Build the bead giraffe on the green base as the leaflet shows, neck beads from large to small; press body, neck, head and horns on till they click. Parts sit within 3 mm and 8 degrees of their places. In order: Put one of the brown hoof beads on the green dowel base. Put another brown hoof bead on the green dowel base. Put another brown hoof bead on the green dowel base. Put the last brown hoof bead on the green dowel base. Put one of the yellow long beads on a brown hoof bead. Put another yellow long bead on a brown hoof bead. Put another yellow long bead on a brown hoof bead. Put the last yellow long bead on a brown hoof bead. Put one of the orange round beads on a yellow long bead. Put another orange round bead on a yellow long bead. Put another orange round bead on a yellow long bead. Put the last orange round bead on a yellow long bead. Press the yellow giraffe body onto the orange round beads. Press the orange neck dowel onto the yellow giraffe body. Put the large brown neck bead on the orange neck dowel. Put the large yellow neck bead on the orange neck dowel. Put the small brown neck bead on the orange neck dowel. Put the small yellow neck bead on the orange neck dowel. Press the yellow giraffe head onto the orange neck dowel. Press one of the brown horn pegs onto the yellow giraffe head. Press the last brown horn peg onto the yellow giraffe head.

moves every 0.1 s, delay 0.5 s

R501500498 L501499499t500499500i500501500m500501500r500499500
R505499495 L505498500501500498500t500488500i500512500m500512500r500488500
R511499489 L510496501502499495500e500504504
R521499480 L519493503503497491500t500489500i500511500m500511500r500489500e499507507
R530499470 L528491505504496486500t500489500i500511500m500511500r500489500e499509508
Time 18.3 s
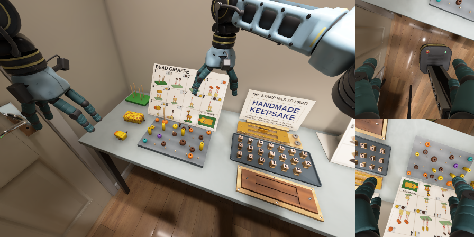C543 R533564356500600500400500507112t519434631i519566631m481566631r481434631e570522289 L433562315500600500600500493112t519566631i519434631m481434631r481566631e383528260 E504543

R537499463 L535489508506495482500t500489500i500511500m500511500r500489500
R542499457 L539488509507495479500t500489500i500511500m500511500r500489500
R545499455 L540487510507495478500t500489500i500511500m500511500r500489500
R546499453 L541487510507494478500t500489500i500511500m500511500r500489500
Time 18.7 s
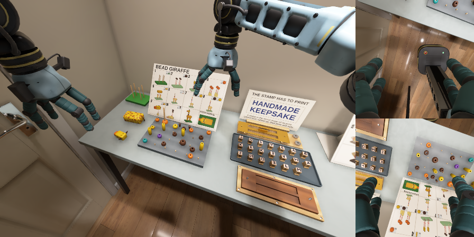C543 R535564354500600500400500507112t519434631i519566631m481566631r481434631e572521289 L435562315504600501600496494095t519555631i519444631m481444631r481556631e384528260 E504543

R547499454 L541487510507494478500t500489500i500511500m500511500r500489500
R546499454 L542487510507494477500t500488500i500511500m500511500r500489500
R546499454 L542487510508494477500t500490500i500512500m500512500r500488500
R546499454 L542487510508494477500t500494500i500505500m500505500r500495500e499502500
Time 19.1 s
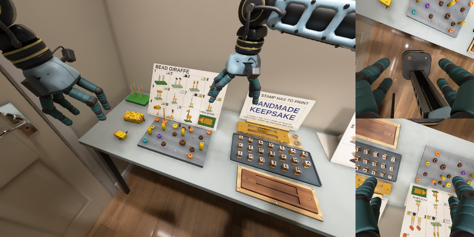C543 R547564342500600501400500507112t519434631i519566631m481566631r481434631e588518280 L446558319524597508597476498071t519543631i519455631m481455631r481545631e383531262 E504543

R544499455 L541487510508494477500t500497499i500506499m500506499r500494499
R540499459 L541487510508495477500t500496499i500506499m500506499r500494499
R533499467 L541487510508495477500t500491497i500514496m500514496r500486496
R525500475 L542488510507495477500t500497499i500505499m500505499r500495499
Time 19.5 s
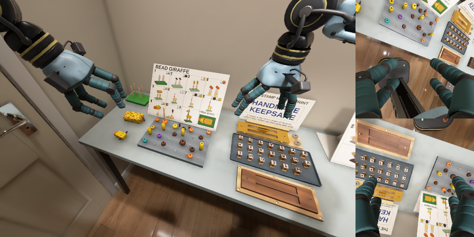C543 R562563326500600501400500507112t519434631i519566631m481566631r481434631e606520267 L461554323547587518588452502045t519529632i519468632m481468632r481532632e383532264 E504543

R516500484 L540489510507494478500t500502501i500499501m500499501r500501501
L537490509507495479500
L531491507506496482500i500496501m500496501e505494506
L523493505504497486500e505494505
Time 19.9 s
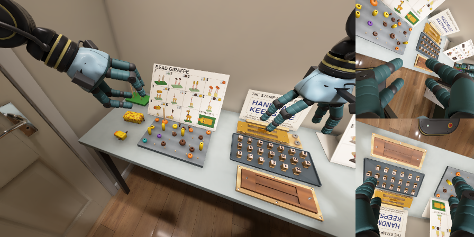C543 R576563312499600501400499507112t519434631i519566631m481566631r481434631e618528253 L476549327566570528572431502032t519523631i519475631m481475631r481525631e383532264 E504543

L514495502503498491500t500501500r500501500
hold
hold
hold
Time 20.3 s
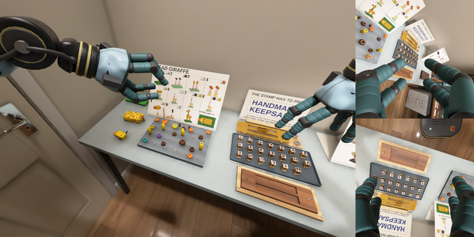C543 R582563307500600500400500507112t519434631i519566631m481566631r481434631e622533247 L490545331579549537553415500029t519523631i519478631m481478631r481522631e384532267 E504543

hold
hold
hold
R499499498 L500499498
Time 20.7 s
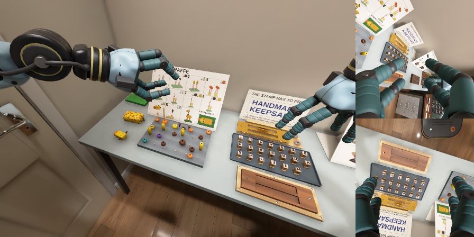C543 R582563306500600500400500507112t519434631i519566631m481566631r481434631e622533247 L495543332582540540544410499031t519524631i519476631m481476631r481524631e385531268 E504543

hold
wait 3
R500497499e499494499 L499497499e500498500
R500490499e499488499 L499491499e500491500
R500481499e499480499 L499482499e500483501
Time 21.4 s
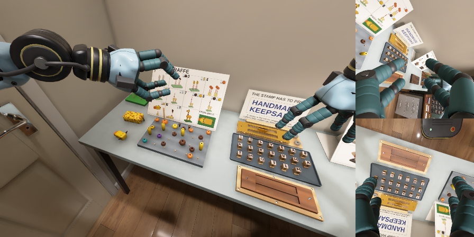C543 R581563306500600500400500507112t519434631i519566631m481566631r481434631e622533247 L495543332582540541544410499032t519524631i519476631m481476631r481524631e385531268 E504543

R500473498e499475501 L500473498e500476501
R500468498e499472501 L500468498e501473501
R500471499e499473501 L500470498e501474501
R499473499e499474501 L499473499e500475501
R499474499e500474501 L499474499e500475501
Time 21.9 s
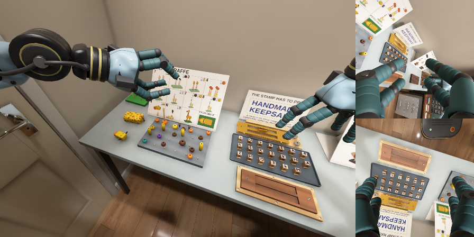C543 R582563306500600500400500507112t519434631i519566631m481566631r481434631e622533246 L495543332582540540544410499032t519524631i519476631m481476631r481524631e385531268 E504543

R499475499e500474500 L499475499e500474500
R500480499e501476500 L500480499e500475500
R500488499e501484499 L500488499e500483501
hold
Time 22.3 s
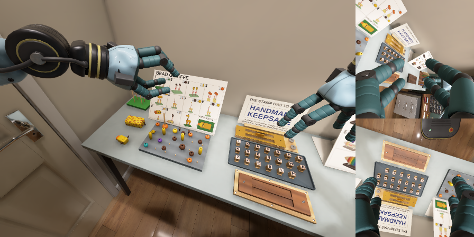C543 R582561306500600500400500507112t519434631i519566631m481566631r481434631e622532246 L495541332582540540544410499032t519524631i519476631m481476631r481524631e386531268 E504543

hold
hold
hold
R499499498
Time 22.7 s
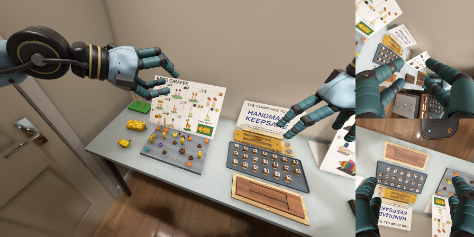C543 R582562306500600500400500507112t519434631i519566631m481566631r481434631e622532246 L495542332582540541544410498032t519524631i519476631m481476631r481524631e385531268 E504543

hold
B501502497
B504507487
B509515473
B514523459
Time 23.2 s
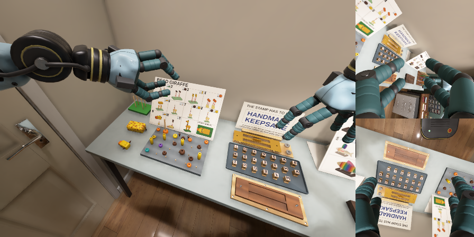C543 R582563306500600500400500507112t519434631i519566631m481566631r481434631e622532246 L495543332582540540544410499032t519524631i519476631m481476631r481524631e385531268 E504543

B518530447
B521535438
B524538431
B526540427
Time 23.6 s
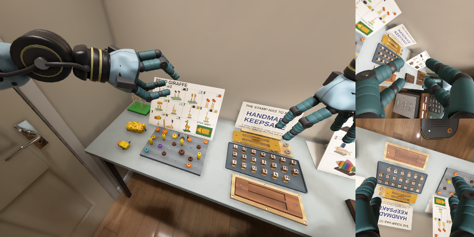C543 R581563306500600500400500507112t519434631i519566631m481566631r481434631e622532247 L495543332582540541544410498032t519524631i519476631m481476631r481524631e385531269 E504543

B526541426
B525539428
B523536433
B520532441
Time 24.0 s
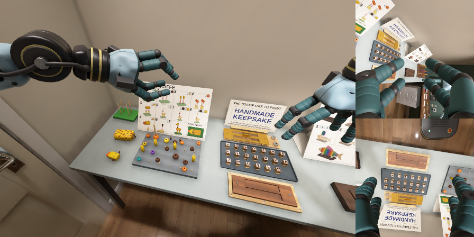C543 R581563307500600500400500507112t519434631i519566631m481566631r481434631e622532247 L494543332582540541544410499032t519524631i519476631m481476631r481524631e385531269 E504543

B516527452
B512520464
B508513478
hold
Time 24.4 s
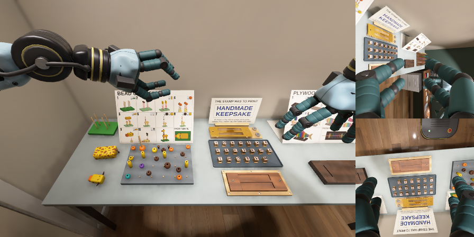C543 R582563306500600500400500507112t519434631i519566631m481566631r481434631e623532246 L495543332582540540544410499032t519524631i519476631m481476631r481524631e386531268 E504543

hold
hold
hold
hold
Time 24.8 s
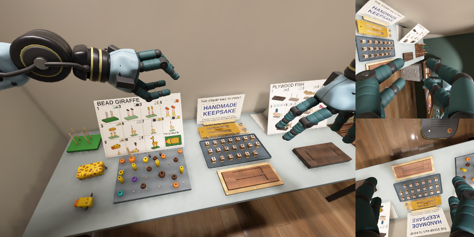C543 R582563306500600500400500507112t519434631i519566631m481566631r481434631e623532245 L495543332582540540544410499032t519524631i519476631m481476631r481524631e386531268 E504543

hold
hold
hold
hold
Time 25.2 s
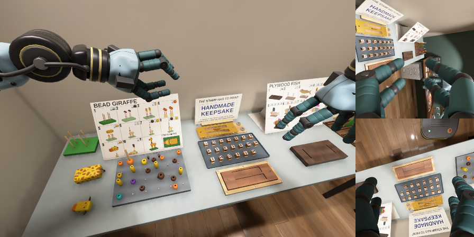C543 R581563306500600500400500507112t519434631i519566631m481566631r481434631e622532246 L495543331582540540544410498032t519524631i519476631m481476631r481524631e385531268 E504543

hold
L502500498499500499500
L506500497496500496500
L513500495492500491500
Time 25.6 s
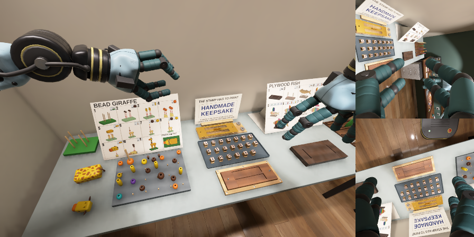C543 R582563306500600500400500507112t519434631i519566631m481566631r481434631e622532246 L495543332582540540544410499032t519524631i519476631m481476631r481524631e386531268 E504543

L521499491487500486500e505505513
L528498488481500481500e506508517
L533496485475501476500e508511521
L536494484469501471500e510514524
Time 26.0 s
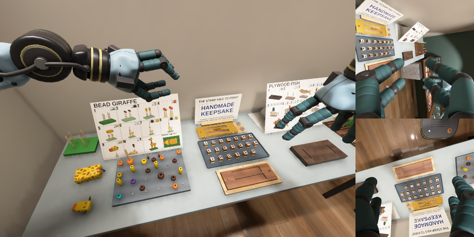C543 R581563306500600500400500507112t519434631i519566631m481566631r481434631e622532246 L495543332582540540544410499032t519524631i519476631m481476631r481524631e385531269 E504543

L538491483462501467500e512520528
L537488483455501462500e513526530
L534484485449501458500
L528481490442502455500e516542531
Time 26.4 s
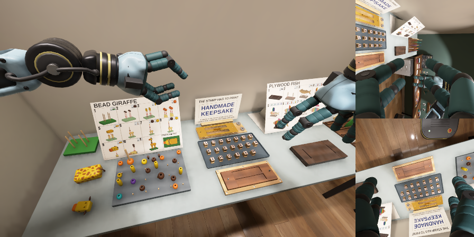C543 R582563306500600500400500507112t519434631i519566631m481566631r481434631e622532246 L501543329587533535531406512032t519524631i519476631m481476631r481524631e387532272 E504543

L520480498436502452500e517549529
L509481507431502449500e518556526
L497486518428502446500e519562519
L485495529425501443500e521567513
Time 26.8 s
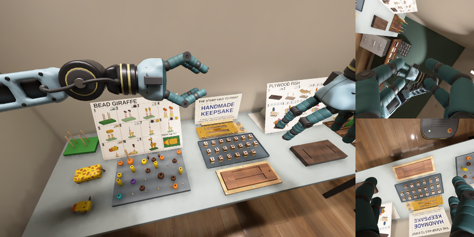C543 R581563306500600500400500507112t519434631i519566631m481566631r481434631e622532246 L514540324596512525497414551032t519524631i519476631m481476631r481524631e391537280 E504543

L473508538424499440500e521572505
L462524545423496438500e521575496
L453542548425493437500e519575486
L447561546427489438500e520572477
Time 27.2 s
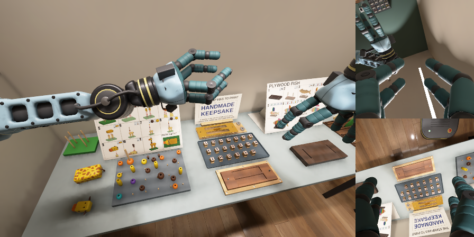C543 R581563306500600500400500507112t519434631i519566631m481566631r481434631e622532246 L523532323594478527468481593032t519524631i519476631m481476631r481524631e397550290 E504543

L442578539431484439500
L441590528434479442500
L441598515439475445500
L444601501444472451500
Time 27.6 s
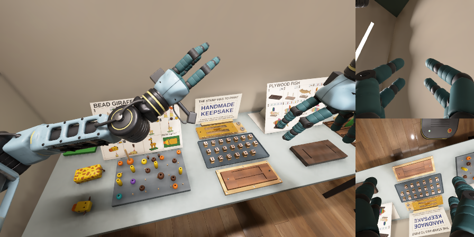C543 R581563306500600500400500507112t519434631i519566631m481566631r481434631e622532246 L515533335570460559490576564032t519524631i519476631m481476631r481524631e403573293 E504543

L447599488449470457500
L453592478454469463500e513534457
L459582471460470470500e512526461
L465570468466472476500e510520466
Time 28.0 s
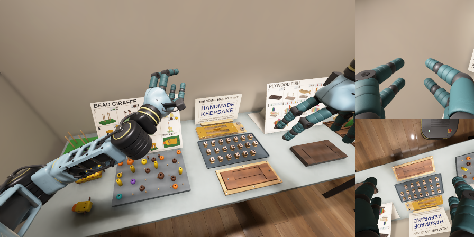C543 R581563306500600500400500507112t519434631i519566631m481566631r481434631e622532246 L496557351537488592551586491032t519524631i519476631m481476631r481524631e408596283 E504543

L471557469472476482500e509515471
L478543473478481487500e507511477
L485529479485487492500
L491516487491492496500
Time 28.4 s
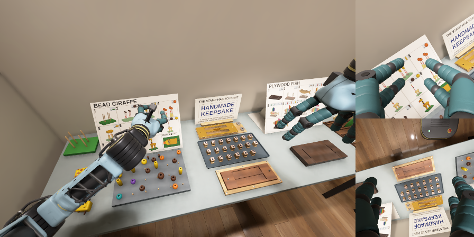C543 R581563306500600500400500507112t519434631i519566631m481566631r481434631e622532246 L477592349512536593591533475032t519524631i519476631m481476631r481524631e413611268 E504543

L496507494496496498500
hold
L499500499
hold
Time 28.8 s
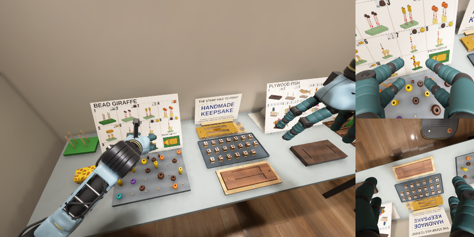C543 R581563306500600500400500507112t519434631i519566631m481566631r481434631e622532246 L467614339500565576600504497032t519524631i519476631m481476631r481524631e415617256 E504543

hold
L499503492500498500500
L499508483500495500500
L499517469500491500500
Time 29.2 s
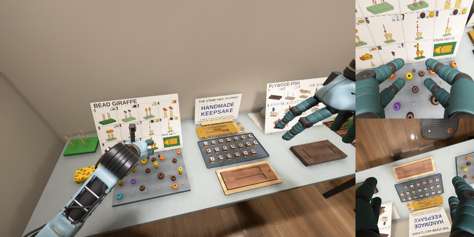C543 R581563306500600500400500507112t519434631i519566631m481566631r481434631e622532246 L465618336497571571600500504032t519524631i519476631m481476631r481524631e416618254 E504543

L497525458500488500500e495503466
L495535453500487500500e490500458
L493543455500488500500e487496457
L494549466e487493463
L496551479
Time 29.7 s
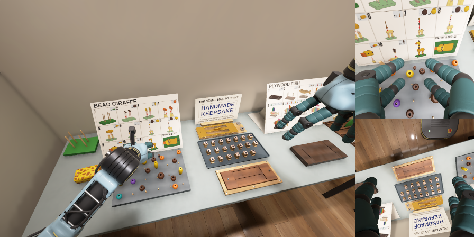C543 R581563306500600500400500507112t519434631i519566631m481566631r481434631e622532246 L465620333495571571600500507032t519524631i519476631m481476631r481524631e416618252 E504543

L498544489e498496478
L499533495e505500480
L499519497e507501486
Le505501493
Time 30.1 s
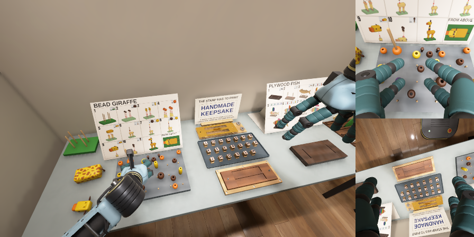C543 R581563306500600500400500507112t519434631i519566631m481566631r481434631e622532246 L463632318485570569598500521032t519524631i519476631m481476631r481524631e413618239 E504543

hold
hold
hold
L500509499t500498499i500503499m500503499r500496499
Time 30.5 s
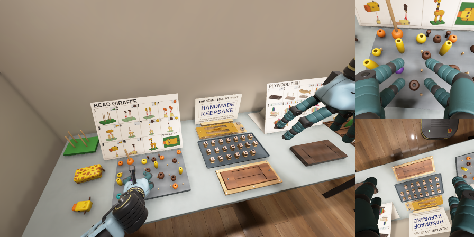C543 R582563307500600500400500507112t519434631i519566631m481566631r481434631e622532246 L462646314484571569597500523032t519524631i519476631m481476631r481524631e411617230 E504543

L500518499t500494499i500508498m500508498r500491498e505500494
L499521499t500498500i500503500m500503500r500497500e508501490
L499516499t500495499i500507498m500507498r500492498e509501490
L499509499t500501501i500498501m500498501r500503501
hold
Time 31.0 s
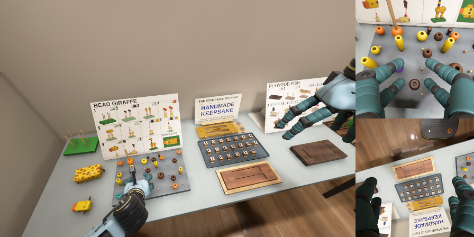C543 R581563307500600500400500507112t519434631i519566631m481566631r481434631e622532246 L462648314484571569597500523032t519524631i519476631m481476631r481524631e412617228 E504543

hold
Lt500501500
hold
hold
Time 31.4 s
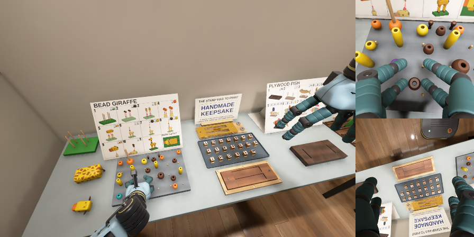C543 R581563306500600500400500507112t519434631i519566631m481566631r481434631e622532246 L462654314484571569597500523023t519520631i519481630m481481630r481518630e414617225 E504543

Lm500504500r500496500
Lm500507498r500493498
hold
Lm500507498r500493498
Lm500506498r500494498
Lm500506498r500494498
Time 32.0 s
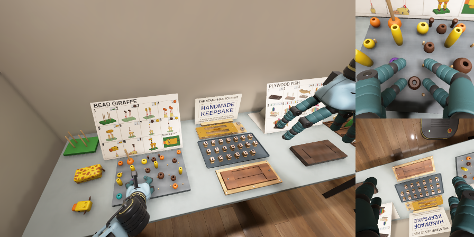C543 R581563306500600500400500507112t519434631i519566631m481566631r481434631e622532246 L462655314484571569597500523026t519521631i519479631m481479631r481521631e415617224 E504543

hold
hold
hold
hold
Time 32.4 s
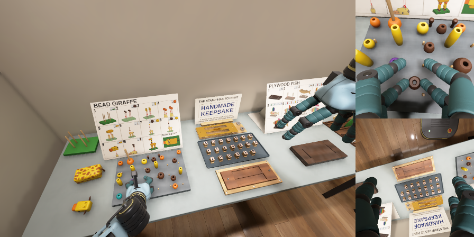C543 R581563307500600500400500507112t519434631i519566631m481566631r481434631e622532246 L462655314484571569597500523026t519521631i519479631m481484630r481516630e415617224 E504543

L499499499
hold
L499498499
hold
L500498499
L500498499
L500497499
L499494499
L499490500
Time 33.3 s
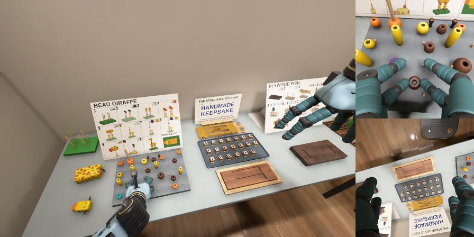C543 R581563306500600500400500507112t519434631i519566631m481566631r481434631e622532246 L462654314484571569597500523026t519521631i519479631m481484630r481516630e414617224 E504543

L499486500
L499484500
L494483502
L488483507
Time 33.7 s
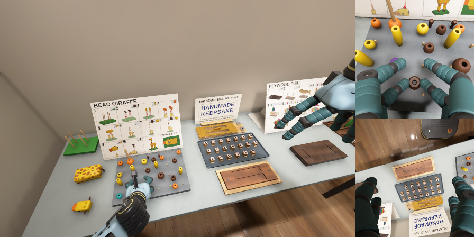C543 R581563307500600500400500507112t519434631i519566631m481566631r481434631e622532246 L462654314484571569597500523026t519521631i519479631m481484630r481516630e415617224 E504543

L475486515e484494509
L463488522e476490511
L453488528500501500500e470486513
L447487531e468483513
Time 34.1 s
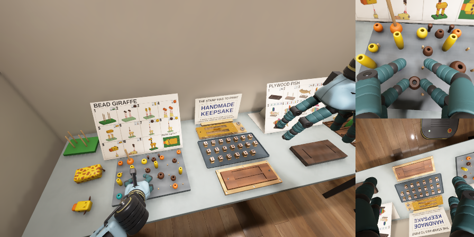C543 R581563307500600500400500507112t519434631i519566631m481566631r481434631e622532246 L462650314484571569597500523026t519521631i519479631m481484630r481516630e415617224 E504543

L445487533500502500500e468481513
L445486534e470479513
L445486534501501500500e472479513
L445486533501501501500e474478513
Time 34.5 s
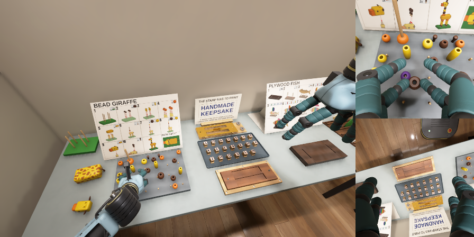C543 R581563307500600500400500507112t519434631i519566631m481566631r481434631e622532247 L455645319484571569597500523026t519521631i519479631m481484630r481516630e410616227 E504543

L445487533
L445487533500502500500
L445487533
L445486533501502500500e482479517
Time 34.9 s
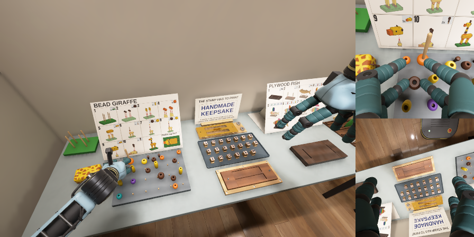C543 R582563306500600500400500507112t519434631i519566631m481566631r481434631e622532246 L437641330486571569598500521026t519521631i519479631m481484630r481516630e400609231 E504543

L445486533e484479519
L445486533501501501500e486479521
L445486533
L446486533500501500500
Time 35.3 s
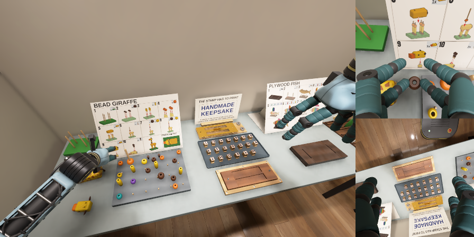C543 R582563306500600500400500507112t519434631i519566631m481566631r481434631e622532246 L418637342486571569598500519026t519521631i519479631m481484630r481516630e391602236 E504543

L449487531500501500500
L455489527500501500500
L465494520
L477498513500501501500
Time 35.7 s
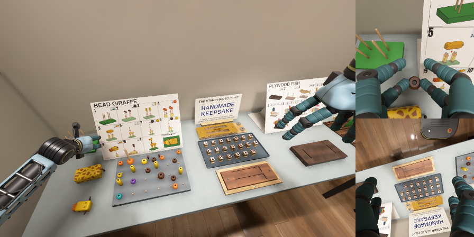C543 R582563306500600500400500507112t519434631i519566631m481566631r481434631e622532246 L400632354488571570599500517026t519521631i519479631m481484630r481516630e386595242 E504543

L488501506
L496500502
hold
hold
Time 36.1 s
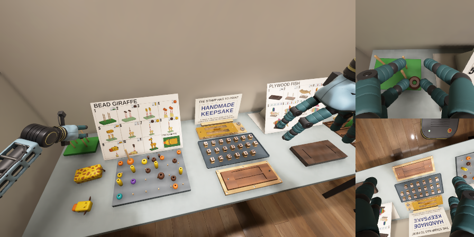C543 R582563306500600500400500507112t519434631i519566631m481566631r481434631e623532246 L382628366489571570599499516026t519521631i519479631m481484630r481516630e384590251 E504543

hold
hold
hold
hold
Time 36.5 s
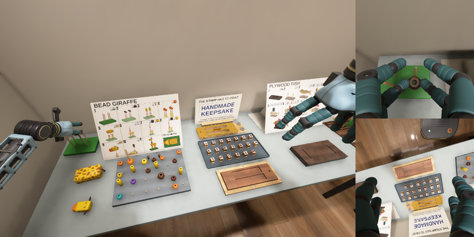C543 R582563306500600500400500507112t519434631i519566631m481566631r481434631e623532246 L376628370490571570599500515026t519521631i519479631m481484630r481516630e385590254 E504543

L501499499
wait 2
L502504498
L503508498
L503512498
L501514498
L500516499
L500518499
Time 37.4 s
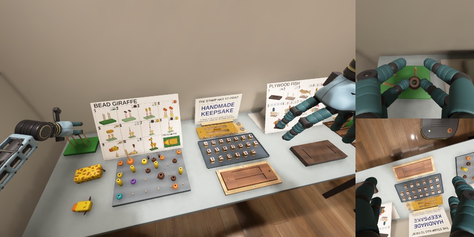C543 R582563306500600500400500507112t519434631i519566631m481566631r481434631e623532246 L376628370489571570599500515026t519521631i519479631m481484630r481516630e385590255 E504543

L501520499
L501520499
L500514499
L500506499
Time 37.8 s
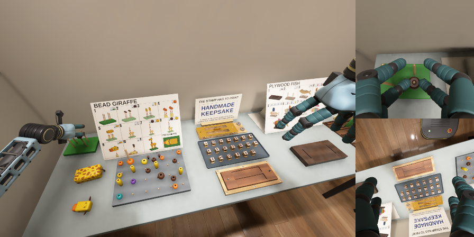C543 R582563306500600500400500507112t519434631i519566631m481566631r481434631e623532246 L377632369489571570599500515026t519521631i519479631m481487629r481513629e385591254 E504543

Lm500502499
hold
Lt500503500i500497500m500487503r500513503
Lm500485504
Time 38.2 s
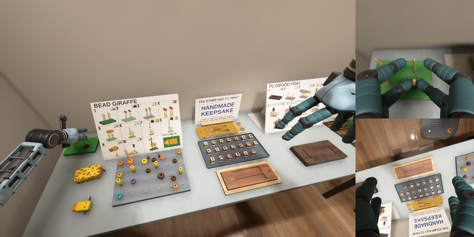C543 R582563306500600500400500507112t519434631i519566631m481566631r481434631e623532246 L377639369490571570599500515026t519521631i519479631m481489628r481511628e387594255 E504543

Lt500502500
Lm500494501
hold
hold
hold
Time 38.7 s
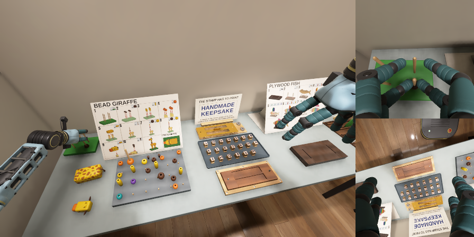C543 R582563306500600500400500507112t519434631i519566631m481566631r481434631e623532246 L377640369489571570599500515027t519522631i519479631m481488628r481512629e388595255 E504543

L500498499
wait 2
L501495499
L501489499
L500482499
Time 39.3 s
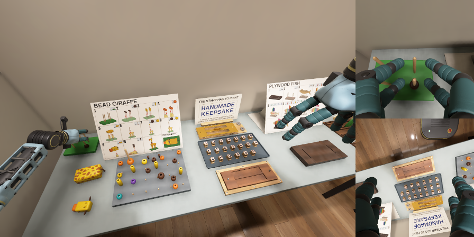C543 R582563306500600500400500507112t519434631i519566631m481566631r481434631e623532246 L377640369489571570599500515031t519524631i519476631m481476631r481524631e388595255 E504543

L500479499
L500481499
hold
L501494499
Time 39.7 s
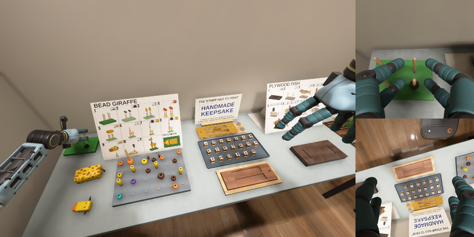C543 R582563306500600500400500507112t519434631i519566631m481566631r481434631e623532246 L377639369489571570599500515031t519524631i519476631m481476631r481524631e388595255 E504543

hold
hold
L500499499
hold
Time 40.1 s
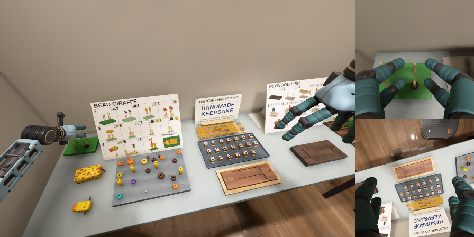C543 R582563306500600500400500507112t519434631i519566631m481566631r481434631e623532246 L377633369489571570599500515031t519524631i519476631m481476631r481524631e386593255 E504543

hold
L500499499
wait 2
L500490499
L501480499
L505465498
L511457497500501500500
L521459494501506500500
L531470492501512499500e492487494
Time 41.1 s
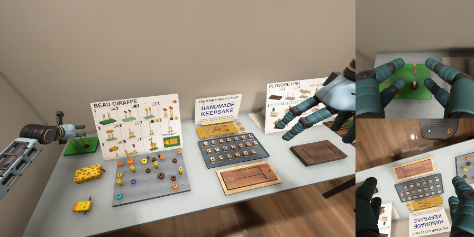C543 R582563306500600500400500507112t519434631i519566631m481566631r481434631e623532246 L377632370489571570599500515031t519524631i519476631m481476631r481524631e386592255 E504543

L541485490501518499500e494492492
L549499489501521499500e497498491
L555509488501522498500e500504492
L558514488502523498500e502507494
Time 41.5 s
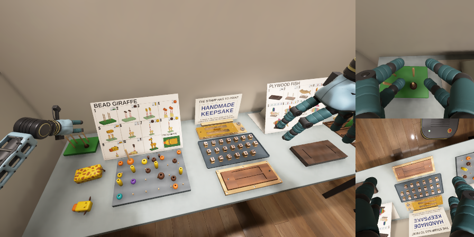C543 R582563306500600500400500507112t519434631i519566631m481566631r481434631e623532246 L378623369489571570599500515031t519524631i519476631m481476631r481524631e384589254 E504543

L560516487502523498500
L561517487502523498500
L561517487501523498500
L561517487501524498500
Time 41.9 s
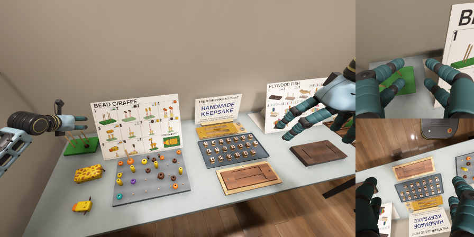C543 R582563306500600500400500507112t519434631i519566631m481566631r481434631e623532246 L391616367502570571600500497031t519524631i519476631m481476631r481524631e382586252 E504543

L561517487502524498500
L561517487502524498500
L561517488502523498500
L561517488502523498500
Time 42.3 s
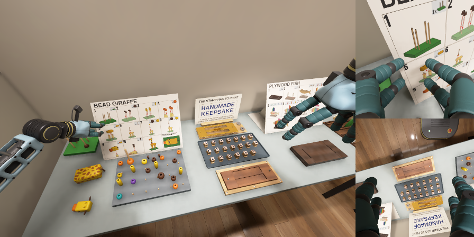C543 R582563306500600500400500507112t519434631i519566631m481566631r481434631e622532246 L411621363522569569596499472031t519524631i519476631m481476631r481524631e383589250 E504543

L561517488502523498500
L561517488502523498500
L561517488502523499500
L561517488501523499500
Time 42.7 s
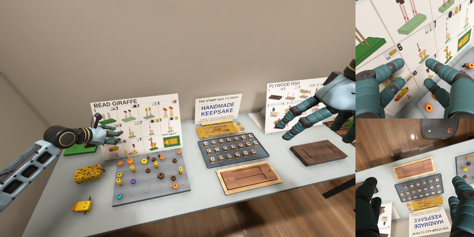C543 R582563306500600500400500507112t519434631i519566631m481566631r481434631e622532246 L432626358541567562585498447031t519524631i519476631m481476631r481524631e386593251 E504543

L561516488501523499500
L561516488501523498500
L561516488502523498500
L559516488502523498500
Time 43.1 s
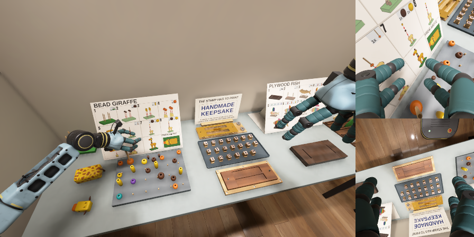C543 R582563306500600500400500507112t519434631i519566631m481566631r481434631e622532246 L453632354557565550567498426031t519524631i519476631m481476631r481524631e392599256 E504543

L555515489502521499500
L549514490501519499500
L535513493501513499500
L521513495501508499500
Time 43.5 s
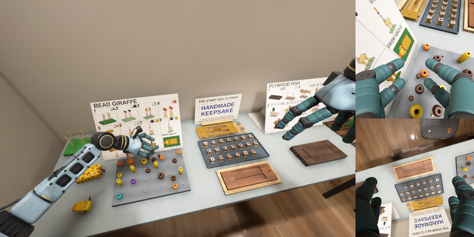C543 R581563306500600500400500507112t519434631i519566631m481566631r481434631e622532246 L474638350569564534545498411031t519524631i519476631m481476631r481524631e401605263 E504543

L509509497
L503505498500501500500
hold
hold
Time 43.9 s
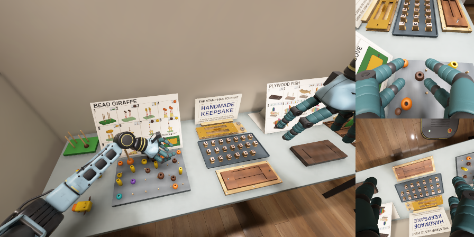C543 R581563306500600500400500507112t519434631i519566631m481566631r481434631e622532246 L494644346577562516521500402031t519524631i519476631m481476631r481524631e413609271 E504543

hold
hold
hold
L498499499
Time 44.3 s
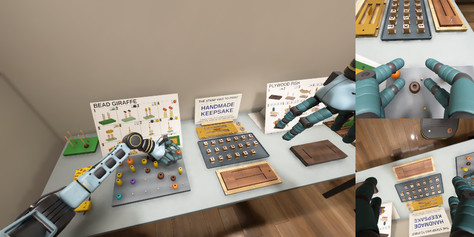C543 R581563306500600500400500507112t519434631i519566631m481566631r481434631e622532246 L499648345578561511514500401031t519524631i519476631m481476631r481524631e417610273 E504543

hold
hold
L499500499
hold
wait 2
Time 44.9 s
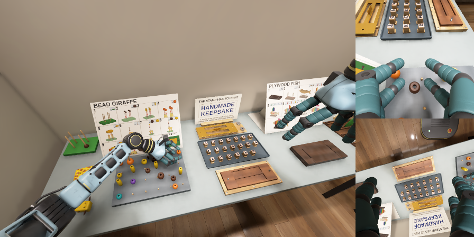C543 R581563306500600500400500507112t519434631i519566631m481566631r481434631e622532246 L499648345578562511514500401031t519524631i519476631m481476631r481524631e417610273 E504543

L499508499t500498500i500503500m500503500r500497500
L499517499t500494499i500508498m500508498r500491498
L500519499t500498499i500503499m500503499r500497499
L500516499t500494499i500508498m500508498r500491498
L499509499t500501501i500498501m500498501r500503501
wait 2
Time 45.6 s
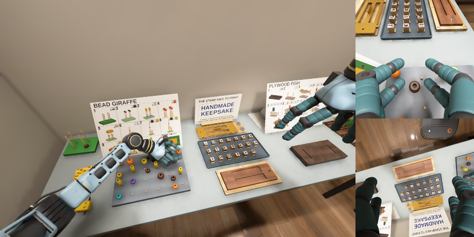C543 R581563306500600500400500507112t519434631i519566631m481566631r481434631e622532246 L499648345578562511514500401031t519524631i519477631m481476631r481523631e417610273 E504543

hold
Lm500503501r500497501
Lm500507498r500493498
hold
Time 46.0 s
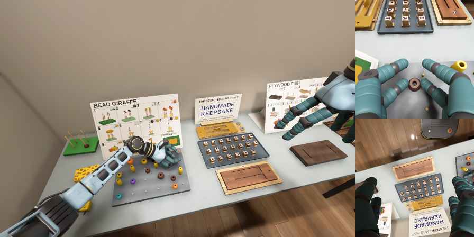C543 R581563306500600500400500507112t519434631i519566631m481566631r481434631e622532246 L499654345578561511514500401019t519518630i519483629m481483630r481517630e419611272 E504543

Lm500507498r500493498
Lm500506498r500493498
Lm500506498
Lm500506498
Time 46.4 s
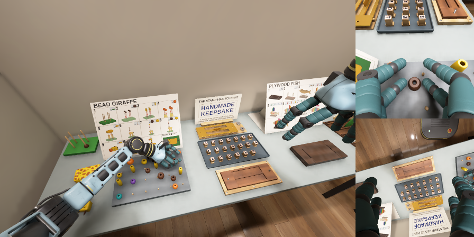C543 R581563306500600500400500507112t519434631i519566631m481566631r481434631e622532246 L499655345578562511514500401025t519521631i519479631m481480631r481520631e419612272 E504543

hold
hold
L500499499
L500498499
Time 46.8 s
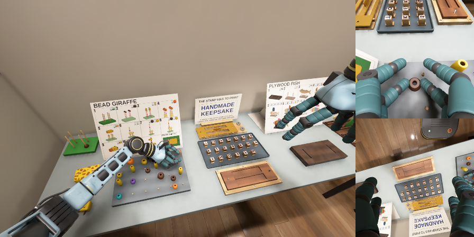C543 R581563306500600500400500507112t519434631i519566631m481566631r481434631e622532246 L499655345578562511514500401025t519521631i519479631m481484630r481516630e419612272 E504543

hold
L499498499
L499498499
L499498499
L499497499
L500496499
L500494499
L500491499
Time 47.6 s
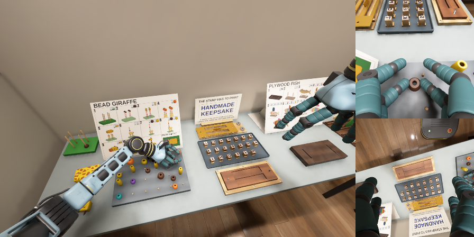C543 R581563306500600500400500507112t519434631i519566631m481566631r481434631e622532246 L499654345578562511514500401025t519521631i519479631m481484630r481516630e419611272 E504543

L499486499
L499482499
L498478500
L496474500
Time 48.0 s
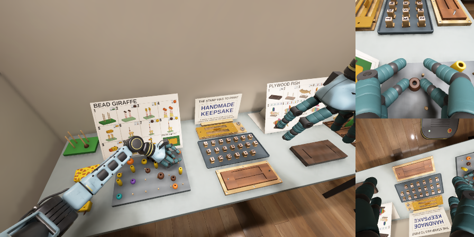C543 R581563306500600500400500507112t519434631i519566631m481566631r481434631e622532246 L499653345578562511514500401025t519521631i519479631m481484630r481516630e419611272 E504543

L490465501
L481458501500498500500
L468460503500491500500
L456468504500484500500e465487484
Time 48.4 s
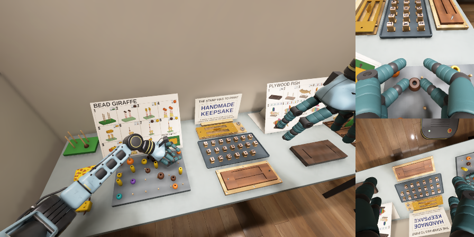C543 R581563306500600500400500507112t519434631i519566631m481566631r481434631e622532246 L499649345578562511514500401025t519521631i519479631m481484630r481516630e418611272 E504543

L445479506500479499500
L438487507500478499500
L435492508500478500500
L434495508500478500500
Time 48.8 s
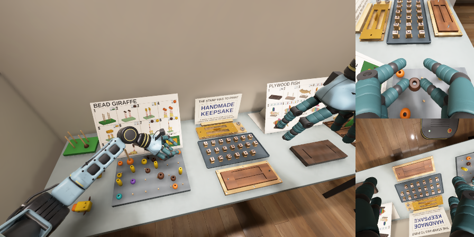C543 R581563306500600500400500507112t519434631i519566631m481566631r481434631e622532246 L495637345578562512516500401025t519521631i519479631m481484630r481516630e414608273 E504543

L434496508500478500500
L433496508500478500500
L434495508500479500500
L434495508500478500500
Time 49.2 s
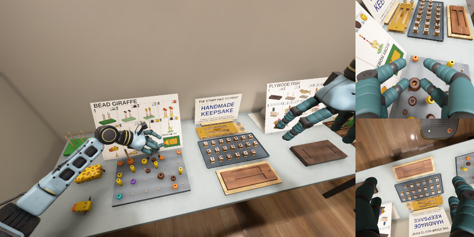C543 R582563306500600500400500507112t519434631i519566631m481566631r481434631e622532246 L476630349573562530539500408025t519521631i519479631m481484630r481516630e401604266 E504543

L434495508500478501500
L433496508500478501500
L433496509500478501500
L433495509500477500500
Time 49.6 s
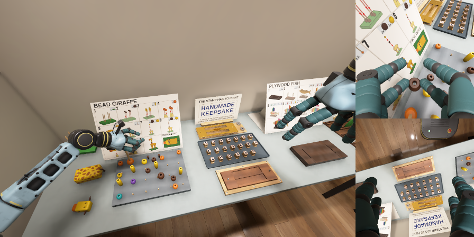C543 R582563306500600500400500507112t519434631i519566631m481566631r481434631e622532246 L453628352563562548561499421025t519521631i519479631m481484630r481516630e391598256 E504543

L434495509500477500500
L433496509500477501500
L434496509501478501500
L433496509500477501500
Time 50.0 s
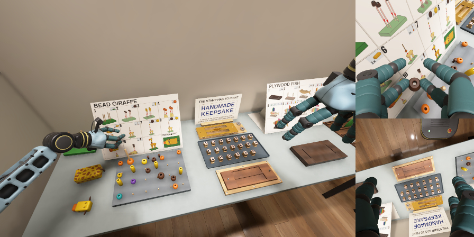C543 R582563306500600500400500507112t519434631i519566631m481566631r481434631e623532246 L430626356548562562579499439025t519521631i519479631m481484630r481516630e385592248 E504543

L433496508500477500500
L433496509500477500500e498496504
L433496509500477501500
L435497509500477501500
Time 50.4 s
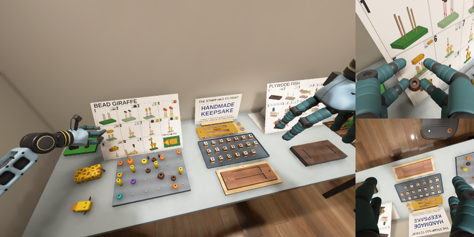C543 R582563306500600500400500507112t519434631i519566631m481566631r481434631e623532246 L407625360530562573592500462025t519521631i519479631m481484630r481516630e382589244 E504543

L440500508500479501500
L449505506500481500500
L465512504500487500500
L481516501
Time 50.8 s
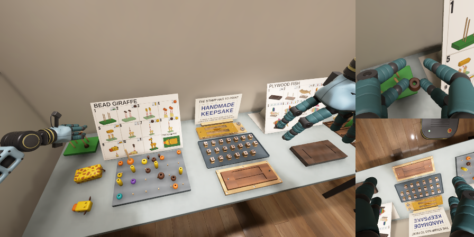C543 R582563306500600500400500507112t519434631i519566631m481566631r481434631e623532246 L384623364511562578599499487025t519521631i519479631m481484630r481516630e382588244 E504543

L493514500
L498508499500499501500
hold
hold
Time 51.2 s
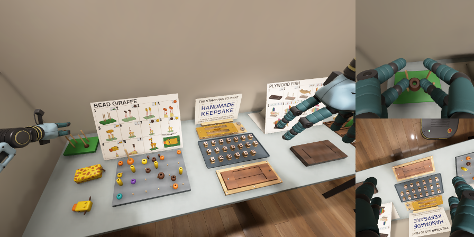C543 R582563306500600500400500507112t519434631i519566631m481566631r481434631e623532246 L364623367493562578600499510025t519521631i519479631m481484630r481516630e382587247 E504543

hold
hold
hold
hold
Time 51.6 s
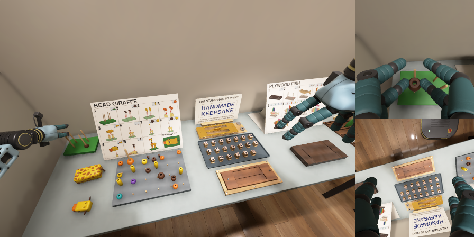C543 R582563306500600500400500507112t519434631i519566631m481566631r481434631e623532246 L361627367489562578599500514025t519521631i519479631m481484630r481516630e383589249 E504543

L502499498
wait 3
L500503499
L501508500
L501512500
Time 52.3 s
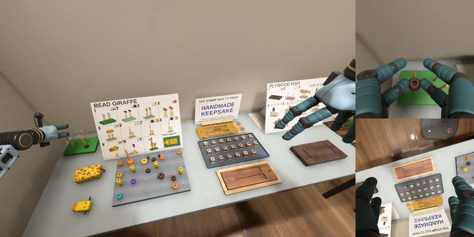C543 R582563306500600500400500507112t519434631i519566631m481566631r481434631e623532246 L361628367489562578599500514025t519521631i519479631m481484630r481516630e383589249 E504543

L501514499
L500516499
L500518498
L500520499
L501520499
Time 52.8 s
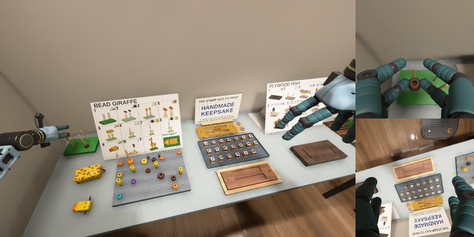C543 R582563306500600500400500507112t519434631i519566631m481566631r481434631e623532246 L361629367489562578599500514025t519521631i519479631m481484630r481516630e383590249 E504543

L501520499
L501520498
L500520499
L500520498
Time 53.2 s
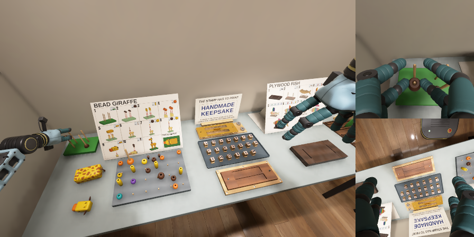C543 R582563306500600500400500507112t519434631i519566631m481566631r481434631e623532246 L361635367489562578599500514025t519521631i519479631m481484630r481516630e385592250 E504543

L501521499
L501520499
L501519499
L500516498
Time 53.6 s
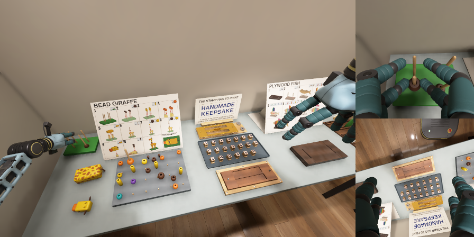C543 R582563306500600500400500507112t519434631i519566631m481566631r481434631e623532246 L361642367489562578599500514025t519521631i519479631m481484630r481516630e387595251 E504543

L500510499
hold
hold
hold
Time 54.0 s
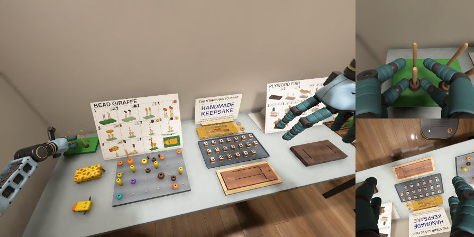C543 R582563306500600500400500507112t519434631i519566631m481566631r481434631e623532246 L361649367489562578599500514025t519521631i519479631m481484630r481516630e390598253 E504543

hold
Lm500503499r500497499
Lm500501500r500499500e498496501
L500498499t500502500i500498500m500498500r500502500
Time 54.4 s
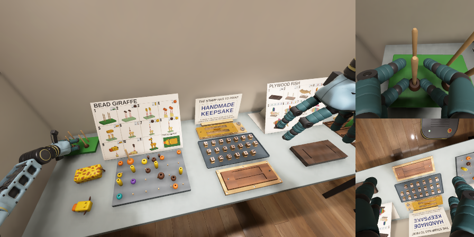C543 R582563306500600500400500507112t519434631i519566631m481566631r481434631e623532246 L361654367489562578599500514025t519521631i519479631m481484630r481516630e391599254 E504543

Lt500505500i500495500m500496500r500504500
Lt500504500i500497500m500496500r500504500
Lm500495500r500505500
Lr500505500
Lm500496500
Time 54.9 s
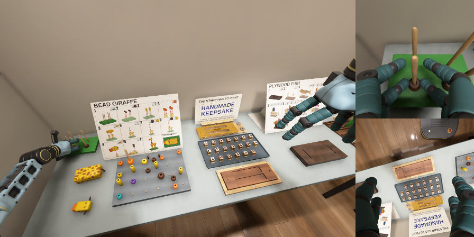C543 R582563306500600500400500507112t519434631i519566631m481566631r481434631e623532246 L361654367489562578599500514025t519521631i519479631m481483630r481516631e391599254 E504543

Lm500497501
L501498499
L501493499
L501485499
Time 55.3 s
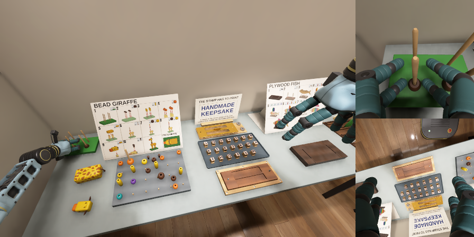C543 R582563306500600500400500507112t519434631i519566631m481566631r481434631e623532246 L361654367489562578599500514033t519525631i519476631m481479630r481521631e390598254 E504543

L500472498
L500458499
L502447498
L506439498
L516440494
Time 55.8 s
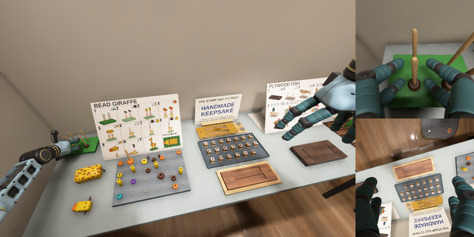C543 R582563306500600500400500507112t519434631i519566631m481566631r481434631e623532246 L361653367489562578599500514033t519525631i519476631m481475631r481524631e390598254 E504543

L530447490
L544462486
L555478483
L561491481500499500500e507514483
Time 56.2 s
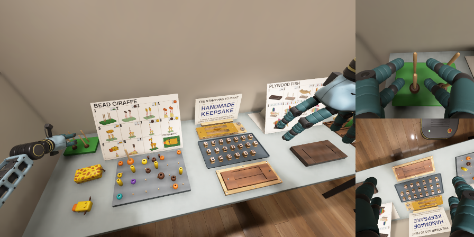C543 R582563306500600500400500507112t519434631i519566631m481566631r481434631e623532246 L361641367489562578599500514033t519525631i519476631m481475631r481524631e387594251 E504543

L563499479e511518485
L564502479e513520488
L564503479e515521491
L565503479500500499500e516522494
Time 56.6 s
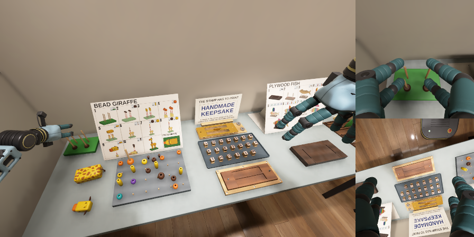C543 R582563306500600500400500507112t519434631i519566631m481566631r481434631e623532246 L370623364489562578599500514033t519525631i519476631m481475631r481524631e383589245 E504543

L564503479500499499500e518522497
L564503480e519522500
L564503480e521522503
L564503480e523522506
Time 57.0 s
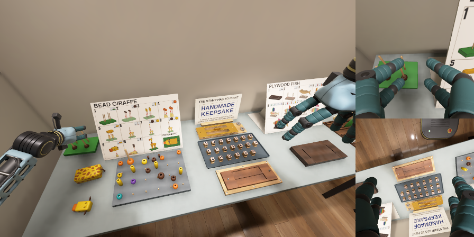C543 R582563306500600500400500507112t519434631i519566631m481566631r481434631e623532246 L390621358487562578599501515033t519525631i519476631m481475631r481524631e386595239 E504543

L563503479e525523507
L563502479500500500500e529524509
L563502479500499499500e532524511
L563504480e535523511
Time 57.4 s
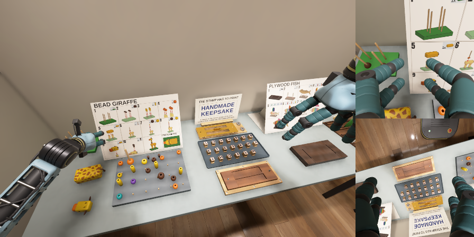C543 R582563306500600500400500507112t519434631i519566631m481566631r481434631e622532246 L412623351487562577599501516033t519525631i519476631m481475631r481524631e392602238 E504543

L563508480e538521509
L558517481500500500500e536518503
L550530483e531514497
L538542487e522510492
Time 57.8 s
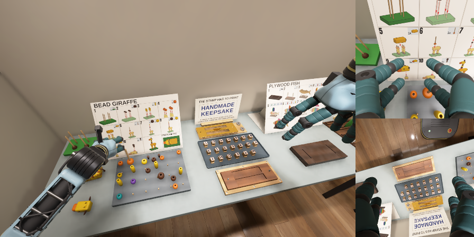C543 R582563306500600500400500507112t519434631i519566631m481566631r481434631e622532246 L434624344486562578599501517033t519525631i519476631m481475631r481524631e400610240 E504543

L523549492t500499500e512506489
L511546495e505502490
L503537497e501500492
L501524498500500499500e500500496
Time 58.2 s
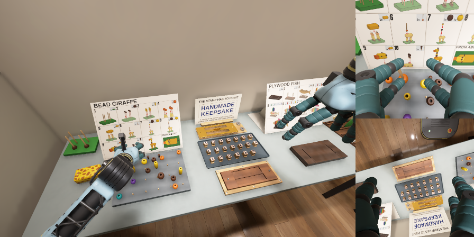C543 R581563306500600500400500507112t519434631i519566631m481566631r481434631e622532246 L455627337486562577598500518033t519525631i519476631m481475631r481524631e412618243 E504543

hold
hold
hold
hold
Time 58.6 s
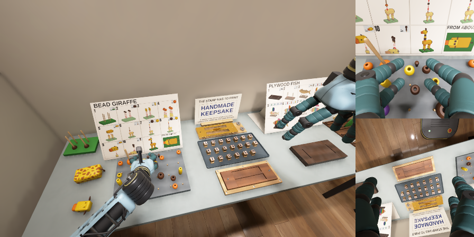C543 R581563306500600500400500507112t519434631i519566631m481566631r481434631e622532246 L465642334485561577598501518032t519525631i519476631m481475631r481524631e418621240 E504543

hold
hold
L498500499
L497500500
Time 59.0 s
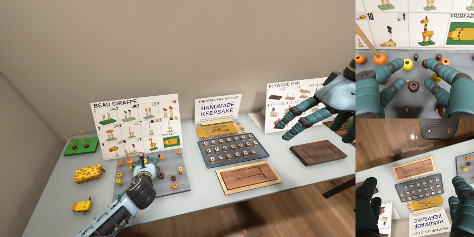C543 R581563306500600500400500507112t519434631i519566631m481566631r481434631e622532246 L466648334485562577598500518032t519524631i519476631m481475631r481524631e418621239 E504543

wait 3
Lt500493500i500503501m500502500r500499501
Lt500495501
Lt500495501
Lt500494500i500503501r500499500
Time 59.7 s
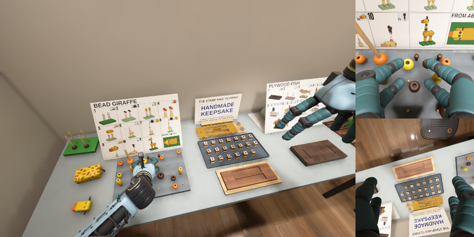C543 R581563306500600500400500507112t519434631i519566631m481566631r481434631e622532246 L465648334486562577598500518032t519524631i519476631m481475631r481524631e418620239 E504543

Lt500493499i500503501
Lt500493499i500504500
Li500504500
Li500505499
Li500505499
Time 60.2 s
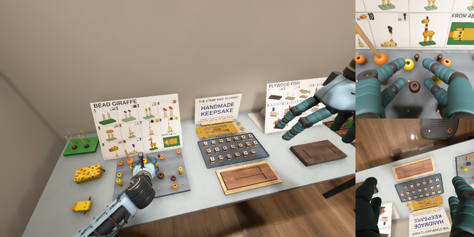C543 R581563306500600500400500507112t519434631i519566631m481566631r481434631e622532246 L465648334486562577598500518025t519519632i519478632m481477631r481523631e418620239 E504543

Li500505499
Li500504499
hold
Li500502500
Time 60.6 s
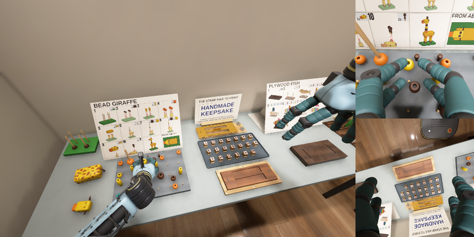C543 R581563306500600500400500507112t519434631i519566631m481566631r481434631e622532246 L465648334486562577598500518013t519511631i519482632m481477631r481523631e418620239 E504543

hold
L500504499
L499513498
L499519498
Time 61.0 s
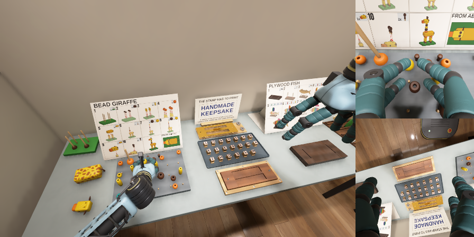C543 R581563306500600500400500507112t519434631i519566631m481566631r481434631e622532246 L465648334486562577598500518007t519511631i519487631m481477631r481523631e418620239 E504543

L499518499
L500512499
hold
hold
hold
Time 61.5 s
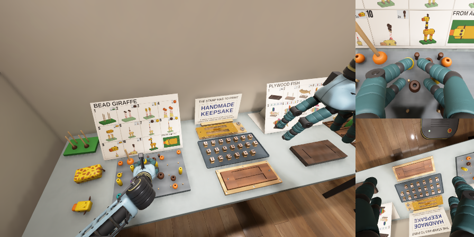C543 R581563306500600500400500507112t519434631i519566631m481566631r481434631e622532246 L465650334485562577598500518006t519511631i519489631m481477631r481523631e418620238 E504543

L499500499
hold
Lm500503500r500496500
Lm500507498r500493498
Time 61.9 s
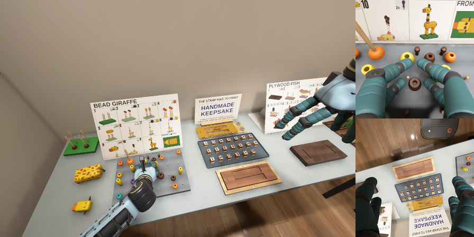C543 R581563306500600500400500507112t519434631i519566631m481566631r481434631e622532246 L465655334485562577598500518006t519511631i519489631m481477631r481523631e419621237 E504543

hold
Lm500507498r500493498
Lm500506498r500494498
Lm500506498r500494498
Lm500506498r500494498
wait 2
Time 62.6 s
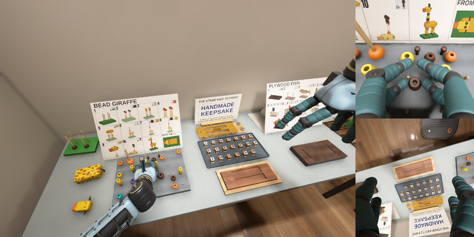C543 R581563306500600500400500507112t519434631i519566631m481566631r481434631e622532246 L465655334486562577598500518006t519511631i519489631m481482630r481518630e419621237 E504543

hold
hold
L499499500
L499498500
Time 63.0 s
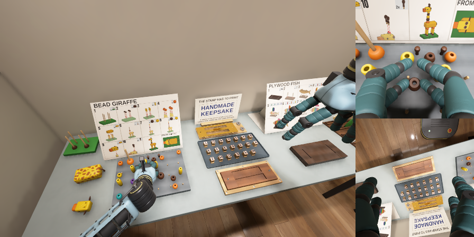C543 R581563306500600500400500507112t519434631i519566631m481566631r481434631e622532246 L465655334486562577598500518006t519511631i519489631m481484629r481516629e419621237 E504543

hold
L499498499
L499498499
L500497499
L500496499
L500494499
L499491499
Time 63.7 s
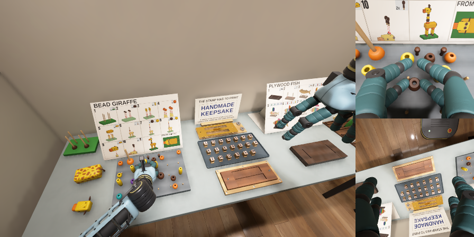C543 R581563306500600500400500507112t519434631i519566631m481566631r481434631e622532246 L465654334486562577598500518006t519511631i519489631m481484629r481515629e419621237 E504543

L499487499
L499483499e497499504
L499478499
L498473500
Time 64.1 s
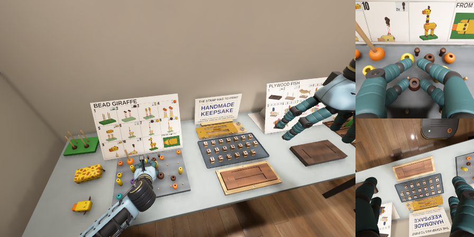C543 R581563306500600500400500507112t519434631i519566631m481566631r481434631e622532246 L465653334486562577598500518006t519511631i519489631m481484629r481515629e419621237 E504543

L495462502
L490453504e496498512
L478450509e489495515
L465454516e480491516
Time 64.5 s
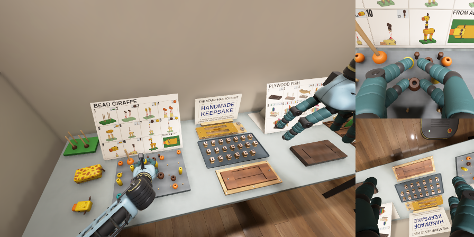C543 R581563306500600500400500507112t519434631i519566631m481566631r481434631e622532246 L465649333486562577598500518006t519511631i519489631m481484629r481515629e418621238 E504543

L452466522500501500500
L444478526
L439487527
L438490527e467480501
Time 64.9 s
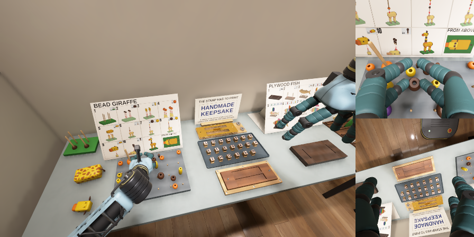C543 R581563306500600500400500507112t519434631i519566631m481566631r481434631e622532246 L463636335486562577598500518006t519511631i519489631m481484629r481515629e418620240 E504543

L437492527501501501500e468478502
L438492528e471478503
L438493528e475479504
L438492528e478479506
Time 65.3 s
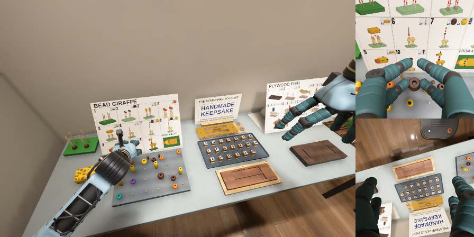C543 R582564306500600500400500507112t519434631i519566631m481566631r481434631e622532246 L447625342487562577599500517006t519511631i519489631m481484629r481515629e410616244 E504543

L438492528500500500500
L438492528500501500500
L438493527
L438493527e486480514
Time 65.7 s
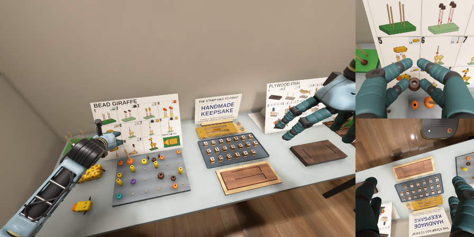C543 R582563306500600500400500507112t519434631i519566631m481566631r481434631e622532246 L426622353487562578599500516006t519511631i519489631m481484629r481515629e399609245 E504543

L438494527e488480518
L439497527501500500500
L447508523
L458520518
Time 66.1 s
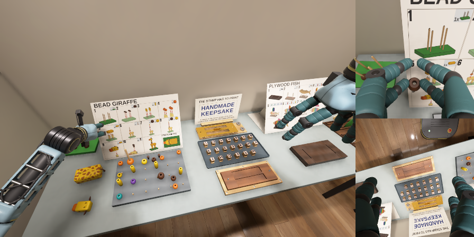C543 R582563306500600500400500507112t519434631i519566631m481566631r481434631e622532246 L405620363488562577599500515006t519511631i519489631m481484629r481515629e392602248 E504543

L474527511500500501500
L488526505
L497518501
hold
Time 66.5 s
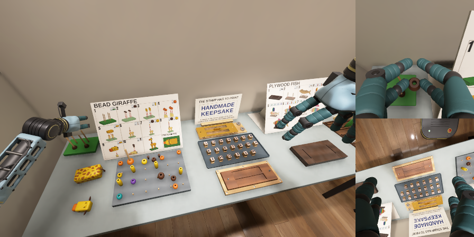C543 R582563306500600500400500507112t519434631i519566631m481566631r481434631e623532246 L384618373489562578599499514006t519511631i519489631m481484629r481515629e388595253 E504543

hold
hold
hold
hold
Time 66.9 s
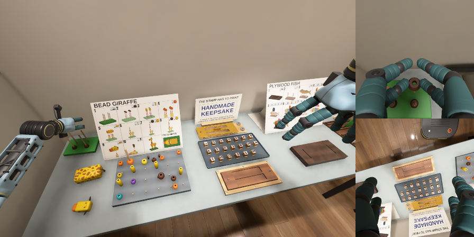C543 R582563306500600500400500507112t519434631i519566631m481566631r481434631e623532246 L375626377489562578599500514006t519511631i519489631m481484629r481515629e389595258 E504543

hold
hold
L502499498
hold
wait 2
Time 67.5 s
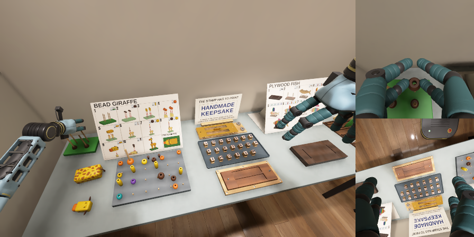C543 R582563306500600500400500507112t519434631i519566631m481566631r481434631e623532246 L375628377489562578599500514006t519511631i519489631m481484629r481515629e390596258 E504543

Lt500505499i500497499
Lt500504499
Lt500505499
Lt500507500i500497500
Lt500507501i500496500
Lt500506501i500496500
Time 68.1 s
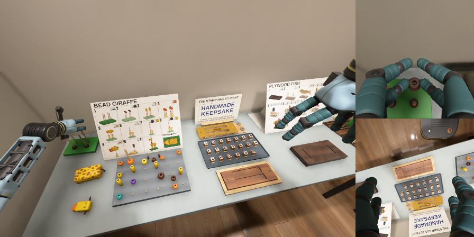C543 R582563306500600500400500507112t519434631i519566631m481566631r481434631e623532246 L376628377489562578599500514006t519511631i519489631m481484629r481515629e390596258 E504543

Li500496500
hold
hold
L501504499
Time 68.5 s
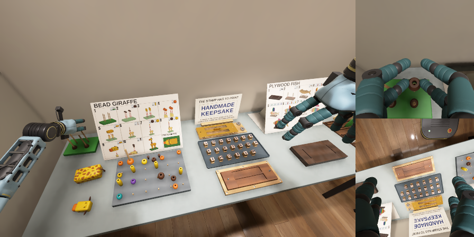C543 R582563306500600500400500507112t519434631i519566631m481566631r481434631e623532246 L376628377489562578599500514016t519518630i519486630m481484629r481515629e390596258 E504543

L501509499
L501514500
L501516499
L500519499
L501521499
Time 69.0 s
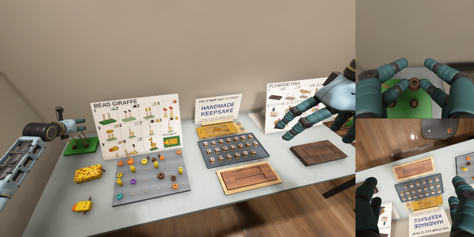C543 R582563306500600500400500507112t519434631i519566631m481566631r481434631e623532246 L376628377489562578599500514025t519522631i519481631m481484629r481515629e390596258 E504543

L501522499
L501522499
L500522498
L500522498
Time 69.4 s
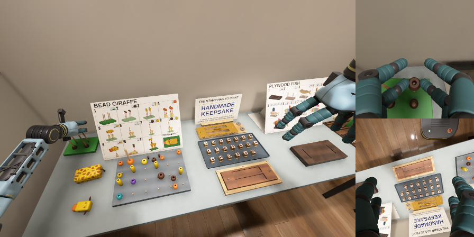C543 R582563306500600500400500507112t519434631i519566631m481566631r481434631e623532246 L376632377489562578599500514025t519522631i519481631m481484629r481515629e391597258 E504543

L501522499
L501522499i500496501
L500520499
L500516499
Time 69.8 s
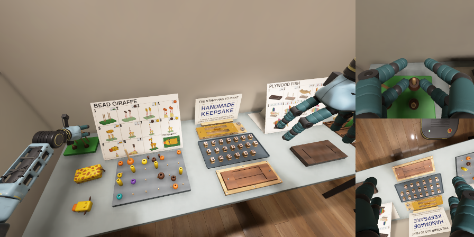C543 R582563306500600500400500507112t519434631i519566631m481566631r481434631e623532246 L376640377489562578599500514025t519522631i519481631m481484629r481515629e393600259 E504543

L500510499
hold
hold
Lm500502499r500498499
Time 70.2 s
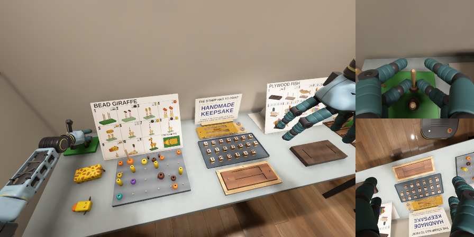C543 R582563306500600500400500507112t519434631i519566631m481566631r481434631e623532246 L376648377489562578599500514026t519522631i519481631m481488628r481511628e395602260 E504543

Lr500499500
Lm500501500
Lt500502500i500498500m500498500r500502500
Lt500504500i500496500m500496501r500504501
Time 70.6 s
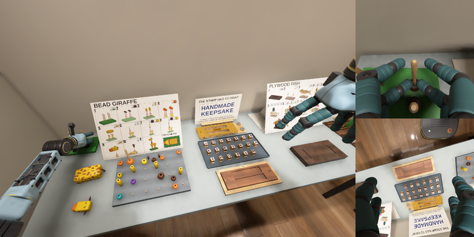C543 R582563306500600500400500507112t519434631i519566631m481566631r481434631e623532246 L376652377489562578599500514029t519522631i519478631m481489628r481510628e397603261 E504543

Lt500506500i500494500m500490501r500510501
Lt500503500i500496500m500488502r500515502
Li500498500m500489503r500512503
Lm500492502r500508502
hold
Li500501500m500497501r500502501
hold
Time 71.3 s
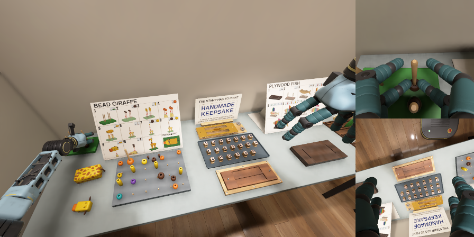C543 R582563306500600500400500507112t519434631i519566631m481566631r481434631e623532246 L376652377489562578599500514036t519526631i519474632m481486628r481514628e397603261 E504543

L500498499r500501500
Lr500501500
L500497499
L501496499
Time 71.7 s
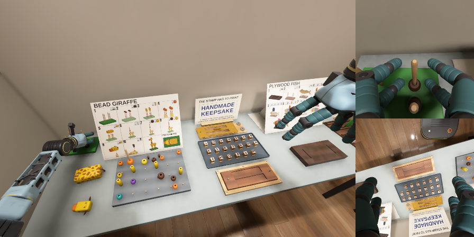C543 R582563306500600500400500507112t519434631i519566631m481566631r481434631e623532246 L376652377489562578599500514039t519527631i519472632m481475631r481525631e397603261 E504543

L501490499
L500483499
L500473499
L500465499
L500461499
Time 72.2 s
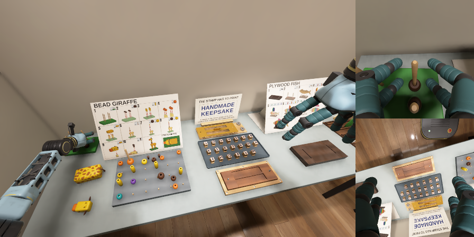C543 R582563306500600500400500507112t519434631i519566631m481566631r481434631e623532246 L376652377489562578599500514038t519527631i519473632m481473631r481527631e397603261 E504543

L500463499
L501471499
L501480499
L501489499
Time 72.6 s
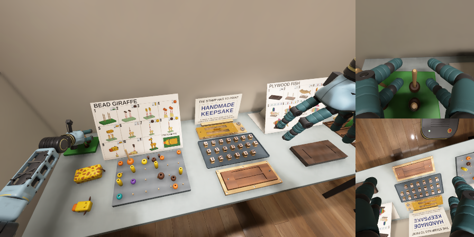C543 R582563306500600500400500507112t519434631i519566631m481566631r481434631e623532246 L376646377489562578599500514038t519527631i519473632m481473631r481527631e395602259 E504543

hold
L500498499
hold
hold
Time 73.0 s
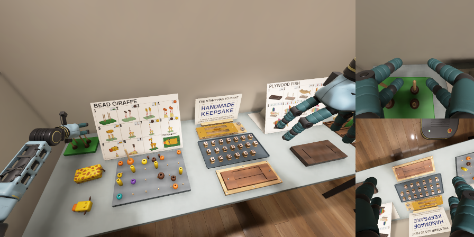C543 R582563306500600500400500507112t519434631i519566631m481566631r481434631e623532246 L376634377489562578599500514038t519527631i519473632m481473631r481527631e392599258 E504543

L500490499t500499500i500503500m500502500r500498500
L500480499t500495499i500508498m500507498r500493498
L500465499t500497500i500503500m500503500r500497500e491488501
L502454498t500496499i500507498m500506499r500494499e488484502
L507445497t500500501i500498501m500499501r500501501
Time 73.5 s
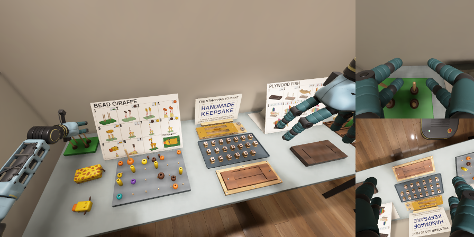C543 R582563306500600500400500507112t519434631i519566631m481566631r481434631e623532246 L376632377489562578599500514038t519527631i519473632m481473631r481527631e392598258 E504543

L514443495500501500500i500498500
L523455492500507500500
L530473490499514501500
L538493487498520501500t500500499
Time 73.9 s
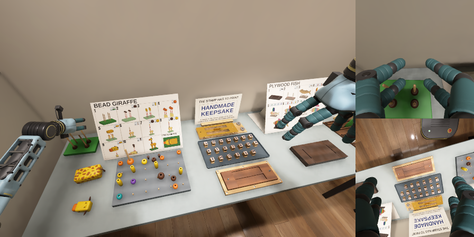C543 R582563306500600500400500507112t519434631i519566631m481566631r481434631e623532246 L376625377489562578599500514030t519524631i519478631m481477631r481523630e390597258 E504543

L544505486498522501500
L549514484498523500500
L552519483498523500500
L554522483498523500500e501504492
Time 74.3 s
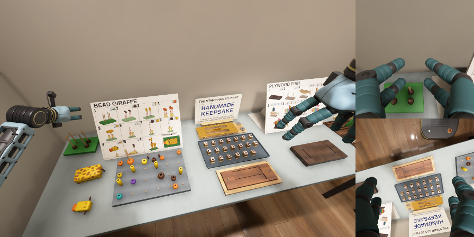C543 R582563306500600500400500507112t519434631i519566631m481566631r481434631e622532246 L381608376492562578599501510031t519524632i519477631m481477631r481523631e386591258 E504543

L554522483498523500500
L554522483499523501500
L554523482498523501500
L554522483498523501500
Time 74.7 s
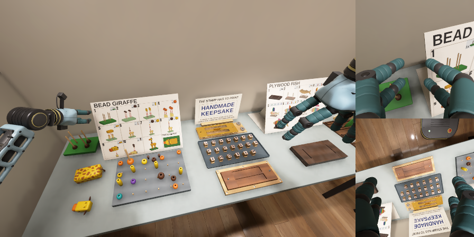C543 R582563306500600500400500507112t519434631i519566631m481566631r481434631e623532246 L396609371510564576599502485032t519524631i519476631m481477631r481524631e385591255 E504543

L554522483498523500500
L555522483498523500500
L555522483498523500500
L554521483498523500500
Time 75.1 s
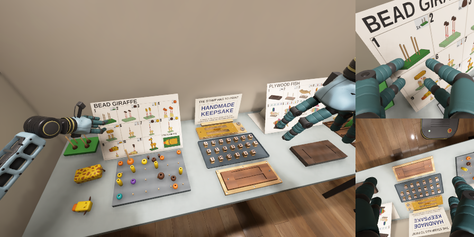C543 R582563306500600500400500507112t519434631i519566631m481566631r481434631e623532246 L415617365529565570592503460032t519524631i519476631m481476631r481524631e385592252 E504543

L554521483498523501500
L554521483498523501500
L554521484499523501500
L554521484498523500500
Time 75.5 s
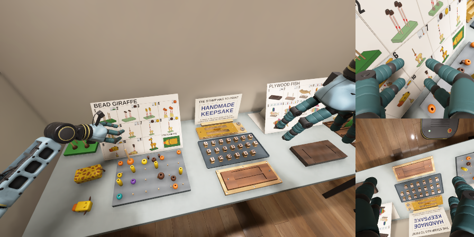C543 R582563306500600500400500507112t519434631i519566631m481566631r481434631e623532246 L434625359545568558578502437032t519524631i519476631m481476631r481524631e388595253 E504543

L552522484498522500500
L544525487498519501500
L534528490499515501500
L521527493
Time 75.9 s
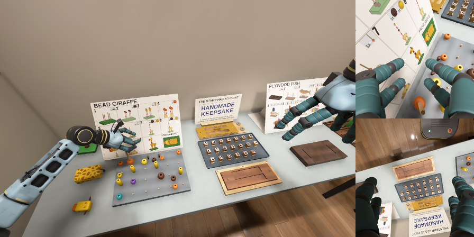C543 R582563306500600500400500507112t519434631i519566631m481566631r481434631e622532246 L453632353558569543558502419032t519524631i519476631m481476631r481524631e393600258 E504543

L510523495500504500500
L503514497
L500507498
hold
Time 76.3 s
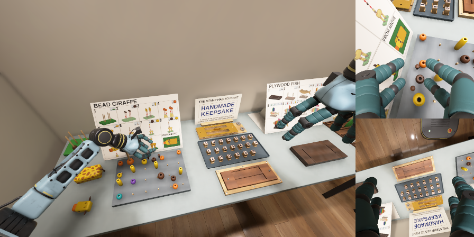C543 R581563306500600500400500507112t519434631i519566631m481566631r481434631e622532246 L470641348566571526536500407032t519524631i519476631m481476631r481524631e400605264 E504543

hold
hold
hold
hold
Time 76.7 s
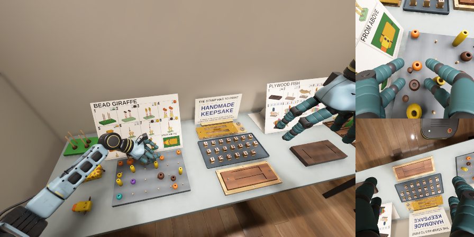C543 R581563306500600500400500507112t519434631i519566631m481566631r481434631e622532246 L474648347567571522531500405032t519524631i519476631m481476631r481524631e405607265 E504543

L499499499
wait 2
Lt500497502i500503501m500501500r500499500
hold
Lt500496501
Lt500493500i500503501
Lt500492499i500503500
Lt500493499i500504500
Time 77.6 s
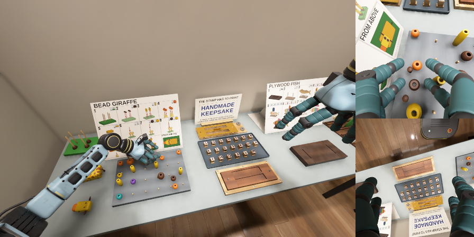C543 R581563306500600500400500507112t519434631i519566631m481566631r481434631e622532246 L474648347567571522531500405032t519524631i519476631m481476631r481524631e405607265 E504543

L499500499t500495499i500504500
Li500504500
Li500504500
Lt500499500i500505499
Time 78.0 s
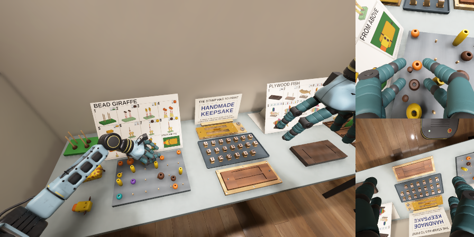C543 R581563306500600500400500507112t519434631i519566631m481566631r481434631e622532246 L474648347567571522531500405022t519518632i519480632m481477631r481523631e405607265 E504543

Li500505499
hold
hold
L500508500i500501500
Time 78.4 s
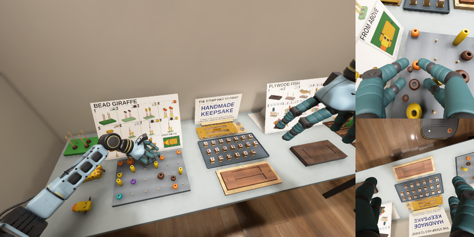C543 R581563306500600500400500507112t519434631i519566631m481566631r481434631e622532246 L473648347567571522531500405012t519512631i519484632m481477631r481523631e405607265 E504543

L500516500
L500519499
L500515499
L500509499
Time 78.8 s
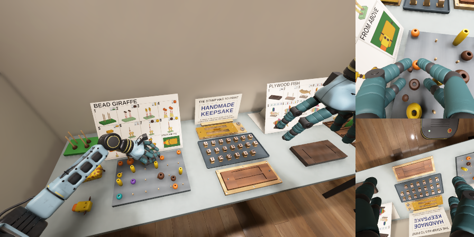C543 R581563306500600500400500507112t519434631i519566631m481566631r481434631e622532246 L473648347567571522531500405007t519511631i519489631m481477631r481523631e405607265 E504543

L500504499
hold
hold
hold
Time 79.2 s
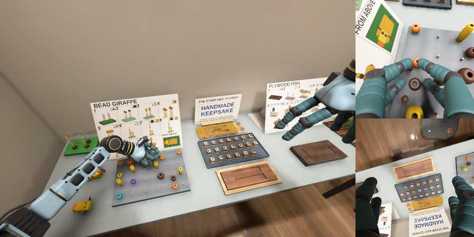C543 R581563306500600500400500507112t519434631i519566631m481566631r481434631e622532246 L473653347567571522531500405006t519511631i519489631m481477631r481523631e406608265 E504543

L499499499m500503501r500497501
Lm500507498r500493498
Lm500507498r500493498
Lm500507498r500493498
Lm500507498r500493498
hold
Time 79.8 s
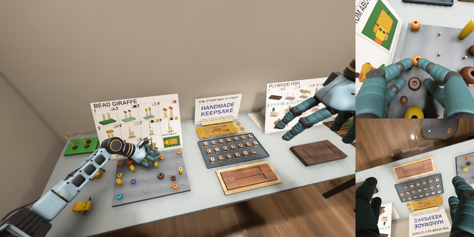C543 R581563306500600500400500507112t519434631i519566631m481566631r481434631e622532246 L474655347567571522531500405006t519511631i519489631m481477631r481523631e407609265 E504543

Lm500506498r500494498
hold
hold
hold
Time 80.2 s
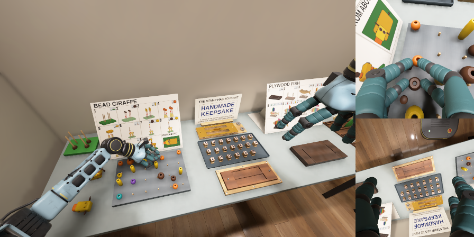C543 R581563306500600500400500507112t519434631i519566631m481566631r481434631e622532246 L473655347567571522531500405006t519511631i519489631m481483630r481517630e406609265 E504543

L500499499
L500498499
hold
L499498499
L499498499
L500497499
L500496499
L500494499
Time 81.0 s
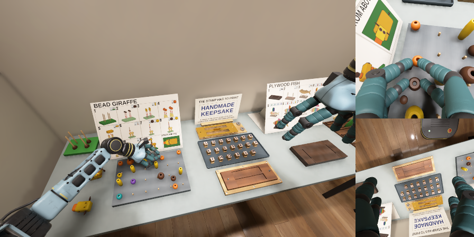C543 R581563306500600500400500507112t519434631i519566631m481566631r481434631e622532246 L474655347567571522531500405006t519511631i519489631m481484630r481516630e406609265 E504543

L500490499
L500486499
L499483499
L498479500
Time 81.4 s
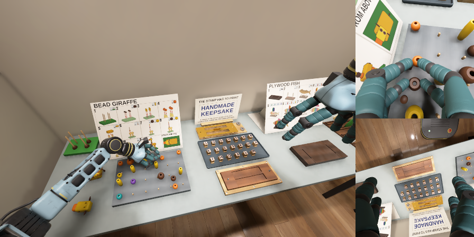C543 R581563306500600500400500507112t519434631i519566631m481566631r481434631e622532246 L473654347567571522531500405006t519511631i519489631m481484630r481516630e406609265 E504543

L497474500
L491464502
L483457503500499499500
L471458505500492499500
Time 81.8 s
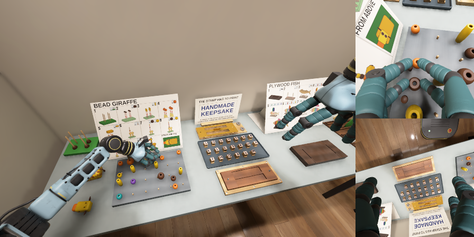C543 R581563306500600500400500507112t519434631i519566631m481566631r481434631e622532246 L474651347567571522531500405006t519511631i519489631m481484630r481516630e406608265 E504543

L461464507500485500500
L451474509500480500500
L444481511500478500500
L439486513500477500500
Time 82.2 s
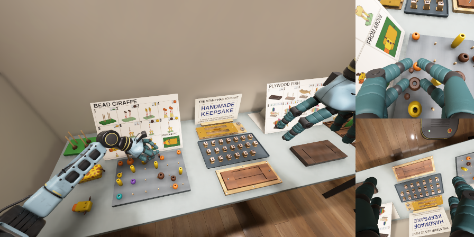C543 R581563306500600500400500507112t519434631i519566631m481566631r481434631e622532246 L472643347567571522531500405006t519511631i519489631m481484630r481516630e403606266 E504543

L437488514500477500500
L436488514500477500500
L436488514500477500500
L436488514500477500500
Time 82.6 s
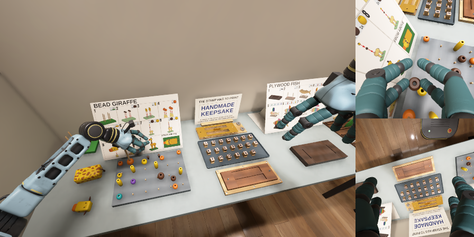C543 R581563306500600500400500507112t519434631i519566631m481566631r481434631e622532246 L460630350563571531544500410006t519511631i519489631m481484630r481516630e396601263 E504543

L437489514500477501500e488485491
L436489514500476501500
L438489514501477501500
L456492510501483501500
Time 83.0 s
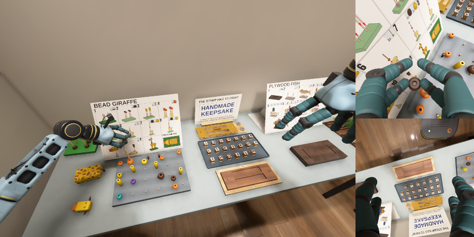C543 R582563306500600500400500507112t519434631i519566631m481566631r481434631e622532246 L439625356553571547567500425006t519511631i519489631m481484630r481516630e389596257 E504543

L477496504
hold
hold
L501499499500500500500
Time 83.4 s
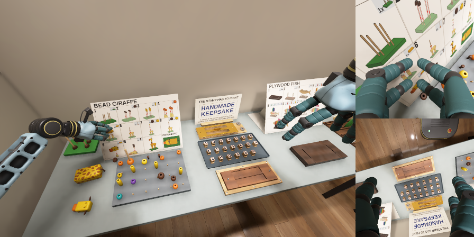C543 R582563306500600500400500507112t519434631i519566631m481566631r481434631e623532246 L417622361538571559584499446006t519511631i519489631m481489628r481511628e385591253 E504543

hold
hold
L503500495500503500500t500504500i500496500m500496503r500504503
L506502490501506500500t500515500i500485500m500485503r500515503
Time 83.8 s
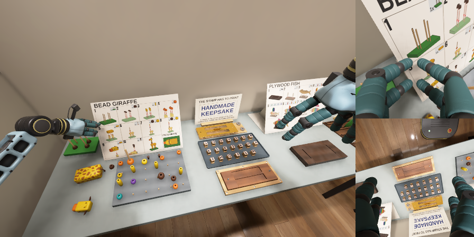C543 R582563306500600500400500507112t519434631i519566631m481566631r481434631e623532246 L405620364529571565591500459006t519511631i519489631m481489628r481511628e384589252 E504543

L510507482501512500500t500514500
L514513476501517499500
L518519471501520499500
L520522469501522499500
L520525469501523499500
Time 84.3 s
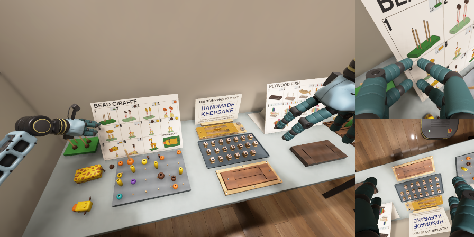C543 R582563306500600500400500507112t519434631i519566631m481566631r481434631e623532246 L406620364529571564591500459007t519512631i519489631m481489629r481511629e384589252 E504543

L518526471501524499500
L516531474500523499500
L514535477500521499500
L512542481500514499500
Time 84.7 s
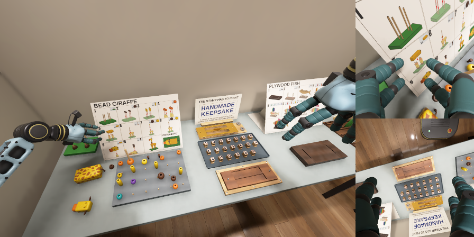C543 R582563306500600500400500507112t519434631i519566631m481566631r481434631e623532246 L410624357540570559583500444034t519525631i519475631m481475631r481525631e383590248 E504543

L510546484
L507542489
L504532493
L501518497
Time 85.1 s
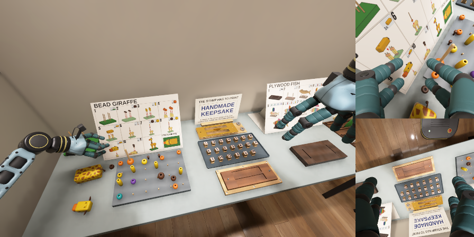C543 R582563306500600500400500507112t519434631i519566631m481566631r481434631e623532246 L417633347555569547564500423035t519526631i519474631m481474631r481526631e385594244 E504543

hold
hold
hold
hold
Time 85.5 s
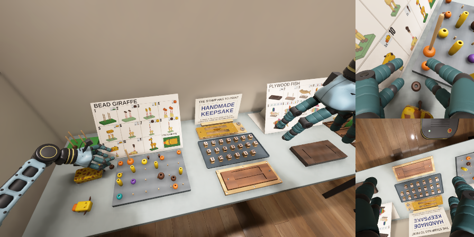C543 R582563306500600500400500507112t519434631i519566631m481566631r481434631e623532246 L420648341562568540554500416035t519526631i519474631m481474631r481526631e389599243 E504543

Lt500495501i500503501m500503500r500497500
hold
Lt500495501
Lt500493500i500503501
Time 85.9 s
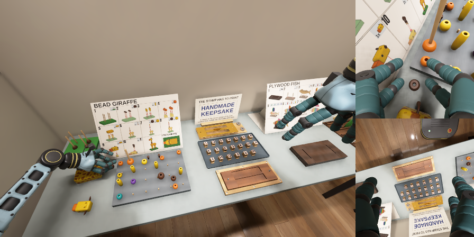C543 R582563306500600500400500507112t519434631i519566631m481566631r481434631e623532246 L421653341561568540554500416035t519526631i519474631m481474631r481526631e391601243 E504543

Lt500493499i500504500
Lt500492499i500504500
Lt500494499i500505500
Li500505500
Li500505499
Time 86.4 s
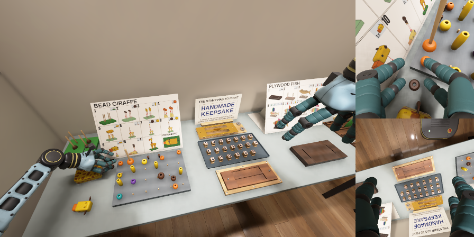C543 R582563306500600500400500507112t519434631i519566631m481566631r481434631e623532246 L421653341561568540554500416028t519521632i519477632m481477631r481523631e390601243 E504543

Li500505499
Li500505499
Li500504499
hold
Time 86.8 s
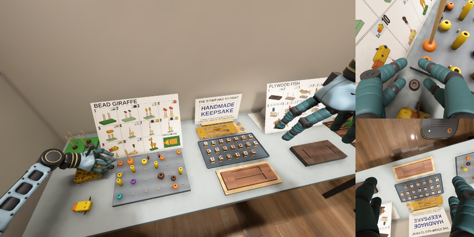C543 R582563306500600500400500507112t519434631i519566631m481566631r481434631e623532246 L421653341561568540554500416014t519512631i519481632m481477631r481523631e390601243 E504543

hold
L500509500
L500517500
L500520500
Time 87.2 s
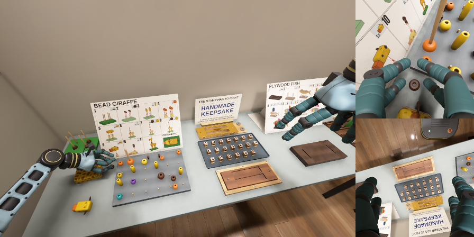C543 R582563306500600500400500507112t519434631i519566631m481566631r481434631e623532246 L421653341561568540554500416008t519511631i519487632m481477631r481523631e390601243 E504543

L501516499
L500509499
hold
hold
hold
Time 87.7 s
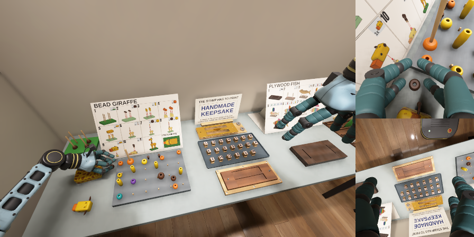C543 R582563306500600500400500507112t519434631i519566631m481566631r481434631e623532246 L420655341561568540554500416006t519511631i519488631m481477631r481523631e391602244 E504543

Lm500504500r500497500
Lm500507498r500493498
hold
Lm500507498r500493498
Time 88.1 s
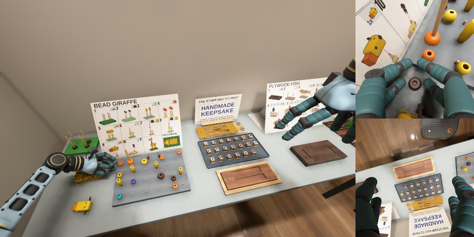C543 R582563306500600500400500507112t519434631i519566631m481566631r481434631e623532246 L421659341562568540554500416006t519511631i519488631m481477631r481523631e393604245 E504543

Lm500506498r500494498
Lm500506498r500494498
Lm500506498r500494498
hold
hold
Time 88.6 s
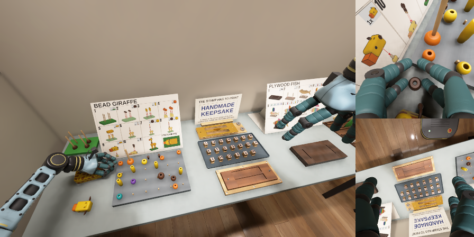C543 R582563306500600500400500507112t519434631i519566631m481566631r481434631e623532246 L421659341561568540554500416006t519511631i519488631m481482630r481518630e393604245 E504543

hold
L500499499
L500498499
hold
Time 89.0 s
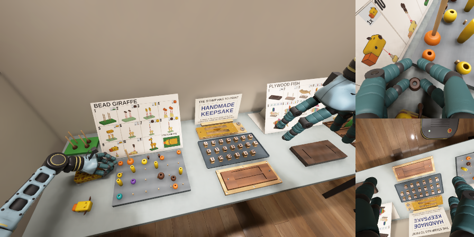C543 R582563306500600500400500507112t519434631i519566631m481566631r481434631e623532246 L421659341561568540554500416006t519511631i519488631m481484629r481516629e393604245 E504543

L500498499
L500498499
L500497499
L500496499
L500494499
L500491499
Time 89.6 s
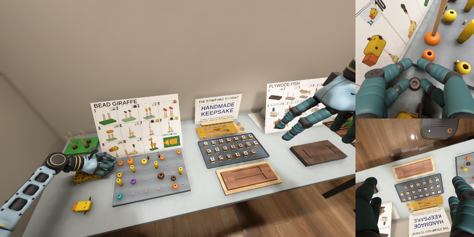C543 R582563306500600500400500507112t519434631i519566631m481566631r481434631e623532246 L421659341561568540554500416006t519511631i519488631m481485629r481516629e393603245 E504543

L500486499
L501483499
L500480499
L499477500
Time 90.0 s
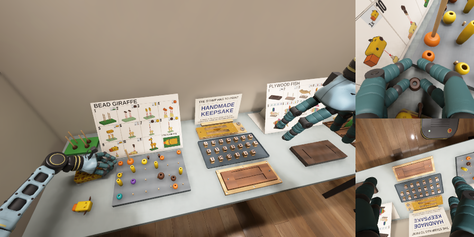C543 R582563306500600500400500507112t519434631i519566631m481566631r481434631e623532246 L420658341561568540554500416006t519511631i519488631m481485629r481516629e393603245 E504543

L495471502
L490467505500498500500
L484468508500492500500
L478474511500486500500
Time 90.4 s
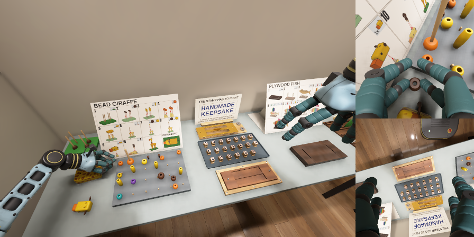C543 R582563306500600500400500507112t519434631i519566631m481566631r481434631e623532246 L421654341561568540555500416006t519511631i519488631m481485629r481516629e391602244 E504543

L473480514501482500500
L469484517501481500500e494492499
L466487518500481500500e495492502
L465488518500481500500e495493504
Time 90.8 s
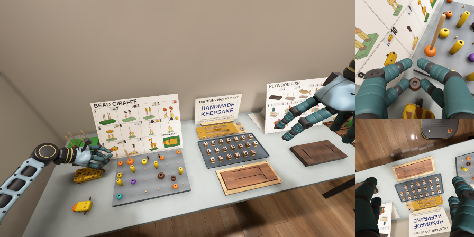C543 R582563306500600500400500507112t519434631i519566631m481566631r481434631e623532246 L418644342560569541556500417006t519511631i519488631m481485629r481516629e388598244 E504543

L465489518500481500500e496494504
L466489518501480500500e497494505
L466488519501480500500
L466487519501480500500
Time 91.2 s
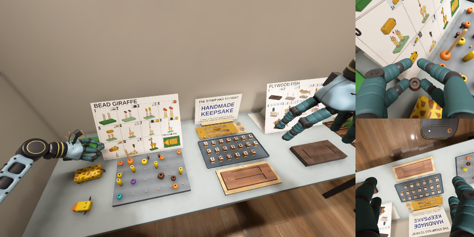C543 R582563306500600500400500507112t519434631i519566631m481566631r481434631e623532246 L409637348551568552571500430006t519511631i519488631m481485629r481516629e386595243 E504543

L465488518500481501500
L465488519500481501500
L465489519500480501500
L466488519500480500500
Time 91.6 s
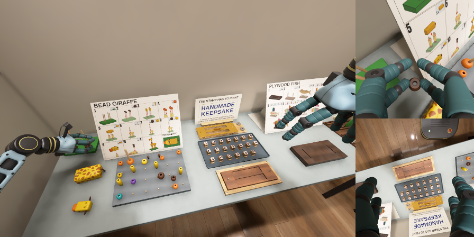C543 R582563306500600500400500507112t519434631i519566631m481566631r481434631e623532246 L396634355538568562585499448006t519511631i519488631m481485629r481516629e385593244 E504543

L466488518500480500500
L466487519501481500500
L466488519501480501500
L467490518500481501500
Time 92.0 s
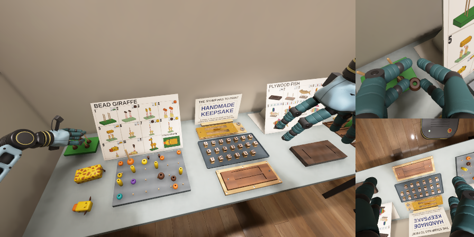C543 R582564306500600500400500507112t519434631i519566631m481566631r481434631e623532246 L384630362523568569595500469006t519511631i519488631m481485629r481516629e384591247 E504543

L471495516500482501500
L477502513500485501500
L485509508
L492512504
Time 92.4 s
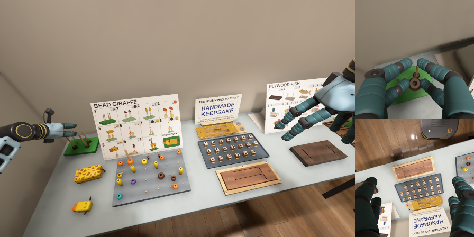C543 R582564306500600500400500507112t519434631i519566631m481566631r481434631e623532246 L372626369507568573600499491006t519511631i519488631m481485629r481516629e384589253 E504543

L497510501500498500500
hold
hold
hold
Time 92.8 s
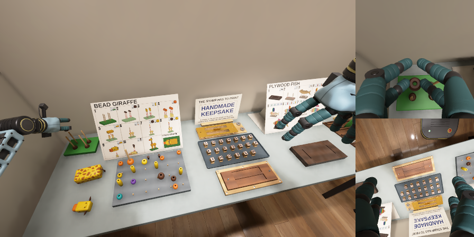C543 R582564306500600500400500507112t519434631i519566631m481566631r481434631e623532246 L361625375492568573599500511006t519511631i519488631m481485629r481516629e386589260 E504543

hold
hold
hold
L502499499
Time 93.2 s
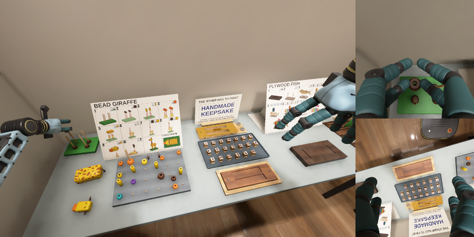C543 R582564306500600500400500507112t519434631i519566631m481566631r481434631e623532246 L360628375490568572599500514006t519511631i519488631m481485629r481516629e387590262 E504543

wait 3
Lt500505499i500497499
hold
Lt500505499
Lt500507500i500496500
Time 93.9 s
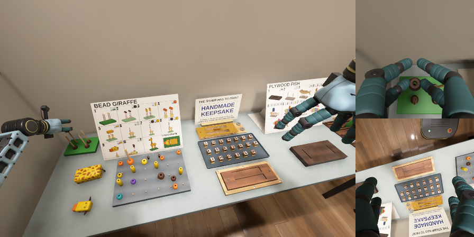C543 R582564306500600500400500507112t519434631i519566631m481566631r481434631e623532246 L360628375490568572599500514006t519511631i519488631m481485629r481516629e387590262 E504543

Lt500507501i500495501
Li500495501
Li500495501
hold
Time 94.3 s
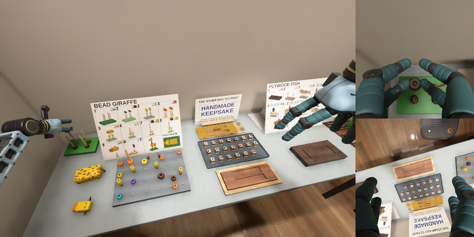C543 R582564306500600500400500507112t519434631i519566631m481566631r481434631e623532246 L360628375490568572599500514012t519515630i519486630m481485629r481516629e387590262 E504543

hold
L500504499
L500508499
L500512499
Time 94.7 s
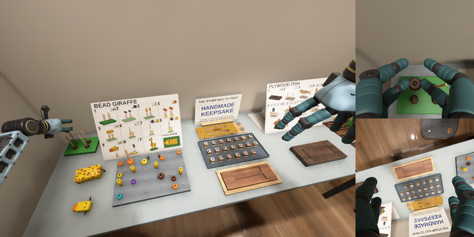C543 R582564306500600500400500507112t519434631i519566631m481566631r481434631e623532246 L360628375490568572599500514024t519522631i519482631m481485629r481516629e387590262 E504543

L500512499
L500512499
L501512499i500498500
L501513499
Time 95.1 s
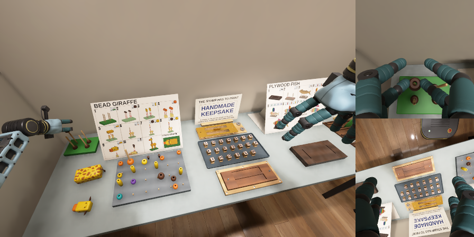C543 R582564306500600500400500507112t519434631i519566631m481566631r481434631e623532246 L360629376490568572599500514027t519522631i519479631m481485629r481516629e388590262 E504543

L501511499
hold
hold
hold
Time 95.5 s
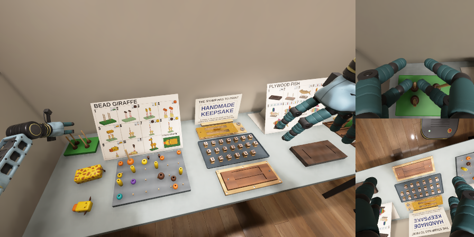C543 R582564306500600500400500507112t519434631i519566631m481566631r481434631e623532246 L360634376490568572599500514027t519522631i519479631m481489628r481511628e389592263 E504543

Lt500501500m500491503r500509503
Lt500506500i500494500m500482503r500517503
hold
hold
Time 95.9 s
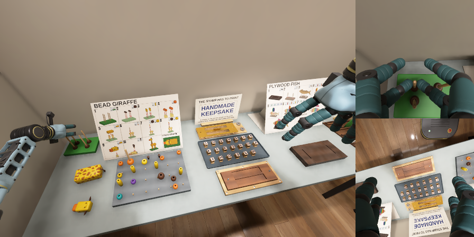C543 R582564306500600500400500507112t519434631i519566631m481566631r481434631e623532246 L360637376490568572599500514029t519522631i519477631m481489628r481511628e390593263 E504543

hold
hold
hold
hold
hold
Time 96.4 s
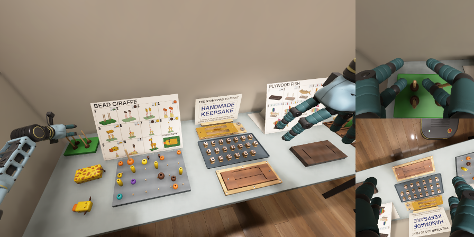C543 R582564306500600500400500507112t519434631i519566631m481566631r481434631e623532246 L360637376490568572599500514037t519527631i519474631m481477631r481523630e390593263 E504543

hold
L500498499
hold
L500497499
L501494499
L501490499
L501487499
L500486499
L500490498
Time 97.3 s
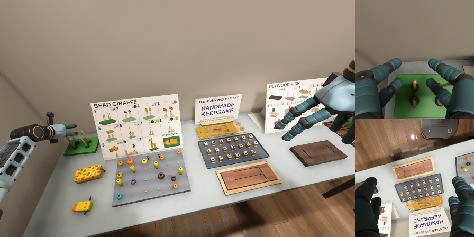C543 R582564306500600500400500507112t519434631i519566631m481566631r481434631e623532246 L360637376490568572599500514040t519528631i519472631m481472631r481527631e390593263 E504543

hold
L501498499
hold
hold
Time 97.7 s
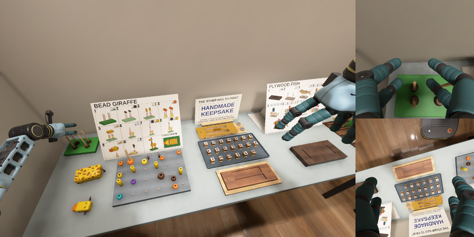C543 R582564306500600500400500507112t519434631i519566631m481566631r481434631e623532246 L360635376490569572599500514040t519528631i519472631m481472631r481527631e389592263 E504543

L501490499t500498500i500503500m500502500r500498500
L501479498i500504499m500503500
L505464497t500494499i500509498m500508499r500492499
L512454495t500498500i500503500m500502500r500498500
L527455491500502500500t500494498i500508498m500508498r500492498
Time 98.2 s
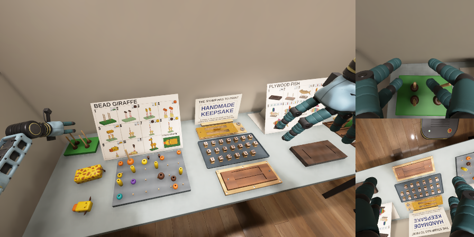C543 R582564306500600500400500507112t519434631i519566631m481566631r481434631e623532246 L360632376490569572599500514040t519528631i519472631m481472631r481527631e389592263 E504543

L542463486500503500500t500498500i500502500m500502500r500498500
L554478483500505500500t500494499i500508498m500509498r500492498
L561491481499505500500t500502501i500496501m500497501r500503501e495500481
L564500480499505500500e498504483
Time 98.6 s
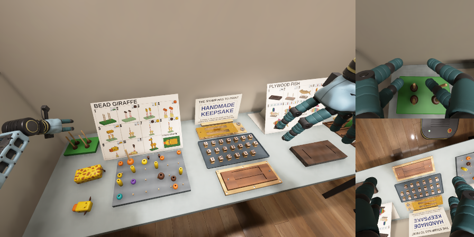C543 R582564306500600500400500507112t519434631i519566631m481566631r481434631e623532246 L361627375490569572599500514034t519526631i519475631m481475631r481525631e387590262 E504543

L565504479499505499500e500507486
L565506479500505499500i500497501r500503501e503510489
L565506479500505499500
L565506479500505499500
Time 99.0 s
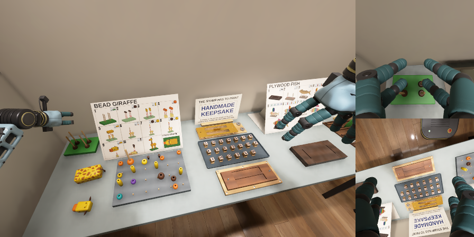C543 R582564306500600500400500507112t519434631i519566631m481566631r481434631e623532246 L373614372491568572599500511024t519521630i519481630m481480630r481520630e384587256 E504543

L565506479499505499500
L565506480499505499500
L564506480499506500500e512515506
L564505480499506500500e514516509
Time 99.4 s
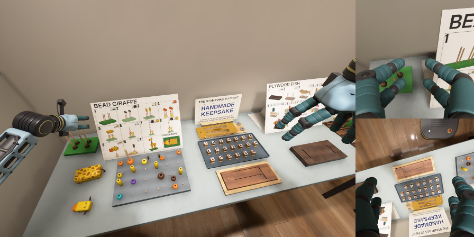C543 R582564306500600500400500507112t519434631i519566631m481566631r481434631e623532246 L394614365495569572600501506030t519523631i519477631m481477631r481523631e383589251 E504543

L564505480500505500500e517518511
L564505480500505499500e521521513
L564505480500505499500e525522514
L564505480499505499500e528523515
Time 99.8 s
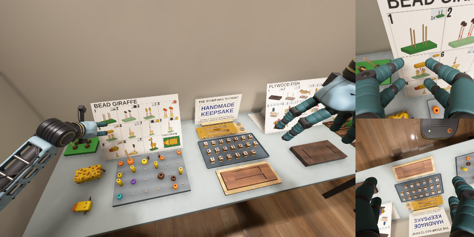C543 R582564306500600500400500507112t519434631i519566631m481566631r481434631e623532246 L416616358499569572600500501031t519523631i519476631m481477631r481523631e386594250 E504543

L564505480499505499500e531523516
L563505480499505500500e534522516
L563506480500505500500e537521515
L563505479500505500500e539519514
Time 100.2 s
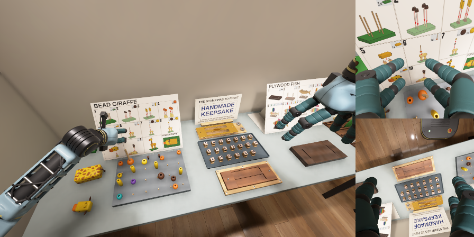C543 R582564306500600500400500507112t519434631i519566631m481566631r481434631e622532246 L438619352503570572600501495031t519523631i519476631m481477631r481523631e392601253 E504543

L563505479500505499500e541518513
L563506479499505499500e542515513
L562508480499505499500e543513511
L560516481500505500500e539511506
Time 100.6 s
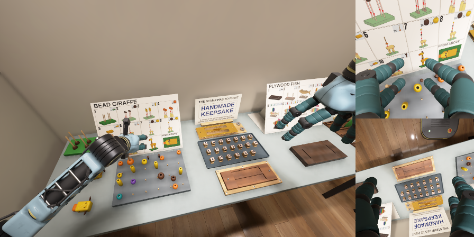C543 R581564306500600500400500507112t519434631i519566631m481566631r481434631e622532246 L460621345507570571599500490031t519523631i519476631m481477631r481523631e402608259 E504543

L554526482500505500500e533510500
L541536486500504499500e522508494
L528541490e512507490
L514538494e504505490
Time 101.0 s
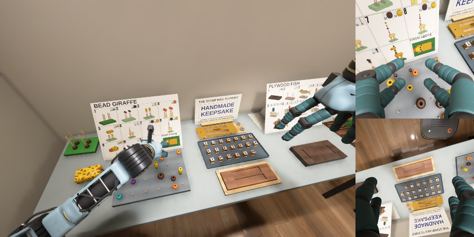C543 R581564306500600500400500507112t519434631i519566631m481566631r481434631e622532246 L482623338511570570599500485031t519523631i519476631m481477631r481523631e416615263 E504543

L505530496
L501518498
hold
hold
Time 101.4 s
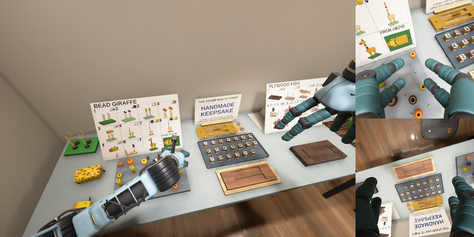C543 R581564306500600500400500507112t519434631i519566631m481566631r481434631e622532246 L501631332514571569598501480031t519523631i519476631m481477631r481523631e428618264 E504543

hold
L498500499
hold
hold
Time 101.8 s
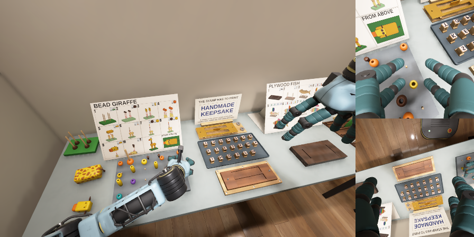C543 R581564306500600500400500507112t519434631i519566631m481566631r481434631e622532246 L505642331515571569598500479031t519523631i519476631m481477631r481523631e429620261 E504543

hold
L497500500
hold
hold
hold
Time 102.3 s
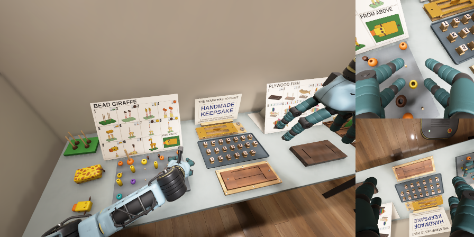C543 R581564306500600500400500507112t519434631i519566631m481566631r481434631e622532246 L505642331515571569598500478031t519523631i519476631m481477631r481523631e429620261 E504543

hold
L499509499t500498499i500505499m500504499r500496499
L499517499t500490497i500516495m500515495r500484495
L499520499t500496499i500507498m500506498r500493498
L499515499t500489497i500517494m500517494r500483494
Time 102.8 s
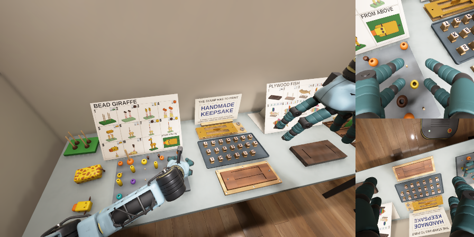C543 R581564306500600500400500507112t519434631i519566631m481566631r481434631e622532246 L505642331515571569598500478031t519523631i519476631m481477631r481523631e429620261 E504543

L499509499t500504502i500493503m500494503r500507503
Li500492503m500492504r500509503
Lm500490504r500510504
Lm500495502r500505502
Lm500499500r500501500
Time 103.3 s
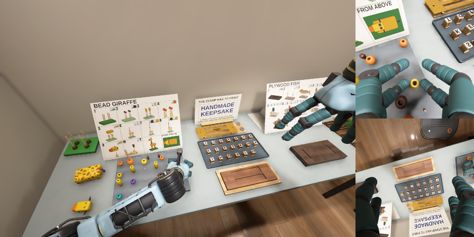C543 R581564306500600500400500507112t519434631i519566631m481566631r481434631e622532246 L505647331515571569598500478015t519517629i519486629m481485628r481514628e428620259 E504543

Lm500501499r500499499
Lm500512499r500487499
Lm500518494r500482494
Lm500518493r500482493
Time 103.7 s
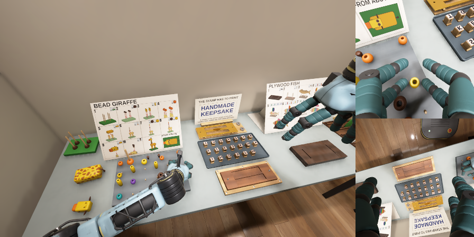C543 R581564306500600500400500507112t519434631i519566631m481566631r481434631e622532246 L505649331515571569598500478023t519520631i519481631m481479631r481521631e428620259 E504543

Lm500518492r500482492
Lm500518492r500482492
hold
hold
hold
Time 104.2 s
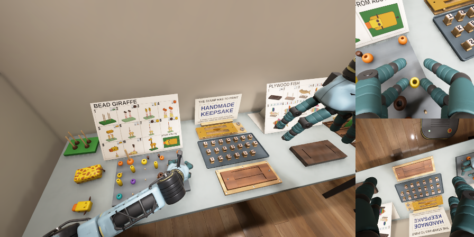C543 R581564306500600500400500507112t519434631i519566631m481566631r481434631e622532246 L505649331515571569598500478025t519521631i519479631m481485631r481514631e428620259 E504543

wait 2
L499494499
L499488499
L499483499e500497507
L499481500
L498478500
L496474500
L490465502
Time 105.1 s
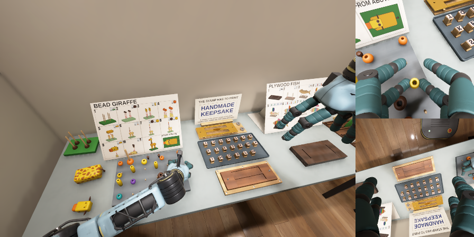C543 R581564306500600500400500507112t519434631i519566631m481566631r481434631e622532246 L505648331515571569598500478025t519521631i519479631m481486630r481513630e428620259 E504543

L482458504
L468458509500498500500e485492511
L455465512500496501500e476490508
L445476515500495501500e467489502
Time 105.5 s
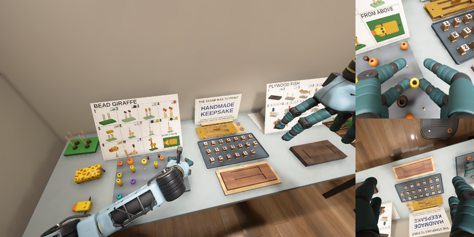C543 R581564306500600500400500507112t519434631i519566631m481566631r481434631e622532246 L505642331515571569598500478025t519521631i519479631m481486630r481513630e428620261 E504543

L439484517500494500500e462488495
L437490518500494500500e460486491
L436491518501495500500e460484489
L436492517501495501500e461482488
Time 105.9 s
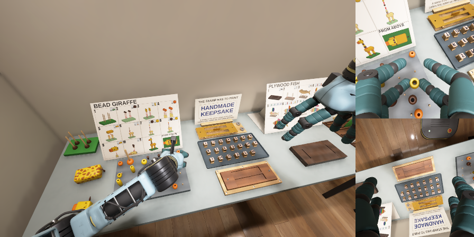C543 R581564306500600500400500507112t519434631i519566631m481566631r481434631e622532246 L497628333515571569598499479025t519521631i519479631m481486630r481513630e426618263 E504543

L436492517500495501500e463480487
L437492517500494501500e466479487
L437492518500494500500e468478487
L437493518501494500500e470478487
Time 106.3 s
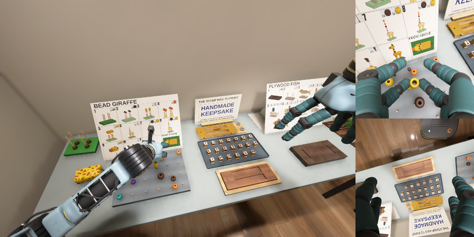C543 R581564306500600500400500507112t519434631i519566631m481566631r481434631e622532246 L477623339511571570599499485025t519521631i519479631m481486630r481513630e414614263 E504543

L437492518501495500500
L437492517500495500500
L437492517500495501500
L437492517500495501500
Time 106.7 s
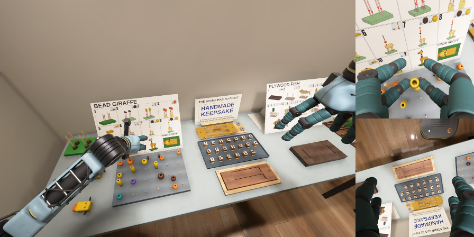C543 R582564306500600500400500507112t519434631i519566631m481566631r481434631e622532246 L456621346506571570600500491025t519521631i519479631m481486630r481513630e401608258 E504543

L437492517500495501500e485480494
L437492518501494500500e487481496
L437492518501494500500
L437492517501494500500
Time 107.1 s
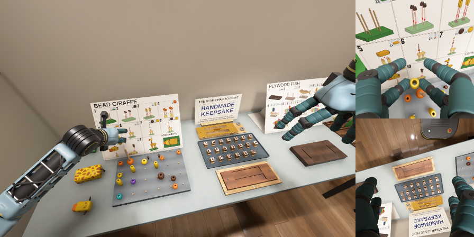C543 R582564306500600500400500507112t519434631i519566631m481566631r481434631e622532246 L434618352503571570600499497025t519521631i519479631m481486630r481513630e391600253 E504543

L437492517500495501500
L437493517500495501500
L439496517500495501500
L447508514500495501500
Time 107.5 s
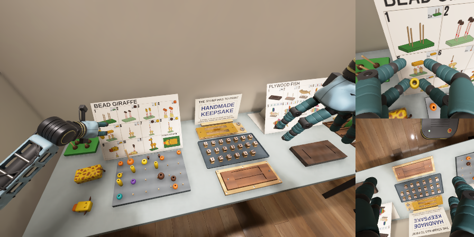C543 R582564306500600500400500507112t519434631i519566631m481566631r481434631e623532246 L412616359498571570600499503025t519521631i519479631m481486630r481513630e386593251 E504543

L458520510500496501500
L475526506
L488524502
L497516500
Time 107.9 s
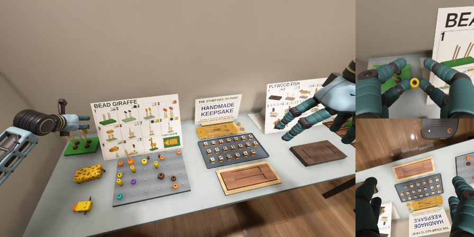C543 R582564306500600500400500507112t519434631i519566631m481566631r481434631e623532246 L391614366494571570600499509025t519521631i519479631m481486630r481513630e383589252 E504543

hold
hold
hold
hold
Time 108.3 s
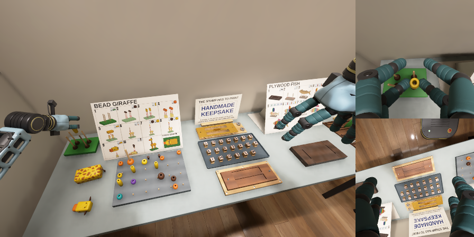C543 R582564306500600500400500507112t519434631i519566631m481566631r481434631e623532246 L377620370491571570599500512025t519521631i519479631m481486630r481513630e384589255 E504543

hold
hold
L502498499
hold
hold
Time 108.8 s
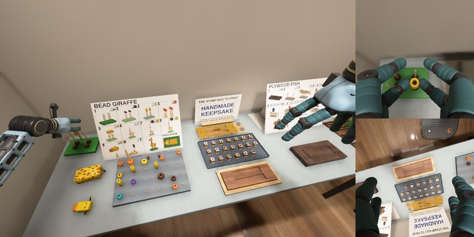C543 R582564306500600500400500507112t519434631i519566631m481566631r481434631e623532246 L376623370491571570599500513025t519521631i519479631m481486630r481513630e385590255 E504543

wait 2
L501504499e499499500
L501508499
L500512499
L500515499
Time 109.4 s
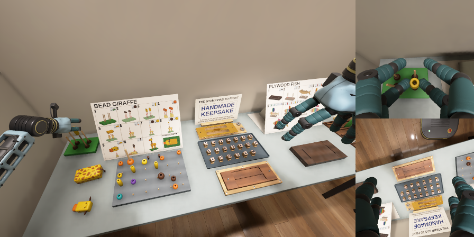C543 R582564306500600500400500507112t519434631i519566631m481566631r481434631e623532246 L377622370491571570599500513025t519521631i519479631m481486630r481513630e385590255 E504543

L500523499
L501531498
L501537498
L500539498
L500534499
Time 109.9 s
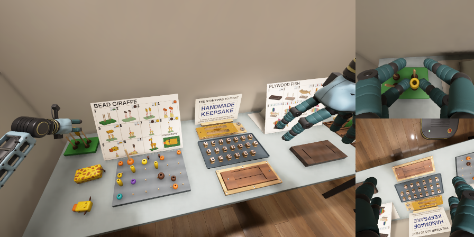C543 R582564306500600500400500507112t519434631i519566631m481566631r481434631e623532246 L377625370491571570599500513025t519521631i519479631m481486630r481513630e385590255 E504543

L501526499
L501514499
hold
hold
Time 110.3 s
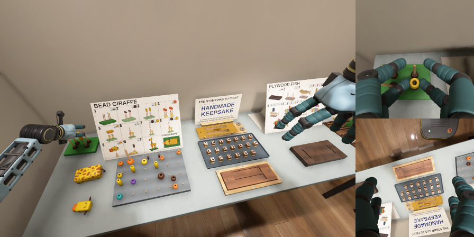C543 R582564306500600500400500507112t519434631i519566631m481566631r481434631e623532246 L377634370491571570599500513025t519521631i519479631m481486630r481513630e387594255 E504543

hold
Lm500514495r500487495
Lm500505498r500495498
L500498499t500501500i500499500m500499500r500501500
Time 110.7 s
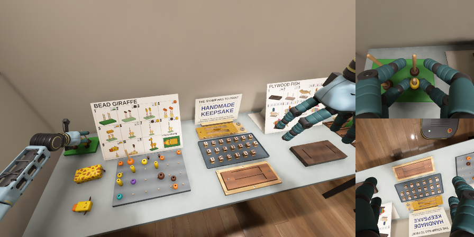C543 R582564306500600500400500507112t519434631i519566631m481566631r481434631e623532246 L377644370491571570599500513025t519521631i519479631m481486630r481513630e390598255 E504543

Lt500504500i500496500m500497500r500503500
Lt500502500i500497500m500497500r500503500
hold
Lm500495500r500505500
Lm500495500r500506500
Lr500505501
Lm500497501r500504501
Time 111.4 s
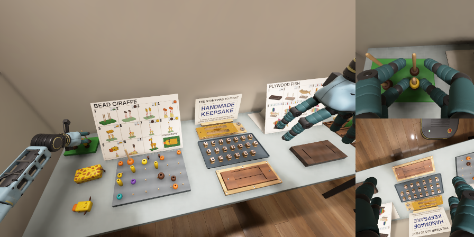C543 R582564306500600500400500507112t519434631i519566631m481566631r481434631e623532246 L377645370491571570599500513028t519522631i519478631m481484630r481515630e390598255 E504543

L500497499
L500490499
L500479499
L501465499
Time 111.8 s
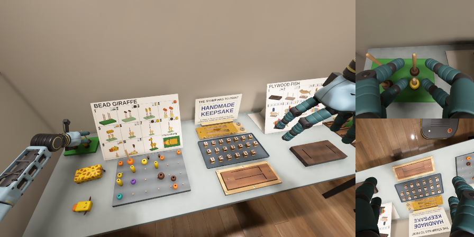C543 R582564306500600500400500507112t519434631i519566631m481566631r481434631e623532246 L377644370491571570599500513031t519523631i519476631m481480630r481520630e390598256 E504543

L501453498e487482498
L504443498
L510440496
L523446492500502499500
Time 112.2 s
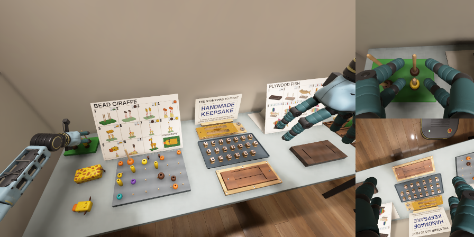C543 R582564306500600500400500507112t519434631i519566631m481566631r481434631e623532246 L377644370491571570599500513031t519523631i519476631m481477631r481523631e390597255 E504543

L538459487500504499500
L551478483500506500500
L558493481500506500500e500503490
L562504480500507500500e503508491
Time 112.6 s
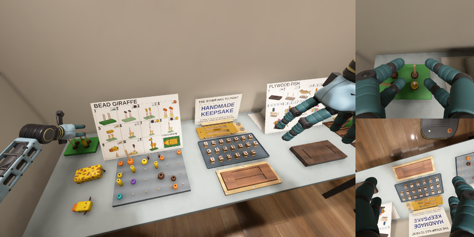C543 R582564306500600500400500507112t519434631i519566631m481566631r481434631e623532246 L377630370491571570599501513031t519523631i519476631m481477631r481523631e386592255 E504543

L562510480500507499500e505511493
L563512480500507499500e507514496
L563513480500507499500e509516498
L563512480500507499500e511517501
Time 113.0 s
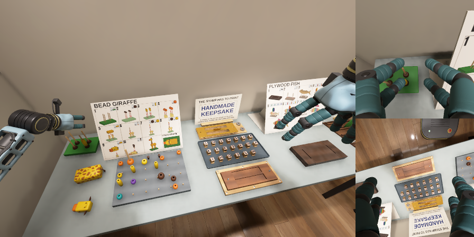C543 R582564306500600500400500507112t519434631i519566631m481566631r481434631e623532246 L388614366493571570600500510031t519523631i519476631m481477631r481523631e383588253 E504543

L562512479500506499500e513518503
L562511479500506499500
L561511480500507500500
L562511480500507500500
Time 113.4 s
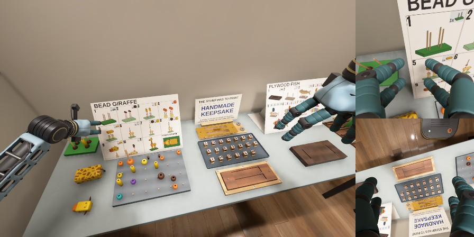C543 R582564306500600500400500507112t519434631i519566631m481566631r481434631e623532246 L409617360498571571600501502031t519523631i519476631m481477631r481523631e385592250 E504543

L562511480500507500500
L562512480500507499500e526522509
L561512480500507499500e528521509
L560515480500507499500e529520507
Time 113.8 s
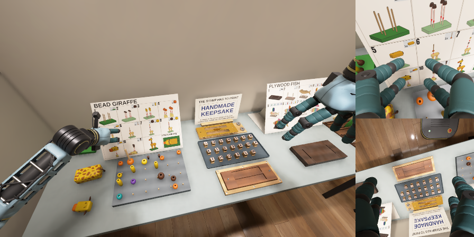C543 R582564306500600500400500507112t519434631i519566631m481566631r481434631e622532246 L430621353503571571600500495031t519523631i519476631m481477631r481523631e389598250 E504543

L557519481500507499500e530520504
L547528484e525517499
L534535488500504500500
L519534492500502500500
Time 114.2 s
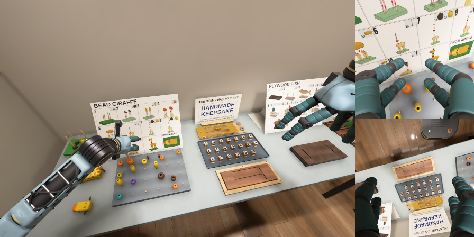C543 R582564306500600500400500507112t519434631i519566631m481566631r481434631e622532246 L452625346508571570599501487031t519523631i519476631m481477631r481523631e397606253 E504543

L509527496
L502516498
hold
L499502499
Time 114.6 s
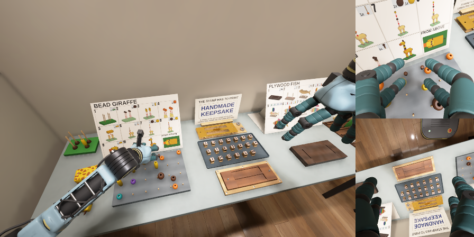C543 R581564306500600500400500507112t519434631i519566631m481566631r481434631e622532246 L471632340514571569598500480031t519523631i519476631m481477631r481523631e407613255 E504543

hold
hold
hold
hold
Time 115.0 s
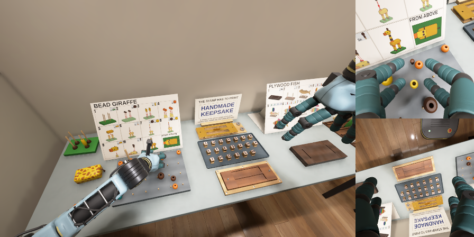C543 R581564306500600500400500507112t519434631i519566631m481566631r481434631e622532246 L476642338515571569598500479031t519523631i519476631m481477631r481523631e410615252 E504543

hold
L498500499
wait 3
L499509500i500501500m500502500r500499500
L500517500t500495499i500509498m500509498r500491498
L500519500t500499500i500501500m500502500r500499500
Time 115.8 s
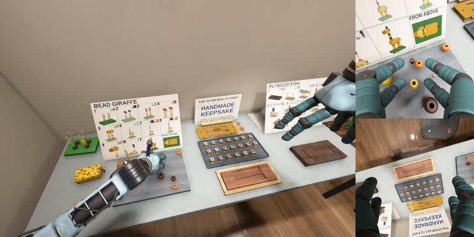C543 R581564306500600500400500507112t519434631i519566631m481566631r481434631e622532246 L476642338515571569598500478031t519523631i519476631m481477631r481523631e410615252 E504543

L499516499t500493498i500511497m500511497r500489497
L499509499t500500501i500498501m500497501r500502501
hold
Lt500503501m500495501
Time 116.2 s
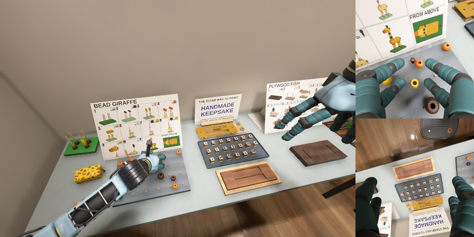C543 R581564306500600500400500507112t519434631i519566631m481566631r481434631e622532246 L476644338515571569598500478030t519523631i519477631m481478631r481523631e410615252 E504543

hold
Lm500499500
hold
Lm500513498r500486498
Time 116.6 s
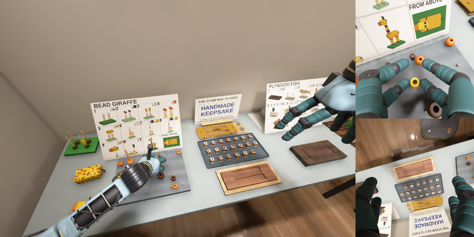C543 R581564306500600500400500507112t519434631i519566631m481566631r481434631e622532246 L476649339515571569598500478020t519519630i519483630m481483630r481517630e410616250 E504543

Lm500518494r500482494
Lm500518494r500482493
Lm500518492r500482492
hold
Lr500482492
hold
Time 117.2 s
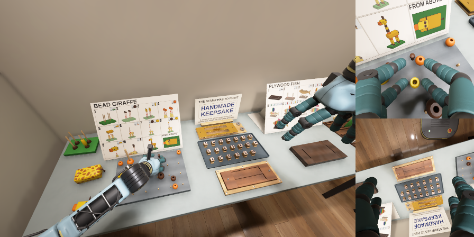C543 R581564306500600500400500507112t519434631i519566631m481566631r481434631e622532246 L476649339515571569598500478026t519521631i519479631m481484631r481515631e410616250 E504543

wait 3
L500494499
L500488499
L499483500e497497506
L499481500e497497507
L499478499e497497508
L499475499e499498508
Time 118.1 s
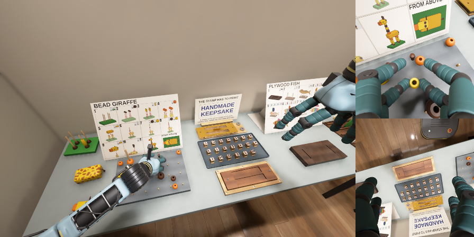C543 R581564306500600500400500507112t519434631i519566631m481566631r481434631e622532246 L476649339515571569598500478026t519521631i519479631m481486630r481513630e410616250 E504543

L497465500e498496511
L492456501e496494513
L479452504500499500500e489490513
L466456507500497500500e482486510
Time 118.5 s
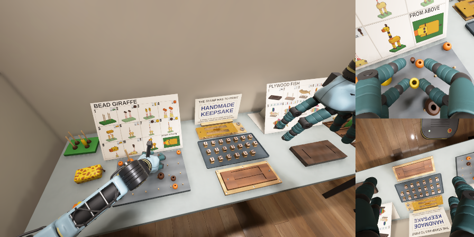C543 R581564306500600500400500507112t519434631i519566631m481566631r481434631e622532246 L476644339515571569598500478026t519521631i519479631m481486630r481513630e410615251 E504543

L453467511500495500500e475482502
L444479513500494500500
L439489514500494500500
L437494514500494500500
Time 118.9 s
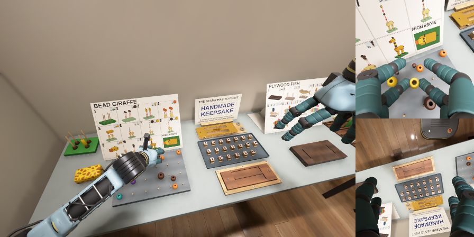C543 R581564306500600500400500507112t519434631i519566631m481566631r481434631e622532246 L474631339515571569598500478026t519521631i519479631m481486630r481513630e409614255 E504543

L437496514500494500500
L437496515501494500500e474477485
L437497515501494501500
L437497515501495501500
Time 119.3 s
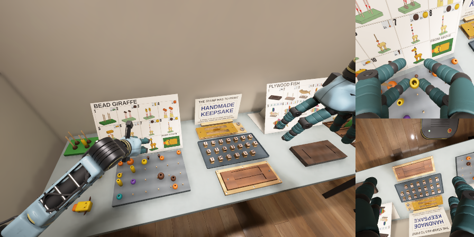C543 R582564306500600500400500507112t519434631i519566631m481566631r481434631e622532246 L459621343512571569599500484026t519521631i519479631m481486630r481513630e401609256 E504543

L437497514500494501500
L437496514500494500500
L438496514500494500500e490485495
L438496514500494501500e491486498
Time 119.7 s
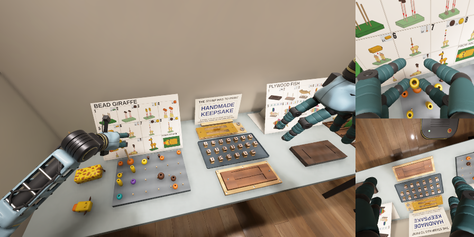C543 R582564306500600500400500507112t519434631i519566631m481566631r481434631e622532246 L437619349508571570600499490026t519521631i519479631m481486630r481513630e392601250 E504543

L438497514500494501500e492487501
L437497514501494501500e494489504
L437496514501494501500
L437496514500494501500
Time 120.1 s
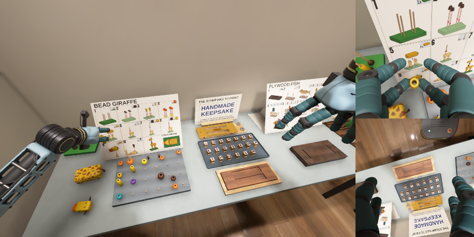C543 R582564306500600500400500507112t519434631i519566631m481566631r481434631e623532246 L415618354503571570600499496026t519521631i519479631m481486630r481513630e386595246 E504543

L438496514500494500500
L439498514500494500500
L444502513501494501500
L452507510500495501500
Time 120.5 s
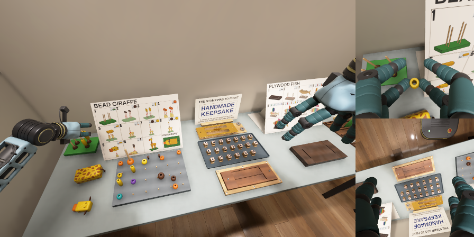C543 R582564306500600500400500507112t519434631i519566631m481566631r481434631e623532246 L394618360498571570600500503026t519521631i519479631m481486630r481513630e383590246 E504543

L468513507
L483515503500498501500
L495512500
L500506499
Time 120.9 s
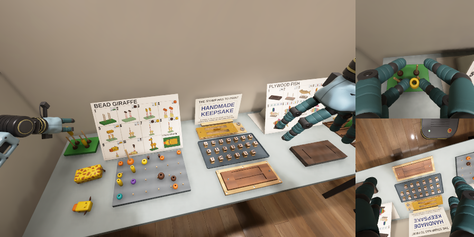C543 R582564306500600500400500507112t519434631i519566631m481566631r481434631e623532246 L372617365494571570600499509026t519521631i519479631m481486630r481513630e382587250 E504543

hold
hold
hold
hold
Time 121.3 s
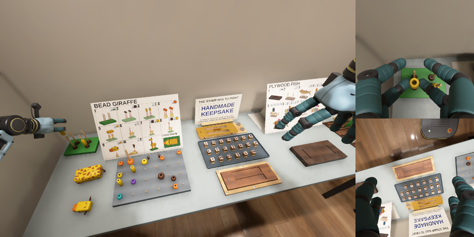C543 R582564306500600500400500507112t519434631i519566631m481566631r481434631e623532246 L361621368491571570599500513026t519521631i519479631m481486630r481513630e383587254 E504543

hold
hold
L502499498
hold
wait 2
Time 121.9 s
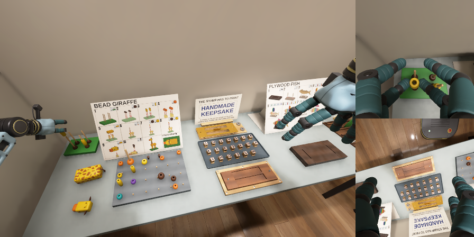C543 R582564306500600500400500507112t519434631i519566631m481566631r481434631e623532246 L361622368491571570599500513026t519521631i519479631m481486630r481513630e383588255 E504543

L500503499
L500508499
L500512499
L501515499
L501522499
L501530499e506509503
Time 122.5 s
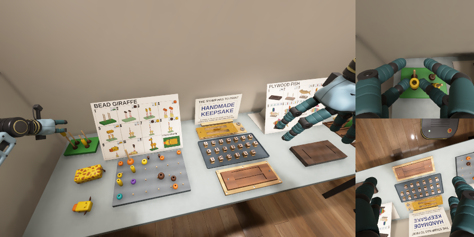C543 R582564306500600500400500507112t519434631i519566631m481566631r481434631e623532246 L362622368491571570599500513026t519521631i519479631m481486630r481513630e383588254 E504543

L500537499e508511504
L501540499
L501534499
L501525499
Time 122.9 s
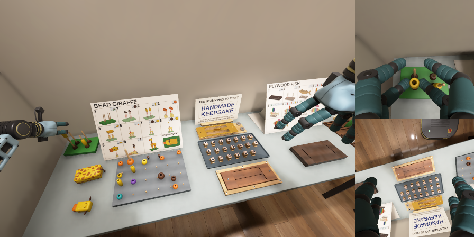C543 R582564306500600500400500507112t519434631i519566631m481566631r481434631e623532246 L361626368491571570599500513026t519521631i519479631m481486630r481513630e384589254 E504543

L501514498
hold
hold
L500499499
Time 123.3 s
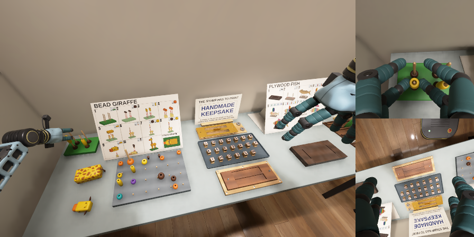C543 R582564306500600500400500507112t519434631i519566631m481566631r481434631e623532246 L361638368491571570599500513026t519521631i519479631m481486630r481513630e387593255 E504543

hold
hold
Lm500509497r500491497
Lm500501500r500501500
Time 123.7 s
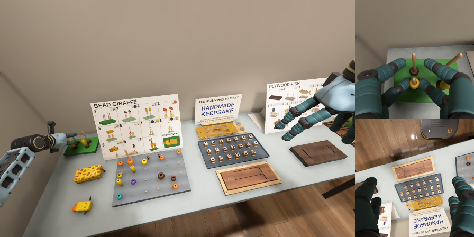C543 R582564306500600500400500507112t519434631i519566631m481566631r481434631e623532246 L362645368491571570599500513026t519521631i519479631m481486630r481513630e389595256 E504543

L500498499t500502500i500498500m500498500r500502500
Lt500503500i500497500m500496500r500503500
Lt500502500
hold
Lm500495500r500506500
Lm500495500r500506500
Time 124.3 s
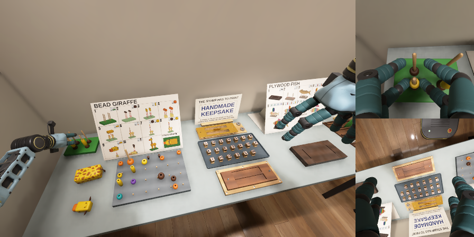C543 R582564306500600500400500507112t519434631i519566631m481566631r481434631e623532246 L362645368491571570599500513026t519521631i519479631m481485631r481515631e389595256 E504543

hold
L501498499r500503500
L501493499
L501485499
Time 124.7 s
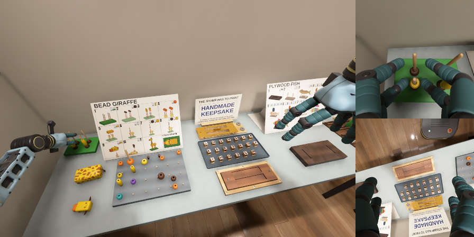C543 R582564306500600500400500507112t519434631i519566631m481566631r481434631e623532246 L361645368491571570599500513031t519524631i519476631m481482631r481517631e389595256 E504543

L502472498
L504459497
L514455494500501500500
L530462488500504500500
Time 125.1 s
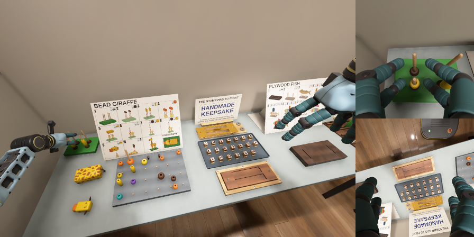C543 R582564306500600500400500507112t519434631i519566631m481566631r481434631e623532246 L362644368491571570599500513031t519524631i519476631m481477631r481523631e389595256 E504543

L546474482500506500500
L556488478500507499500e494497474
L561497476500507499500
L562502475500507499500
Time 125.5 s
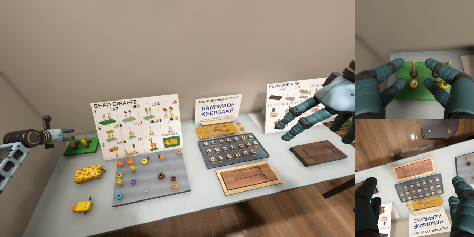C543 R582564306500600500400500507112t519434631i519566631m481566631r481434631e623532246 L362635367490571570599500513031t519524631i519476631m481477631r481523631e387593255 E504543

L563503475500508499500
L563503475500508499500
L563503475500508500500e507510486
L563503475500507500500e507510489
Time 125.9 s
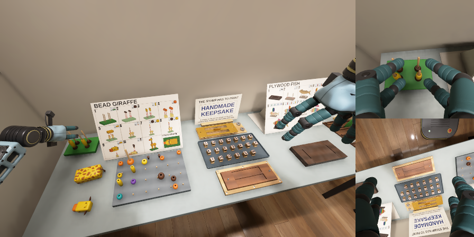C543 R582564306500600500400500507112t519434631i519566631m481566631r481434631e623532246 L377626362494571570600501507031t519524631i519476631m481477631r481523631e383590247 E504543

L563503476500507499500e507510491
L563503476500508499500
L562503476500508499500
L562503475500508499500
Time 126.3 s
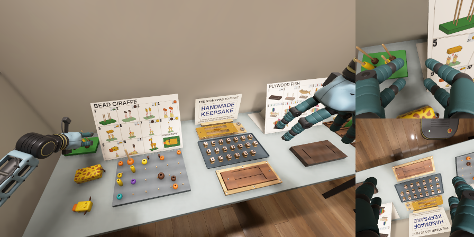C543 R582564306500600500400500507112t519434631i519566631m481566631r481434631e623532246 L399627353501571571600500499031t519524631i519476631m481477631r481523631e384593240 E504543

L562504475500508499500e512515501
L561506476500508499500e514516503
L554514479500507500500e516517501
L541526484e518517497
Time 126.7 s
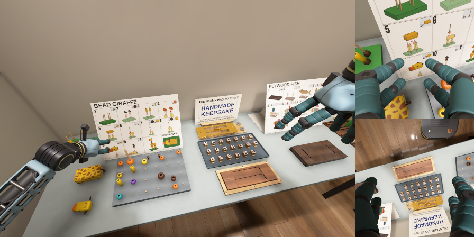C543 R582564306500600500400500507112t519434631i519566631m481566631r481434631e622532246 L420628345506571571600501491031t519524631i519476631m481477631r481523631e387597236 E504543

L526532489500503499500
L513531494
L505522496
L501512498
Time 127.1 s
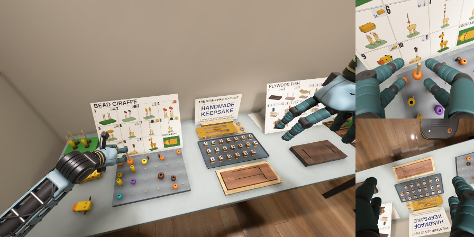C543 R582564306500600500400500507112t519434631i519566631m481566631r481434631e622532246 L441630337513571570598500482031t519524631i519476631m481477631r481523631e391602236 E504543

hold
hold
hold
hold
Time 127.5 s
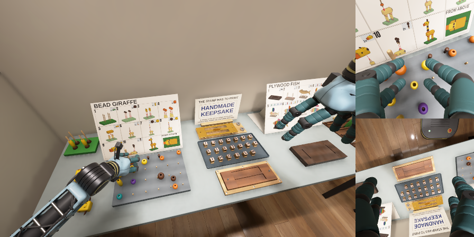C543 R582564306500600500400500507112t519434631i519566631m481566631r481434631e622532246 L450641334515571569598500479031t519524631i519476631m481477631r481523631e396607234 E504543

hold
hold
L498500500
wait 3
L499508499i500501500
L499516499t500494498i500510497m500508498r500492498
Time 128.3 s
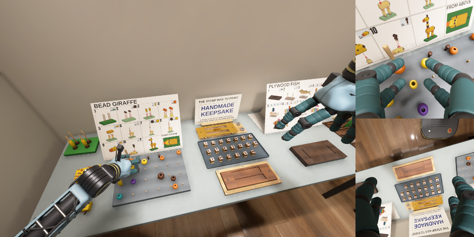C543 R582564306500600500400500507112t519434631i519566631m481566631r481434631e622532246 L450643334515571569598500479031t519524631i519476631m481477631r481523631e397608233 E504543

L500519499t500497500i500503500m500502500r500498500
L500515499t500492498i500512496m500511497r500489497
L500509499t500502501i500499501m500498501r500502501
Lt500502501i500497501
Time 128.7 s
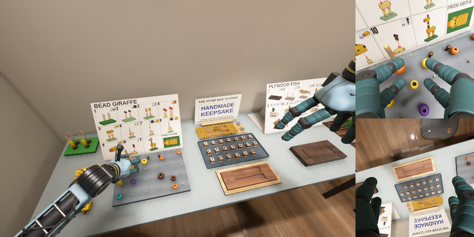C543 R582564306500600500400500507112t519434631i519566631m481566631r481434631e622532246 L450643334515571569598500479031t519524631i519476631m481477631r481523631e397608233 E504543

hold
hold
Lm500509500r500491500
Lm500517495r500483495
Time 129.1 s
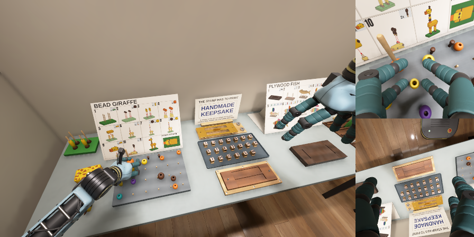C543 R582564306500600500400500507112t519434631i519566631m481566631r481434631e622532246 L450649334515571569598500479018t519518630i519484629m481483629r481517629e399609232 E504543

Lm500517494r500483494
Lm500518492r500482492
hold
hold
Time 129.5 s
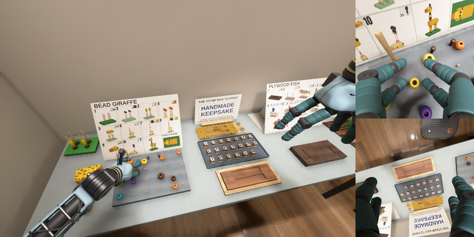C543 R582564306500600500400500507112t519434631i519566631m481566631r481434631e622532246 L450649334515571569598500479025t519521631i519480631m481479631r481521631e399609232 E504543

Lm500517492r500483492
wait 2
L499494499
L499488499
L499483499e494496505
L500481499e493495506
L499478500
L498474501
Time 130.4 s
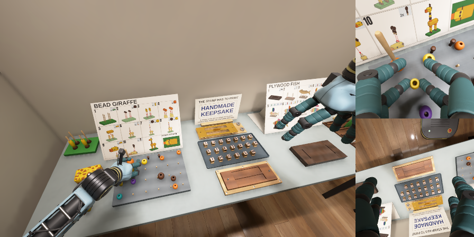C543 R582564306500600500400500507112t519434631i519566631m481566631r481434631e622532246 L450649334515571569598500479026t519521631i519479631m481486630r481514630e399609232 E504543

L492464504
L485456508
L472455515500497500500
L461460521500494500500
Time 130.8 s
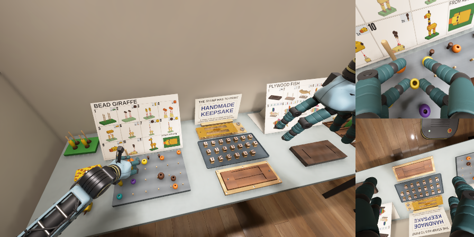C543 R582564306500600500400500507112t519434631i519566631m481566631r481434631e622532246 L450644334515571569598500479026t519521631i519479631m481486630r481514630e397608233 E504543

L452469527500492500500e486484516
L447477530500492501500e487484515
L445482531500492501500e489486515
L444484532500492500500e491487515
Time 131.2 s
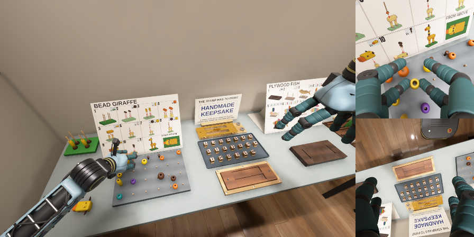C543 R582564306500600500400500507112t519434631i519566631m481566631r481434631e622532246 L447633335515571569598500479026t519521631i519479631m481486630r481514630e394605236 E504543

L444484531501492500500e492488516
L444484532501492500500
L444484532501492501500
L444484532500492501500
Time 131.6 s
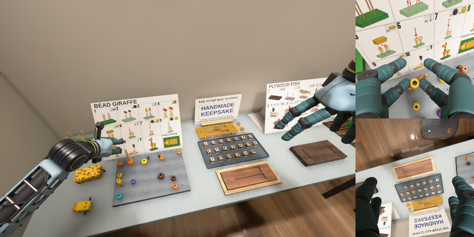C543 R582564306500600500400500507112t519434631i519566631m481566631r481434631e622532246 L433622344510571570599500486026t519521631i519479631m481486630r481514630e389600241 E504543

L443484531500492501500
L444485531501492500500
L444491531501491500500
L446500530501491501500
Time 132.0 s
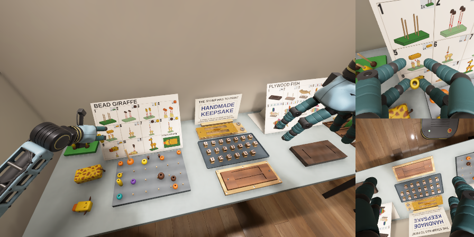C543 R582564306500600500400500507112t519434631i519566631m481566631r481434631e623532246 L413616355504571570600499495026t519521631i519479631m481486630r481514630e386595246 E504543

L456516525500493501500
L468530518500495501500
L483533510
L492528504
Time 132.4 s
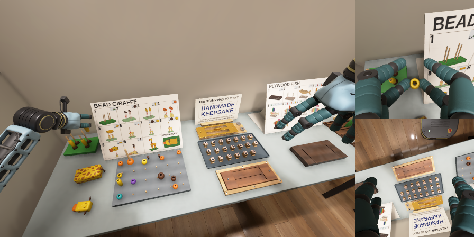C543 R582564306500600500400500507112t519434631i519566631m481566631r481434631e623532246 L394611367498571570600499504026t519521631i519479631m481486630r481514630e386591255 E504543

L498518500e502503500
hold
hold
hold
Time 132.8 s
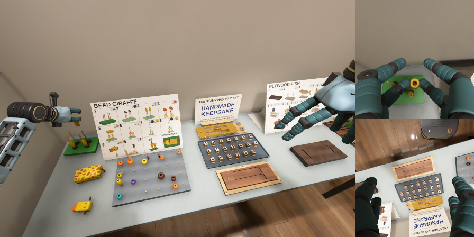C543 R582564306500600500400500507112t519434631i519566631m481566631r481434631e623532246 L378615376492571570599499512026t519521631i519479631m481486630r481514630e388591263 E504543

hold
hold
hold
L501499498
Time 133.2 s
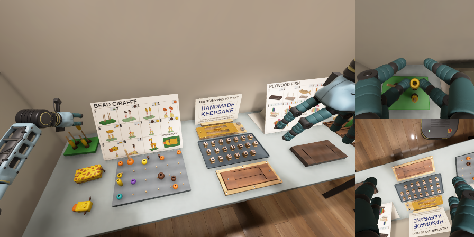C543 R582563306500600500400500507112t519434631i519566631m481566631r481434631e623532246 L375622378491571570599500513026t519521631i519479631m481486630r481514630e389592263 E504543

L502499498
hold
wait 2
L501503500
L501508501
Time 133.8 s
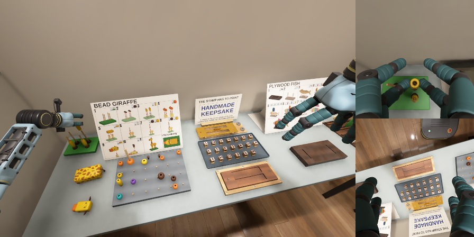C543 R582563306500600500400500507112t519434631i519566631m481566631r481434631e623532246 L375622378491571570599500513026t519521631i519479631m481486630r481514630e389592263 E504543

L500512501
L500515500
L500522499
L501530498
L500537498
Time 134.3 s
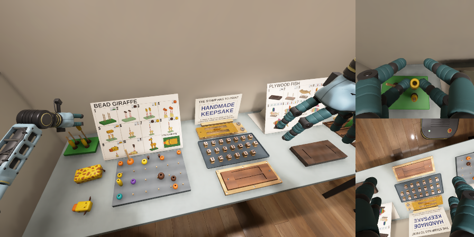C543 R582563306500600500400500507112t519434631i519566631m481566631r481434631e623532246 L376622378491571570599500513026t519521631i519479631m481486630r481514630e389592263 E504543

L501539499
L501535499
L501526498
L501515498
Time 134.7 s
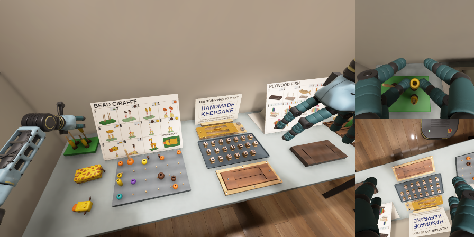C543 R582563306500600500400500507112t519434631i519566631m481566631r481434631e623532246 L376628378491571570599500513026t519521631i519479631m481486630r481514630e391594264 E504543

hold
hold
hold
hold
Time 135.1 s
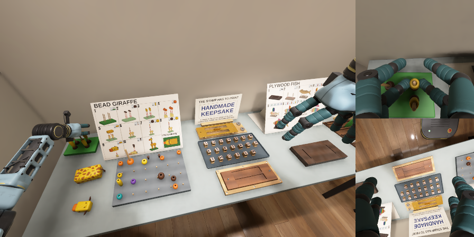C543 R582563306500600500400500507112t519434631i519566631m481566631r481434631e623532246 L376641378491571570599500513026t519521631i519479631m481486630r481513630e394598264 E504543

L500498499m500509497r500491497
Lm500501500r500501500
Lt500502500i500498500m500498500r500502500
Lt500503500i500497500m500497500r500503500
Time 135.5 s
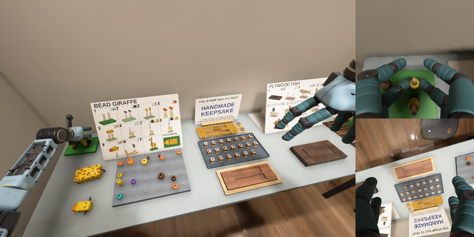C543 R582563306500600500400500507112t519434631i519566631m481566631r481434631e623532246 L376645378491571570599500513026t519521631i519479631m481486630r481513630e395599264 E504543

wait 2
Lm500495500r500505500
Lm500494501r500506501
hold
L501498499
L501493499m500498500r500502500
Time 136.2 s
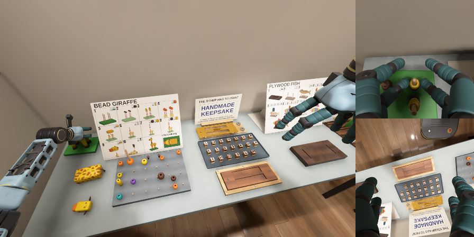C543 R582563306500600500400500507112t519434631i519566631m481566631r481434631e623532246 L376645378491571570599500513031t519524631i519477631m481483630r481517630e395599264 E504543

L500484499t500499500
L500470499r500501500
L501455498
L505446494500501500500e485484494
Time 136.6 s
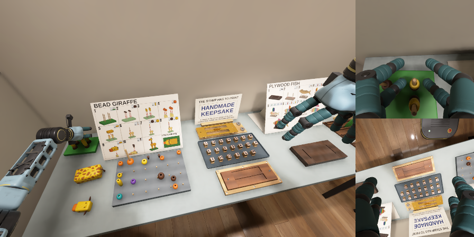C543 R582563306500600500400500507112t519434631i519566631m481566631r481434631e623532246 L376645378491571570599500513032t519524631i519476631m481478631r481522631e395599264 E504543

L512444488500503500500e482482488
L521453479500508500500
L529468471500515500500
L537484464500520500500
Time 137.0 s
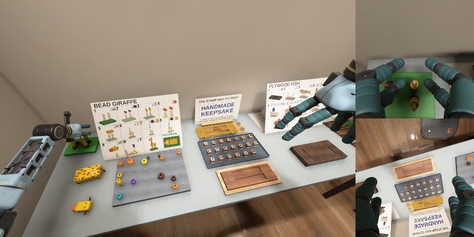C543 R582563306500600500400500507112t519434631i519566631m481566631r481434631e623532246 L376638378491571570599500513031t519523631i519476631m481477631r481523631e394598264 E504543

L543497459500523500500
L548506456500524499500
L549509454500524499500
L550511453500524499500
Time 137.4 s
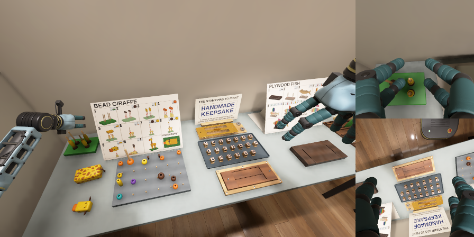C543 R582564306500600500400500507112t519434631i519566631m481566631r481434631e623532246 L380621373494571570600500508031t519523631i519476631m481477631r481523631e388592260 E504543

L549511452500524500500
L549511452500524500500
L549511453499524499500
L549511453499524499500
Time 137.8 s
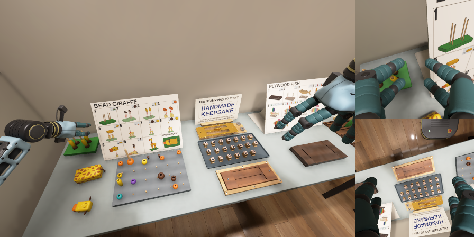C543 R582564306500600500400500507112t519434631i519566631m481566631r481434631e623532246 L395620360512571570598501483031t519523631i519476631m481477631r481523631e383590247 E504543

L550511454499524499500
L549513454500524499500
L547515456500524499500
L540522462500521499500
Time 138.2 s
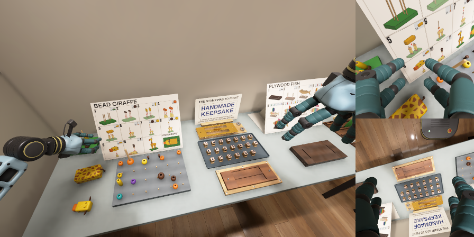C543 R582564306500600500400500507112t519434631i519566631m481566631r481434631e623532246 L412623344530571564590501456031t519523631i519476631m481477631r481523631e385593235 E504543

L532531470500516499500
L521535479500510500500
L512533488
L505523494
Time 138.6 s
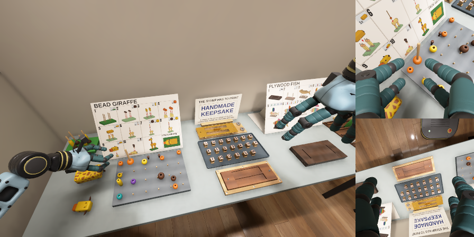C543 R582564306500600500400500507112t519434631i519566631m481566631r481434631e622532246 L429627328547571553575500433031t519523631i519476631m481477631r481523631e387595225 E504543

hold
L500504498
hold
hold
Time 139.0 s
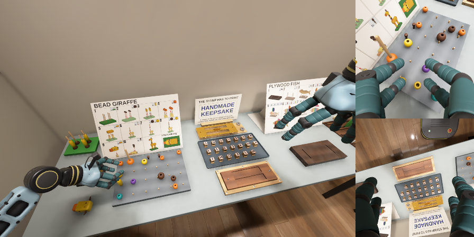C543 R582564307500600500400500507112t519434631i519566631m481566631r481434631e622532246 L440638318555571544562501421031t519523631i519476631m481477631r481523631e389596221 E504543

hold
hold
hold
L499500500
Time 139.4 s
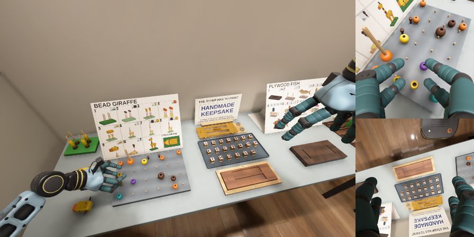C543 R582564306500600500400500507112t519434631i519566631m481566631r481434631e622532246 L441642318556571543561500421031t519523631i519476631m481477631r481523631e390597220 E504543

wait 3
L500509499t500499500i500501500
L500517499t500495498i500508498m500508498r500493498
L500520499t500498500i500503500m500502500r500498500
L500516499t500494498i500509497m500510497r500490497
Lt500501500i500500501m500500501r500500501
L500504499500500500500t500501501i500498501m500498501r500502501
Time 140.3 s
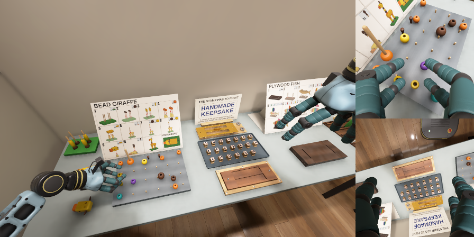C543 R582564306500600500400500507112t519434631i519566631m481566631r481434631e622532246 L440642318556571543561500421031t519523631i519476631m481477631r481523631e390597220 E504543

hold
hold
hold
Lm500508500r500492500
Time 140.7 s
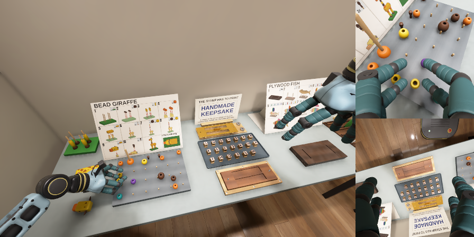C543 R582564306500600500400500507112t519434631i519566631m481566631r481434631e622532246 L440648318556571543561500421022t519520630i519481630m481481630r481519630e392598220 E504543

Lm500518494r500482494
Lm500518494r500482494
Lm500518492r500482492
Lm500518492
hold
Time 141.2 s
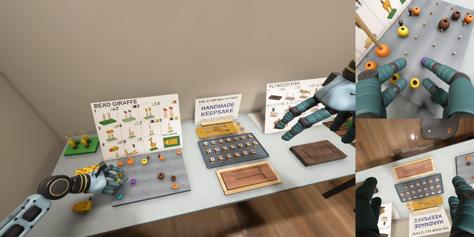C543 R582564306500600500400500507112t519434631i519566631m481566631r481434631e622532246 L440649318556571543561500421025t519521631i519480631m481479631r481521631e392599220 E504543

hold
Lm500517492r500482492
hold
hold
L500493499
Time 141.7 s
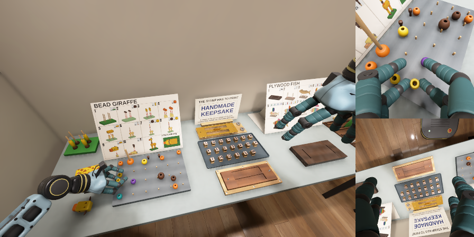C543 R582564306500600500400500507112t519434631i519566631m481566631r481434631e622532246 L440649318556571543561500421025t519521631i519479631m481487630r481514630e392599220 E504543

L500487499e495494501
L500483499
L499482500
L495483502500499500500
L489484506500496500500
L479486514500492500500
L468487522500488499500
L458488529500484500500
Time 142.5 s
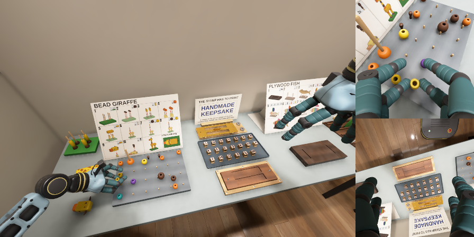C543 R582564306500600500400500507112t519434631i519566631m481566631r481434631e622532246 L440646318556571543561500421025t519521631i519479631m481487630r481514630e391597220 E504543

L453488533500482500500
L450487534500481500500
L450487535501480500500
L449487535501480501500
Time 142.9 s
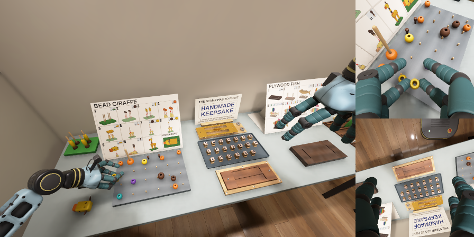C543 R582564307500600500400500507112t519434631i519566631m481566631r481434631e622532246 L437640320554571545564500423025t519521631i519479631m481487630r481514630e389596221 E504543

L450487535501480501500
L449486535500480501500e492493525
L450486536500480500500e491491527
L449487536500480501500
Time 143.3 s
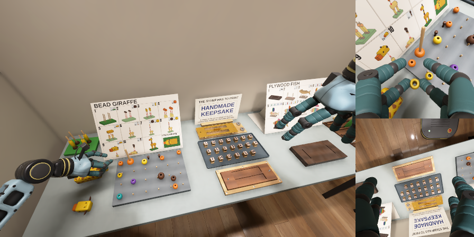C543 R582564306500600500400500507112t519434631i519566631m481566631r481434631e623532246 L422636331545571554578499437025t519521631i519479631m481487630r481514630e388596225 E504543

L450487535501480501500
L450487535501480501500
L450486535501480501500
L450486535500480501500
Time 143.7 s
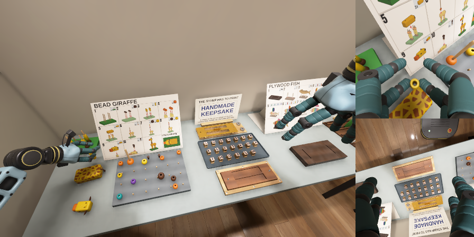C543 R582564306500600500400500507112t519434631i519566631m481566631r481434631e623532246 L404632344531571563590499457025t519521631i519479631m481487630r481514630e387596232 E504543

L450486535500481501500
L453487533500482501500
L459489529501484501500
L469493522501487501500
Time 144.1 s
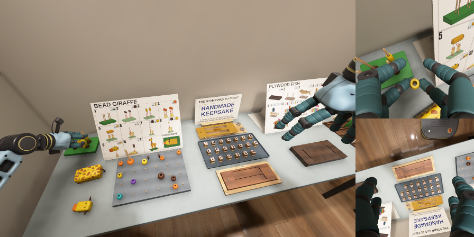C543 R582564306500600500400500507112t519434631i519566631m481566631r481434631e623532246 L387628356516571569598499478025t519521631i519479631m481486630r481514630e384593242 E504543

L479497514501491501500
L489499507500495501500
hold
hold
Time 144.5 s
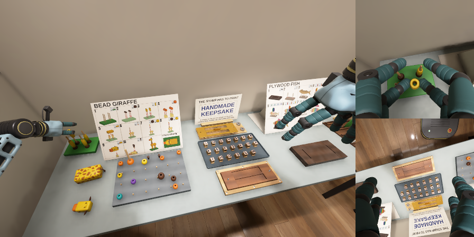C543 R582564306500600500400500507112t519434631i519566631m481566631r481434631e623532246 L370624369500571570600499500025t519521631i519479631m481487630r481514630e385590255 E504543

hold
hold
hold
hold
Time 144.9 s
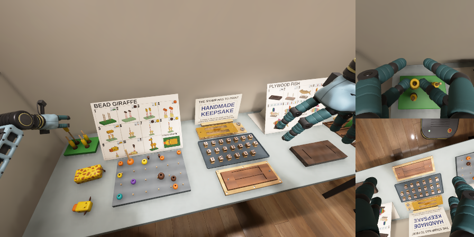C543 R582564306500600500400500507112t519434631i519566631m481566631r481434631e623532246 L361622375492571570599499512025t519521631i519479631m481487630r481514630e387589263 E504543

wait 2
L501503499
L500508500
L500512500
L500515500
L500522499
L501530499
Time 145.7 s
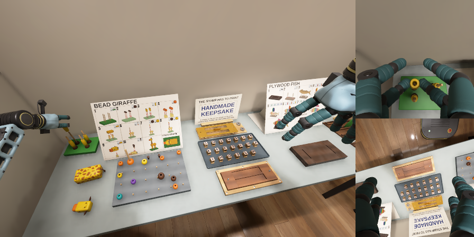C543 R582564306500600500400500507112t519434631i519566631m481566631r481434631e623532246 L360622376491571570599500513025t519521631i519479631m481487630r481514630e388589264 E504543

L501537498
L501539498
L501534499
L501526499
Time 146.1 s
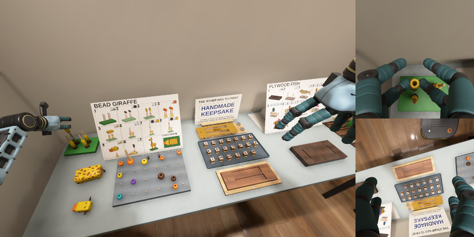C543 R582564306500600500400500507112t519434631i519566631m481566631r481434631e623532246 L360626376491571570599500513025t519521631i519479631m481487630r481514630e389590264 E504543

L500515499
hold
hold
hold
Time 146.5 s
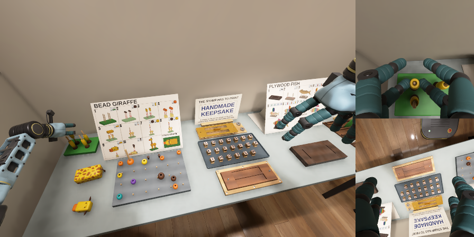C543 R582564306500600500400500507112t519434631i519566631m481566631r481434631e623532246 L360638376491571570599500513025t519521631i519479631m481486630r481514630e392594265 E504543

hold
hold
hold
L500498499
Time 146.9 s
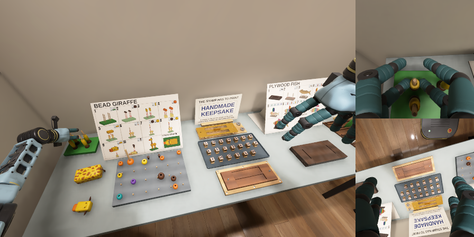C543 R582564306500600500400500507112t519434631i519566631m481566631r481434631e623532246 L360645376491571570599500513025t519521631i519479631m481486630r481514630e394596267 E504543

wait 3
Lm500513494r500486494
Lm500504498r500495498
L501498498t500501500i500499500m500499500r500501500
Lt500504500i500496500m500497500r500503500
Lt500506500i500494500m500496500r500505500
L500499499t500504500i500496500m500490500r500510500
Lm500491501
Lr500506501
hold
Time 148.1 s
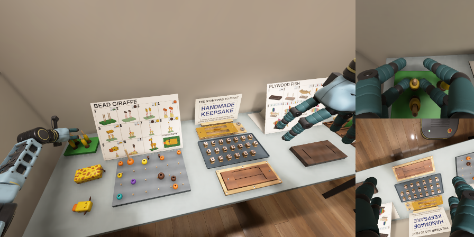C543 R582564306500600500400500507112t519434631i519566631m481566631r481434631e623532246 L360645376491571570599500513025t519521631i519479631m481485630r481514630e394596267 E504543

L501498499
L501496499r500501500
L500489499
L500479499
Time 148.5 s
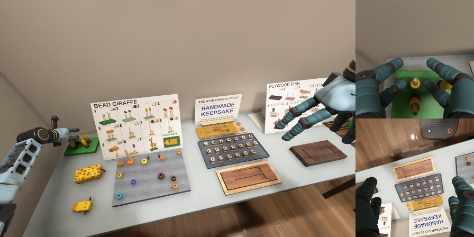C543 R582564306500600500400500507112t519434631i519566631m481566631r481434631e623532246 L360645376491571570599500513035t519526631i519475631m481477630r481523630e394596267 E504543

L500464499
L501451499e486485494
L501440499e484480495
L501435498
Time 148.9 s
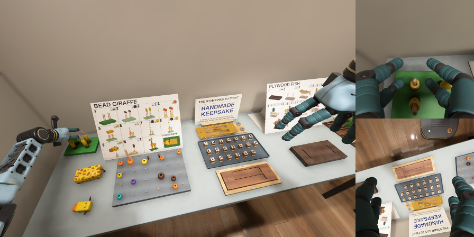C543 R582564306500600500400500507112t519434631i519566631m481566631r481434631e623532246 L360644376491571570599500513035t519526631i519475631m481475631r481525631e394596267 E504543

L501432498
L502432499
L509435498
L520441497
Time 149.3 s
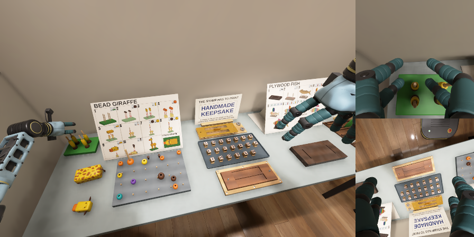C543 R582564306500600500400500507112t519434631i519566631m481566631r481434631e623532246 L360632376491571570599500513035t519526631i519475631m481475631r481526631e391593265 E504543

L538460494500501500500
L552481493500502500500
L561501492
L564513492500503499500e502512491
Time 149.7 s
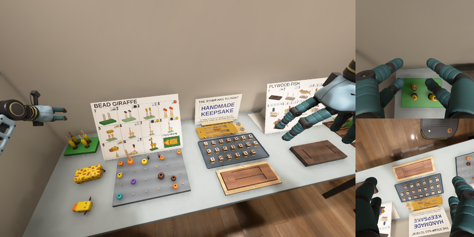C543 R582564306500600500400500507112t519434631i519566631m481566631r481434631e623532246 L361609376491571570599500513035t519526631i519475631m481475631r481526631e386585264 E504543

L565520491500503499500
L565523491500503499500
L565523491500503499500
L564523492500503499500
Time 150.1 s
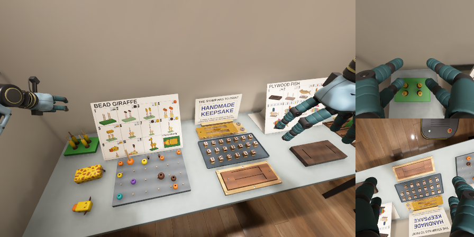C543 R582564306500600500400500507112t519434631i519566631m481566631r481434631e623532246 L373596374491571570599501512035t519526631i519474631m481475631r481526631e384582264 E504543

L564522492
L564522492500503500500
L564522491
L563521491500503500500e522520510
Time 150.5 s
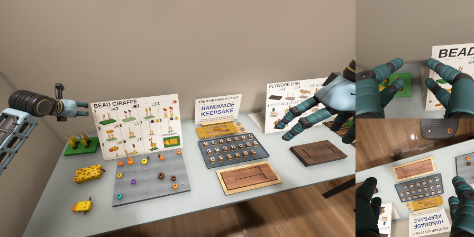C543 R582564306500600500400500507112t519434631i519566631m481566631r481434631e623532246 L395603372493571570600501509035t519526631i519474631m481475631r481526631e385587261 E504543

L563521491500503499500e524519511
L563521492e527519512
L563522492500503499500e530520512
L564521492e532520512
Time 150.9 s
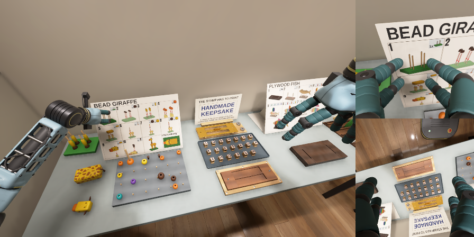C543 R582564306500600500400500507112t519434631i519566631m481566631r481434631e622532246 L417610369495571570600501507035t519526631i519474631m481475631r481526631e390594263 E504543

L564521491501503500500
L563521491
L563521491500503500500
L562521491e539514510
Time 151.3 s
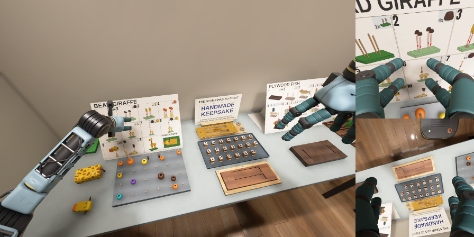C543 R582564306500600500400500507112t519434631i519566631m481566631r481434631e622532246 L439618366497571570600500504035t519526631i519474631m481475631r481526631e398601266 E504543

L563522491500503499500e539511510
L563521492500503499500e540509509
L563521492e542508507
L561522491500503500500e542506506
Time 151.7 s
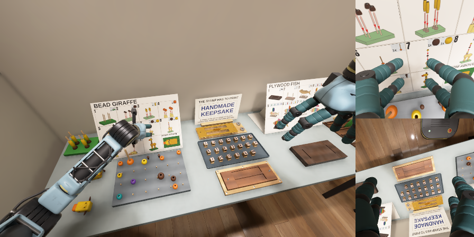C543 R581564306500600500400500507112t519434631i519566631m481566631r481434631e622532246 L461626364499571571600501501035t519526631i519474631m481475631r481526631e410608270 E504543

L554526492e538504503
L543529493e531503500
L527529495500501499500
L513525497500501499500
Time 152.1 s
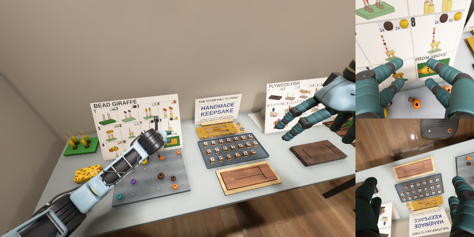C543 R581564306500600500400500507112t519434631i519566631m481566631r481434631e622532246 L483634361501571570600500499035t519526631i519474631m481475631r481526631e424612273 E504543

L504516498
hold
hold
hold
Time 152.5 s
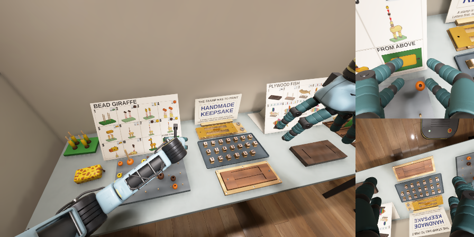C543 R581564306500600500400500507112t519434631i519566631m481566631r481434631e622532246 L501643359502571571600501497035t519526631i519474631m481475631r481526631e437614275 E504543

hold
hold
hold
L498500500
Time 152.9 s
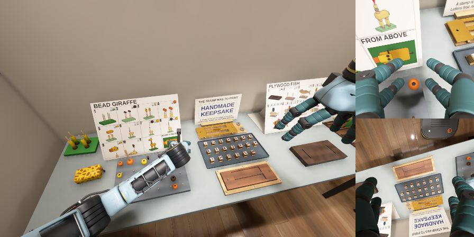C543 R581564306500600500400500507112t519434631i519566631m481566631r481434631e622532246 L503648358503571570600500496035t519526631i519474631m481475631r481526631e440615274 E504543

hold
hold
L498499499
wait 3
L499509499t500497499i500504499m500503499r500497499
L499517499t500494498i500509498m500509498r500492498
L499519499t500498499i500503499m500503499r500498499
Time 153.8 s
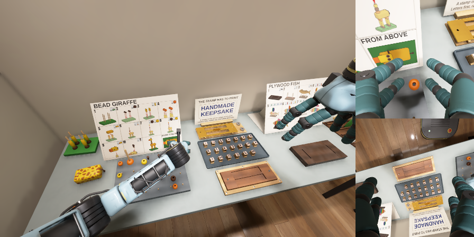C543 R581564306500600500400500507112t519434631i519566631m481566631r481434631e622532246 L503648359503571570600500496035t519526631i519474631m481475631r481526631e440615274 E504543

L499515499t500495499i500507498m500507498r500493499
L499509499t500501501i500497501m500497501r500502501
hold
hold
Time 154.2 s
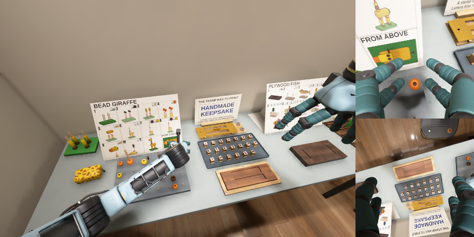C543 R581564306500600500400500507112t519434631i519566631m481566631r481434631e622532246 L503650358503571570600500496032t519524631i519476631m481476631r481525631e440615274 E504543

Lr500502501
Lt500501500
hold
Lm500502501r500498501
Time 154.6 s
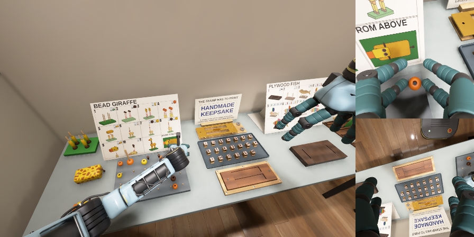C543 R581564306500600500400500507112t519434631i519566631m481566631r481434631e622532246 L503655359503571570600500496025t519521630i519480630m481480630r481520630e441616272 E504543

Lm500506498r500494498
Lm500506498r500494498
Lm500506498r500494498
Lm500506498r500494498
Lm500506498r500494498
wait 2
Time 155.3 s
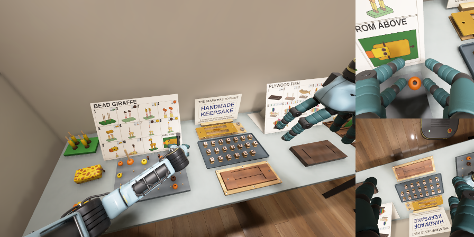C543 R581564306500600500400500507112t519434631i519566631m481566631r481434631e622532246 L503655358503571570600500496030t519523631i519477631m481480631r481520631e441616272 E504543

hold
hold
L499493499
L499488499
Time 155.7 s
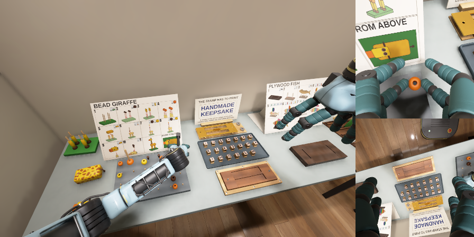C543 R581564306500600500400500507112t519434631i519566631m481566631r481434631e622532246 L503655359503571570600500496030t519523631i519477631m481483629r481517630e441616272 E504543

L499483499e497497505
L498482499
L493481500
L485481501
L472481502500499500500
L458480503501498500500
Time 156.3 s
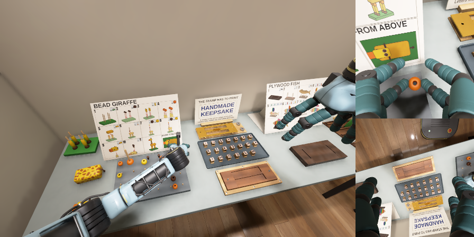C543 R581564306500600500400500507112t519434631i519566631m481566631r481434631e622532246 L503654358503571570600500496030t519523631i519477631m481483629r481517629e440616272 E504543

L447480503501498500500e462496495
L441479504500497500500e458493495
L438478504e457491494
L437478504500497500500e458489493
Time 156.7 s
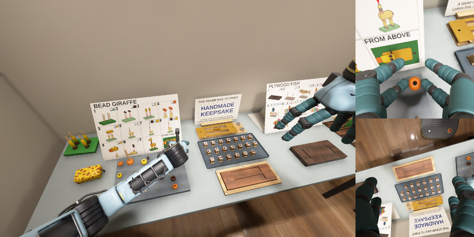C543 R581564306500600500400500507112t519434631i519566631m481566631r481434631e622532246 L501647359503571570600500496030t519523631i519477631m481483629r481517629e438615274 E504543

L437478504
L437477505500497500500
L437477505500497500500
L438477504500497501500e463481490
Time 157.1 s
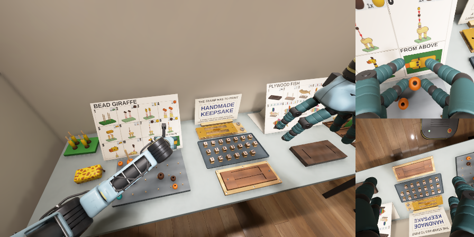C543 R581564306500600500400500507112t519434631i519566631m481566631r481434631e622532246 L485641360502571571600500498030t519523631i519477631m481483629r481517629e426614272 E504543

L438478504500497501500e464478489
L438478504500497501500e465476489
L437477505500497500500
L438477504500497500500
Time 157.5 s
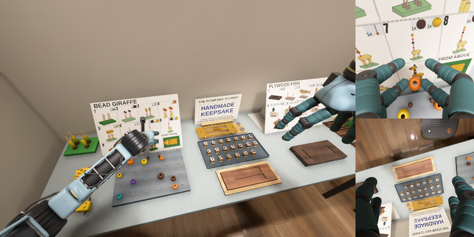C543 R581564306500600500400500507112t519434631i519566631m481566631r481434631e622532246 L463633362500571571600499501030t519523631i519477631m481483629r481517629e412610269 E504543

L438477504500497500500
L438477504
L437478504500497501500e477473488
L438477504e479472489
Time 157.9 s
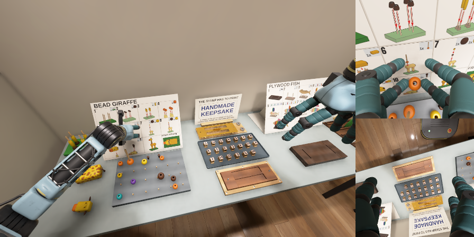C543 R582564306500600500400500507112t519434631i519566631m481566631r481434631e622532246 L442626364497571571600500504030t519523631i519477631m481483629r481517629e399603265 E504543

L438477504501497500500e482474491
L438478504500497500500e485477492
L437482504500497500500e489481494
L438488504500497500500e492485496
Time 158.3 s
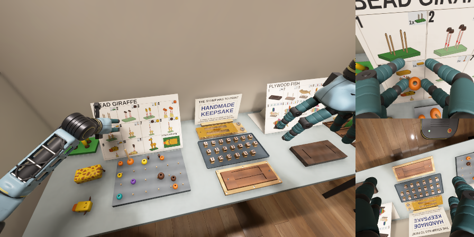C543 R582564306500600500400500507112t519434631i519566631m481566631r481434631e623532246 L421618366496571570600500507030t519523631i519477631m481483629r481517629e389594260 E504543

L446508503500497500500e497494497
L456528502
L472544501
L486549499501499501500
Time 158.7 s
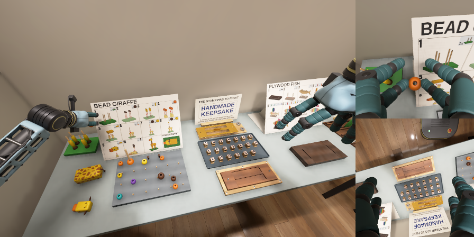C543 R582564306500600500400500507112t519434631i519566631m481566631r481434631e623532246 L399610368494571570600500510030t519523631i519477631m481483629r481517629e383585256 E504543

L496543498
L501531498
L501517498
L501507499
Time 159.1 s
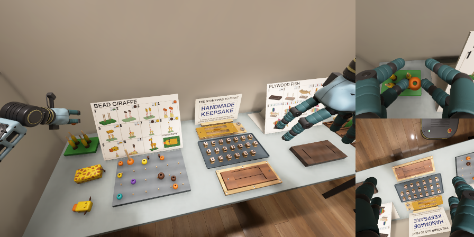C543 R582564306500600500400500507112t519434631i519566631m481566631r481434631e623532246 L380612370492571570599499512030t519523631i519477631m481483629r481517629e381582255 E504543

L501502499
hold
hold
hold
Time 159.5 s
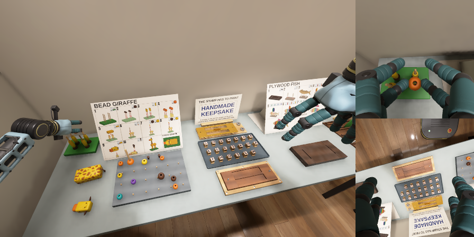C543 R582564306500600500400500507112t519434631i519566631m481566631r481434631e623532246 L376626370491571570599500513030t519523631i519477631m481483629r481517629e383588254 E504543

hold
hold
L502499498
hold
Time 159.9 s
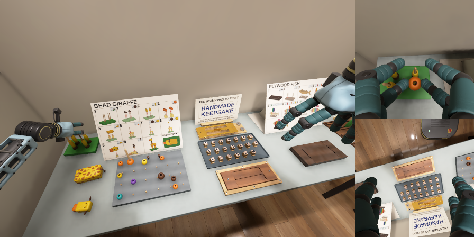C543 R582564306500600500400500507112t519434631i519566631m481566631r481434631e623532246 L376628370491571570599500513030t519523631i519477631m481483629r481517629e384589254 E504543

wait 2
L500503500
L500506500
L500509500
L500511499
L500515499
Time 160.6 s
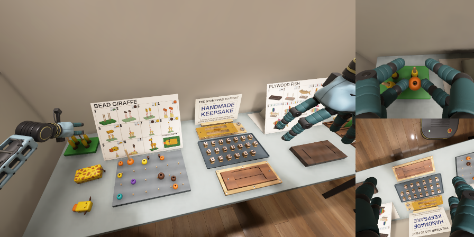C543 R582564306500600500400500507112t519434631i519566631m481566631r481434631e623532246 L377628370491571570599500513030t519523631i519477631m481483629r481517629e384589254 E504543

L501518499
L501518499
L500516499
L501510499
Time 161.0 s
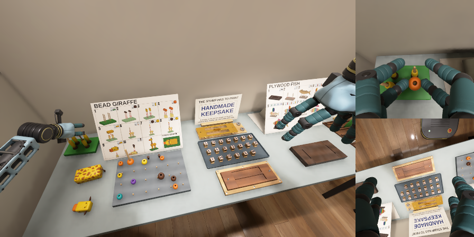C543 R582564306500600500400500507112t519434631i519566631m481566631r481434631e623532246 L377631370491571570599500513030t519523631i519477631m481483629r481517629e384590254 E504543

hold
hold
hold
Lm500504499r500496499
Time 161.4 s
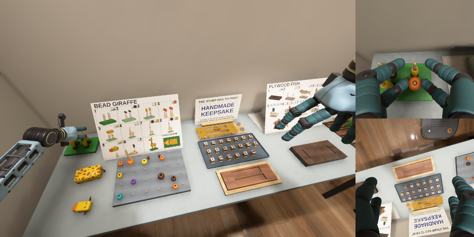C543 R582564306500600500400500507112t519434631i519566631m481566631r481434631e623532246 L377637370491570570599500513030t519523631i519477631m481483629r481517629e386592255 E504543

L500499499m500501500r500499500
Lt500501500i500499500m500499500r500501500
Lt500502500i500497500m500497500r500503500
Lm500498500
Li500498500
Lm500496501r500504501
L500498499m500495501r500505501
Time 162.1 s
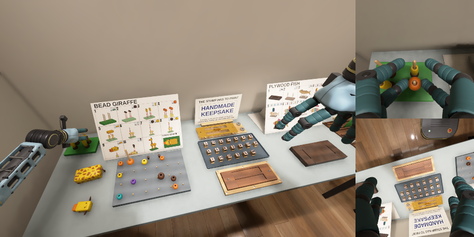C543 R582564306500600500400500507112t519434631i519566631m481566631r481434631e623532246 L377639370491571570599500513030t519523631i519477631m481483629r481518630e387593255 E504543

L500496498m500495501
L501488498m500496501
L502479498
L508466495e490485497
L515457492500501500500
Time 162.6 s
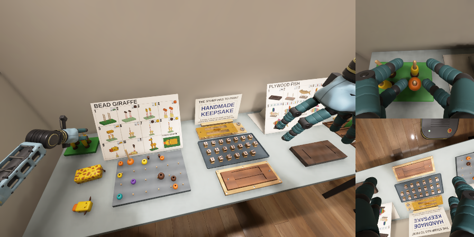C543 R582564306500600500400500507112t519434631i519566631m481566631r481434631e623532246 L377639370491571570599500513034t519525631i519475631m481480630r481521630e387593255 E504543

L521461489500508500500
L525472486499515500500
L530484484499521500500
L534492482500523500500
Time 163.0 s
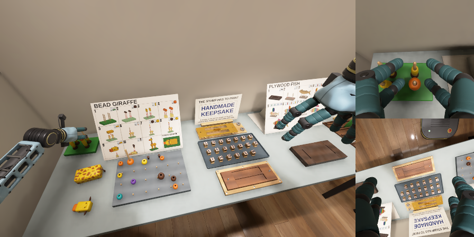C543 R582564306500600500400500507112t519434631i519566631m481566631r481434631e623532246 L377636370491570570599500513034t519525631i519475631m481475631r481524631e386592254 E504543

L539498480500524500500
L541502479500524499500
L543504478500525499500
L543504478500525499500
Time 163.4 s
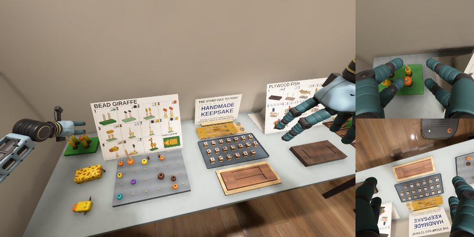C543 R582564306500600500400500507112t519434631i519566631m481566631r481434631e623532246 L383623367496571571600500506035t519525631i519475631m481475631r481525631e381585251 E504543

L543504477500524500500
L544505478500524500500
L543506478500524500500
L542507479500524499500
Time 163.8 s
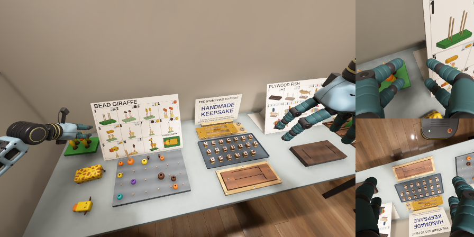C543 R582564306500600500400500507112t519434631i519566631m481566631r481434631e623532246 L396622361514571569598500479035t519525631i519474631m481475631r481525631e379582246 E504543

L539509480500524499500
L536514482500524499500
L532523484500521499500
L528534485500516499500
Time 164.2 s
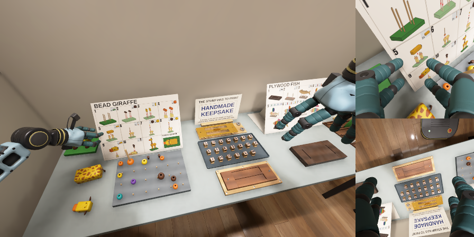C543 R582564306500600500400500507112t519434631i519566631m481566631r481434631e623532246 L411623353533571562588501453035t519525631i519474631m481475631r481525631e379583243 E504543

L521543489500509500500
L514547492
L507542495
L503531497
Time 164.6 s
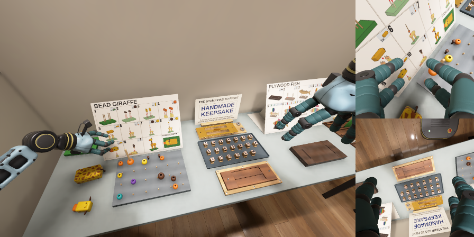C543 R582564306500600500400500507112t519434631i519566631m481566631r481434631e623532246 L425627346549571551572500430035t519525631i519474631m481475631r481525631e380585244 E504543

L501518498
L500508499500500500500
hold
hold
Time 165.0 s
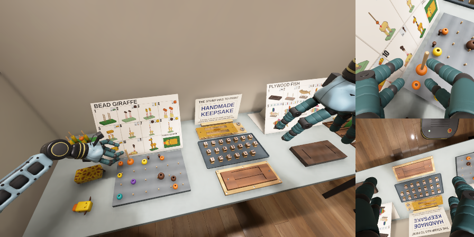C543 R582564306500600500400500507112t519434631i519566631m481566631r481434631e623532246 L433640342556571543561500421035t519525631i519474631m481475631r481525631e384592245 E504543

hold
hold
hold
hold
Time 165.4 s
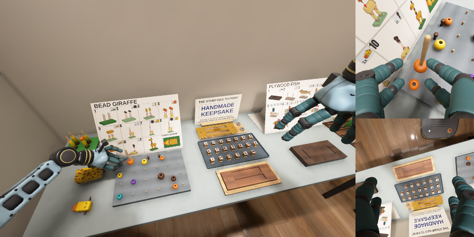C543 R582564306500600500400500507112t519434631i519566631m481566631r481434631e623532246 L433649342556571543561500421035t519525631i519474631m481475631r481525631e386596245 E504543

L499499499
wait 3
L500509499
L500517499t500497499i500506499m500506499r500495499
L500519500t500498500i500502500m500502500r500498500
L500515499t500497500i500505499m500505499r500496500
L500509499t500501500i500499500m500499500r500501500
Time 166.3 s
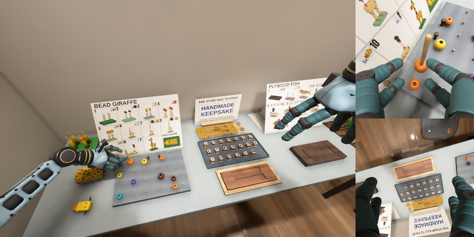C543 R582564306500600500400500507112t519434631i519566631m481566631r481434631e623532246 L433648342556571543561500421035t519525631i519474631m481475631r481525631e386596245 E504543

Lt500500501i500499500r500501500
Lr500502501
Lr500501501
hold
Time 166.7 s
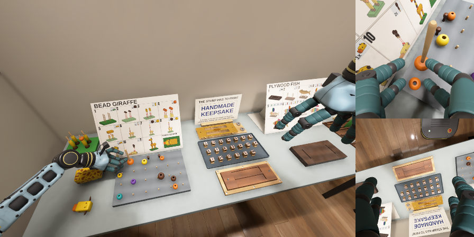C543 R582564306500600500400500507112t519434631i519566631m481566631r481434631e623532246 L433654342556571543561500421030t519523631i519477631m481478631r481522630e388598245 E504543

hold
Lm500502501r500498501
Lt500500499m500506498r500494498
Lm500506498r500494498
Lm500506498r500494498
Lm500505498r500494498
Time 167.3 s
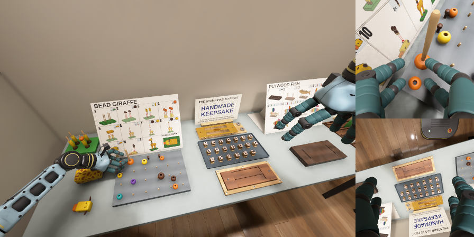C543 R582564306500600500400500507112t519434631i519566631m481566631r481434631e623532246 L433655342556571543561500421030t519523632i519477631m481477631r481523631e389599245 E504543

Lm500505499r500494498
Lr500494498
Lm500505499
hold
hold
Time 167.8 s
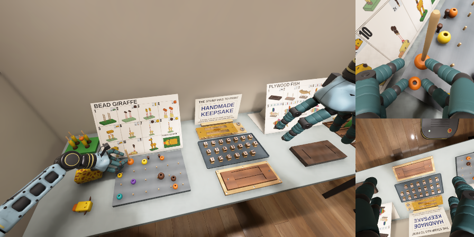C543 R582564306500600500400500507112t519434631i519566631m481566631r481434631e623532246 L433655342556571543561500421030t519523631i519477631m481483629r481518630e389599245 E504543

L501494499
L501488499e494492501
L500483499
L499480499
L499477499
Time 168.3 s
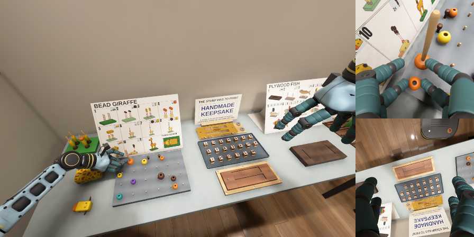C543 R582564306500600500400500507112t519434631i519566631m481566631r481434631e623532246 L433655342556571543561500421030t519523631i519477631m481483629r481517629e389599245 E504543

L498474500
L491469503500497500500
L482465506500493500500
L469470509500487500500
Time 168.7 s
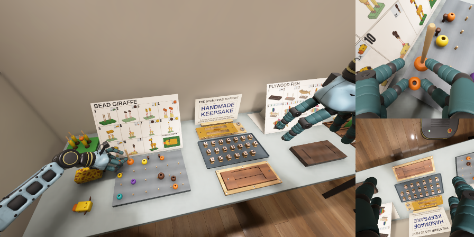C543 R582564306500600500400500507112t519434631i519566631m481566631r481434631e623532246 L433651342556571543561500421030t519523631i519477631m481483629r481517629e387597245 E504543

L459478513500482500500
L451486515500478500500
L447490517500477500500
L446492518500476500500
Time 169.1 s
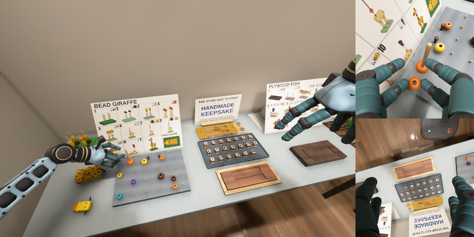C543 R582564306500600500400500507112t519434631i519566631m481566631r481434631e623532246 L431642343555571544562500422030t519523631i519477631m481483629r481517629e384592245 E504543

L446492518501477500500
L446492518501476500500
L445492518501476501500
L445492518500476501500e497492509
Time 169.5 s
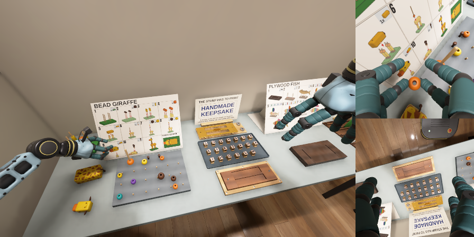C543 R582564306500600500400500507112t519434631i519566631m481566631r481434631e623532246 L417635348545571554577500437030t519523631i519477631m481483629r481517629e381587243 E504543

L445492518500476501500
L445493518500476501500
L446492518500476501500
L449492517500477501500
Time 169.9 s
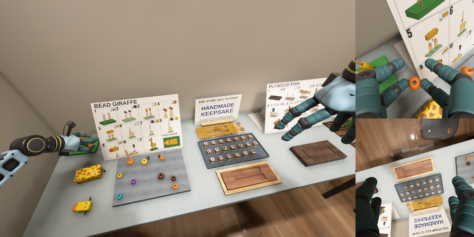C543 R582564306500600500400500507112t519434631i519566631m481566631r481434631e623532246 L398632355529571565592499460030t519523631i519477631m481483629r481517629e380585243 E504543

L454493515500479501500
L465497511500484501500
L476500507500489501500
L488501504
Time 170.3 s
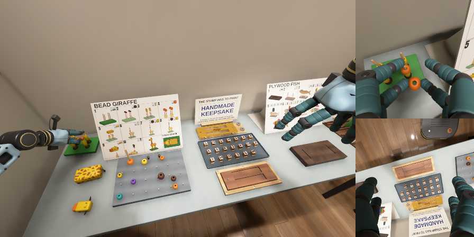C543 R582564306500600500400500507112t519434631i519566631m481566631r481434631e623532246 L379630362510571570599499487030t519523631i519477631m481483629r481517629e380583246 E504543

hold
hold
hold
L500503499
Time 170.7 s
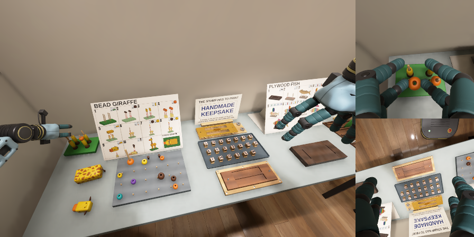C543 R582564306500600500400500507112t519434631i519566631m481566631r481434631e623532246 L364628367494571570600500509030t519523631i519477631m481483629r481517629e381584252 E504543

L500507499
L500510499
L500511499
L500514499
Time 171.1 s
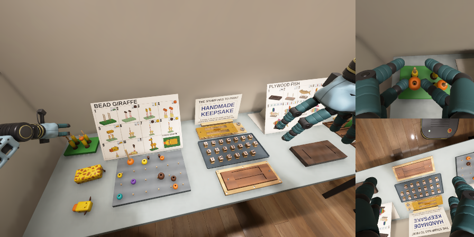C543 R582564306500600500400500507112t519434631i519566631m481566631r481434631e623532246 L361628368491571570599500513030t519523631i519477631m481483629r481517629e382585254 E504543

L500518499
L500518499
L500516499
L501510499
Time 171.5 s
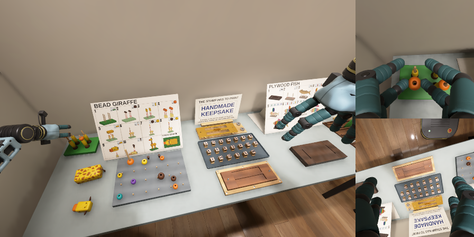C543 R582564306500600500400500507112t519434631i519566631m481566631r481434631e623532246 L361631368491571570599500513030t519523631i519477631m481483629r481517629e382586255 E504543

hold
hold
hold
hold
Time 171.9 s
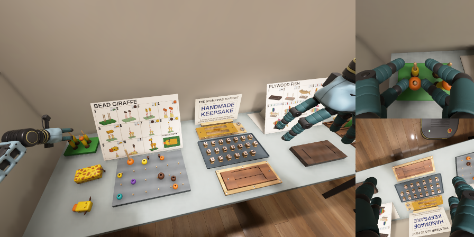C543 R582564306500600500400500507112t519434631i519566631m481566631r481434631e623532246 L361637368491571570599500513030t519523631i519477631m481484629r481517629e384588255 E504543

hold
Lm500503499r500496499
Lm500501500r500499500
L500498499t500501500i500499500m500499500r500501500
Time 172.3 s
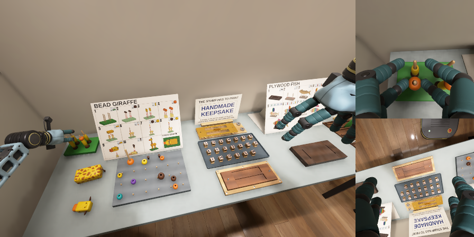C543 R582564306500600500400500507112t519434631i519566631m481566631r481434631e623532246 L361639368491571570599500513030t519523631i519477631m481484629r481517629e385589256 E504543

Lt500502500m500498500r500502500
Lm500498500r500502500
Lt500501500i500499500
Lm500495500r500505500
Li500499500m500495501r500505501
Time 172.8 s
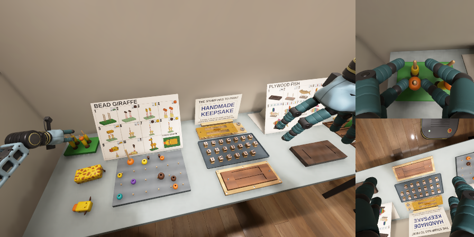C543 R582564306500600500400500507112t519434631i519566631m481566631r481434631e623532246 L361639368491571570599500513030t519523631i519477631m481483630r481517630e385589256 E504543

L501497498m500495501r500505501
L501489498t500501500m500496501
L500479498r500502501
L500464499
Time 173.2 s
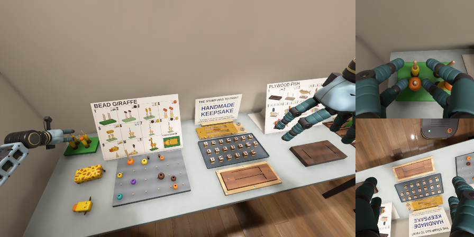C543 R582564306500600500400500507112t519434631i519566631m481566631r481434631e623532246 L361639368491571570599500513033t519525631i519476631m481481630r481519630e385589256 E504543

L502452499r500501500e488478496
L511446498
L523446496501499500500
L540460493501498500500
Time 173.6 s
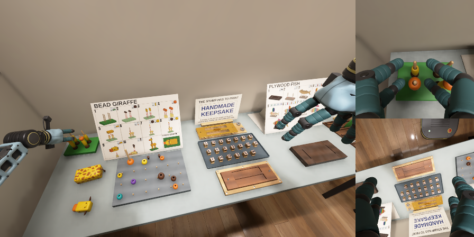C543 R582564306500600500400500507112t519434631i519566631m481566631r481434631e623532246 L361637368491571570599500513034t519525631i519475631m481476630r481524631e384589255 E504543

L553477491500497499500
L562495491500496499500
L565505491500496499500
L566511490500496500500
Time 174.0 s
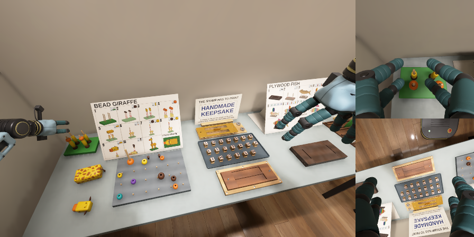C543 R582564306500600500400500507112t519434631i519566631m481566631r481434631e623532246 L363621368490571570599500513034t519526631i519475631m481475631r481525631e381582254 E504543

L565513490500496500500e511522507
L565513490500496500500
L565513490500497499500
L565513490500497499500
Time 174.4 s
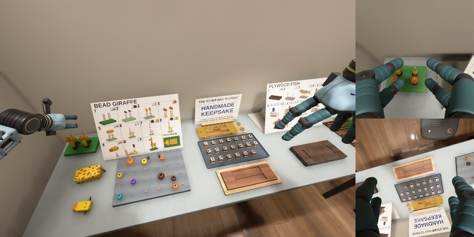C543 R582564306500600500400500507112t519434631i519566631m481566631r481434631e623532246 L380614365488571569598500517035t519526631i519475631m481475631r481525631e378578251 E504543

L565513490500497499500
L565513490501496500500e531532519
L565513490501496500500e534530520
L565513490500496500500e537529521
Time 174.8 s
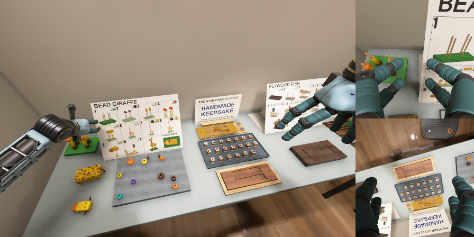C543 R582564306500600500400500507112t519434631i519566631m481566631r481434631e623532246 L403619362484571569597501522035t519526631i519475631m481475631r481525631e382586253 E504543

L564514490500496500500e541528521
L564514490500497500500e544525520
L564513490500497499500e546522519
L564513490500497499500
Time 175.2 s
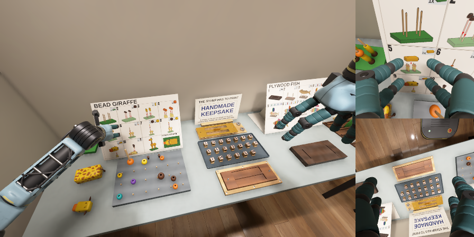C543 R582564306500600500400500507112t519434631i519566631m481566631r481434631e623532246 L425624358481571568596500527035t519526631i519475631m481475631r481525631e391598258 E504543

L564513490500496500500e558523509
L563517490500496500500e568525498
L560521491500496500500e570524489
L549530492e555517487
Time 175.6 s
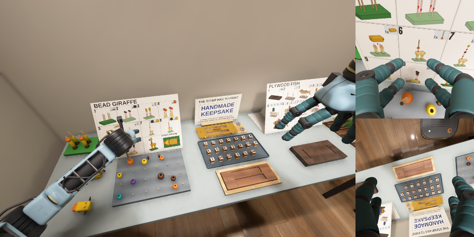C543 R581564306500600500400500507112t519434631i519566631m481566631r481434631e622532246 L447628355477571567595501531035t519526631i519475631m481475631r481525631e404607265 E504543

L535536493e535510489
L519535495
L508528497501500499500
L502517498e506503493
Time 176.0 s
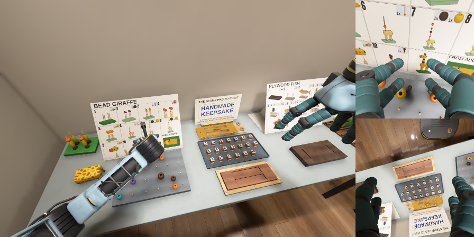C543 R581564306500600500400500507112t519434631i519566631m481566631r481434631e622532246 L468634352474571566593500536035t519526631i519475631m481475631r481525631e424615268 E504543

hold
L499502499
L499499499500500500500
hold
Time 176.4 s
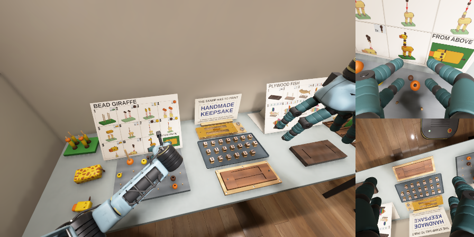C543 R581564306500600500400500507112t519434631i519566631m481566631r481434631e622532246 L480645350473571565593501538035t519526631i519475631m481475631r481525631e438620265 E504543

hold
L498509499t500499500i500502500m500502500r500497500
L498517499t500495499i500508498m500508498r500492498e504502493
L499520499t500499500i500502500m500502500r500498500e507503491
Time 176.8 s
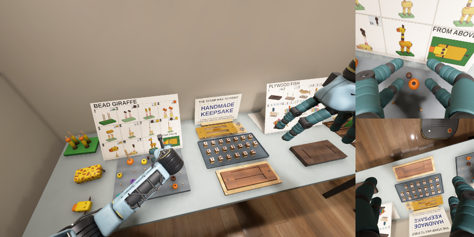C543 R581564306500600500400500507112t519434631i519566631m481566631r481434631e622532246 L481648350473571566593500538035t519526631i519475631m481475631r481525631e440620263 E504543

L499516499t500495499i500507498m500507498r500493498e508503491
L499510499t500499500i500501500m500501500r500499500
Lt500500501i500498501m500498501r500502501
hold
hold
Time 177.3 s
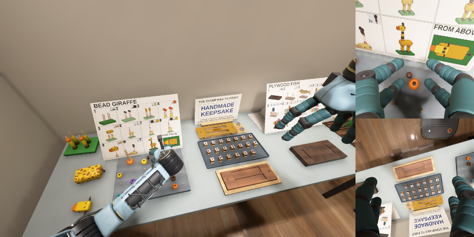C543 R581564306500600500400500507112t519434631i519566631m481566631r481434631e622532246 L480651350473571565593500538031t519524631i519477630m481477630r481523631e440621262 E504543

hold
Lr500501500
Li500499500m500502501r500498501
Lm500506498r500494498
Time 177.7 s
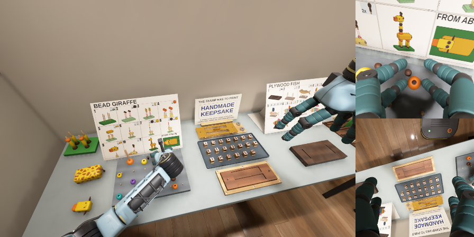C543 R581564306500600500400500507112t519434631i519566631m481566631r481434631e622532246 L480655350473571565593500538025t519522630i519480630m481480630r481520630e442622259 E504543

Lm500506498
Lm500506498r500494498
Lm500506498r500494498
Lm500506498r500494498
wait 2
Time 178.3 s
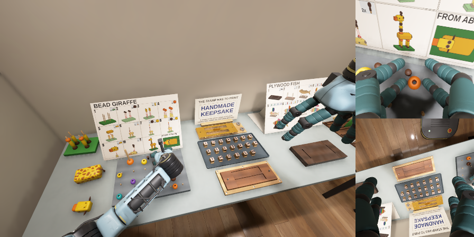C543 R581564306500600500400500507112t519434631i519566631m481566631r481434631e622532246 L480655350473571565593500538030t519523631i519477631m481480630r481519631e442622259 E504543

hold
hold
L499493499
L499488499
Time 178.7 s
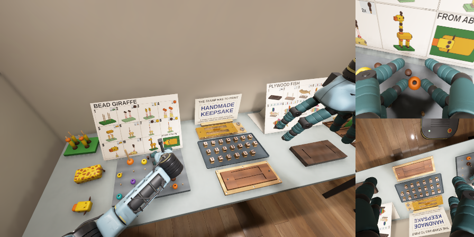C543 R581564306500600500400500507112t519434631i519566631m481566631r481434631e622532246 L480655350473571565593500538030t519523631i519477631m481483629r481517629e442622259 E504543

L499483499
L498481499
L493480501
L486479503500501500500
L472477506500502500500
L458475509500503500500e472497503
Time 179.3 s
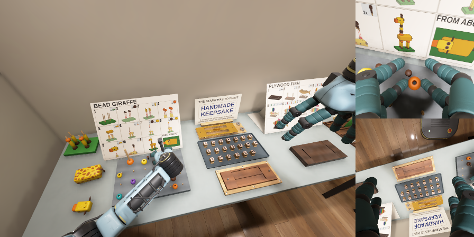C543 R581564306500600500400500507112t519434631i519566631m481566631r481434631e622532246 L480654350473571565593500538030t519523631i519477631m481483629r481517629e442622259 E504543

L447472512500503500500e464495503
L442470514500504500500e462493503
L440469514500504500500e462491503
L439468514501504500500e463490502
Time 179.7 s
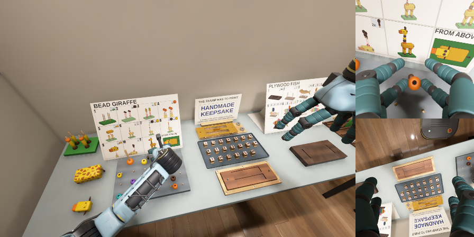C543 R581564306500600500400500507112t519434631i519566631m481566631r481434631e622532246 L479647351473571566593500538030t519523631i519477631m481483629r481517629e441621260 E504543

L439468514501504500500e464488503
L439468514501504500500e466486503
L439468514500504500500e468484504
L439468514500504501500e469483505
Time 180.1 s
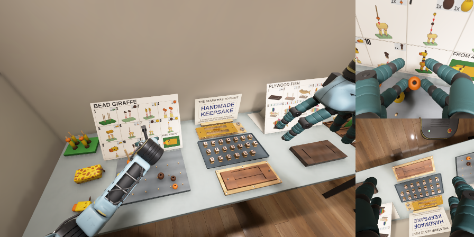C543 R581564306500600500400500507112t519434631i519566631m481566631r481434631e622532246 L463638355476571566594500534030t519523631i519477631m481483629r481517629e430620261 E504543

L439468514500504501500e471482506
L439468514501504501500e472481506
L440467515501504500500e474479507
L440467514501504500500
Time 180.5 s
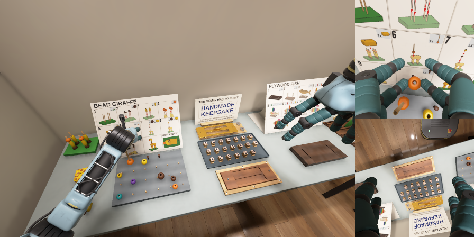C543 R581564306500600500400500507112t519434631i519566631m481566631r481434631e622532246 L442627360480571568596500529030t519523631i519477631m481483629r481517629e418616261 E504543

L440468514500504500500
L440468514500504500500
L439469514500504500500
L439473513501504500500
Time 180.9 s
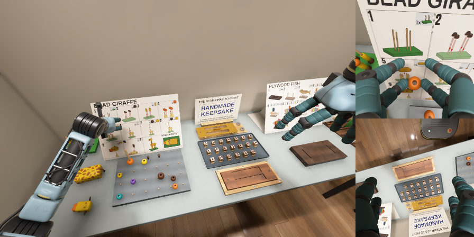C543 R582564306500600500400500507112t519434631i519566631m481566631r481434631e622532246 L422617365483571568597500524030t519523631i519477631m481483629r481517629e407610263 E504543

L441488513501504501500
L446508512501503501500
L462533508
L478552504
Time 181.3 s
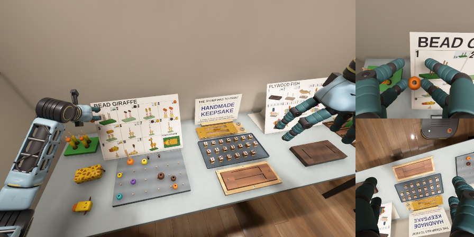C543 R582564306500600500400500507112t519434631i519566631m481566631r481434631e623532246 L401606371487571569598500519030t519523631i519477631m481483629r481517629e400603266 E504543

L492561501500500500500e506515489
L499560499
L501548498
L501534498
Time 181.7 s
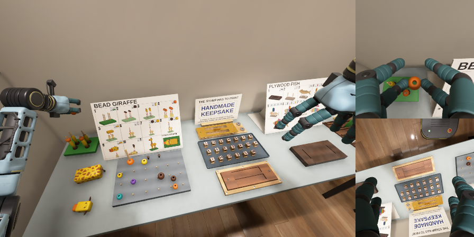C543 R582564306500600500400500507112t519434631i519566631m481566631r481434631e623532246 L381601376490571570599500514030t519523631i519477631m481483629r481517629e395596270 E504543

L501519498
hold
hold
hold
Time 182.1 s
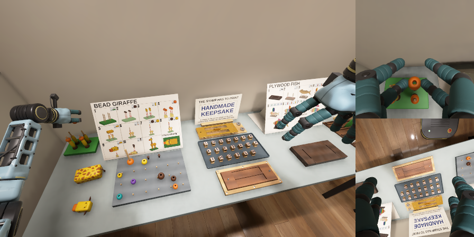C543 R582564306500600500400500507112t519434631i519566631m481566631r481434631e623532246 L375619378491571570599500513030t519523631i519477631m481483629r481517629e397599267 E504543

hold
L500503499
L500506499
L500509499
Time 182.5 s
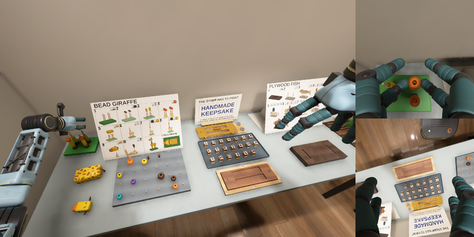C543 R582563306500600500400500507112t519434631i519566631m481566631r481434631e623532246 L376628378491571570599500513030t519523631i519477631m481483629r481517629e398602265 E504543

L500511499
L501515499
L501518499
L501519499
L500516499
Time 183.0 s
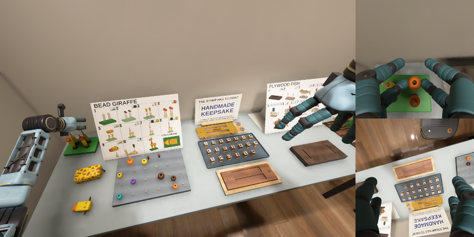C543 R582564306500600500400500507112t519434631i519566631m481566631r481434631e623532246 L376629378491571570599500513030t519523631i519477631m481483629r481517629e399602265 E504543

L500510499
hold
hold
hold
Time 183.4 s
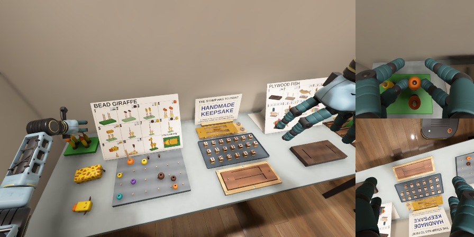C543 R582564306500600500400500507112t519434631i519566631m481566631r481434631e623532246 L376634378491571570599500513030t519523631i519477631m481483629r481517629e400603265 E504543

Lm500504499r500496499
Lm500501500r500499500
Lt500501500i500499500m500499500r500501500
Lt500503500i500497500m500497500r500503500
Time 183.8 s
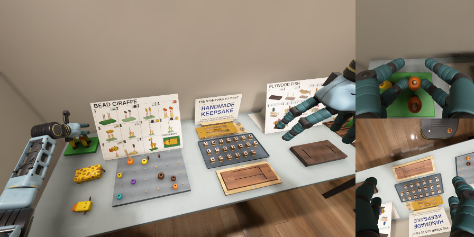C543 R582564306500600500400500507112t519434631i519566631m481566631r481434631e623532246 L376639378491571570599500513030t519523631i519477631m481483629r481517629e401604265 E504543

Li500498500
hold
Lm500496501r500504501
L500498499m500496501r500505501
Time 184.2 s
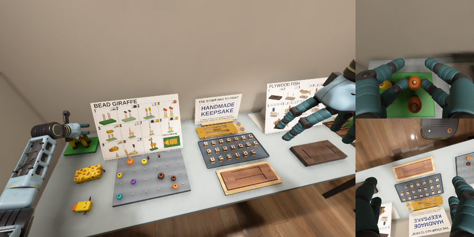C543 R582564306500600500400500507112t519434631i519566631m481566631r481434631e623532246 L376639378491571570599500513030t519523631i519477631m481482630r481517630e401604265 E504543

L500496499m500496501
L500488499m500497501r500503501
L500478499r500502501
L500463499
L501451498m500499500r500501500
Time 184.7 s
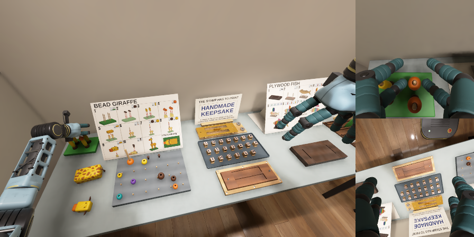C543 R582564306500600500400500507112t519434631i519566631m481566631r481434631e623532246 L376639378491571570599500513035t519526631i519475631m481479630r481520630e401604265 E504543

L502440498
L504435497
L515440492500503500500e489485504
L528449485499505500500
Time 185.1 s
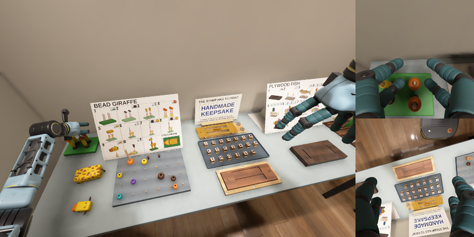C543 R582564306500600500400500507112t519434631i519566631m481566631r481434631e623532246 L376635378491571570599500513035t519526631i519475631m481476631r481525631e400603265 E504543

L543471478498509501500
L552491473498511501500
L557508471498513501500
L559516470497513500500
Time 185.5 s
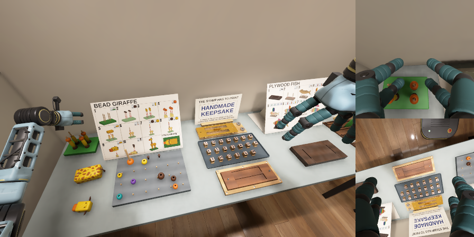C543 R582564306500600500400500507112t519434631i519566631m481566631r481434631e623532246 L376617377491571570599500513035t519526631i519475631m481475631r481525631e397599267 E504543

L559519470497513500500
L559520470497512500500
L559521470497512500500e506512480
L559521470497512500500
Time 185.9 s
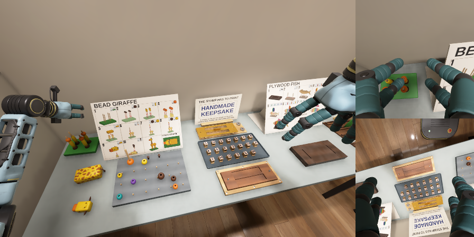C543 R582564306500600500400500507112t519434631i519566631m481566631r481434631e623532246 L388605371496572570600501505035t519526631i519475631m481475631r481525631e395599264 E504543

L559520470497513500500
L559520470497513499500
L559520470497512499500
L559520470497512500500
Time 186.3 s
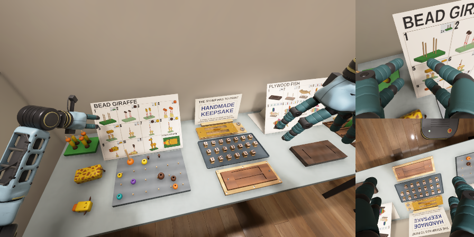C543 R582564306500600500400500507112t519434631i519566631m481566631r481434631e623532246 L408610361505573568600503491035t519526631i519475631m481475631r481525631e397605256 E504543

L559520470498512500500
L559519470498513500500
L559519470497513500500e511509496
L559519471497512500500e513509499
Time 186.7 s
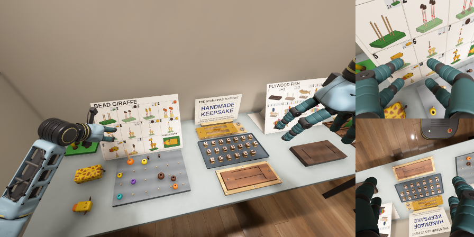C543 R582564306500600500400500507112t519434631i519566631m481566631r481434631e622532246 L428617351513576564597503477035t519526631i519475631m481475631r481525631e399608250 E504543

L558519471497512500500e515510501
L558519471497512500500e518511501
L558519470497512500500
L558519470498512500500
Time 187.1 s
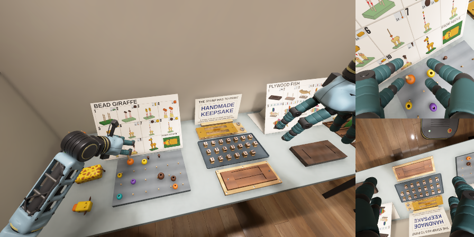C543 R582564306500600500400500507112t519434631i519566631m481566631r481434631e622532246 L449624341521577560593503464035t519526631i519475631m481475631r481525631e403612247 E504543

L558519470498512500500
L556519471498512500500
L550523474498511500500
L541527479498509500500
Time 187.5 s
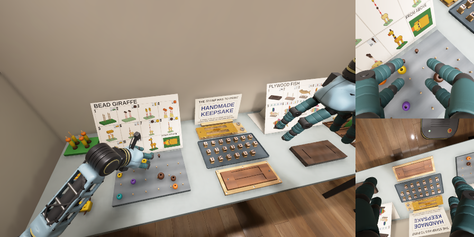C543 R581564306500600500400500507112t519434631i519566631m481566631r481434631e622532246 L469631331528580554587502451035t519526631i519475631m481475631r481525631e408615247 E504543

L526528486498506500500
L513525492
L504516496e498500498
hold
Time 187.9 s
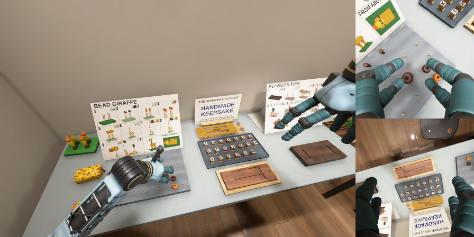C543 R581564306500600500400500507112t519434631i519566631m481566631r481434631e622532246 L489638321535581547579501439035t519526631i519475631m481475631r481525631e417620247 E504543

hold
hold
hold
L499509500t500497499i500503499m500503499r500497499
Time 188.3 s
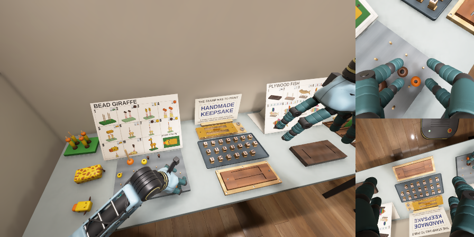C543 R581564306500600500400500507112t519434631i519566631m481566631r481434631e622532246 L500647315538582542574500433035t519526631i519475631m481475631r481525631e422622245 E504543

L499517500t500494498i500508498m500508498r500492498
L499520499t500498500i500502500m500503500r500498500
L499516499t500496499i500507499m500507499r500493499
Lt500501501i500497501m500498501r500502501
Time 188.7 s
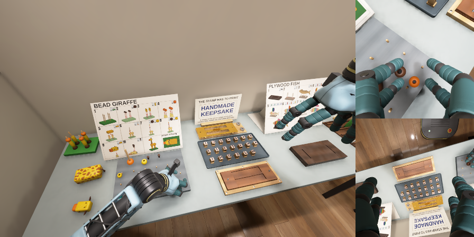C543 R581564306500600500400500507112t519434631i519566631m481566631r481434631e622532246 L501649315538582542574500433035t519526631i519475631m481475631r481525631e421621245 E504543

hold
L499501499i500496501m500496501
hold
hold
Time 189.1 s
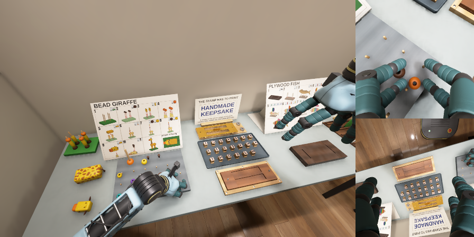C543 R581564306500600500400500507112t519434631i519566631m481566631r481434631e622532246 L501654315538582542574500433027t519522630i519479630m481479630r481521630e421621244 E504543

hold
Lm500502501r500498501
Lm500506498r500494498
Lm500506498r500494498
Lm500506498r500494498
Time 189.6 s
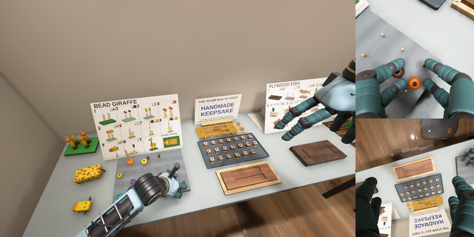C543 R581564306500600500400500507112t519434631i519566631m481566631r481434631e622532246 L501656315538582542574500433029t519523631i519477631m481478631r481522631e421621244 E504543

Lm500506498r500494498
Lm500506498r500494498
hold
hold
hold
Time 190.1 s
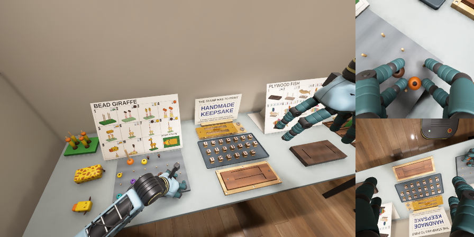C543 R581564306500600500400500507112t519434631i519566631m481566631r481434631e622532246 L500656315538582542574500433030t519523631i519477631m481481630r481519630e421621244 E504543

L500494499
L499488499
L499483499
L499480499
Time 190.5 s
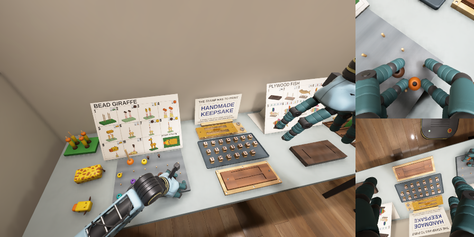C543 R581564306500600500400500507112t519434631i519566631m481566631r481434631e622532246 L500656315538582542574500433030t519523631i519477631m481483629r481517629e421621244 E504543

L499478499
L497473501
L490464504e497498513
L480457508500499500500e492496516
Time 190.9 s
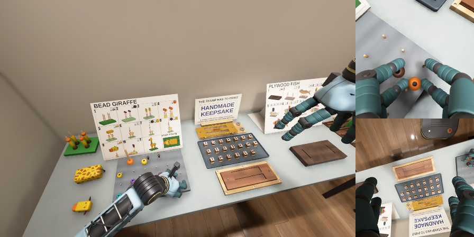C543 R581564306500600500400500507112t519434631i519566631m481566631r481434631e622532246 L501653315538582542574500433030t519523631i519477631m481483629r481517629e421621244 E504543

L466459513500495500500e486494513
L453466519500491500500
L443477523500488500500
L439486525500488500500
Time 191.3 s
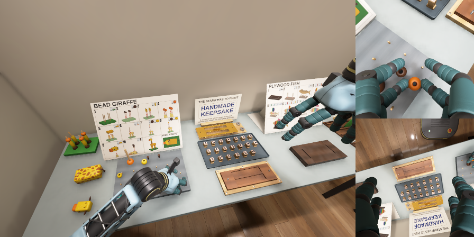C543 R581564306500600500400500507112t519434631i519566631m481566631r481434631e622532246 L500645316538582542574500433030t519523631i519477631m481483629r481517629e422621245 E504543

L437491525500488500500
L436493526501488500500
L436493526501488501500
L435493526501488501500e479487497
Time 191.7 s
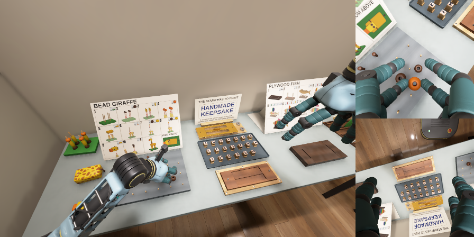C543 R581564306500600500400500507112t519434631i519566631m481566631r481434631e622532246 L488632321536582544578500437030t519523631i519477631m481483629r481517629e418619250 E504543

L436493526500488501500e480488499
L436493526500488500500
L437493526500488500500
L437493526500488501500
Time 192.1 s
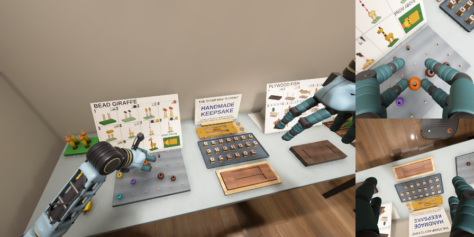C543 R582564306500600500400500507112t519434631i519566631m481566631r481434631e622532246 L467629330530582549586499449030t519523631i519477631m481483629r481517629e410616248 E504543

L437493526501488501500
L437493526501488501500
L437493525501488501500
L436493525500488501500
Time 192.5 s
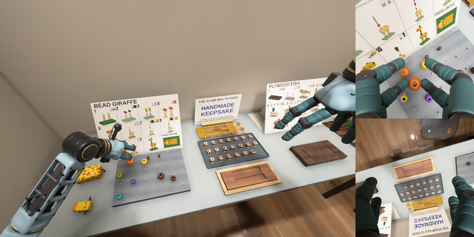C543 R582564306500600500400500507112t519434631i519566631m481566631r481434631e622532246 L445627339523582552592499461030t519523631i519477631m481483629r481517629e403612247 E504543

L437493526500489501500
L437493526500489500500
L437493526501488501500e490484521
L437493525501488501500
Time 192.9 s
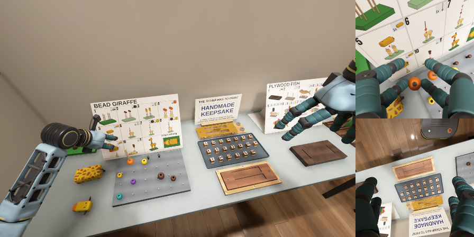C543 R582564306500600500400500507112t519434631i519566631m481566631r481434631e622532246 L424624349515582555597499474030t519523631i519477631m481483629r481517629e400609249 E504543

L437492525501488501500
L437492526500488501500
L437493526500488501500
L439497525500488501500
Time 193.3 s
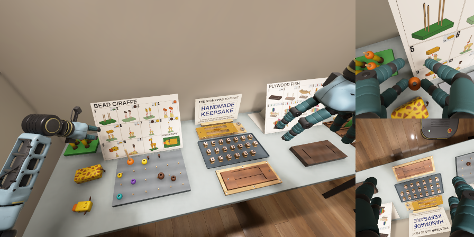C543 R582564306500600500400500507112t519434631i519566631m481566631r481434631e623532246 L402622358508582556599499486030t519523631i519477631m481483629r481517629e397605255 E504543

L446508522501489501500
L457520517501491501500
L473526510
L487524505
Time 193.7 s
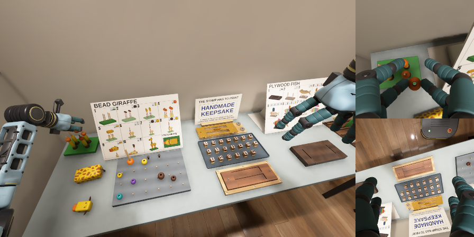C543 R582563306500600500400500507112t519434631i519566631m481566631r481434631e623532246 L380620368501582557600499500030t519523631i519477631m481483629r481517629e394599263 E504543

L496516501500499502500
hold
hold
hold
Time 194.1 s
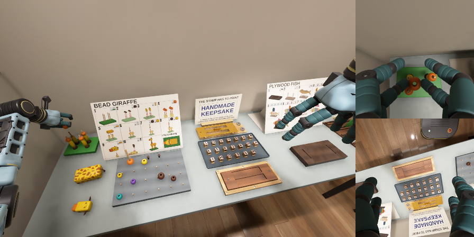C543 R582563306500600500400500507112t519434631i519566631m481566631r481434631e623532246 L362623375494582557599498512030t519523631i519477631m481483629r481517629e395592274 E504543

hold
hold
hold
hold
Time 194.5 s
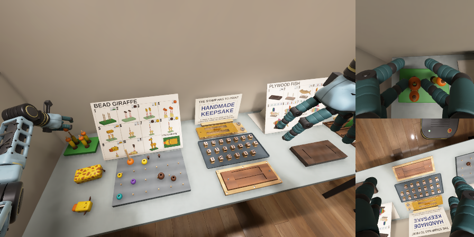C543 R582563306500600500400500507112t519434631i519566631m481566631r481434631e623532246 L360628376493582557599500513030t519523631i519477631m481483629r481517629e396591276 E504543

hold
L501503499
L501507499
L500510499
L500511499
L500515499
L501518499
L501518499
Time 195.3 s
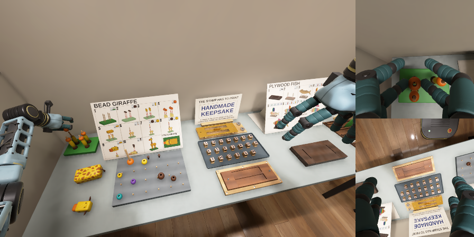C543 R582563306500600500400500507112t519434631i519566631m481566631r481434631e623532246 L360629376492582557599500513030t519523631i519477631m481483629r481517629e396592276 E504543

L501516499
hold
L500504498
hold
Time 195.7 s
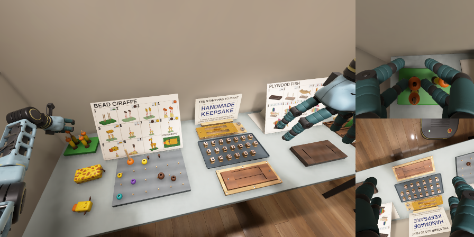C543 R582563306500600500400500507112t519434631i519566631m481566631r481434631e623532246 L360633376492582557599500513030t519523631i519477631m481483629r481517629e397592276 E504543

hold
hold
Lm500502499r500497499
L501498499m500499500r500499500
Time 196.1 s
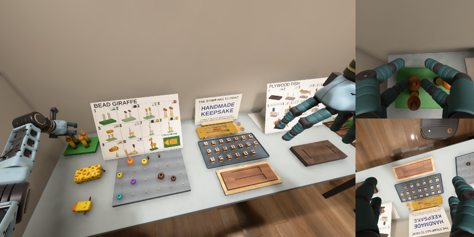C543 R582563306500600500400500507112t519434631i519566631m481566631r481434631e623532246 L360639376492582557599500513030t519523631i519477631m481483629r481517629e399593276 E504543

Lt500502500i500498500m500498500r500502500
Lt500505500i500495500m500496500r500505500
Lt500511500i500489500m500487501r500514501
Lt500521500i500479500m500475501r500525501
Lt500519500i500480500m500476501r500524501
Lm500482501r500518501
Lm500491500
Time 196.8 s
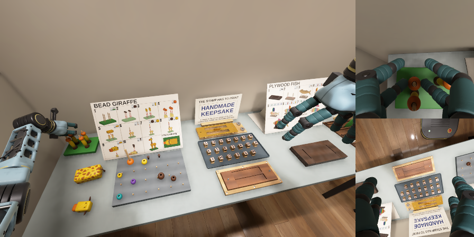C543 R582563306500600500400500507112t519434631i519566631m481566631r481434631e623532246 L360639376492582557599500513030t519523631i519477631m481481630r481517629e399593276 E504543

Lt500502500
hold
Lm500499500r500504500
Lr500504499
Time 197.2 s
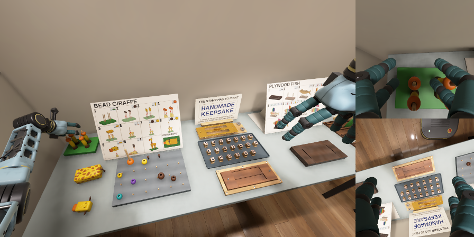C543 R582563306500600500400500507112t519434631i519566631m481566631r481434631e623532246 L360639376492582557599500513065t519542631i519460631m481462631r481537631e399593276 E504543

L501498499r500505499
L501494498
L502488497500501500500r500505499
L503485493498505501500r500505500
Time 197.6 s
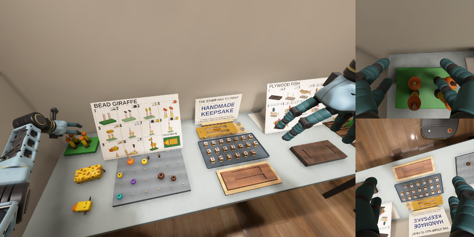C543 R582563306500600500400500507112t519434631i519566631m481566631r481434631e623532246 L360639376492582557599500513077t519547631i519453631m481454631r481544632e399593276 E504543

L505486488496510502500
L507490482494515504500r500500501
L509493478493518505500r500498500
L510494476492520505500r500497500
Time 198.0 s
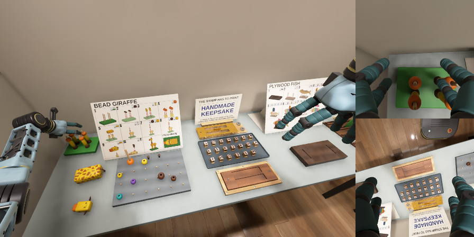C543 R582563306500600500400500507112t519434631i519566631m481566631r481434631e623532246 L360638376492582557599500513078t519547631i519453631m481453631r481546631e399593276 E504543

L511495476491521505500
L510495475491521505500
L511495475491521505500
L510495476491521505500
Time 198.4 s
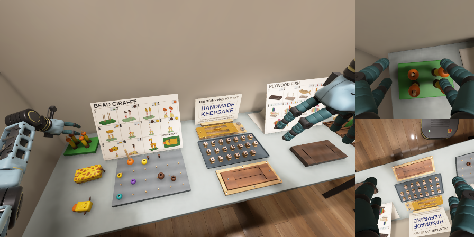C543 R582563306500600500400500507112t519434631i519566631m481566631r481434631e623532246 L362634372496584554600504501078t519547631i519453631m481453631r481550631e396593274 E504543

L510496477491521505500
L509497478491521505500e492492493
L509499479491521505500e492491494
L509501481492521505500
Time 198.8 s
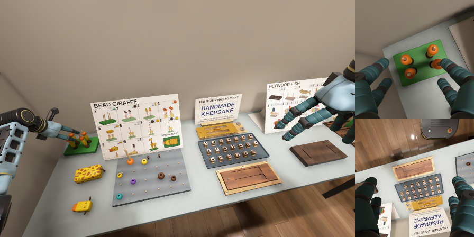C543 R582563306500600500400500507112t519434631i519566631m481566631r481434631e623532246 L366632364502589545597509476078t519547631i519453631m481453631r481547631e393593269 E504543

L508504482492521505500
L508510482492519504500
L508519480493515504500
L508529481495511502500
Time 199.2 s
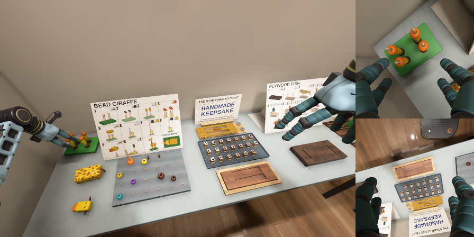C543 R582564306500600500400500507112t519434631i519566631m481566631r481434631e623532246 L369631356506594535587512452078t519547631i519453631m481453631r481547631e390591266 E504543

L507540485
L504542490
L502535495
L501523498
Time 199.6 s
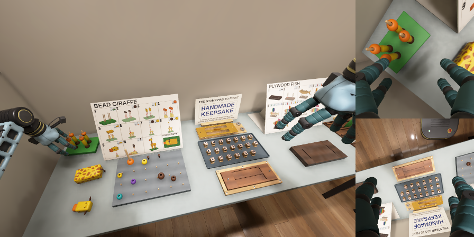C543 R582564306500600500400500507112t519434631i519566631m481566631r481434631e623532246 L372634350508597524572511432078t519547631i519453631m481453631r481547631e388589264 E504543

L501511499
hold
hold
hold
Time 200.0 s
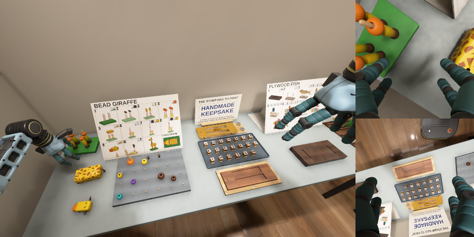C543 R582564306500600500400500507112t519434631i519566631m481566631r481434631e623532246 L374647346508598520567510426078t519547631i519453631m481453631r481547631e388593261 E504543

hold
hold
R500495499e500495501 L500495499e500495500
R500487499e500487501 L500487499e500487500
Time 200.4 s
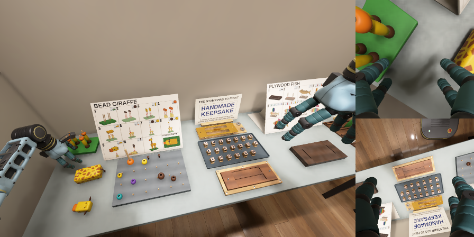C543 R582564306500600500400500507112t519434631i519566631m481566631r481434631e623532246 L374651345508598520567510426078t519547631i519453631m481453631r481547631e390595260 E504543

R501477498e499478501 L500477498e500479500
R501470498e499473501 L501470498e500474500
R501468498e499471501 L501467498e499472500
R500471499e499472501 L501469499e500473501
R500473499e499473501 L500472499e500474501
R500476499e500475501 L500476500e501475502
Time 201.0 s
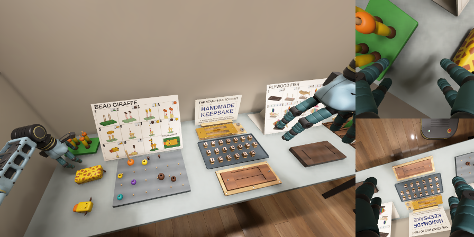C543 R581563306500600500400500507112t519434631i519566631m481566631r481434631e623533246 L374651345508598520567510427078t519547631i519453631m481453631r481547631e390595260 E504543

R501482499e501478500 L500482499e502478502
hold
hold
hold
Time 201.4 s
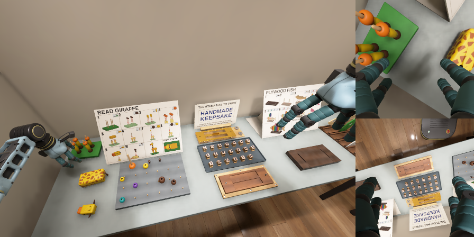C543 R582562306500600500400500507112t519434631i519566631m481566631r481434631e622533246 L374650345508598520567510427078t519547631i519453631m481453631r481547631e389595260 E504543

hold
L504499497499502501500
L509500493498504502500
L517504488497509503500
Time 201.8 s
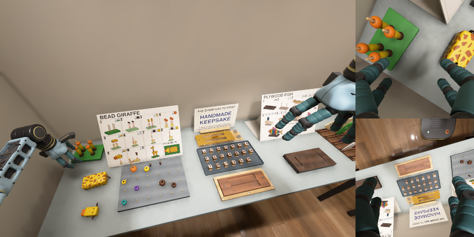C543 R582564306500600500400500507112t519434631i519566631m481566631r481434631e623532246 L374651345508598520567510426078t519547631i519453631m481453631r481547631e390595260 E504543

L524509484495513503500
L529514480494516504500
L533517477493517504500
L535518476492518504500
L535518476492519504500
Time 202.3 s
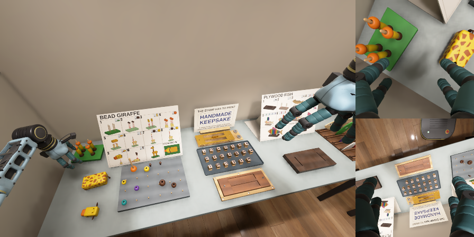C543 R582564306500600500400500507112t519434631i519566631m481566631r481434631e623532246 L375652344507598519566509425078t519547631i519453631m481453631r481547631e390595260 E504543

L532517478493518504500
L528516481494516504500
L520515486496511502500
L512513491497506501500
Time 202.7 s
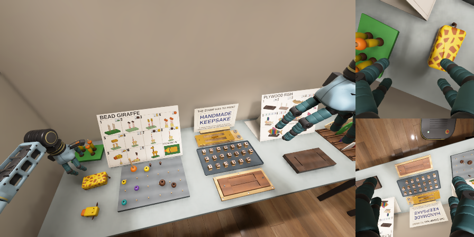C543 R582564306500600500400500507112t519434631i519566631m481566631r481434631e623532246 L384656338505599512552507415078t519547631i519453631m481453631r481547631e389596256 E504543

L505509495
hold
L500501499
hold
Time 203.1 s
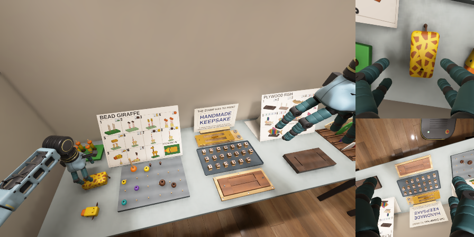C543 R582564306500600500400500507112t519434631i519566631m481566631r481434631e623532246 L395662331501600502532502405078t519547631i519453631m481453631r481547631e390598253 E504543

hold
L500506499500499500500t500498500i500505500m500504500r500495500
L500513499t500491500i500514500m500514500r500486500
L500520499t500496500i500507500m500507500r500493500
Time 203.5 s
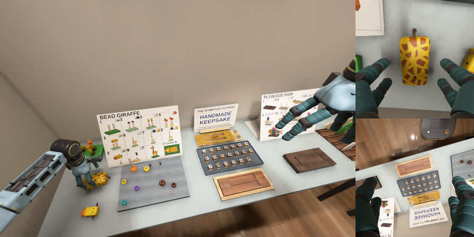C543 R582564306500600500400500507112t519434631i519566631m481566631r481434631e623532246 L398666329500600500527500404078t519547631i519453631m481453631r481547631e391599253 E504543

L501522498500499500500t500501500i500498500m500498500r500502500
L501521498
L500517498
L500511499
hold
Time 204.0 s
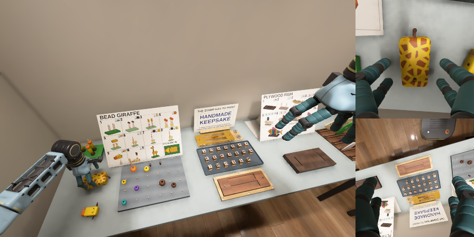C543 R582564306500600500400500507112t519434631i519566631m481566631r481434631e623532246 L397668329500600500528500404071t519544631i519457631m481457631r481543631e391600254 E504543

hold
hold
hold
Lt500489500i500512500m500511500r500488500
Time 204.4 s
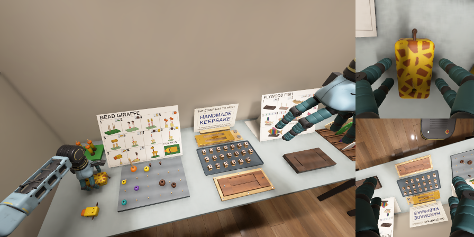C543 R582564306500600500400500507112t519434631i519566631m481566631r481434631e623532246 L398675328500600499529499404072t519545631i519456631m481456631r481544631e394602254 E504543

hold
Lt500489500i500512500m500511500r500488500
Lt500496499i500507499m500507499r500493499
Lt500486497i500523495m500523495r500477495
Lt500473492i500542484m500542485r500459484
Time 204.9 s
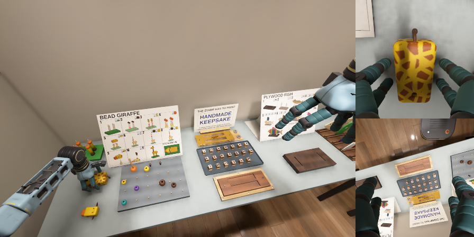C543 R582564306500600500400500507112t519434631i519566631m481566631r481434631e623532246 L398677328500600499528499404073t519545631i519456631m481455631r481544631e394603254 E504543

Lt500466487i500551475m500550476r500450475
Lt500469489i500548478m500547478r500453478
Lt500472491i500545481m500544481r500456481
Lt500474493i500542483m500542484r500459484
Lt500476493i500540484m500540485r500461485
Lt500477494i500539486m500539486r500462486
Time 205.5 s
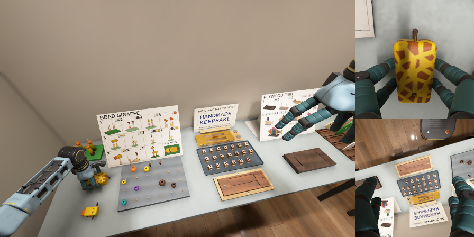C543 R582564306500600500400500507112t519434631i519566631m481566631r481434631e623532246 L398677328500600499528499404052t519534631i519466631m481466631r481534631e394603254 E504543

Li500538486m500538487r500463487
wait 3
L500494499
L500484499
L498470499
L495456499
L486446500501502500500
L474443501500506500500
L464447502500509500500
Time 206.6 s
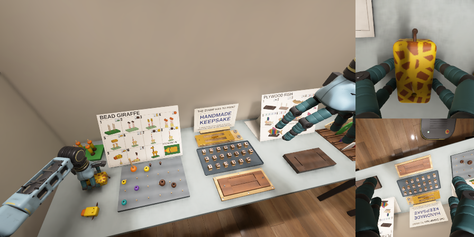C543 R582564306500600500400500507112t519434631i519566631m481566631r481434631e623532246 L398676328500600499528499404051t519533630i519466631m481466631r481533631e394602254 E504543

L458454502500511500500
L460464502500510500500
L468475501500507500500
L480485500500504500500
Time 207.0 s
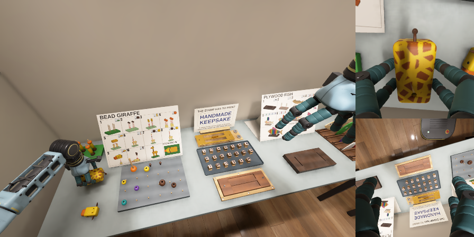C543 R582564306500600500400500507112t519434631i519566631m481566631r481434631e623532246 L396664329500600500528500404051t519533630i519466631m481466631r481533631e390598253 E504543

L491492499
L497496499500501501500
hold
hold
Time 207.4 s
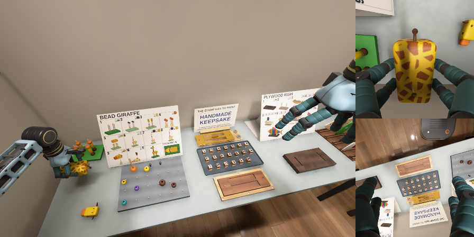C543 R582564306500600500400500507112t519434631i519566631m481566631r481434631e623532246 L383648330500600500517500401051t519533630i519466631m481466631r481533631e384589253 E504543

B501500500
B508503500
B521508500
B532513500
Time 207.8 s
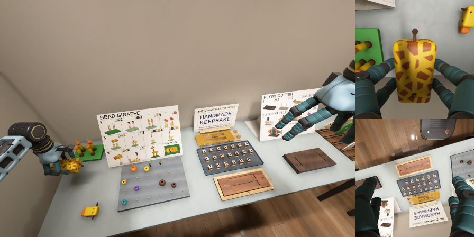C543 R582564306500600500400500507112t519434631i519566631m481566631r481434631e623532246 L378644330500600500513500401051t519533630i519466631m481466631r481533631e383587253 E504543

B538515501
Lt500478495m500537487r500464487 B535514501
B525510500
B511504500
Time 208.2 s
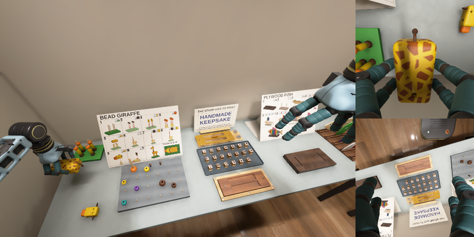C543 R582563307500600500400500507112t519434631i519566631m481566631r481434631e622532247 L378644331500600500513500401051t519533630i519466631m481466631r481533631e383587255 E504543

hold
hold
hold
hold
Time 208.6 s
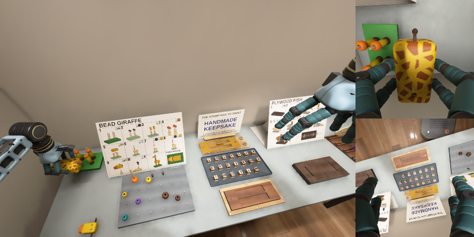C544 R582564306500600499400500507112t519434631i519566631m481566631r481434631e623532245 L378645330500600500513500401051t519533630i519466631m481466631r481533631e383587252 E504543

hold
hold
hold
hold
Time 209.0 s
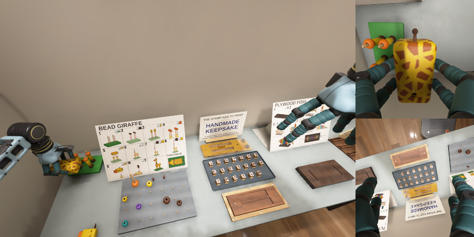C543 R582563305500600500400500507112t519434631i519566631m481566631r481434631e623533246 L378643330500600501513501401051t519533630i519466631m481466631r481533631e382587253 E504543

hold
hold
hold
hold
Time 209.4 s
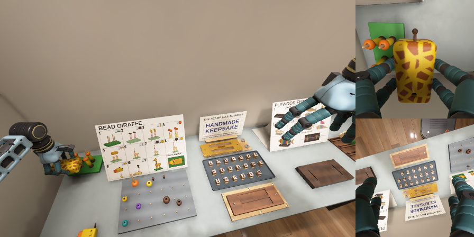C543 R582564306500600499400500507112t519434631i519566631m481566631r481434631e623532245 L378645330500600500513500401051t519533630i519466631m481466631r481533631e383587253 E504543

L499499507
L499499515
L498500526
L498500534
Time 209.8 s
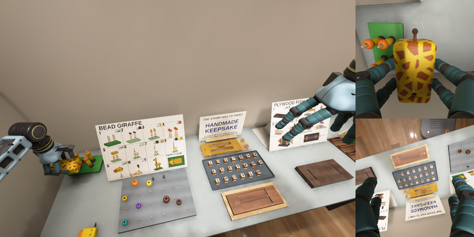C543 R582563306500600500400500507112t519434631i519566631m481566631r481434631e623532246 L378644330500600500513500401051t519533630i519466631m481466631r481533631e383587254 E504543

L497500539
L498500538
L499500532
L499500523
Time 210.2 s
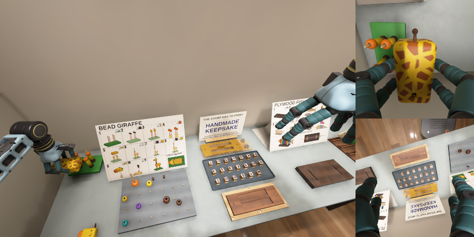C543 R582563306500600500400500507112t519434631i519566631m481566631r481434631e623532246 L377644332500600500513500401051t519533630i519466631m481466631r481533631e384588256 E504543

L500501513
L500503506
L500505501
L500508500
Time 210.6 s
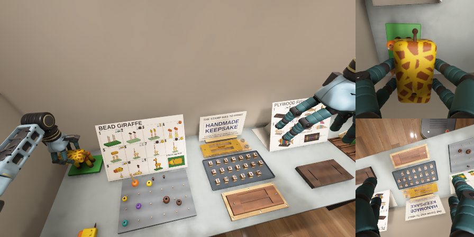C543 R582564306500600500400500507112t519434631i519566631m481566631r481434631e623532246 L376645345500600499513499401051t519533630i519466631m481466631r481533631e391589269 E504543

L501509499
L501508499
L501505498
hold
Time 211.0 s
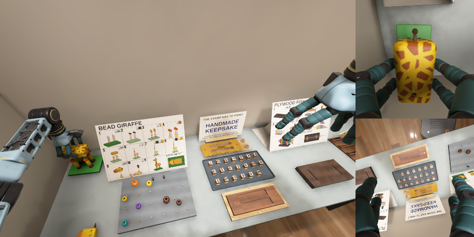C543 R582564306500600500400500507112t519434631i519566631m481566631r481434631e623532246 L376646351500600500513500401051t519533630i519466631m481466631r481533631e395588277 E504543

hold
hold
L501501499
L501503499
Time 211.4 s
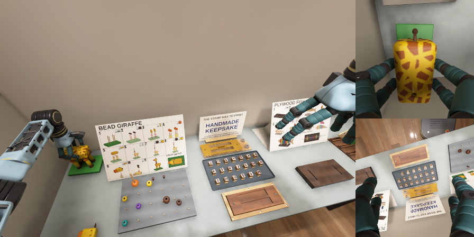C543 R582563306500600500400500507112t519434631i519566631m481566631r481434631e623532246 L376649351500600500513500401051t519533630i519466631m481466631r481533631e396589277 E504543

L501504499
L501504499
L501505499
L501506498
L500508499
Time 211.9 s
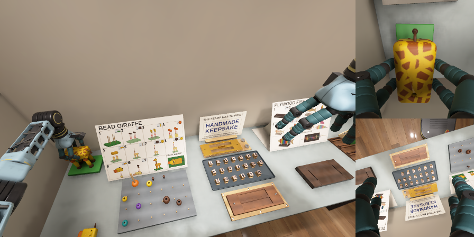C543 R582563306500600500400500507112t519434631i519566631m481566631r481434631e623532246 L376650351500600500513500401051t519533630i519466631m481466631r481533631e396589277 E504543

L500509499
L501509499
L501508498
L501505498
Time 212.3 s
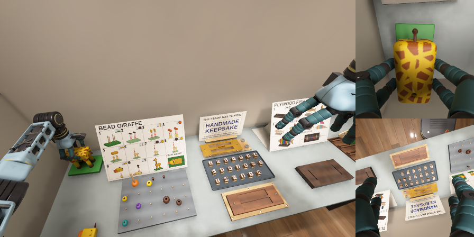C543 R582564306500600500400500507112t519434631i519566631m481566631r481434631e623532246 L376651352500600500513500401051t519533630i519466631m481466631r481533631e397589278 E504543

L501502498
L501500498
L501498498
hold
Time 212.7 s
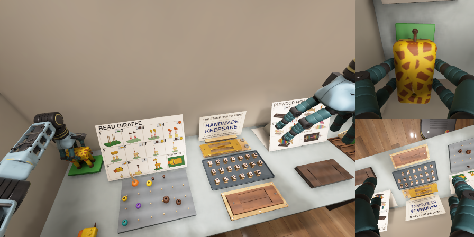C543 R582564307500600500400500507112t519434631i519566631m481566631r481434631e622532247 L375652352500600501513501401051t519533630i519466631m481466631r481533631e397589279 E504543

L501498498
hold
hold
Lt500488498i500520496m500520496r500481496
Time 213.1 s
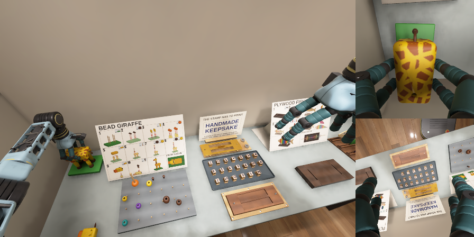C543 R582564306500600500400500507112t519434631i519566631m481566631r481434631e622532246 L375652352500600500513500401051t519533630i519466631m481466631r481533631e397589278 E504543

Lt500499500i500499500m500500499r500499500
Lt500502500i500498500m500498500r500502500
L501498499t500504500i500496500m500496500r500504500
Lt500507500i500495500m500495500r500507500
Li500495500m500495500r500507500
Li500497500m500497500r500504500
hold
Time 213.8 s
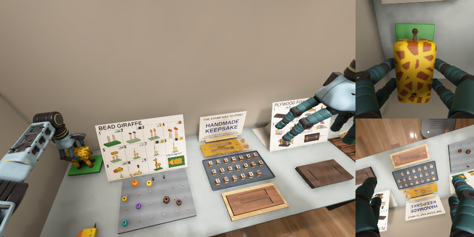C543 R582563306500600500400500507112t519434631i519566631m481566631r481434631e623532246 L376651351500600500513500401053t519534630i519465631m481465631r481534631e397589277 E504543

Lt500500501
L500498499
L500494498
L500487498
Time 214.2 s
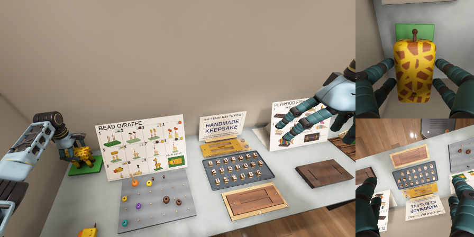C543 R582564306500600500400500507112t519434631i519566631m481566631r481434631e623532246 L376651351500600500513500401064t519540630i519460631m481460631r481540631e396589278 E504543

L501482498
L501480499
L500484499
L500490499
hold
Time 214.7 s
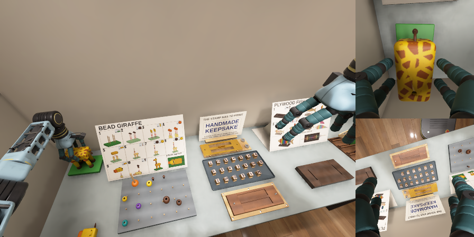C543 R582564306500600500400500507112t519434631i519566631m481566631r481434631e623532246 L376650351500600500513500401066t519541631i519459631m481459631r481541631e396589277 E504543

hold
hold
L503490497t500495500i500506500m500506500r500494500
L507483496501499500500t500489500i500512500m500512500r500488500
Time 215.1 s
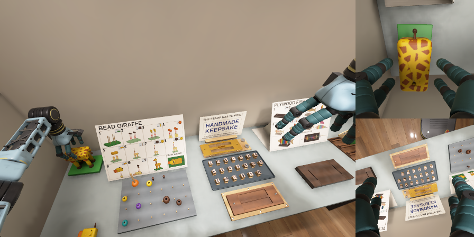C543 R582564306500600500400500507112t519434631i519566631m481566631r481434631e623532246 L376644351500600500513500401066t519541631i519459631m481459631r481541631e395588277 E504543

L512481495503495498500t500489500i500512500m500512500r500488500
L517484493505489496500t500488500i500512500m500512500r500488500
L523489491507485494500t500487500i500512500m500512500r500488500
L528493488508482493500t500491500i500509500m500509500r500492500
L532496487509481493500t500491497i500514496m500514496r500486496
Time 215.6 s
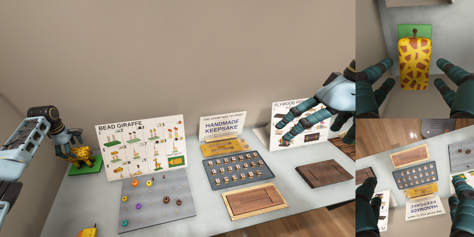C543 R582564306500600500400500507112t519434631i519566631m481566631r481434631e623532246 L376643351500600500513500401065t519540631i519459631m481459631r481540631e395588277 E504543

L534496487509480492500t500497500i500504500m500504500r500496500
L534496487509480492500t500490497i500514496m500513496r500487496
L534497487509480492500t500481492i500525488m500525488r500475488e498512471
L534497487509480492500t500496499i500506499m500506499r500494499
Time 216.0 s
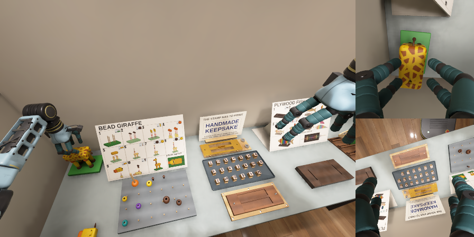C543 R582564306500600500400500507112t519434631i519566631m481566631r481434631e623532246 L381638350503600505523505403036t519526632i519473631m481473631r481526631e391589271 E504543

L534497486509481492500t500508503i500490504m500491504r500509504
L534497486509481492500
L534497487509481492500
L534497487509480492500
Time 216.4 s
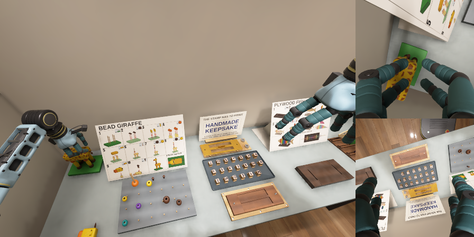C543 R582563306500600500400500507112t519434631i519566631m481566631r481434631e623532246 L392636346508598518546512412017t519517630i519484630m481483630r481516630e389594261 E504543

L534497487509480493500
L533497487510480493500
L534497487509481493500
L534497487509481492500
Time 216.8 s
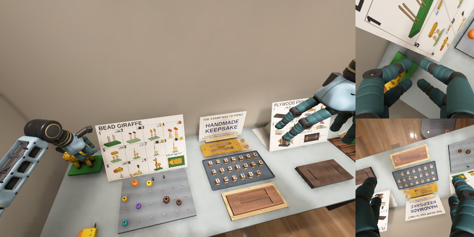C543 R582564306500600500400500507112t519434631i519566631m481566631r481434631e623532246 L404635342511595531566516426014t519516630i519486630m481486630r481514630e390599250 E504543

L534497487509481492500
L534497488510480493500
L534497488510480493500
L533499488509480493500
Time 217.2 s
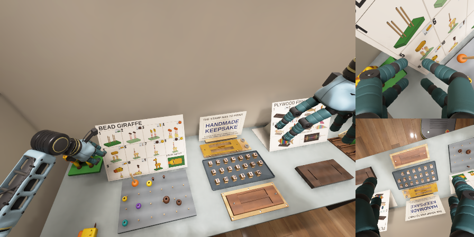C543 R582564306500600500400500507112t519434631i519566631m481566631r481434631e623532246 L415634338510590543583517446021t519518631i519482631m481482631r481518631e395606242 E504543

L531500489509481492500
L528503490509481492500
L526507490509481493500e533510479
L525514490509483494500e532508478
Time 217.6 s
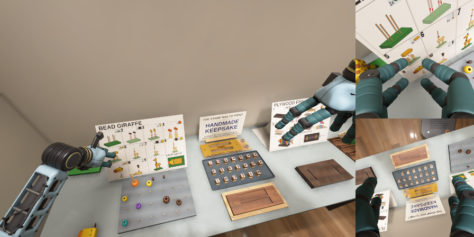C543 R582564306500600500400500507112t519434631i519566631m481566631r481434631e622532246 L427633334506583555594514469021t519518631i519481631m481482631r481518631e403612235 E504543

L524524490507486495500e530505477
L520539492505491497500e524501479
L515551494e516498482
L508557496e509498488
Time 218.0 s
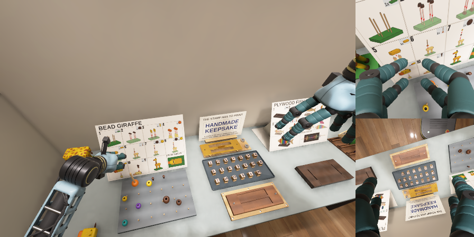C543 R582564306500600500400500507112t519434631i519566631m481566631r481434631e622532246 L438633331499577564600507493021t519518631i519481631m481482631r481518631e414618228 E504543

L503555497e506499493
L500545498e504500497
L499532498
L499518498
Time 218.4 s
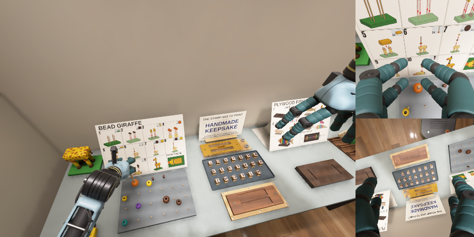C543 R582563306500600500400500507112t519434631i519566631m481566631r481434631e622532246 L446641328492571570599501511021t519518631i519481631m481482631r481518631e424620220 E504543

hold
hold
hold
hold
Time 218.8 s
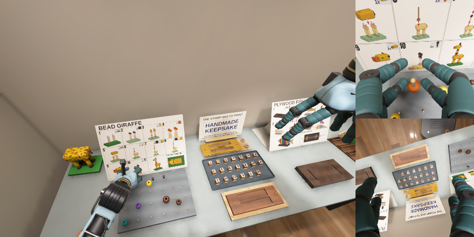C543 R582564307500600500400500507112t519434631i519566631m481566631r481434631e622532246 L448659328491570570599500512021t519518631i519481631m481482631r481518631e427619217 E504543

hold
hold
L498500500
hold
hold
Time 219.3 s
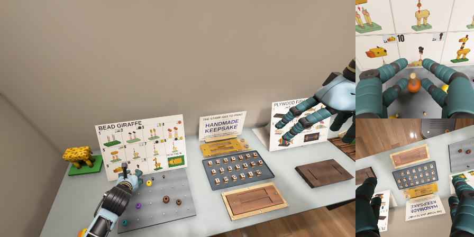C543 R582564307500600500400500507112t519434631i519566631m481566631r481434631e622532246 L448664327491571570599500512021t519518631i519481631m481482631r481518631e428619216 E504543

hold
L499508499t500499500i500502500m500501500r500499500
L499517499t500495498i500509497m500509497r500492497
L499519499t500499500i500502500m500501500r500499500
L499516499t500493498i500511496m500511496r500490496
Lt500502501i500499501m500498501r500502501
L499504499t500496499i500507498m500507498r500493498
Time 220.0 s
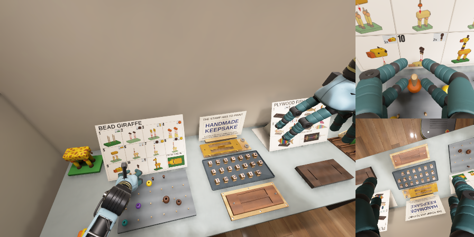C543 R582564307500600500400500507112t519434631i519566631m481566631r481434631e622532246 L448664328491571570599500512021t519518631i519481631m481482631r481518631e428619217 E504543

Lt500503501i500495502m500495502r500504502
hold
Lm500494502r500505502
Lm500497501
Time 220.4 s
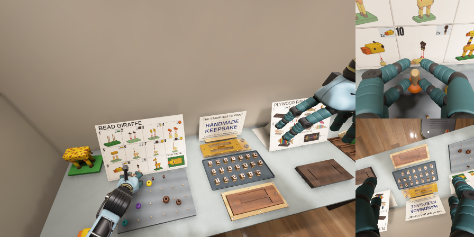C543 R582564307500600500400500507112t519434631i519566631m481566631r481434631e622532246 L447669328491570570599500512013t519515630i519487630m481486630r481514630e429620217 E504543

Lm500518492r500482492
Li500499500m500518492r500482492
Lm500518492r500482492
Lm500517491r500483491
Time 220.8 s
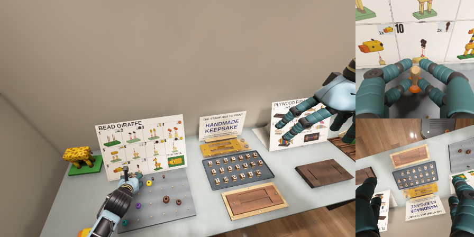C543 R582564307500600500400500507112t519434631i519566631m481566631r481434631e622532246 L447670328491571570599500512012t519515630i519487630m481487630r481513630e429620217 E504543

hold
hold
hold
hold
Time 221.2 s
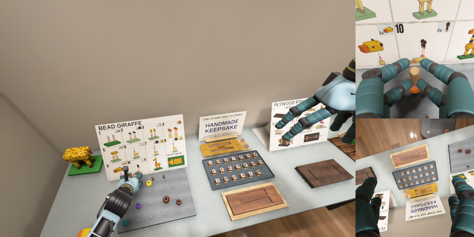C543 R582564307500600500400500507112t519434631i519566631m481566631r481434631e622532246 L447670328491571570599500512015t519516631i519485631m481490629r481509629e429620217 E504543

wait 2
L499494499
L500488499
L499483499
L499481499e494499501
L499478500
L497474500
L488466503
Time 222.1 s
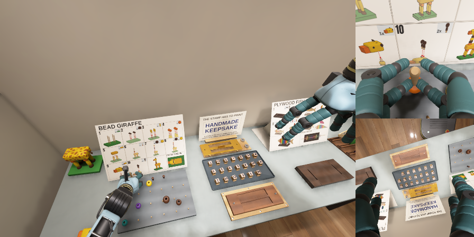C543 R582564307500600500400500507112t519434631i519566631m481566631r481434631e622532246 L447669328491570570599500512016t519516631i519484631m481491629r481509629e429620217 E504543

L477460506
L461462511e471495512
L449469515e464492514
L440476518e461489515
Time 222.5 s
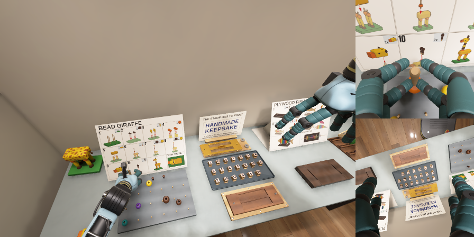C543 R582564307500600500400500507112t519434631i519566631m481566631r481434631e622532246 L447663328491571570599500512016t519516631i519484631m481491629r481509629e427619217 E504543

L437478519e463487515
L436479519e464485515
L437479519e466484515
L437479519e468483516
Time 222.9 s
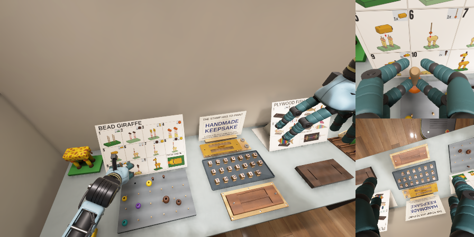C543 R582564307500600500400500507112t519434631i519566631m481566631r481434631e622532246 L438650330491571570599500512016t519516631i519484631m481491629r481509629e422618218 E504543

L437479518e470482516
L437480518e472481517
L437479518
L437479518
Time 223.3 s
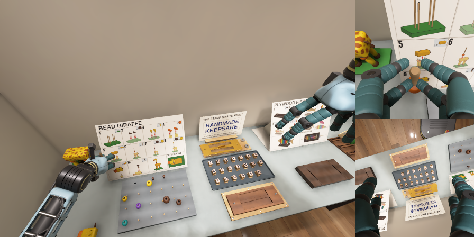C543 R582563306500600500400500507112t519434631i519566631m481566631r481434631e622532246 L418643337492571570599500512016t519516631i519484631m481491629r481509629e409614223 E504543

L438480518
L441484517
L448490515
L463501510
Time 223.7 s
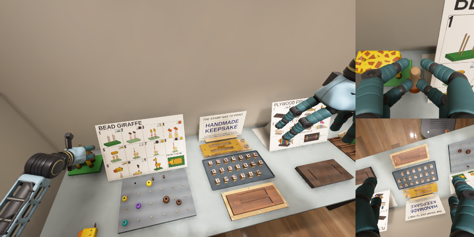C543 R582563306500600500400500507112t519434631i519566631m481566631r481434631e622532246 L396636344492571570599500512016t519516631i519484631m481491629r481509629e398608229 E504543

L479511505
L492512501
Le499499501
hold
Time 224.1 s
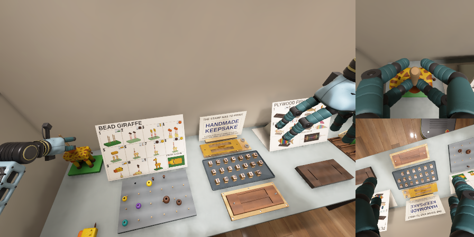C543 R582563306500600500400500507112t519434631i519566631m481566631r481434631e623532246 L375630351492571570599500512016t519516631i519484631m481491629r481509629e391602236 E504543

hold
hold
hold
hold
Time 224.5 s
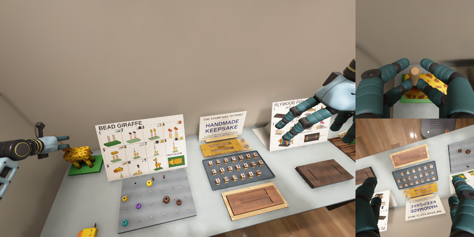C543 R582563306500600500400500507112t519434631i519566631m481566631r481434631e623532246 L368633353492571570599500512016t519516631i519484631m481491629r481509629e390600240 E504543

L502499499
hold
L502499498
hold
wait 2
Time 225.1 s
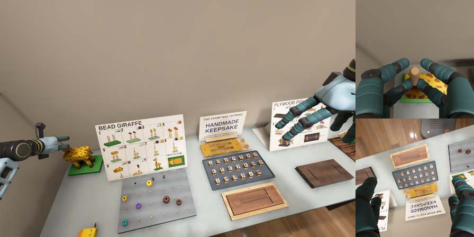C543 R582563306500600500400500507112t519434631i519566631m481566631r481434631e623532246 L368633353491571570599500512016t519516631i519484631m481491629r481509629e389599240 E504543

L500501500
L500504500
L500505500
L500506499
L500507498
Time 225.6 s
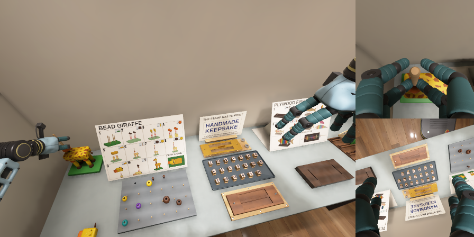C543 R582563306500600500400500507112t519434631i519566631m481566631r481434631e623532246 L368633353491571570599500512016t519516631i519484631m481491629r481509629e389599239 E504543

L500507498
L500505499
L500502499
hold
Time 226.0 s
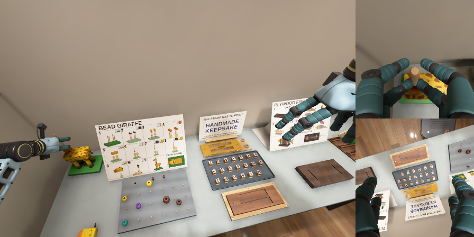C543 R582563306500600500400500507112t519434631i519566631m481566631r481434631e623532246 L368635353491571570599500512016t519516631i519484631m481491629r481509629e389600240 E504543

hold
L500503499
L500505499
L500507499
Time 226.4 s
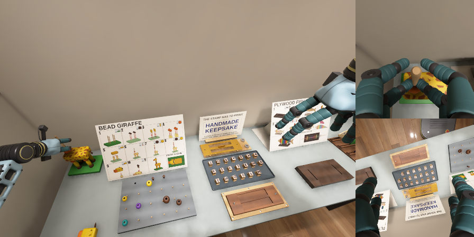C543 R582563306500600500400500507112t519434631i519566631m481566631r481434631e622532246 L368637353491570570599500512016t519516631i519484631m481491629r481509629e390600240 E504543

L500509499
L500511500
L500510500
L500511500
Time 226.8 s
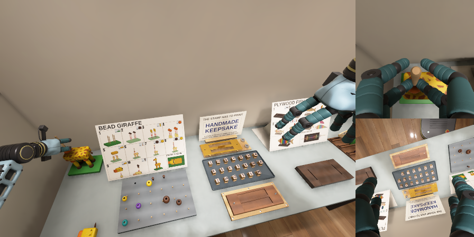C543 R582563306500600500400500507112t519434631i519566631m481566631r481434631e622532246 L368637353491570570599500512016t519516631i519484631m481491629r481509629e390600240 E504543

L500513500
L499515501
L499516501
L499513502
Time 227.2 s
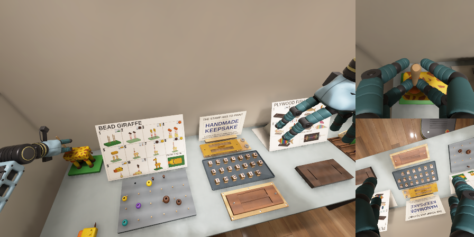C543 R582563307500600500400500507112t519434631i519566631m481566631r481434631e622532247 L367638354491570571599500512016t519516631i519484631m481491628r481509629e390601241 E504543

L499512501
L499508501
L499504500
L500501499
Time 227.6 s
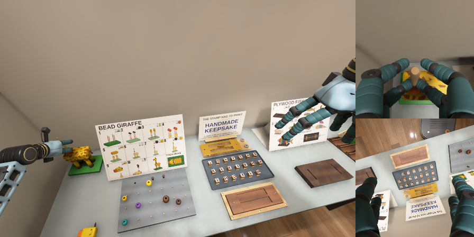C543 R582564307500600500400500507112t519434631i519566631m481566631r481434631e622532247 L367640354491570571599501512016t519516631i519484631m481490628r481508628e390601242 E504543

L500499499
L500498499
hold
hold
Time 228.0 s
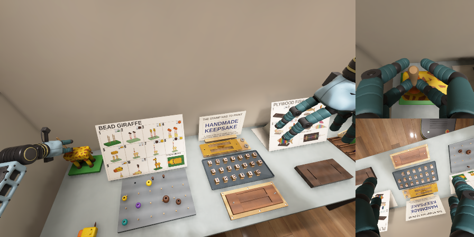C543 R582564307500600500400500507112t519434631i519566631m481566631r481434631e622532247 L367640354491570571599501512016t519516631i519484631m481490628r481508628e390601242 E504543

hold
Lm500513494r500487494
Lm500504498r500496498
Lt500501500i500499500m500499500r500501500
Lt500504500i500496500m500497500r500503500
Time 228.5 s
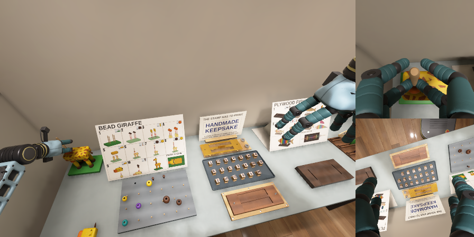C543 R582563306500600500400500507112t519434631i519566631m481566631r481434631e623532246 L368639353491571570599500512016t519516631i519484631m481490628r481509628e391601240 E504543

Lt500506500i500494500m500495500r500505500
L500499499t500512500i500487500m500483501r500518501
Lm500484502r500517502
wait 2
Lm500497501
hold
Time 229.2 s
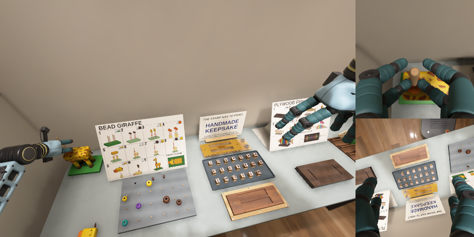C543 R582563306500600500400500507112t519434631i519566631m481566631r481434631e623532246 L368639353491571570599500512025t519521631i519480631m481486629r481513629e391601240 E504543

L501499499
L501497499
L501489499
L500479498
L500464498
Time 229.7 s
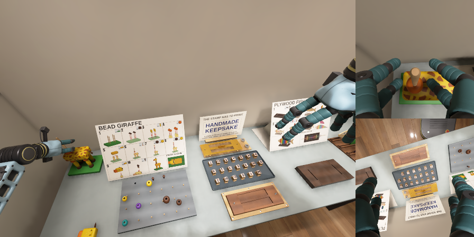C543 R582563306500600500400500507112t519434631i519566631m481566631r481434631e623532246 L368639353491571570599500512043t519529631i519470631m481471631r481528631e391601240 E504543

L501450499e488484501
L505441498
L512440495
L528454489500504500500
L543474483500508500500
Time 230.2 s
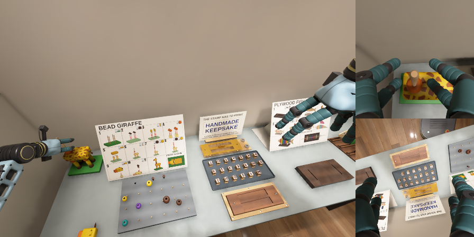C543 R582563306500600500400500507112t519434631i519566631m481566631r481434631e623532246 L368636353491571570599500512043t519529631i519470631m481471631r481529631e390601240 E504543

L554498479500510500500
L557514478500511500500e511513477
L559524477500510499500e513513476
L559527477500510499500
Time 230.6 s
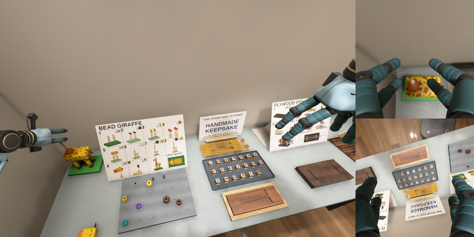C543 R582564306500600500400500507112t519434631i519566631m481566631r481434631e623532246 L369618353491571570599500512043t519529631i519470631m481471631r481529631e386596240 E504543

L559528477500510499500
L558528477500510499500
L558528478500510499500
L558528478500510499500
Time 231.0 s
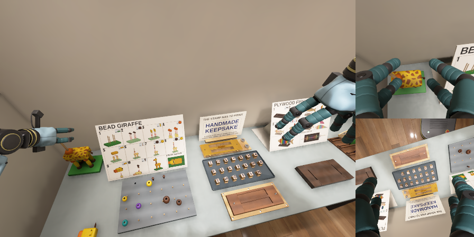C543 R582564306500600500400500507112t519434631i519566631m481566631r481434631e623532246 L385614347497570571600501503043t519529631i519470631m481471631r481529631e388598235 E504543

L558527478500511500500e513507484
L558528477499511500500e512506486
L558527477500510499500e513506487
L558527478500510499500
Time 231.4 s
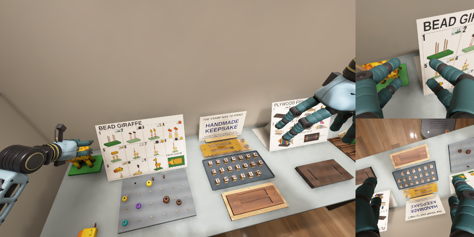C543 R582564306500600500400500507112t519434631i519566631m481566631r481434631e623532246 L405623339505570571600501492043t519529631i519470631m481471631r481529631e393603226 E504543

L558527478500510499500
L558527478500510499500
L557527477500510499500
L557527478500510500500
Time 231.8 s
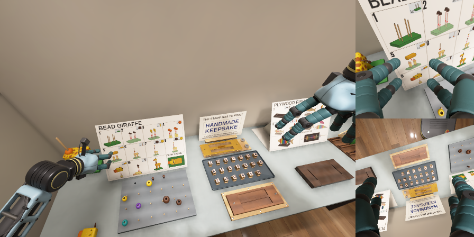C543 R582564306500600500400500507112t519434631i519566631m481566631r481434631e622532246 L425633332514571569598501480043t519529631i519470631m481471631r481529631e398606220 E504543

L557528478499510500500
L557527478499510500500e522510497
L557528477499510499500
L556527478500510499500
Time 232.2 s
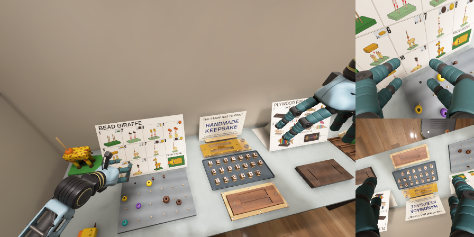C543 R582563307500600500400500507112t519434631i519566631m481566631r481434631e622532246 L445642324522571568595501469043t519529631i519470631m481471631r481529631e405609216 E504543

L553526479500510499500
L547523481500509499500
L534521486500507500500
L521519491
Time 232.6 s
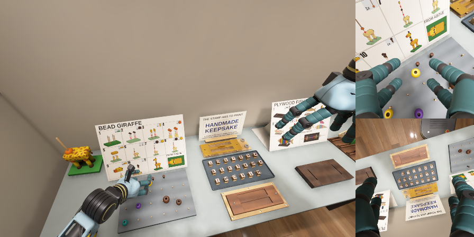C543 R582563307500600500400500507112t519434631i519566631m481566631r481434631e622532246 L465652317529571564591501458043t519529631i519470631m481471631r481529631e414613214 E504543

L510513495
hold
hold
hold
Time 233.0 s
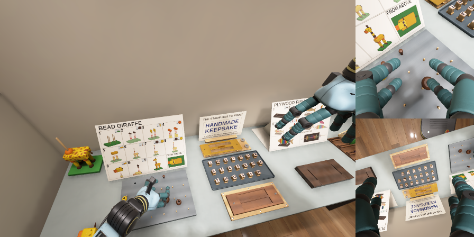C543 R582564307500600500400500507112t519434631i519566631m481566631r481434631e622532246 L484661310536571561586500449043t519529631i519470631m481471631r481529631e422616212 E504543

hold
hold
L498499499
L497500499
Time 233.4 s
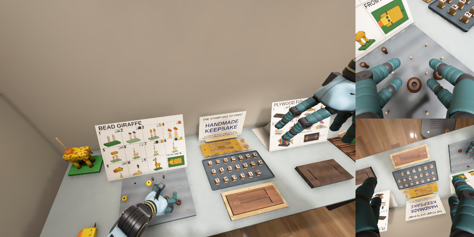C543 R582564307500600500400500507112t519434631i519566631m481566631r481434631e622532246 L490667308538571559584501446043t519529631i519470631m481471631r481529631e426617212 E504543

hold
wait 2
L499499499
hold
L499501499i500501500m500501500
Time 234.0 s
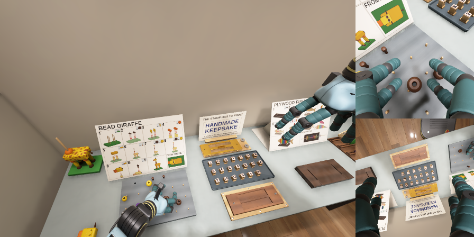C543 R582564307500600500400500507112t519434631i519566631m481566631r481434631e622532246 L489667308538571559584500446043t519529631i519470631m481471631r481529631e425617212 E504543

L499509499t500497500i500506499m500506499r500495500
L499517499t500498500i500503500m500502500r500498500
L500518499t500496500i500506499m500506499r500495500
L500515499t500499500i500499500m500499500r500501500
Li500499500
L499504499
hold
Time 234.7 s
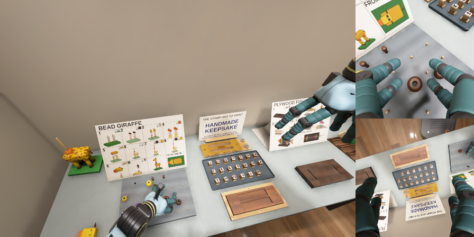C543 R582564307500600500400500507112t519434631i519566631m481566631r481434631e622532246 L489667308538571559584500446042t519529631i519471631m481472631r481528631e425617213 E504543

hold
hold
Lm500502501r500498501
Lm500503500
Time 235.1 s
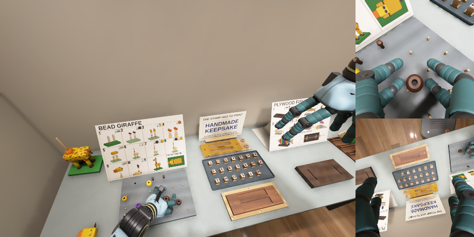C543 R582564307500600500400500507112t519434631i519566631m481566631r481434631e622532246 L489673307538571559584500446036t519526631i519474631m481474631r481526631e426618213 E504543

Lm500503500r500497500
Lm500504500r500496500
Lm500504500r500496500
Lr500496500
Lm500504500r500496500
Lm500504500r500496500
Lr500495499
Lm500505499r500496499
hold
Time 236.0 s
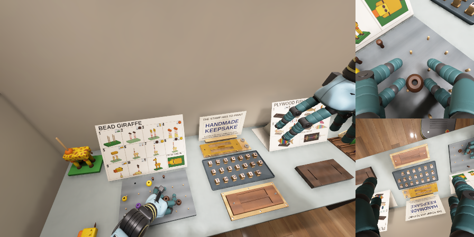C543 R582564307500600500400500507112t519434631i519566631m481566631r481434631e622532246 L489673308538571559584500446037t519527631i519473631m481478631r481523631e426618213 E504543

hold
L499494499
L499488499m500504499e494499501
L499483499e494499501
L499481500e495499500
L499477500
L497473500
L491463502
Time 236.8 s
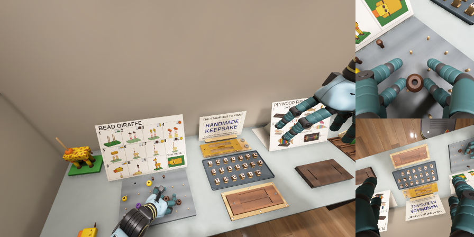C543 R582564307500600500400500507112t519434631i519566631m481566631r481434631e622532246 L489673308538571559584500446037t519527631i519473631m481479632r481521632e426618213 E504543

L482455506500499499500
L469453512500496499500
L457458517500492500500
L448467521500490500500e479494507
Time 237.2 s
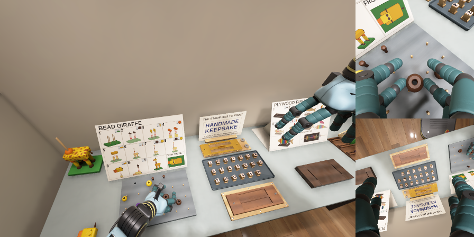C543 R582564307500600500400500507112t519434631i519566631m481566631r481434631e622532246 L489667308538571559584500446037t519527631i519473631m481479632r481521632e424617213 E504543

L442474523501490500500e476493508
L439478525501490500500e475492509
L438480525501490500500e477492509
L438480525500489501500e479492510
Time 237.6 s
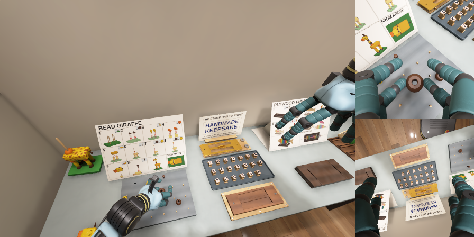C543 R582564307500600500400500507112t519434631i519566631m481566631r481434631e622532247 L484653310538571560585500447037t519527631i519473631m481479632r481521632e420616213 E504543

L439481524500489501500e481492511
L439480524500489501500e482492512
L438481524501489500500e483493512
L437480523501489500500
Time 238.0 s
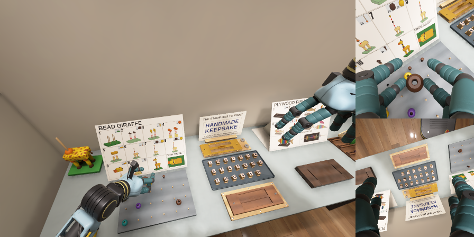C543 R582564307500600500400500507112t519434631i519566631m481566631r481434631e622532246 L465642318531571563590499457037t519527631i519473631m481479632r481521632e413614216 E504543

L437480522501489500500
L437479522500489501500
L437480521500489501500
L438480520500489501500
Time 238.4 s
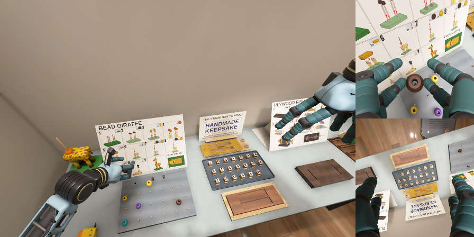C543 R582564307500600500400500507112t519434631i519566631m481566631r481434631e622532246 L444636327523571567595500468037t519527631i519473631m481479632r481521632e406611220 E504543

L437480519500489501500e485490518
L437479519501489501500e484489520
L437479519501489500500e484488521
L437480518501489500500
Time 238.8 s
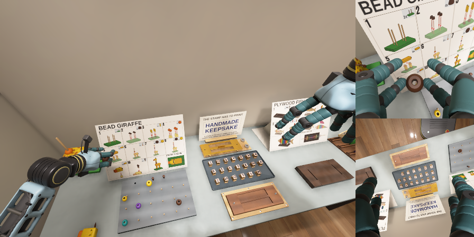C543 R582563306500600500400500507112t519434631i519566631m481566631r481434631e622532246 L423629335515571569598499480037t519527631i519473631m481479632r481521632e400608224 E504543

L438480518500489501500
L441481517500489501500
L447483516500490501500
L458488512500492501500
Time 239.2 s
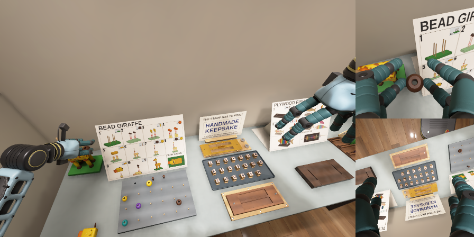C543 R582564306500600500400500507112t519434631i519566631m481566631r481434631e622532246 L401622343506571570600500492037t519527631i519473631m481479632r481521632e395606231 E504543

L471494507500495501500
L484498503500497501500
hold
hold
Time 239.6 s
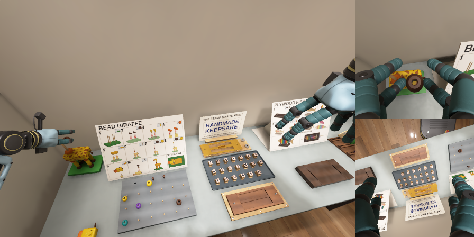C543 R582563306500600500400500507112t519434631i519566631m481566631r481434631e623532246 L380616349497571571600499504037t519527631i519473631m481479632r481521632e390601239 E504543

hold
L501499499
hold
L502499499
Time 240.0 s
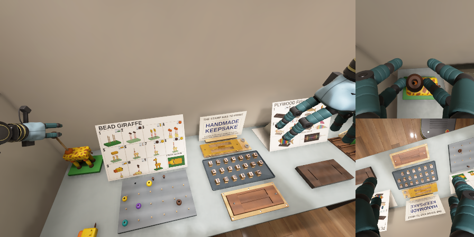C543 R582563306500600500400500507112t519434631i519566631m481566631r481434631e623532246 L368613353492571570599500511037t519527631i519473631m481479632r481521632e388598243 E504543

hold
L502499499
hold
hold
hold
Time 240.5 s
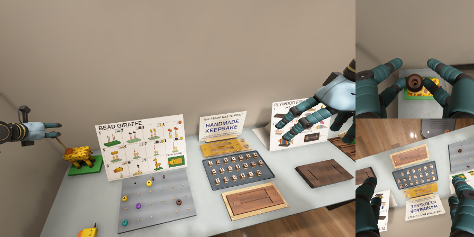C543 R582563306500600500400500507112t519434631i519566631m481566631r481434631e623532246 L367613353491571570599500512037t519527631i519473631m481479632r481521632e388598244 E504543

L500504498
L500509498
L500514498
L500517499e503503496
L500526499e505505495
L500535499e507508495
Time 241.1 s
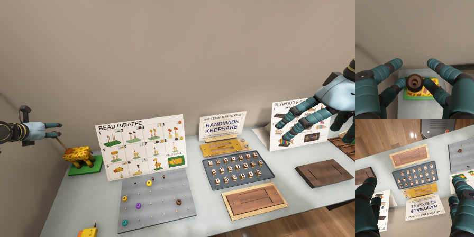C543 R582563306500600500400500507112t519434631i519566631m481566631r481434631e623532246 L368613353491571570599500512037t519527631i519473631m481479632r481521632e388598244 E504543

L501543498
L501544498
L501537499
L500528499
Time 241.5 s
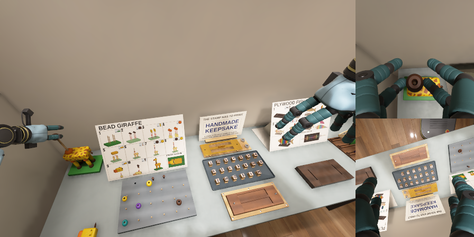C543 R582563306500600500400500507112t519434631i519566631m481566631r481434631e623532246 L368617353491571570599500512037t519527631i519473631m481479632r481521632e389599243 E504543

L500516499
hold
hold
hold
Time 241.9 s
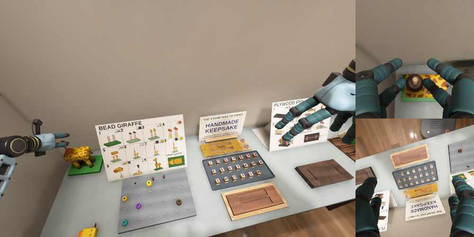C543 R582564306500600500400500507112t519434631i519566631m481566631r481434631e623532246 L368630353491571570599500512037t519527631i519473631m481479632r481521632e392603241 E504543

hold
Lm500502500r500498500
L501498499m500499500r500499500
Lt500502500i500498500m500498500r500502500
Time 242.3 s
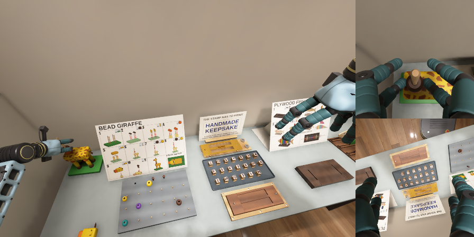C543 R582564306500600500400500507112t519434631i519566631m481566631r481434631e623532246 L368638353491571570599500512037t519527631i519473631m481479632r481521632e394605241 E504543

Lt500505500i500495500m500496500r500504500
Lt500502500i500498500
L500499499t500501500m500493499r500507499
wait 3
L500498499
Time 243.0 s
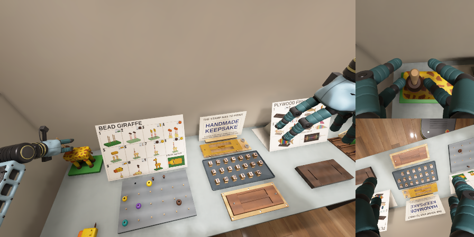C543 R582564306500600500400500507112t519434631i519566631m481566631r481434631e623532246 L368638353491571570599500512040t519528631i519472631m481477632r481523632e394605241 E504543

L500493499
L500485499
L500472499
L501458499
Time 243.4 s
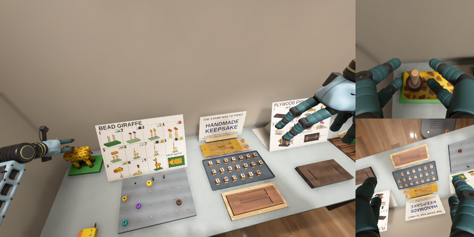C543 R582564306500600500400500507112t519434631i519566631m481566631r481434631e623532246 L368638353491571570599500512043t519530631i519471631m481471631r481529631e394605241 E504543

L503446498e487485503
L507439497e486483504
L519448494e490488501
L536468490e499499495
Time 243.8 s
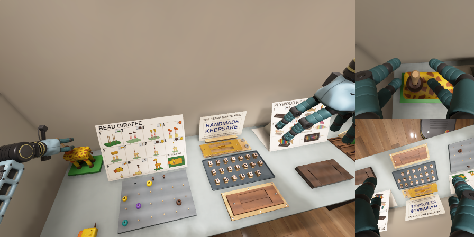C543 R582564306500600500400500507112t519434631i519566631m481566631r481434631e623532246 L368636353491571570599500512043t519530631i519471631m481470631r481530631e393604241 E504543

L550492486e507510488
L556513484e514516483
L558526484e518519481
L557532484e520519481
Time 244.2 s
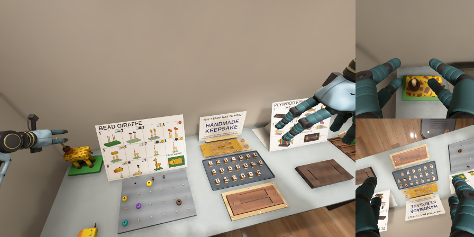C543 R582564306500600500400500507112t519434631i519566631m481566631r481434631e623532246 L368620353491571570599500512043t519530631i519471631m481470631r481530631e390600242 E504543

L557534484e521519482
L556534484e522518483
L556534484e523518485
L556534484e525517486
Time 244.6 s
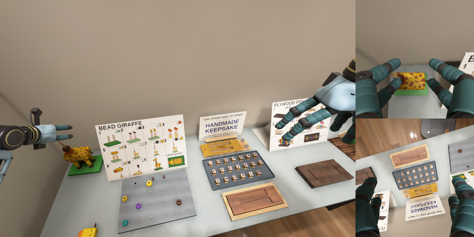C543 R582564306500600500400500507112t519434631i519566631m481566631r481434631e623532246 L382613349491571570599501512043t519530631i519471631m481470631r481530631e391601239 E504543

L556533484e527517487
L556533484e529516488
L556533484e530515488
L556534484e532514489
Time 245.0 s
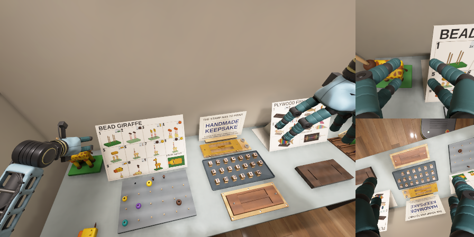C543 R582564306500600500400500507112t519434631i519566631m481566631r481434631e623532246 L402625344491571570599501512043t519530631i519471631m481470631r481530631e398608232 E504543

L556534484e533513489
L556534484e535512489
L556533484e536510490
L555533484e536509491
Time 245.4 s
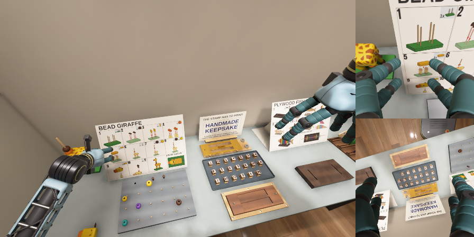C543 R582564306500600500400500507112t519434631i519566631m481566631r481434631e622532246 L421637338491571570599501512042t519530631i519471631m481470631r481530631e407614228 E504543

L553532485e535507492
L550530486e533505494
L540526489
L527523492
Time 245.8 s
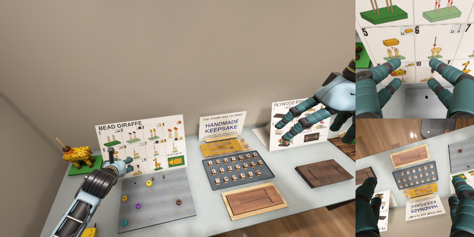C543 R582564306500600500400500507112t519434631i519566631m481566631r481434631e622532246 L440649333491571570599501512042t519530631i519471631m481470631r481530631e418619224 E504543

L514517495
L505510497
hold
hold
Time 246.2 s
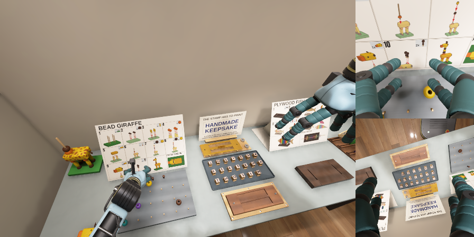C543 R582564306500600500400500507112t519434631i519566631m481566631r481434631e622532246 L459660328491571570599501512042t519530631i519471631m481470631r481530631e431621221 E504543

hold
hold
hold
L498500499
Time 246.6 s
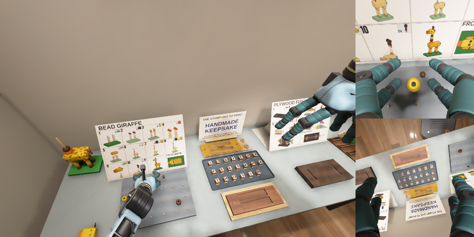C543 R582564307500600500400500507112t519434631i519566631m481566631r481434631e622532246 L466667326491571570599501512042t519530631i519471631m481470631r481530631e436622220 E504543

L497500500
hold
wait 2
L499508498t500496500i500504500m500504500r500496500
L499517498t500497500
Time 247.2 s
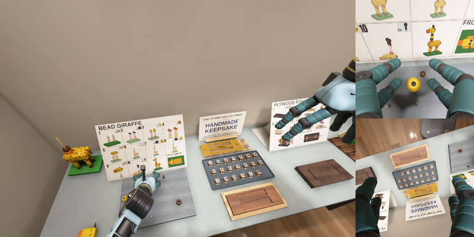C543 R582564307500600500400500507112t519434631i519566631m481566631r481434631e622532246 L466667326491571570599500512042t519530631i519471631m481470631r481530631e436622220 E504543

L499520498t500497500m500504500
L499516499t500497499i500505499m500505499r500495499
L499509499t500500501i500500501m500501500r500499500
Lt500496499i500505499m500506499r500494499
Lt500500501i500498501m500499501r500501501
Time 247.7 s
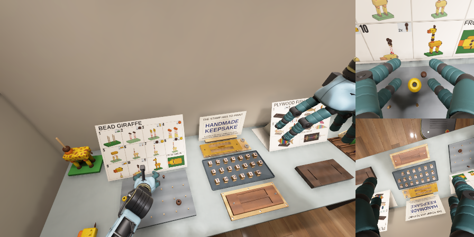C543 R582564307500600500400500507112t519434631i519566631m481566631r481434631e622532246 L465667326491571570599500512041t519529631i519471631m481470631r481530631e435622220 E504543

hold
hold
Lt500501500i500499500m500503501r500498501
Lm500505499r500495499
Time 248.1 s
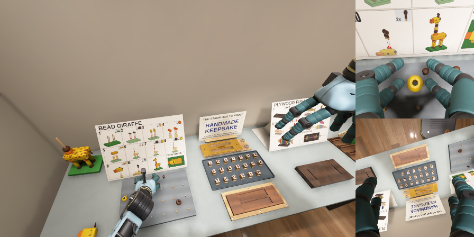C543 R582564307500600500400500507112t519434631i519566631m481566631r481434631e622532246 L465673326491571570599500512033t519525631i519476630m481475630r481525630e436622220 E504543

Lm500506499r500494499
Lm500506499r500494499
Lm500505499r500495499
Lm500506499r500495499
Lr500495499
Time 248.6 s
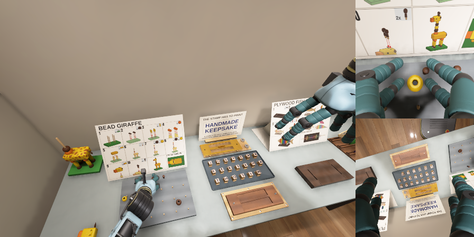C543 R582564307500600500400500507112t519434631i519566631m481566631r481434631e622532246 L465674326491571570599500512035t519525631i519475631m481476632r481524632e436622220 E504543

hold
hold
L499494499
L499488499e496500500
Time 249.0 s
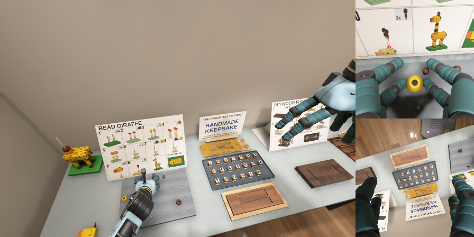C543 R582564307500600500400500507112t519434631i519566631m481566631r481434631e622532246 L465674326491571570599500512035t519526631i519475631m481480631r481520631e436622220 E504543

L499483499e495500500
L498482499
L494480501
L487479503
L474476506
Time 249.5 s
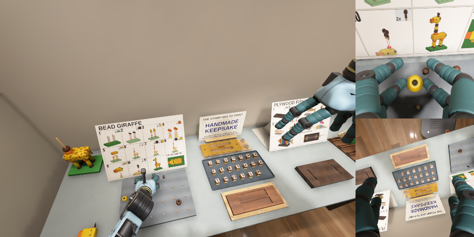C543 R582564307500600500400500507112t519434631i519566631m481566631r481434631e622532246 L465673326491571570599500512035t519526631i519475631m481480631r481520631e436622220 E504543

L461473509e473496504
L450470512e466495507
L445468514e462493509
L443467515e462491510
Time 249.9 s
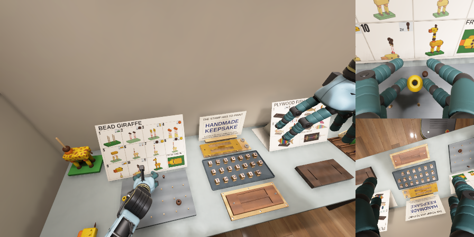C543 R582564307500600500400500507112t519434631i519566631m481566631r481434631e622532246 L464666326491571570599500512035t519526631i519475631m481480631r481520631e435622220 E504543

L443466515e462489510
L443465515e464487511
L443465515e465485511
L443465514e466484511
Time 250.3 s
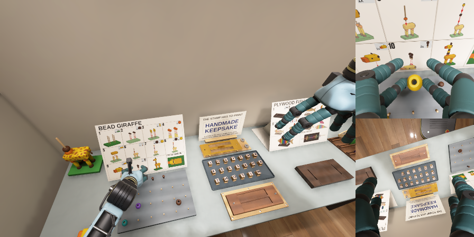C543 R582564307500600500400500507112t519434631i519566631m481566631r481434631e622532246 L451657330492571570599500512035t519526631i519475631m481481631r481520631e427620221 E504543

L443466514e468483512
L443466514e470483512
L443466514e472482513
L443465514e474481514
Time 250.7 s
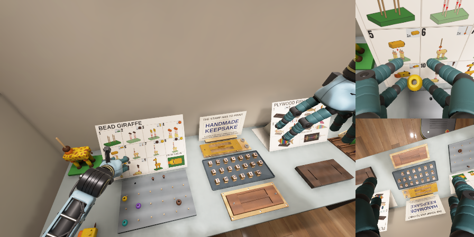C543 R582564306500600500400500507112t519434631i519566631m481566631r481434631e622532246 L432646335492571570599500512035t519526631i519475631m481481631r481520631e414617224 E504543

L443465515e476481515
L443465515e478481516
L443466514e479481517
L443465514e480480518
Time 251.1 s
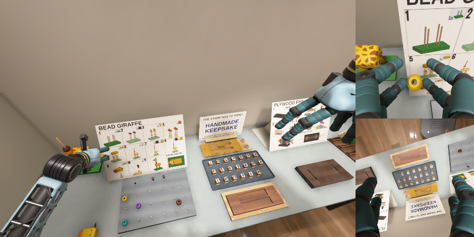C543 R582564306500600500400500507112t519434631i519566631m481566631r481434631e622532246 L412634341492571570599500512035t519526631i519475631m481481631r481520631e402611228 E504543

L444466513e481479519
L447471513e483479519
L453478511e487482517
L467493508e493489511
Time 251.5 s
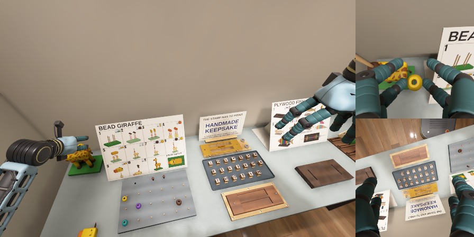C543 R582564306500600500400500507112t519434631i519566631m481566631r481434631e623532246 L393622346492571570599500512035t519526631i519475631m481481631r481520631e394605233 E504543

L482506504
L493510500
hold
hold
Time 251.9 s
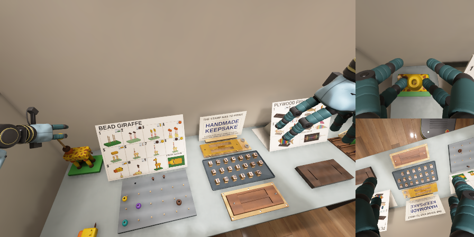C543 R582563306500600500400500507112t519434631i519566631m481566631r481434631e623532246 L374612351492571570599500512035t519526631i519475631m481481631r481520631e387597240 E504543

hold
hold
hold
L502499499
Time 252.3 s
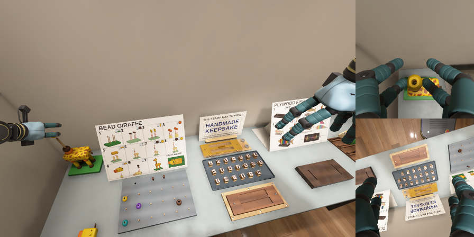C543 R582564306500600500400500507112t519434631i519566631m481566631r481434631e623532246 L367613353492571570599500512035t519526631i519475631m481481631r481520631e386595242 E504543

hold
L502499499
hold
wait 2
L501503498
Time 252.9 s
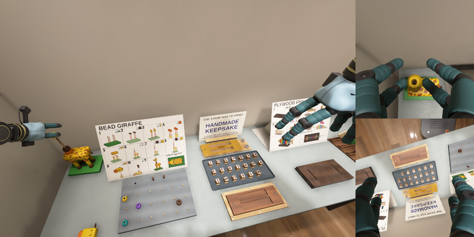C543 R582564306500600500400500507112t519434631i519566631m481566631r481434631e623532246 L367613353491571570599500512035t519526631i519475631m481481631r481520631e386595242 E504543

L501507498
L501511498
L500513498
L500519499
L500525499
L501532499
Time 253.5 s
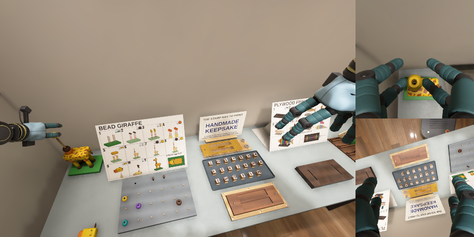C543 R582564306500600500400500507112t519434631i519566631m481566631r481434631e623532246 L368613353491571570599500512035t519526631i519475631m481481631r481520631e386595242 E504543

L501534499
L501529498
L501522498
L500512498
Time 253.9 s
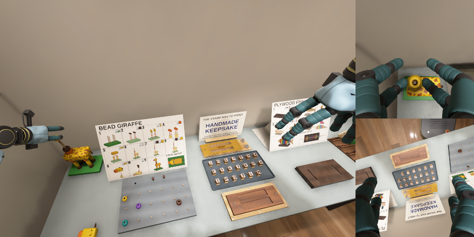C543 R582564306500600500400500507112t519434631i519566631m481566631r481434631e623532246 L368618353491571570599500512035t519526631i519475631m481481631r481519631e387597242 E504543

hold
hold
hold
hold
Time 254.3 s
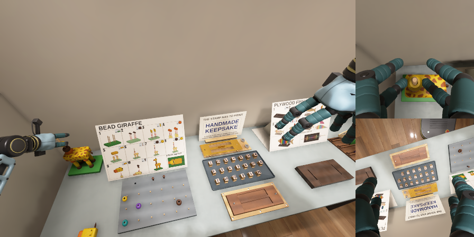C543 R582564306500600500400500507112t519434631i519566631m481566631r481434631e623532246 L368629353491571570599500512035t519526631i519475631m481481631r481519631e390601241 E504543

Lm500503499r500497499
Lm500501500r500499500
Lt500501500i500499500m500499500r500501500
Lt500504500i500496500m500497500r500503500
L500499499t500503500i500497500m500496500r500504500
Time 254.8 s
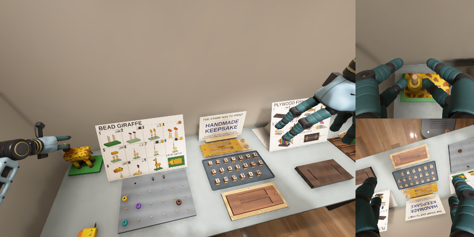C543 R582564306500600500400500507112t519434631i519566631m481566631r481434631e623532246 L368632353491571570599500512035t519526631i519475631m481481631r481519631e391601240 E504543

Li500498500
Lm500493500r500506500
hold
Lt500499500m500496500
hold
L501497499
L501489499
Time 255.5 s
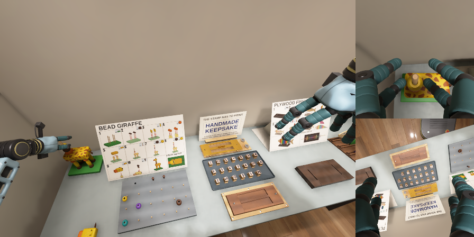C543 R582564306500600500400500507112t519434631i519566631m481566631r481434631e623532246 L368632353491571570599500512040t519529631i519472631m481477631r481523631e391601240 E504543

L500479499e493493501
L500465499e490488502
L502455498e489486503
L513452495500501500500e491488501
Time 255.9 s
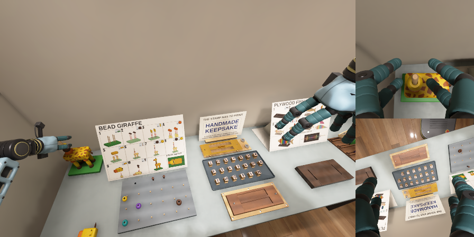C543 R582564306500600500400500507112t519434631i519566631m481566631r481434631e623532246 L368632353491571570599500512040t519528631i519472631m481472631r481528631e391601240 E504543

L526459491
L541480486499502500500
L551501482498503500500
L557516480498504499500
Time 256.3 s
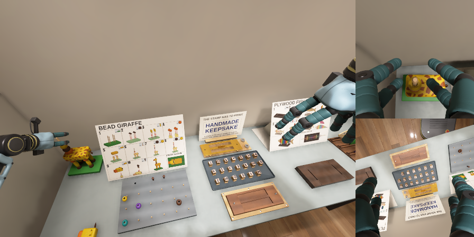C543 R582563306500600500400500507112t519434631i519566631m481566631r481434631e623532246 L368624353491571570599500512040t519528631i519472631m481472631r481528631e389599240 E504543

L559523479498504499500e512513482
L559525479498504499500
L559525479497504499500
L558524479
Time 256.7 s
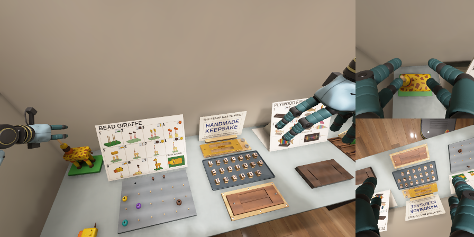C543 R582564306500600500400500507112t519434631i519566631m481566631r481434631e623532246 L377613350492571570599501511040t519528631i519472631m481472631r481528631e387597240 E504543

L558523479498503500500
L558524479498504500500e513510490
L558523479498504500500e513510493
L558524479497504499500e515511495
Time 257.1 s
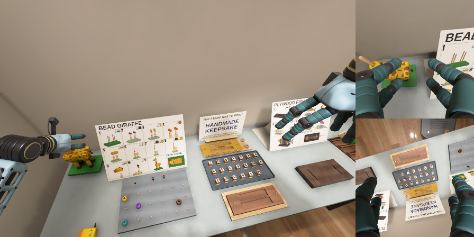C543 R582563306500600500400500507112t519434631i519566631m481566631r481434631e622532246 L397620343495573568600501507040t519528631i519472631m481472631r481528631e391602233 E504543

L558524479497504499500e518513496
L558523480497504499500e520514497
L558523480498504499500e522515498
L557523480498503499500e524516498
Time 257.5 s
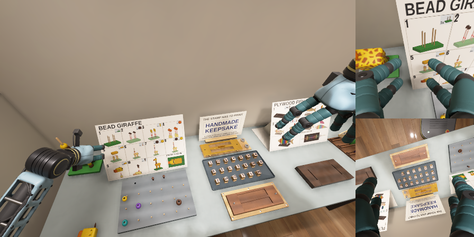C543 R582563306500600500400500507112t519434631i519566631m481566631r481434631e622532246 L417628336497575566600501503040t519528631i519472631m481472631r481528631e396606229 E504543

L557523479498503499500e526516498
L557523479498504500500e528515498
L558523479498504500500e530514498
L558523480498504499500e532513499
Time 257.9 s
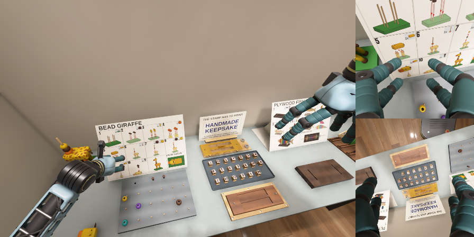C543 R582564306500600500400500507112t519434631i519566631m481566631r481434631e622532246 L437637329500577564600501499040t519528631i519472631m481472631r481528631e402611227 E504543

L558523480498504499500e532512499
L557524479497504499500e533511498
L557524479497504499500e534509499
L557523479498504499500e534508499
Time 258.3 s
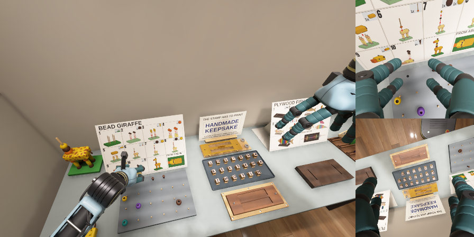C543 R582563306500600500400500507112t519434631i519566631m481566631r481434631e622532246 L456645322502578562600501495040t519528631i519472631m481472631r481528631e411616226 E504543

L556522480498503499500e534506500
L553522481498503499500e532505501
L547520483498503499500e528503502
L533519487
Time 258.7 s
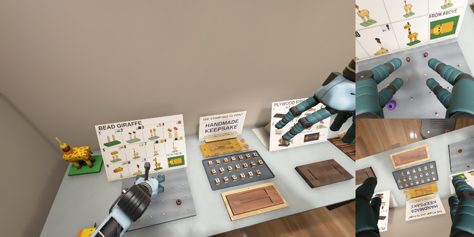C543 R582564306500600500400500507112t519434631i519566631m481566631r481434631e622532246 L476654315505580560600501491040t519528631i519472631m481472631r481528631e422620226 E504543

L519517491499502500500
L508511495
hold
L500501499
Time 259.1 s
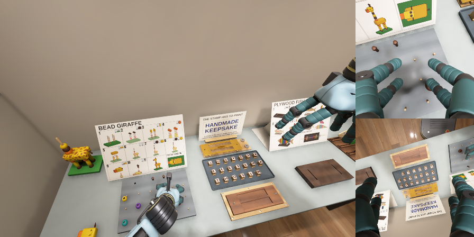C543 R582564307500600500400500507112t519434631i519566631m481566631r481434631e622532246 L496662309507581558599500488040t519528631i519472631m481472631r481528631e434623225 E504543

hold
hold
hold
hold
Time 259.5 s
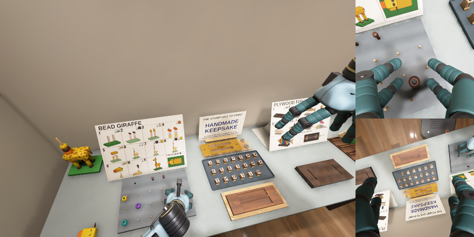C543 R581564307500600500400500507112t519434631i519566631m481566631r481434631e622532246 L503667306508582557599501486040t519528631i519472631m481472631r481528631e439623226 E504543

L498500499
L497500499
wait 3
L499509500t500496500i500504500m500504500r500496500
L499517500t500496499i500505499m500506499r500495499
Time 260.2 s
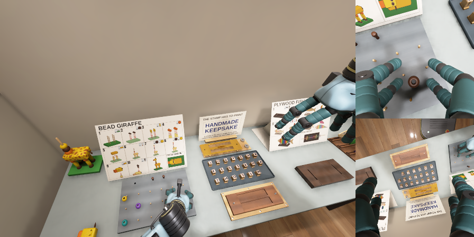C543 R581564307500600500400500507112t519434631i519566631m481566631r481434631e622532246 L503667306508582557599500486040t519528631i519472631m481472631r481528631e440623226 E504543

L499520500t500497500i500504500m500503500r500497500
L499516499t500497499i500505499m500505499r500495499
L499509499t500501500i500499500m500501500r500501500
Lt500500501i500500501m500499500r500500501
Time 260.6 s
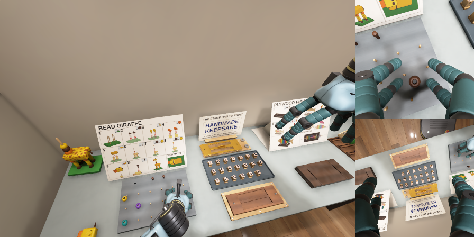C543 R581564307500600500400500507112t519434631i519566631m481566631r481434631e622532246 L503667306508582557599500486040t519528631i519472631m481472631r481528631e439623226 E504543

Lt500500501i500499501r500501501
Lm500499500
hold
hold
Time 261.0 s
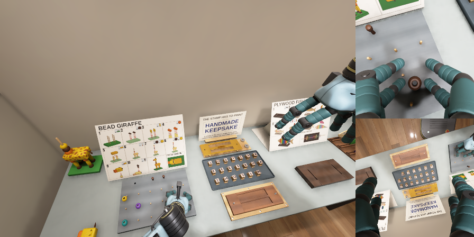C543 R581564307500600500400500507112t519434631i519566631m481566631r481434631e622532246 L502674306508582557599500486030t519523631i519477631m481477631r481523631e439623226 E504543

Lm500502501r500498501
Lm500506499r500494499
hold
Lm500506499r500494499
Lm500506499r500494499
Lm500506498r500494498
Lm500506498r500494498
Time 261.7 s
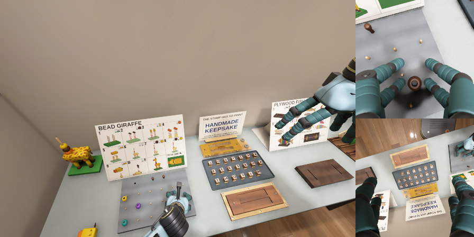C543 R581564307500600500400500507112t519434631i519566631m481566631r481434631e622532246 L503674306508582557599500486031t519523631i519476631m481477631r481523632e439623226 E504543

hold
hold
L499494499
L499488499
L499483499
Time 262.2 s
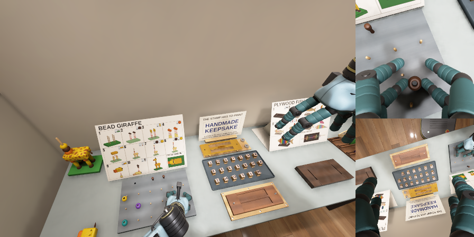C543 R581564307500600500400500507112t519434631i519566631m481566631r481434631e622532246 L503674306508582557599500486031t519523631i519476631m481482630r481518631e439623226 E504543

L499481500e499500501
L498478500e499500502
L496473501e499500501
L490463503e498500501
L482454506e495500502
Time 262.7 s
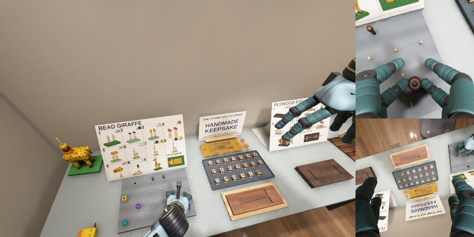C543 R581564307500600500400500507112t519434631i519566631m481566631r481434631e622532246 L502672306508582557599500486031t519523631i519476631m481483630r481518631e439623226 E504543

L468454511500498500500e489500504
L455459517500497500500e484500505
L445468521500496500500e478499506
L440475523501496500500e474498506
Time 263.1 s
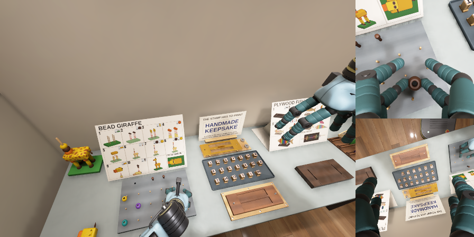C543 R581564307500600500400500507112t519434631i519566631m481566631r481434631e622532246 L502664306508582557599500486031t519523631i519476631m481483630r481518631e439623226 E504543

L437479524501496500500e473497507
L437481524501496501500e473496508
L436481524500496501500e474495509
L436482524500496501500e475494510
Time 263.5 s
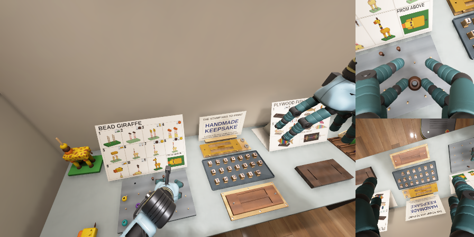C543 R581564307500600500400500507112t519434631i519566631m481566631r481434631e622532246 L491649311507582556599500488031t519523631i519476631m481483630r481518631e436623227 E504543

L436482524500496501500e476494510
L437481523501496500500e477493511
L437481523501496500500
L436481522501496501500
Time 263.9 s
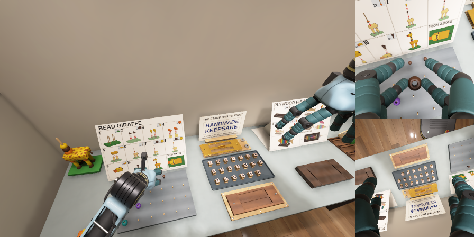C543 R582564306500600500400500507112t519434631i519566631m481566631r481434631e622532246 L470641319505582557600499492031t519523631i519476631m481483630r481518631e427622229 E504543

L436482521500496501500
L436481520500496501500
L436482520500496500500e480490516
L436481520501496500500e479488517
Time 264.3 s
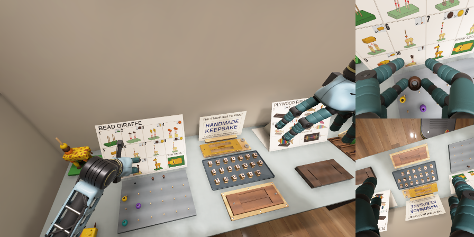C543 R582564306500600500400500507112t519434631i519566631m481566631r481434631e622532246 L448635328503582557600499496031t519523631i519476631m481483630r481518631e418620232 E504543

L435481519501496501500
L435481518501496501500
L435481517500496501500
L436481517500496501500
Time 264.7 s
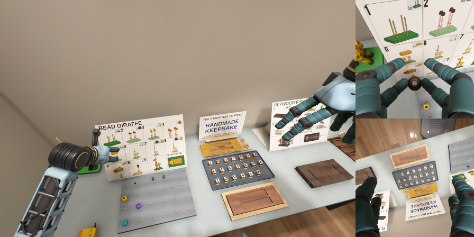C543 R582564306500600500400500507112t519434631i519566631m481566631r481434631e622532246 L427629336500582557600500500031t519523631i519476631m481483630r481518631e412618236 E504543

L436481518500496501500
L437482518500496501500
L440483516501496500500
L445484514501496500500
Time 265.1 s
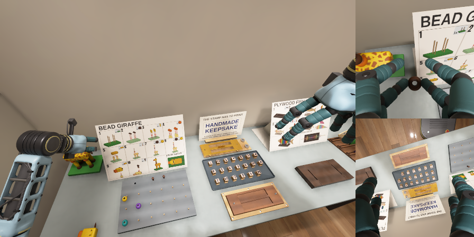C543 R582564306500600500400500507112t519434631i519566631m481566631r481434631e623532246 L404623343498582557600499504031t519523631i519476631m481483630r481518631e405614242 E504543

L457489511e486481515
L470494508500498501500
L484498504
hold
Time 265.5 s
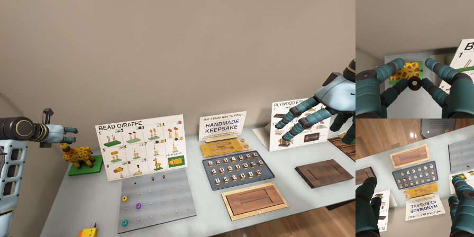C543 R582564306500600500400500507112t519434631i519566631m481566631r481434631e623532246 L382617350496582557600500508031t519523631i519476631m481483630r481518631e399608251 E504543

hold
hold
hold
hold
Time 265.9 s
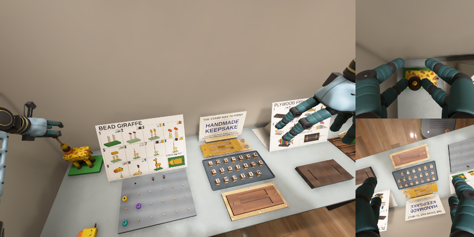C543 R582564306500600500400500507112t519434631i519566631m481566631r481434631e623532246 L368614354494582557599499511031t519523631i519476631m481483630r481518631e394601256 E504543

L501500498
L502500498
hold
hold
L501499499
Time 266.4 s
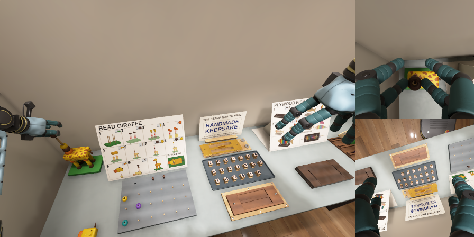C543 R582564306500600500400500507112t519434631i519566631m481566631r481434631e623532246 L367614354494582557599500512031t519523631i519476631m481483630r481518631e393601257 E504543

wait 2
L500503499
L500508500
L500512500
L500514500
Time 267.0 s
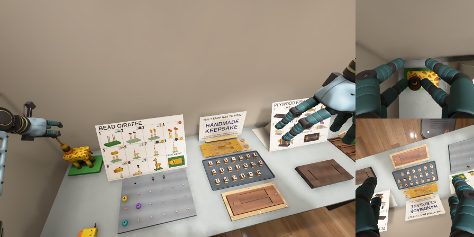C543 R582564306500600500400500507112t519434631i519566631m481566631r481434631e623532246 L368614354494582557599500512031t519523631i519476631m481483630r481518631e393601257 E504543

L500520499
L500526499
L500526499
L500522499
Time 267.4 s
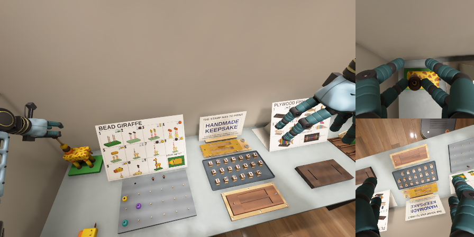C543 R582564306500600500400500507112t519434631i519566631m481566631r481434631e623532246 L368615354494582557599500512031t519523631i519476631m481483630r481518631e394601257 E504543

L501514499
hold
hold
hold
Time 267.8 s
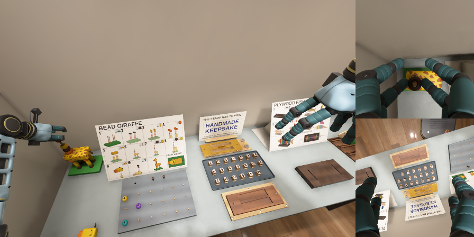C543 R582564306500600500400500507112t519434631i519566631m481566631r481434631e623532246 L367623354494582557599500512031t519523631i519476631m481483630r481518631e395603256 E504543

hold
Lm500503499r500497499
L500498499m500501500r500501500
Lt500502500i500498500m500498500r500502500
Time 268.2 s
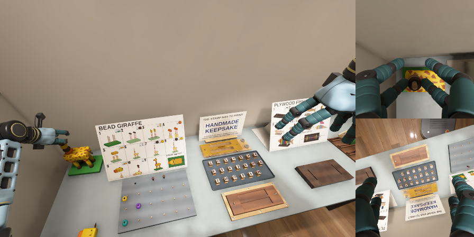C543 R582564306500600500400500507112t519434631i519566631m481566631r481434631e623532246 L368628354494582557599500512031t519523631i519476631m481483630r481518631e397605254 E504543

L500496499t500505500i500495500m500496500r500504500
L500489499t500504500i500497500m500496500
L501479499t500502500m500495500r500506500
L502466498m500495501
L507458495t500499500
L520471486501502500500r500502500
L534492478503504500500m500498500
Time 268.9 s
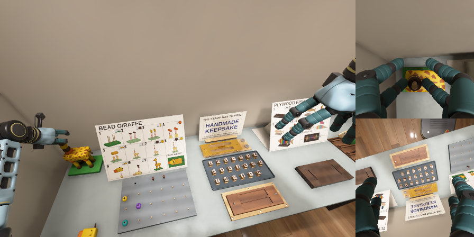C543 R582564306500600500400500507112t519434631i519566631m481566631r481434631e623532246 L368627354494582557599500512034t519525632i519475631m481481630r481520631e397605254 E504543

L544515472503505500500i500501500
L547527470503505500500e522526459
L548534470503505500500e525524457
L548536470503505500500
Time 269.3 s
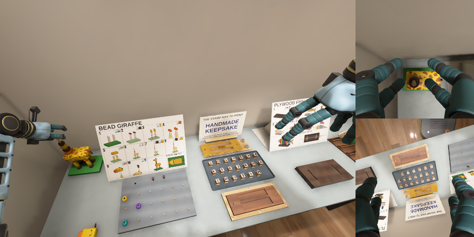C543 R582564306500600500400500507112t519434631i519566631m481566631r481434631e623532246 L368618354493582557599500512038t519527632i519473631m481476631r481525631e395603256 E504543

L547537470503505499500
L547536470503505499500
L547536470503505499500
L547536470503505499500
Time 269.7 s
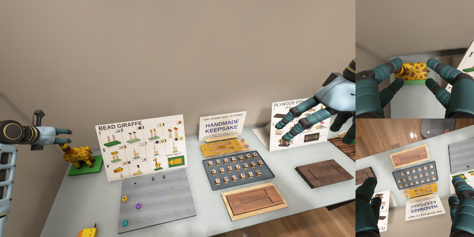C543 R582564306500600500400500507112t519434631i519566631m481566631r481434631e623532246 L381619346496580560600500507037t519527632i519473631m481474631r481526631e399609246 E504543

L547536470503505499500
L546536470503505500500e531496456
L546536470503505500500e529493458
L546536470503505500500
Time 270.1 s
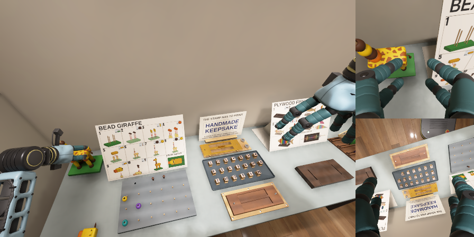C543 R582564306500600500400500507112t519434631i519566631m481566631r481434631e622532246 L397631336499578563600500502037t519527632i519474631m481474631r481526631e409616231 E504543

L546535470503505499500
L546535471503505499500
L543533473503505499500
L538530476503504500500
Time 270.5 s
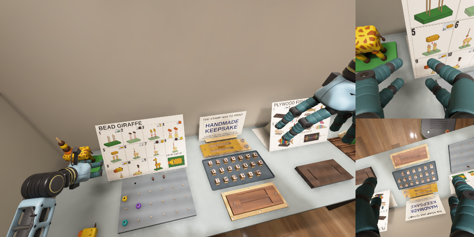C543 R582564306500600500400500507112t519434631i519566631m481566631r481434631e622532246 L413643326503575566600500496037t519527632i519474631m481474631r481526631e421617215 E504543

L527526482502503500500
L516521488
L507514494
hold
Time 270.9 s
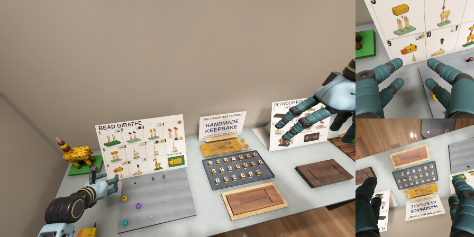C543 R582563307500600500400500507112t519434631i519566631m481566631r481434631e622532247 L429656316507573568600500490037t519527632i519474631m481474631r481526631e431613203 E504543

hold
hold
hold
hold
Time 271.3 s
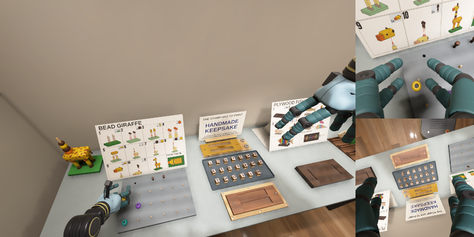C543 R582564307500600500400500507112t519434631i519566631m481566631r481434631e622532247 L440665310509571570599501487037t519527632i519474631m481474631r481526631e438610197 E504543

hold
L498500500
hold
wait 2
L499508499t500495499i500504499m500504500r500496500
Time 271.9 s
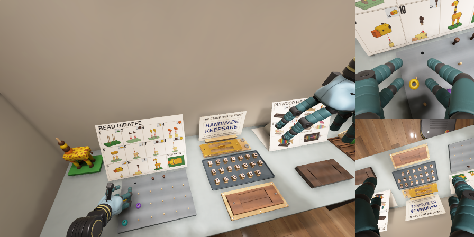C543 R582564307500600500400500507112t519434631i519566631m481566631r481434631e622532247 L441667309509571570599500486037t519527632i519474631m481474631r481526631e438610197 E504543

L499516499i500506499m500505499r500495499
L500519499t500496500i500504500m500504500r500497500
L500515499t500497499i500505499m500504499r500496499
L499509499t500501500i500500501m500499500r500501500
Lt500501500i500499500m500500501r500500501
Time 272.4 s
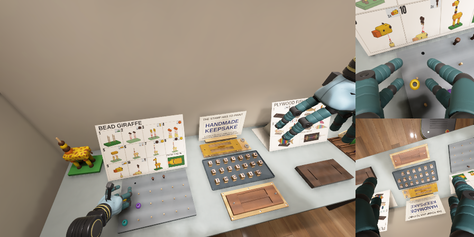C543 R582564307500600500400500507112t519434631i519566631m481566631r481434631e622532247 L440667310509571570599500486037t519527632i519474631m481474631r481526631e438610197 E504543

Lt500501501
hold
hold
hold
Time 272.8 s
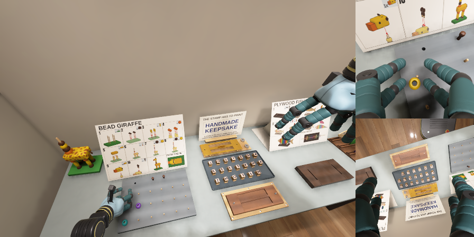C543 R582564307500600500400500507112t519434631i519566631m481566631r481434631e622532247 L441673309509571570599500486026t519521631i519479631m481478630r481522630e438611198 E504543

Lm500504500r500497500
Lm500506498r500494498
Lm500506498
Lm500506498r500494498
Lm500506498r500494498
Lm500506498r500494498
hold
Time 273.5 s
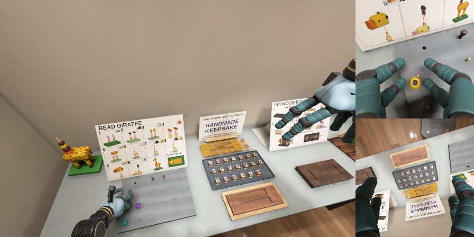C543 R582564307500600500400500507112t519434631i519566631m481566631r481434631e622532247 L440673309509571570599500486028t519522631i519478631m481478632r481522631e437611198 E504543

hold
hold
L500494499
L500488499
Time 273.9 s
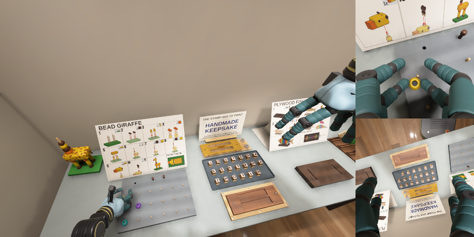C543 R582564307500600500400500507112t519434631i519566631m481566631r481434631e622532247 L440673309509571570599500486028t519522631i519478631m481484630r481517630e437611198 E504543

L500483500
L499481500
L499478500
L499474500e496496495
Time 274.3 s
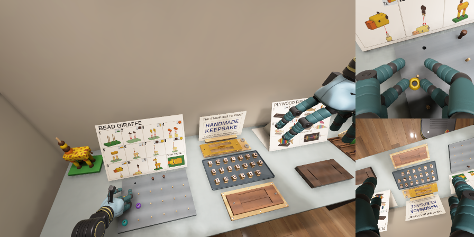C543 R582564307500600500400500507112t519434631i519566631m481566631r481434631e622532247 L440673309509571570599500486028t519522631i519478631m481484630r481516629e437611198 E504543

L497463501e494496496
L492453503e491497498
L483447509500499500500e488502505
L473447515500498500500e483509515
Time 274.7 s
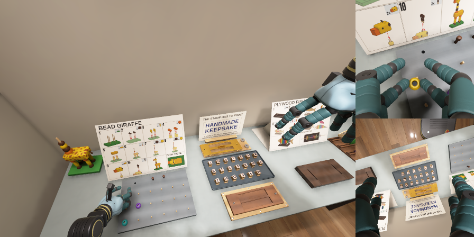C543 R582564307500600500400500507112t519434631i519566631m481566631r481434631e622532247 L440668309509571570599500486028t519522631i519478631m481484630r481516629e438610197 E504543

L462454522500496500500
L454462526501495500500
L449468530501494500500
L446472531501494500500
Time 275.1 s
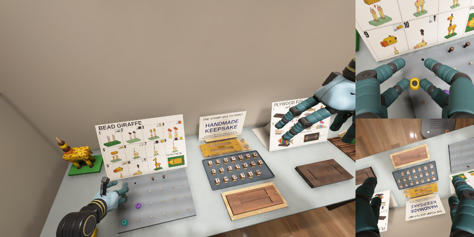C543 R582564307500600500400500507112t519434631i519566631m481566631r481434631e622532247 L439655310509571570599500486028t519522631i519478631m481484630r481516629e436609196 E504543

L445474531500494500500
L445475531500494500500e466505543
L446475531500494500500
L446475531501494501500
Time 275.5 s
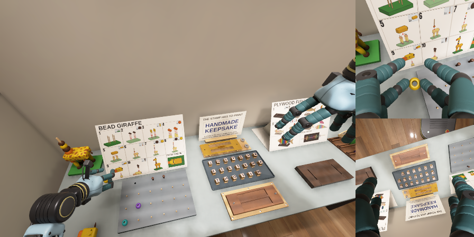C543 R582564307500600500400500507112t519434631i519566631m481566631r481434631e622532247 L426639318507571570600500491028t519522631i519478631m481484630r481516629e430613203 E504543

L446474531501494501500
L446475530501494501500
L445475530500494500500
L446475530500494500500
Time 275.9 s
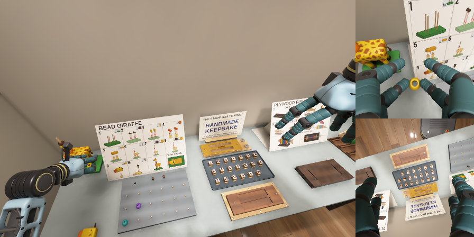C543 R582564307500600500400500507112t519434631i519566631m481566631r481434631e622532246 L408631329502571570600500497028t519522631i519478631m481484630r481516629e419617217 E504543

L449476529500494501500
L454479526501495501500
L465486519501496501500e483483523
L476492513500497501500
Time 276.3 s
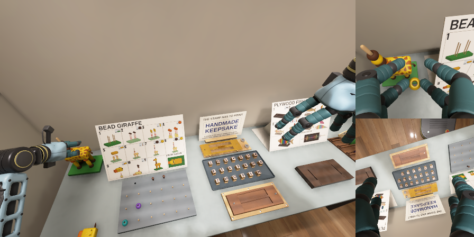C543 R582564306500600500400500507112t519434631i519566631m481566631r481434631e622532246 L389622340498571571600500504028t519522631i519478631m481484630r481516629e409616232 E504543

L487497506500498501500
hold
hold
hold
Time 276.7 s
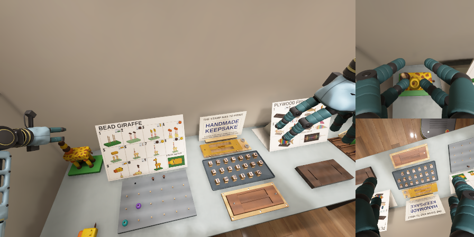C543 R582564306500600500400500507112t519434631i519566631m481566631r481434631e623532246 L372614350494571570600499510028t519522631i519478631m481484630r481516629e400610246 E504543

hold
hold
hold
L502499499
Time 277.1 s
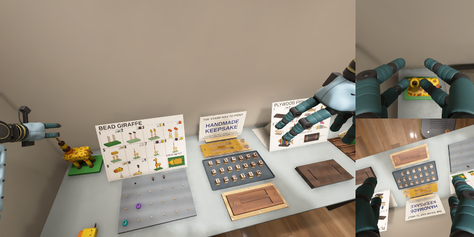C543 R582564306500600500400500507112t519434631i519566631m481566631r481434631e623532246 L367613353492571570599500512028t519522631i519478631m481484630r481516629e397606250 E504543

hold
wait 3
L500504499
L500509499
L500514499
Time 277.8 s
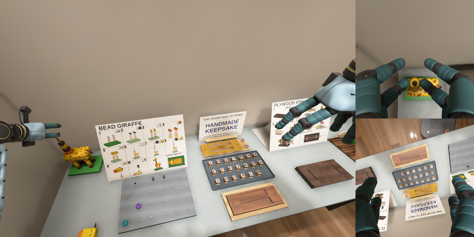C543 R582564306500600500400500507112t519434631i519566631m481566631r481434631e623532246 L368613353492571570599500512028t519522631i519478631m481484630r481516629e397606250 E504543

L500516499
L500518499
L500518499
L500513499
hold
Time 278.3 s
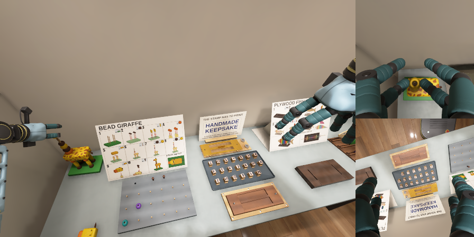C543 R582564306500600500400500507112t519434631i519566631m481566631r481434631e623532246 L368615353492571570599500512028t519522631i519478631m481484630r481516629e397607249 E504543

hold
hold
hold
Lm500503499r500498499
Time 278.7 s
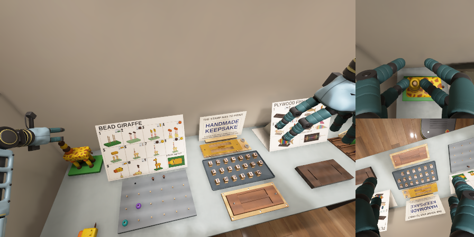C543 R582564306500600500400500507112t519434631i519566631m481566631r481434631e623532246 L368621353492571570599500512028t519522631i519478631m481484630r481516629e399608248 E504543

L501498499m500501500r500501500
Lt500502500i500498500m500498500r500502500
Lt500505500i500495500m500495500r500504500
Lt500510500i500489500m500486501r500512501
Lt500509500i500491500m500485501r500514501
hold
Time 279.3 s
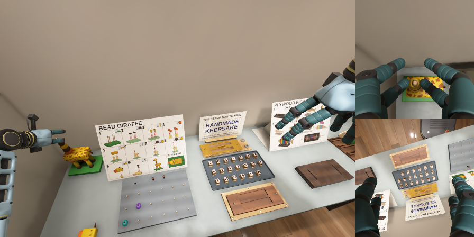C543 R582564306500600500400500507112t519434631i519566631m481566631r481434631e623532246 L368622353492571570599500512028t519522631i519478631m481484630r481516630e399609248 E504543

hold
Lr500503500
hold
Lm500499500
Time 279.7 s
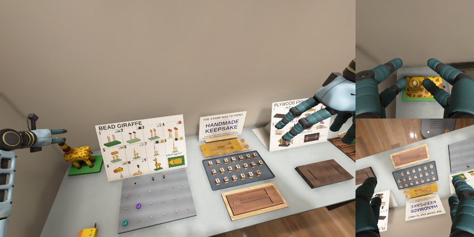C543 R582564306500600500400500507112t519434631i519566631m481566631r481434631e623532246 L368622353492571570599500512041t519529632i519471631m481476630r481523630e399609248 E504543

L500499499
L500494498
L501485498
L503480494499502501500r500501500
L506481487497506502500
L510490480495511504500
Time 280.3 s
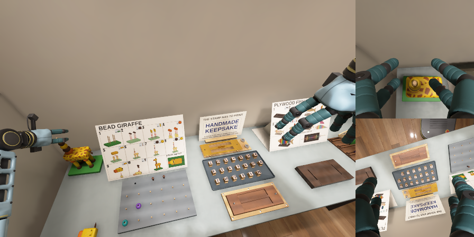C543 R582564306500600500400500507112t519434631i519566631m481566631r481434631e623532246 L368622353492571570599500512049t519533631i519468631m481468631r481532631e399609248 E504543

L514501473494516506500
L516510469493519507500
L518515467492520507500
L518516466491520507500
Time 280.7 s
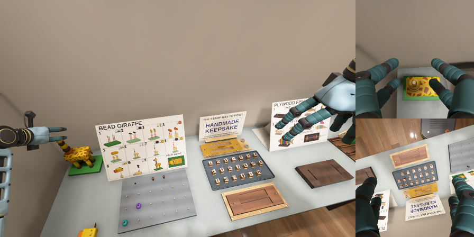C543 R582564306500600500400500507112t519434631i519566631m481566631r481434631e623532246 L368618352492571570599501511049t519533631i519467631m481467631r481532631e399608248 E504543

L518517466491520506500
L518518466491520507500
L519518466491520507500
L519517466491520507500
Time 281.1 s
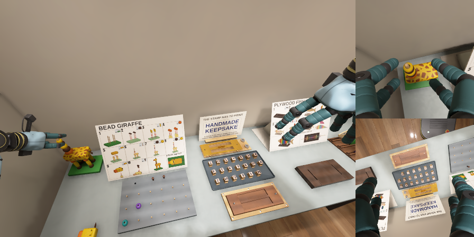C543 R582564306500600500400500507112t519434631i519566631m481566631r481434631e623532246 L373618344499576565599508492049t519533631i519467631m481467631r481533631e397607243 E504543

L518517466491521507500
L518518466491521506500
L518518466491520506500
L519517466491520507500
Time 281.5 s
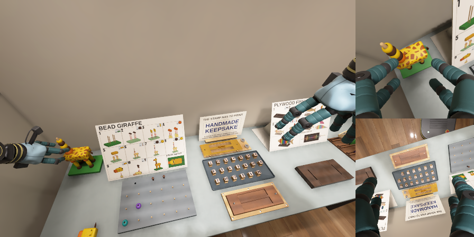C543 R582564306500600500400500507112t519434631i519566631m481566631r481434631e623532246 L379624332506582557594514469049t519533631i519467631m481467631r481533631e397607234 E504543

L519517466491520507500
L519517466491520507500
L519517467491520506500
L518517467491520507500
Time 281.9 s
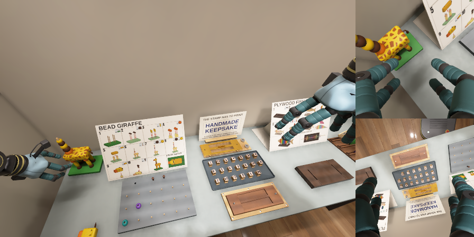C543 R582564306500600500400500507112t519434631i519566631m481566631r481434631e623532246 L385630321511588546582518446049t519533631i519467631m481467631r481533631e397606226 E504543

L518517467491520507500e498487480
L518517466491520507500e498486480
L519517466492520506500e498486481
L519517467492520506500
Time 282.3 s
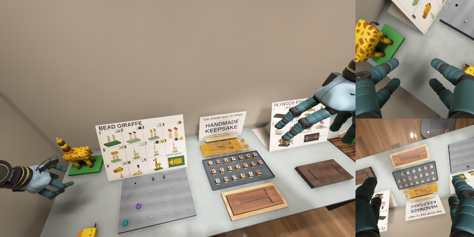C543 R582564307500600500400500507112t519434631i519566631m481566631r481434631e623532246 L392637309513593534565518426049t519533631i519467631m481467631r481533631e398604218 E504543

L518518467491519506500
L517519469491519507500
L516521472491520507500
L515524474492519507500
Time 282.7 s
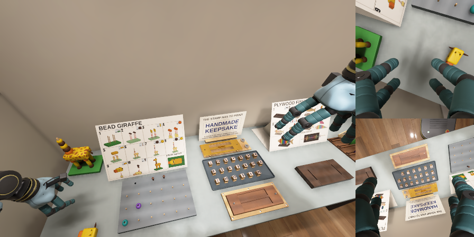C543 R582564307500600500400500507112t519434631i519566631m481566631r481434631e623532246 L398643298511597521544514411049t519533631i519467631m481467631r481533631e398600211 E504543

L514529476493517506500
L512535479494513504500
L509541483
L506541487
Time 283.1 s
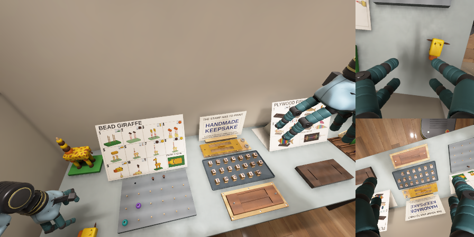C543 R582563307500600500400500507112t519434631i519566631m481566631r481434631e622532247 L404649287506599509521508403049t519533631i519467631m481467631r481533631e397595206 E504543

L503534492
L502522496
L501511498
L500504499
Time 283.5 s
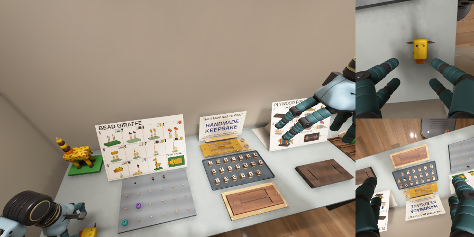C543 R582563307500600500400500507112t519434631i519566631m481566631r481434631e622532247 L408660279500600500502500400049t519533631i519467631m481467631r481533631e395592204 E504543

hold
hold
hold
hold
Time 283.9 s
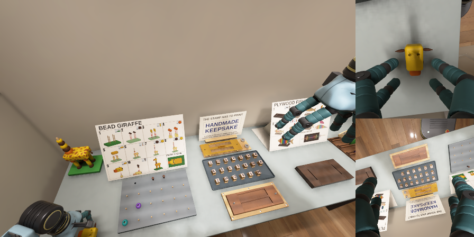C543 R582563307500600500400500507112t519434631i519566631m481566631r481434631e622532247 L410671276500600500501500400049t519533631i519467631m481467631r481533631e397594204 E504543

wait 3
L499503500500497500500t500497499i500504500m500504500r500497500
L498507500500495500500t500492499i500511499m500511499r500490499
L498514499t500497499i500505499m500505499r500495500
L498519499500497500500t500501500i500498500m500498500r500501500
L499520499r500504501
L500518499
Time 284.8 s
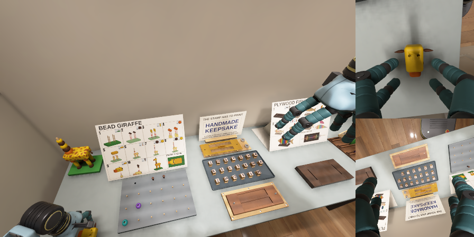C543 R582563307500600500400500507112t519434631i519566631m481566631r481434631e622532247 L409671276500600500501500400049t519533631i519467631m481467631r481533631e397594204 E504543

L500512499
hold
hold
hold
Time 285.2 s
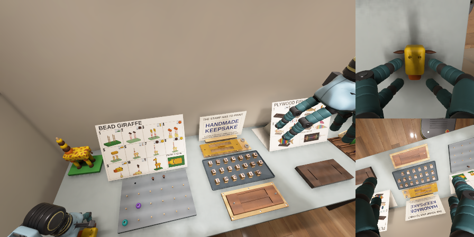C543 R582563307500600500400500507112t519434631i519566631m481566631r481434631e622532247 L409675276500600499506499400039t519529630i519473630m481473630r481527630e398596205 E504543

Lt500494500i500506500m500506500r500494500
Lt500488500i500512500m500512500r500488500
Lt500488500i500512500r500488500
Lt500498500i500502500m500502500r500498500
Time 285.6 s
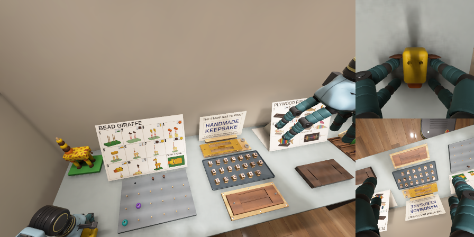C543 R582563307500600500400500507112t519434631i519566631m481566631r481434631e622532246 L409680276500600499506499400046t519531631i519469631m481469631r481531631e399598206 E504543

Lt500492497i500515495m500513496r500487495
Lt500479490i500534483m500530485r500470484
Lt500469483i500547469m500543471r500457470
Lm500540473r500460473
Lm500540473
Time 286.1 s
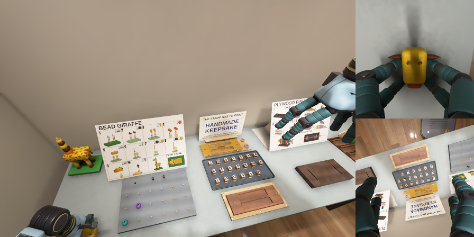C543 R582563307500600500400500507112t519434631i519566631m481566631r481434631e622532247 L409680276500600500506499400031t519523631i519476631m481478631r481522631e399598206 E504543

hold
hold
hold
hold
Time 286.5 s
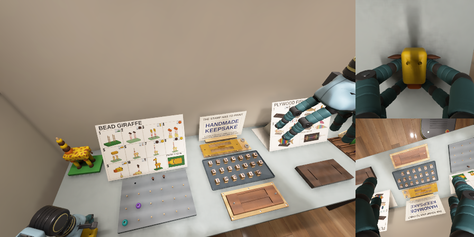C543 R582563307500600500400500507112t519434631i519566631m481566631r481434631e622532247 L409680276500600499506499400027t519521630i519477631m481482630r481517629e399598206 E504543

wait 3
L500498499
L500490499
L499481501
L493471509
L485464519
L477461530500499500500
L473463535
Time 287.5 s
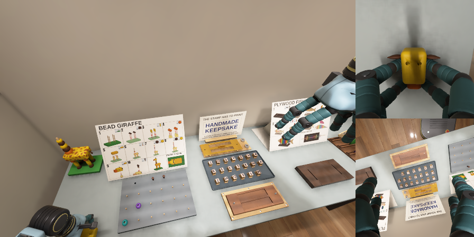C543 R582563307500600500400500507112t519434631i519566631m481566631r481434631e622532247 L409680276500600500506499400027t519520629i519477631m481482630r481517629e399598206 E504543

L480474527
L489486515
hold
hold
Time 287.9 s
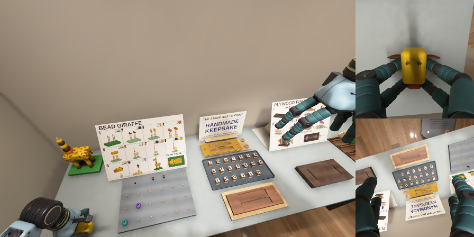C543 R582563307500600500400500507112t519434631i519566631m481566631r481434631e622532247 L406670280500600500506500400027t519520629i519477631m481482630r481517629e397596206 E504543

hold
hold
Le506506498
Lt500472486i500546468m500540472r500462475e518518496
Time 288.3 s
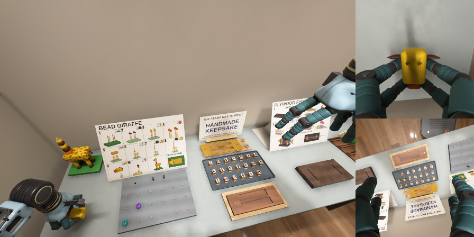C543 R582563307500600500400500507112t519434631i519566631m481566631r481434631e623532246 L400662289500600499507499400027t519520629i519477631m481482630r481517629e393596213 E504543

L500500499e530528496
Le538533498
Le541533501
Le534527503
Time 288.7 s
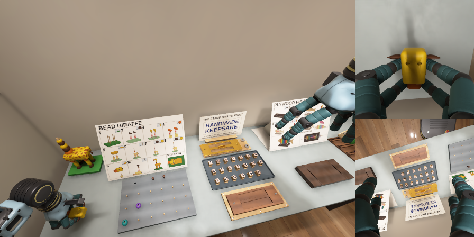C543 R582563307500600500400500507112t519434631i519566631m481566631r481434631e622532247 L400662289500600500507500400027t519520629i519477631m481482630r481517629e392596214 E504543

hold
hold
hold
hold
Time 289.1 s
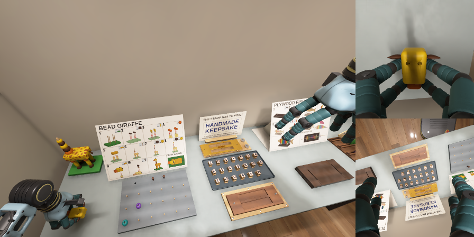C543 R582564307500600500400500507112t519434631i519566631m481566631r481434631e623532246 L400662289501600500507500400027t519520629i519477630m481482629r481517629e401604213 E504543

hold
hold
L489487514
L479474528
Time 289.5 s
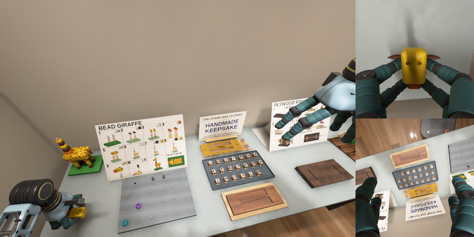C543 R582564307500600500400500507112t519434631i519566631m481566631r481434631e622532246 L400662289500600500507500400027t519520629i519477630m481482629r481517629e409610213 E504543

L470464540500499500500e470495543
L468462543e459482544
L467461543e452468542
L467461542501499501500e450456540
L467460542e458455540
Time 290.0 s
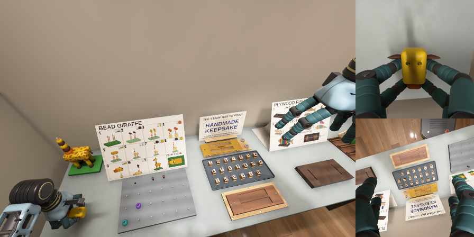C543 R582564307500600500400500507112t519434631i519566631m481566631r481434631e622532247 L399661290500600500507500400027t519520629i519477630m481482629r481517629e408611215 E504543

L468460543501498500500e469460543
L468460543e480467546
L468460543
L468461543501499501500
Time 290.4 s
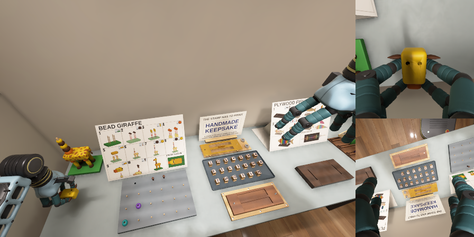C543 R582564307500600500400500507112t519434631i519566631m481566631r481434631e623532246 L389649304500600499508499400027t519520629i519477630m481482629r481517629e396606229 E504543

L468461543501499501500
L467461543
L468461542501499501500
L471465541
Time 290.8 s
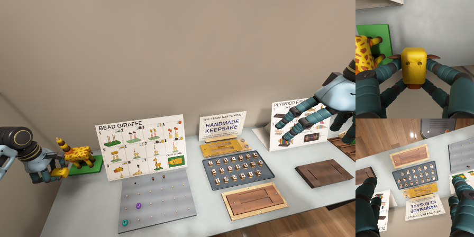C543 R582563306500600500400500507112t519434631i519566631m481566631r481434631e623532246 L378635320500600499510499400027t519520629i519478630m481482629r481517629e384592245 E504543

L475471537501499501500
L483487527
L492501515
L498507506
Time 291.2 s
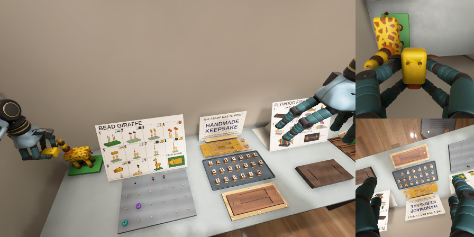C543 R582563306500600500400500507112t519434631i519566631m481566631r481434631e623532246 L366622335501600499511499401027t519520629i519478630m481482629r481517629e383582262 E504543

hold
L501502500
hold
hold
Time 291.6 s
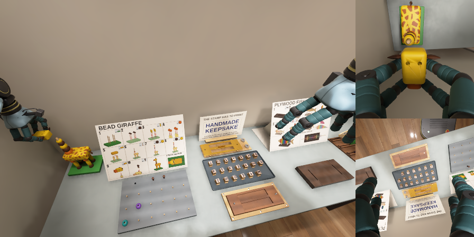C543 R582563306500600500400500507112t519434631i519566631m481566631r481434631e623532246 L357613347501600500513499401027t519520629i519478630m481482629r481517629e390572280 E504543

hold
hold
hold
L502499498
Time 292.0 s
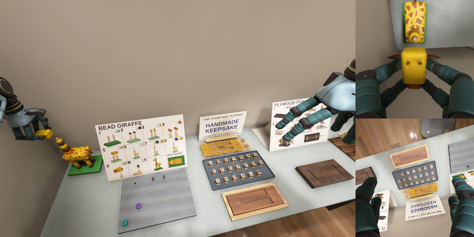C543 R582563306500600500400500507112t519434631i519566631m481566631r481434631e623532246 L356615349500600500513500401027t519520629i519478630m481482629r481517629e392571282 E504543

hold
L502499498
Li500546467r500462476
hold
hold
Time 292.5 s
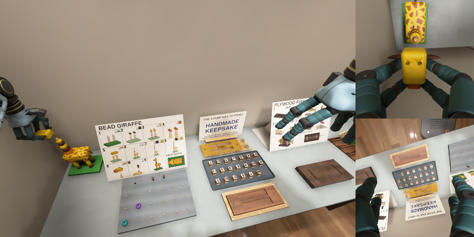C543 R582563306500600500400500507112t519434631i519566631m481566631r481434631e623532246 L356615349500600500512500401027t519520629i519478630m481482629r481517629e392572282 E504543

L509501499501500500500
L516502499502501500500
L519504499
L517504499502501500500
L511504499
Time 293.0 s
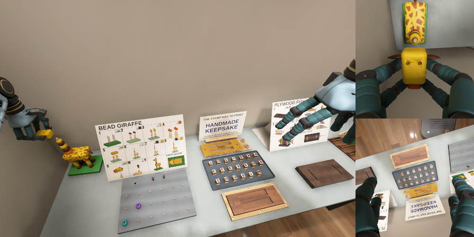C543 R582563306500600500400500507112t519434631i519566631m481566631r481434631e623532246 L356615349500600500512500401027t519521629i519478630m481482629r481517629e391572282 E504543

L505505499501500500500
L502506499
L501506499
hold
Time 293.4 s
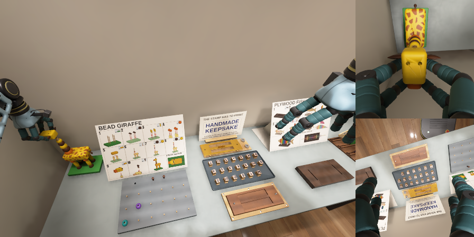C543 R582563306500600500400500507112t519434631i519566631m481566631r481434631e623532246 L361616349500600502512502401027t519521629i519478630m481482629r481517629e391575279 E504543

hold
L501501499
hold
hold
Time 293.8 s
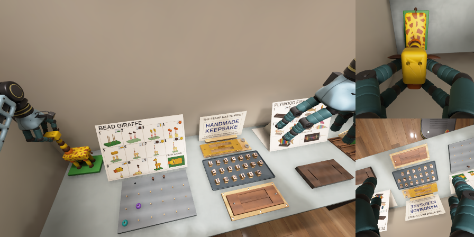C543 R582563306500600500400500507112t519434631i519566631m481566631r481434631e623532246 L362618350499600503512503401027t519521629i519478630m481482629r481517629e390577278 E504543

L501502498
L501504498
L501505499
L501506499
L501507499
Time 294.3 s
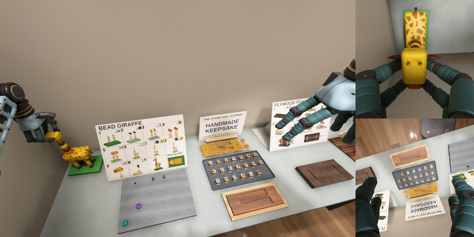C543 R582563306500600500400500507112t519434631i519566631m481566631r481434631e623532246 L362619350500600503512503401027t518521629i519478630m481482629r481517629e390578278 E504543

L501508499
L501509499
L501509499
L501509499
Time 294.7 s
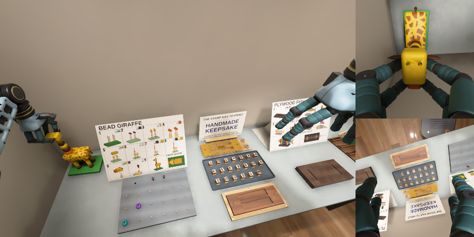C543 R582563306500600500400500507112t519434631i519566631m481566631r481434631e623532246 L362620350500600503512503401027t518521629i519478630m481482629r481517629e390578278 E504543

L501511499
Lt500471485i500544471m500540473r500461473
hold
L501506500
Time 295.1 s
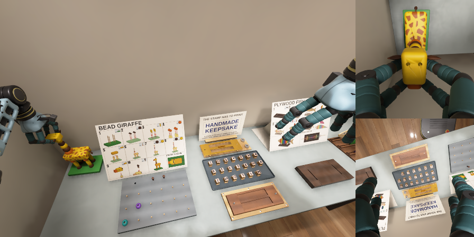C543 R582563306500600500400500507112t519434631i519566631m481566631r481434631e622532246 L362621350500600503512503401027t518521629i519478630m481482629r481517629e390579278 E504543

L501503500
L501500500
L501498499
hold
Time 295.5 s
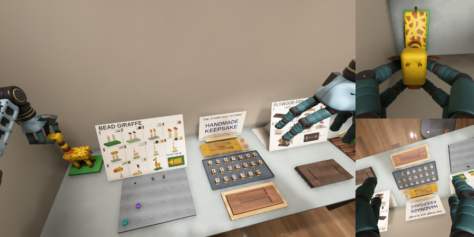C543 R582564307500600500400500507112t519434631i519566631m481566631r481434631e622532247 L362622350500600504512504401027t518520629i519477630m481482629r481517629e390579279 E504543

hold
hold
Lt500485494i500526489m500523489r500478489
L501498499t500501500i500501500m500501500r500501500
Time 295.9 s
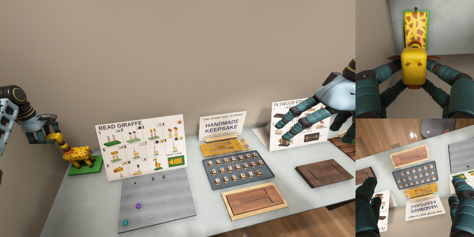C543 R582563307500600500400500507112t519434631i519566631m481566631r481434631e622532246 L362621350500600503512503401027t518520629i519477630m481482629r481517629e390578278 E504543

Lt500502500i500498500m500498500r500502500
Lt500503500i500496500m500496500r500504500
Lt500503500i500496500m500496500r500503500
hold
L500499498i500499500m500496500r500505500
Lt500502501i500499500m500495501r500506501
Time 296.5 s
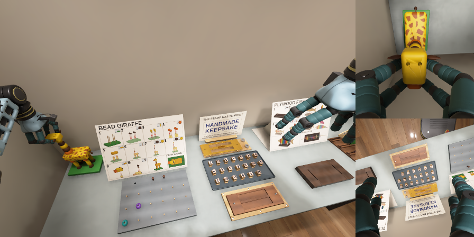C543 R582563306500600500400500507112t519434631i519566631m481566631r481434631e623532246 L363621350500600503512503401030t518522629i519476630m481481630r481519629e390579278 E504543

Lt500503502i500499501m500495501r500506501
Li500498501m500496501
Lt500502501r500503501
L501499499
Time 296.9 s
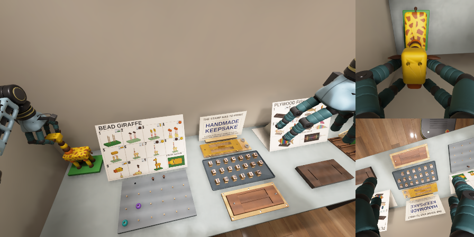C543 R582563306500600500400500507112t519434631i519566631m481566631r481434631e623532246 L363621350500600503511503401037t518525629i519473630m481477630r481522629e390578278 E504543

L501494499t500501500
L501487499m500499500
L501482498
L501480498
L501484498
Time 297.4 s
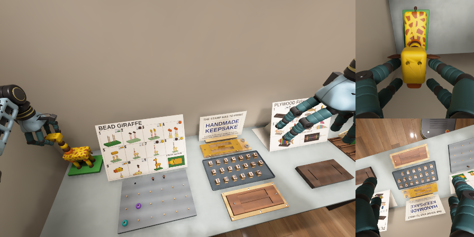C543 R582563306500600500400500507112t519434631i519566631m481566631r481434631e623532246 L362621350500600503511503401041t518529631i519471631m481472631r481528630e390578278 E504543

L500490499
hold
hold
hold
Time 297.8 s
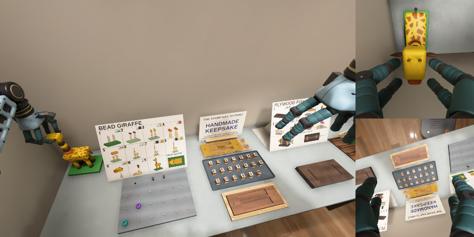C543 R582563306500600500400500507112t519434631i519566631m481566631r481434631e623532246 L362617350500600503511503401043t518529631i519471631m481471631r481529631e390577278 E504543

L503490498t500495500i500505500m500505500r500495500
L507483498501499500500
L517484496503494498500t500495500i500505500r500495500
L527492495505488496500t500495500i500505500m500505500r500495500
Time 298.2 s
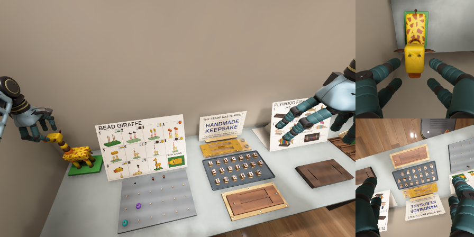C543 R582563306500600500400500507112t519434631i519566631m481566631r481434631e623532246 L362614350500600503512503401043t518529631i519471631m481471631r481529631e390576279 E504543

L537501493507484494500t500496500i500505500m500505500r500496500e491516476
L543506492508481493500t500493498i500512497m500512497r500488497e487513469
L548509491509481492500t500499500i500502500m500502500r500498500e486510466
L551510490509480492500t500492498i500513496m500512496r500488496e490512468
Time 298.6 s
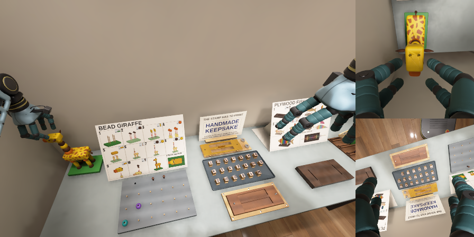C543 R582563306500600500400500507112t519434631i519566631m481566631r481434631e623532246 L364610349500600503512503401035t518525631i519474631m481474631r481526631e390575278 E504543

L551510490509480492500t500502501i500496501m500497501r500503501
L551511491509480491500i500496501r500504501
L550511491509480491500
L550511491509480491500
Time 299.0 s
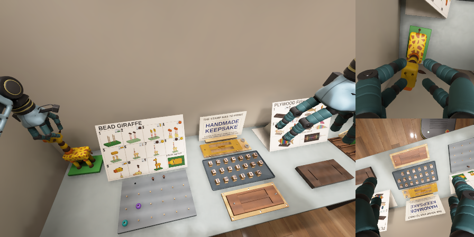C543 R582563306500600500400500507112t519434631i519566631m481566631r481434631e623532246 L376610348504599512531510406021t518519630i519482630m481482630r481518630e387580271 E504543

L550510491509480492500m500498501
L550510491509480492500
L550511490509480492500
L549511490509480492500
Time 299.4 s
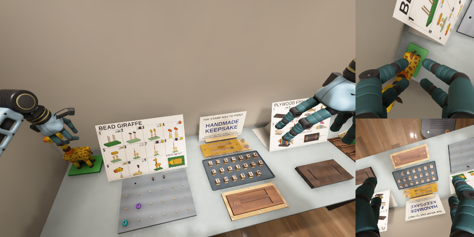C543 R582564306500600500400500507112t519434631i519566631m481566631r481434631e623532246 L393614346508597524553516417022t518520631i519482630m481482630r481518630e384585261 E504543

L549511490509480492500
L549510490509481493500
L549510490510481493500
L549511489510480493500e530529491
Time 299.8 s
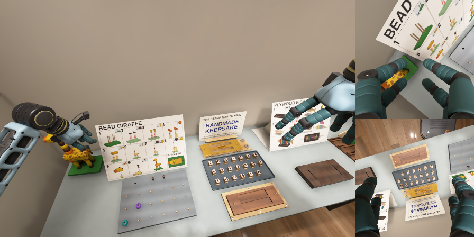C543 R582564306500600500400500507112t519434631i519566631m481566631r481434631e623532246 L410618343509593536573519434025t518521631i519480631m481479631r481520631e387594254 E504543

L549510489509480492500e534530492
L549510489509480492500
L549510489509480492500
L549510488509480493500
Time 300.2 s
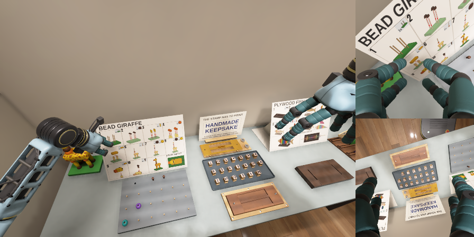C543 R582564306500600500400500507112t519434631i519566631m481566631r481434631e622532246 L427622340506587548588518456025t518521631i519480631m481479631r481520631e393602250 E504543

L549510488510480493500
L548510489510481493500
L545509490509482493500e539515495
L540509491508484494500e534512497
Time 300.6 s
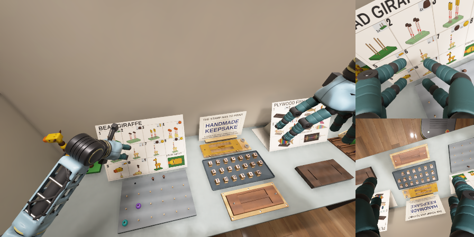C543 R582564306500600500400500507112t519434631i519566631m481566631r481434631e622532246 L443626337501581558597513480025t518521631i519480631m481479631r481521631e403612247 E504543

L529510493506488496500
L517512495504493497500
L507509497
hold
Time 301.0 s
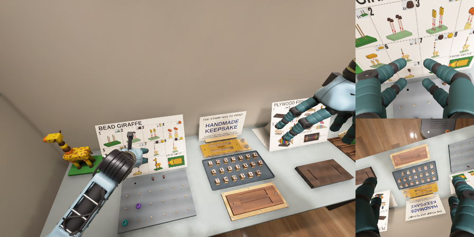C543 R582564306500600500400500507112t519434631i519566631m481566631r481434631e622532246 L460629333493575566600506505025t518521631i519480631m481479631r481521631e417620245 E504543

hold
hold
hold
hold
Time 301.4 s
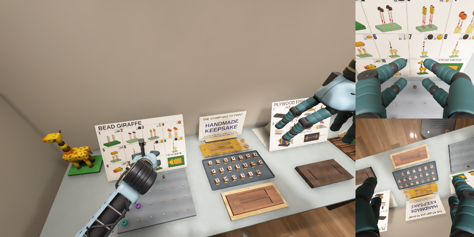C543 R582564306500600500400500507112t519434631i519566631m481566631r481434631e622532246 L469633331487571569598500518025t518521631i519480631m481479631r481521631e427623243 E504543

hold
L497500500
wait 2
L498500499
hold
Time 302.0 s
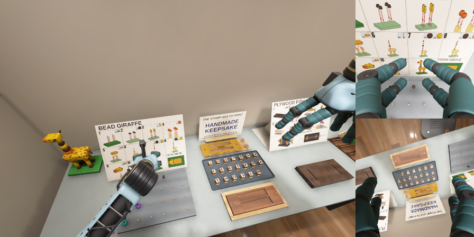C543 R582564306500600500400500507112t519434631i519566631m481566631r481434631e622532246 L470633331487571570598500518025t518521631i519480631m481479631r481521631e427623242 E504543

hold
hold
R499500499 L499501499
R499505499e500506500 L499506499e501506501
R499513499e500514500 L499514499e501514502
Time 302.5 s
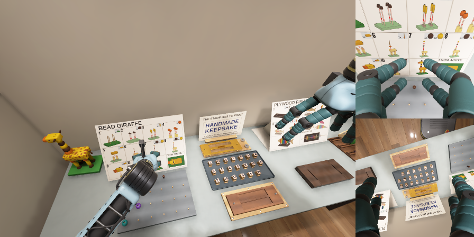C543 R582564306500600500400500507112t519434631i519566631m481566631r481434631e622532246 L469633332487571570598500518025t518521631i519480631m481479631r481521631e427623242 E504543

R499522498e500522500 L499522499e501522501
R499529499e501527500 L499529499e500526500
R499532499e501529500 L499532499e500527499
R498531499e501529500 L499531499e500527500
R498528498e500528500 L499529499e501527500
R498526498e500527500 L499527499e501527501
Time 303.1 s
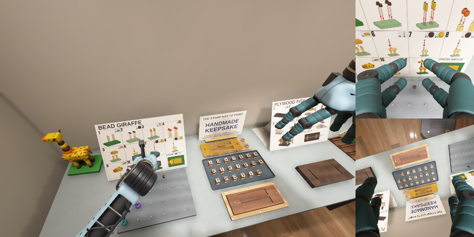C543 R582564306500600500400500507112t519434631i519566631m481566631r481434631e622532246 L469634332487571570598500518025t518521631i519480631m481479631r481521631e427623242 E504543

R499526499e500527500 L499526499e501527501
R499526499e500527501 L499525499e501527502
R499523499e499526501 L499523499e501527503
R499517499e499521501 L500518499e502525504
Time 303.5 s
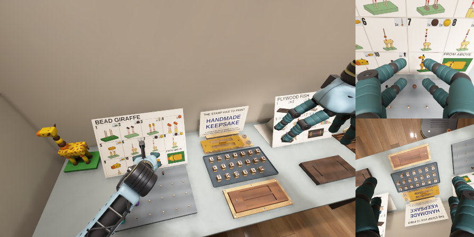C543 R582565306500600500400500507112t519434631i519566631m481566631r481434631e622533246 L469635332487571570598500518025t518521631i519480631m481479631r481521631e426623242 E504543

hold
hold
L499500499
hold
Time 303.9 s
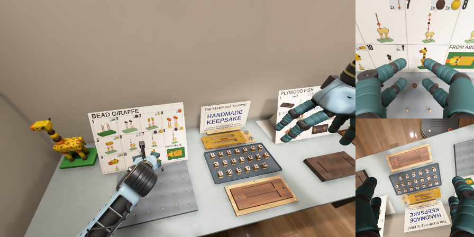C543 R582565306500600500400500507112t519434631i519566631m481566631r481434631e622533246 L469635332487571570598500518025t518521631i519480631m481479631r481521631e426623242 E504543

hold
hold
L499500499502501500500
L499500498505502501500
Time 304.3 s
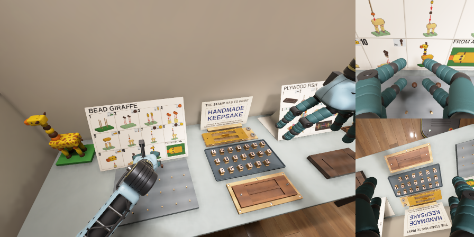C543 R582563306500600500400500507112t519434631i519566631m481566631r481434631e622532246 L469633332487571570598500518025t518521631i519480631m481479631r481521631e427623242 E504543

L499500497508504501500
L499500497511506501500
L499501496514507502500
L499502496516508502500
L499505496516508502500
L500507496513507501500
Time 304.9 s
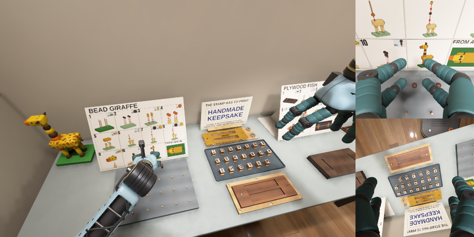C543 R582563306500600500400500507112t519434631i519566631m481566631r481434631e622532246 L469633331488569571598500517025t518521631i519480631m481479631r481521631e426623242 E504543

L500511497508505501500e485493492
L500513498
L500511498502501500500
hold
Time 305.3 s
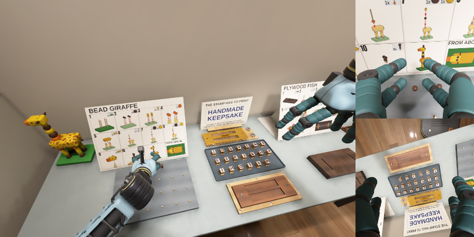C543 R582563306500600500400500507112t519434631i519566631m481566631r481434631e622532246 L469633331492557581599500510025t518521631i519480631m481479631r481521631e419621236 E504543

hold
L499500499
hold
hold
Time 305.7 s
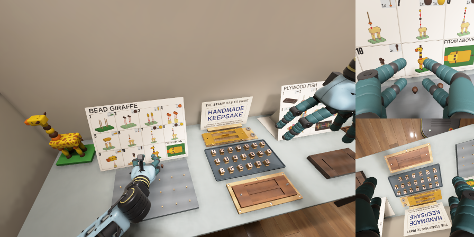C543 R582563307500600500400500507112t519434631i519566631m481566631r481434631e622532246 L470637330497548588600500504025t518521631i519480631m481479631r481521631e414618233 E504543

L499508500t500498499i500503499m500504499r500498499
L499517500t500494498i500509497m500510497r500491497
L499520499t500498500i500503500m500504499r500497500
L499516499t500495499i500509498m500509497r500491498
L500509499t500501501i500500501m500501501r500500501
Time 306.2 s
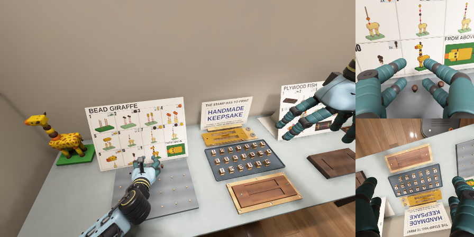C543 R582564307500600500400500507112t519434631i519566631m481566631r481434631e622532246 L470638330497547588600500503025t518521631i519480631m481479631r481521631e413618232 E504543

L500504499t500495499i500507498m500507498r500493498
Lt500502501i500495502m500494502r500505502
Lm500493502
Lm500492502r500506502
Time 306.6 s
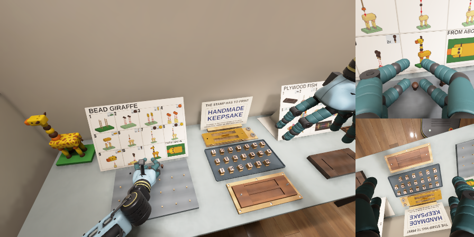C543 R582564306500600500400500507112t519434631i519566631m481566631r481434631e622532246 L470643330497547588600500503016t518517630i519485630m481485630r481516630e414618231 E504543

Lm500496501r500503501
Lm500499500r500501500
Lm500508498r500492498
hold
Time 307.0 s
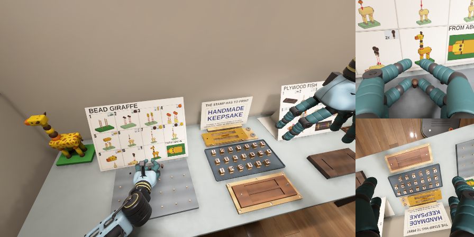C543 R582564307500600500400500507112t519434631i519566631m481566631r481434631e622532246 L470645330497547588600500503012t518515630i519487630m481486630r481514630e414618231 E504543

Lm500508498r500492498
Lm500507498r500493498
Lm500507497r500493497
Lm500507497r500493497
hold
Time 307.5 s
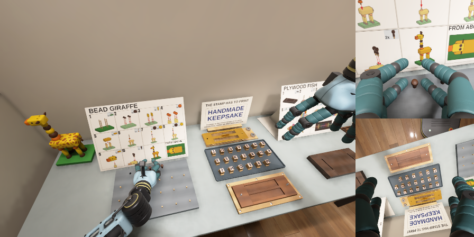C543 R582564307500600500400500507112t519434631i519566631m481566631r481434631e622532246 L470645330497547588600500503019t518518631i519483631m481482631r481517631e414618231 E504543

hold
hold
hold
L499498499
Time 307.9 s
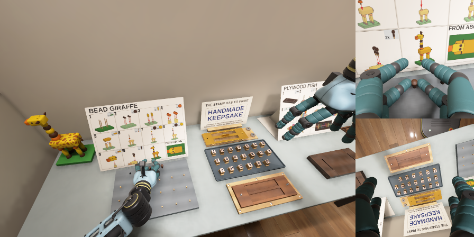C543 R582564307500600500400500507112t519434631i519566631m481566631r481434631e622532246 L470645330497547588600500503019t518518631i519483631m481487630r481512630e414618231 E504543

L499495499
L499492499
L499489499e497499504
L499487499
L499486499
L499482500
L497475501
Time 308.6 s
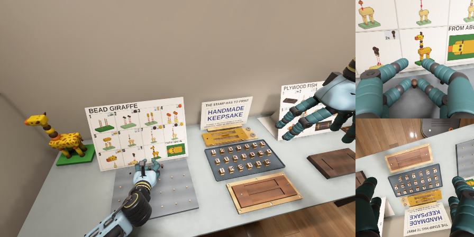C543 R582564307500600500400500507112t519434631i519566631m481566631r481434631e622532246 L470644330497547588600500503019t518518631i519483631m481488630r481512630e414618231 E504543

L492464503e495498509
L485455506e490496513
L474451512e484493517
L464453516500499500500e479489517
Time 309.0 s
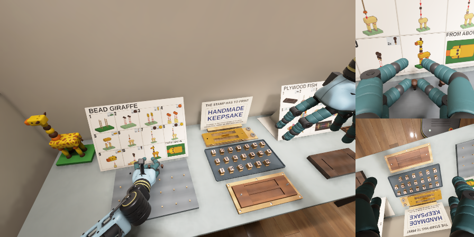C543 R582564307500600500400500507112t519434631i519566631m481566631r481434631e622532246 L470640330497547588600500503019t518518631i519483631m481488630r481512630e413618232 E504543

L454458521e473484516
L448465523500498500500e469480513
L445469525e468477510
L443471525501498500500e469475507
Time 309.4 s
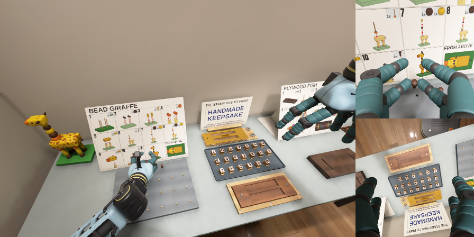C543 R582564307500600500400500507112t519434631i519566631m481566631r481434631e622532246 L467629331497547588600500503019t518518631i519483631m481488630r481512630e411617234 E504543

L443471524e472474504
L443471522501498500500e473473503
L442470520e476473501
L445472517500498500500e479475500
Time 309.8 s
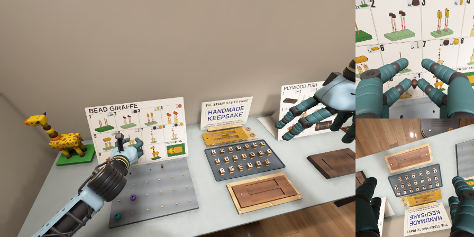C543 R582564306500600500400500507112t519434631i519566631m481566631r481434631e622532246 L454615338496547588600500504019t518518631i519483631m481488630r481512630e403612240 E504543

L461480511
L480489505
hold
hold
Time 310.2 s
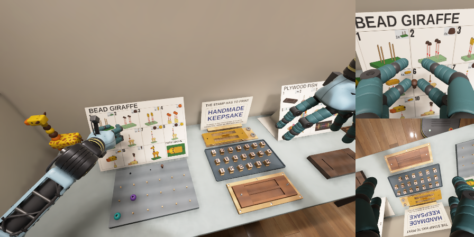C543 R582563306500600500400500507112t519434631i519566631m481566631r481434631e622532246 L434605347495547588600500506019t518518631i519483631m481488630r481512630e392603241 E504543

hold
hold
hold
hold
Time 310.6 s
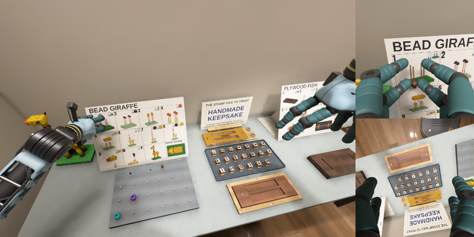C543 R582563306500600500400500507112t519434631i519566631m481566631r481434631e623532246 L420598352494547588600499507019t518518631i519483631m481488630r481512630e387597241 E504543

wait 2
Le505506500
Le513516500
Le522525500
Le525528501
hold
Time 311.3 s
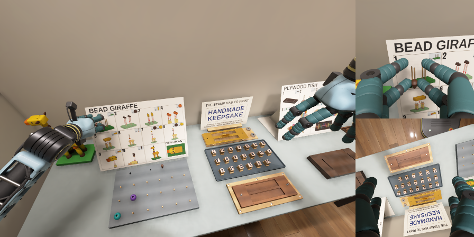C543 R582563306500600500400500507112t519434631i519566631m481566631r481434631e622532246 L420598352494547588600500507019t518518631i519483631m481488630r481512630e387597241 E504543

hold
L500500499
hold
hold
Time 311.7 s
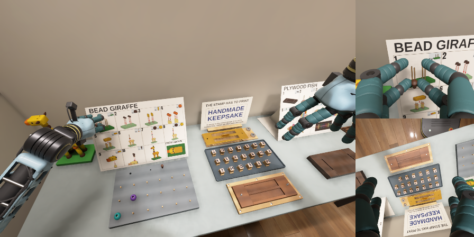C543 R582564306500600500400500507112t519434631i519566631m481566631r481434631e622532246 L420598352494547588600500507019t518518631i519483631m481488630r481512630e390601241 E504543

hold
L480489503500499500500
L460479506
L445472508
L440470506501498500500
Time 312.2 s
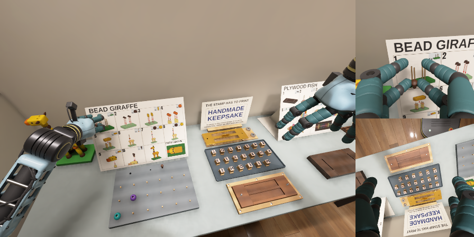C543 R582563306500600500400500507112t519434631i519566631m481566631r481434631e622532246 L420598352494547588600500507019t518518631i519483631m481488630r481512630e395606241 E504543

L439469503e485482502
L439468501501498501500
L440468499500498501500
L441468498
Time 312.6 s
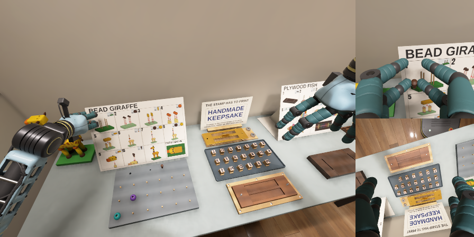C543 R582564306500600500400500507112t519434631i519566631m481566631r481434631e622532246 L412594354493548588600500508019t518518631i519483631m481488630r481512630e393604242 E504543

L444470498500498500500
L449473498
L460481498501498500500
L472488498
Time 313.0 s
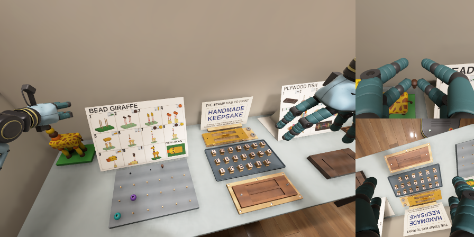C543 R582563306500600500400500507112t519434631i519566631m481566631r481434631e623532246 L391584356492547588600500509019t518518631i519483631m481488630r481512630e388598242 E504543

L485494498
hold
hold
hold
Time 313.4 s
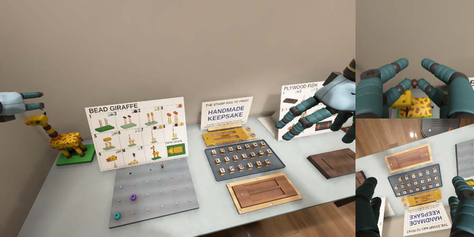C543 R582563306500600500400500507112t519434631i519566631m481566631r481434631e623532246 L372574356491548588599500511019t518518631i519483631m481488630r481512630e384592245 E504543

hold
hold
hold
hold
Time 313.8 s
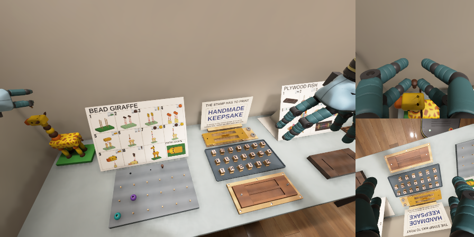C543 R582563306500600500400500507112t519434631i519566631m481566631r481434631e623532246 L366572355490547588599500512019t518518631i519483631m481488630r481512630e383591246 E504543

L501499499
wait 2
L504506495
L506512493e504508491
L506516492
L505514494
L503513497
L502510499
L501507500
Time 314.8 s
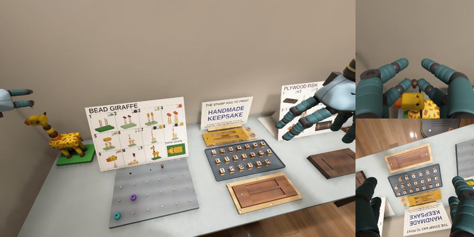C543 R582563306500600500400500507112t519434631i519566631m481566631r481434631e623532246 L367572355490547588599500512019t518518631i519483631m481488630r481512630e384591245 E504543

L501505500
L501504500
hold
L500501499
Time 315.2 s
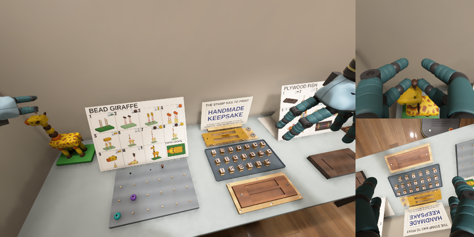C543 R582563306500600500400500507112t519434631i519566631m481566631r481434631e623532246 L368578353489547588599500512019t518518631i519483631m481488630r481512630e385594242 E504543

L500501499
hold
R500500499
hold
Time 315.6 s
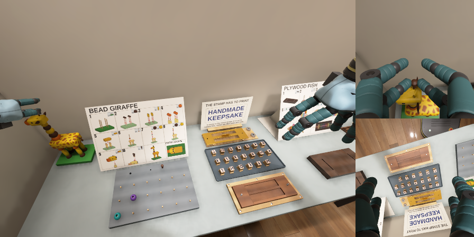C543 R582563306500600500400500507112t519434631i519566631m481566631r481434631e623532246 L369580354490547588599500512019t518518631i519483631m481488629r481511629e386595242 E504543

hold
Lm500503499r500497499
Lm500501500r500501500
Lt500502500i500498500m500498500r500502500
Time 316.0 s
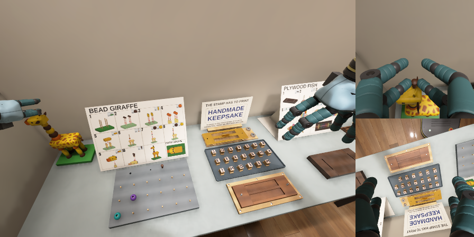C543 R582563306500600500400500507112t519434631i519566631m481566631r481434631e622532246 L369580354490547588599500512019t518518631i519483631m481488629r481511629e386596242 E504543

Li500497500m500497500r500503500
Li500497500
Lm500497500r500504500
Lt500501500m500496501r500504501
Lm500496501r500505501
Lm500496501
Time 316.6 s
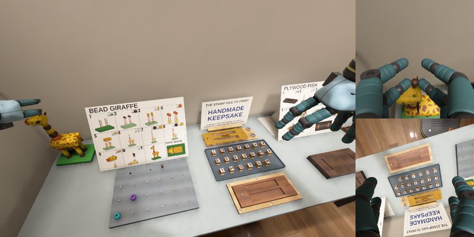C543 R582563306500600500400500507112t519434631i519566631m481566631r481434631e622532246 L369581354490547588599500512020t518518631i519482631m481487630r481513630e386596242 E504543

L500498499
hold
L500497499
L501496499
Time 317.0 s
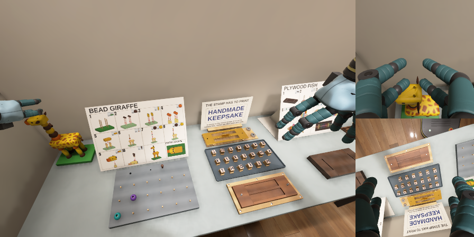C543 R582563306500600500400500507112t519434631i519566631m481566631r481434631e623532246 L369581354490547588599500512024t518520631i519479631m481484630r481516630e386596242 E504543

L501492499
L501489499
L500488498
L500490498
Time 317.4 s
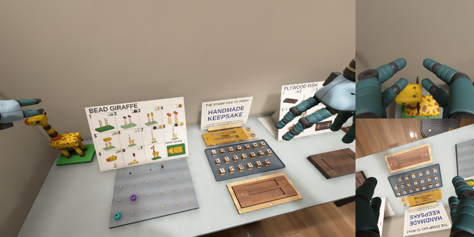C543 R582563306500600500400500507112t519434631i519566631m481566631r481434631e623532246 L369580354490547588599500512025t518520631i519479631m481480631r481520630e386596242 E504543

hold
Lr500501501
hold
hold
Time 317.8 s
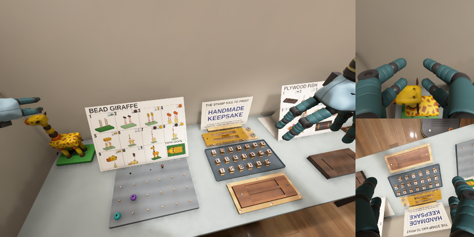C543 R582563306500600500400500507112t519434631i519566631m481566631r481434631e623532246 L369578354490547588599500512025t518520631i519479631m481480631r481520630e386595243 E504543

hold
hold
hold
hold
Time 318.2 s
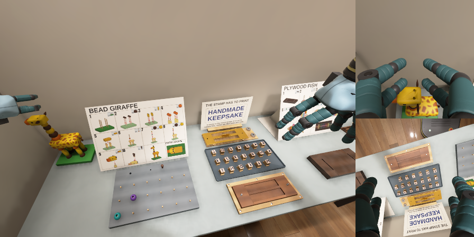C543 R582563306500600500400500507112t519434631i519566631m481566631r481434631e623532246 L369576354490547588599500512025t518520631i519479631m481480631r481520631e385594243 E504543

hold
hold
L502500503498503500500t500507501i500493500m500492501r500507500
L504500507496506500500t500515501i500485500m500485501r500515500
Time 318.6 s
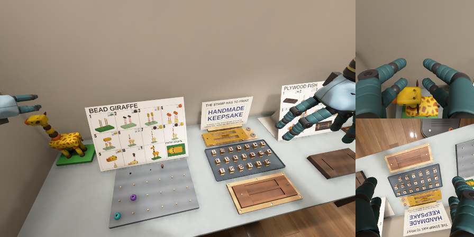C543 R582563306500600500400500507112t519434631i519566631m481566631r481434631e623532246 L369576354490547588599500512025t518520631i519479631m481480631r481521631e385594243 E504543

L506500514494511501500t500514500m500486500
L508500518493515500500
L509499520492518500500
L509499520492518500500m500498500
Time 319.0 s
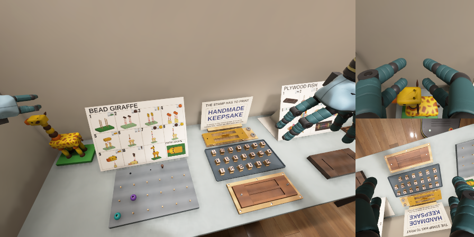C543 R582563306500600500400500507112t519434631i519566631m481566631r481434631e623532246 L369576354490547588599500512025t518520631i519479631m481480631r481521631e385594243 E504543

L507499516493514500500
L504499511495510500500e493474511
Le495482505
hold
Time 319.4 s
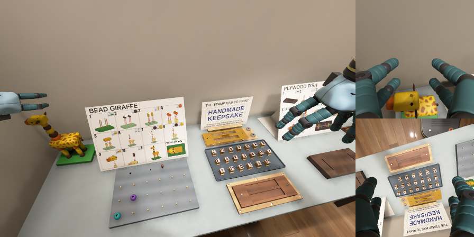C543 R582563306500600500400500507112t519434631i519566631m481566631r481434631e623532246 L371577358499552585600501501052t518534631i519466631m481467631r481534632e382588247 E504543

hold
hold
hold
L506499497501503500500
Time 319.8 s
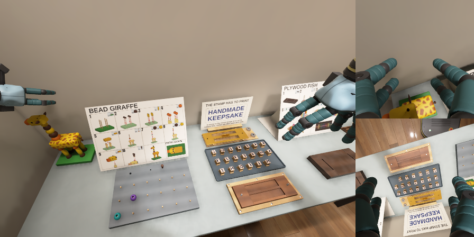C543 R582563306500600500400500507112t519434631i519566631m481566631r481434631e623532246 L374577364514560579599500483055t518535631i519465631m481465631r481535631e378577252 E504543

L512499495503506499500
L520500492506511498500
L526500490508514498500
L530500489508515497500
L529499489508515497500
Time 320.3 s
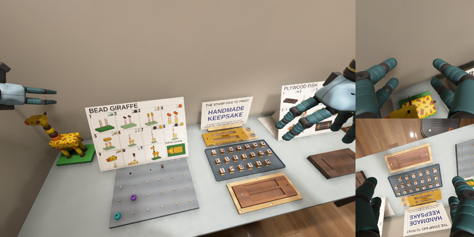C543 R582563306500600500400500507112t519434631i519566631m481566631r481434631e623532246 L374577365515560578598500481055t518535631i519465631m481465631r481535631e378575253 E504543

L524500491507513498500
L518500493505510498500
hold
hold
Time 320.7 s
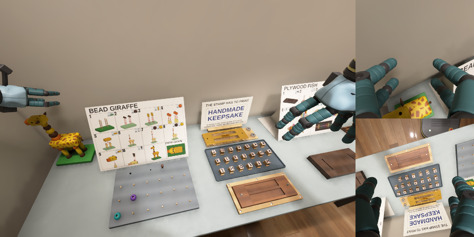C543 R582563306500600500400500507112t519434631i519566631m481566631r481434631e623532246 L380577363525556579596499471055t518535631i519465631m481465631r481535631e379580252 E504543

L502499498
hold
hold
hold
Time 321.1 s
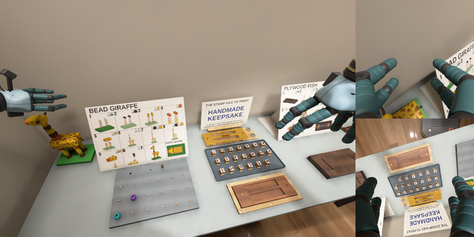C543 R582563306500600500400500507112t519434631i519566631m481566631r481434631e623532246 L388577360538548579590500456055t518535631i519465631m481465631r481535631e382587251 E504543

L504492499t500488500i500512500m500512500r500488500
L509487499
L524493497501498500500t500488500i500512500m500512500r500488500
L538505496501495500500t500497499i500505499m500505499r500495499
L550517495500493500500t500493498i500511497m500511497r500489497
L556524495500493500500t500498500i500505499m500504499r500495499
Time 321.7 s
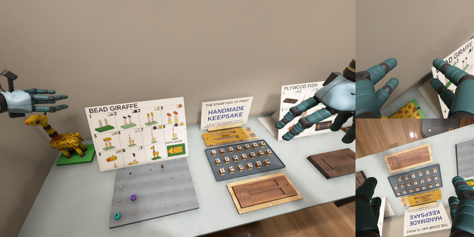C543 R582563306500600500400500507112t519434631i519566631m481566631r481434631e623532246 L389577360540547578589500455055t518535631i519465631m481465631r481535631e382588251 E504543

L558528495500493500500t500493498i500510497m500510497r500489497
L558529494501493500500t500502501i500498501m500498501r500502501
L558529492501493500500t500501501
L558529490500494500500
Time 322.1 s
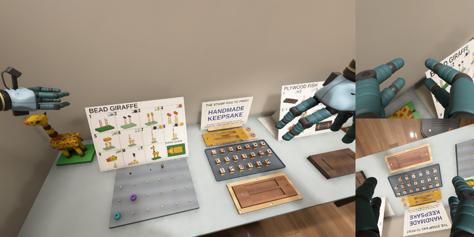C543 R582563306500600500400500507112t519434631i519566631m481566631r481434631e623532246 L396575359538547580590500457030t518523631i519476631m481476631r481524631e383588250 E504543

L558528488500494499500
L557528486500494499500
L556528483500493500500e525526501
L555528481500493500500e530528500
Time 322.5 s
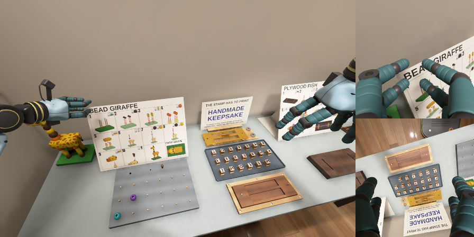C543 R582563306500600500400500507112t519434631i519566631m481566631r481434631e622532246 L415585358530547583594500466018t518518630i519484629m481484629r481516629e386595246 E504543

L555527478500493500500e534529498
L555526477500494500500e539529496
L554526475500494500500e541528493
L553526474500494500500e543526489
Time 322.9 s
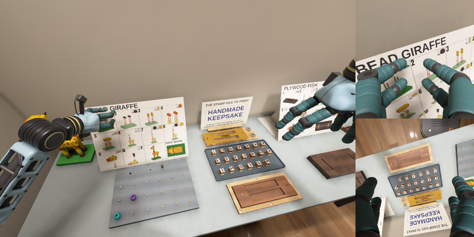C543 R582563306500600500400500507112t519434631i519566631m481566631r481434631e622532246 L435595355524547585596500473025t518520631i519480631m481480631r481520631e392602246 E504543

L552528474501493500500e544523486
L550530474500493500500e543519483
L545536476500494500500e538514480
L539543479500495500500e531509479
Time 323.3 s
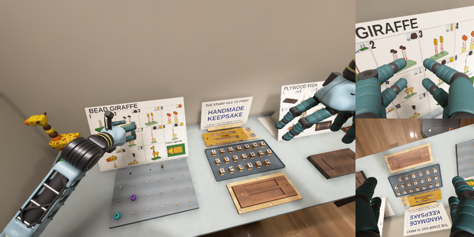C543 R582564306500600500400500507112t519434631i519566631m481566631r481434631e622532246 L454605348516547587598500482025t518520631i519480631m481480631r481520631e403612245 E504543

L529548484e519504480
L519547489e510501484
L509539494e503500489
L503529496e500499494
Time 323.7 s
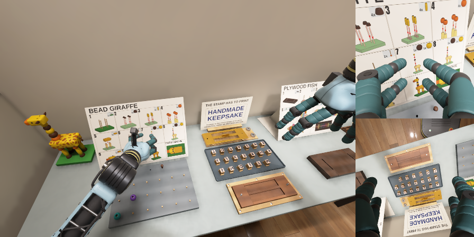C543 R582564306500600500400500507112t519434631i519566631m481566631r481434631e622532246 L471615339509547588599500490025t518520631i519480631m481480631r481520631e418620240 E504543

L500516498
hold
L499502499
hold
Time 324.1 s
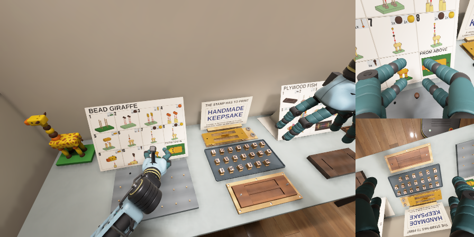C543 R582564306500600500400500507112t519434631i519566631m481566631r481434631e622532246 L483630334505547588600500495025t518520631i519480631m481480631r481520631e426623234 E504543

hold
hold
hold
hold
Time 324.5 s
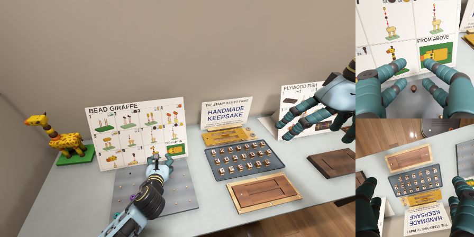C543 R582564306500600500400500507112t519434631i519566631m481566631r481434631e622532246 L484638333505547588600500494025t518520631i519480631m481480631r481520631e426623232 E504543

L498499500
L497499500
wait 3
L499509499
L499517499t500496499i500505499m500505499r500494499
L499520499t500498500i500502500m500502500r500498500
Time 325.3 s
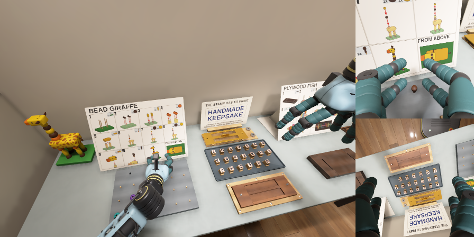C543 R582564306500600500400500507112t519434631i519566631m481566631r481434631e622532246 L483638333505547588600500494025t518520631i519480631m481480631r481520631e426622232 E504543

L499516499t500495498i500507498m500506498r500493498
L499509499t500501500i500499500m500499500r500501500
Lt500496499i500506498m500506498r500493498
Lt500493498i500511496m500511496r500489496
Lt500490496i500515494m500515494r500485494
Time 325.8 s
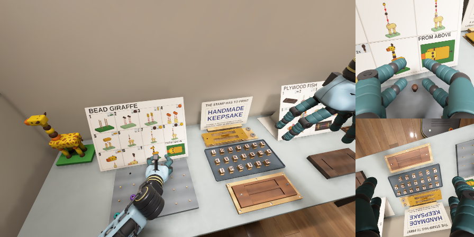C543 R582564306500600500400500507112t519434631i519566631m481566631r481434631e622532246 L483641333505547588600500494024t518520631i519480631m481480631r481520631e426622231 E504543

L500500499t500504501i500495502m500495502r500506502
Lt500507503m500493503r500508503
Lm500492503r500509503
Lm500496502r500505501
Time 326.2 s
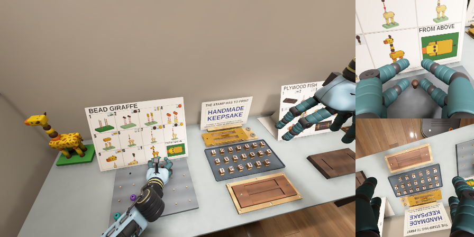C543 R582564306500600500400500507112t519434631i519566631m481566631r481434631e622532246 L483645333505547588600500494017t518517630i519484630m481483630r481516630e426622231 E504543

Lm500499501r500501500
Lm500503501r500497501
Lm500508498r500492498
hold
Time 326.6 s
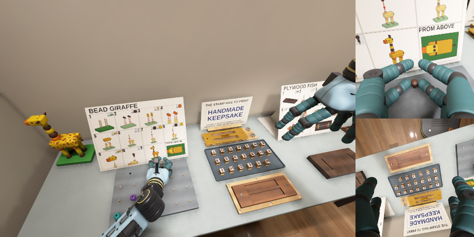C543 R582564306500600500400500507112t519434631i519566631m481566631r481434631e622532246 L483645333505547588600500494011t518515630i519488629m481485630r481515630e426622231 E504543

Lm500508497r500492497
Lm500508497r500493497
Lr500493497
Lr500493497
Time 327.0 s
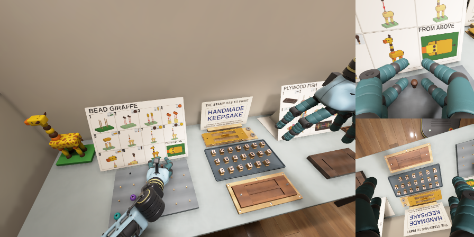C543 R582564306500600500400500507112t519434631i519566631m481566631r481434631e622532246 L483645333505547588600500494019t518518631i519483631m481482632r481518632e426622231 E504543

hold
hold
hold
L499498499
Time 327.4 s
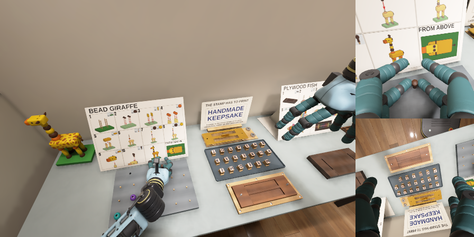C543 R582564306500600500400500507112t519434631i519566631m481566631r481434631e622532246 L483645333505547588600500494019t518518631i519482631m481488630r481513630e426622231 E504543

L499495499
L499492499
L499489499e498500504
L499487500
L499486500
L498482500
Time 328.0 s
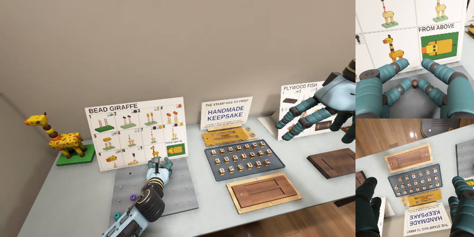C543 R582564306500600500400500507112t519434631i519566631m481566631r481434631e622532246 L483645333505547588600500494019t518518631i519482631m481488630r481512629e426622231 E504543

L497475500
L492464502
L484455505e495500513
L472451510500499500500e488498517
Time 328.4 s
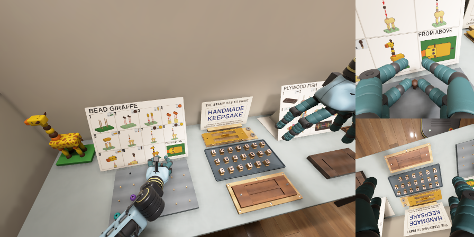C543 R582564306500600500400500507112t519434631i519566631m481566631r481434631e622532246 L483642333505547588600500494019t518518631i519482631m481488630r481512629e426622231 E504543

L461453515501498500500e483496519
L452461519501497500500e478493517
L446468521501497500500e473491515
L442472522500497500500e471488514
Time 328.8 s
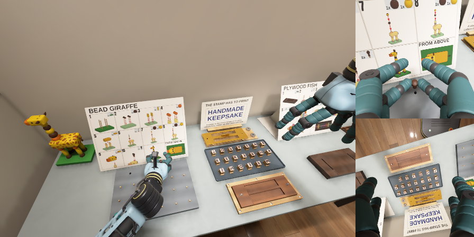C543 R582564306500600500400500507112t519434631i519566631m481566631r481434631e622532246 L482634333505547588600500494019t518518631i519482631m481488630r481512629e426623232 E504543

L441473523500497500500e470486513
L441473523500497500500e471485512
L441473522501497500500e472484511
L440474520501497500500e473483509
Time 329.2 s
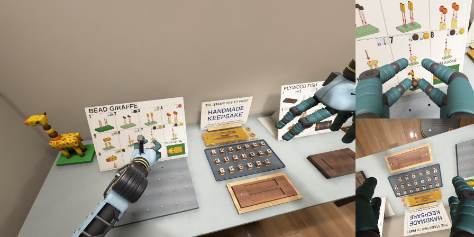C543 R582564306500600500400500507112t519434631i519566631m481566631r481434631e622532246 L471618338504547588600500496019t518518631i519482631m481488630r481512629e420621238 E504543

L440474517501497500500e474482507
L439473514500497500500e475482505
L439472512500497501500e477482504
L439472509500497501500e479482502
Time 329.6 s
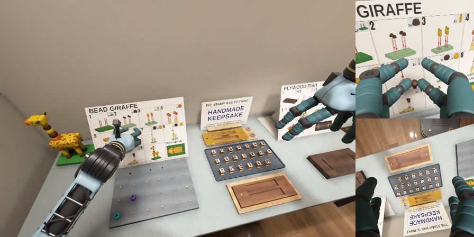C543 R582564306500600500400500507112t519434631i519566631m481566631r481434631e622532246 L451609346501547588600500499019t518518631i519482631m481488630r481512629e410617243 E504543

L438472507501496500500e481482501
L438472504501496500500
L438472501
L438472499500497501500
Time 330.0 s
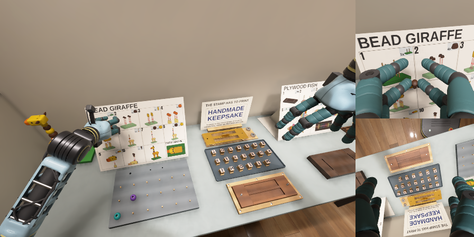C543 R582564306500600500400500507112t519434631i519566631m481566631r481434631e622532246 L431600353499547588600500502019t518518631i519482631m481488630r481512629e401611245 E504543

L438472497500497500500
L438471496500496500500
L439471495e486482504
L443473495501497501500e486481504
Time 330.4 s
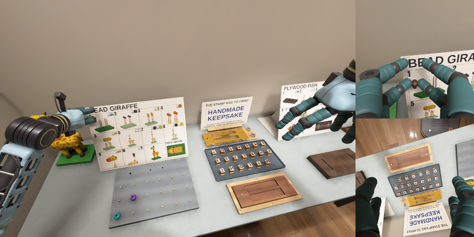C543 R582564306500600500400500507112t519434631i519566631m481566631r481434631e622532246 L410590356496547588600500505019t518518631i519482631m481488630r481512629e394604245 E504543

L449476496501497501500
L460483496
L472490497500498500500
L485495498500498500500
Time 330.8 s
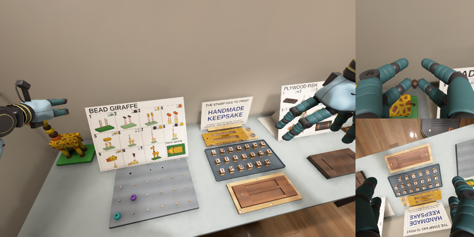C543 R582564306500600500400500507112t519434631i519566631m481566631r481434631e623532246 L388581356493547588600499508019t518518631i519482631m481488630r481512629e389599246 E504543

hold
L499499499
hold
hold
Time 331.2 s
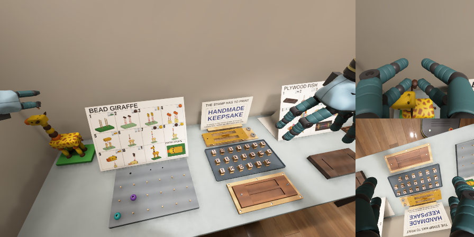C543 R582563306500600500400500507112t519434631i519566631m481566631r481434631e623532246 L370573355491547588599500510019t518518631i519482631m481488630r481512629e385593247 E504543

hold
hold
L502500498
hold
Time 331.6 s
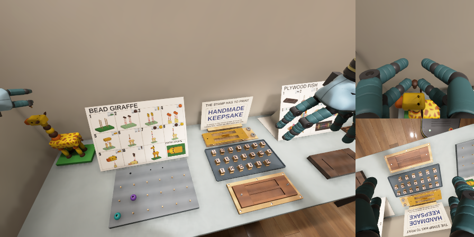C543 R582563306500600500400500507112t519434631i519566631m481566631r481434631e623532246 L366572355489547588599500512019t518518631i519482631m481488630r481512629e385592248 E504543

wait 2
L503505496
L505511494
L506515493
L506515495
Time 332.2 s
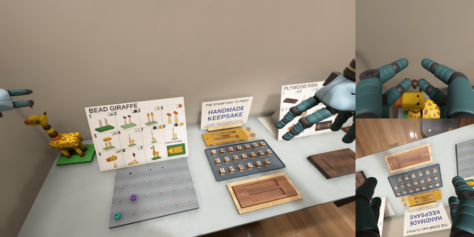C543 R582563306500600500400500507112t519434631i519566631m481566631r481434631e623532246 L366572355489547588599500512019t518518631i519482631m481488630r481512629e385593248 E504543

L504512497
L502510499
L501507500
L501505500
L500504500
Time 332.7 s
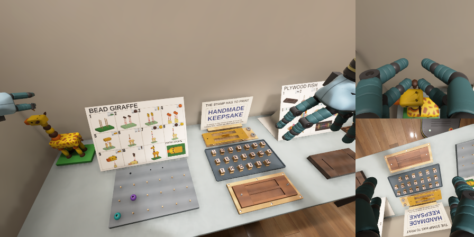C543 R582563306500600500400500507112t519434631i519566631m481566631r481434631e623532246 L368575354489547588599500512019t518518631i519482631m481488630r481512629e386595246 E504543

L500503499
hold
hold
hold
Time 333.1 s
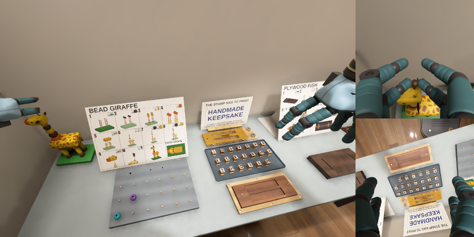C543 R582563306500600500400500507112t519434631i519566631m481566631r481434631e623532246 L369579354489547588599500512019t518518631i519482631m481488630r481512629e388598245 E504543

L501500499500500502500
L502500499499500504500
L503500498499500505500
L504500498499500506500
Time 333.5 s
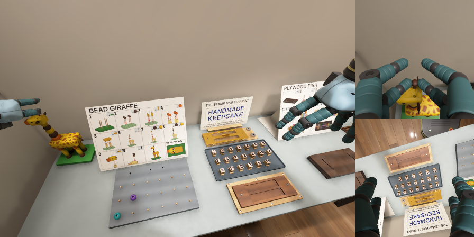C543 R582563306500600500400500507112t519434631i519566631m481566631r481434631e622532246 L368580354489547588599500512019t518518631i519482631m481488630r481512629e388598245 E504543

L503500498499500506500
L503500498499500506500
hold
hold
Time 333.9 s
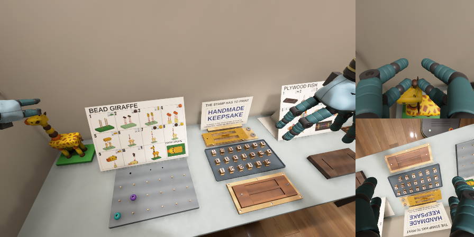C543 R582563306500600500400500507112t519434631i519566631m481566631r481434631e622532246 L369580354488547588599502512019t518518631i519482631m481488630r481512629e388598244 E504543

hold
Lm500497499r500503499
L500499499
Lm500497499r500503499
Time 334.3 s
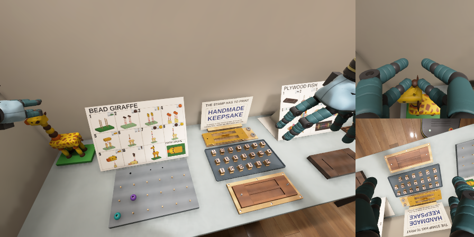C543 R582563306500600500400500507112t519434631i519566631m481566631r481434631e622532246 L370580353485547587599509512019t518518631i519482631m481488630r481512629e388598244 E504543

Lm500496500r500504500
Lm500494501r500506501
Lm500496502r500504502
Lr500502501
Lm500499501r500500501
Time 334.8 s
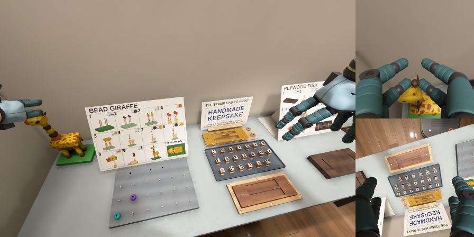C543 R582563306500600500400500507112t519434631i519566631m481566631r481434631e622532246 L370581353484547587599511512019t518518631i519482631m481486629r481514629e388598243 E504543

Lr500500501
hold
Lr500501501
hold
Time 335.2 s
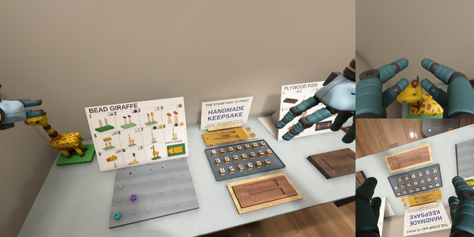C543 R582563306500600500400500507112t519434631i519566631m481566631r481434631e623532246 L370580353484547587599510512019t518518631i519482631m481481630r481519630e388598243 E504543

hold
L501498499
L500496499
L500493499500500498500
L499491498501500496500
L499490498501500494500
L499490498501500493500
L500492499501500494500
L500495499501500495500
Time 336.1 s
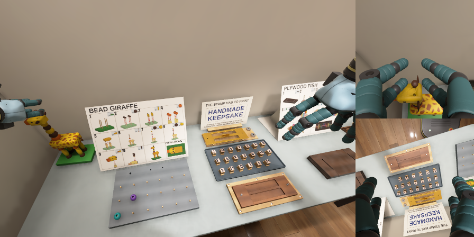C543 R582563306500600500400500507112t519434631i519566631m481566631r481434631e623532246 L370580353484547587599510512019t518518631i519482631m481481631r481520631e388598244 E504543

L500497499
hold
hold
Lt500495500i500504500m500504500r500495500
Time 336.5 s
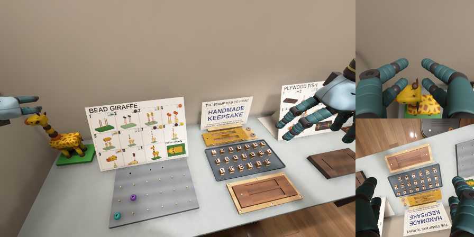C543 R582563306500600500400500507112t519434631i519566631m481566631r481434631e623532246 L369577353488547587599503512019t518518631i519482631m481481631r481520631e387597245 E504543

hold
Lt500495500i500504500m500504500r500495500
L501500498t500495500i500504500m500504500r500495500
Lt500495500i500504500m500504500r500495500
Lt500495500i500504500m500504500r500495500
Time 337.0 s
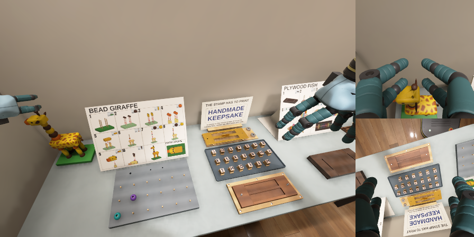C543 R582563306500600500400500507112t519434631i519566631m481566631r481434631e623532246 L369576353489547587599500512019t518518631i519482631m481481631r481520631e387597246 E504543

Lt500495500i500504500m500504500r500495500
L500499499t500495500i500504500m500504500r500495500
Lt500497500i500504500m500504500r500495500
Li500504500m500504500r500495500
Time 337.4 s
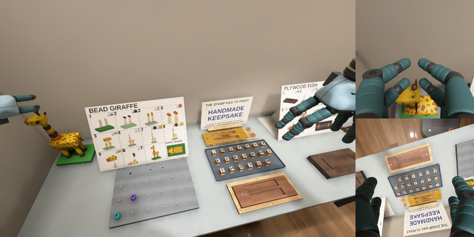C543 R582563306500600500400500507112t519434631i519566631m481566631r481434631e623532246 L369576353489547587599500512009t518512631i519487631m481485631r481515631e387597246 E504543

L501500498i500505500m500504500
Lm500505500
Lt500495498i500506497m500505498r500495497
L501500498t500495498r500494497
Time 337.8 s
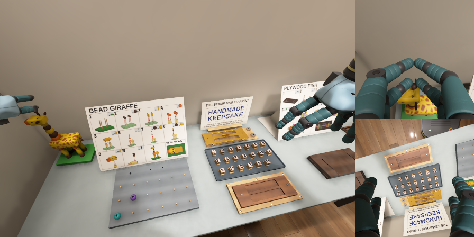C543 R582563306500600500400500507112t519434631i519566631m481566631r481434631e623532246 L370576353489547587599500512000t518506631i519491631m481489631r481509631e387597246 E504543

L501501498t500496498r500495498
L501502498t500496498r500494498
L500503499t500496498i500506498m500505498
L500503500
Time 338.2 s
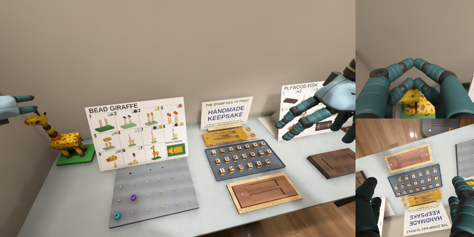C543 R582563306500600500400500507112t519434631i519566631m481566631r481434631e623532246 L370576353489547587599500512000t518506632i519493632m481492631r481506632e388597245 E504543

L499503500m500505498
L499502501
L498501502t500497498
L498501503i500505497m500504498
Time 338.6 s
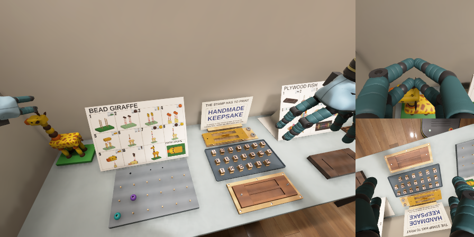C543 R582563306500600500400500507112t519434631i519566631m481566631r481434631e623532246 L370577353489547587599500512000t518505631i519493631m481493631r481505631e388597245 E504543

L497502503r500495497
L498503502
L499504500
L499505499t500497499r500496498
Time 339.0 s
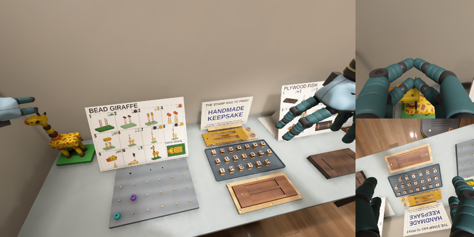C543 R582563306500600500400500507112t519434631i519566631m481566631r481434631e622532246 L369578353489547587599500512000t518505631i519492632m481493631r481505631e388598245 E504543

L499506498
L499507498500500500500
L499508499i500504498e501502495
L499510500
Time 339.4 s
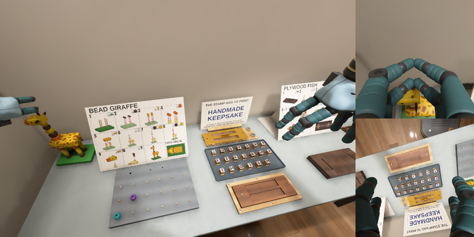C543 R582563306500600500400500507112t519434631i519566631m481566631r481434631e622532246 L369578354489547588599500512000t518505631i519493631m481492631r481505631e388597246 E504543

L499511500
hold
L498512501
hold
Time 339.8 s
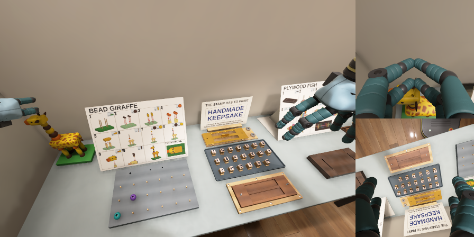C543 R582563307500600500400500507112t519434631i519566631m481566631r481434631e622532247 L368579354489547588599500512000t518505631i519493631m481493631r481505631e388598246 E504543

L497511502
L497507502
L497504502
L497503502
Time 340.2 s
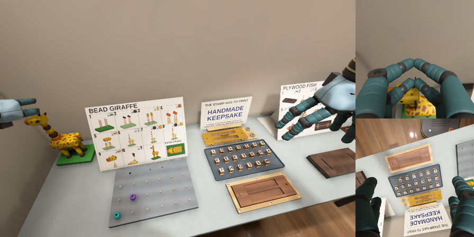C543 R581564307500600500400500507112t519434631i519566631m481566631r481434631e622532247 L368579354489546588599501512000t518505631i519492631m481493630r481506631e387598245 E504543

L497503501
L498500500
L499498499
L499498499i500504498
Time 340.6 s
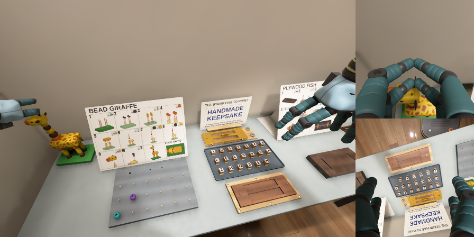C543 R581564307500600500400500507112t519434631i519566631m481566631r481434631e621532247 L368579354489546588599501512000t518505631i519492631m481493630r481506631e387598245 E504543

Lt500499498
Li500503498
Lt500499499
Lt500497499
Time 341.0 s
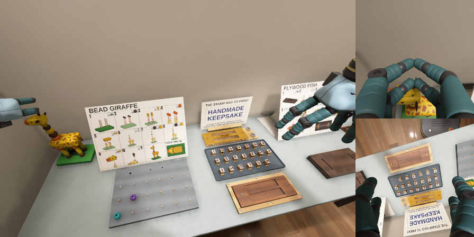C543 R582563307500600500400500507112t519434631i519566631m481566631r481434631e622532247 L368579354489547588599500512000t518505631i519492631m481493630r481506631e388598245 E504543

Lt500498499i500503499
Lt500498499
L500502500t500497499
L500503501
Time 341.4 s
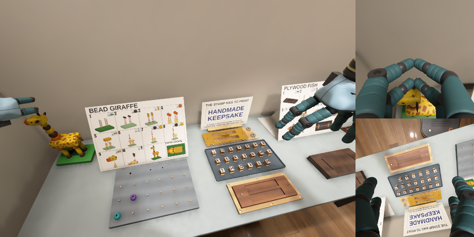C543 R582563306500600500400500507112t519434631i519566631m481566631r481434631e623532246 L369578354489547588599500512000t518506630i519492630m481493630r481506631e388597245 E504543

L500505500
L500506499
L500507499t500499500m500503499
L499508500t500498500
L499510500
L498511500t500497499
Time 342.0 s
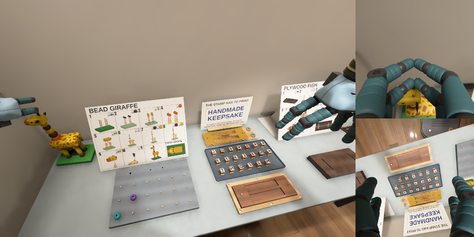C543 R582563306500600500400500507112t519434631i519566631m481566631r481434631e622532246 L368579354489547588599500512000t518505630i519492630m481493630r481505631e388597245 E504543

L498512501
L498514502
L497515502t500498499
L497515502m500503499
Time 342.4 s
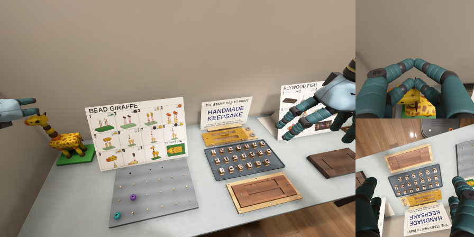C543 R582564307500600500400500507112t519434631i519566631m481566631r481434631e622532247 L368579354489546588599500512000t518505631i519492630m481493630r481505631e388598245 E504543

hold
L497512503m500503499
L497506503
L497503503
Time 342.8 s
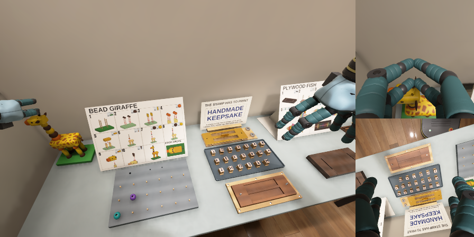C543 R581564307500600500400500507112t519434631i519566631m481566631r481434631e621532247 L368580354489546588599501512000t518505631i519492630m481492630r481506631e388599245 E504543

L497502502
L498501501
L499498500
L499497499
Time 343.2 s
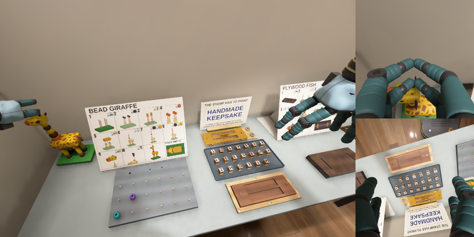C543 R581564307500600500400500507112t519434631i519566631m481566631r481434631e621532248 L368580354489546588599501512000t518505631i519492630m481492630r481506631e387599246 E504543

L499497499
Lr500497499
hold
Lt500499499m500502499r500498499
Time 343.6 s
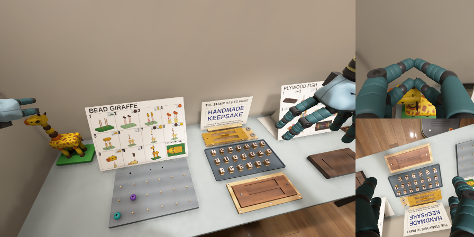C543 R582563307500600500400500507112t519434631i519566631m481566631r481434631e622532247 L369579354489547588599500512000t518505631i519492630m481492630r481505630e388598245 E504543

hold
hold
L500501500t500499499
L500502501
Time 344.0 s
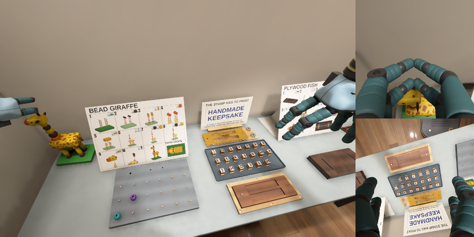C543 R582563306500600500400500507112t519434631i519566631m481566631r481434631e623532246 L369578354489547587599500512000t518505631i519492630m481493630r481504630e388598245 E504543

L500504500
L501505499t500497500
L501506499
L500507499t500497499m500502499
L499508500
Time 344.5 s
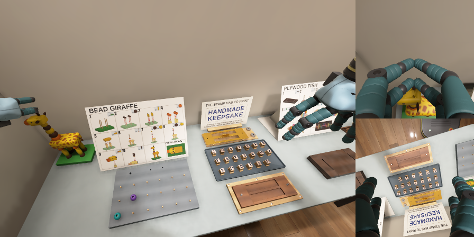C543 R582563306500600500400500507112t519434631i519566631m481566631r481434631e623532246 L368579354489547588599500512000t518506630i519492630m481492630r481505630e388598245 E504543

L499510500m500501499r500499499
L498511500
L498512500
L498514501
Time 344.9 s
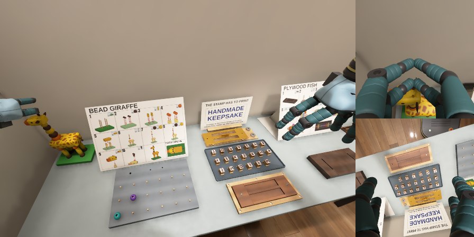C543 R582563307500600500400500507112t519434631i519566631m481566631r481434631e622532247 L368579354489547588599500512000t518505631i519492630m481492630r481504630e388598245 E504543

L498515502
L497517502
L496518502
hold
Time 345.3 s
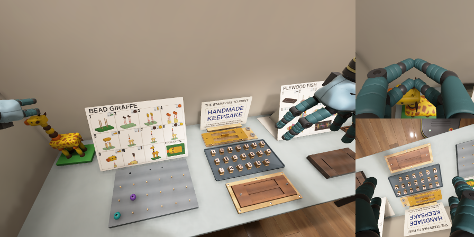C543 R581564307500600500400500507112t519434631i519566631m481566631r481434631e622532247 L368580354489546588599501512000t518505630i519492630m481492629r481505630e388599245 E504543

L496516503t500498499
L496509503i500503499m500502500r500496499
L497502503e496495500
L497500502
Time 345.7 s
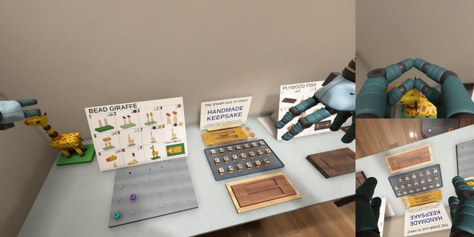C543 R581564307500600500400500507112t519434631i519566631m481566631r481434631e621532248 L368580354489545588599501512000t518505630i519492630m481492629r481506630e388599246 E504543

L498500501
L499498500m500503500
L500496499r500496499
L500496499
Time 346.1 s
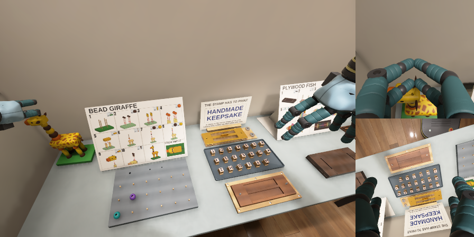C543 R581564307500600500400500507112t519434631i519566631m481566631r481434631e621532248 L368580354489546588599501512000t518505630i519492630m481492629r481507630e388599246 E504543

Lr500496499
L500498498t500499499
hold
hold
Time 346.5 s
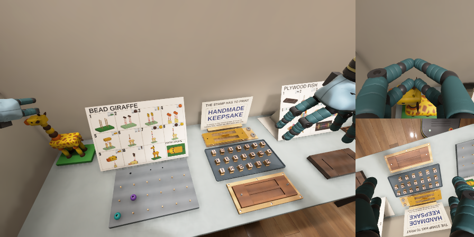C543 R582563307500600500400500507112t519434631i519566631m481566631r481434631e622532246 L369579354489547588599500512000t518505630i519492630m481492630r481506630e388598245 E504543

hold
hold
Lt500500499i500501499m500501499r500498499
Lt500506501i500495500m500496500r500505500
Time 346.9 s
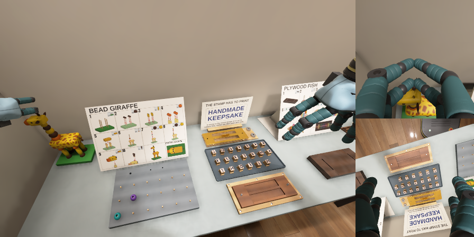C543 R582563306500600500400500507112t519434631i519566631m481566631r481434631e623532246 L369579354489547588599500512000t518505630i519492630m481492630r481505630e388597245 E504543

Lt500513501i500489501m500490501r500512501
Lt500513501i500487501m500489501r500514501
Li500491501
Li500496500r500505500
Lt500501500m500499500
Lt500499500
Li500501500
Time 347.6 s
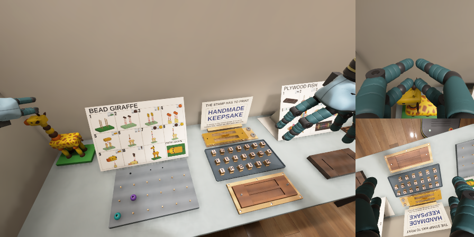C543 R582563306500600500400500507112t519434631i519566631m481566631r481434631e623532246 L369578354489547588599500512006t518511631i519489630m481489630r481509630e388597245 E504543

hold
L500501499
L500503499t500499500i500501500m500501500r500499500
L500506499
L500507499
L500507499
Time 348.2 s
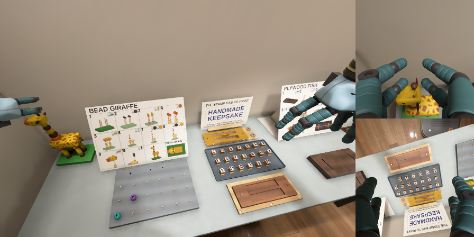C543 R582563306500600500400500507112t519434631i519566631m481566631r481434631e623532246 L369579354489547588599500512022t518519631i519481631m481481631r481519631e388597245 E504543

L500506499
hold
hold
L500500499
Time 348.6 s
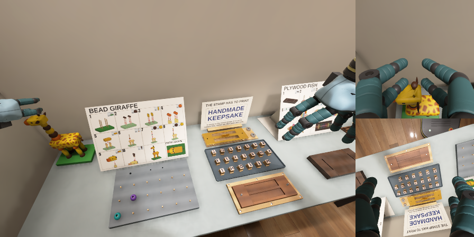C543 R582563306500600500400500507112t519434631i519566631m481566631r481434631e623532246 L368580354489547588599500512021t518518631i519482631m481482631r481518631e388598245 E504543

hold
hold
Lm500507498r500492498
Lm500508498
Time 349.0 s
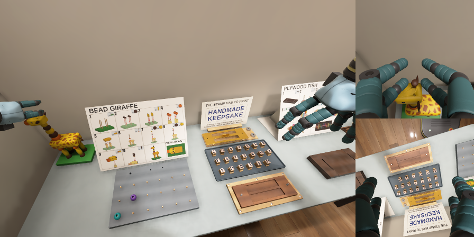C543 R582563306500600500400500507112t519434631i519566631m481566631r481434631e623532246 L368582354489547588599500512020t518518631i519482631m481482631r481518631e389599244 E504543

Lr500492497
Lm500507497r500493497
Lm500507497r500493497
hold
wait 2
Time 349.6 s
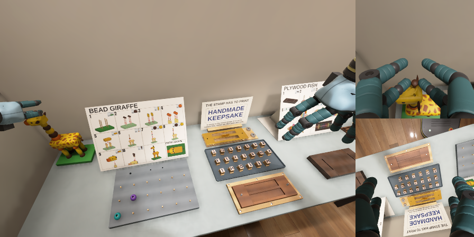C543 R582563306500600500400500507112t519434631i519566631m481566631r481434631e623532246 L368582354489547588599500512020t518518631i519482631m481487630r481513630e389599244 E504543

hold
hold
L500498498
L500497498
hold
L501497499
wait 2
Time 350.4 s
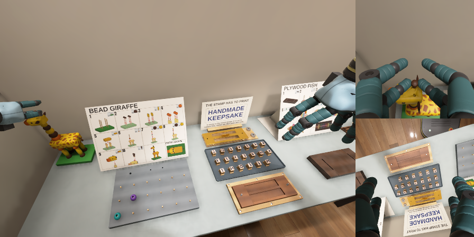C543 R582563306500600500400500507112t519434631i519566631m481566631r481434631e623532246 L368582354489547588599500512020t518518631i519482631m481488630r481512629e389599244 E504543

hold
hold
hold
Lm500503499r500497499
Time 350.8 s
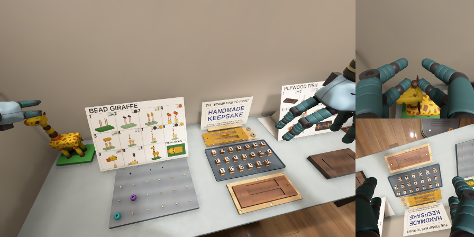C543 R582563306500600500400500507112t519434631i519566631m481566631r481434631e623532246 L368582354489547588599500512020t518518631i519482631m481488630r481512629e389599244 E504543

Lm500499500r500501500
Lt500502500i500498500m500498500r500502500
Lm500498500r500502500
hold
Lr500501500
Lm500496501r500504501
L500499499m500495501r500505501
L500498499r500505501
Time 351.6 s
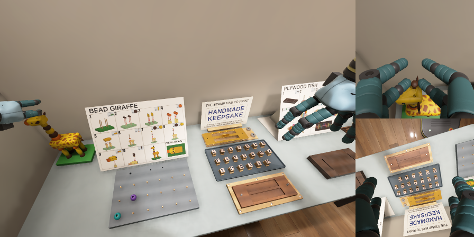C543 R582563306500600500400500507112t519434631i519566631m481566631r481434631e623532246 L368581354489547588599500512022t518519631i519481631m481486630r481514630e389599244 E504543

hold
L500495499
L500490498m500499500
L500489498
hold
L501496499
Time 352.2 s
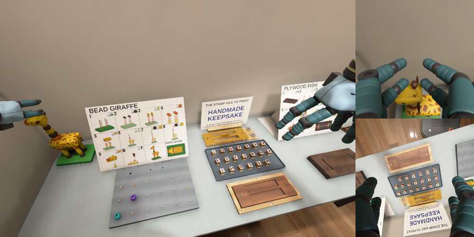C543 R582564306500600500400500507112t519434631i519566631m481566631r481434631e623532246 L368581354489547588599500512024t518520631i519480631m481482631r481518630e389599244 E504543

hold
hold
hold
Lt500495500i500505500m500504500r500496500
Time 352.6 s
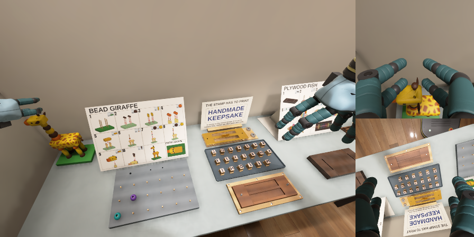C543 R582563306500600500400500507112t519434631i519566631m481566631r481434631e623532246 L368579354489547588599500512024t518520631i519480631m481480631r481520631e388598245 E504543

hold
hold
Lt500495500i500505500m500504500r500496500
Lt500495500i500505500m500504500
Lt500495500i500505500r500496500
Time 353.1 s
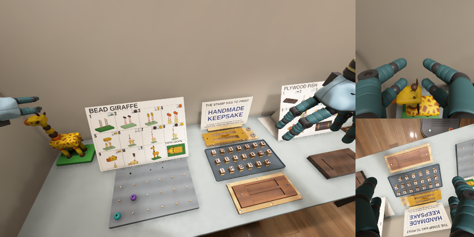C543 R582563306500600500400500507112t519434631i519566631m481566631r481434631e623532246 L368578354489547588599500512024t518520631i519480631m481480631r481520631e388597245 E504543

Lt500495500i500505500m500504500r500496500
Lt500495500i500505500m500504500
Lt500495500i500505500r500496500
Lt500496500i500505500m500504500r500496500
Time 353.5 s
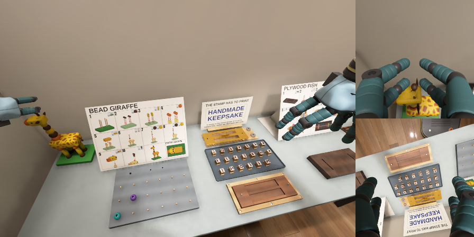C543 R582563306500600500400500507112t519434631i519566631m481566631r481434631e623532246 L368578354489547588599500512012t518514631i519486631m481485631r481515631e388597245 E504543

Li500504500m500504501
L500499498r500496501
Lm500504500r500496500
Li500504498m500502499r500499500
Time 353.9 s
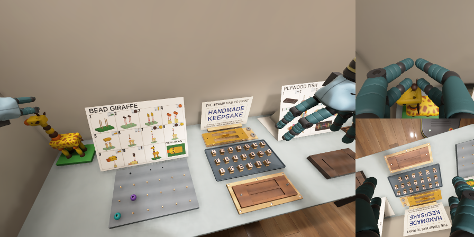C543 R582563306500600500400500507112t519434631i519566631m481566631r481434631e623532246 L368578354489547588599500512000t518508631i519491631m481489631r481511631e388597245 E504543

Lt500494498i500508497m500506497r500496498
L501499498
hold
hold
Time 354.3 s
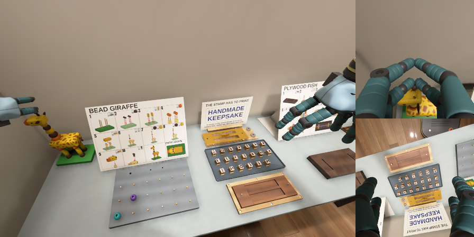C543 R582563306500600500400500507112t519434631i519566631m481566631r481434631e623532246 L368578354489547588599500512000t518506632i519493632m481492632r481507631e388597245 E504543

L500500499
L500501499t500496498i500507497
L500503499
L501503499
L501504499t500497498
L501504500
L501505500i500506497m500503499
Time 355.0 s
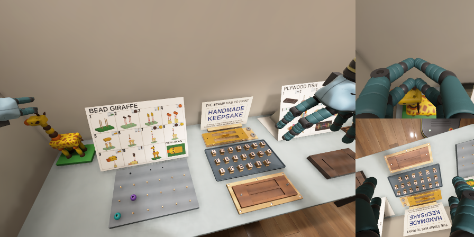C543 R582563306500600500400500507112t519434631i519566631m481566631r481434631e623532246 L368578353489547588599500512000t518505632i519493632m481494631r481507631e388597245 E504543

L501507501r500498498
L500508501m500502499
L499509501r500499499
L499510501m500501499r500498499
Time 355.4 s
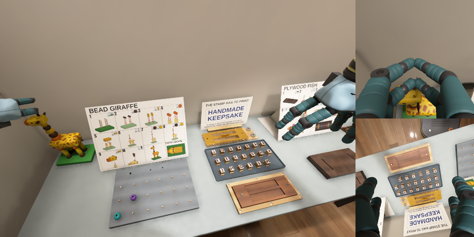C543 R582564306500600500400500507112t519434631i519566631m481566631r481434631e622532246 L368579354489547588599500512000t518506631i519493632m481495630r481506631e388598245 E504543

L499511501t500497498i500505497r500498499
L498511501
L498511501
hold
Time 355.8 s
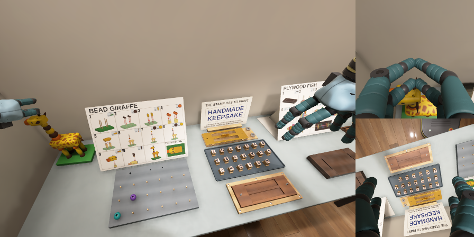C543 R582564307500600500400500507112t519434631i519566631m481566631r481434631e622532247 L368580354489546588599500512000t518506631i519494632m481495630r481507630e388598245 E504543

hold
Lt500498499i500504498
hold
hold
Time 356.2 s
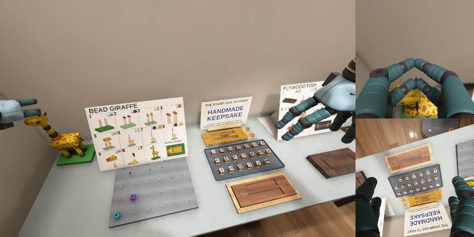C543 R581564307500600500400500507112t519434631i519566631m481566631r481434631e622532247 L368580354489546588599501512000t518506631i519494631m481495629r481508630e388599245 E504543

L497511502
hold
L496511502
hold
L495511502
Lr500496499
L496510502
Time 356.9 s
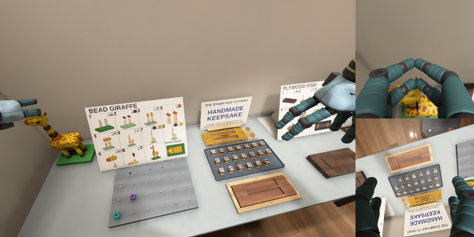C543 R581564307500600500400500507112t519434631i519566631m481566631r481434631e622532247 L368580354489546588599501512000t518506631i519494631m481495629r481509630e388599245 E504543

hold
Lt500498499
hold
hold
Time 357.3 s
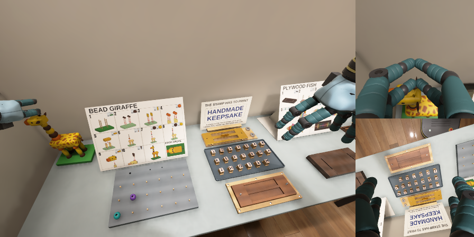C543 R581564307500600500400500507112t519434631i519566631m481566631r481434631e621532247 L368580355489546588599501512000t518506631i519494631m481496629r481509630e388599246 E504543

hold
L498509501i500503498
hold
L498508501t500498499
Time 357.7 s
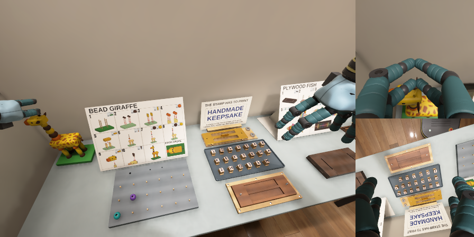C543 R581564307500600500400500507112t519434631i519566631m481566631r481434631e621532247 L367580355489546588599500512000t518506631i519494631m481496629r481509630e388599246 E504543

L499507500r500497499
L499505500
L500504499
L500502499
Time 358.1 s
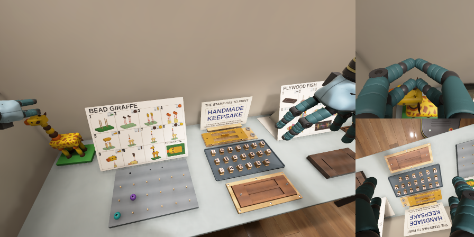C543 R581564307500600500400500507112t519434631i519566631m481566631r481434631e622532247 L367580355489546588599500512000t518506630i519493630m481495629r481508630e388599245 E504543

L501501498
L501499498
L500497499
L500494499
L500491499
L501487498t500499499
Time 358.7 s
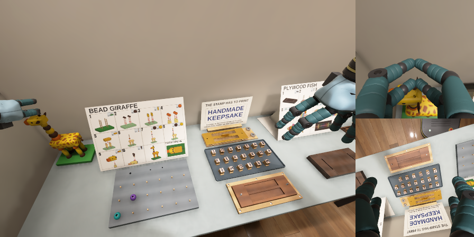C543 R582564307500600500400500507112t519434631i519566631m481566631r481434631e622532247 L368580354489547588599500512000t518506630i519493630m481495629r481508630e388599245 E504543

L501484498r500499499
L504479497m500501499
L509475494e492488503
L516475490e493490500
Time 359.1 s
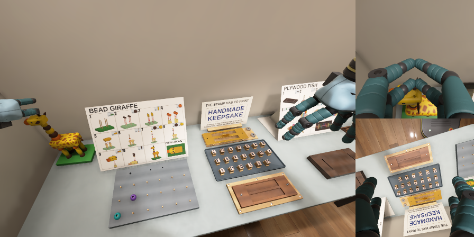C543 R582563306500600500400500507112t519434631i519566631m481566631r481434631e623532246 L368579354489547588599500512000t518506630i519493630m481495629r481507630e388598245 E504543

L522479486t500502501i500498501m500499501r500501501
L524485486
L520491488t500501501i500499501
L514495492t500499501m500501501r500499501
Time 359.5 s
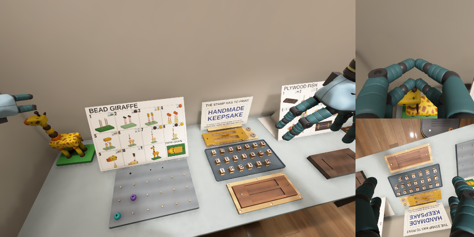C543 R582563306500600500400500507112t519434631i519566631m481566631r481434631e623532246 L369574353489547588599500512000t518507630i519493630m481494630r481508630e387596246 E504543

L507497495t500498500i500501500r500498500
Lt500498500i500502500r500497500
Lt500495497i500508496m500508496r500492496
Lt500483490i500526484m500526483r500475484
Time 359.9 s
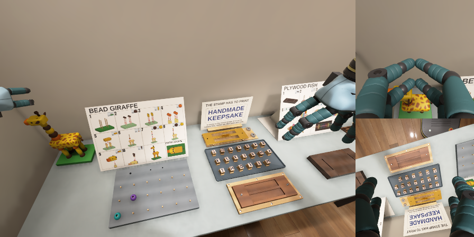C543 R582563306500600500400500507112t519434631i519566631m481566631r481434631e623532246 L375567350489547588599500512000t518508631i519492631m481493630r481509630e385594246 E504543

Lt500473480i500538467m500538467r500462468
Lt500479486i500532476m500532475r500468476 E502500
Lt500486491i500524484m500524484r500477484 E515503
Lt500492495i500515491m500515491r500485491 E540509
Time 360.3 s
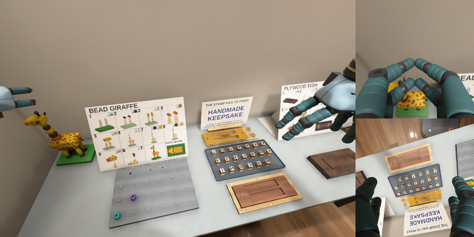C543 R582563306500600500400500507112t519434631i519566631m481566631r481434631e623532246 L379566348489547588599500512000t518507631i519493631m481493631r481508631e386594246 E504543

Lt500499499i500505497m500505497r500495497 E572516
Lt500502501i500499500m500499500r500501500 E603524
Lt500502501i500498500r500501500 E629529
Lt500501500m500500499 E646533
Li500500499 E653535
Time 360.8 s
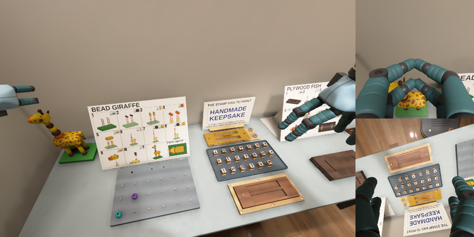C544 R584563304500600500401500510112t519434631i519566631m481566631r481434631e623532242 L382566352492547588600500509000t518505629i519495630m481496630r481506629e386594250 E505543

Lt500499499i500502499r500499499 E650534
Lt500498500 E636531
E613525
Li500502500m500502500 E582519
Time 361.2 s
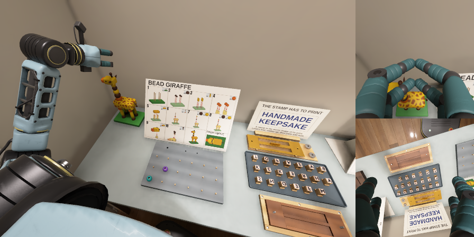C549 R607561262500600500415500552112t519434631i519566631m481566631r481434631e616530189 L446564392531547583594500465000t518508630i519493630m481494630r481508630e406592298 E531549

Li500503500r500498500
hold
hold
Lt500498499m500502499
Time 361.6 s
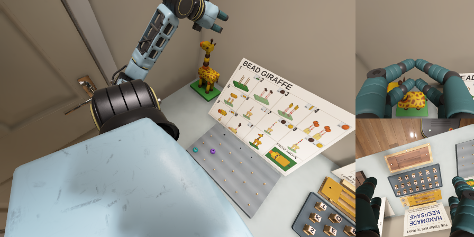C558 R605559195500600500462500593112t519434631i519566631m481566631r481434631e569527131 L552561395574547549555500417000t518507630i519493629m481493629r481508629e463590343 E567557

Lr500498499
Li500503499m500503499
Lt500498500
Lr500497499 B500498500
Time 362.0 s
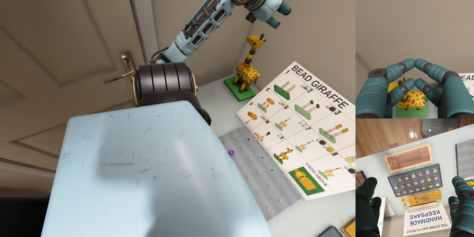C560 R594558174500600500483500599112t519434631i519566631m481566631r481434631e546526120 L585560381582547532536500407000t518507630i519493630m481494630r481508630e488589350 E580560

B499490500
B499475500
Lt500498499 B498461500
B497453501
B497453501
Lm500503499 B498460500
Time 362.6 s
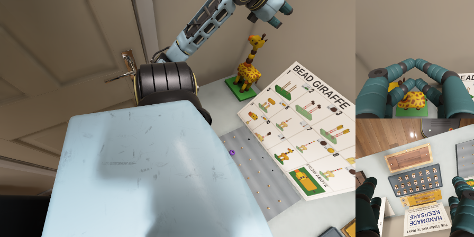C561 R594558173500600500483500599112t519434631i519566631m481566631r481434631e545526119 L586561381582547531535500407000t518507630i519493630m481494630r481508630e488589349 E580560

B499474500
B499490500
B495499500
B487498500
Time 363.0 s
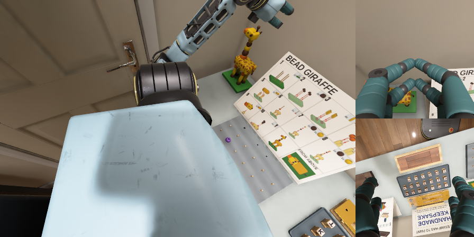C561 R594558173500600500483500599112t519434631i519566631m481566631r481434631e544527122 L586560380582547531535500406000t518506630i519493630m481494630r481507630e488589352 E580560

B477494501
B469490501
B462487500
B455485500
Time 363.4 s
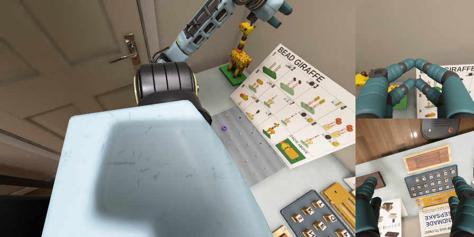C560 R594558175500600500483500599112t519434631i519566631m481566631r481434631e545526121 L586560382582547532536500407000t518506630i519493630m481494630r481507630e488589351 E580560

B449483501
B444482501
Lm500504499r500496499 B440481501
B436480500
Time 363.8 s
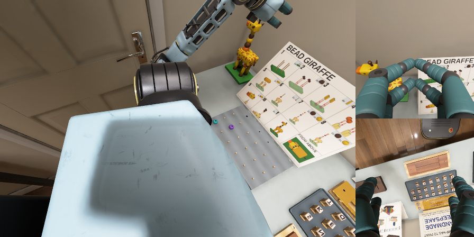C561 R593558173500600500483500599112t519434631i519566631m481566631r481434631e546527120 L585560380582547531536500407000t518506630i519493630m481494630r481507630e489589350 E580560

B434478501
B433478501
B434479501
L500500500 B435479501
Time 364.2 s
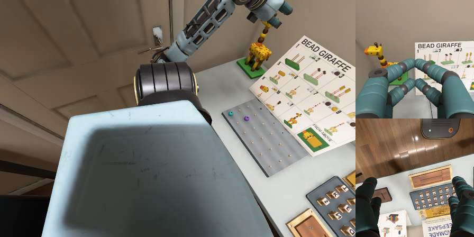C561 R593558173500600500483500599112t519434631i519566631m481566631r481434631e547526120 L585561381582547531535500407000t518506630i519493630m481494630r481507630e491589350 E580560

B437480501
B440481501
B445482500
Li500504499 B451484500
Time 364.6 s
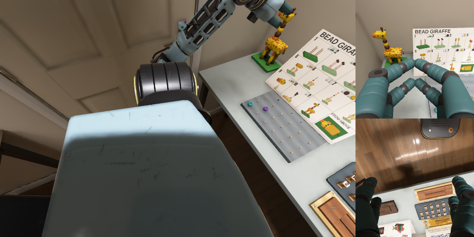C561 R594558174500600500483500599112t519434631i519566631m481566631r481434631e549526121 L586560381583547531535500406000t518506630i519493630m481494630r481507630e492589352 E580560

B457486500
Lr500497499 B464488501
B471491501
B479494500
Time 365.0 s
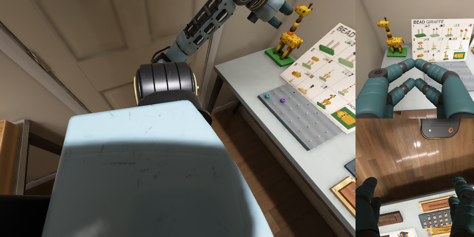C561 R594558174500600500483500599112t519434631i519566631m481566631r481434631e548526121 L586560381583547531535500407000t518506630i519493630m481494630r481507630e492589351 E580560

B488496500
hold
hold
hold
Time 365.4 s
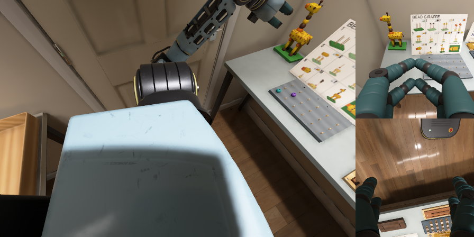C560 R594558174500600500483500599112t519434631i519566631m481566631r481434631e547526121 L586560381583547531535500407000t518507630i519494631m481494630r481507630e491589351 E580560

hold
hold
hold
hold
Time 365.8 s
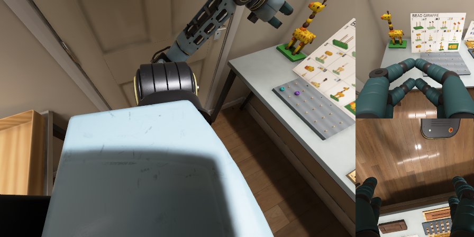C560 R594558174500600500483500599112t519434631i519566631m481566631r481434631e546526120 L586560381583547531535500406000t518507630i519494631m481494630r481508630e489589350 E580560

hold
Li500503498
R499501499 L499500499
R498503499e500504500 L498503499e500504500
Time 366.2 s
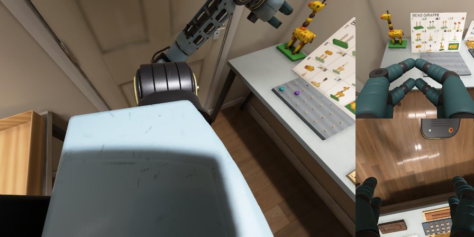C561 R594558174500600500483500599112t519434631i519566631m481566631r481434631e545526119 L586560381582547531535500407000t518507630i519494631m481494630r481508630e488589350 E580560

R498507499e500507500 L498507499e500507500
R499511500e500511501 L499511500e500511501
R499515500e501515501 L499514500e501515501
R499519500e501520500 L499518500e501519501
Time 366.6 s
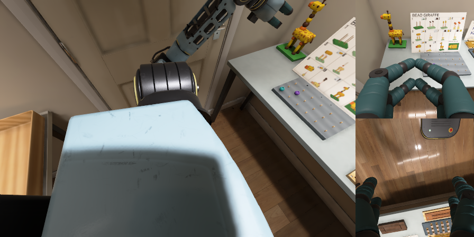C561 R594558174500600500483500599112t519434631i519566631m481566631r481434631e545526119 L586560381582547531535500407000t518507630i519494631m481494630r481508630e488589350 E580560

R499523499e500523500 L499522499e500523500
R499526499e500526500 L499526499e500526499
R499530499e500528499 L499530499e499529498
R499530499e500528499 L499530499e499529498
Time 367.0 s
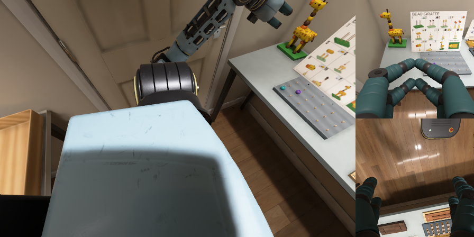C561 R594558174500600500483500599112t519434631i519566631m481566631r481434631e545526119 L586561381582547531535500407000t518507630i519493630m481494630r481508630e488588350 E580560

R499529499e500527500 L499529499e499528498
R499527500e500526500 L499526499e500526500
R499527500e500527500 L499526500e500527500
R499526500e500527500 L499526500e500527500
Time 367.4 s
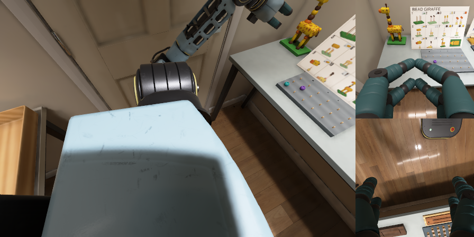C561 R594559174500600500483500599112t519434631i519566631m481566631r481434631e545525119 L586561381582547531535500407000t518507630i519493630m481494630r481508630e488588349 E580560

R499526499e500527500 L499526500e500527500
R499525499e500526500 L499525499e500525501
R499526499e500526500 L499525499e500526501
R499527500e500527500 L499526499e500526500
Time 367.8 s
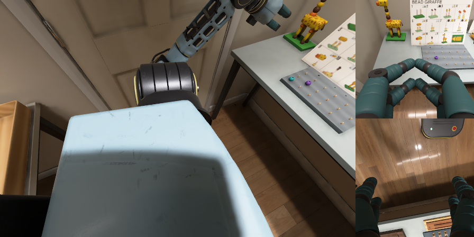C561 R594560174500600500483500599112t519434631i519566631m481566631r481434631e545526119 L586562381582547531535500407000t518507630i519493630m481494630r481508630e488589349 E580560

R499526500e500526500 L499525500e501526500
R499525500e500526500 L499525500e501525500
R499524499e500525500 L499524500e500525501
R499526499e500526500 L499526499e500526500
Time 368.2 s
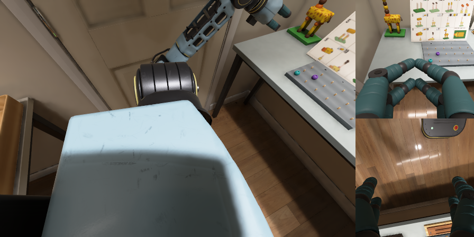C561 R594560173500600500483500599112t519434631i519566631m481566631r481434631e545526119 L586562381582547531535500407000t518507630i519493630m481494630r481508630e488589349 E580560

R499526499e500526500 L499525499e500526500
R499526500e500526500 L499525499e500526500
R499525500e500526500 L499524500e500525501
R499526500e500526500 L499526500e500526500
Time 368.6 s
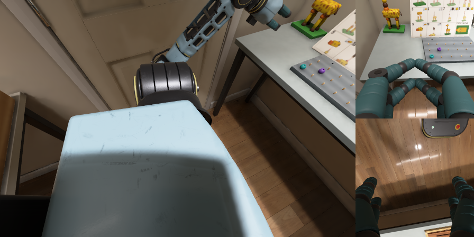C561 R594560174500600500483500599112t519434631i519566631m481566631r481434631e545526119 L586562381582547531535500407000t518507630i519493630m481494630r481508630e488589349 E580560

R499526499e500526500 L499526500e500526500
R499525499e500526500 L499525499e500526500
R499525499e500526500 L499524499e500525501
R499526499e500526500 L499525499e500526500
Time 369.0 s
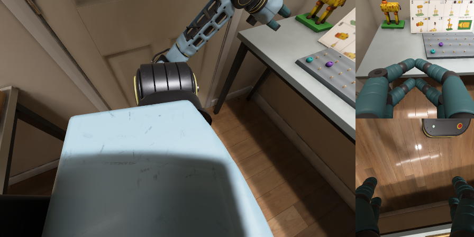C561 R594560174500600500483500599112t519434631i519566631m481566631r481434631e545526119 L586562381582547531535500407000t518507630i519493630m481494630r481508630e488589349 E580560

R499526500e500526500 L499525500e500526500
R499525500e500525500 L499525500e501526500
R499525500e500526500 L499525500e500526500
R499526499e500526500 L499526499e500526500
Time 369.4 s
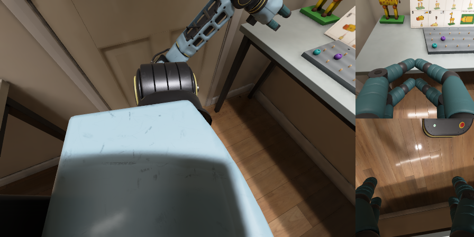C561 R594560173500600500483500599112t519434631i519566631m481566631r481434631e545526119 L586562381582547531535500407000t518507630i519493630m481494630r481508630e488589349 E580560

R499526499e500527500 L499526499e500526500
R499526499e500526500 L499526499e500526500
R499525500e501526500 L499525500e500526500
R499525500e501525500 L499524500e500525500
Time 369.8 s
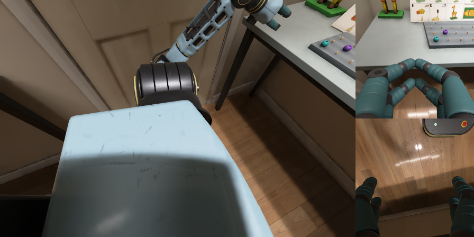C561 R594560174500600500483500599112t519434631i519566631m481566631r481434631e545526119 L586562381582547531535500407000t518507630i519493630m481494630r481508630e488589349 E580560

R499524500e500524500 L499523500e500524501
R499524499e500525500 L499524499e500525501
R499525499e500526500 L499525499e500526501
R500526499e500526500 L500526499e501526501
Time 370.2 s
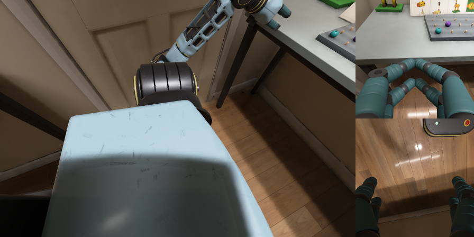C561 R594560173500600500483500599112t519434631i519566631m481566631r481434631e545526119 L586562381582547531535500407000t518507630i519493630m481494630r481508630e488589349 E580560

R500527500e501527500 L500526500e500527500
R499526500e501526500 L499525500e500526500
R499524500e500525500 L499523500e500525501
R499521499e500523501 L499521499e501523502
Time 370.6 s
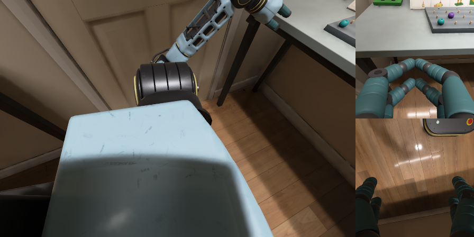C561 R594560174500600500483500599112t519434631i519566631m481566631r481434631e545526119 L586562381582547531535500407000t518507630i519493630m481494630r481508630e488589349 E580560

R499517499e500521502 L499517499e502520503
R499513500e501516501 L499513500e501515502
R499509500e501510501 L499509500e500510501
hold
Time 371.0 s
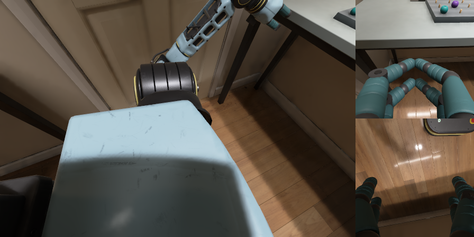C561 R594560174500600500483500599112t519434631i519566631m481566631r481434631e545526119 L586562381582547531535500407000t518507630i519493630m481494630r481508630e488589349 E580560

hold
hold
hold
R500502499 L500502499
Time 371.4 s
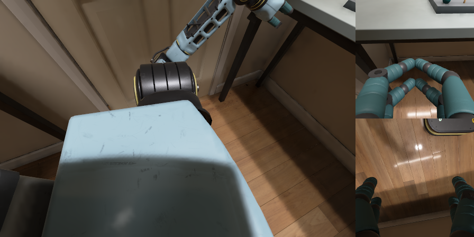C561 R594558174500600500483500599112t519434631i519566631m481566631r481434631e545526119 L586560381582547531536500407000t518507630i519493630m481494630r481508630e489588350 E580560

R500505499e500505500 L500505499e500505500
R500510499e500510500 L499509500e500510500
R499514500e500515500 L499514500e501515501
R499519500e500520500 L499518500e501519501
R499523500e500524500 L499523499e500524500
R499528500e500527500 L499527499e500527499
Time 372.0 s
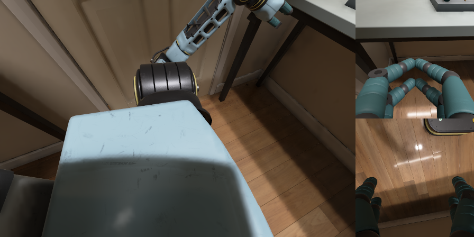C561 R594558174500600500483500599112t519434631i519566631m481566631r481434631e545526119 L586561381582547531535500407000t518507630i519493630m481494630r481508630e488589350 E580560

R499532500e500529499 L499531500e499530498
R499533499e500530499 L500532500e499531497
R500530499e500528499 L500530500e499529498
R500527500e500526500 L500527499e500526499
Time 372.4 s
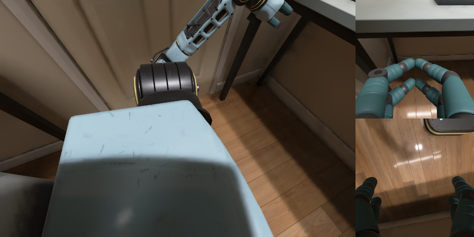C561 R594558174500600500483500599112t519434631i519566631m481566631r481434631e545526119 L586561381582547531535500407000t518507630i519493630m481494630r481508630e489589350 E580560

R499524500e500525500 L499524500e500524501
R499524500e500526500 L499524500e500525501
R499525499e500527500 L499525500e500526501
R499527500e500527500 L499526499e500527500
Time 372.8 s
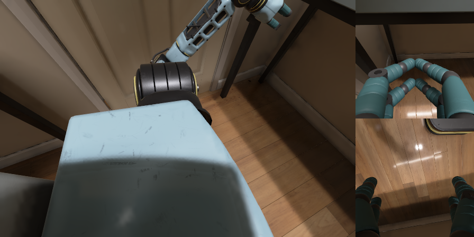C561 R594559174500600500483500599112t519434631i519566631m481566631r481434631e545527119 L586562381582547531535500407000t518507630i519493630m481494630r481508630e488590349 E580560

R499527500e500526500 L499525499e500526500
R499525500e500525500 L499524500e500525500
R500524499e500525500 L500524500e501525500
R500526499e500526500 L500526500e500526500
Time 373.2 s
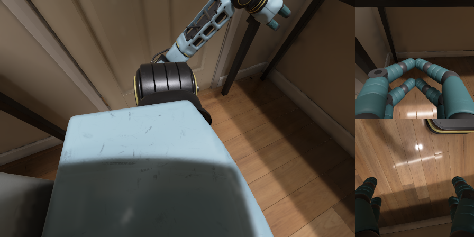C561 R594560174500600500483500599112t519434631i519566631m481566631r481434631e545527119 L586562381582547531535500407000t518507630i519493630m481494630r481508630e488590349 E580560

R500526500e500526500 L500526500e500526500
R499525500e500526500 L499525500e500526500
R499525500e500526500 L499525500e500526500
R499525500e500526500 L499525499e500526500
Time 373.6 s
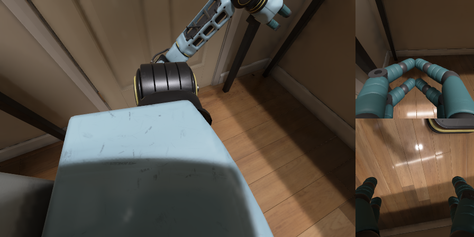C561 R594560174500600500483500599112t519434631i519566631m481566631r481434631e545527119 L586562381582547531535500407000t518507630i519493630m481494630r481508630e488590349 E580560

R500527500e500526500 L499526499e500526500
R500525500e500526500 L500525499e500525501
R500526499e500526500 L500525500r500496498e500526501
R499527499e500527500 L500526500e500527500
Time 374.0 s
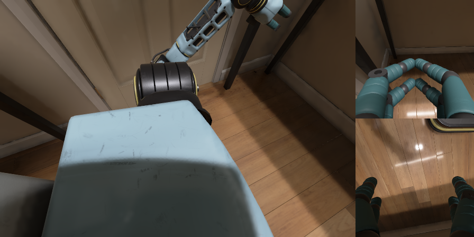C561 R594560174500600500483500599112t519434631i519566631m481566631r481434631e545527119 L586562381582547531535500407000t518507630i519493630m481494630r481508630e488590349 E580560

R499527499e500527500 L499526500e500527499
R499526500e500526500 L499526500r500496499e500526499
R499524500e500525500 L499524500t500497499e500525500
R500524500e500525500 L500524500e500525500
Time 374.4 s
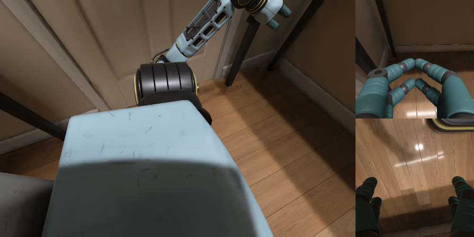C561 R594560174500600500483500599112t519434631i519566631m481566631r481434631e545527119 L586562381582547531536500407000t518507630i519493630m481494630r481508630e488590349 E580560

R500524500e500525500 L500523499e500524501
R500524500e500525500 L500524499i500504499e500525501
R499525500e500526500 L499525499t500498499e500526500
R499525500e500526500 L499524500e500526500
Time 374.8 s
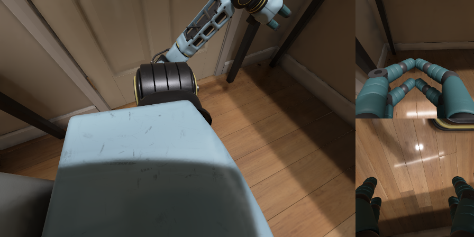C561 R594560173500600500483500599112t519434631i519566631m481566631r481434631e545527119 L586562381582547531535500407000t518507630i519493630m481494630r481507630e488590349 E580560

R499522499e500524501 L499521500r500497498e501523502
R500518499e500521501 L500517500e501520503
R500512500e500516501 L500512500e501515503
R500507500 L500508500
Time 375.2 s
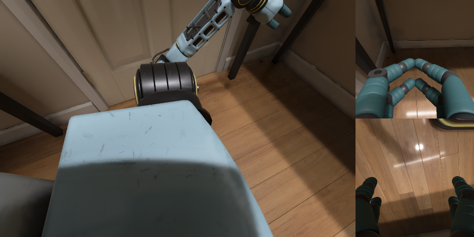C561 R594560174500600500483500599112t519434631i519566631m481566631r481434631e545527119 L586562381582547531535500407000t518506630i519493630m481494631r481507631e488590349 E580560

hold
hold
hold
hold
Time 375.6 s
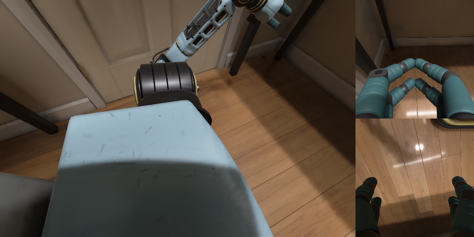C561 R594559173500600500483500599112t519434631i519566631m481566631r481434631e545527119 L586561381582547531535500407000t518506630i519493631m481494631r481507630e489589349 E580560

Li500503498
L499501500501501501500
L499504500504502503500
L499509501508504507500
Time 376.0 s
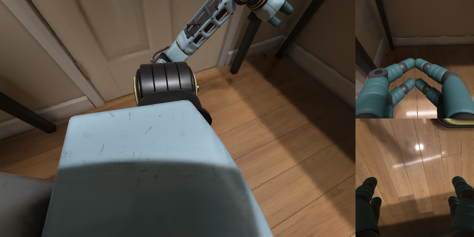C561 R594558174500600500483500599112t519434631i519566631m481566631r481434631e545526120 L586560381582547531535500407000t518506630i519493631m481494630r481507630e489589350 E580560

L499516502512506511500e498499500
L498522504517509515500e498500500
L497528505521513519500e496500500
L496534505525517524500e494498501
L494540506528520528500e493497501
L491545507531524532500e493496501
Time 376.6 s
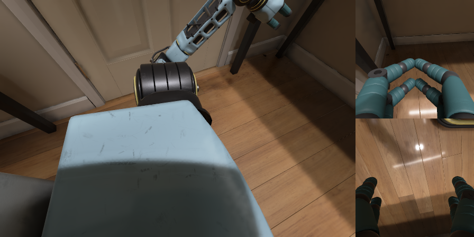C561 R594558174500600500483500599112t519434631i519566631m481566631r481434631e545526120 L586562381582549531533505406000t518506630i519493630m481494630r481507630e488588350 E580560

L487549507532529536500e492496501
L483552508533533539500e491495501
L479555508533538543500e491495501
L475556508532542545500i500503499e491494502
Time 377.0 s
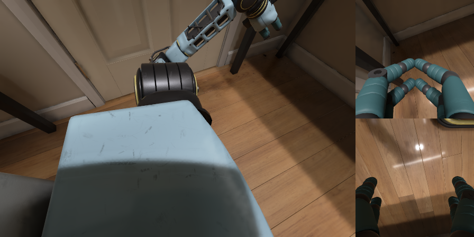C561 R594558174500600500483500599112t519434631i519566631m481566631r481434631e545526120 L585571382575557533516532407000t518506630i519493630m481494630r481507630e487588350 E580560

L470556508530546548500e491493502
L466556508527550551500e491493502
L462554508523552553500e492492502
L458552508519554554500e492492502
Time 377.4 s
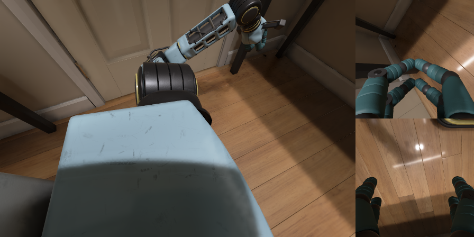C561 R594558174500600500483500599112t519434631i519566631m481566631r481434631e545526120 L581588385559572536469562428000t518506630i519493630m481494630r481507630e484587350 E580560

L454549508515556555500e492492502
L451546507510556555500e492493502
L450541507505556555500e493493502
L450536506501554555500e494492502
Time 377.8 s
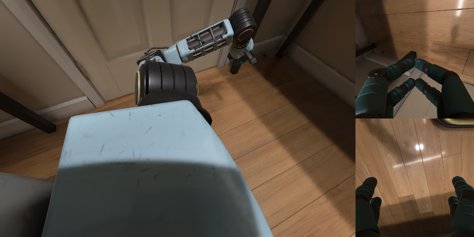C561 R594558174500600500483500599112t519434631i519566631m481566631r481434631e545526120 L571608388536584540412545483000t518506630i519493630m481494630r481507630e480585350 E580560

L450531506497552554500e494492502
L450527505494548552500e495492502
L452522506491545549500e495493502
L455518505489541546500e495494501
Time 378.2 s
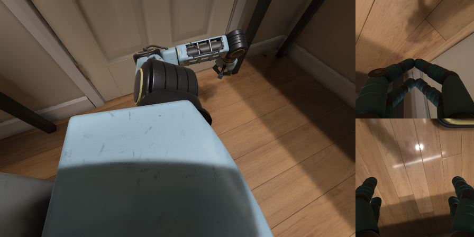C561 R594558174500600500483500599112t519434631i519566631m481566631r481434631e545526120 L555626391506589545414482548000t518506630i519493630m481494630r481507630e477583351 E580560

L458514504488536542500i500504499e496495501
L463511504488532538500e497495501
L467508503488527534500e499495502
L472506503489522530500e498496501
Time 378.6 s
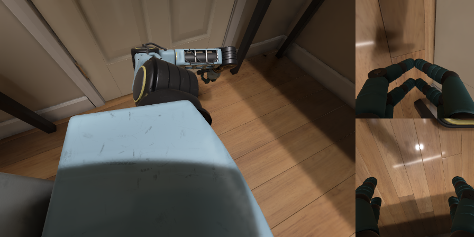C561 R594558174500600500483500599112t519434631i519566631m481566631r481434631e545526120 L537638394479585549483447583000t518506630i519493630m481494630r481507630e475580351 E580560

L477504502491518524500e499497501
L482502502493513518500e500498501
L488501501495509513500e499499500
L494500501
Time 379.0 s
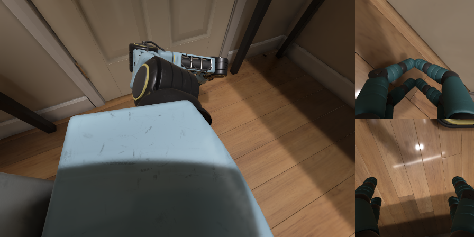C561 R594558174500600500483500599112t519434631i519566631m481566631r481434631e545526120 L522643396460575553545466582000t518506630i519493631m481494630r481507630e473578352 E580560

hold
L499500500
L499500500500500500500
hold
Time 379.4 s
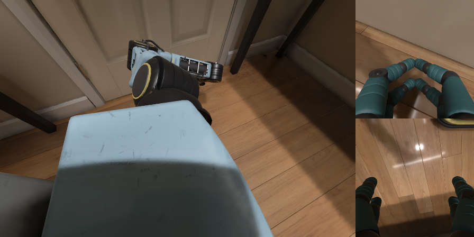C561 R594558174500600500483500599112t519434631i519566631m481566631r481434631e545526120 L513645397451567555570494571000t518506630i519493631m481494630r481507630e472577352 E580560

L500499500
hold
hold
L501499500
Lt500499500
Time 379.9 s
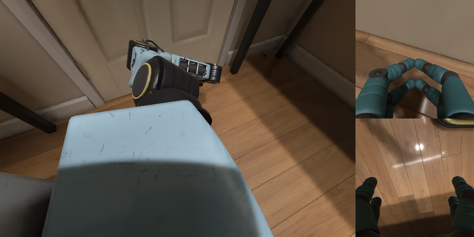C561 R594558174500600500483500599112t519434631i519566631m481566631r481434631e545526120 L511645397449565556573500568000t518506630i519493631m481494630r481507630e472577352 E580560

L501499501
Li500503498
Lt500498499
hold
Li500503499
hold
B504504494
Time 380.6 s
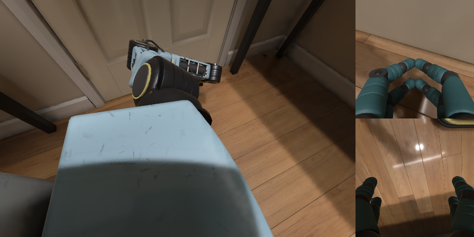C561 R594558174500600500483500599112t519434631i519566631m481566631r481434631e545526120 L512645397449565555573500568000t518507631i519493631m481494630r481507630e472577352 E580560

B510510484
B518518473
B526525462
B532531452
B538536444
B542540438
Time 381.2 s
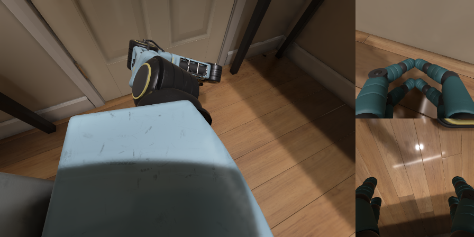C560 R594558174500600500483500599112t519434631i519566631m481566631r481434631e546526120 L512645398449565556573500568000t518506630i519493630m481494630r481507630e473577352 E580560

B546542433
B549544429
B550545427
B550546427
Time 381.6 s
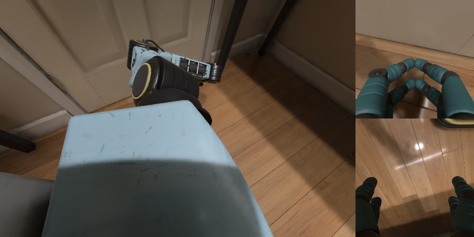C561 R594558174500600500483500599112t519434631i519566631m481566631r481434631e546526120 L512645397449565556573500568000t518506630i519493630m481494630r481507630e473577352 E580560

B548544429
B546542433
B542538439
B537534446
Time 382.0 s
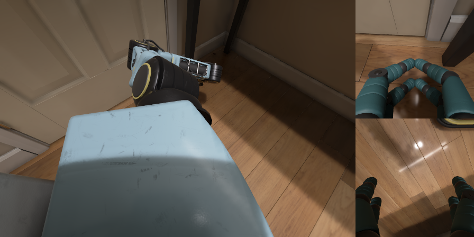C561 R594558174500600500483500599112t519434631i519566631m481566631r481434631e546526120 L512645397449565556573500568000t518506630i519493630m481494630r481507630e473577352 E580560

R499500499 B530529454
B523523464
B516516475
B509509486
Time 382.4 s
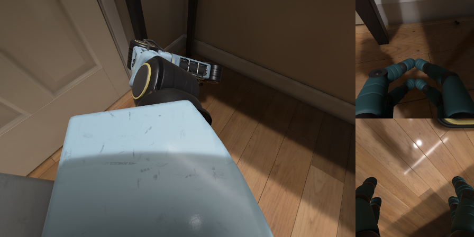C561 R594558174500600500483500599112t519434631i519566631m481566631r481434631e546526120 L512645397449565555573500568000t518506630i519493630m481494630r481507630e473577352 E580560

B503506496
Li500504499 B498512500
B494526500
B492540500
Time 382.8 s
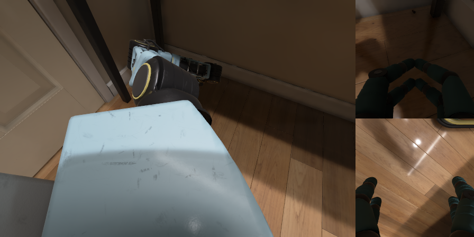C561 R594558173500600500483500599112t519434631i519566631m481566631r481434631e545526119 L512645397448565555573500568000t518506630i519493630m481494630r481507630e472577352 E580560

Lt500497499 B490550500
B489556500
B489558499
Lt500498499 B490556500
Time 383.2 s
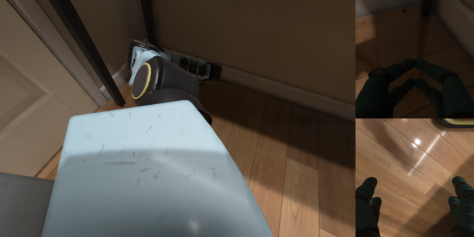C560 R594558174500600500483500599112t519434631i519566631m481566631r481434631e545526120 L512645398448565556573500568000t518506630i519493630m481494630r481507630e472577352 E580560

B491550500
B492540500
B494528500
B497514500
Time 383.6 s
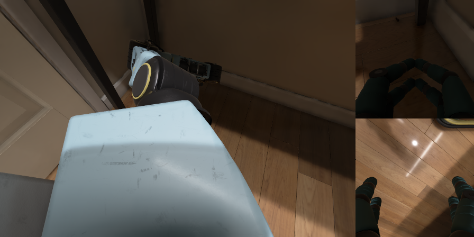C561 R594558174500600500483500599112t519434631i519566631m481566631r481434631e545526120 L512645397449565556573500568000t518506630i519493631m481494630r481507630e472577352 E580560

hold
L500498499i500503498
hold
hold
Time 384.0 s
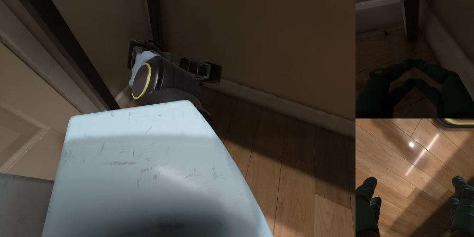C561 R594558173500600499483501599112t519434631i519566631m481566631r481434631e546526119 L512645397449566555573500568000t518507630i519493631m481494630r481507630e473577352 E580560

hold
L493501500501497502500
L484504501503493504500t500500499i500501499m500500499r500499499
L473507502505488506500t500507500i500494500m500493500r500505500
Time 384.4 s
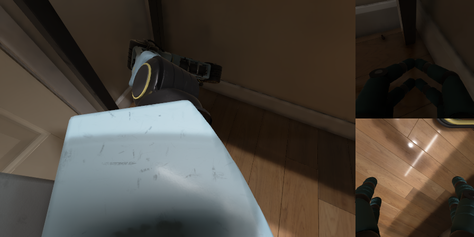C561 R594558173500600500483500599112t519434631i519566631m481566631r481434631e545527120 L512645397449565556573500568000t518507630i519494631m481494630r481507630e472577352 E580560

L465509503506485508500t500512501i500488501m500487501r500511501
L459511503507483510500t500512501i500487501m500487501r500512501
L457512504507481511500i500491501
L456512504507481511500r500504500
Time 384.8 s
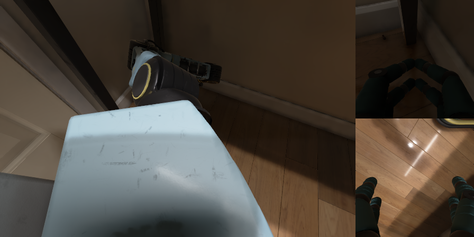C561 R594558174500600500483500599112t519434631i519566631m481566631r481434631e545526120 L511645397447565555572500569000t518506630i519493630m481494630r481508630e472577352 E580560

L457512505507482511500i500499500m500499500r500501500
L459513506506485509500
L461514508504490506500t500499500
L462515510
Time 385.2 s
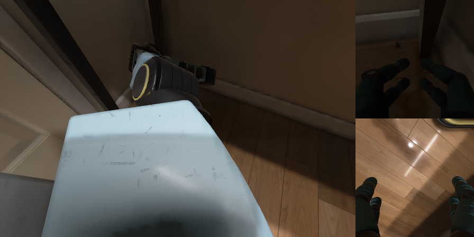C561 R594558174500600500483500599112t519434631i519566631m481566631r481434631e545526120 L498649398432555548559501581019t518518631i519483631m481483631r481517631e473579351 E580560

L463515512501498501500
L464516513
L466516513
L470514511
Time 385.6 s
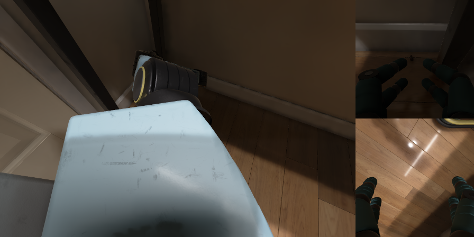C561 R594558174500600500483500599112t519434631i519566631m481566631r481434631e545526120 L483653400417542536541501591023t518520631i519481631m481481631r481519631e475584349 E580560

L477511509
L486506505
hold
L498500501
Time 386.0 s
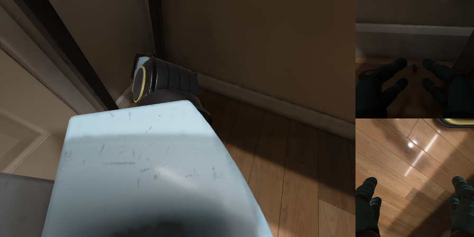C561 R594558174500600500483500599112t519434631i519566631m481566631r481434631e545526120 L471658404415540534537500593022t518519631i519481631m481481631r481519631e474586348 E580560

hold
hold
hold
L497503501
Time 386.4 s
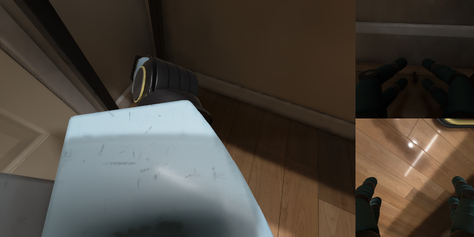C561 R594558174500600500483500599112t519434631i519566631m481566631r481434631e546526120 L463662407415541534538500593022t518519631i519481631m481481631r481519631e473587347 E580560

L493507503
L491511503
L490512504
L492510503
L494507503
L496505501
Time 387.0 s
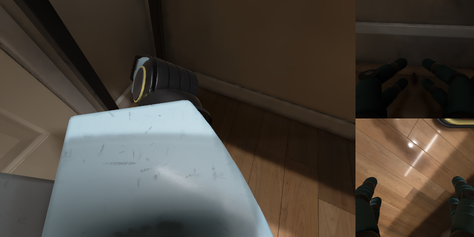C561 R594558174500600500483500599112t519434631i519566631m481566631r481434631e546526120 L463662407415541534538500593022t518519631i519481631m481481631r481519631e473587347 E580560

L497505501
L498504501
L498504501
hold
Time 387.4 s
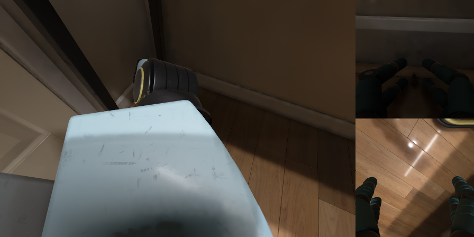C561 R594558174500600500483500599112t519434631i519566631m481566631r481434631e546526120 L459666409415541534538500593022t518519631i519481631m481481631r481519631e475590346 E580560

hold
hold
L500501500
L501499499
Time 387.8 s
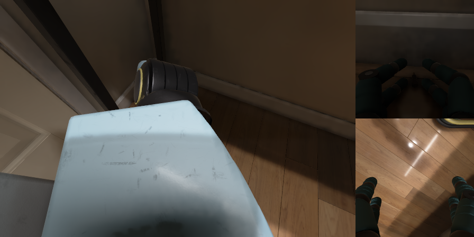C561 R594558174500600500483500599112t519434631i519566631m481566631r481434631e546526120 L458668409415541534538500593022t518519631i519481631m481481631r481519631e477591345 E580560

Lr500501501
Lm500501500
hold
L500499500
hold
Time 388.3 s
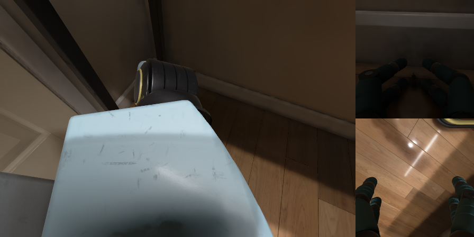C560 R594558174500600500483500599112t519434631i519566631m481566631r481434631e545526120 L458668410415540534538500593022t518519631i519481631m481480631r481519631e477591345 E580560

hold
Lm500503500r500497500
hold
Lr500496500
Lm500503500r500496499
Lm500503500r500496499
Lm500503500r500496499
Lm500504499
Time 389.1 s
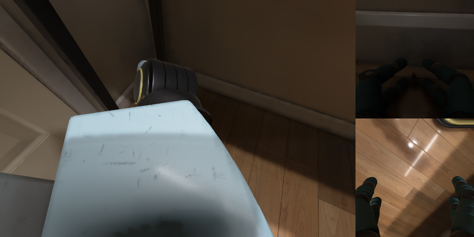C561 R594558174500600500483500599112t519434631i519566631m481566631r481434631e546526120 L458668409415541534538500593022t518519631i519481631m481482631r481519632e476591345 E580560

Lm500504499r500497500
Lm500504499r500497500
Lm500504499
Lr500496499
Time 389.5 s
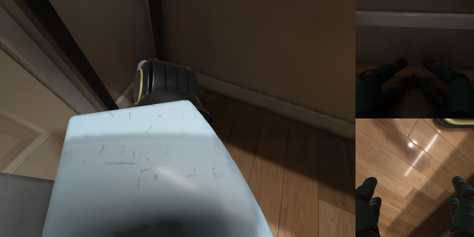C561 R594558174500600500483500599112t519434631i519566631m481566631r481434631e546526120 L458668409415541534538500593022t518519631i519481631m481485631r481515631e476591345 E580560

hold
hold
hold
hold
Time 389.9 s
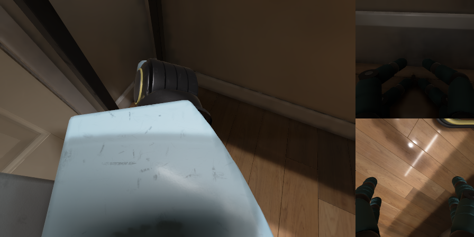C561 R594558174500600500483500599112t519434631i519566631m481566631r481434631e546526120 L458668409415541534538500593022t518519631i519481631m481488631r481513631e476591345 E580560

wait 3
L500499500
L500497500
L500496500
L500493500
L502491499
L505488498
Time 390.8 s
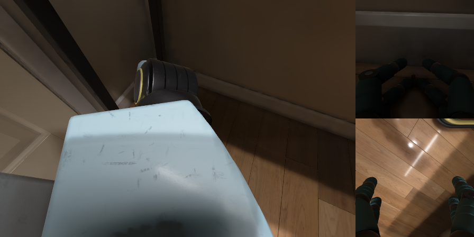C561 R594558174500600500483500599112t519434631i519566631m481566631r481434631e546526120 L458668409415541534538500593022t518519631i519481631m481488631r481513631e476591345 E580560

L508486497
L511485495
L514485494e494493502
L514487494
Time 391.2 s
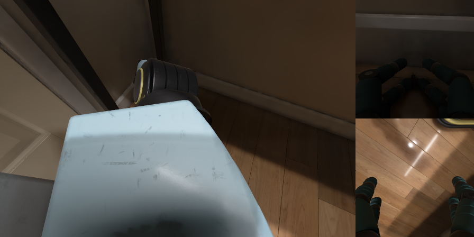C561 R594558174500600500483500599112t519434631i519566631m481566631r481434631e546526120 L458667409415541534538500593022t518519631i519481631m481488631r481513631e475590346 E580560

L511490495
L507494497
hold
hold
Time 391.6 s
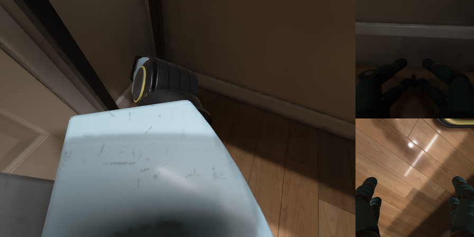C561 R594558174500600500483500599112t519434631i519566631m481566631r481434631e546526120 L461662408416541535538500592022t518519631i519481631m481488631r481513631e473586347 E580560

hold
L500499500
hold
L504497499
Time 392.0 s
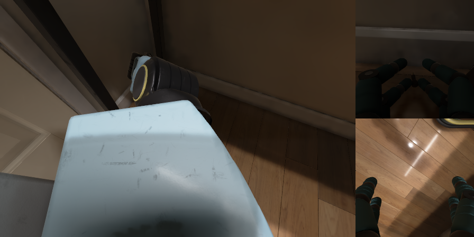C561 R594558174500600500483500599112t519434631i519566631m481566631r481434631e546526120 L465659406416541535538500593022t518519631i519481631m481488631r481513631e472585347 E580560

L510494496501500498500
L520489493501501497500
L530483489502501495500
L537479487502502494500
L542478485502502494500
L543479483503502492500
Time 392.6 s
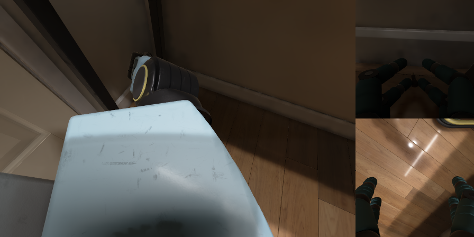C561 R594558174500600500483500599112t519434631i519566631m481566631r481434631e546526120 L466658406415541534538500593022t518519631i519481631m481488631r481513631e472585348 E580560

L544479482504503488500
L544480481505504485500
L545482480505505483500
L545483479506506482500e493503495
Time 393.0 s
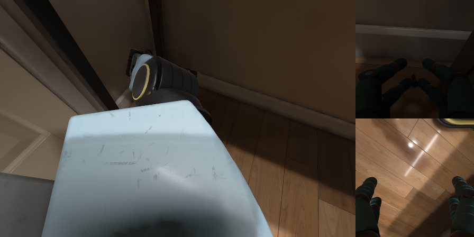C561 R594558174500600500483500599112t519434631i519566631m481566631r481434631e546526120 L475654403418544537539497592022t518519631i519481631m481488631r481513631e471582349 E580560

L545484478506506482500
L544484478506505482500
L544484479506505482500
L543485479506505482500
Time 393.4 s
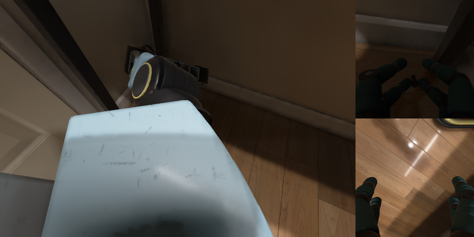C561 R594558174500600500483500599112t519434631i519566631m481566631r481434631e546526120 L490647397426553542542488590022t518519631i519481631m481488631r481513631e469579350 E580560

L542485480505505482500
L537487482504505485500
L529490487503504488500
L519494491502503492500
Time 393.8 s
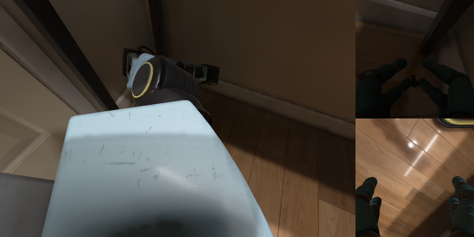C561 R594558174500600500483500599112t519434631i519566631m481566631r481434631e546526120 L506642389441564550544473586022t518519631i519481631m481488631r481513631e468580348 E580560

hold
hold
L501499500
hold
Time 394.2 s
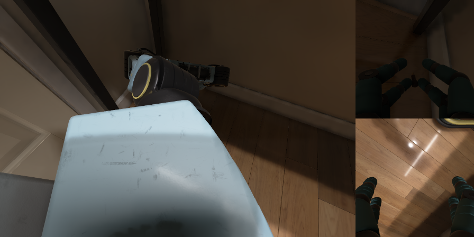C561 R594558174500600500483500599112t519434631i519566631m481566631r481434631e545526120 L520637383458570557542459581022t518519631i519481631m481488631r481513631e469582348 E580560

hold
B500496500
B501486500
B501471501
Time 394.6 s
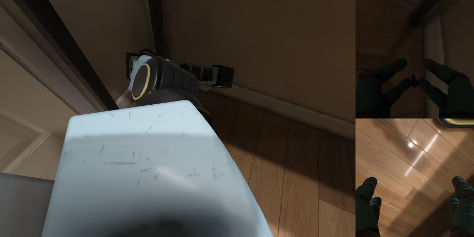C561 R594558174500600500483500599112t519434631i519566631m481566631r481434631e545526120 L525636380465572560541455579022t518519631i519481631m481488631r481513631e469583348 E580560

L500498499501500500500 B501457501
B502448501
B502443501
B502443501
B502447501
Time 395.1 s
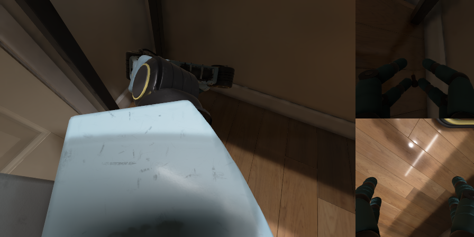C561 R594558173500600499483501599112t519434631i519566631m481566631r481434631e546526119 L525636380465572559541455579022t518519631i519481631m481488631r481513631e470583347 E580560

B502456501
B501468501
B500483501
B499493503
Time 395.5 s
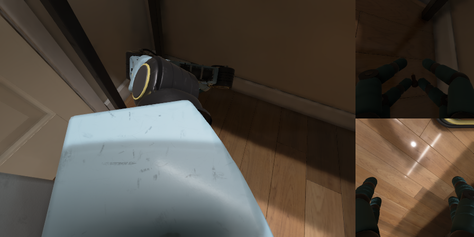C561 R594558173500600500483500599112t519434631i519566631m481566631r481434631e545526119 L525635380465572560541454579022t518519631i519481631m481488631r481513631e469583348 E580560

B498493512
B495484525
B493474539
B491467550
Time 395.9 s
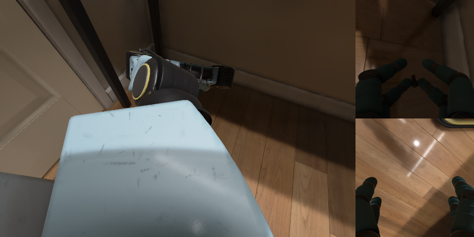C560 R594558174500600500483500599112t519434631i519566631m481566631r481434631e545527120 L525635381465572560541454579022t518519631i519481631m481488631r481513631e469583348 E580560

B490461560
B489456567
B489452572
B488450575
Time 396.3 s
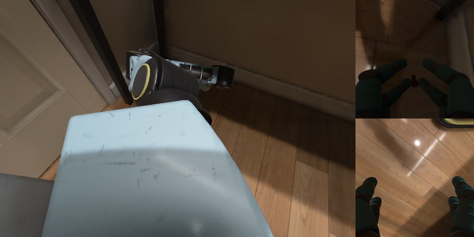C561 R594558173500600500483500599112t519434631i519566631m481566631r481434631e545526119 L525636380465572560541454579022t518519631i519481631m481488631r481513631e469583347 E580560

B488451575
B489453572
B490456567
B490461560
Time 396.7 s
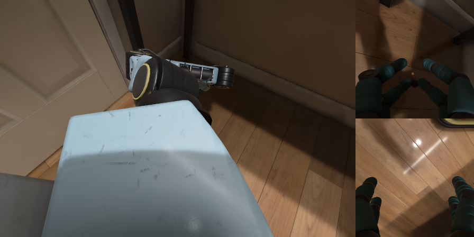C561 R594558174500600500483500599112t519434631i519566631m481566631r481434631e546526119 L525636380465572560541454579022t518519631i519481631m481488631r481513631e470583348 E580560

B491467550
B493475539
B496483526
B498492513
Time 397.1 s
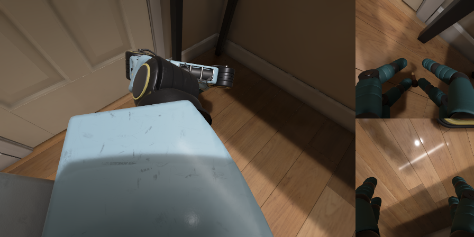C561 R594558174500600500483500599112t519434631i519566631m481566631r481434631e546526120 L525635380465572560541454579022t518519631i519481631m481488631r481513631e470583348 E580560

hold
hold
hold
hold
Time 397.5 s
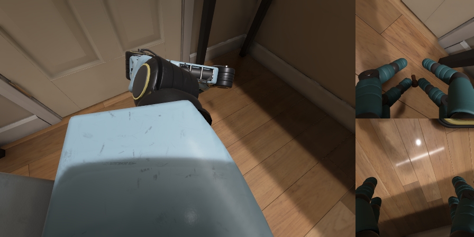C560 R594558174500600500483500599112t519434631i519566631m481566631r481434631e546526120 L525635381465572560541454579022t518519631i519481631m481488631r481513631e470583348 E580560

hold
R500498500 L500498500
R500496500e500496500 L500496500e500496500
R499492500e500493500 L500492500e500492500
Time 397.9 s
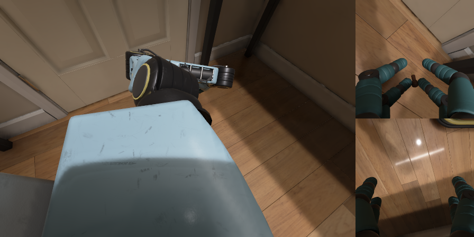C561 R594558174500600500483500599112t519434631i519566631m481566631r481434631e545526120 L525635380465572560541454579022t518519631i519481631m481488631r481513631e470583348 E580560

R499488500e500488500 L500488500e500488500
R499485499e500485500 L500484500e500484500
R500481499e500480500 L500480500e500480500
R500477500e500476500 L500477500e500476500
R500473500e500473500 L499473500e500474500
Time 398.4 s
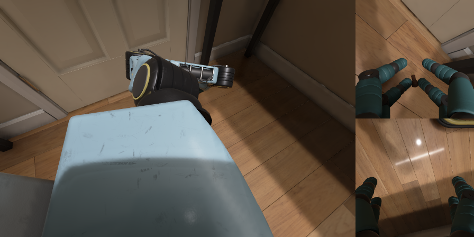C561 R594558174500600500483500599112t519434631i519566631m481566631r481434631e546527120 L525635380465572560541454579022t518519631i519481631m481488631r481513631e469583348 E580560

R499469500e500472501 L499469500e499473500
R499467500e501472501 L500467500e499473500
R499468500e501472501 L500469500e500473500
R500472500e500473500 L500472499e500473500
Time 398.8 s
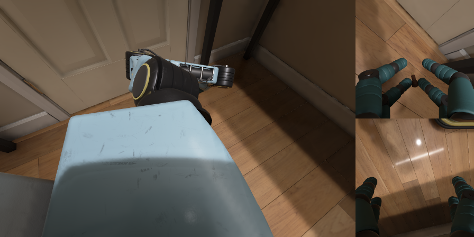C561 R594558173500600500483500599112t519434631i519566631m481566631r481434631e545527120 L525635380465572560541454579022t518519631i519481631m481488631r481513631e470584348 E580560

R500473500e500473500 L499472499e500473500
R500473499e500473500 L500472500e500473500
R499472499e500473500 L500472500e500472500
R499473500e500472500 L500473500e500472500
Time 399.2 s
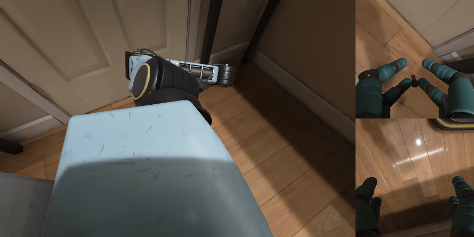C561 R594556174500600500483500599112t519434631i519566631m481566631r481434631e545527120 L525634380465572560541454579022t518519631i519481631m481488631r481513631e469584348 E580560

R499473500e500472500 L499472500e500472500
R500472500e500472500 L499472500e500472500
R500471500e500472500 L500471500e500472500
R499472500e500472500 L500472500e500472500
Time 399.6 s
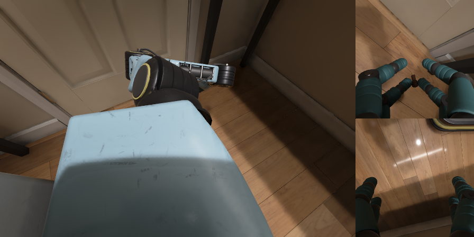C561 R594556174500600500483500599112t519434631i519566631m481566631r481434631e546527120 L525634380465572560541454579022t518519631i519481631m481488631r481513631e469584348 E580560

R499472500e500472500 L500472500e500472500
R499471499e500472500 L500471500e500472500
R500472499e500472500 L500472500e500472500
R500472499e500472500 L500471500e500472501
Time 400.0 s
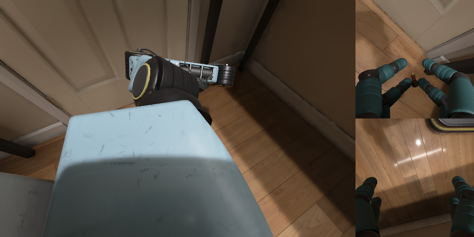C561 R594556174500600500483500599112t519434631i519566631m481566631r481434631e546527120 L525634380465572560541454579022t518519631i519481631m481488631r481513631e469584348 E580560

R499473500e500473500 L499473500e500473501
R499473500e500474500 L499473499e500474500
R499474500e500474500 L499475499e500474500
R499475500e500474500 L500475500e500474500
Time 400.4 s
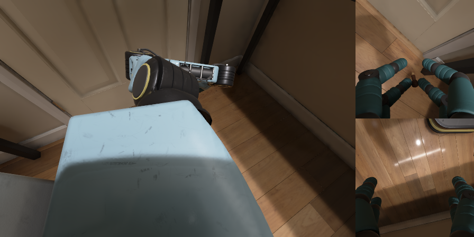C561 R594556174500600500483500599112t519434631i519566631m481566631r481434631e546527120 L525634380465572560541454579022t518519631i519481631m481488631r481513631e469584348 E580560

R499474500e500474500 L500473500e500474500
R500474500e500474500 L500473500e500474500
R500473499e500474500 L499473500e500474500
R500474499e500474500 L499474500e500474500
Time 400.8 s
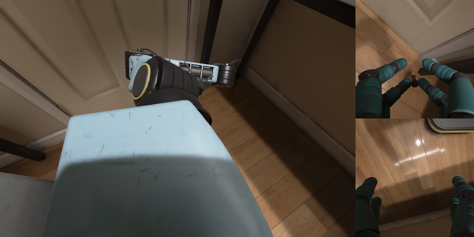C561 R594556174500600500483500599112t519434631i519566631m481566631r481434631e545527120 L525634380465572560541454579022t518519631i519481631m481488631r481513631e469583348 E580560

R499473499e500474500 L500473500e500474500
R499473500e500474500 L500473500e500474500
R499473500e500474500 L500473500e500474500
R499474500e500474500 L499474500e500474500
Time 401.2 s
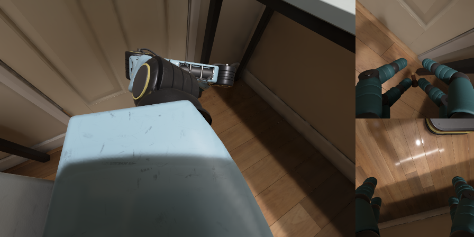C561 R594556174500600500483500599112t519434631i519566631m481566631r481434631e545527120 L525634380465572560541454579022t518519631i519481631m481488631r481513631e469583348 E580560

R499475500e500474500 L499474499e500474500
R499474500e500474500 L499474499e500474500
R499474499e500474500 L500474500e500474500
R499473499e500474500 L500473500e500473500
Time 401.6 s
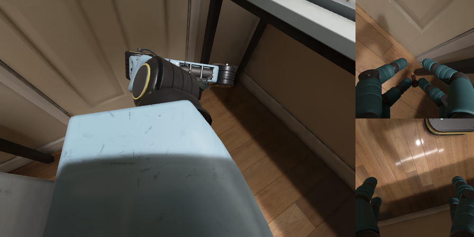C561 R594556174500600500483500599112t519434631i519566631m481566631r481434631e545527120 L525634380465572560541454579022t518519631i519481631m481488631r481513631e469583348 E580560

R500473499e500473500 L500473500e500473500
R500473500e500473500 L499473500e500473500
R499474500e500473500 L499474500e500473500
R499475500e500474500 L499475500e500473500
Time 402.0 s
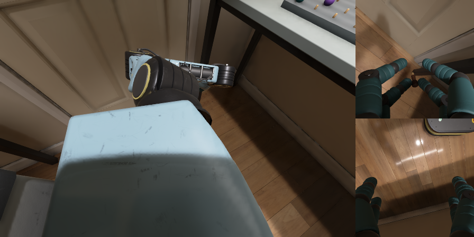C561 R594556174500600500483500599112t519434631i519566631m481566631r481434631e545527120 L525634380465572560541454579022t518519631i519481631m481488631r481513631e469583348 E580560

R499478499e500476499 L500478499e501474500
R499482499e500479499 L500481499e501478500
R499486499e500484499 L500486500e501484500
R499490500e500489500 L500490500e500490500
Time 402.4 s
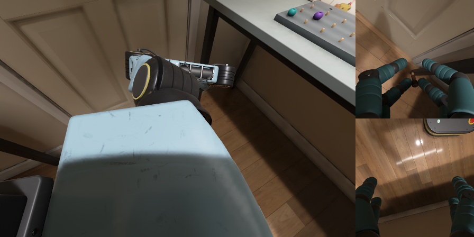C561 R594557174500600500483500599112t519434631i519566631m481566631r481434631e545527120 L525634380465572560541454579022t518519631i519481631m481488631r481513631e469583348 E580560

L499494500
hold
hold
hold
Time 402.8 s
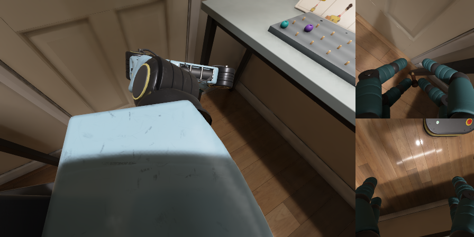C561 R594558173500600500483500599112t519434631i519566631m481566631r481434631e545527120 L525635380465572560541454579022t518519631i519481631m481488631r481513631e469583348 E580560

R500498499 L500498500
R500496499 L500496500
R499493500e500494500 L500493500e501494500
R499489500e500489500 L500489500e500489500
R499485500e500485500 L499485499e500484500
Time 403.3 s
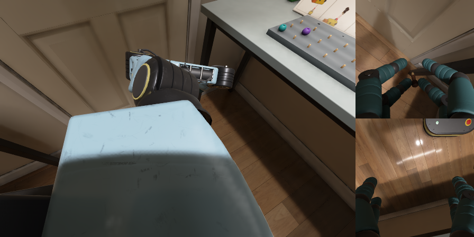C561 R594558174500600500483500599112t519434631i519566631m481566631r481434631e545526119 L525636380465572560541454579022t518519631i519481631m481488631r481513631e469583348 E580560

R499482499e500482500 L499482499e500481500
R499478499e500478500 L499478500e500478500
R499474499e500475500 L500474500e500475500
R499471500e500472501 L500470500e500473500
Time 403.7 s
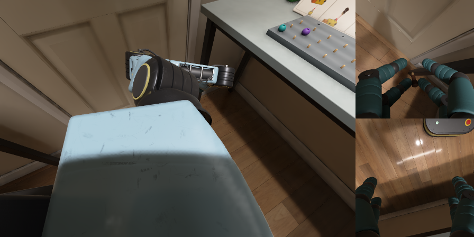C561 R594558174500600500483500599112t519434631i519566631m481566631r481434631e545527120 L525635380465572560541454579022t518519631i519481631m481488631r481513631e469583348 E580560

R499467500e501471501 L500467500e500472501
R499468500e501471501 L499468500e500472501
R499470499e501472501 L499470499e500473500
R499473499e500473500 L499472499e500473500
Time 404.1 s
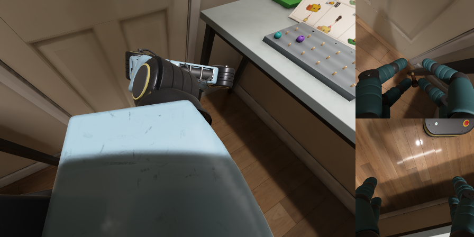C561 R594558174500600500483500599112t519434631i519566631m481566631r481434631e545527120 L525635380465572560541454579022t518519631i519481631m481488631r481513631e469584348 E580560

R499474499e500473500 L499473499e500473500
R499474500e500473500 L499474500e500473500
R499473500e500473500 L499473500e500473500
R499472500e501473501 L499472500e500473500
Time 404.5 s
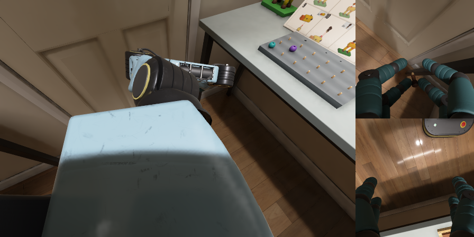C561 R594556174500600500483500599112t519434631i519566631m481566631r481434631e545527120 L525634380465572560541454579022t518519631i519481631m481488631r481513631e469583348 E580560

R499471500e501473501 L500472500e500473500
R499473499e500473500 L500473500e501473500
R499473499e500472500 L500472500e501472500
R499472499e500472500 L499471499e500472500
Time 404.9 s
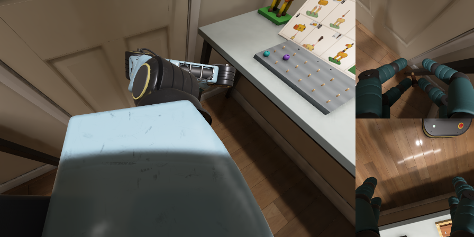C561 R594557174500600500483500599112t519434631i519566631m481566631r481434631e545527120 L525634380465572560541454579022t518519631i519481631m481488631r481513631e469583348 E580560

R499472500e500472500 L499472499e500472500
R499471500e500472501 L499472499e500472500
R499473500e500473500 L499473500e500473500
R500472499e500473501 L499472500e500473500
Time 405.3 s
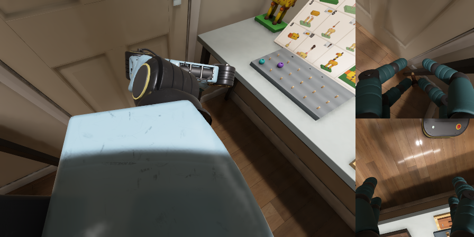C561 R594557174500600500483500599112t519434631i519566631m481566631r481434631e545527120 L525634380465572560541454579022t518519631i519481631m481488631r481513631e469584348 E580560

R499473499e500474500 L499472500e500474500
R499473499e500474500 L499473500e500474500
R499474500e500474500 L499474500e501474500
R499473500e500473500 L499473500e501473500
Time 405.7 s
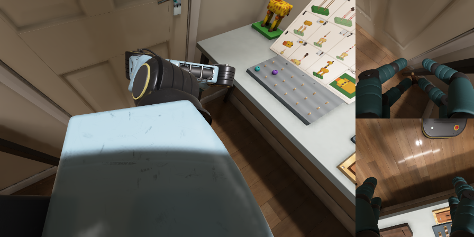C561 R594556174500600500483500599112t519434631i519566631m481566631r481434631e545527120 L525634380465572560541454579022t518519631i519481631m481488631r481513631e469584348 E580560

R499474500e500473500 L500473499e501473500
R499473499e500473500 L500472499e501472500
R499472499e500472500 L499472499e500472500
R499471499e500472500 L499472500e500472500
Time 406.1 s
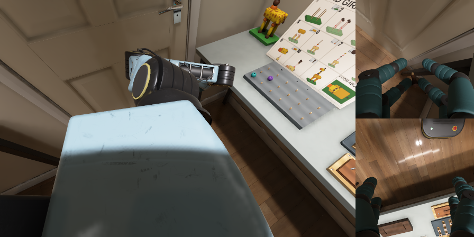C561 R594556174500600500483500599112t519434631i519566631m481566631r481434631e545527120 L525634380465572560541454579022t518519631i519481631m481488631r481513631e469583348 E580560

R499472500e500472500 L499472500e500472500
R499471500e500472500 L499471500e500472501
R499472500e500473500 L499472499e500473501
R499473499e500474500 L499473499e500474500
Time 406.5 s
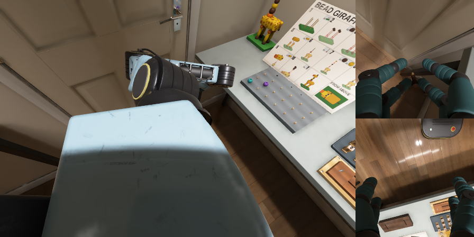C561 R594557174500600500483500599112t519434631i519566631m481566631r481434631e545527120 L525634380465572560541454579022t518519631i519481631m481488631r481513631e469584348 E580560

R499474499e500474500 L499473500e500474500
R499474499e500474500 L499473500e501474500
R499474499e500474500 L499474500e501474500
R499474500e500474500 L499474499e501474500
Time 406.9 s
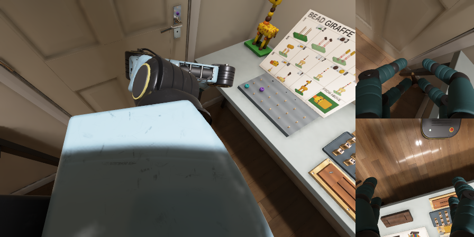C561 R594556174500600500483500599112t519434631i519566631m481566631r481434631e545527120 L525634380465572560541454579022t518519631i519481631m481488631r481513631e469583348 E580560

R499474500e500474500 L499474499e501474500
R499474500e500474500 L499474499e501474500
R498475499e500474500 L499475500e501474500
R498477499e500475499 L499477500e501474500
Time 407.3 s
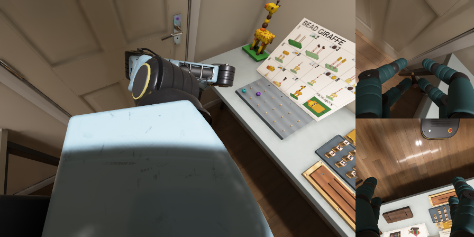C561 R594556174500600500483500599112t519434631i519566631m481566631r481434631e545527120 L525634380465572560541454579022t518519631i519481631m481488631r481513631e469583348 E580560

R499481499e500478499 L499481500e501477500
R499485499e500482499 L500485499e501482500
R499489499e500488500 L500489499e501488500
R499492499 L500492500
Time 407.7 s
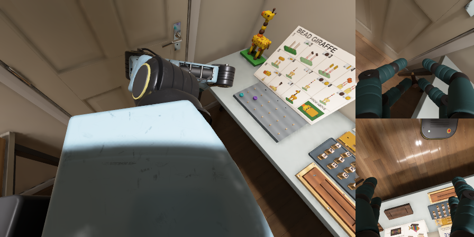C561 R594557174500600500483500599112t519434631i519566631m481566631r481434631e545527120 L525634380465572560541454579022t518519631i519481631m481488631r481513631e469583348 E580560

R499496500
hold
hold
hold
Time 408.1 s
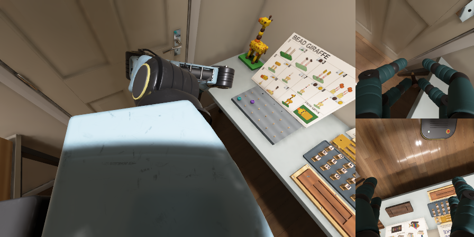C561 R594558174500600500483500599112t519434631i519566631m481566631r481434631e545527119 L525636380465572560541454579022t518519631i519481631m481488631r481513631e469583348 E580560

R499498499
R499495499e500495500 L499495499e500495500
R499488499e500488500 L499488499e500488500
R499479499e500480500 L499479499e500480500
R498471499e500474501 L499471500e500475500
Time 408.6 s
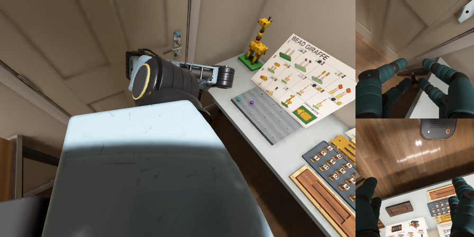C561 R594558174500600500483500599112t519434631i519566631m481566631r481434631e545526119 L525635380465572560541454579022t518519631i519481631m481488631r481513631e469583348 E580560

R498468499e500471501 L499468500e499473500
R499469500e501471501 L499468500e500472500
R499471500e501472501 L499470499e500472500
R499472500e500472500 L499472499e500472500
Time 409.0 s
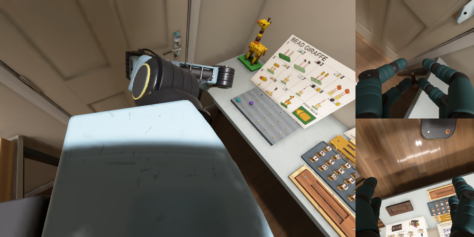C561 R594558174500600500483500599112t519434631i519566631m481566631r481434631e545527120 L525635380465572560541454579022t518519631i519481631m481488631r481513631e469583348 E580560

R499472499e500472500 L499472499e500472500
R499472499e500472500 L499471500e500472500
R498474499e500473500 L499474500e500472500
R498480499e500476499 L499480499e501475500
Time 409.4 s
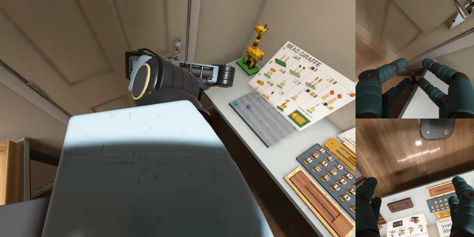C561 R594556174500600500483500599112t519434631i519566631m481566631r481434631e545527120 L525634380465572560541454579022t518519631i519481631m481488631r481513631e469584348 E580560

L499489499
R499495499
L499498500
hold
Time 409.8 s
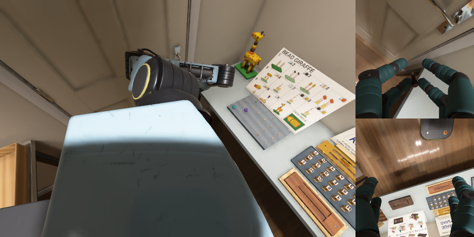C561 R594557174500600500483500599112t519434631i519566631m481566631r481434631e545527120 L525634380465572560541454579022t518519631i519481631m481488631r481513631e469584348 E580560

hold
hold
B502502499
B506509495
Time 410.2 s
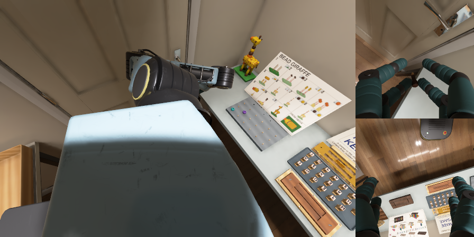C561 R594558173500600500483500599112t519434631i519566631m481566631r481434631e545527119 L525636380465572560541454579022t518519631i519481631m481488631r481513631e469583348 E580560

B512518489
B519527483
B525535478
B530542474
B534547470
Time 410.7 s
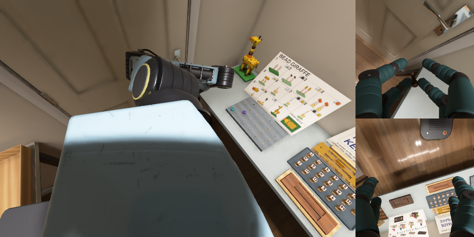C560 R594558174500600500483500599112t519434631i519566631m481566631r481434631e546527120 L525635381465572560541454579022t518519631i519481631m481488631r481513631e469583348 E580560

B537550468
B538552466
B538553466
B538552467
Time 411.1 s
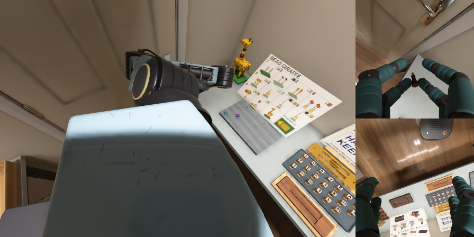C560 R594558174500600500483500599112t519434631i519566631m481566631r481434631e546526119 L525635381465572560541454579022t518519631i519481631m481488631r481513631e468583346 E580560

B536550469
B533545471
B528539475
B523532479
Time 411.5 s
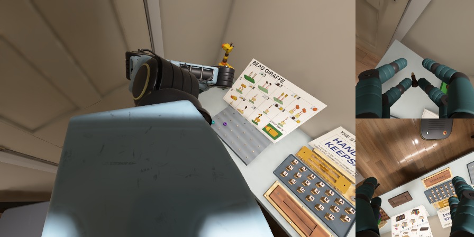C561 R594558173500600500483500599112t519434631i519566631m481566631r481434631e545527117 L525635380465572560541454579022t518519631i519481631m481488631r481513631e466583344 E580560

B517524485
B511515490
B504507496
hold
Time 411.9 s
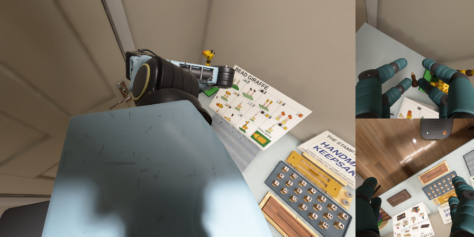C561 R594558173500600499483501599112t519434631i519566631m481566631r481434631e545526116 L525636380465572560541455579022t518519631i519481631m481488631r481513631e467583344 E580560

hold
hold
hold
hold
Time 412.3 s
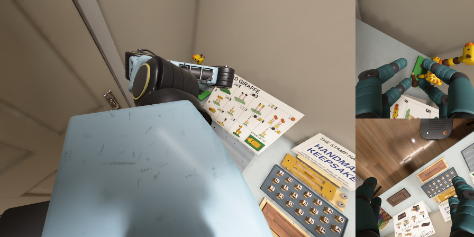C561 R593558173500600500483500599112t519434631i519566631m481566631r481434631e544527117 L525636380465572560541454579022t518519631i519481631m481488631r481513631e468583346 E580560

hold
hold
hold
hold
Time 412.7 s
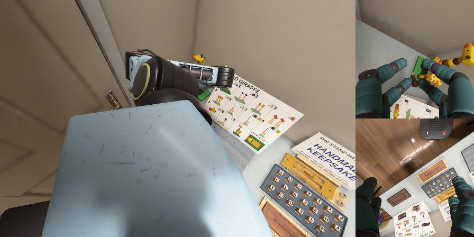C560 R594558174500600500483500599112t519434631i519566631m481566631r481434631e546527120 L525635381465572560541454579022t518519631i519481631m481488631r481513631e470583348 E580560

hold
hold
hold
L499497504500498497500
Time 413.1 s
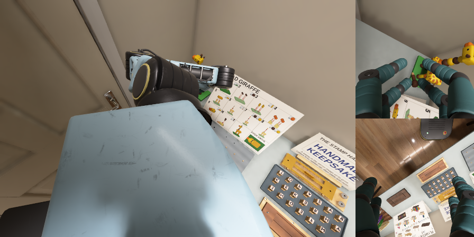C561 R594558173500600500483500599112t519434631i519566631m481566631r481434631e545527119 L525636380465572560541454579022t518519631i519481631m481488631r481513631e469583347 E580560

L499494509499495494500
L499490515498491489500
L500487520497488486500
L500485524497486484500
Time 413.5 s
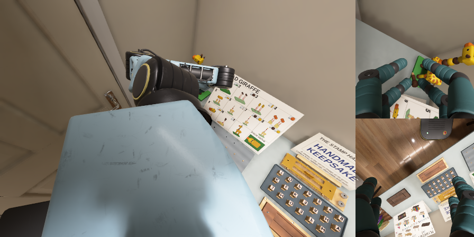C561 R594558174500600500483500599112t519434631i519566631m481566631r481434631e545527120 L525635380465572560541454579022t518519631i519481631m481488631r481513631e469583348 E580560

L500484525498485483500
L499484526498484483500
L499484525498484483500
L500484525497485483500
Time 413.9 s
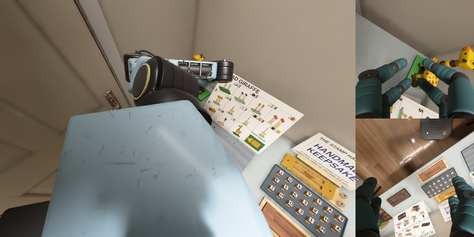C561 R594558173500600500483500599112t519434631i519566631m481566631r481434631e545527119 L525633384467576556531453582022t518519631i519481631m481488631r481513631e468583347 E580560

L500484526498485483500
L499485526498485483500
L499487525498485483500
L499489525498485483500
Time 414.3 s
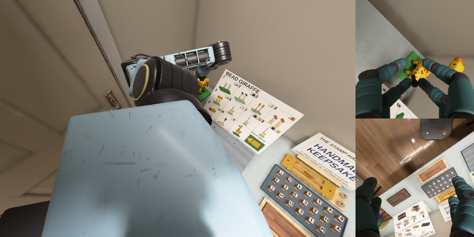C561 R594558173500600500483500599112t519434631i519566631m481566631r481434631e545527119 L526628393473584548506452588022t518519631i519481631m481488631r481513631e467586344 E580560

L500492524498486484500
L500495522498487485500
L500497520498489487500
L499499519498489488500
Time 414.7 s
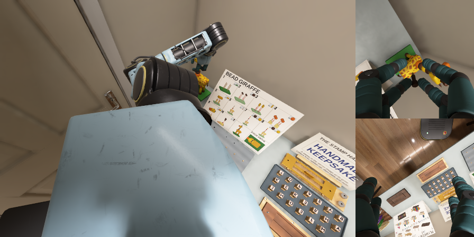C561 R594558173500600500483500599112t519434631i519566631m481566631r481434631e545527119 L526623401483590540481457588022t518519631i519481631m481488631r481513631e469589344 E580560

L499501519499489488500
L499503519499489488500
L500504518499490488500
L499505516499491490500
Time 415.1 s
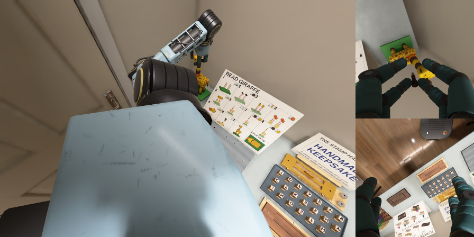C561 R594558173500600500483500599112t519434631i519566631m481566631r481434631e545527119 L527621410494593535459466584022t518519631i519481631m481488631r481513631e473591344 E580560

L499504512499493492500
L499502507
L499500502500498497500
L499499500
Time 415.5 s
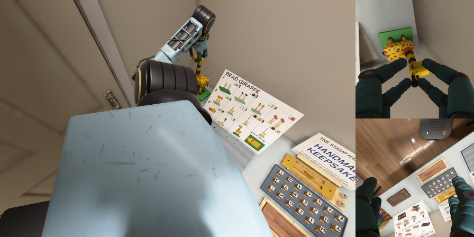C561 R594558173500600500483500599112t519434631i519566631m481566631r481434631e545527119 L527622417503594533444475579022t518519631i519481631m481488631r481513631e476592344 E580560

hold
hold
hold
hold
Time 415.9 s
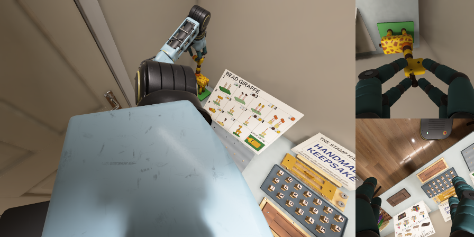C561 R594558173500600500483500599112t519434631i519566631m481566631r481434631e545527119 L528623421509594532436481575022t518519631i519481631m481488631r481513631e478592345 E580560

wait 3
L500502499
L502505500
L503507501
L503507502
L502506501
L501504500
L500502499
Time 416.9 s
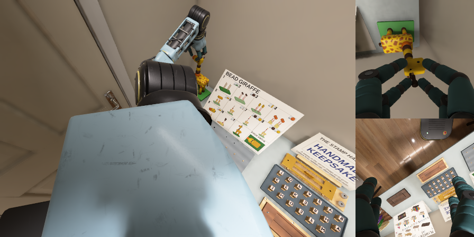C561 R594558173500600500483500599112t519434631i519566631m481566631r481434631e545527119 L528624421510594532436481574022t518519631i519481631m481488631r481513631e478592344 E580560

hold
hold
hold
L499500499
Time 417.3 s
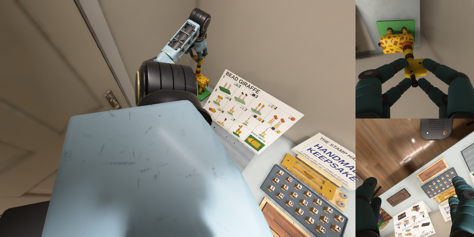C561 R594558173500600500483500599112t519434631i519566631m481566631r481434631e545527119 L529626422509594532436481574022t518519631i519481631m481488631r481513631e479592345 E580560

hold
L499501499
L499501499
L499501499
L499501499
hold
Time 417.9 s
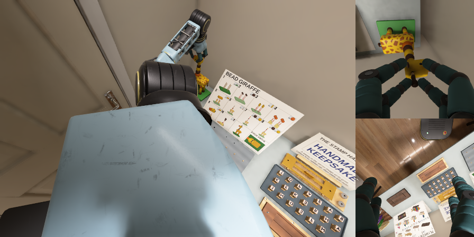C561 R594558173500600500483500599112t519434631i519566631m481566631r481434631e545527119 L529627422510594532436481574022t518519631i519481631m481488631r481513631e479593345 E580560

L499501499
hold
Lm500501500
Lr500499500
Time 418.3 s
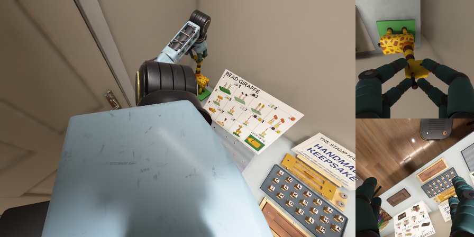C561 R594558173500600500483500599112t519434631i519566631m481566631r481434631e545527119 L529628422510594532436481574022t518519631i519481631m481489631r481511631e479593344 E580560

hold
hold
hold
hold
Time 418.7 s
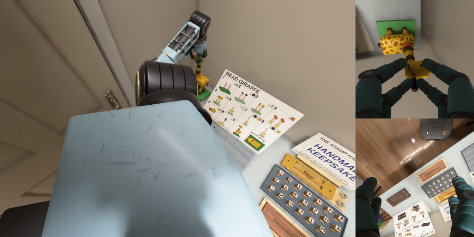C561 R594558173500600500483500599112t519434631i519566631m481566631r481434631e545527119 L529628422510594532436481574022t518519631i519481631m481491630r481510630e479593344 E580560

hold
hold
hold
Lm500497501r500503501
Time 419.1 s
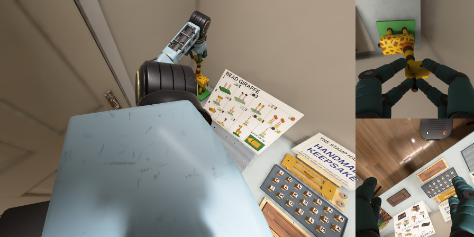C561 R594558173500600500483500599112t519434631i519566631m481566631r481434631e545527119 L529628422510594532436481574022t518519631i519481631m481491630r481509631e479593344 E580560

hold
Lm500497501
hold
Lr500501500
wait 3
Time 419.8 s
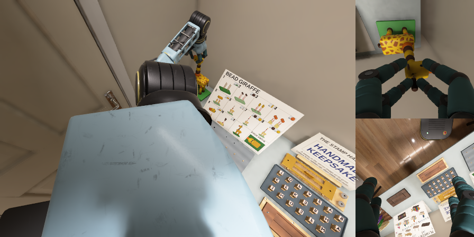C561 R594558173500600500483500599112t519434631i519566631m481566631r481434631e545527119 L529628422510594532436481574022t518519631i519481631m481489631r481511631e479593344 E580560

hold
hold
L499499499499500499500
L499499499497500497500
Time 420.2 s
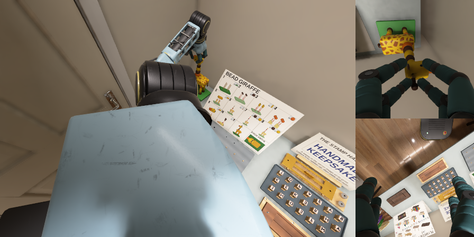C561 R594558173500600500483500599112t519434631i519566631m481566631r481434631e545527119 L529628422510594532436481574022t518519631i519481631m481488631r481512631e479593344 E580560

L499499500496500496500
L499499500495500496500
L499499500495500496500
L500499500495500496500
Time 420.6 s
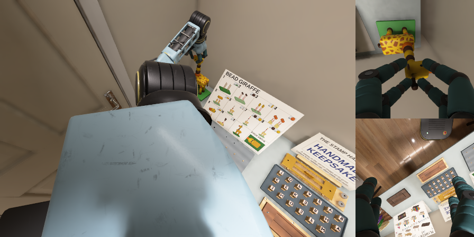C561 R594558173500600500483500599112t519434631i519566631m481566631r481434631e545527119 L529628422510594532436481574022t518519631i519481631m481488631r481512631e479593344 E580560

L500499500496500496500
L500499500496500496500
L499499500496500495500
L499498500496500496500
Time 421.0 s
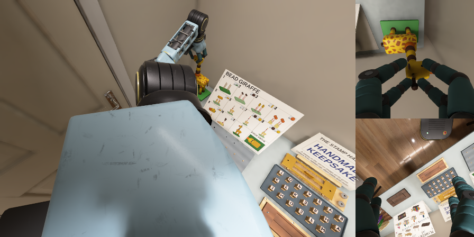C561 R594558173500600500483500599112t519434631i519566631m481566631r481434631e545527119 L529628422513595527435488575022t518519631i519481631m481488631r481512631e480593345 E580560

L499499500497500497500
hold
hold
hold
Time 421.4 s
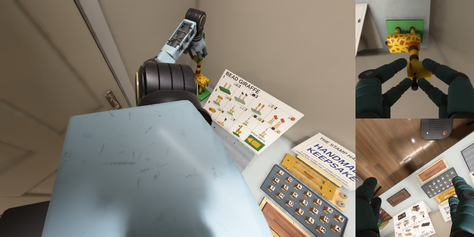C561 R594558173500600500483500599112t519434631i519566631m481566631r481434631e545527119 L530628422518596522435495576022t518519631i519481631m481488631r481512631e481592346 E580560

hold
hold
hold
hold
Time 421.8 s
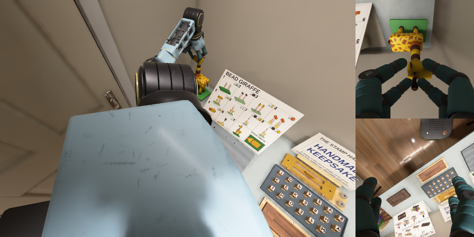C561 R594558173500600500483500599112t519434631i519566631m481566631r481434631e545527119 L530628422521596519435500576022t518519631i519481631m481488631r481512631e482591346 E580560

hold
L500500499
L500501500
L500501500
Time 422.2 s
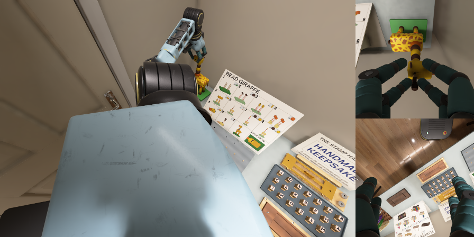C561 R594558173500600500483500599112t519434631i519566631m481566631r481434631e545527119 L530628422521596519435500576022t518519631i519481631m481488631r481512631e482591346 E580560

L500501500
L500501500
L500501500
L500501500
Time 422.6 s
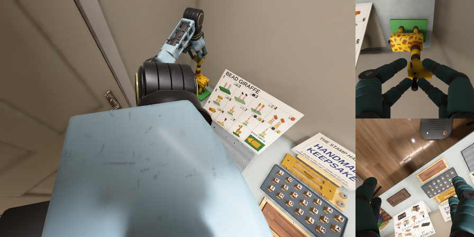C561 R594558173500600500483500599112t519434631i519566631m481566631r481434631e545527119 L530628422521596519435500576022t518519631i519481631m481488631r481512631e482591346 E580560

hold
L500500499
hold
hold
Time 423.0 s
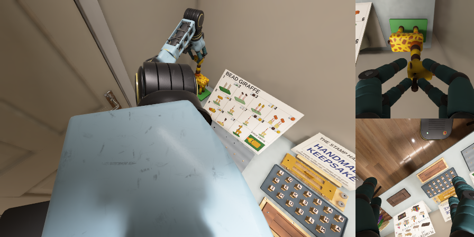C561 R594558173500600500483500599112t519434631i519566631m481566631r481434631e545527119 L530629422521596519435500576022t518519631i519481631m481488631r481512631e482591346 E580560

hold
Lm500505498r500495498
hold
Lm500505498r500495498
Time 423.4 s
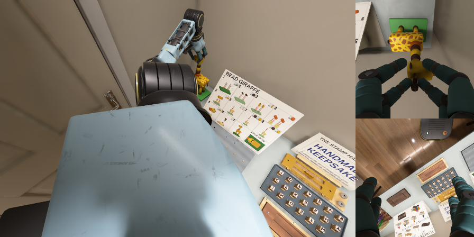C561 R594558173500600500483500599112t519434631i519566631m481566631r481434631e545527119 L530630423521596519435500576022t518519631i519481631m481488631r481512631e482591347 E580560

Lm500505498r500495498
hold
hold
hold
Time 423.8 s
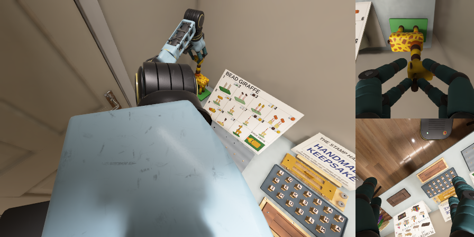C561 R594558173500600500483500599112t519434631i519566631m481566631r481434631e545527119 L530630423521596519435500576022t518519631i519481631m481489631r481511631e482591347 E580560

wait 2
L498498499
L498498498
L497498498499500501500
L497498498499500502500
L497498498498500503500
L498499498498500503500
hold
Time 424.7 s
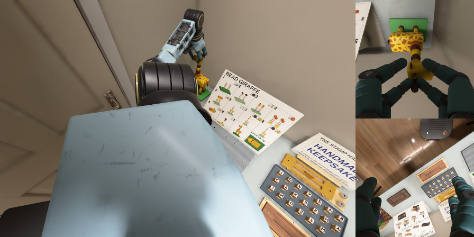C561 R594558173500600500483500599112t519434631i519566631m481566631r481434631e545527119 L530630423521596519435500576022t518519631i519481631m481490630r481510630e482591347 E580560

L499500499
L499501499
hold
L499501499
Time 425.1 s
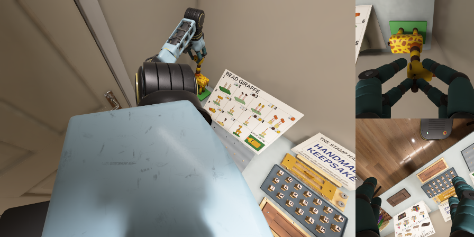C561 R594558173500600500483500599112t519434631i519566631m481566631r481434631e545527119 L530629422519597517434499576022t518519631i519481631m481490630r481510630e482591347 E580560

hold
L499501499
hold
hold
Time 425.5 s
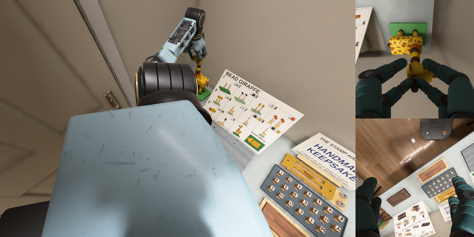C561 R594558173500600500483500599112t519434631i519566631m481566631r481434631e545527119 L530630422518597516435499576022t518519631i519481631m481490630r481510630e483590348 E580560

hold
L498500499
hold
hold
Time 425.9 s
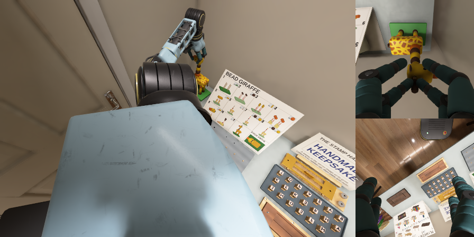C561 R594558173500600500483500599112t519434631i519566631m481566631r481434631e545527119 L530630422518597516435499576022t518519631i519481631m481490630r481510630e483590348 E580560

L499500498
hold
hold
L499500499
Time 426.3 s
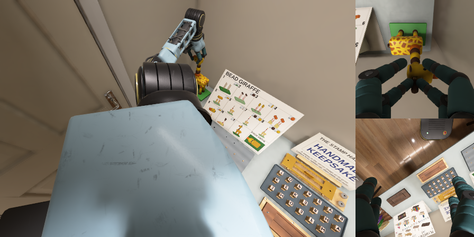C561 R594558173500600500483500599112t519434631i519566631m481566631r481434631e545527119 L529630422518597516435499576022t518519631i519481631m481490630r481510630e483590348 E580560

hold
hold
Lm500509496r500491496
hold
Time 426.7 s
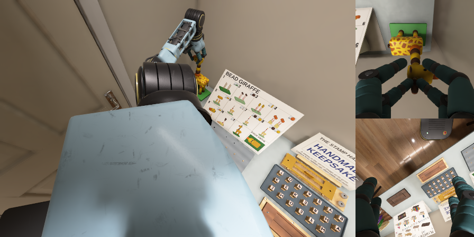C561 R594558173500600500483500599112t519434631i519566631m481566631r481434631e545527119 L529630422518597516435499576022t518519631i519481631m481490630r481510630e483590347 E580560

hold
hold
hold
hold
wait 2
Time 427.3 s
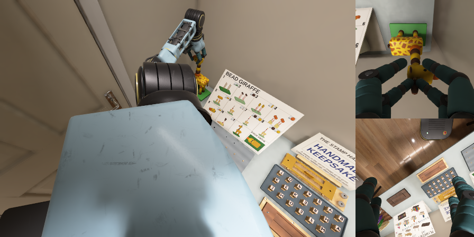C561 R594558173500600500483500599112t519434631i519566631m481566631r481434631e545527119 L529630422518597516435499576022t518519631i519481631m481491630r481509630e483590347 E580560

hold
hold
L499500499
hold
L499501499
hold
L499501500
L499501500
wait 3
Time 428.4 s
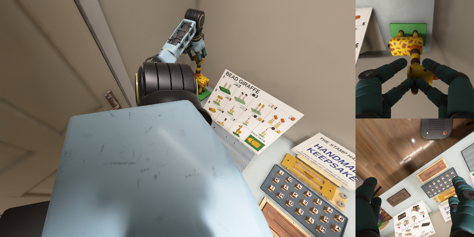C561 R594558173500600500483500599112t519434631i519566631m481566631r481434631e545527119 L529631422518597516435499576022t518519631i519481631m481491630r481509630e483590347 E580560

hold
L499500500
L500500500
hold
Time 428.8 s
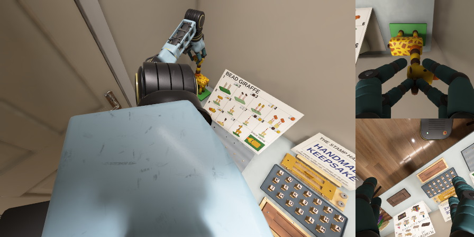C561 R594558174500600500483500599112t519434631i519566631m481566631r481434631e545527120 L529631422518597516435499576022t518519631i519481631m481491630r481509630e483590347 E580560

L500500500
hold
hold
Lm500496499r500504499
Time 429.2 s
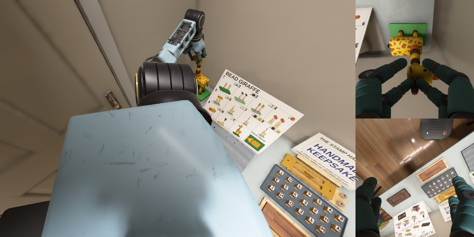C561 R594558174500600500483500599112t519434631i519566631m481566631r481434631e545527120 L529631422518597516435499576022t518519631i519481631m481491630r481509630e483590347 E580560

hold
Lm500496499r500504499
Lm500495500r500505500
Lm500496501r500503501
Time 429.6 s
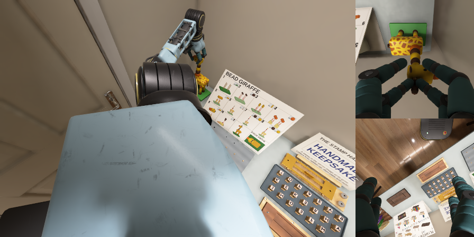C561 R594558173500600500483500599112t519434631i519566631m481566631r481434631e545527119 L530631422518597516435499576022t518519631i519481631m481491630r481509630e483590348 E580560

L499498499m500498502r500502502
Lr500500502
hold
hold
hold
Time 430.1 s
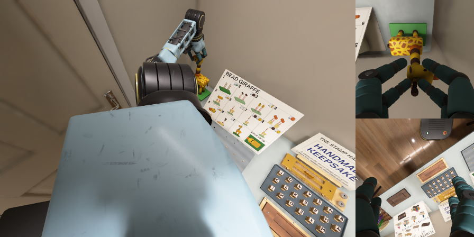C561 R594558173500600500483500599112t519434631i519566631m481566631r481434631e545527119 L530631422518597516435499576022t518519631i519481631m481487629r481514629e483590347 E580560

L499498499
L499496499
L499494498
L499492498
L499491499
L499489499
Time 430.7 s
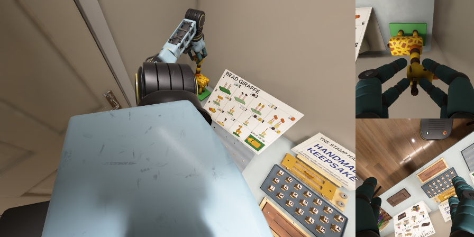C561 R594558173500600500483500599112t519434631i519566631m481566631r481434631e545527119 L530631422518597516435499576022t518519631i519481631m481485631r481515631e483590347 E580560

L500489500
L500489500
L501491501
L502492501
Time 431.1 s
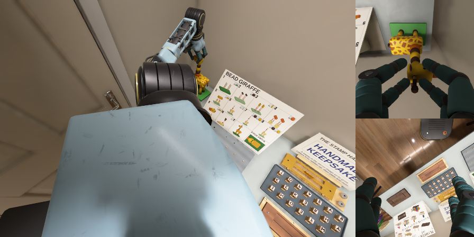C561 R594558173500600500483500599112t519434631i519566631m481566631r481434631e545527119 L529629422518597516435499576022t518519631i519481631m481485631r481515631e483590348 E580560

L502494501
L502496501
hold
hold
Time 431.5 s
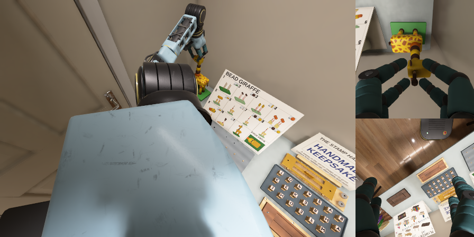C561 R594558173500600500483500599112t519434631i519566631m481566631r481434631e545527119 L530626422518597516435499576022t518519631i519481631m481485631r481515631e483589348 E580560

hold
hold
Lt500495500i500505500m500504500r500495500
hold
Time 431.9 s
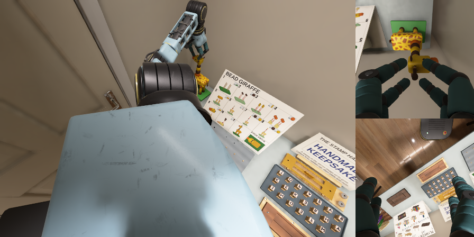C561 R594558173500600500483500599112t519434631i519566631m481566631r481434631e545527119 L531624423518597516435499576022t518519631i519481631m481485631r481515631e484588349 E580560

Lt500495500i500505500m500504500r500495500
Lt500495500i500505500m500504500r500495500
Lt500495500i500505500m500504500r500495500
Lt500495500i500505500m500504500r500495500
Lt500495500i500505500m500504500r500496500
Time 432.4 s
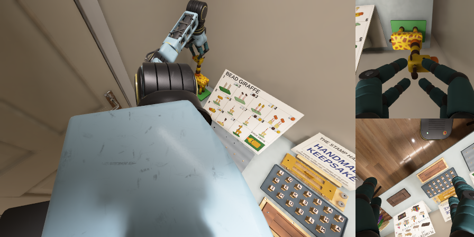C561 R594558173500600500483500599112t519434631i519566631m481566631r481434631e545527119 L531624423518597516435499576018t518517631i519482631m481486631r481513631e484587350 E580560

Lt500495500i500505500m500504500
Lt500496500i500505500m500504500
Lt500497499i500506498m500506498r500493497
Lt500487492i500521488m500522488r500477487
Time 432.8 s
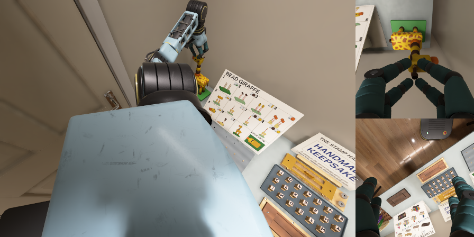C561 R594558173500600500483500599112t519434631i519566631m481566631r481434631e545527119 L531624423518597516435499576006t518510631i519488631m481491631r481508631e484587350 E580560

Lt500491495i500514492m500515492r500484492
Lt500497499i500505498m500506498r500494498
Lt500498500i500504499m500505498r500495498
Lt500498499i500504498
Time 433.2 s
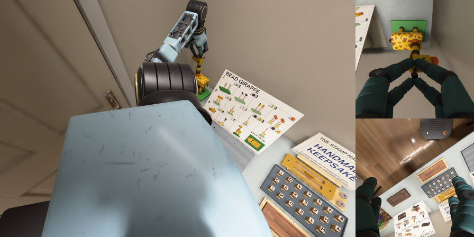C561 R594558173500600500483500599112t519434631i519566631m481566631r481434631e545527119 L531624423518597516435499576000t518506631i519492632m481493632r481506632e484587350 E580560

L499500498t500498499m500505497r500495497
L499501498
L499502499i500504498
L499502499m500505498
L499502498
L498502498m500504498
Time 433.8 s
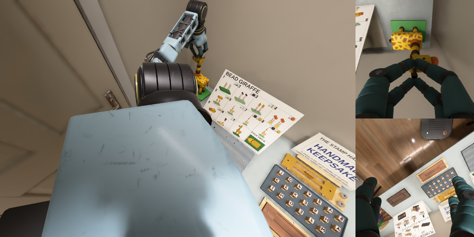C561 R594558173500600500483500599112t519434631i519566631m481566631r481434631e545527119 L531624423518597516435499576000t518506631i519493631m481493632r481505632e484587350 E580560

L497501498t500498499
L497501497
L496502497
L496502497m500504498r500496498
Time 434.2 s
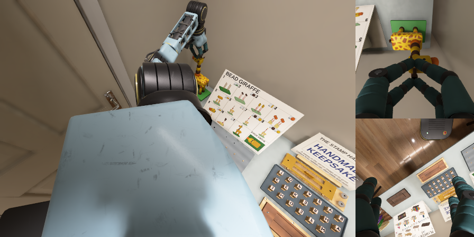C561 R594558173500600500483500599112t519434631i519566631m481566631r481434631e545527119 L531625423518597516435499576000t518506631i519493631m481493631r481505631e484588349 E580560

L497502497m500503498r500497498
hold
L498502498m500503498r500498498
Lm500502499r500498499
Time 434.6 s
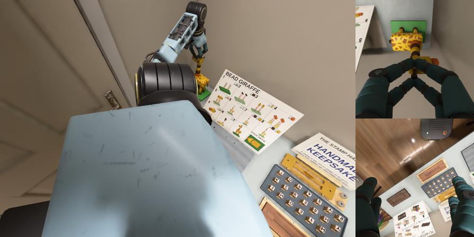C561 R594558173500600500483500599112t519434631i519566631m481566631r481434631e545527119 L530625423518597516435499576000t518506631i519493631m481493631r481505631e483588349 E580560

hold
Lr500498499
Li500503498r500499499
Lt500499499m500501499
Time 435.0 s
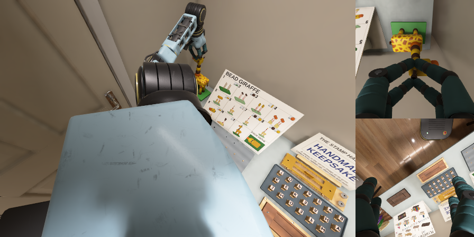C561 R594558174500600500483500599112t519434631i519566631m481566631r481434631e545527120 L530625422518597516435499576000t518506631i519493631m481493630r481504630e483589349 E580560

hold
hold
L499500501r500499500
Lr500499500
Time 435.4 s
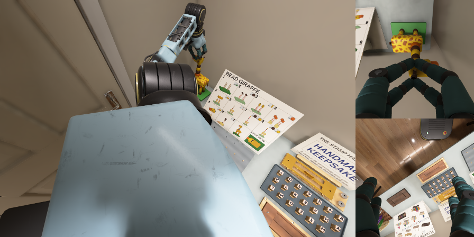C561 R594558174500600500483500599112t519434631i519566631m481566631r481434631e545527120 L529625422518597516435499576000t518506631i519493631m481493630r481504629e482589348 E580560

L499501501m500501500r500501500
L499501501m500500499
L499502501m500499500
L499503501t500498499m500499500
L499503500i500504499
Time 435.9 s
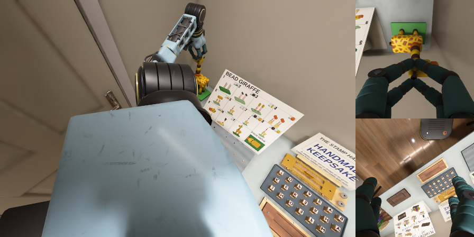C561 R594558174500600500483500599112t519434631i519566631m481566631r481434631e545527119 L529626422518597516435499576000t518506630i519493630m481492629r481504629e482589348 E580560

L499504500
L499504499
L499505500
hold
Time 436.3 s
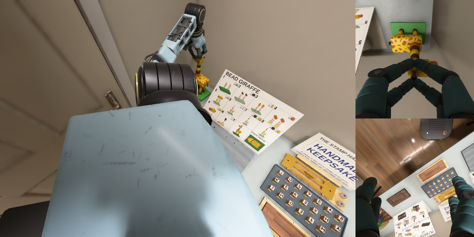C561 R594558174500600500483500599112t519434631i519566631m481566631r481434631e545527120 L529626422518597516434499576000t518506630i519493630m481492629r481505628e483589349 E580560

Lm500499501r500501501
L499504500
hold
hold
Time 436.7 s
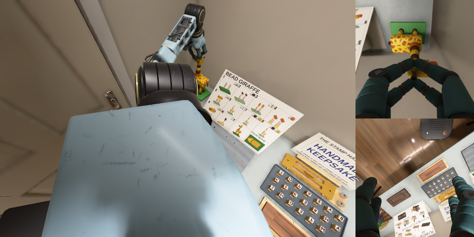C560 R594558174500600500483500599112t519434631i519566631m481566631r481434631e545527120 L529626423518597517434499576000t518506630i519493631m481492628r481505628e483589349 E580560

L500504501
L500505502
L500506502
L500507502
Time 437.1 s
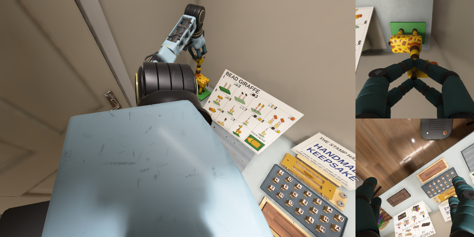C560 R594558174500600500483500599112t519434631i519566631m481566631r481434631e545527120 L529626423518597517434499576000t518506630i519493631m481492628r481505628e483589349 E580560

L500509502
L499510502
L499510502
L499511502
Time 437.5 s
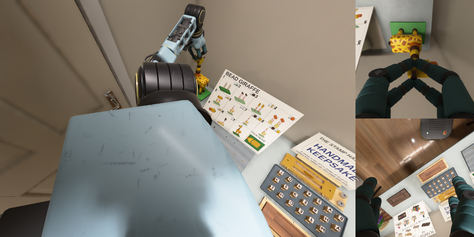C560 R594558174500600500483500599112t519434631i519566631m481566631r481434631e545527120 L529626423518597517434499576000t518506630i519493631m481492628r481505628e483589349 E580560

hold
Lm500499501
hold
hold
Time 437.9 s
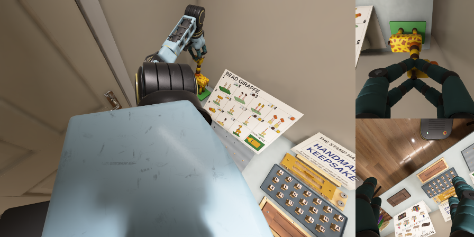C560 R594558174500600500483500599112t519434631i519566631m481566631r481434631e545527120 L530627424518597517435499576000t518506630i519493631m481492628r481505628e483589349 E580560

hold
L499505500
L499502500
L499500500
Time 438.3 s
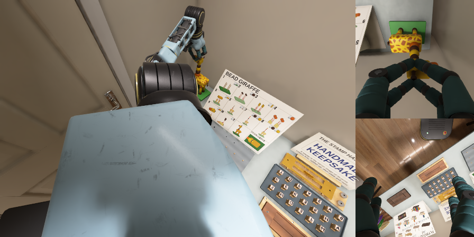C560 R594558174500600500483500599112t519434631i519566631m481566631r481434631e545527120 L530628424519597517435499576000t518506630i519493631m481492628r481505628e483589349 E580560

L499498500i500503499
L499496499
L499494498
L499492498i500503498
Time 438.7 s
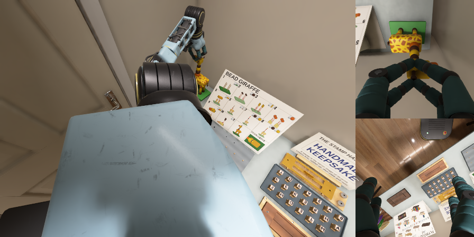C560 R594558174500600500483500599112t519434631i519566631m481566631r481434631e545527120 L530628424518597517435499576000t518506630i519493631m481492628r481505628e483589349 E580560

L498489498m500501500
L497486497m500503500r500499500
L497485497t500500501i500501501m500496502r500504502
L496486496m500497502r500503502
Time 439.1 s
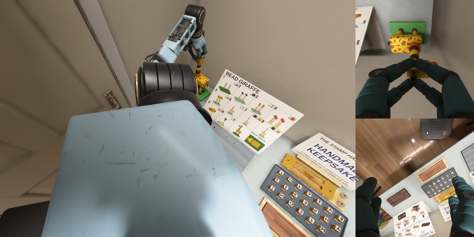C561 R594558173500600500483500599112t519434631i519566631m481566631r481434631e545526119 L529627423518597516434499576000t518506630i519493631m481491629r481506629e483589348 E580560

L496489496m500498501r500502501
L497493497t500499500m500501501r500499501
Lm500502500r500498500
Lm500503500r500502500
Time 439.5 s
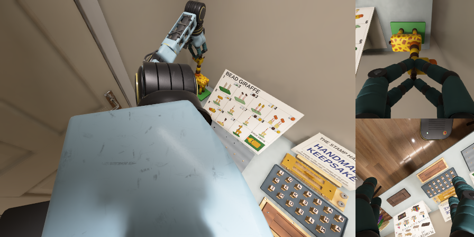C561 R594558173500600500483500599112t519434631i519566631m481566631r481434631e545527119 L529623422518597516435499576000t518506630i519493630m481492629r481506630e482588349 E580560

Lt500498500i500502499m500504500r500502500
Lm500504500
Lt500495497i500510495m500507496r500492496
L498498496501501501500t500499498i500506497m500502498r500495498
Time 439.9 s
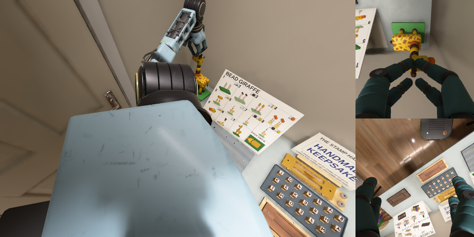C561 R594558173500600500483500599112t519434631i519566631m481566631r481434631e545526119 L528620421518597516435499576000t518507631i519493632m481489631r481508631e482588349 E580560

L497496490502503504500t500515501i500489501m500486501r500511501
L495495481503506507500t500531501i500469501m500468502r500530502
L493494472503509510500t500534500i500463500m500465501r500535501
L491494466504512512500t500524499
L490496464504514514500i500485499
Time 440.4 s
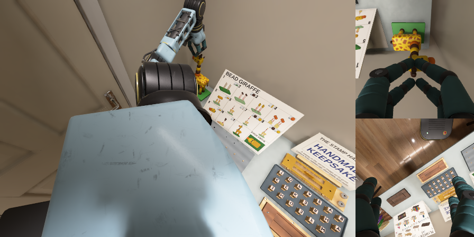C561 R594558173500600500483500599112t519434631i519566631m481566631r481434631e545527119 L528620421518597516435499576000t518506631i519493631m481494631r481509631e482588349 E580560

L490498464505515515500
L491501464505515516500i500498500
L491503465505515515500e477495492
L492504467504514514500e475489495
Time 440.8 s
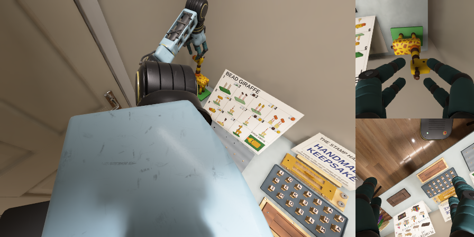C561 R594558173500600500483500599112t519434631i519566631m481566631r481434631e545526119 L527619416512598518439492579044t518532632i519472633m481471632r481529633e479589347 E580560

L493503471503512512500e477485498
L494503478502509510500e483486500
L496502485501506506500e489489501
hold
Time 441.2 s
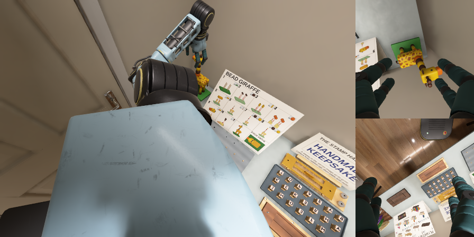C561 R594558173500600500483500599112t519434631i519566631m481566631r481434631e545526119 L523618405498597524456478587070t518543631i519457632m481458631r481543631e472592343 E580560

L498500497500501501500
hold
hold
L499499499
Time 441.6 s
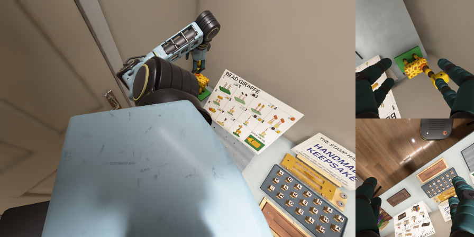C561 R594558174500600500483500599112t519434631i519566631m481566631r481434631e545527119 L521619395488595530473468591070t518543631i519457632m481457631r481543631e464588341 E580560

L499499498t500506500i500494500m500493500r500506500
L496499491t500518500i500482500m500482500r500518500
L493499483t500521500i500478500m500478500r500522500
L489499473t500517499
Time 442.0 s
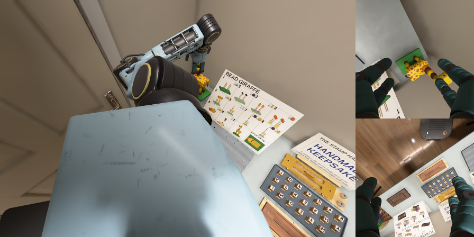C561 R594558173500600500483500599112t519434631i519566631m481566631r481434631e545527119 L520620393486594531476466591070t518543631i519457632m481457631r481543631e463586341 E580560

L487500467i500491499
L487500468
L490500474
L493500484
hold
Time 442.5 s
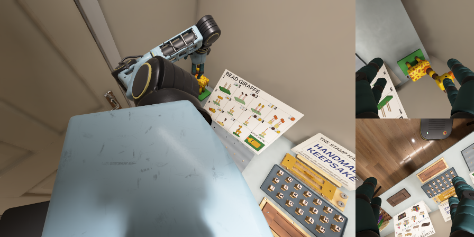C561 R594558173500600500483500599112t519434631i519566631m481566631r481434631e545527119 L519620390486594531476466591106t518561632i519440632m481440632r481560632e461587340 E580560

hold
hold
hold
hold
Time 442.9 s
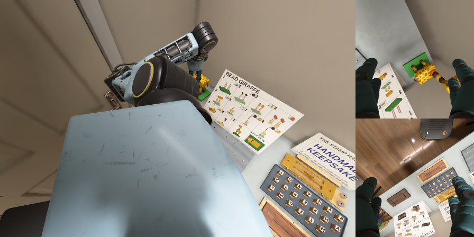C561 R594558174500600500483500599112t519434631i519566631m481566631r481434631e545527120 L516620380486594531476466591112t518566631i519434631m481434631r481566631e456589334 E580560

hold
hold
hold
hold
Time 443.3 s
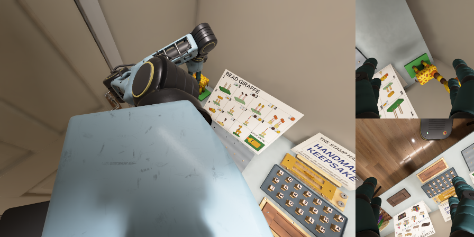C561 R594558174500600500483500599112t519434631i519566631m481566631r481434631e545527119 L515620379486594531476466591112t518566631i519434631m481434631r481566631e455589333 E580560

hold
hold
hold
hold
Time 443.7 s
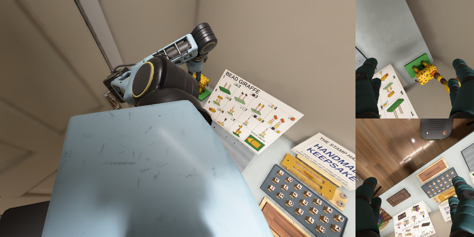C561 R594558174500600500483500599112t519434631i519566631m481566631r481434631e545527120 L515620379486594531476467591112t518566631i519434631m481434631r481566631e456589333 E580560

hold
hold
hold
hold
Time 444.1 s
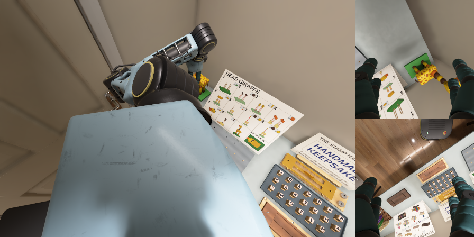C561 R594558174500600500483500599112t519434631i519566631m481566631r481434631e545527119 L515620379486594531476467591112t518566631i519434631m481434631r481566631e456589333 E580560

done
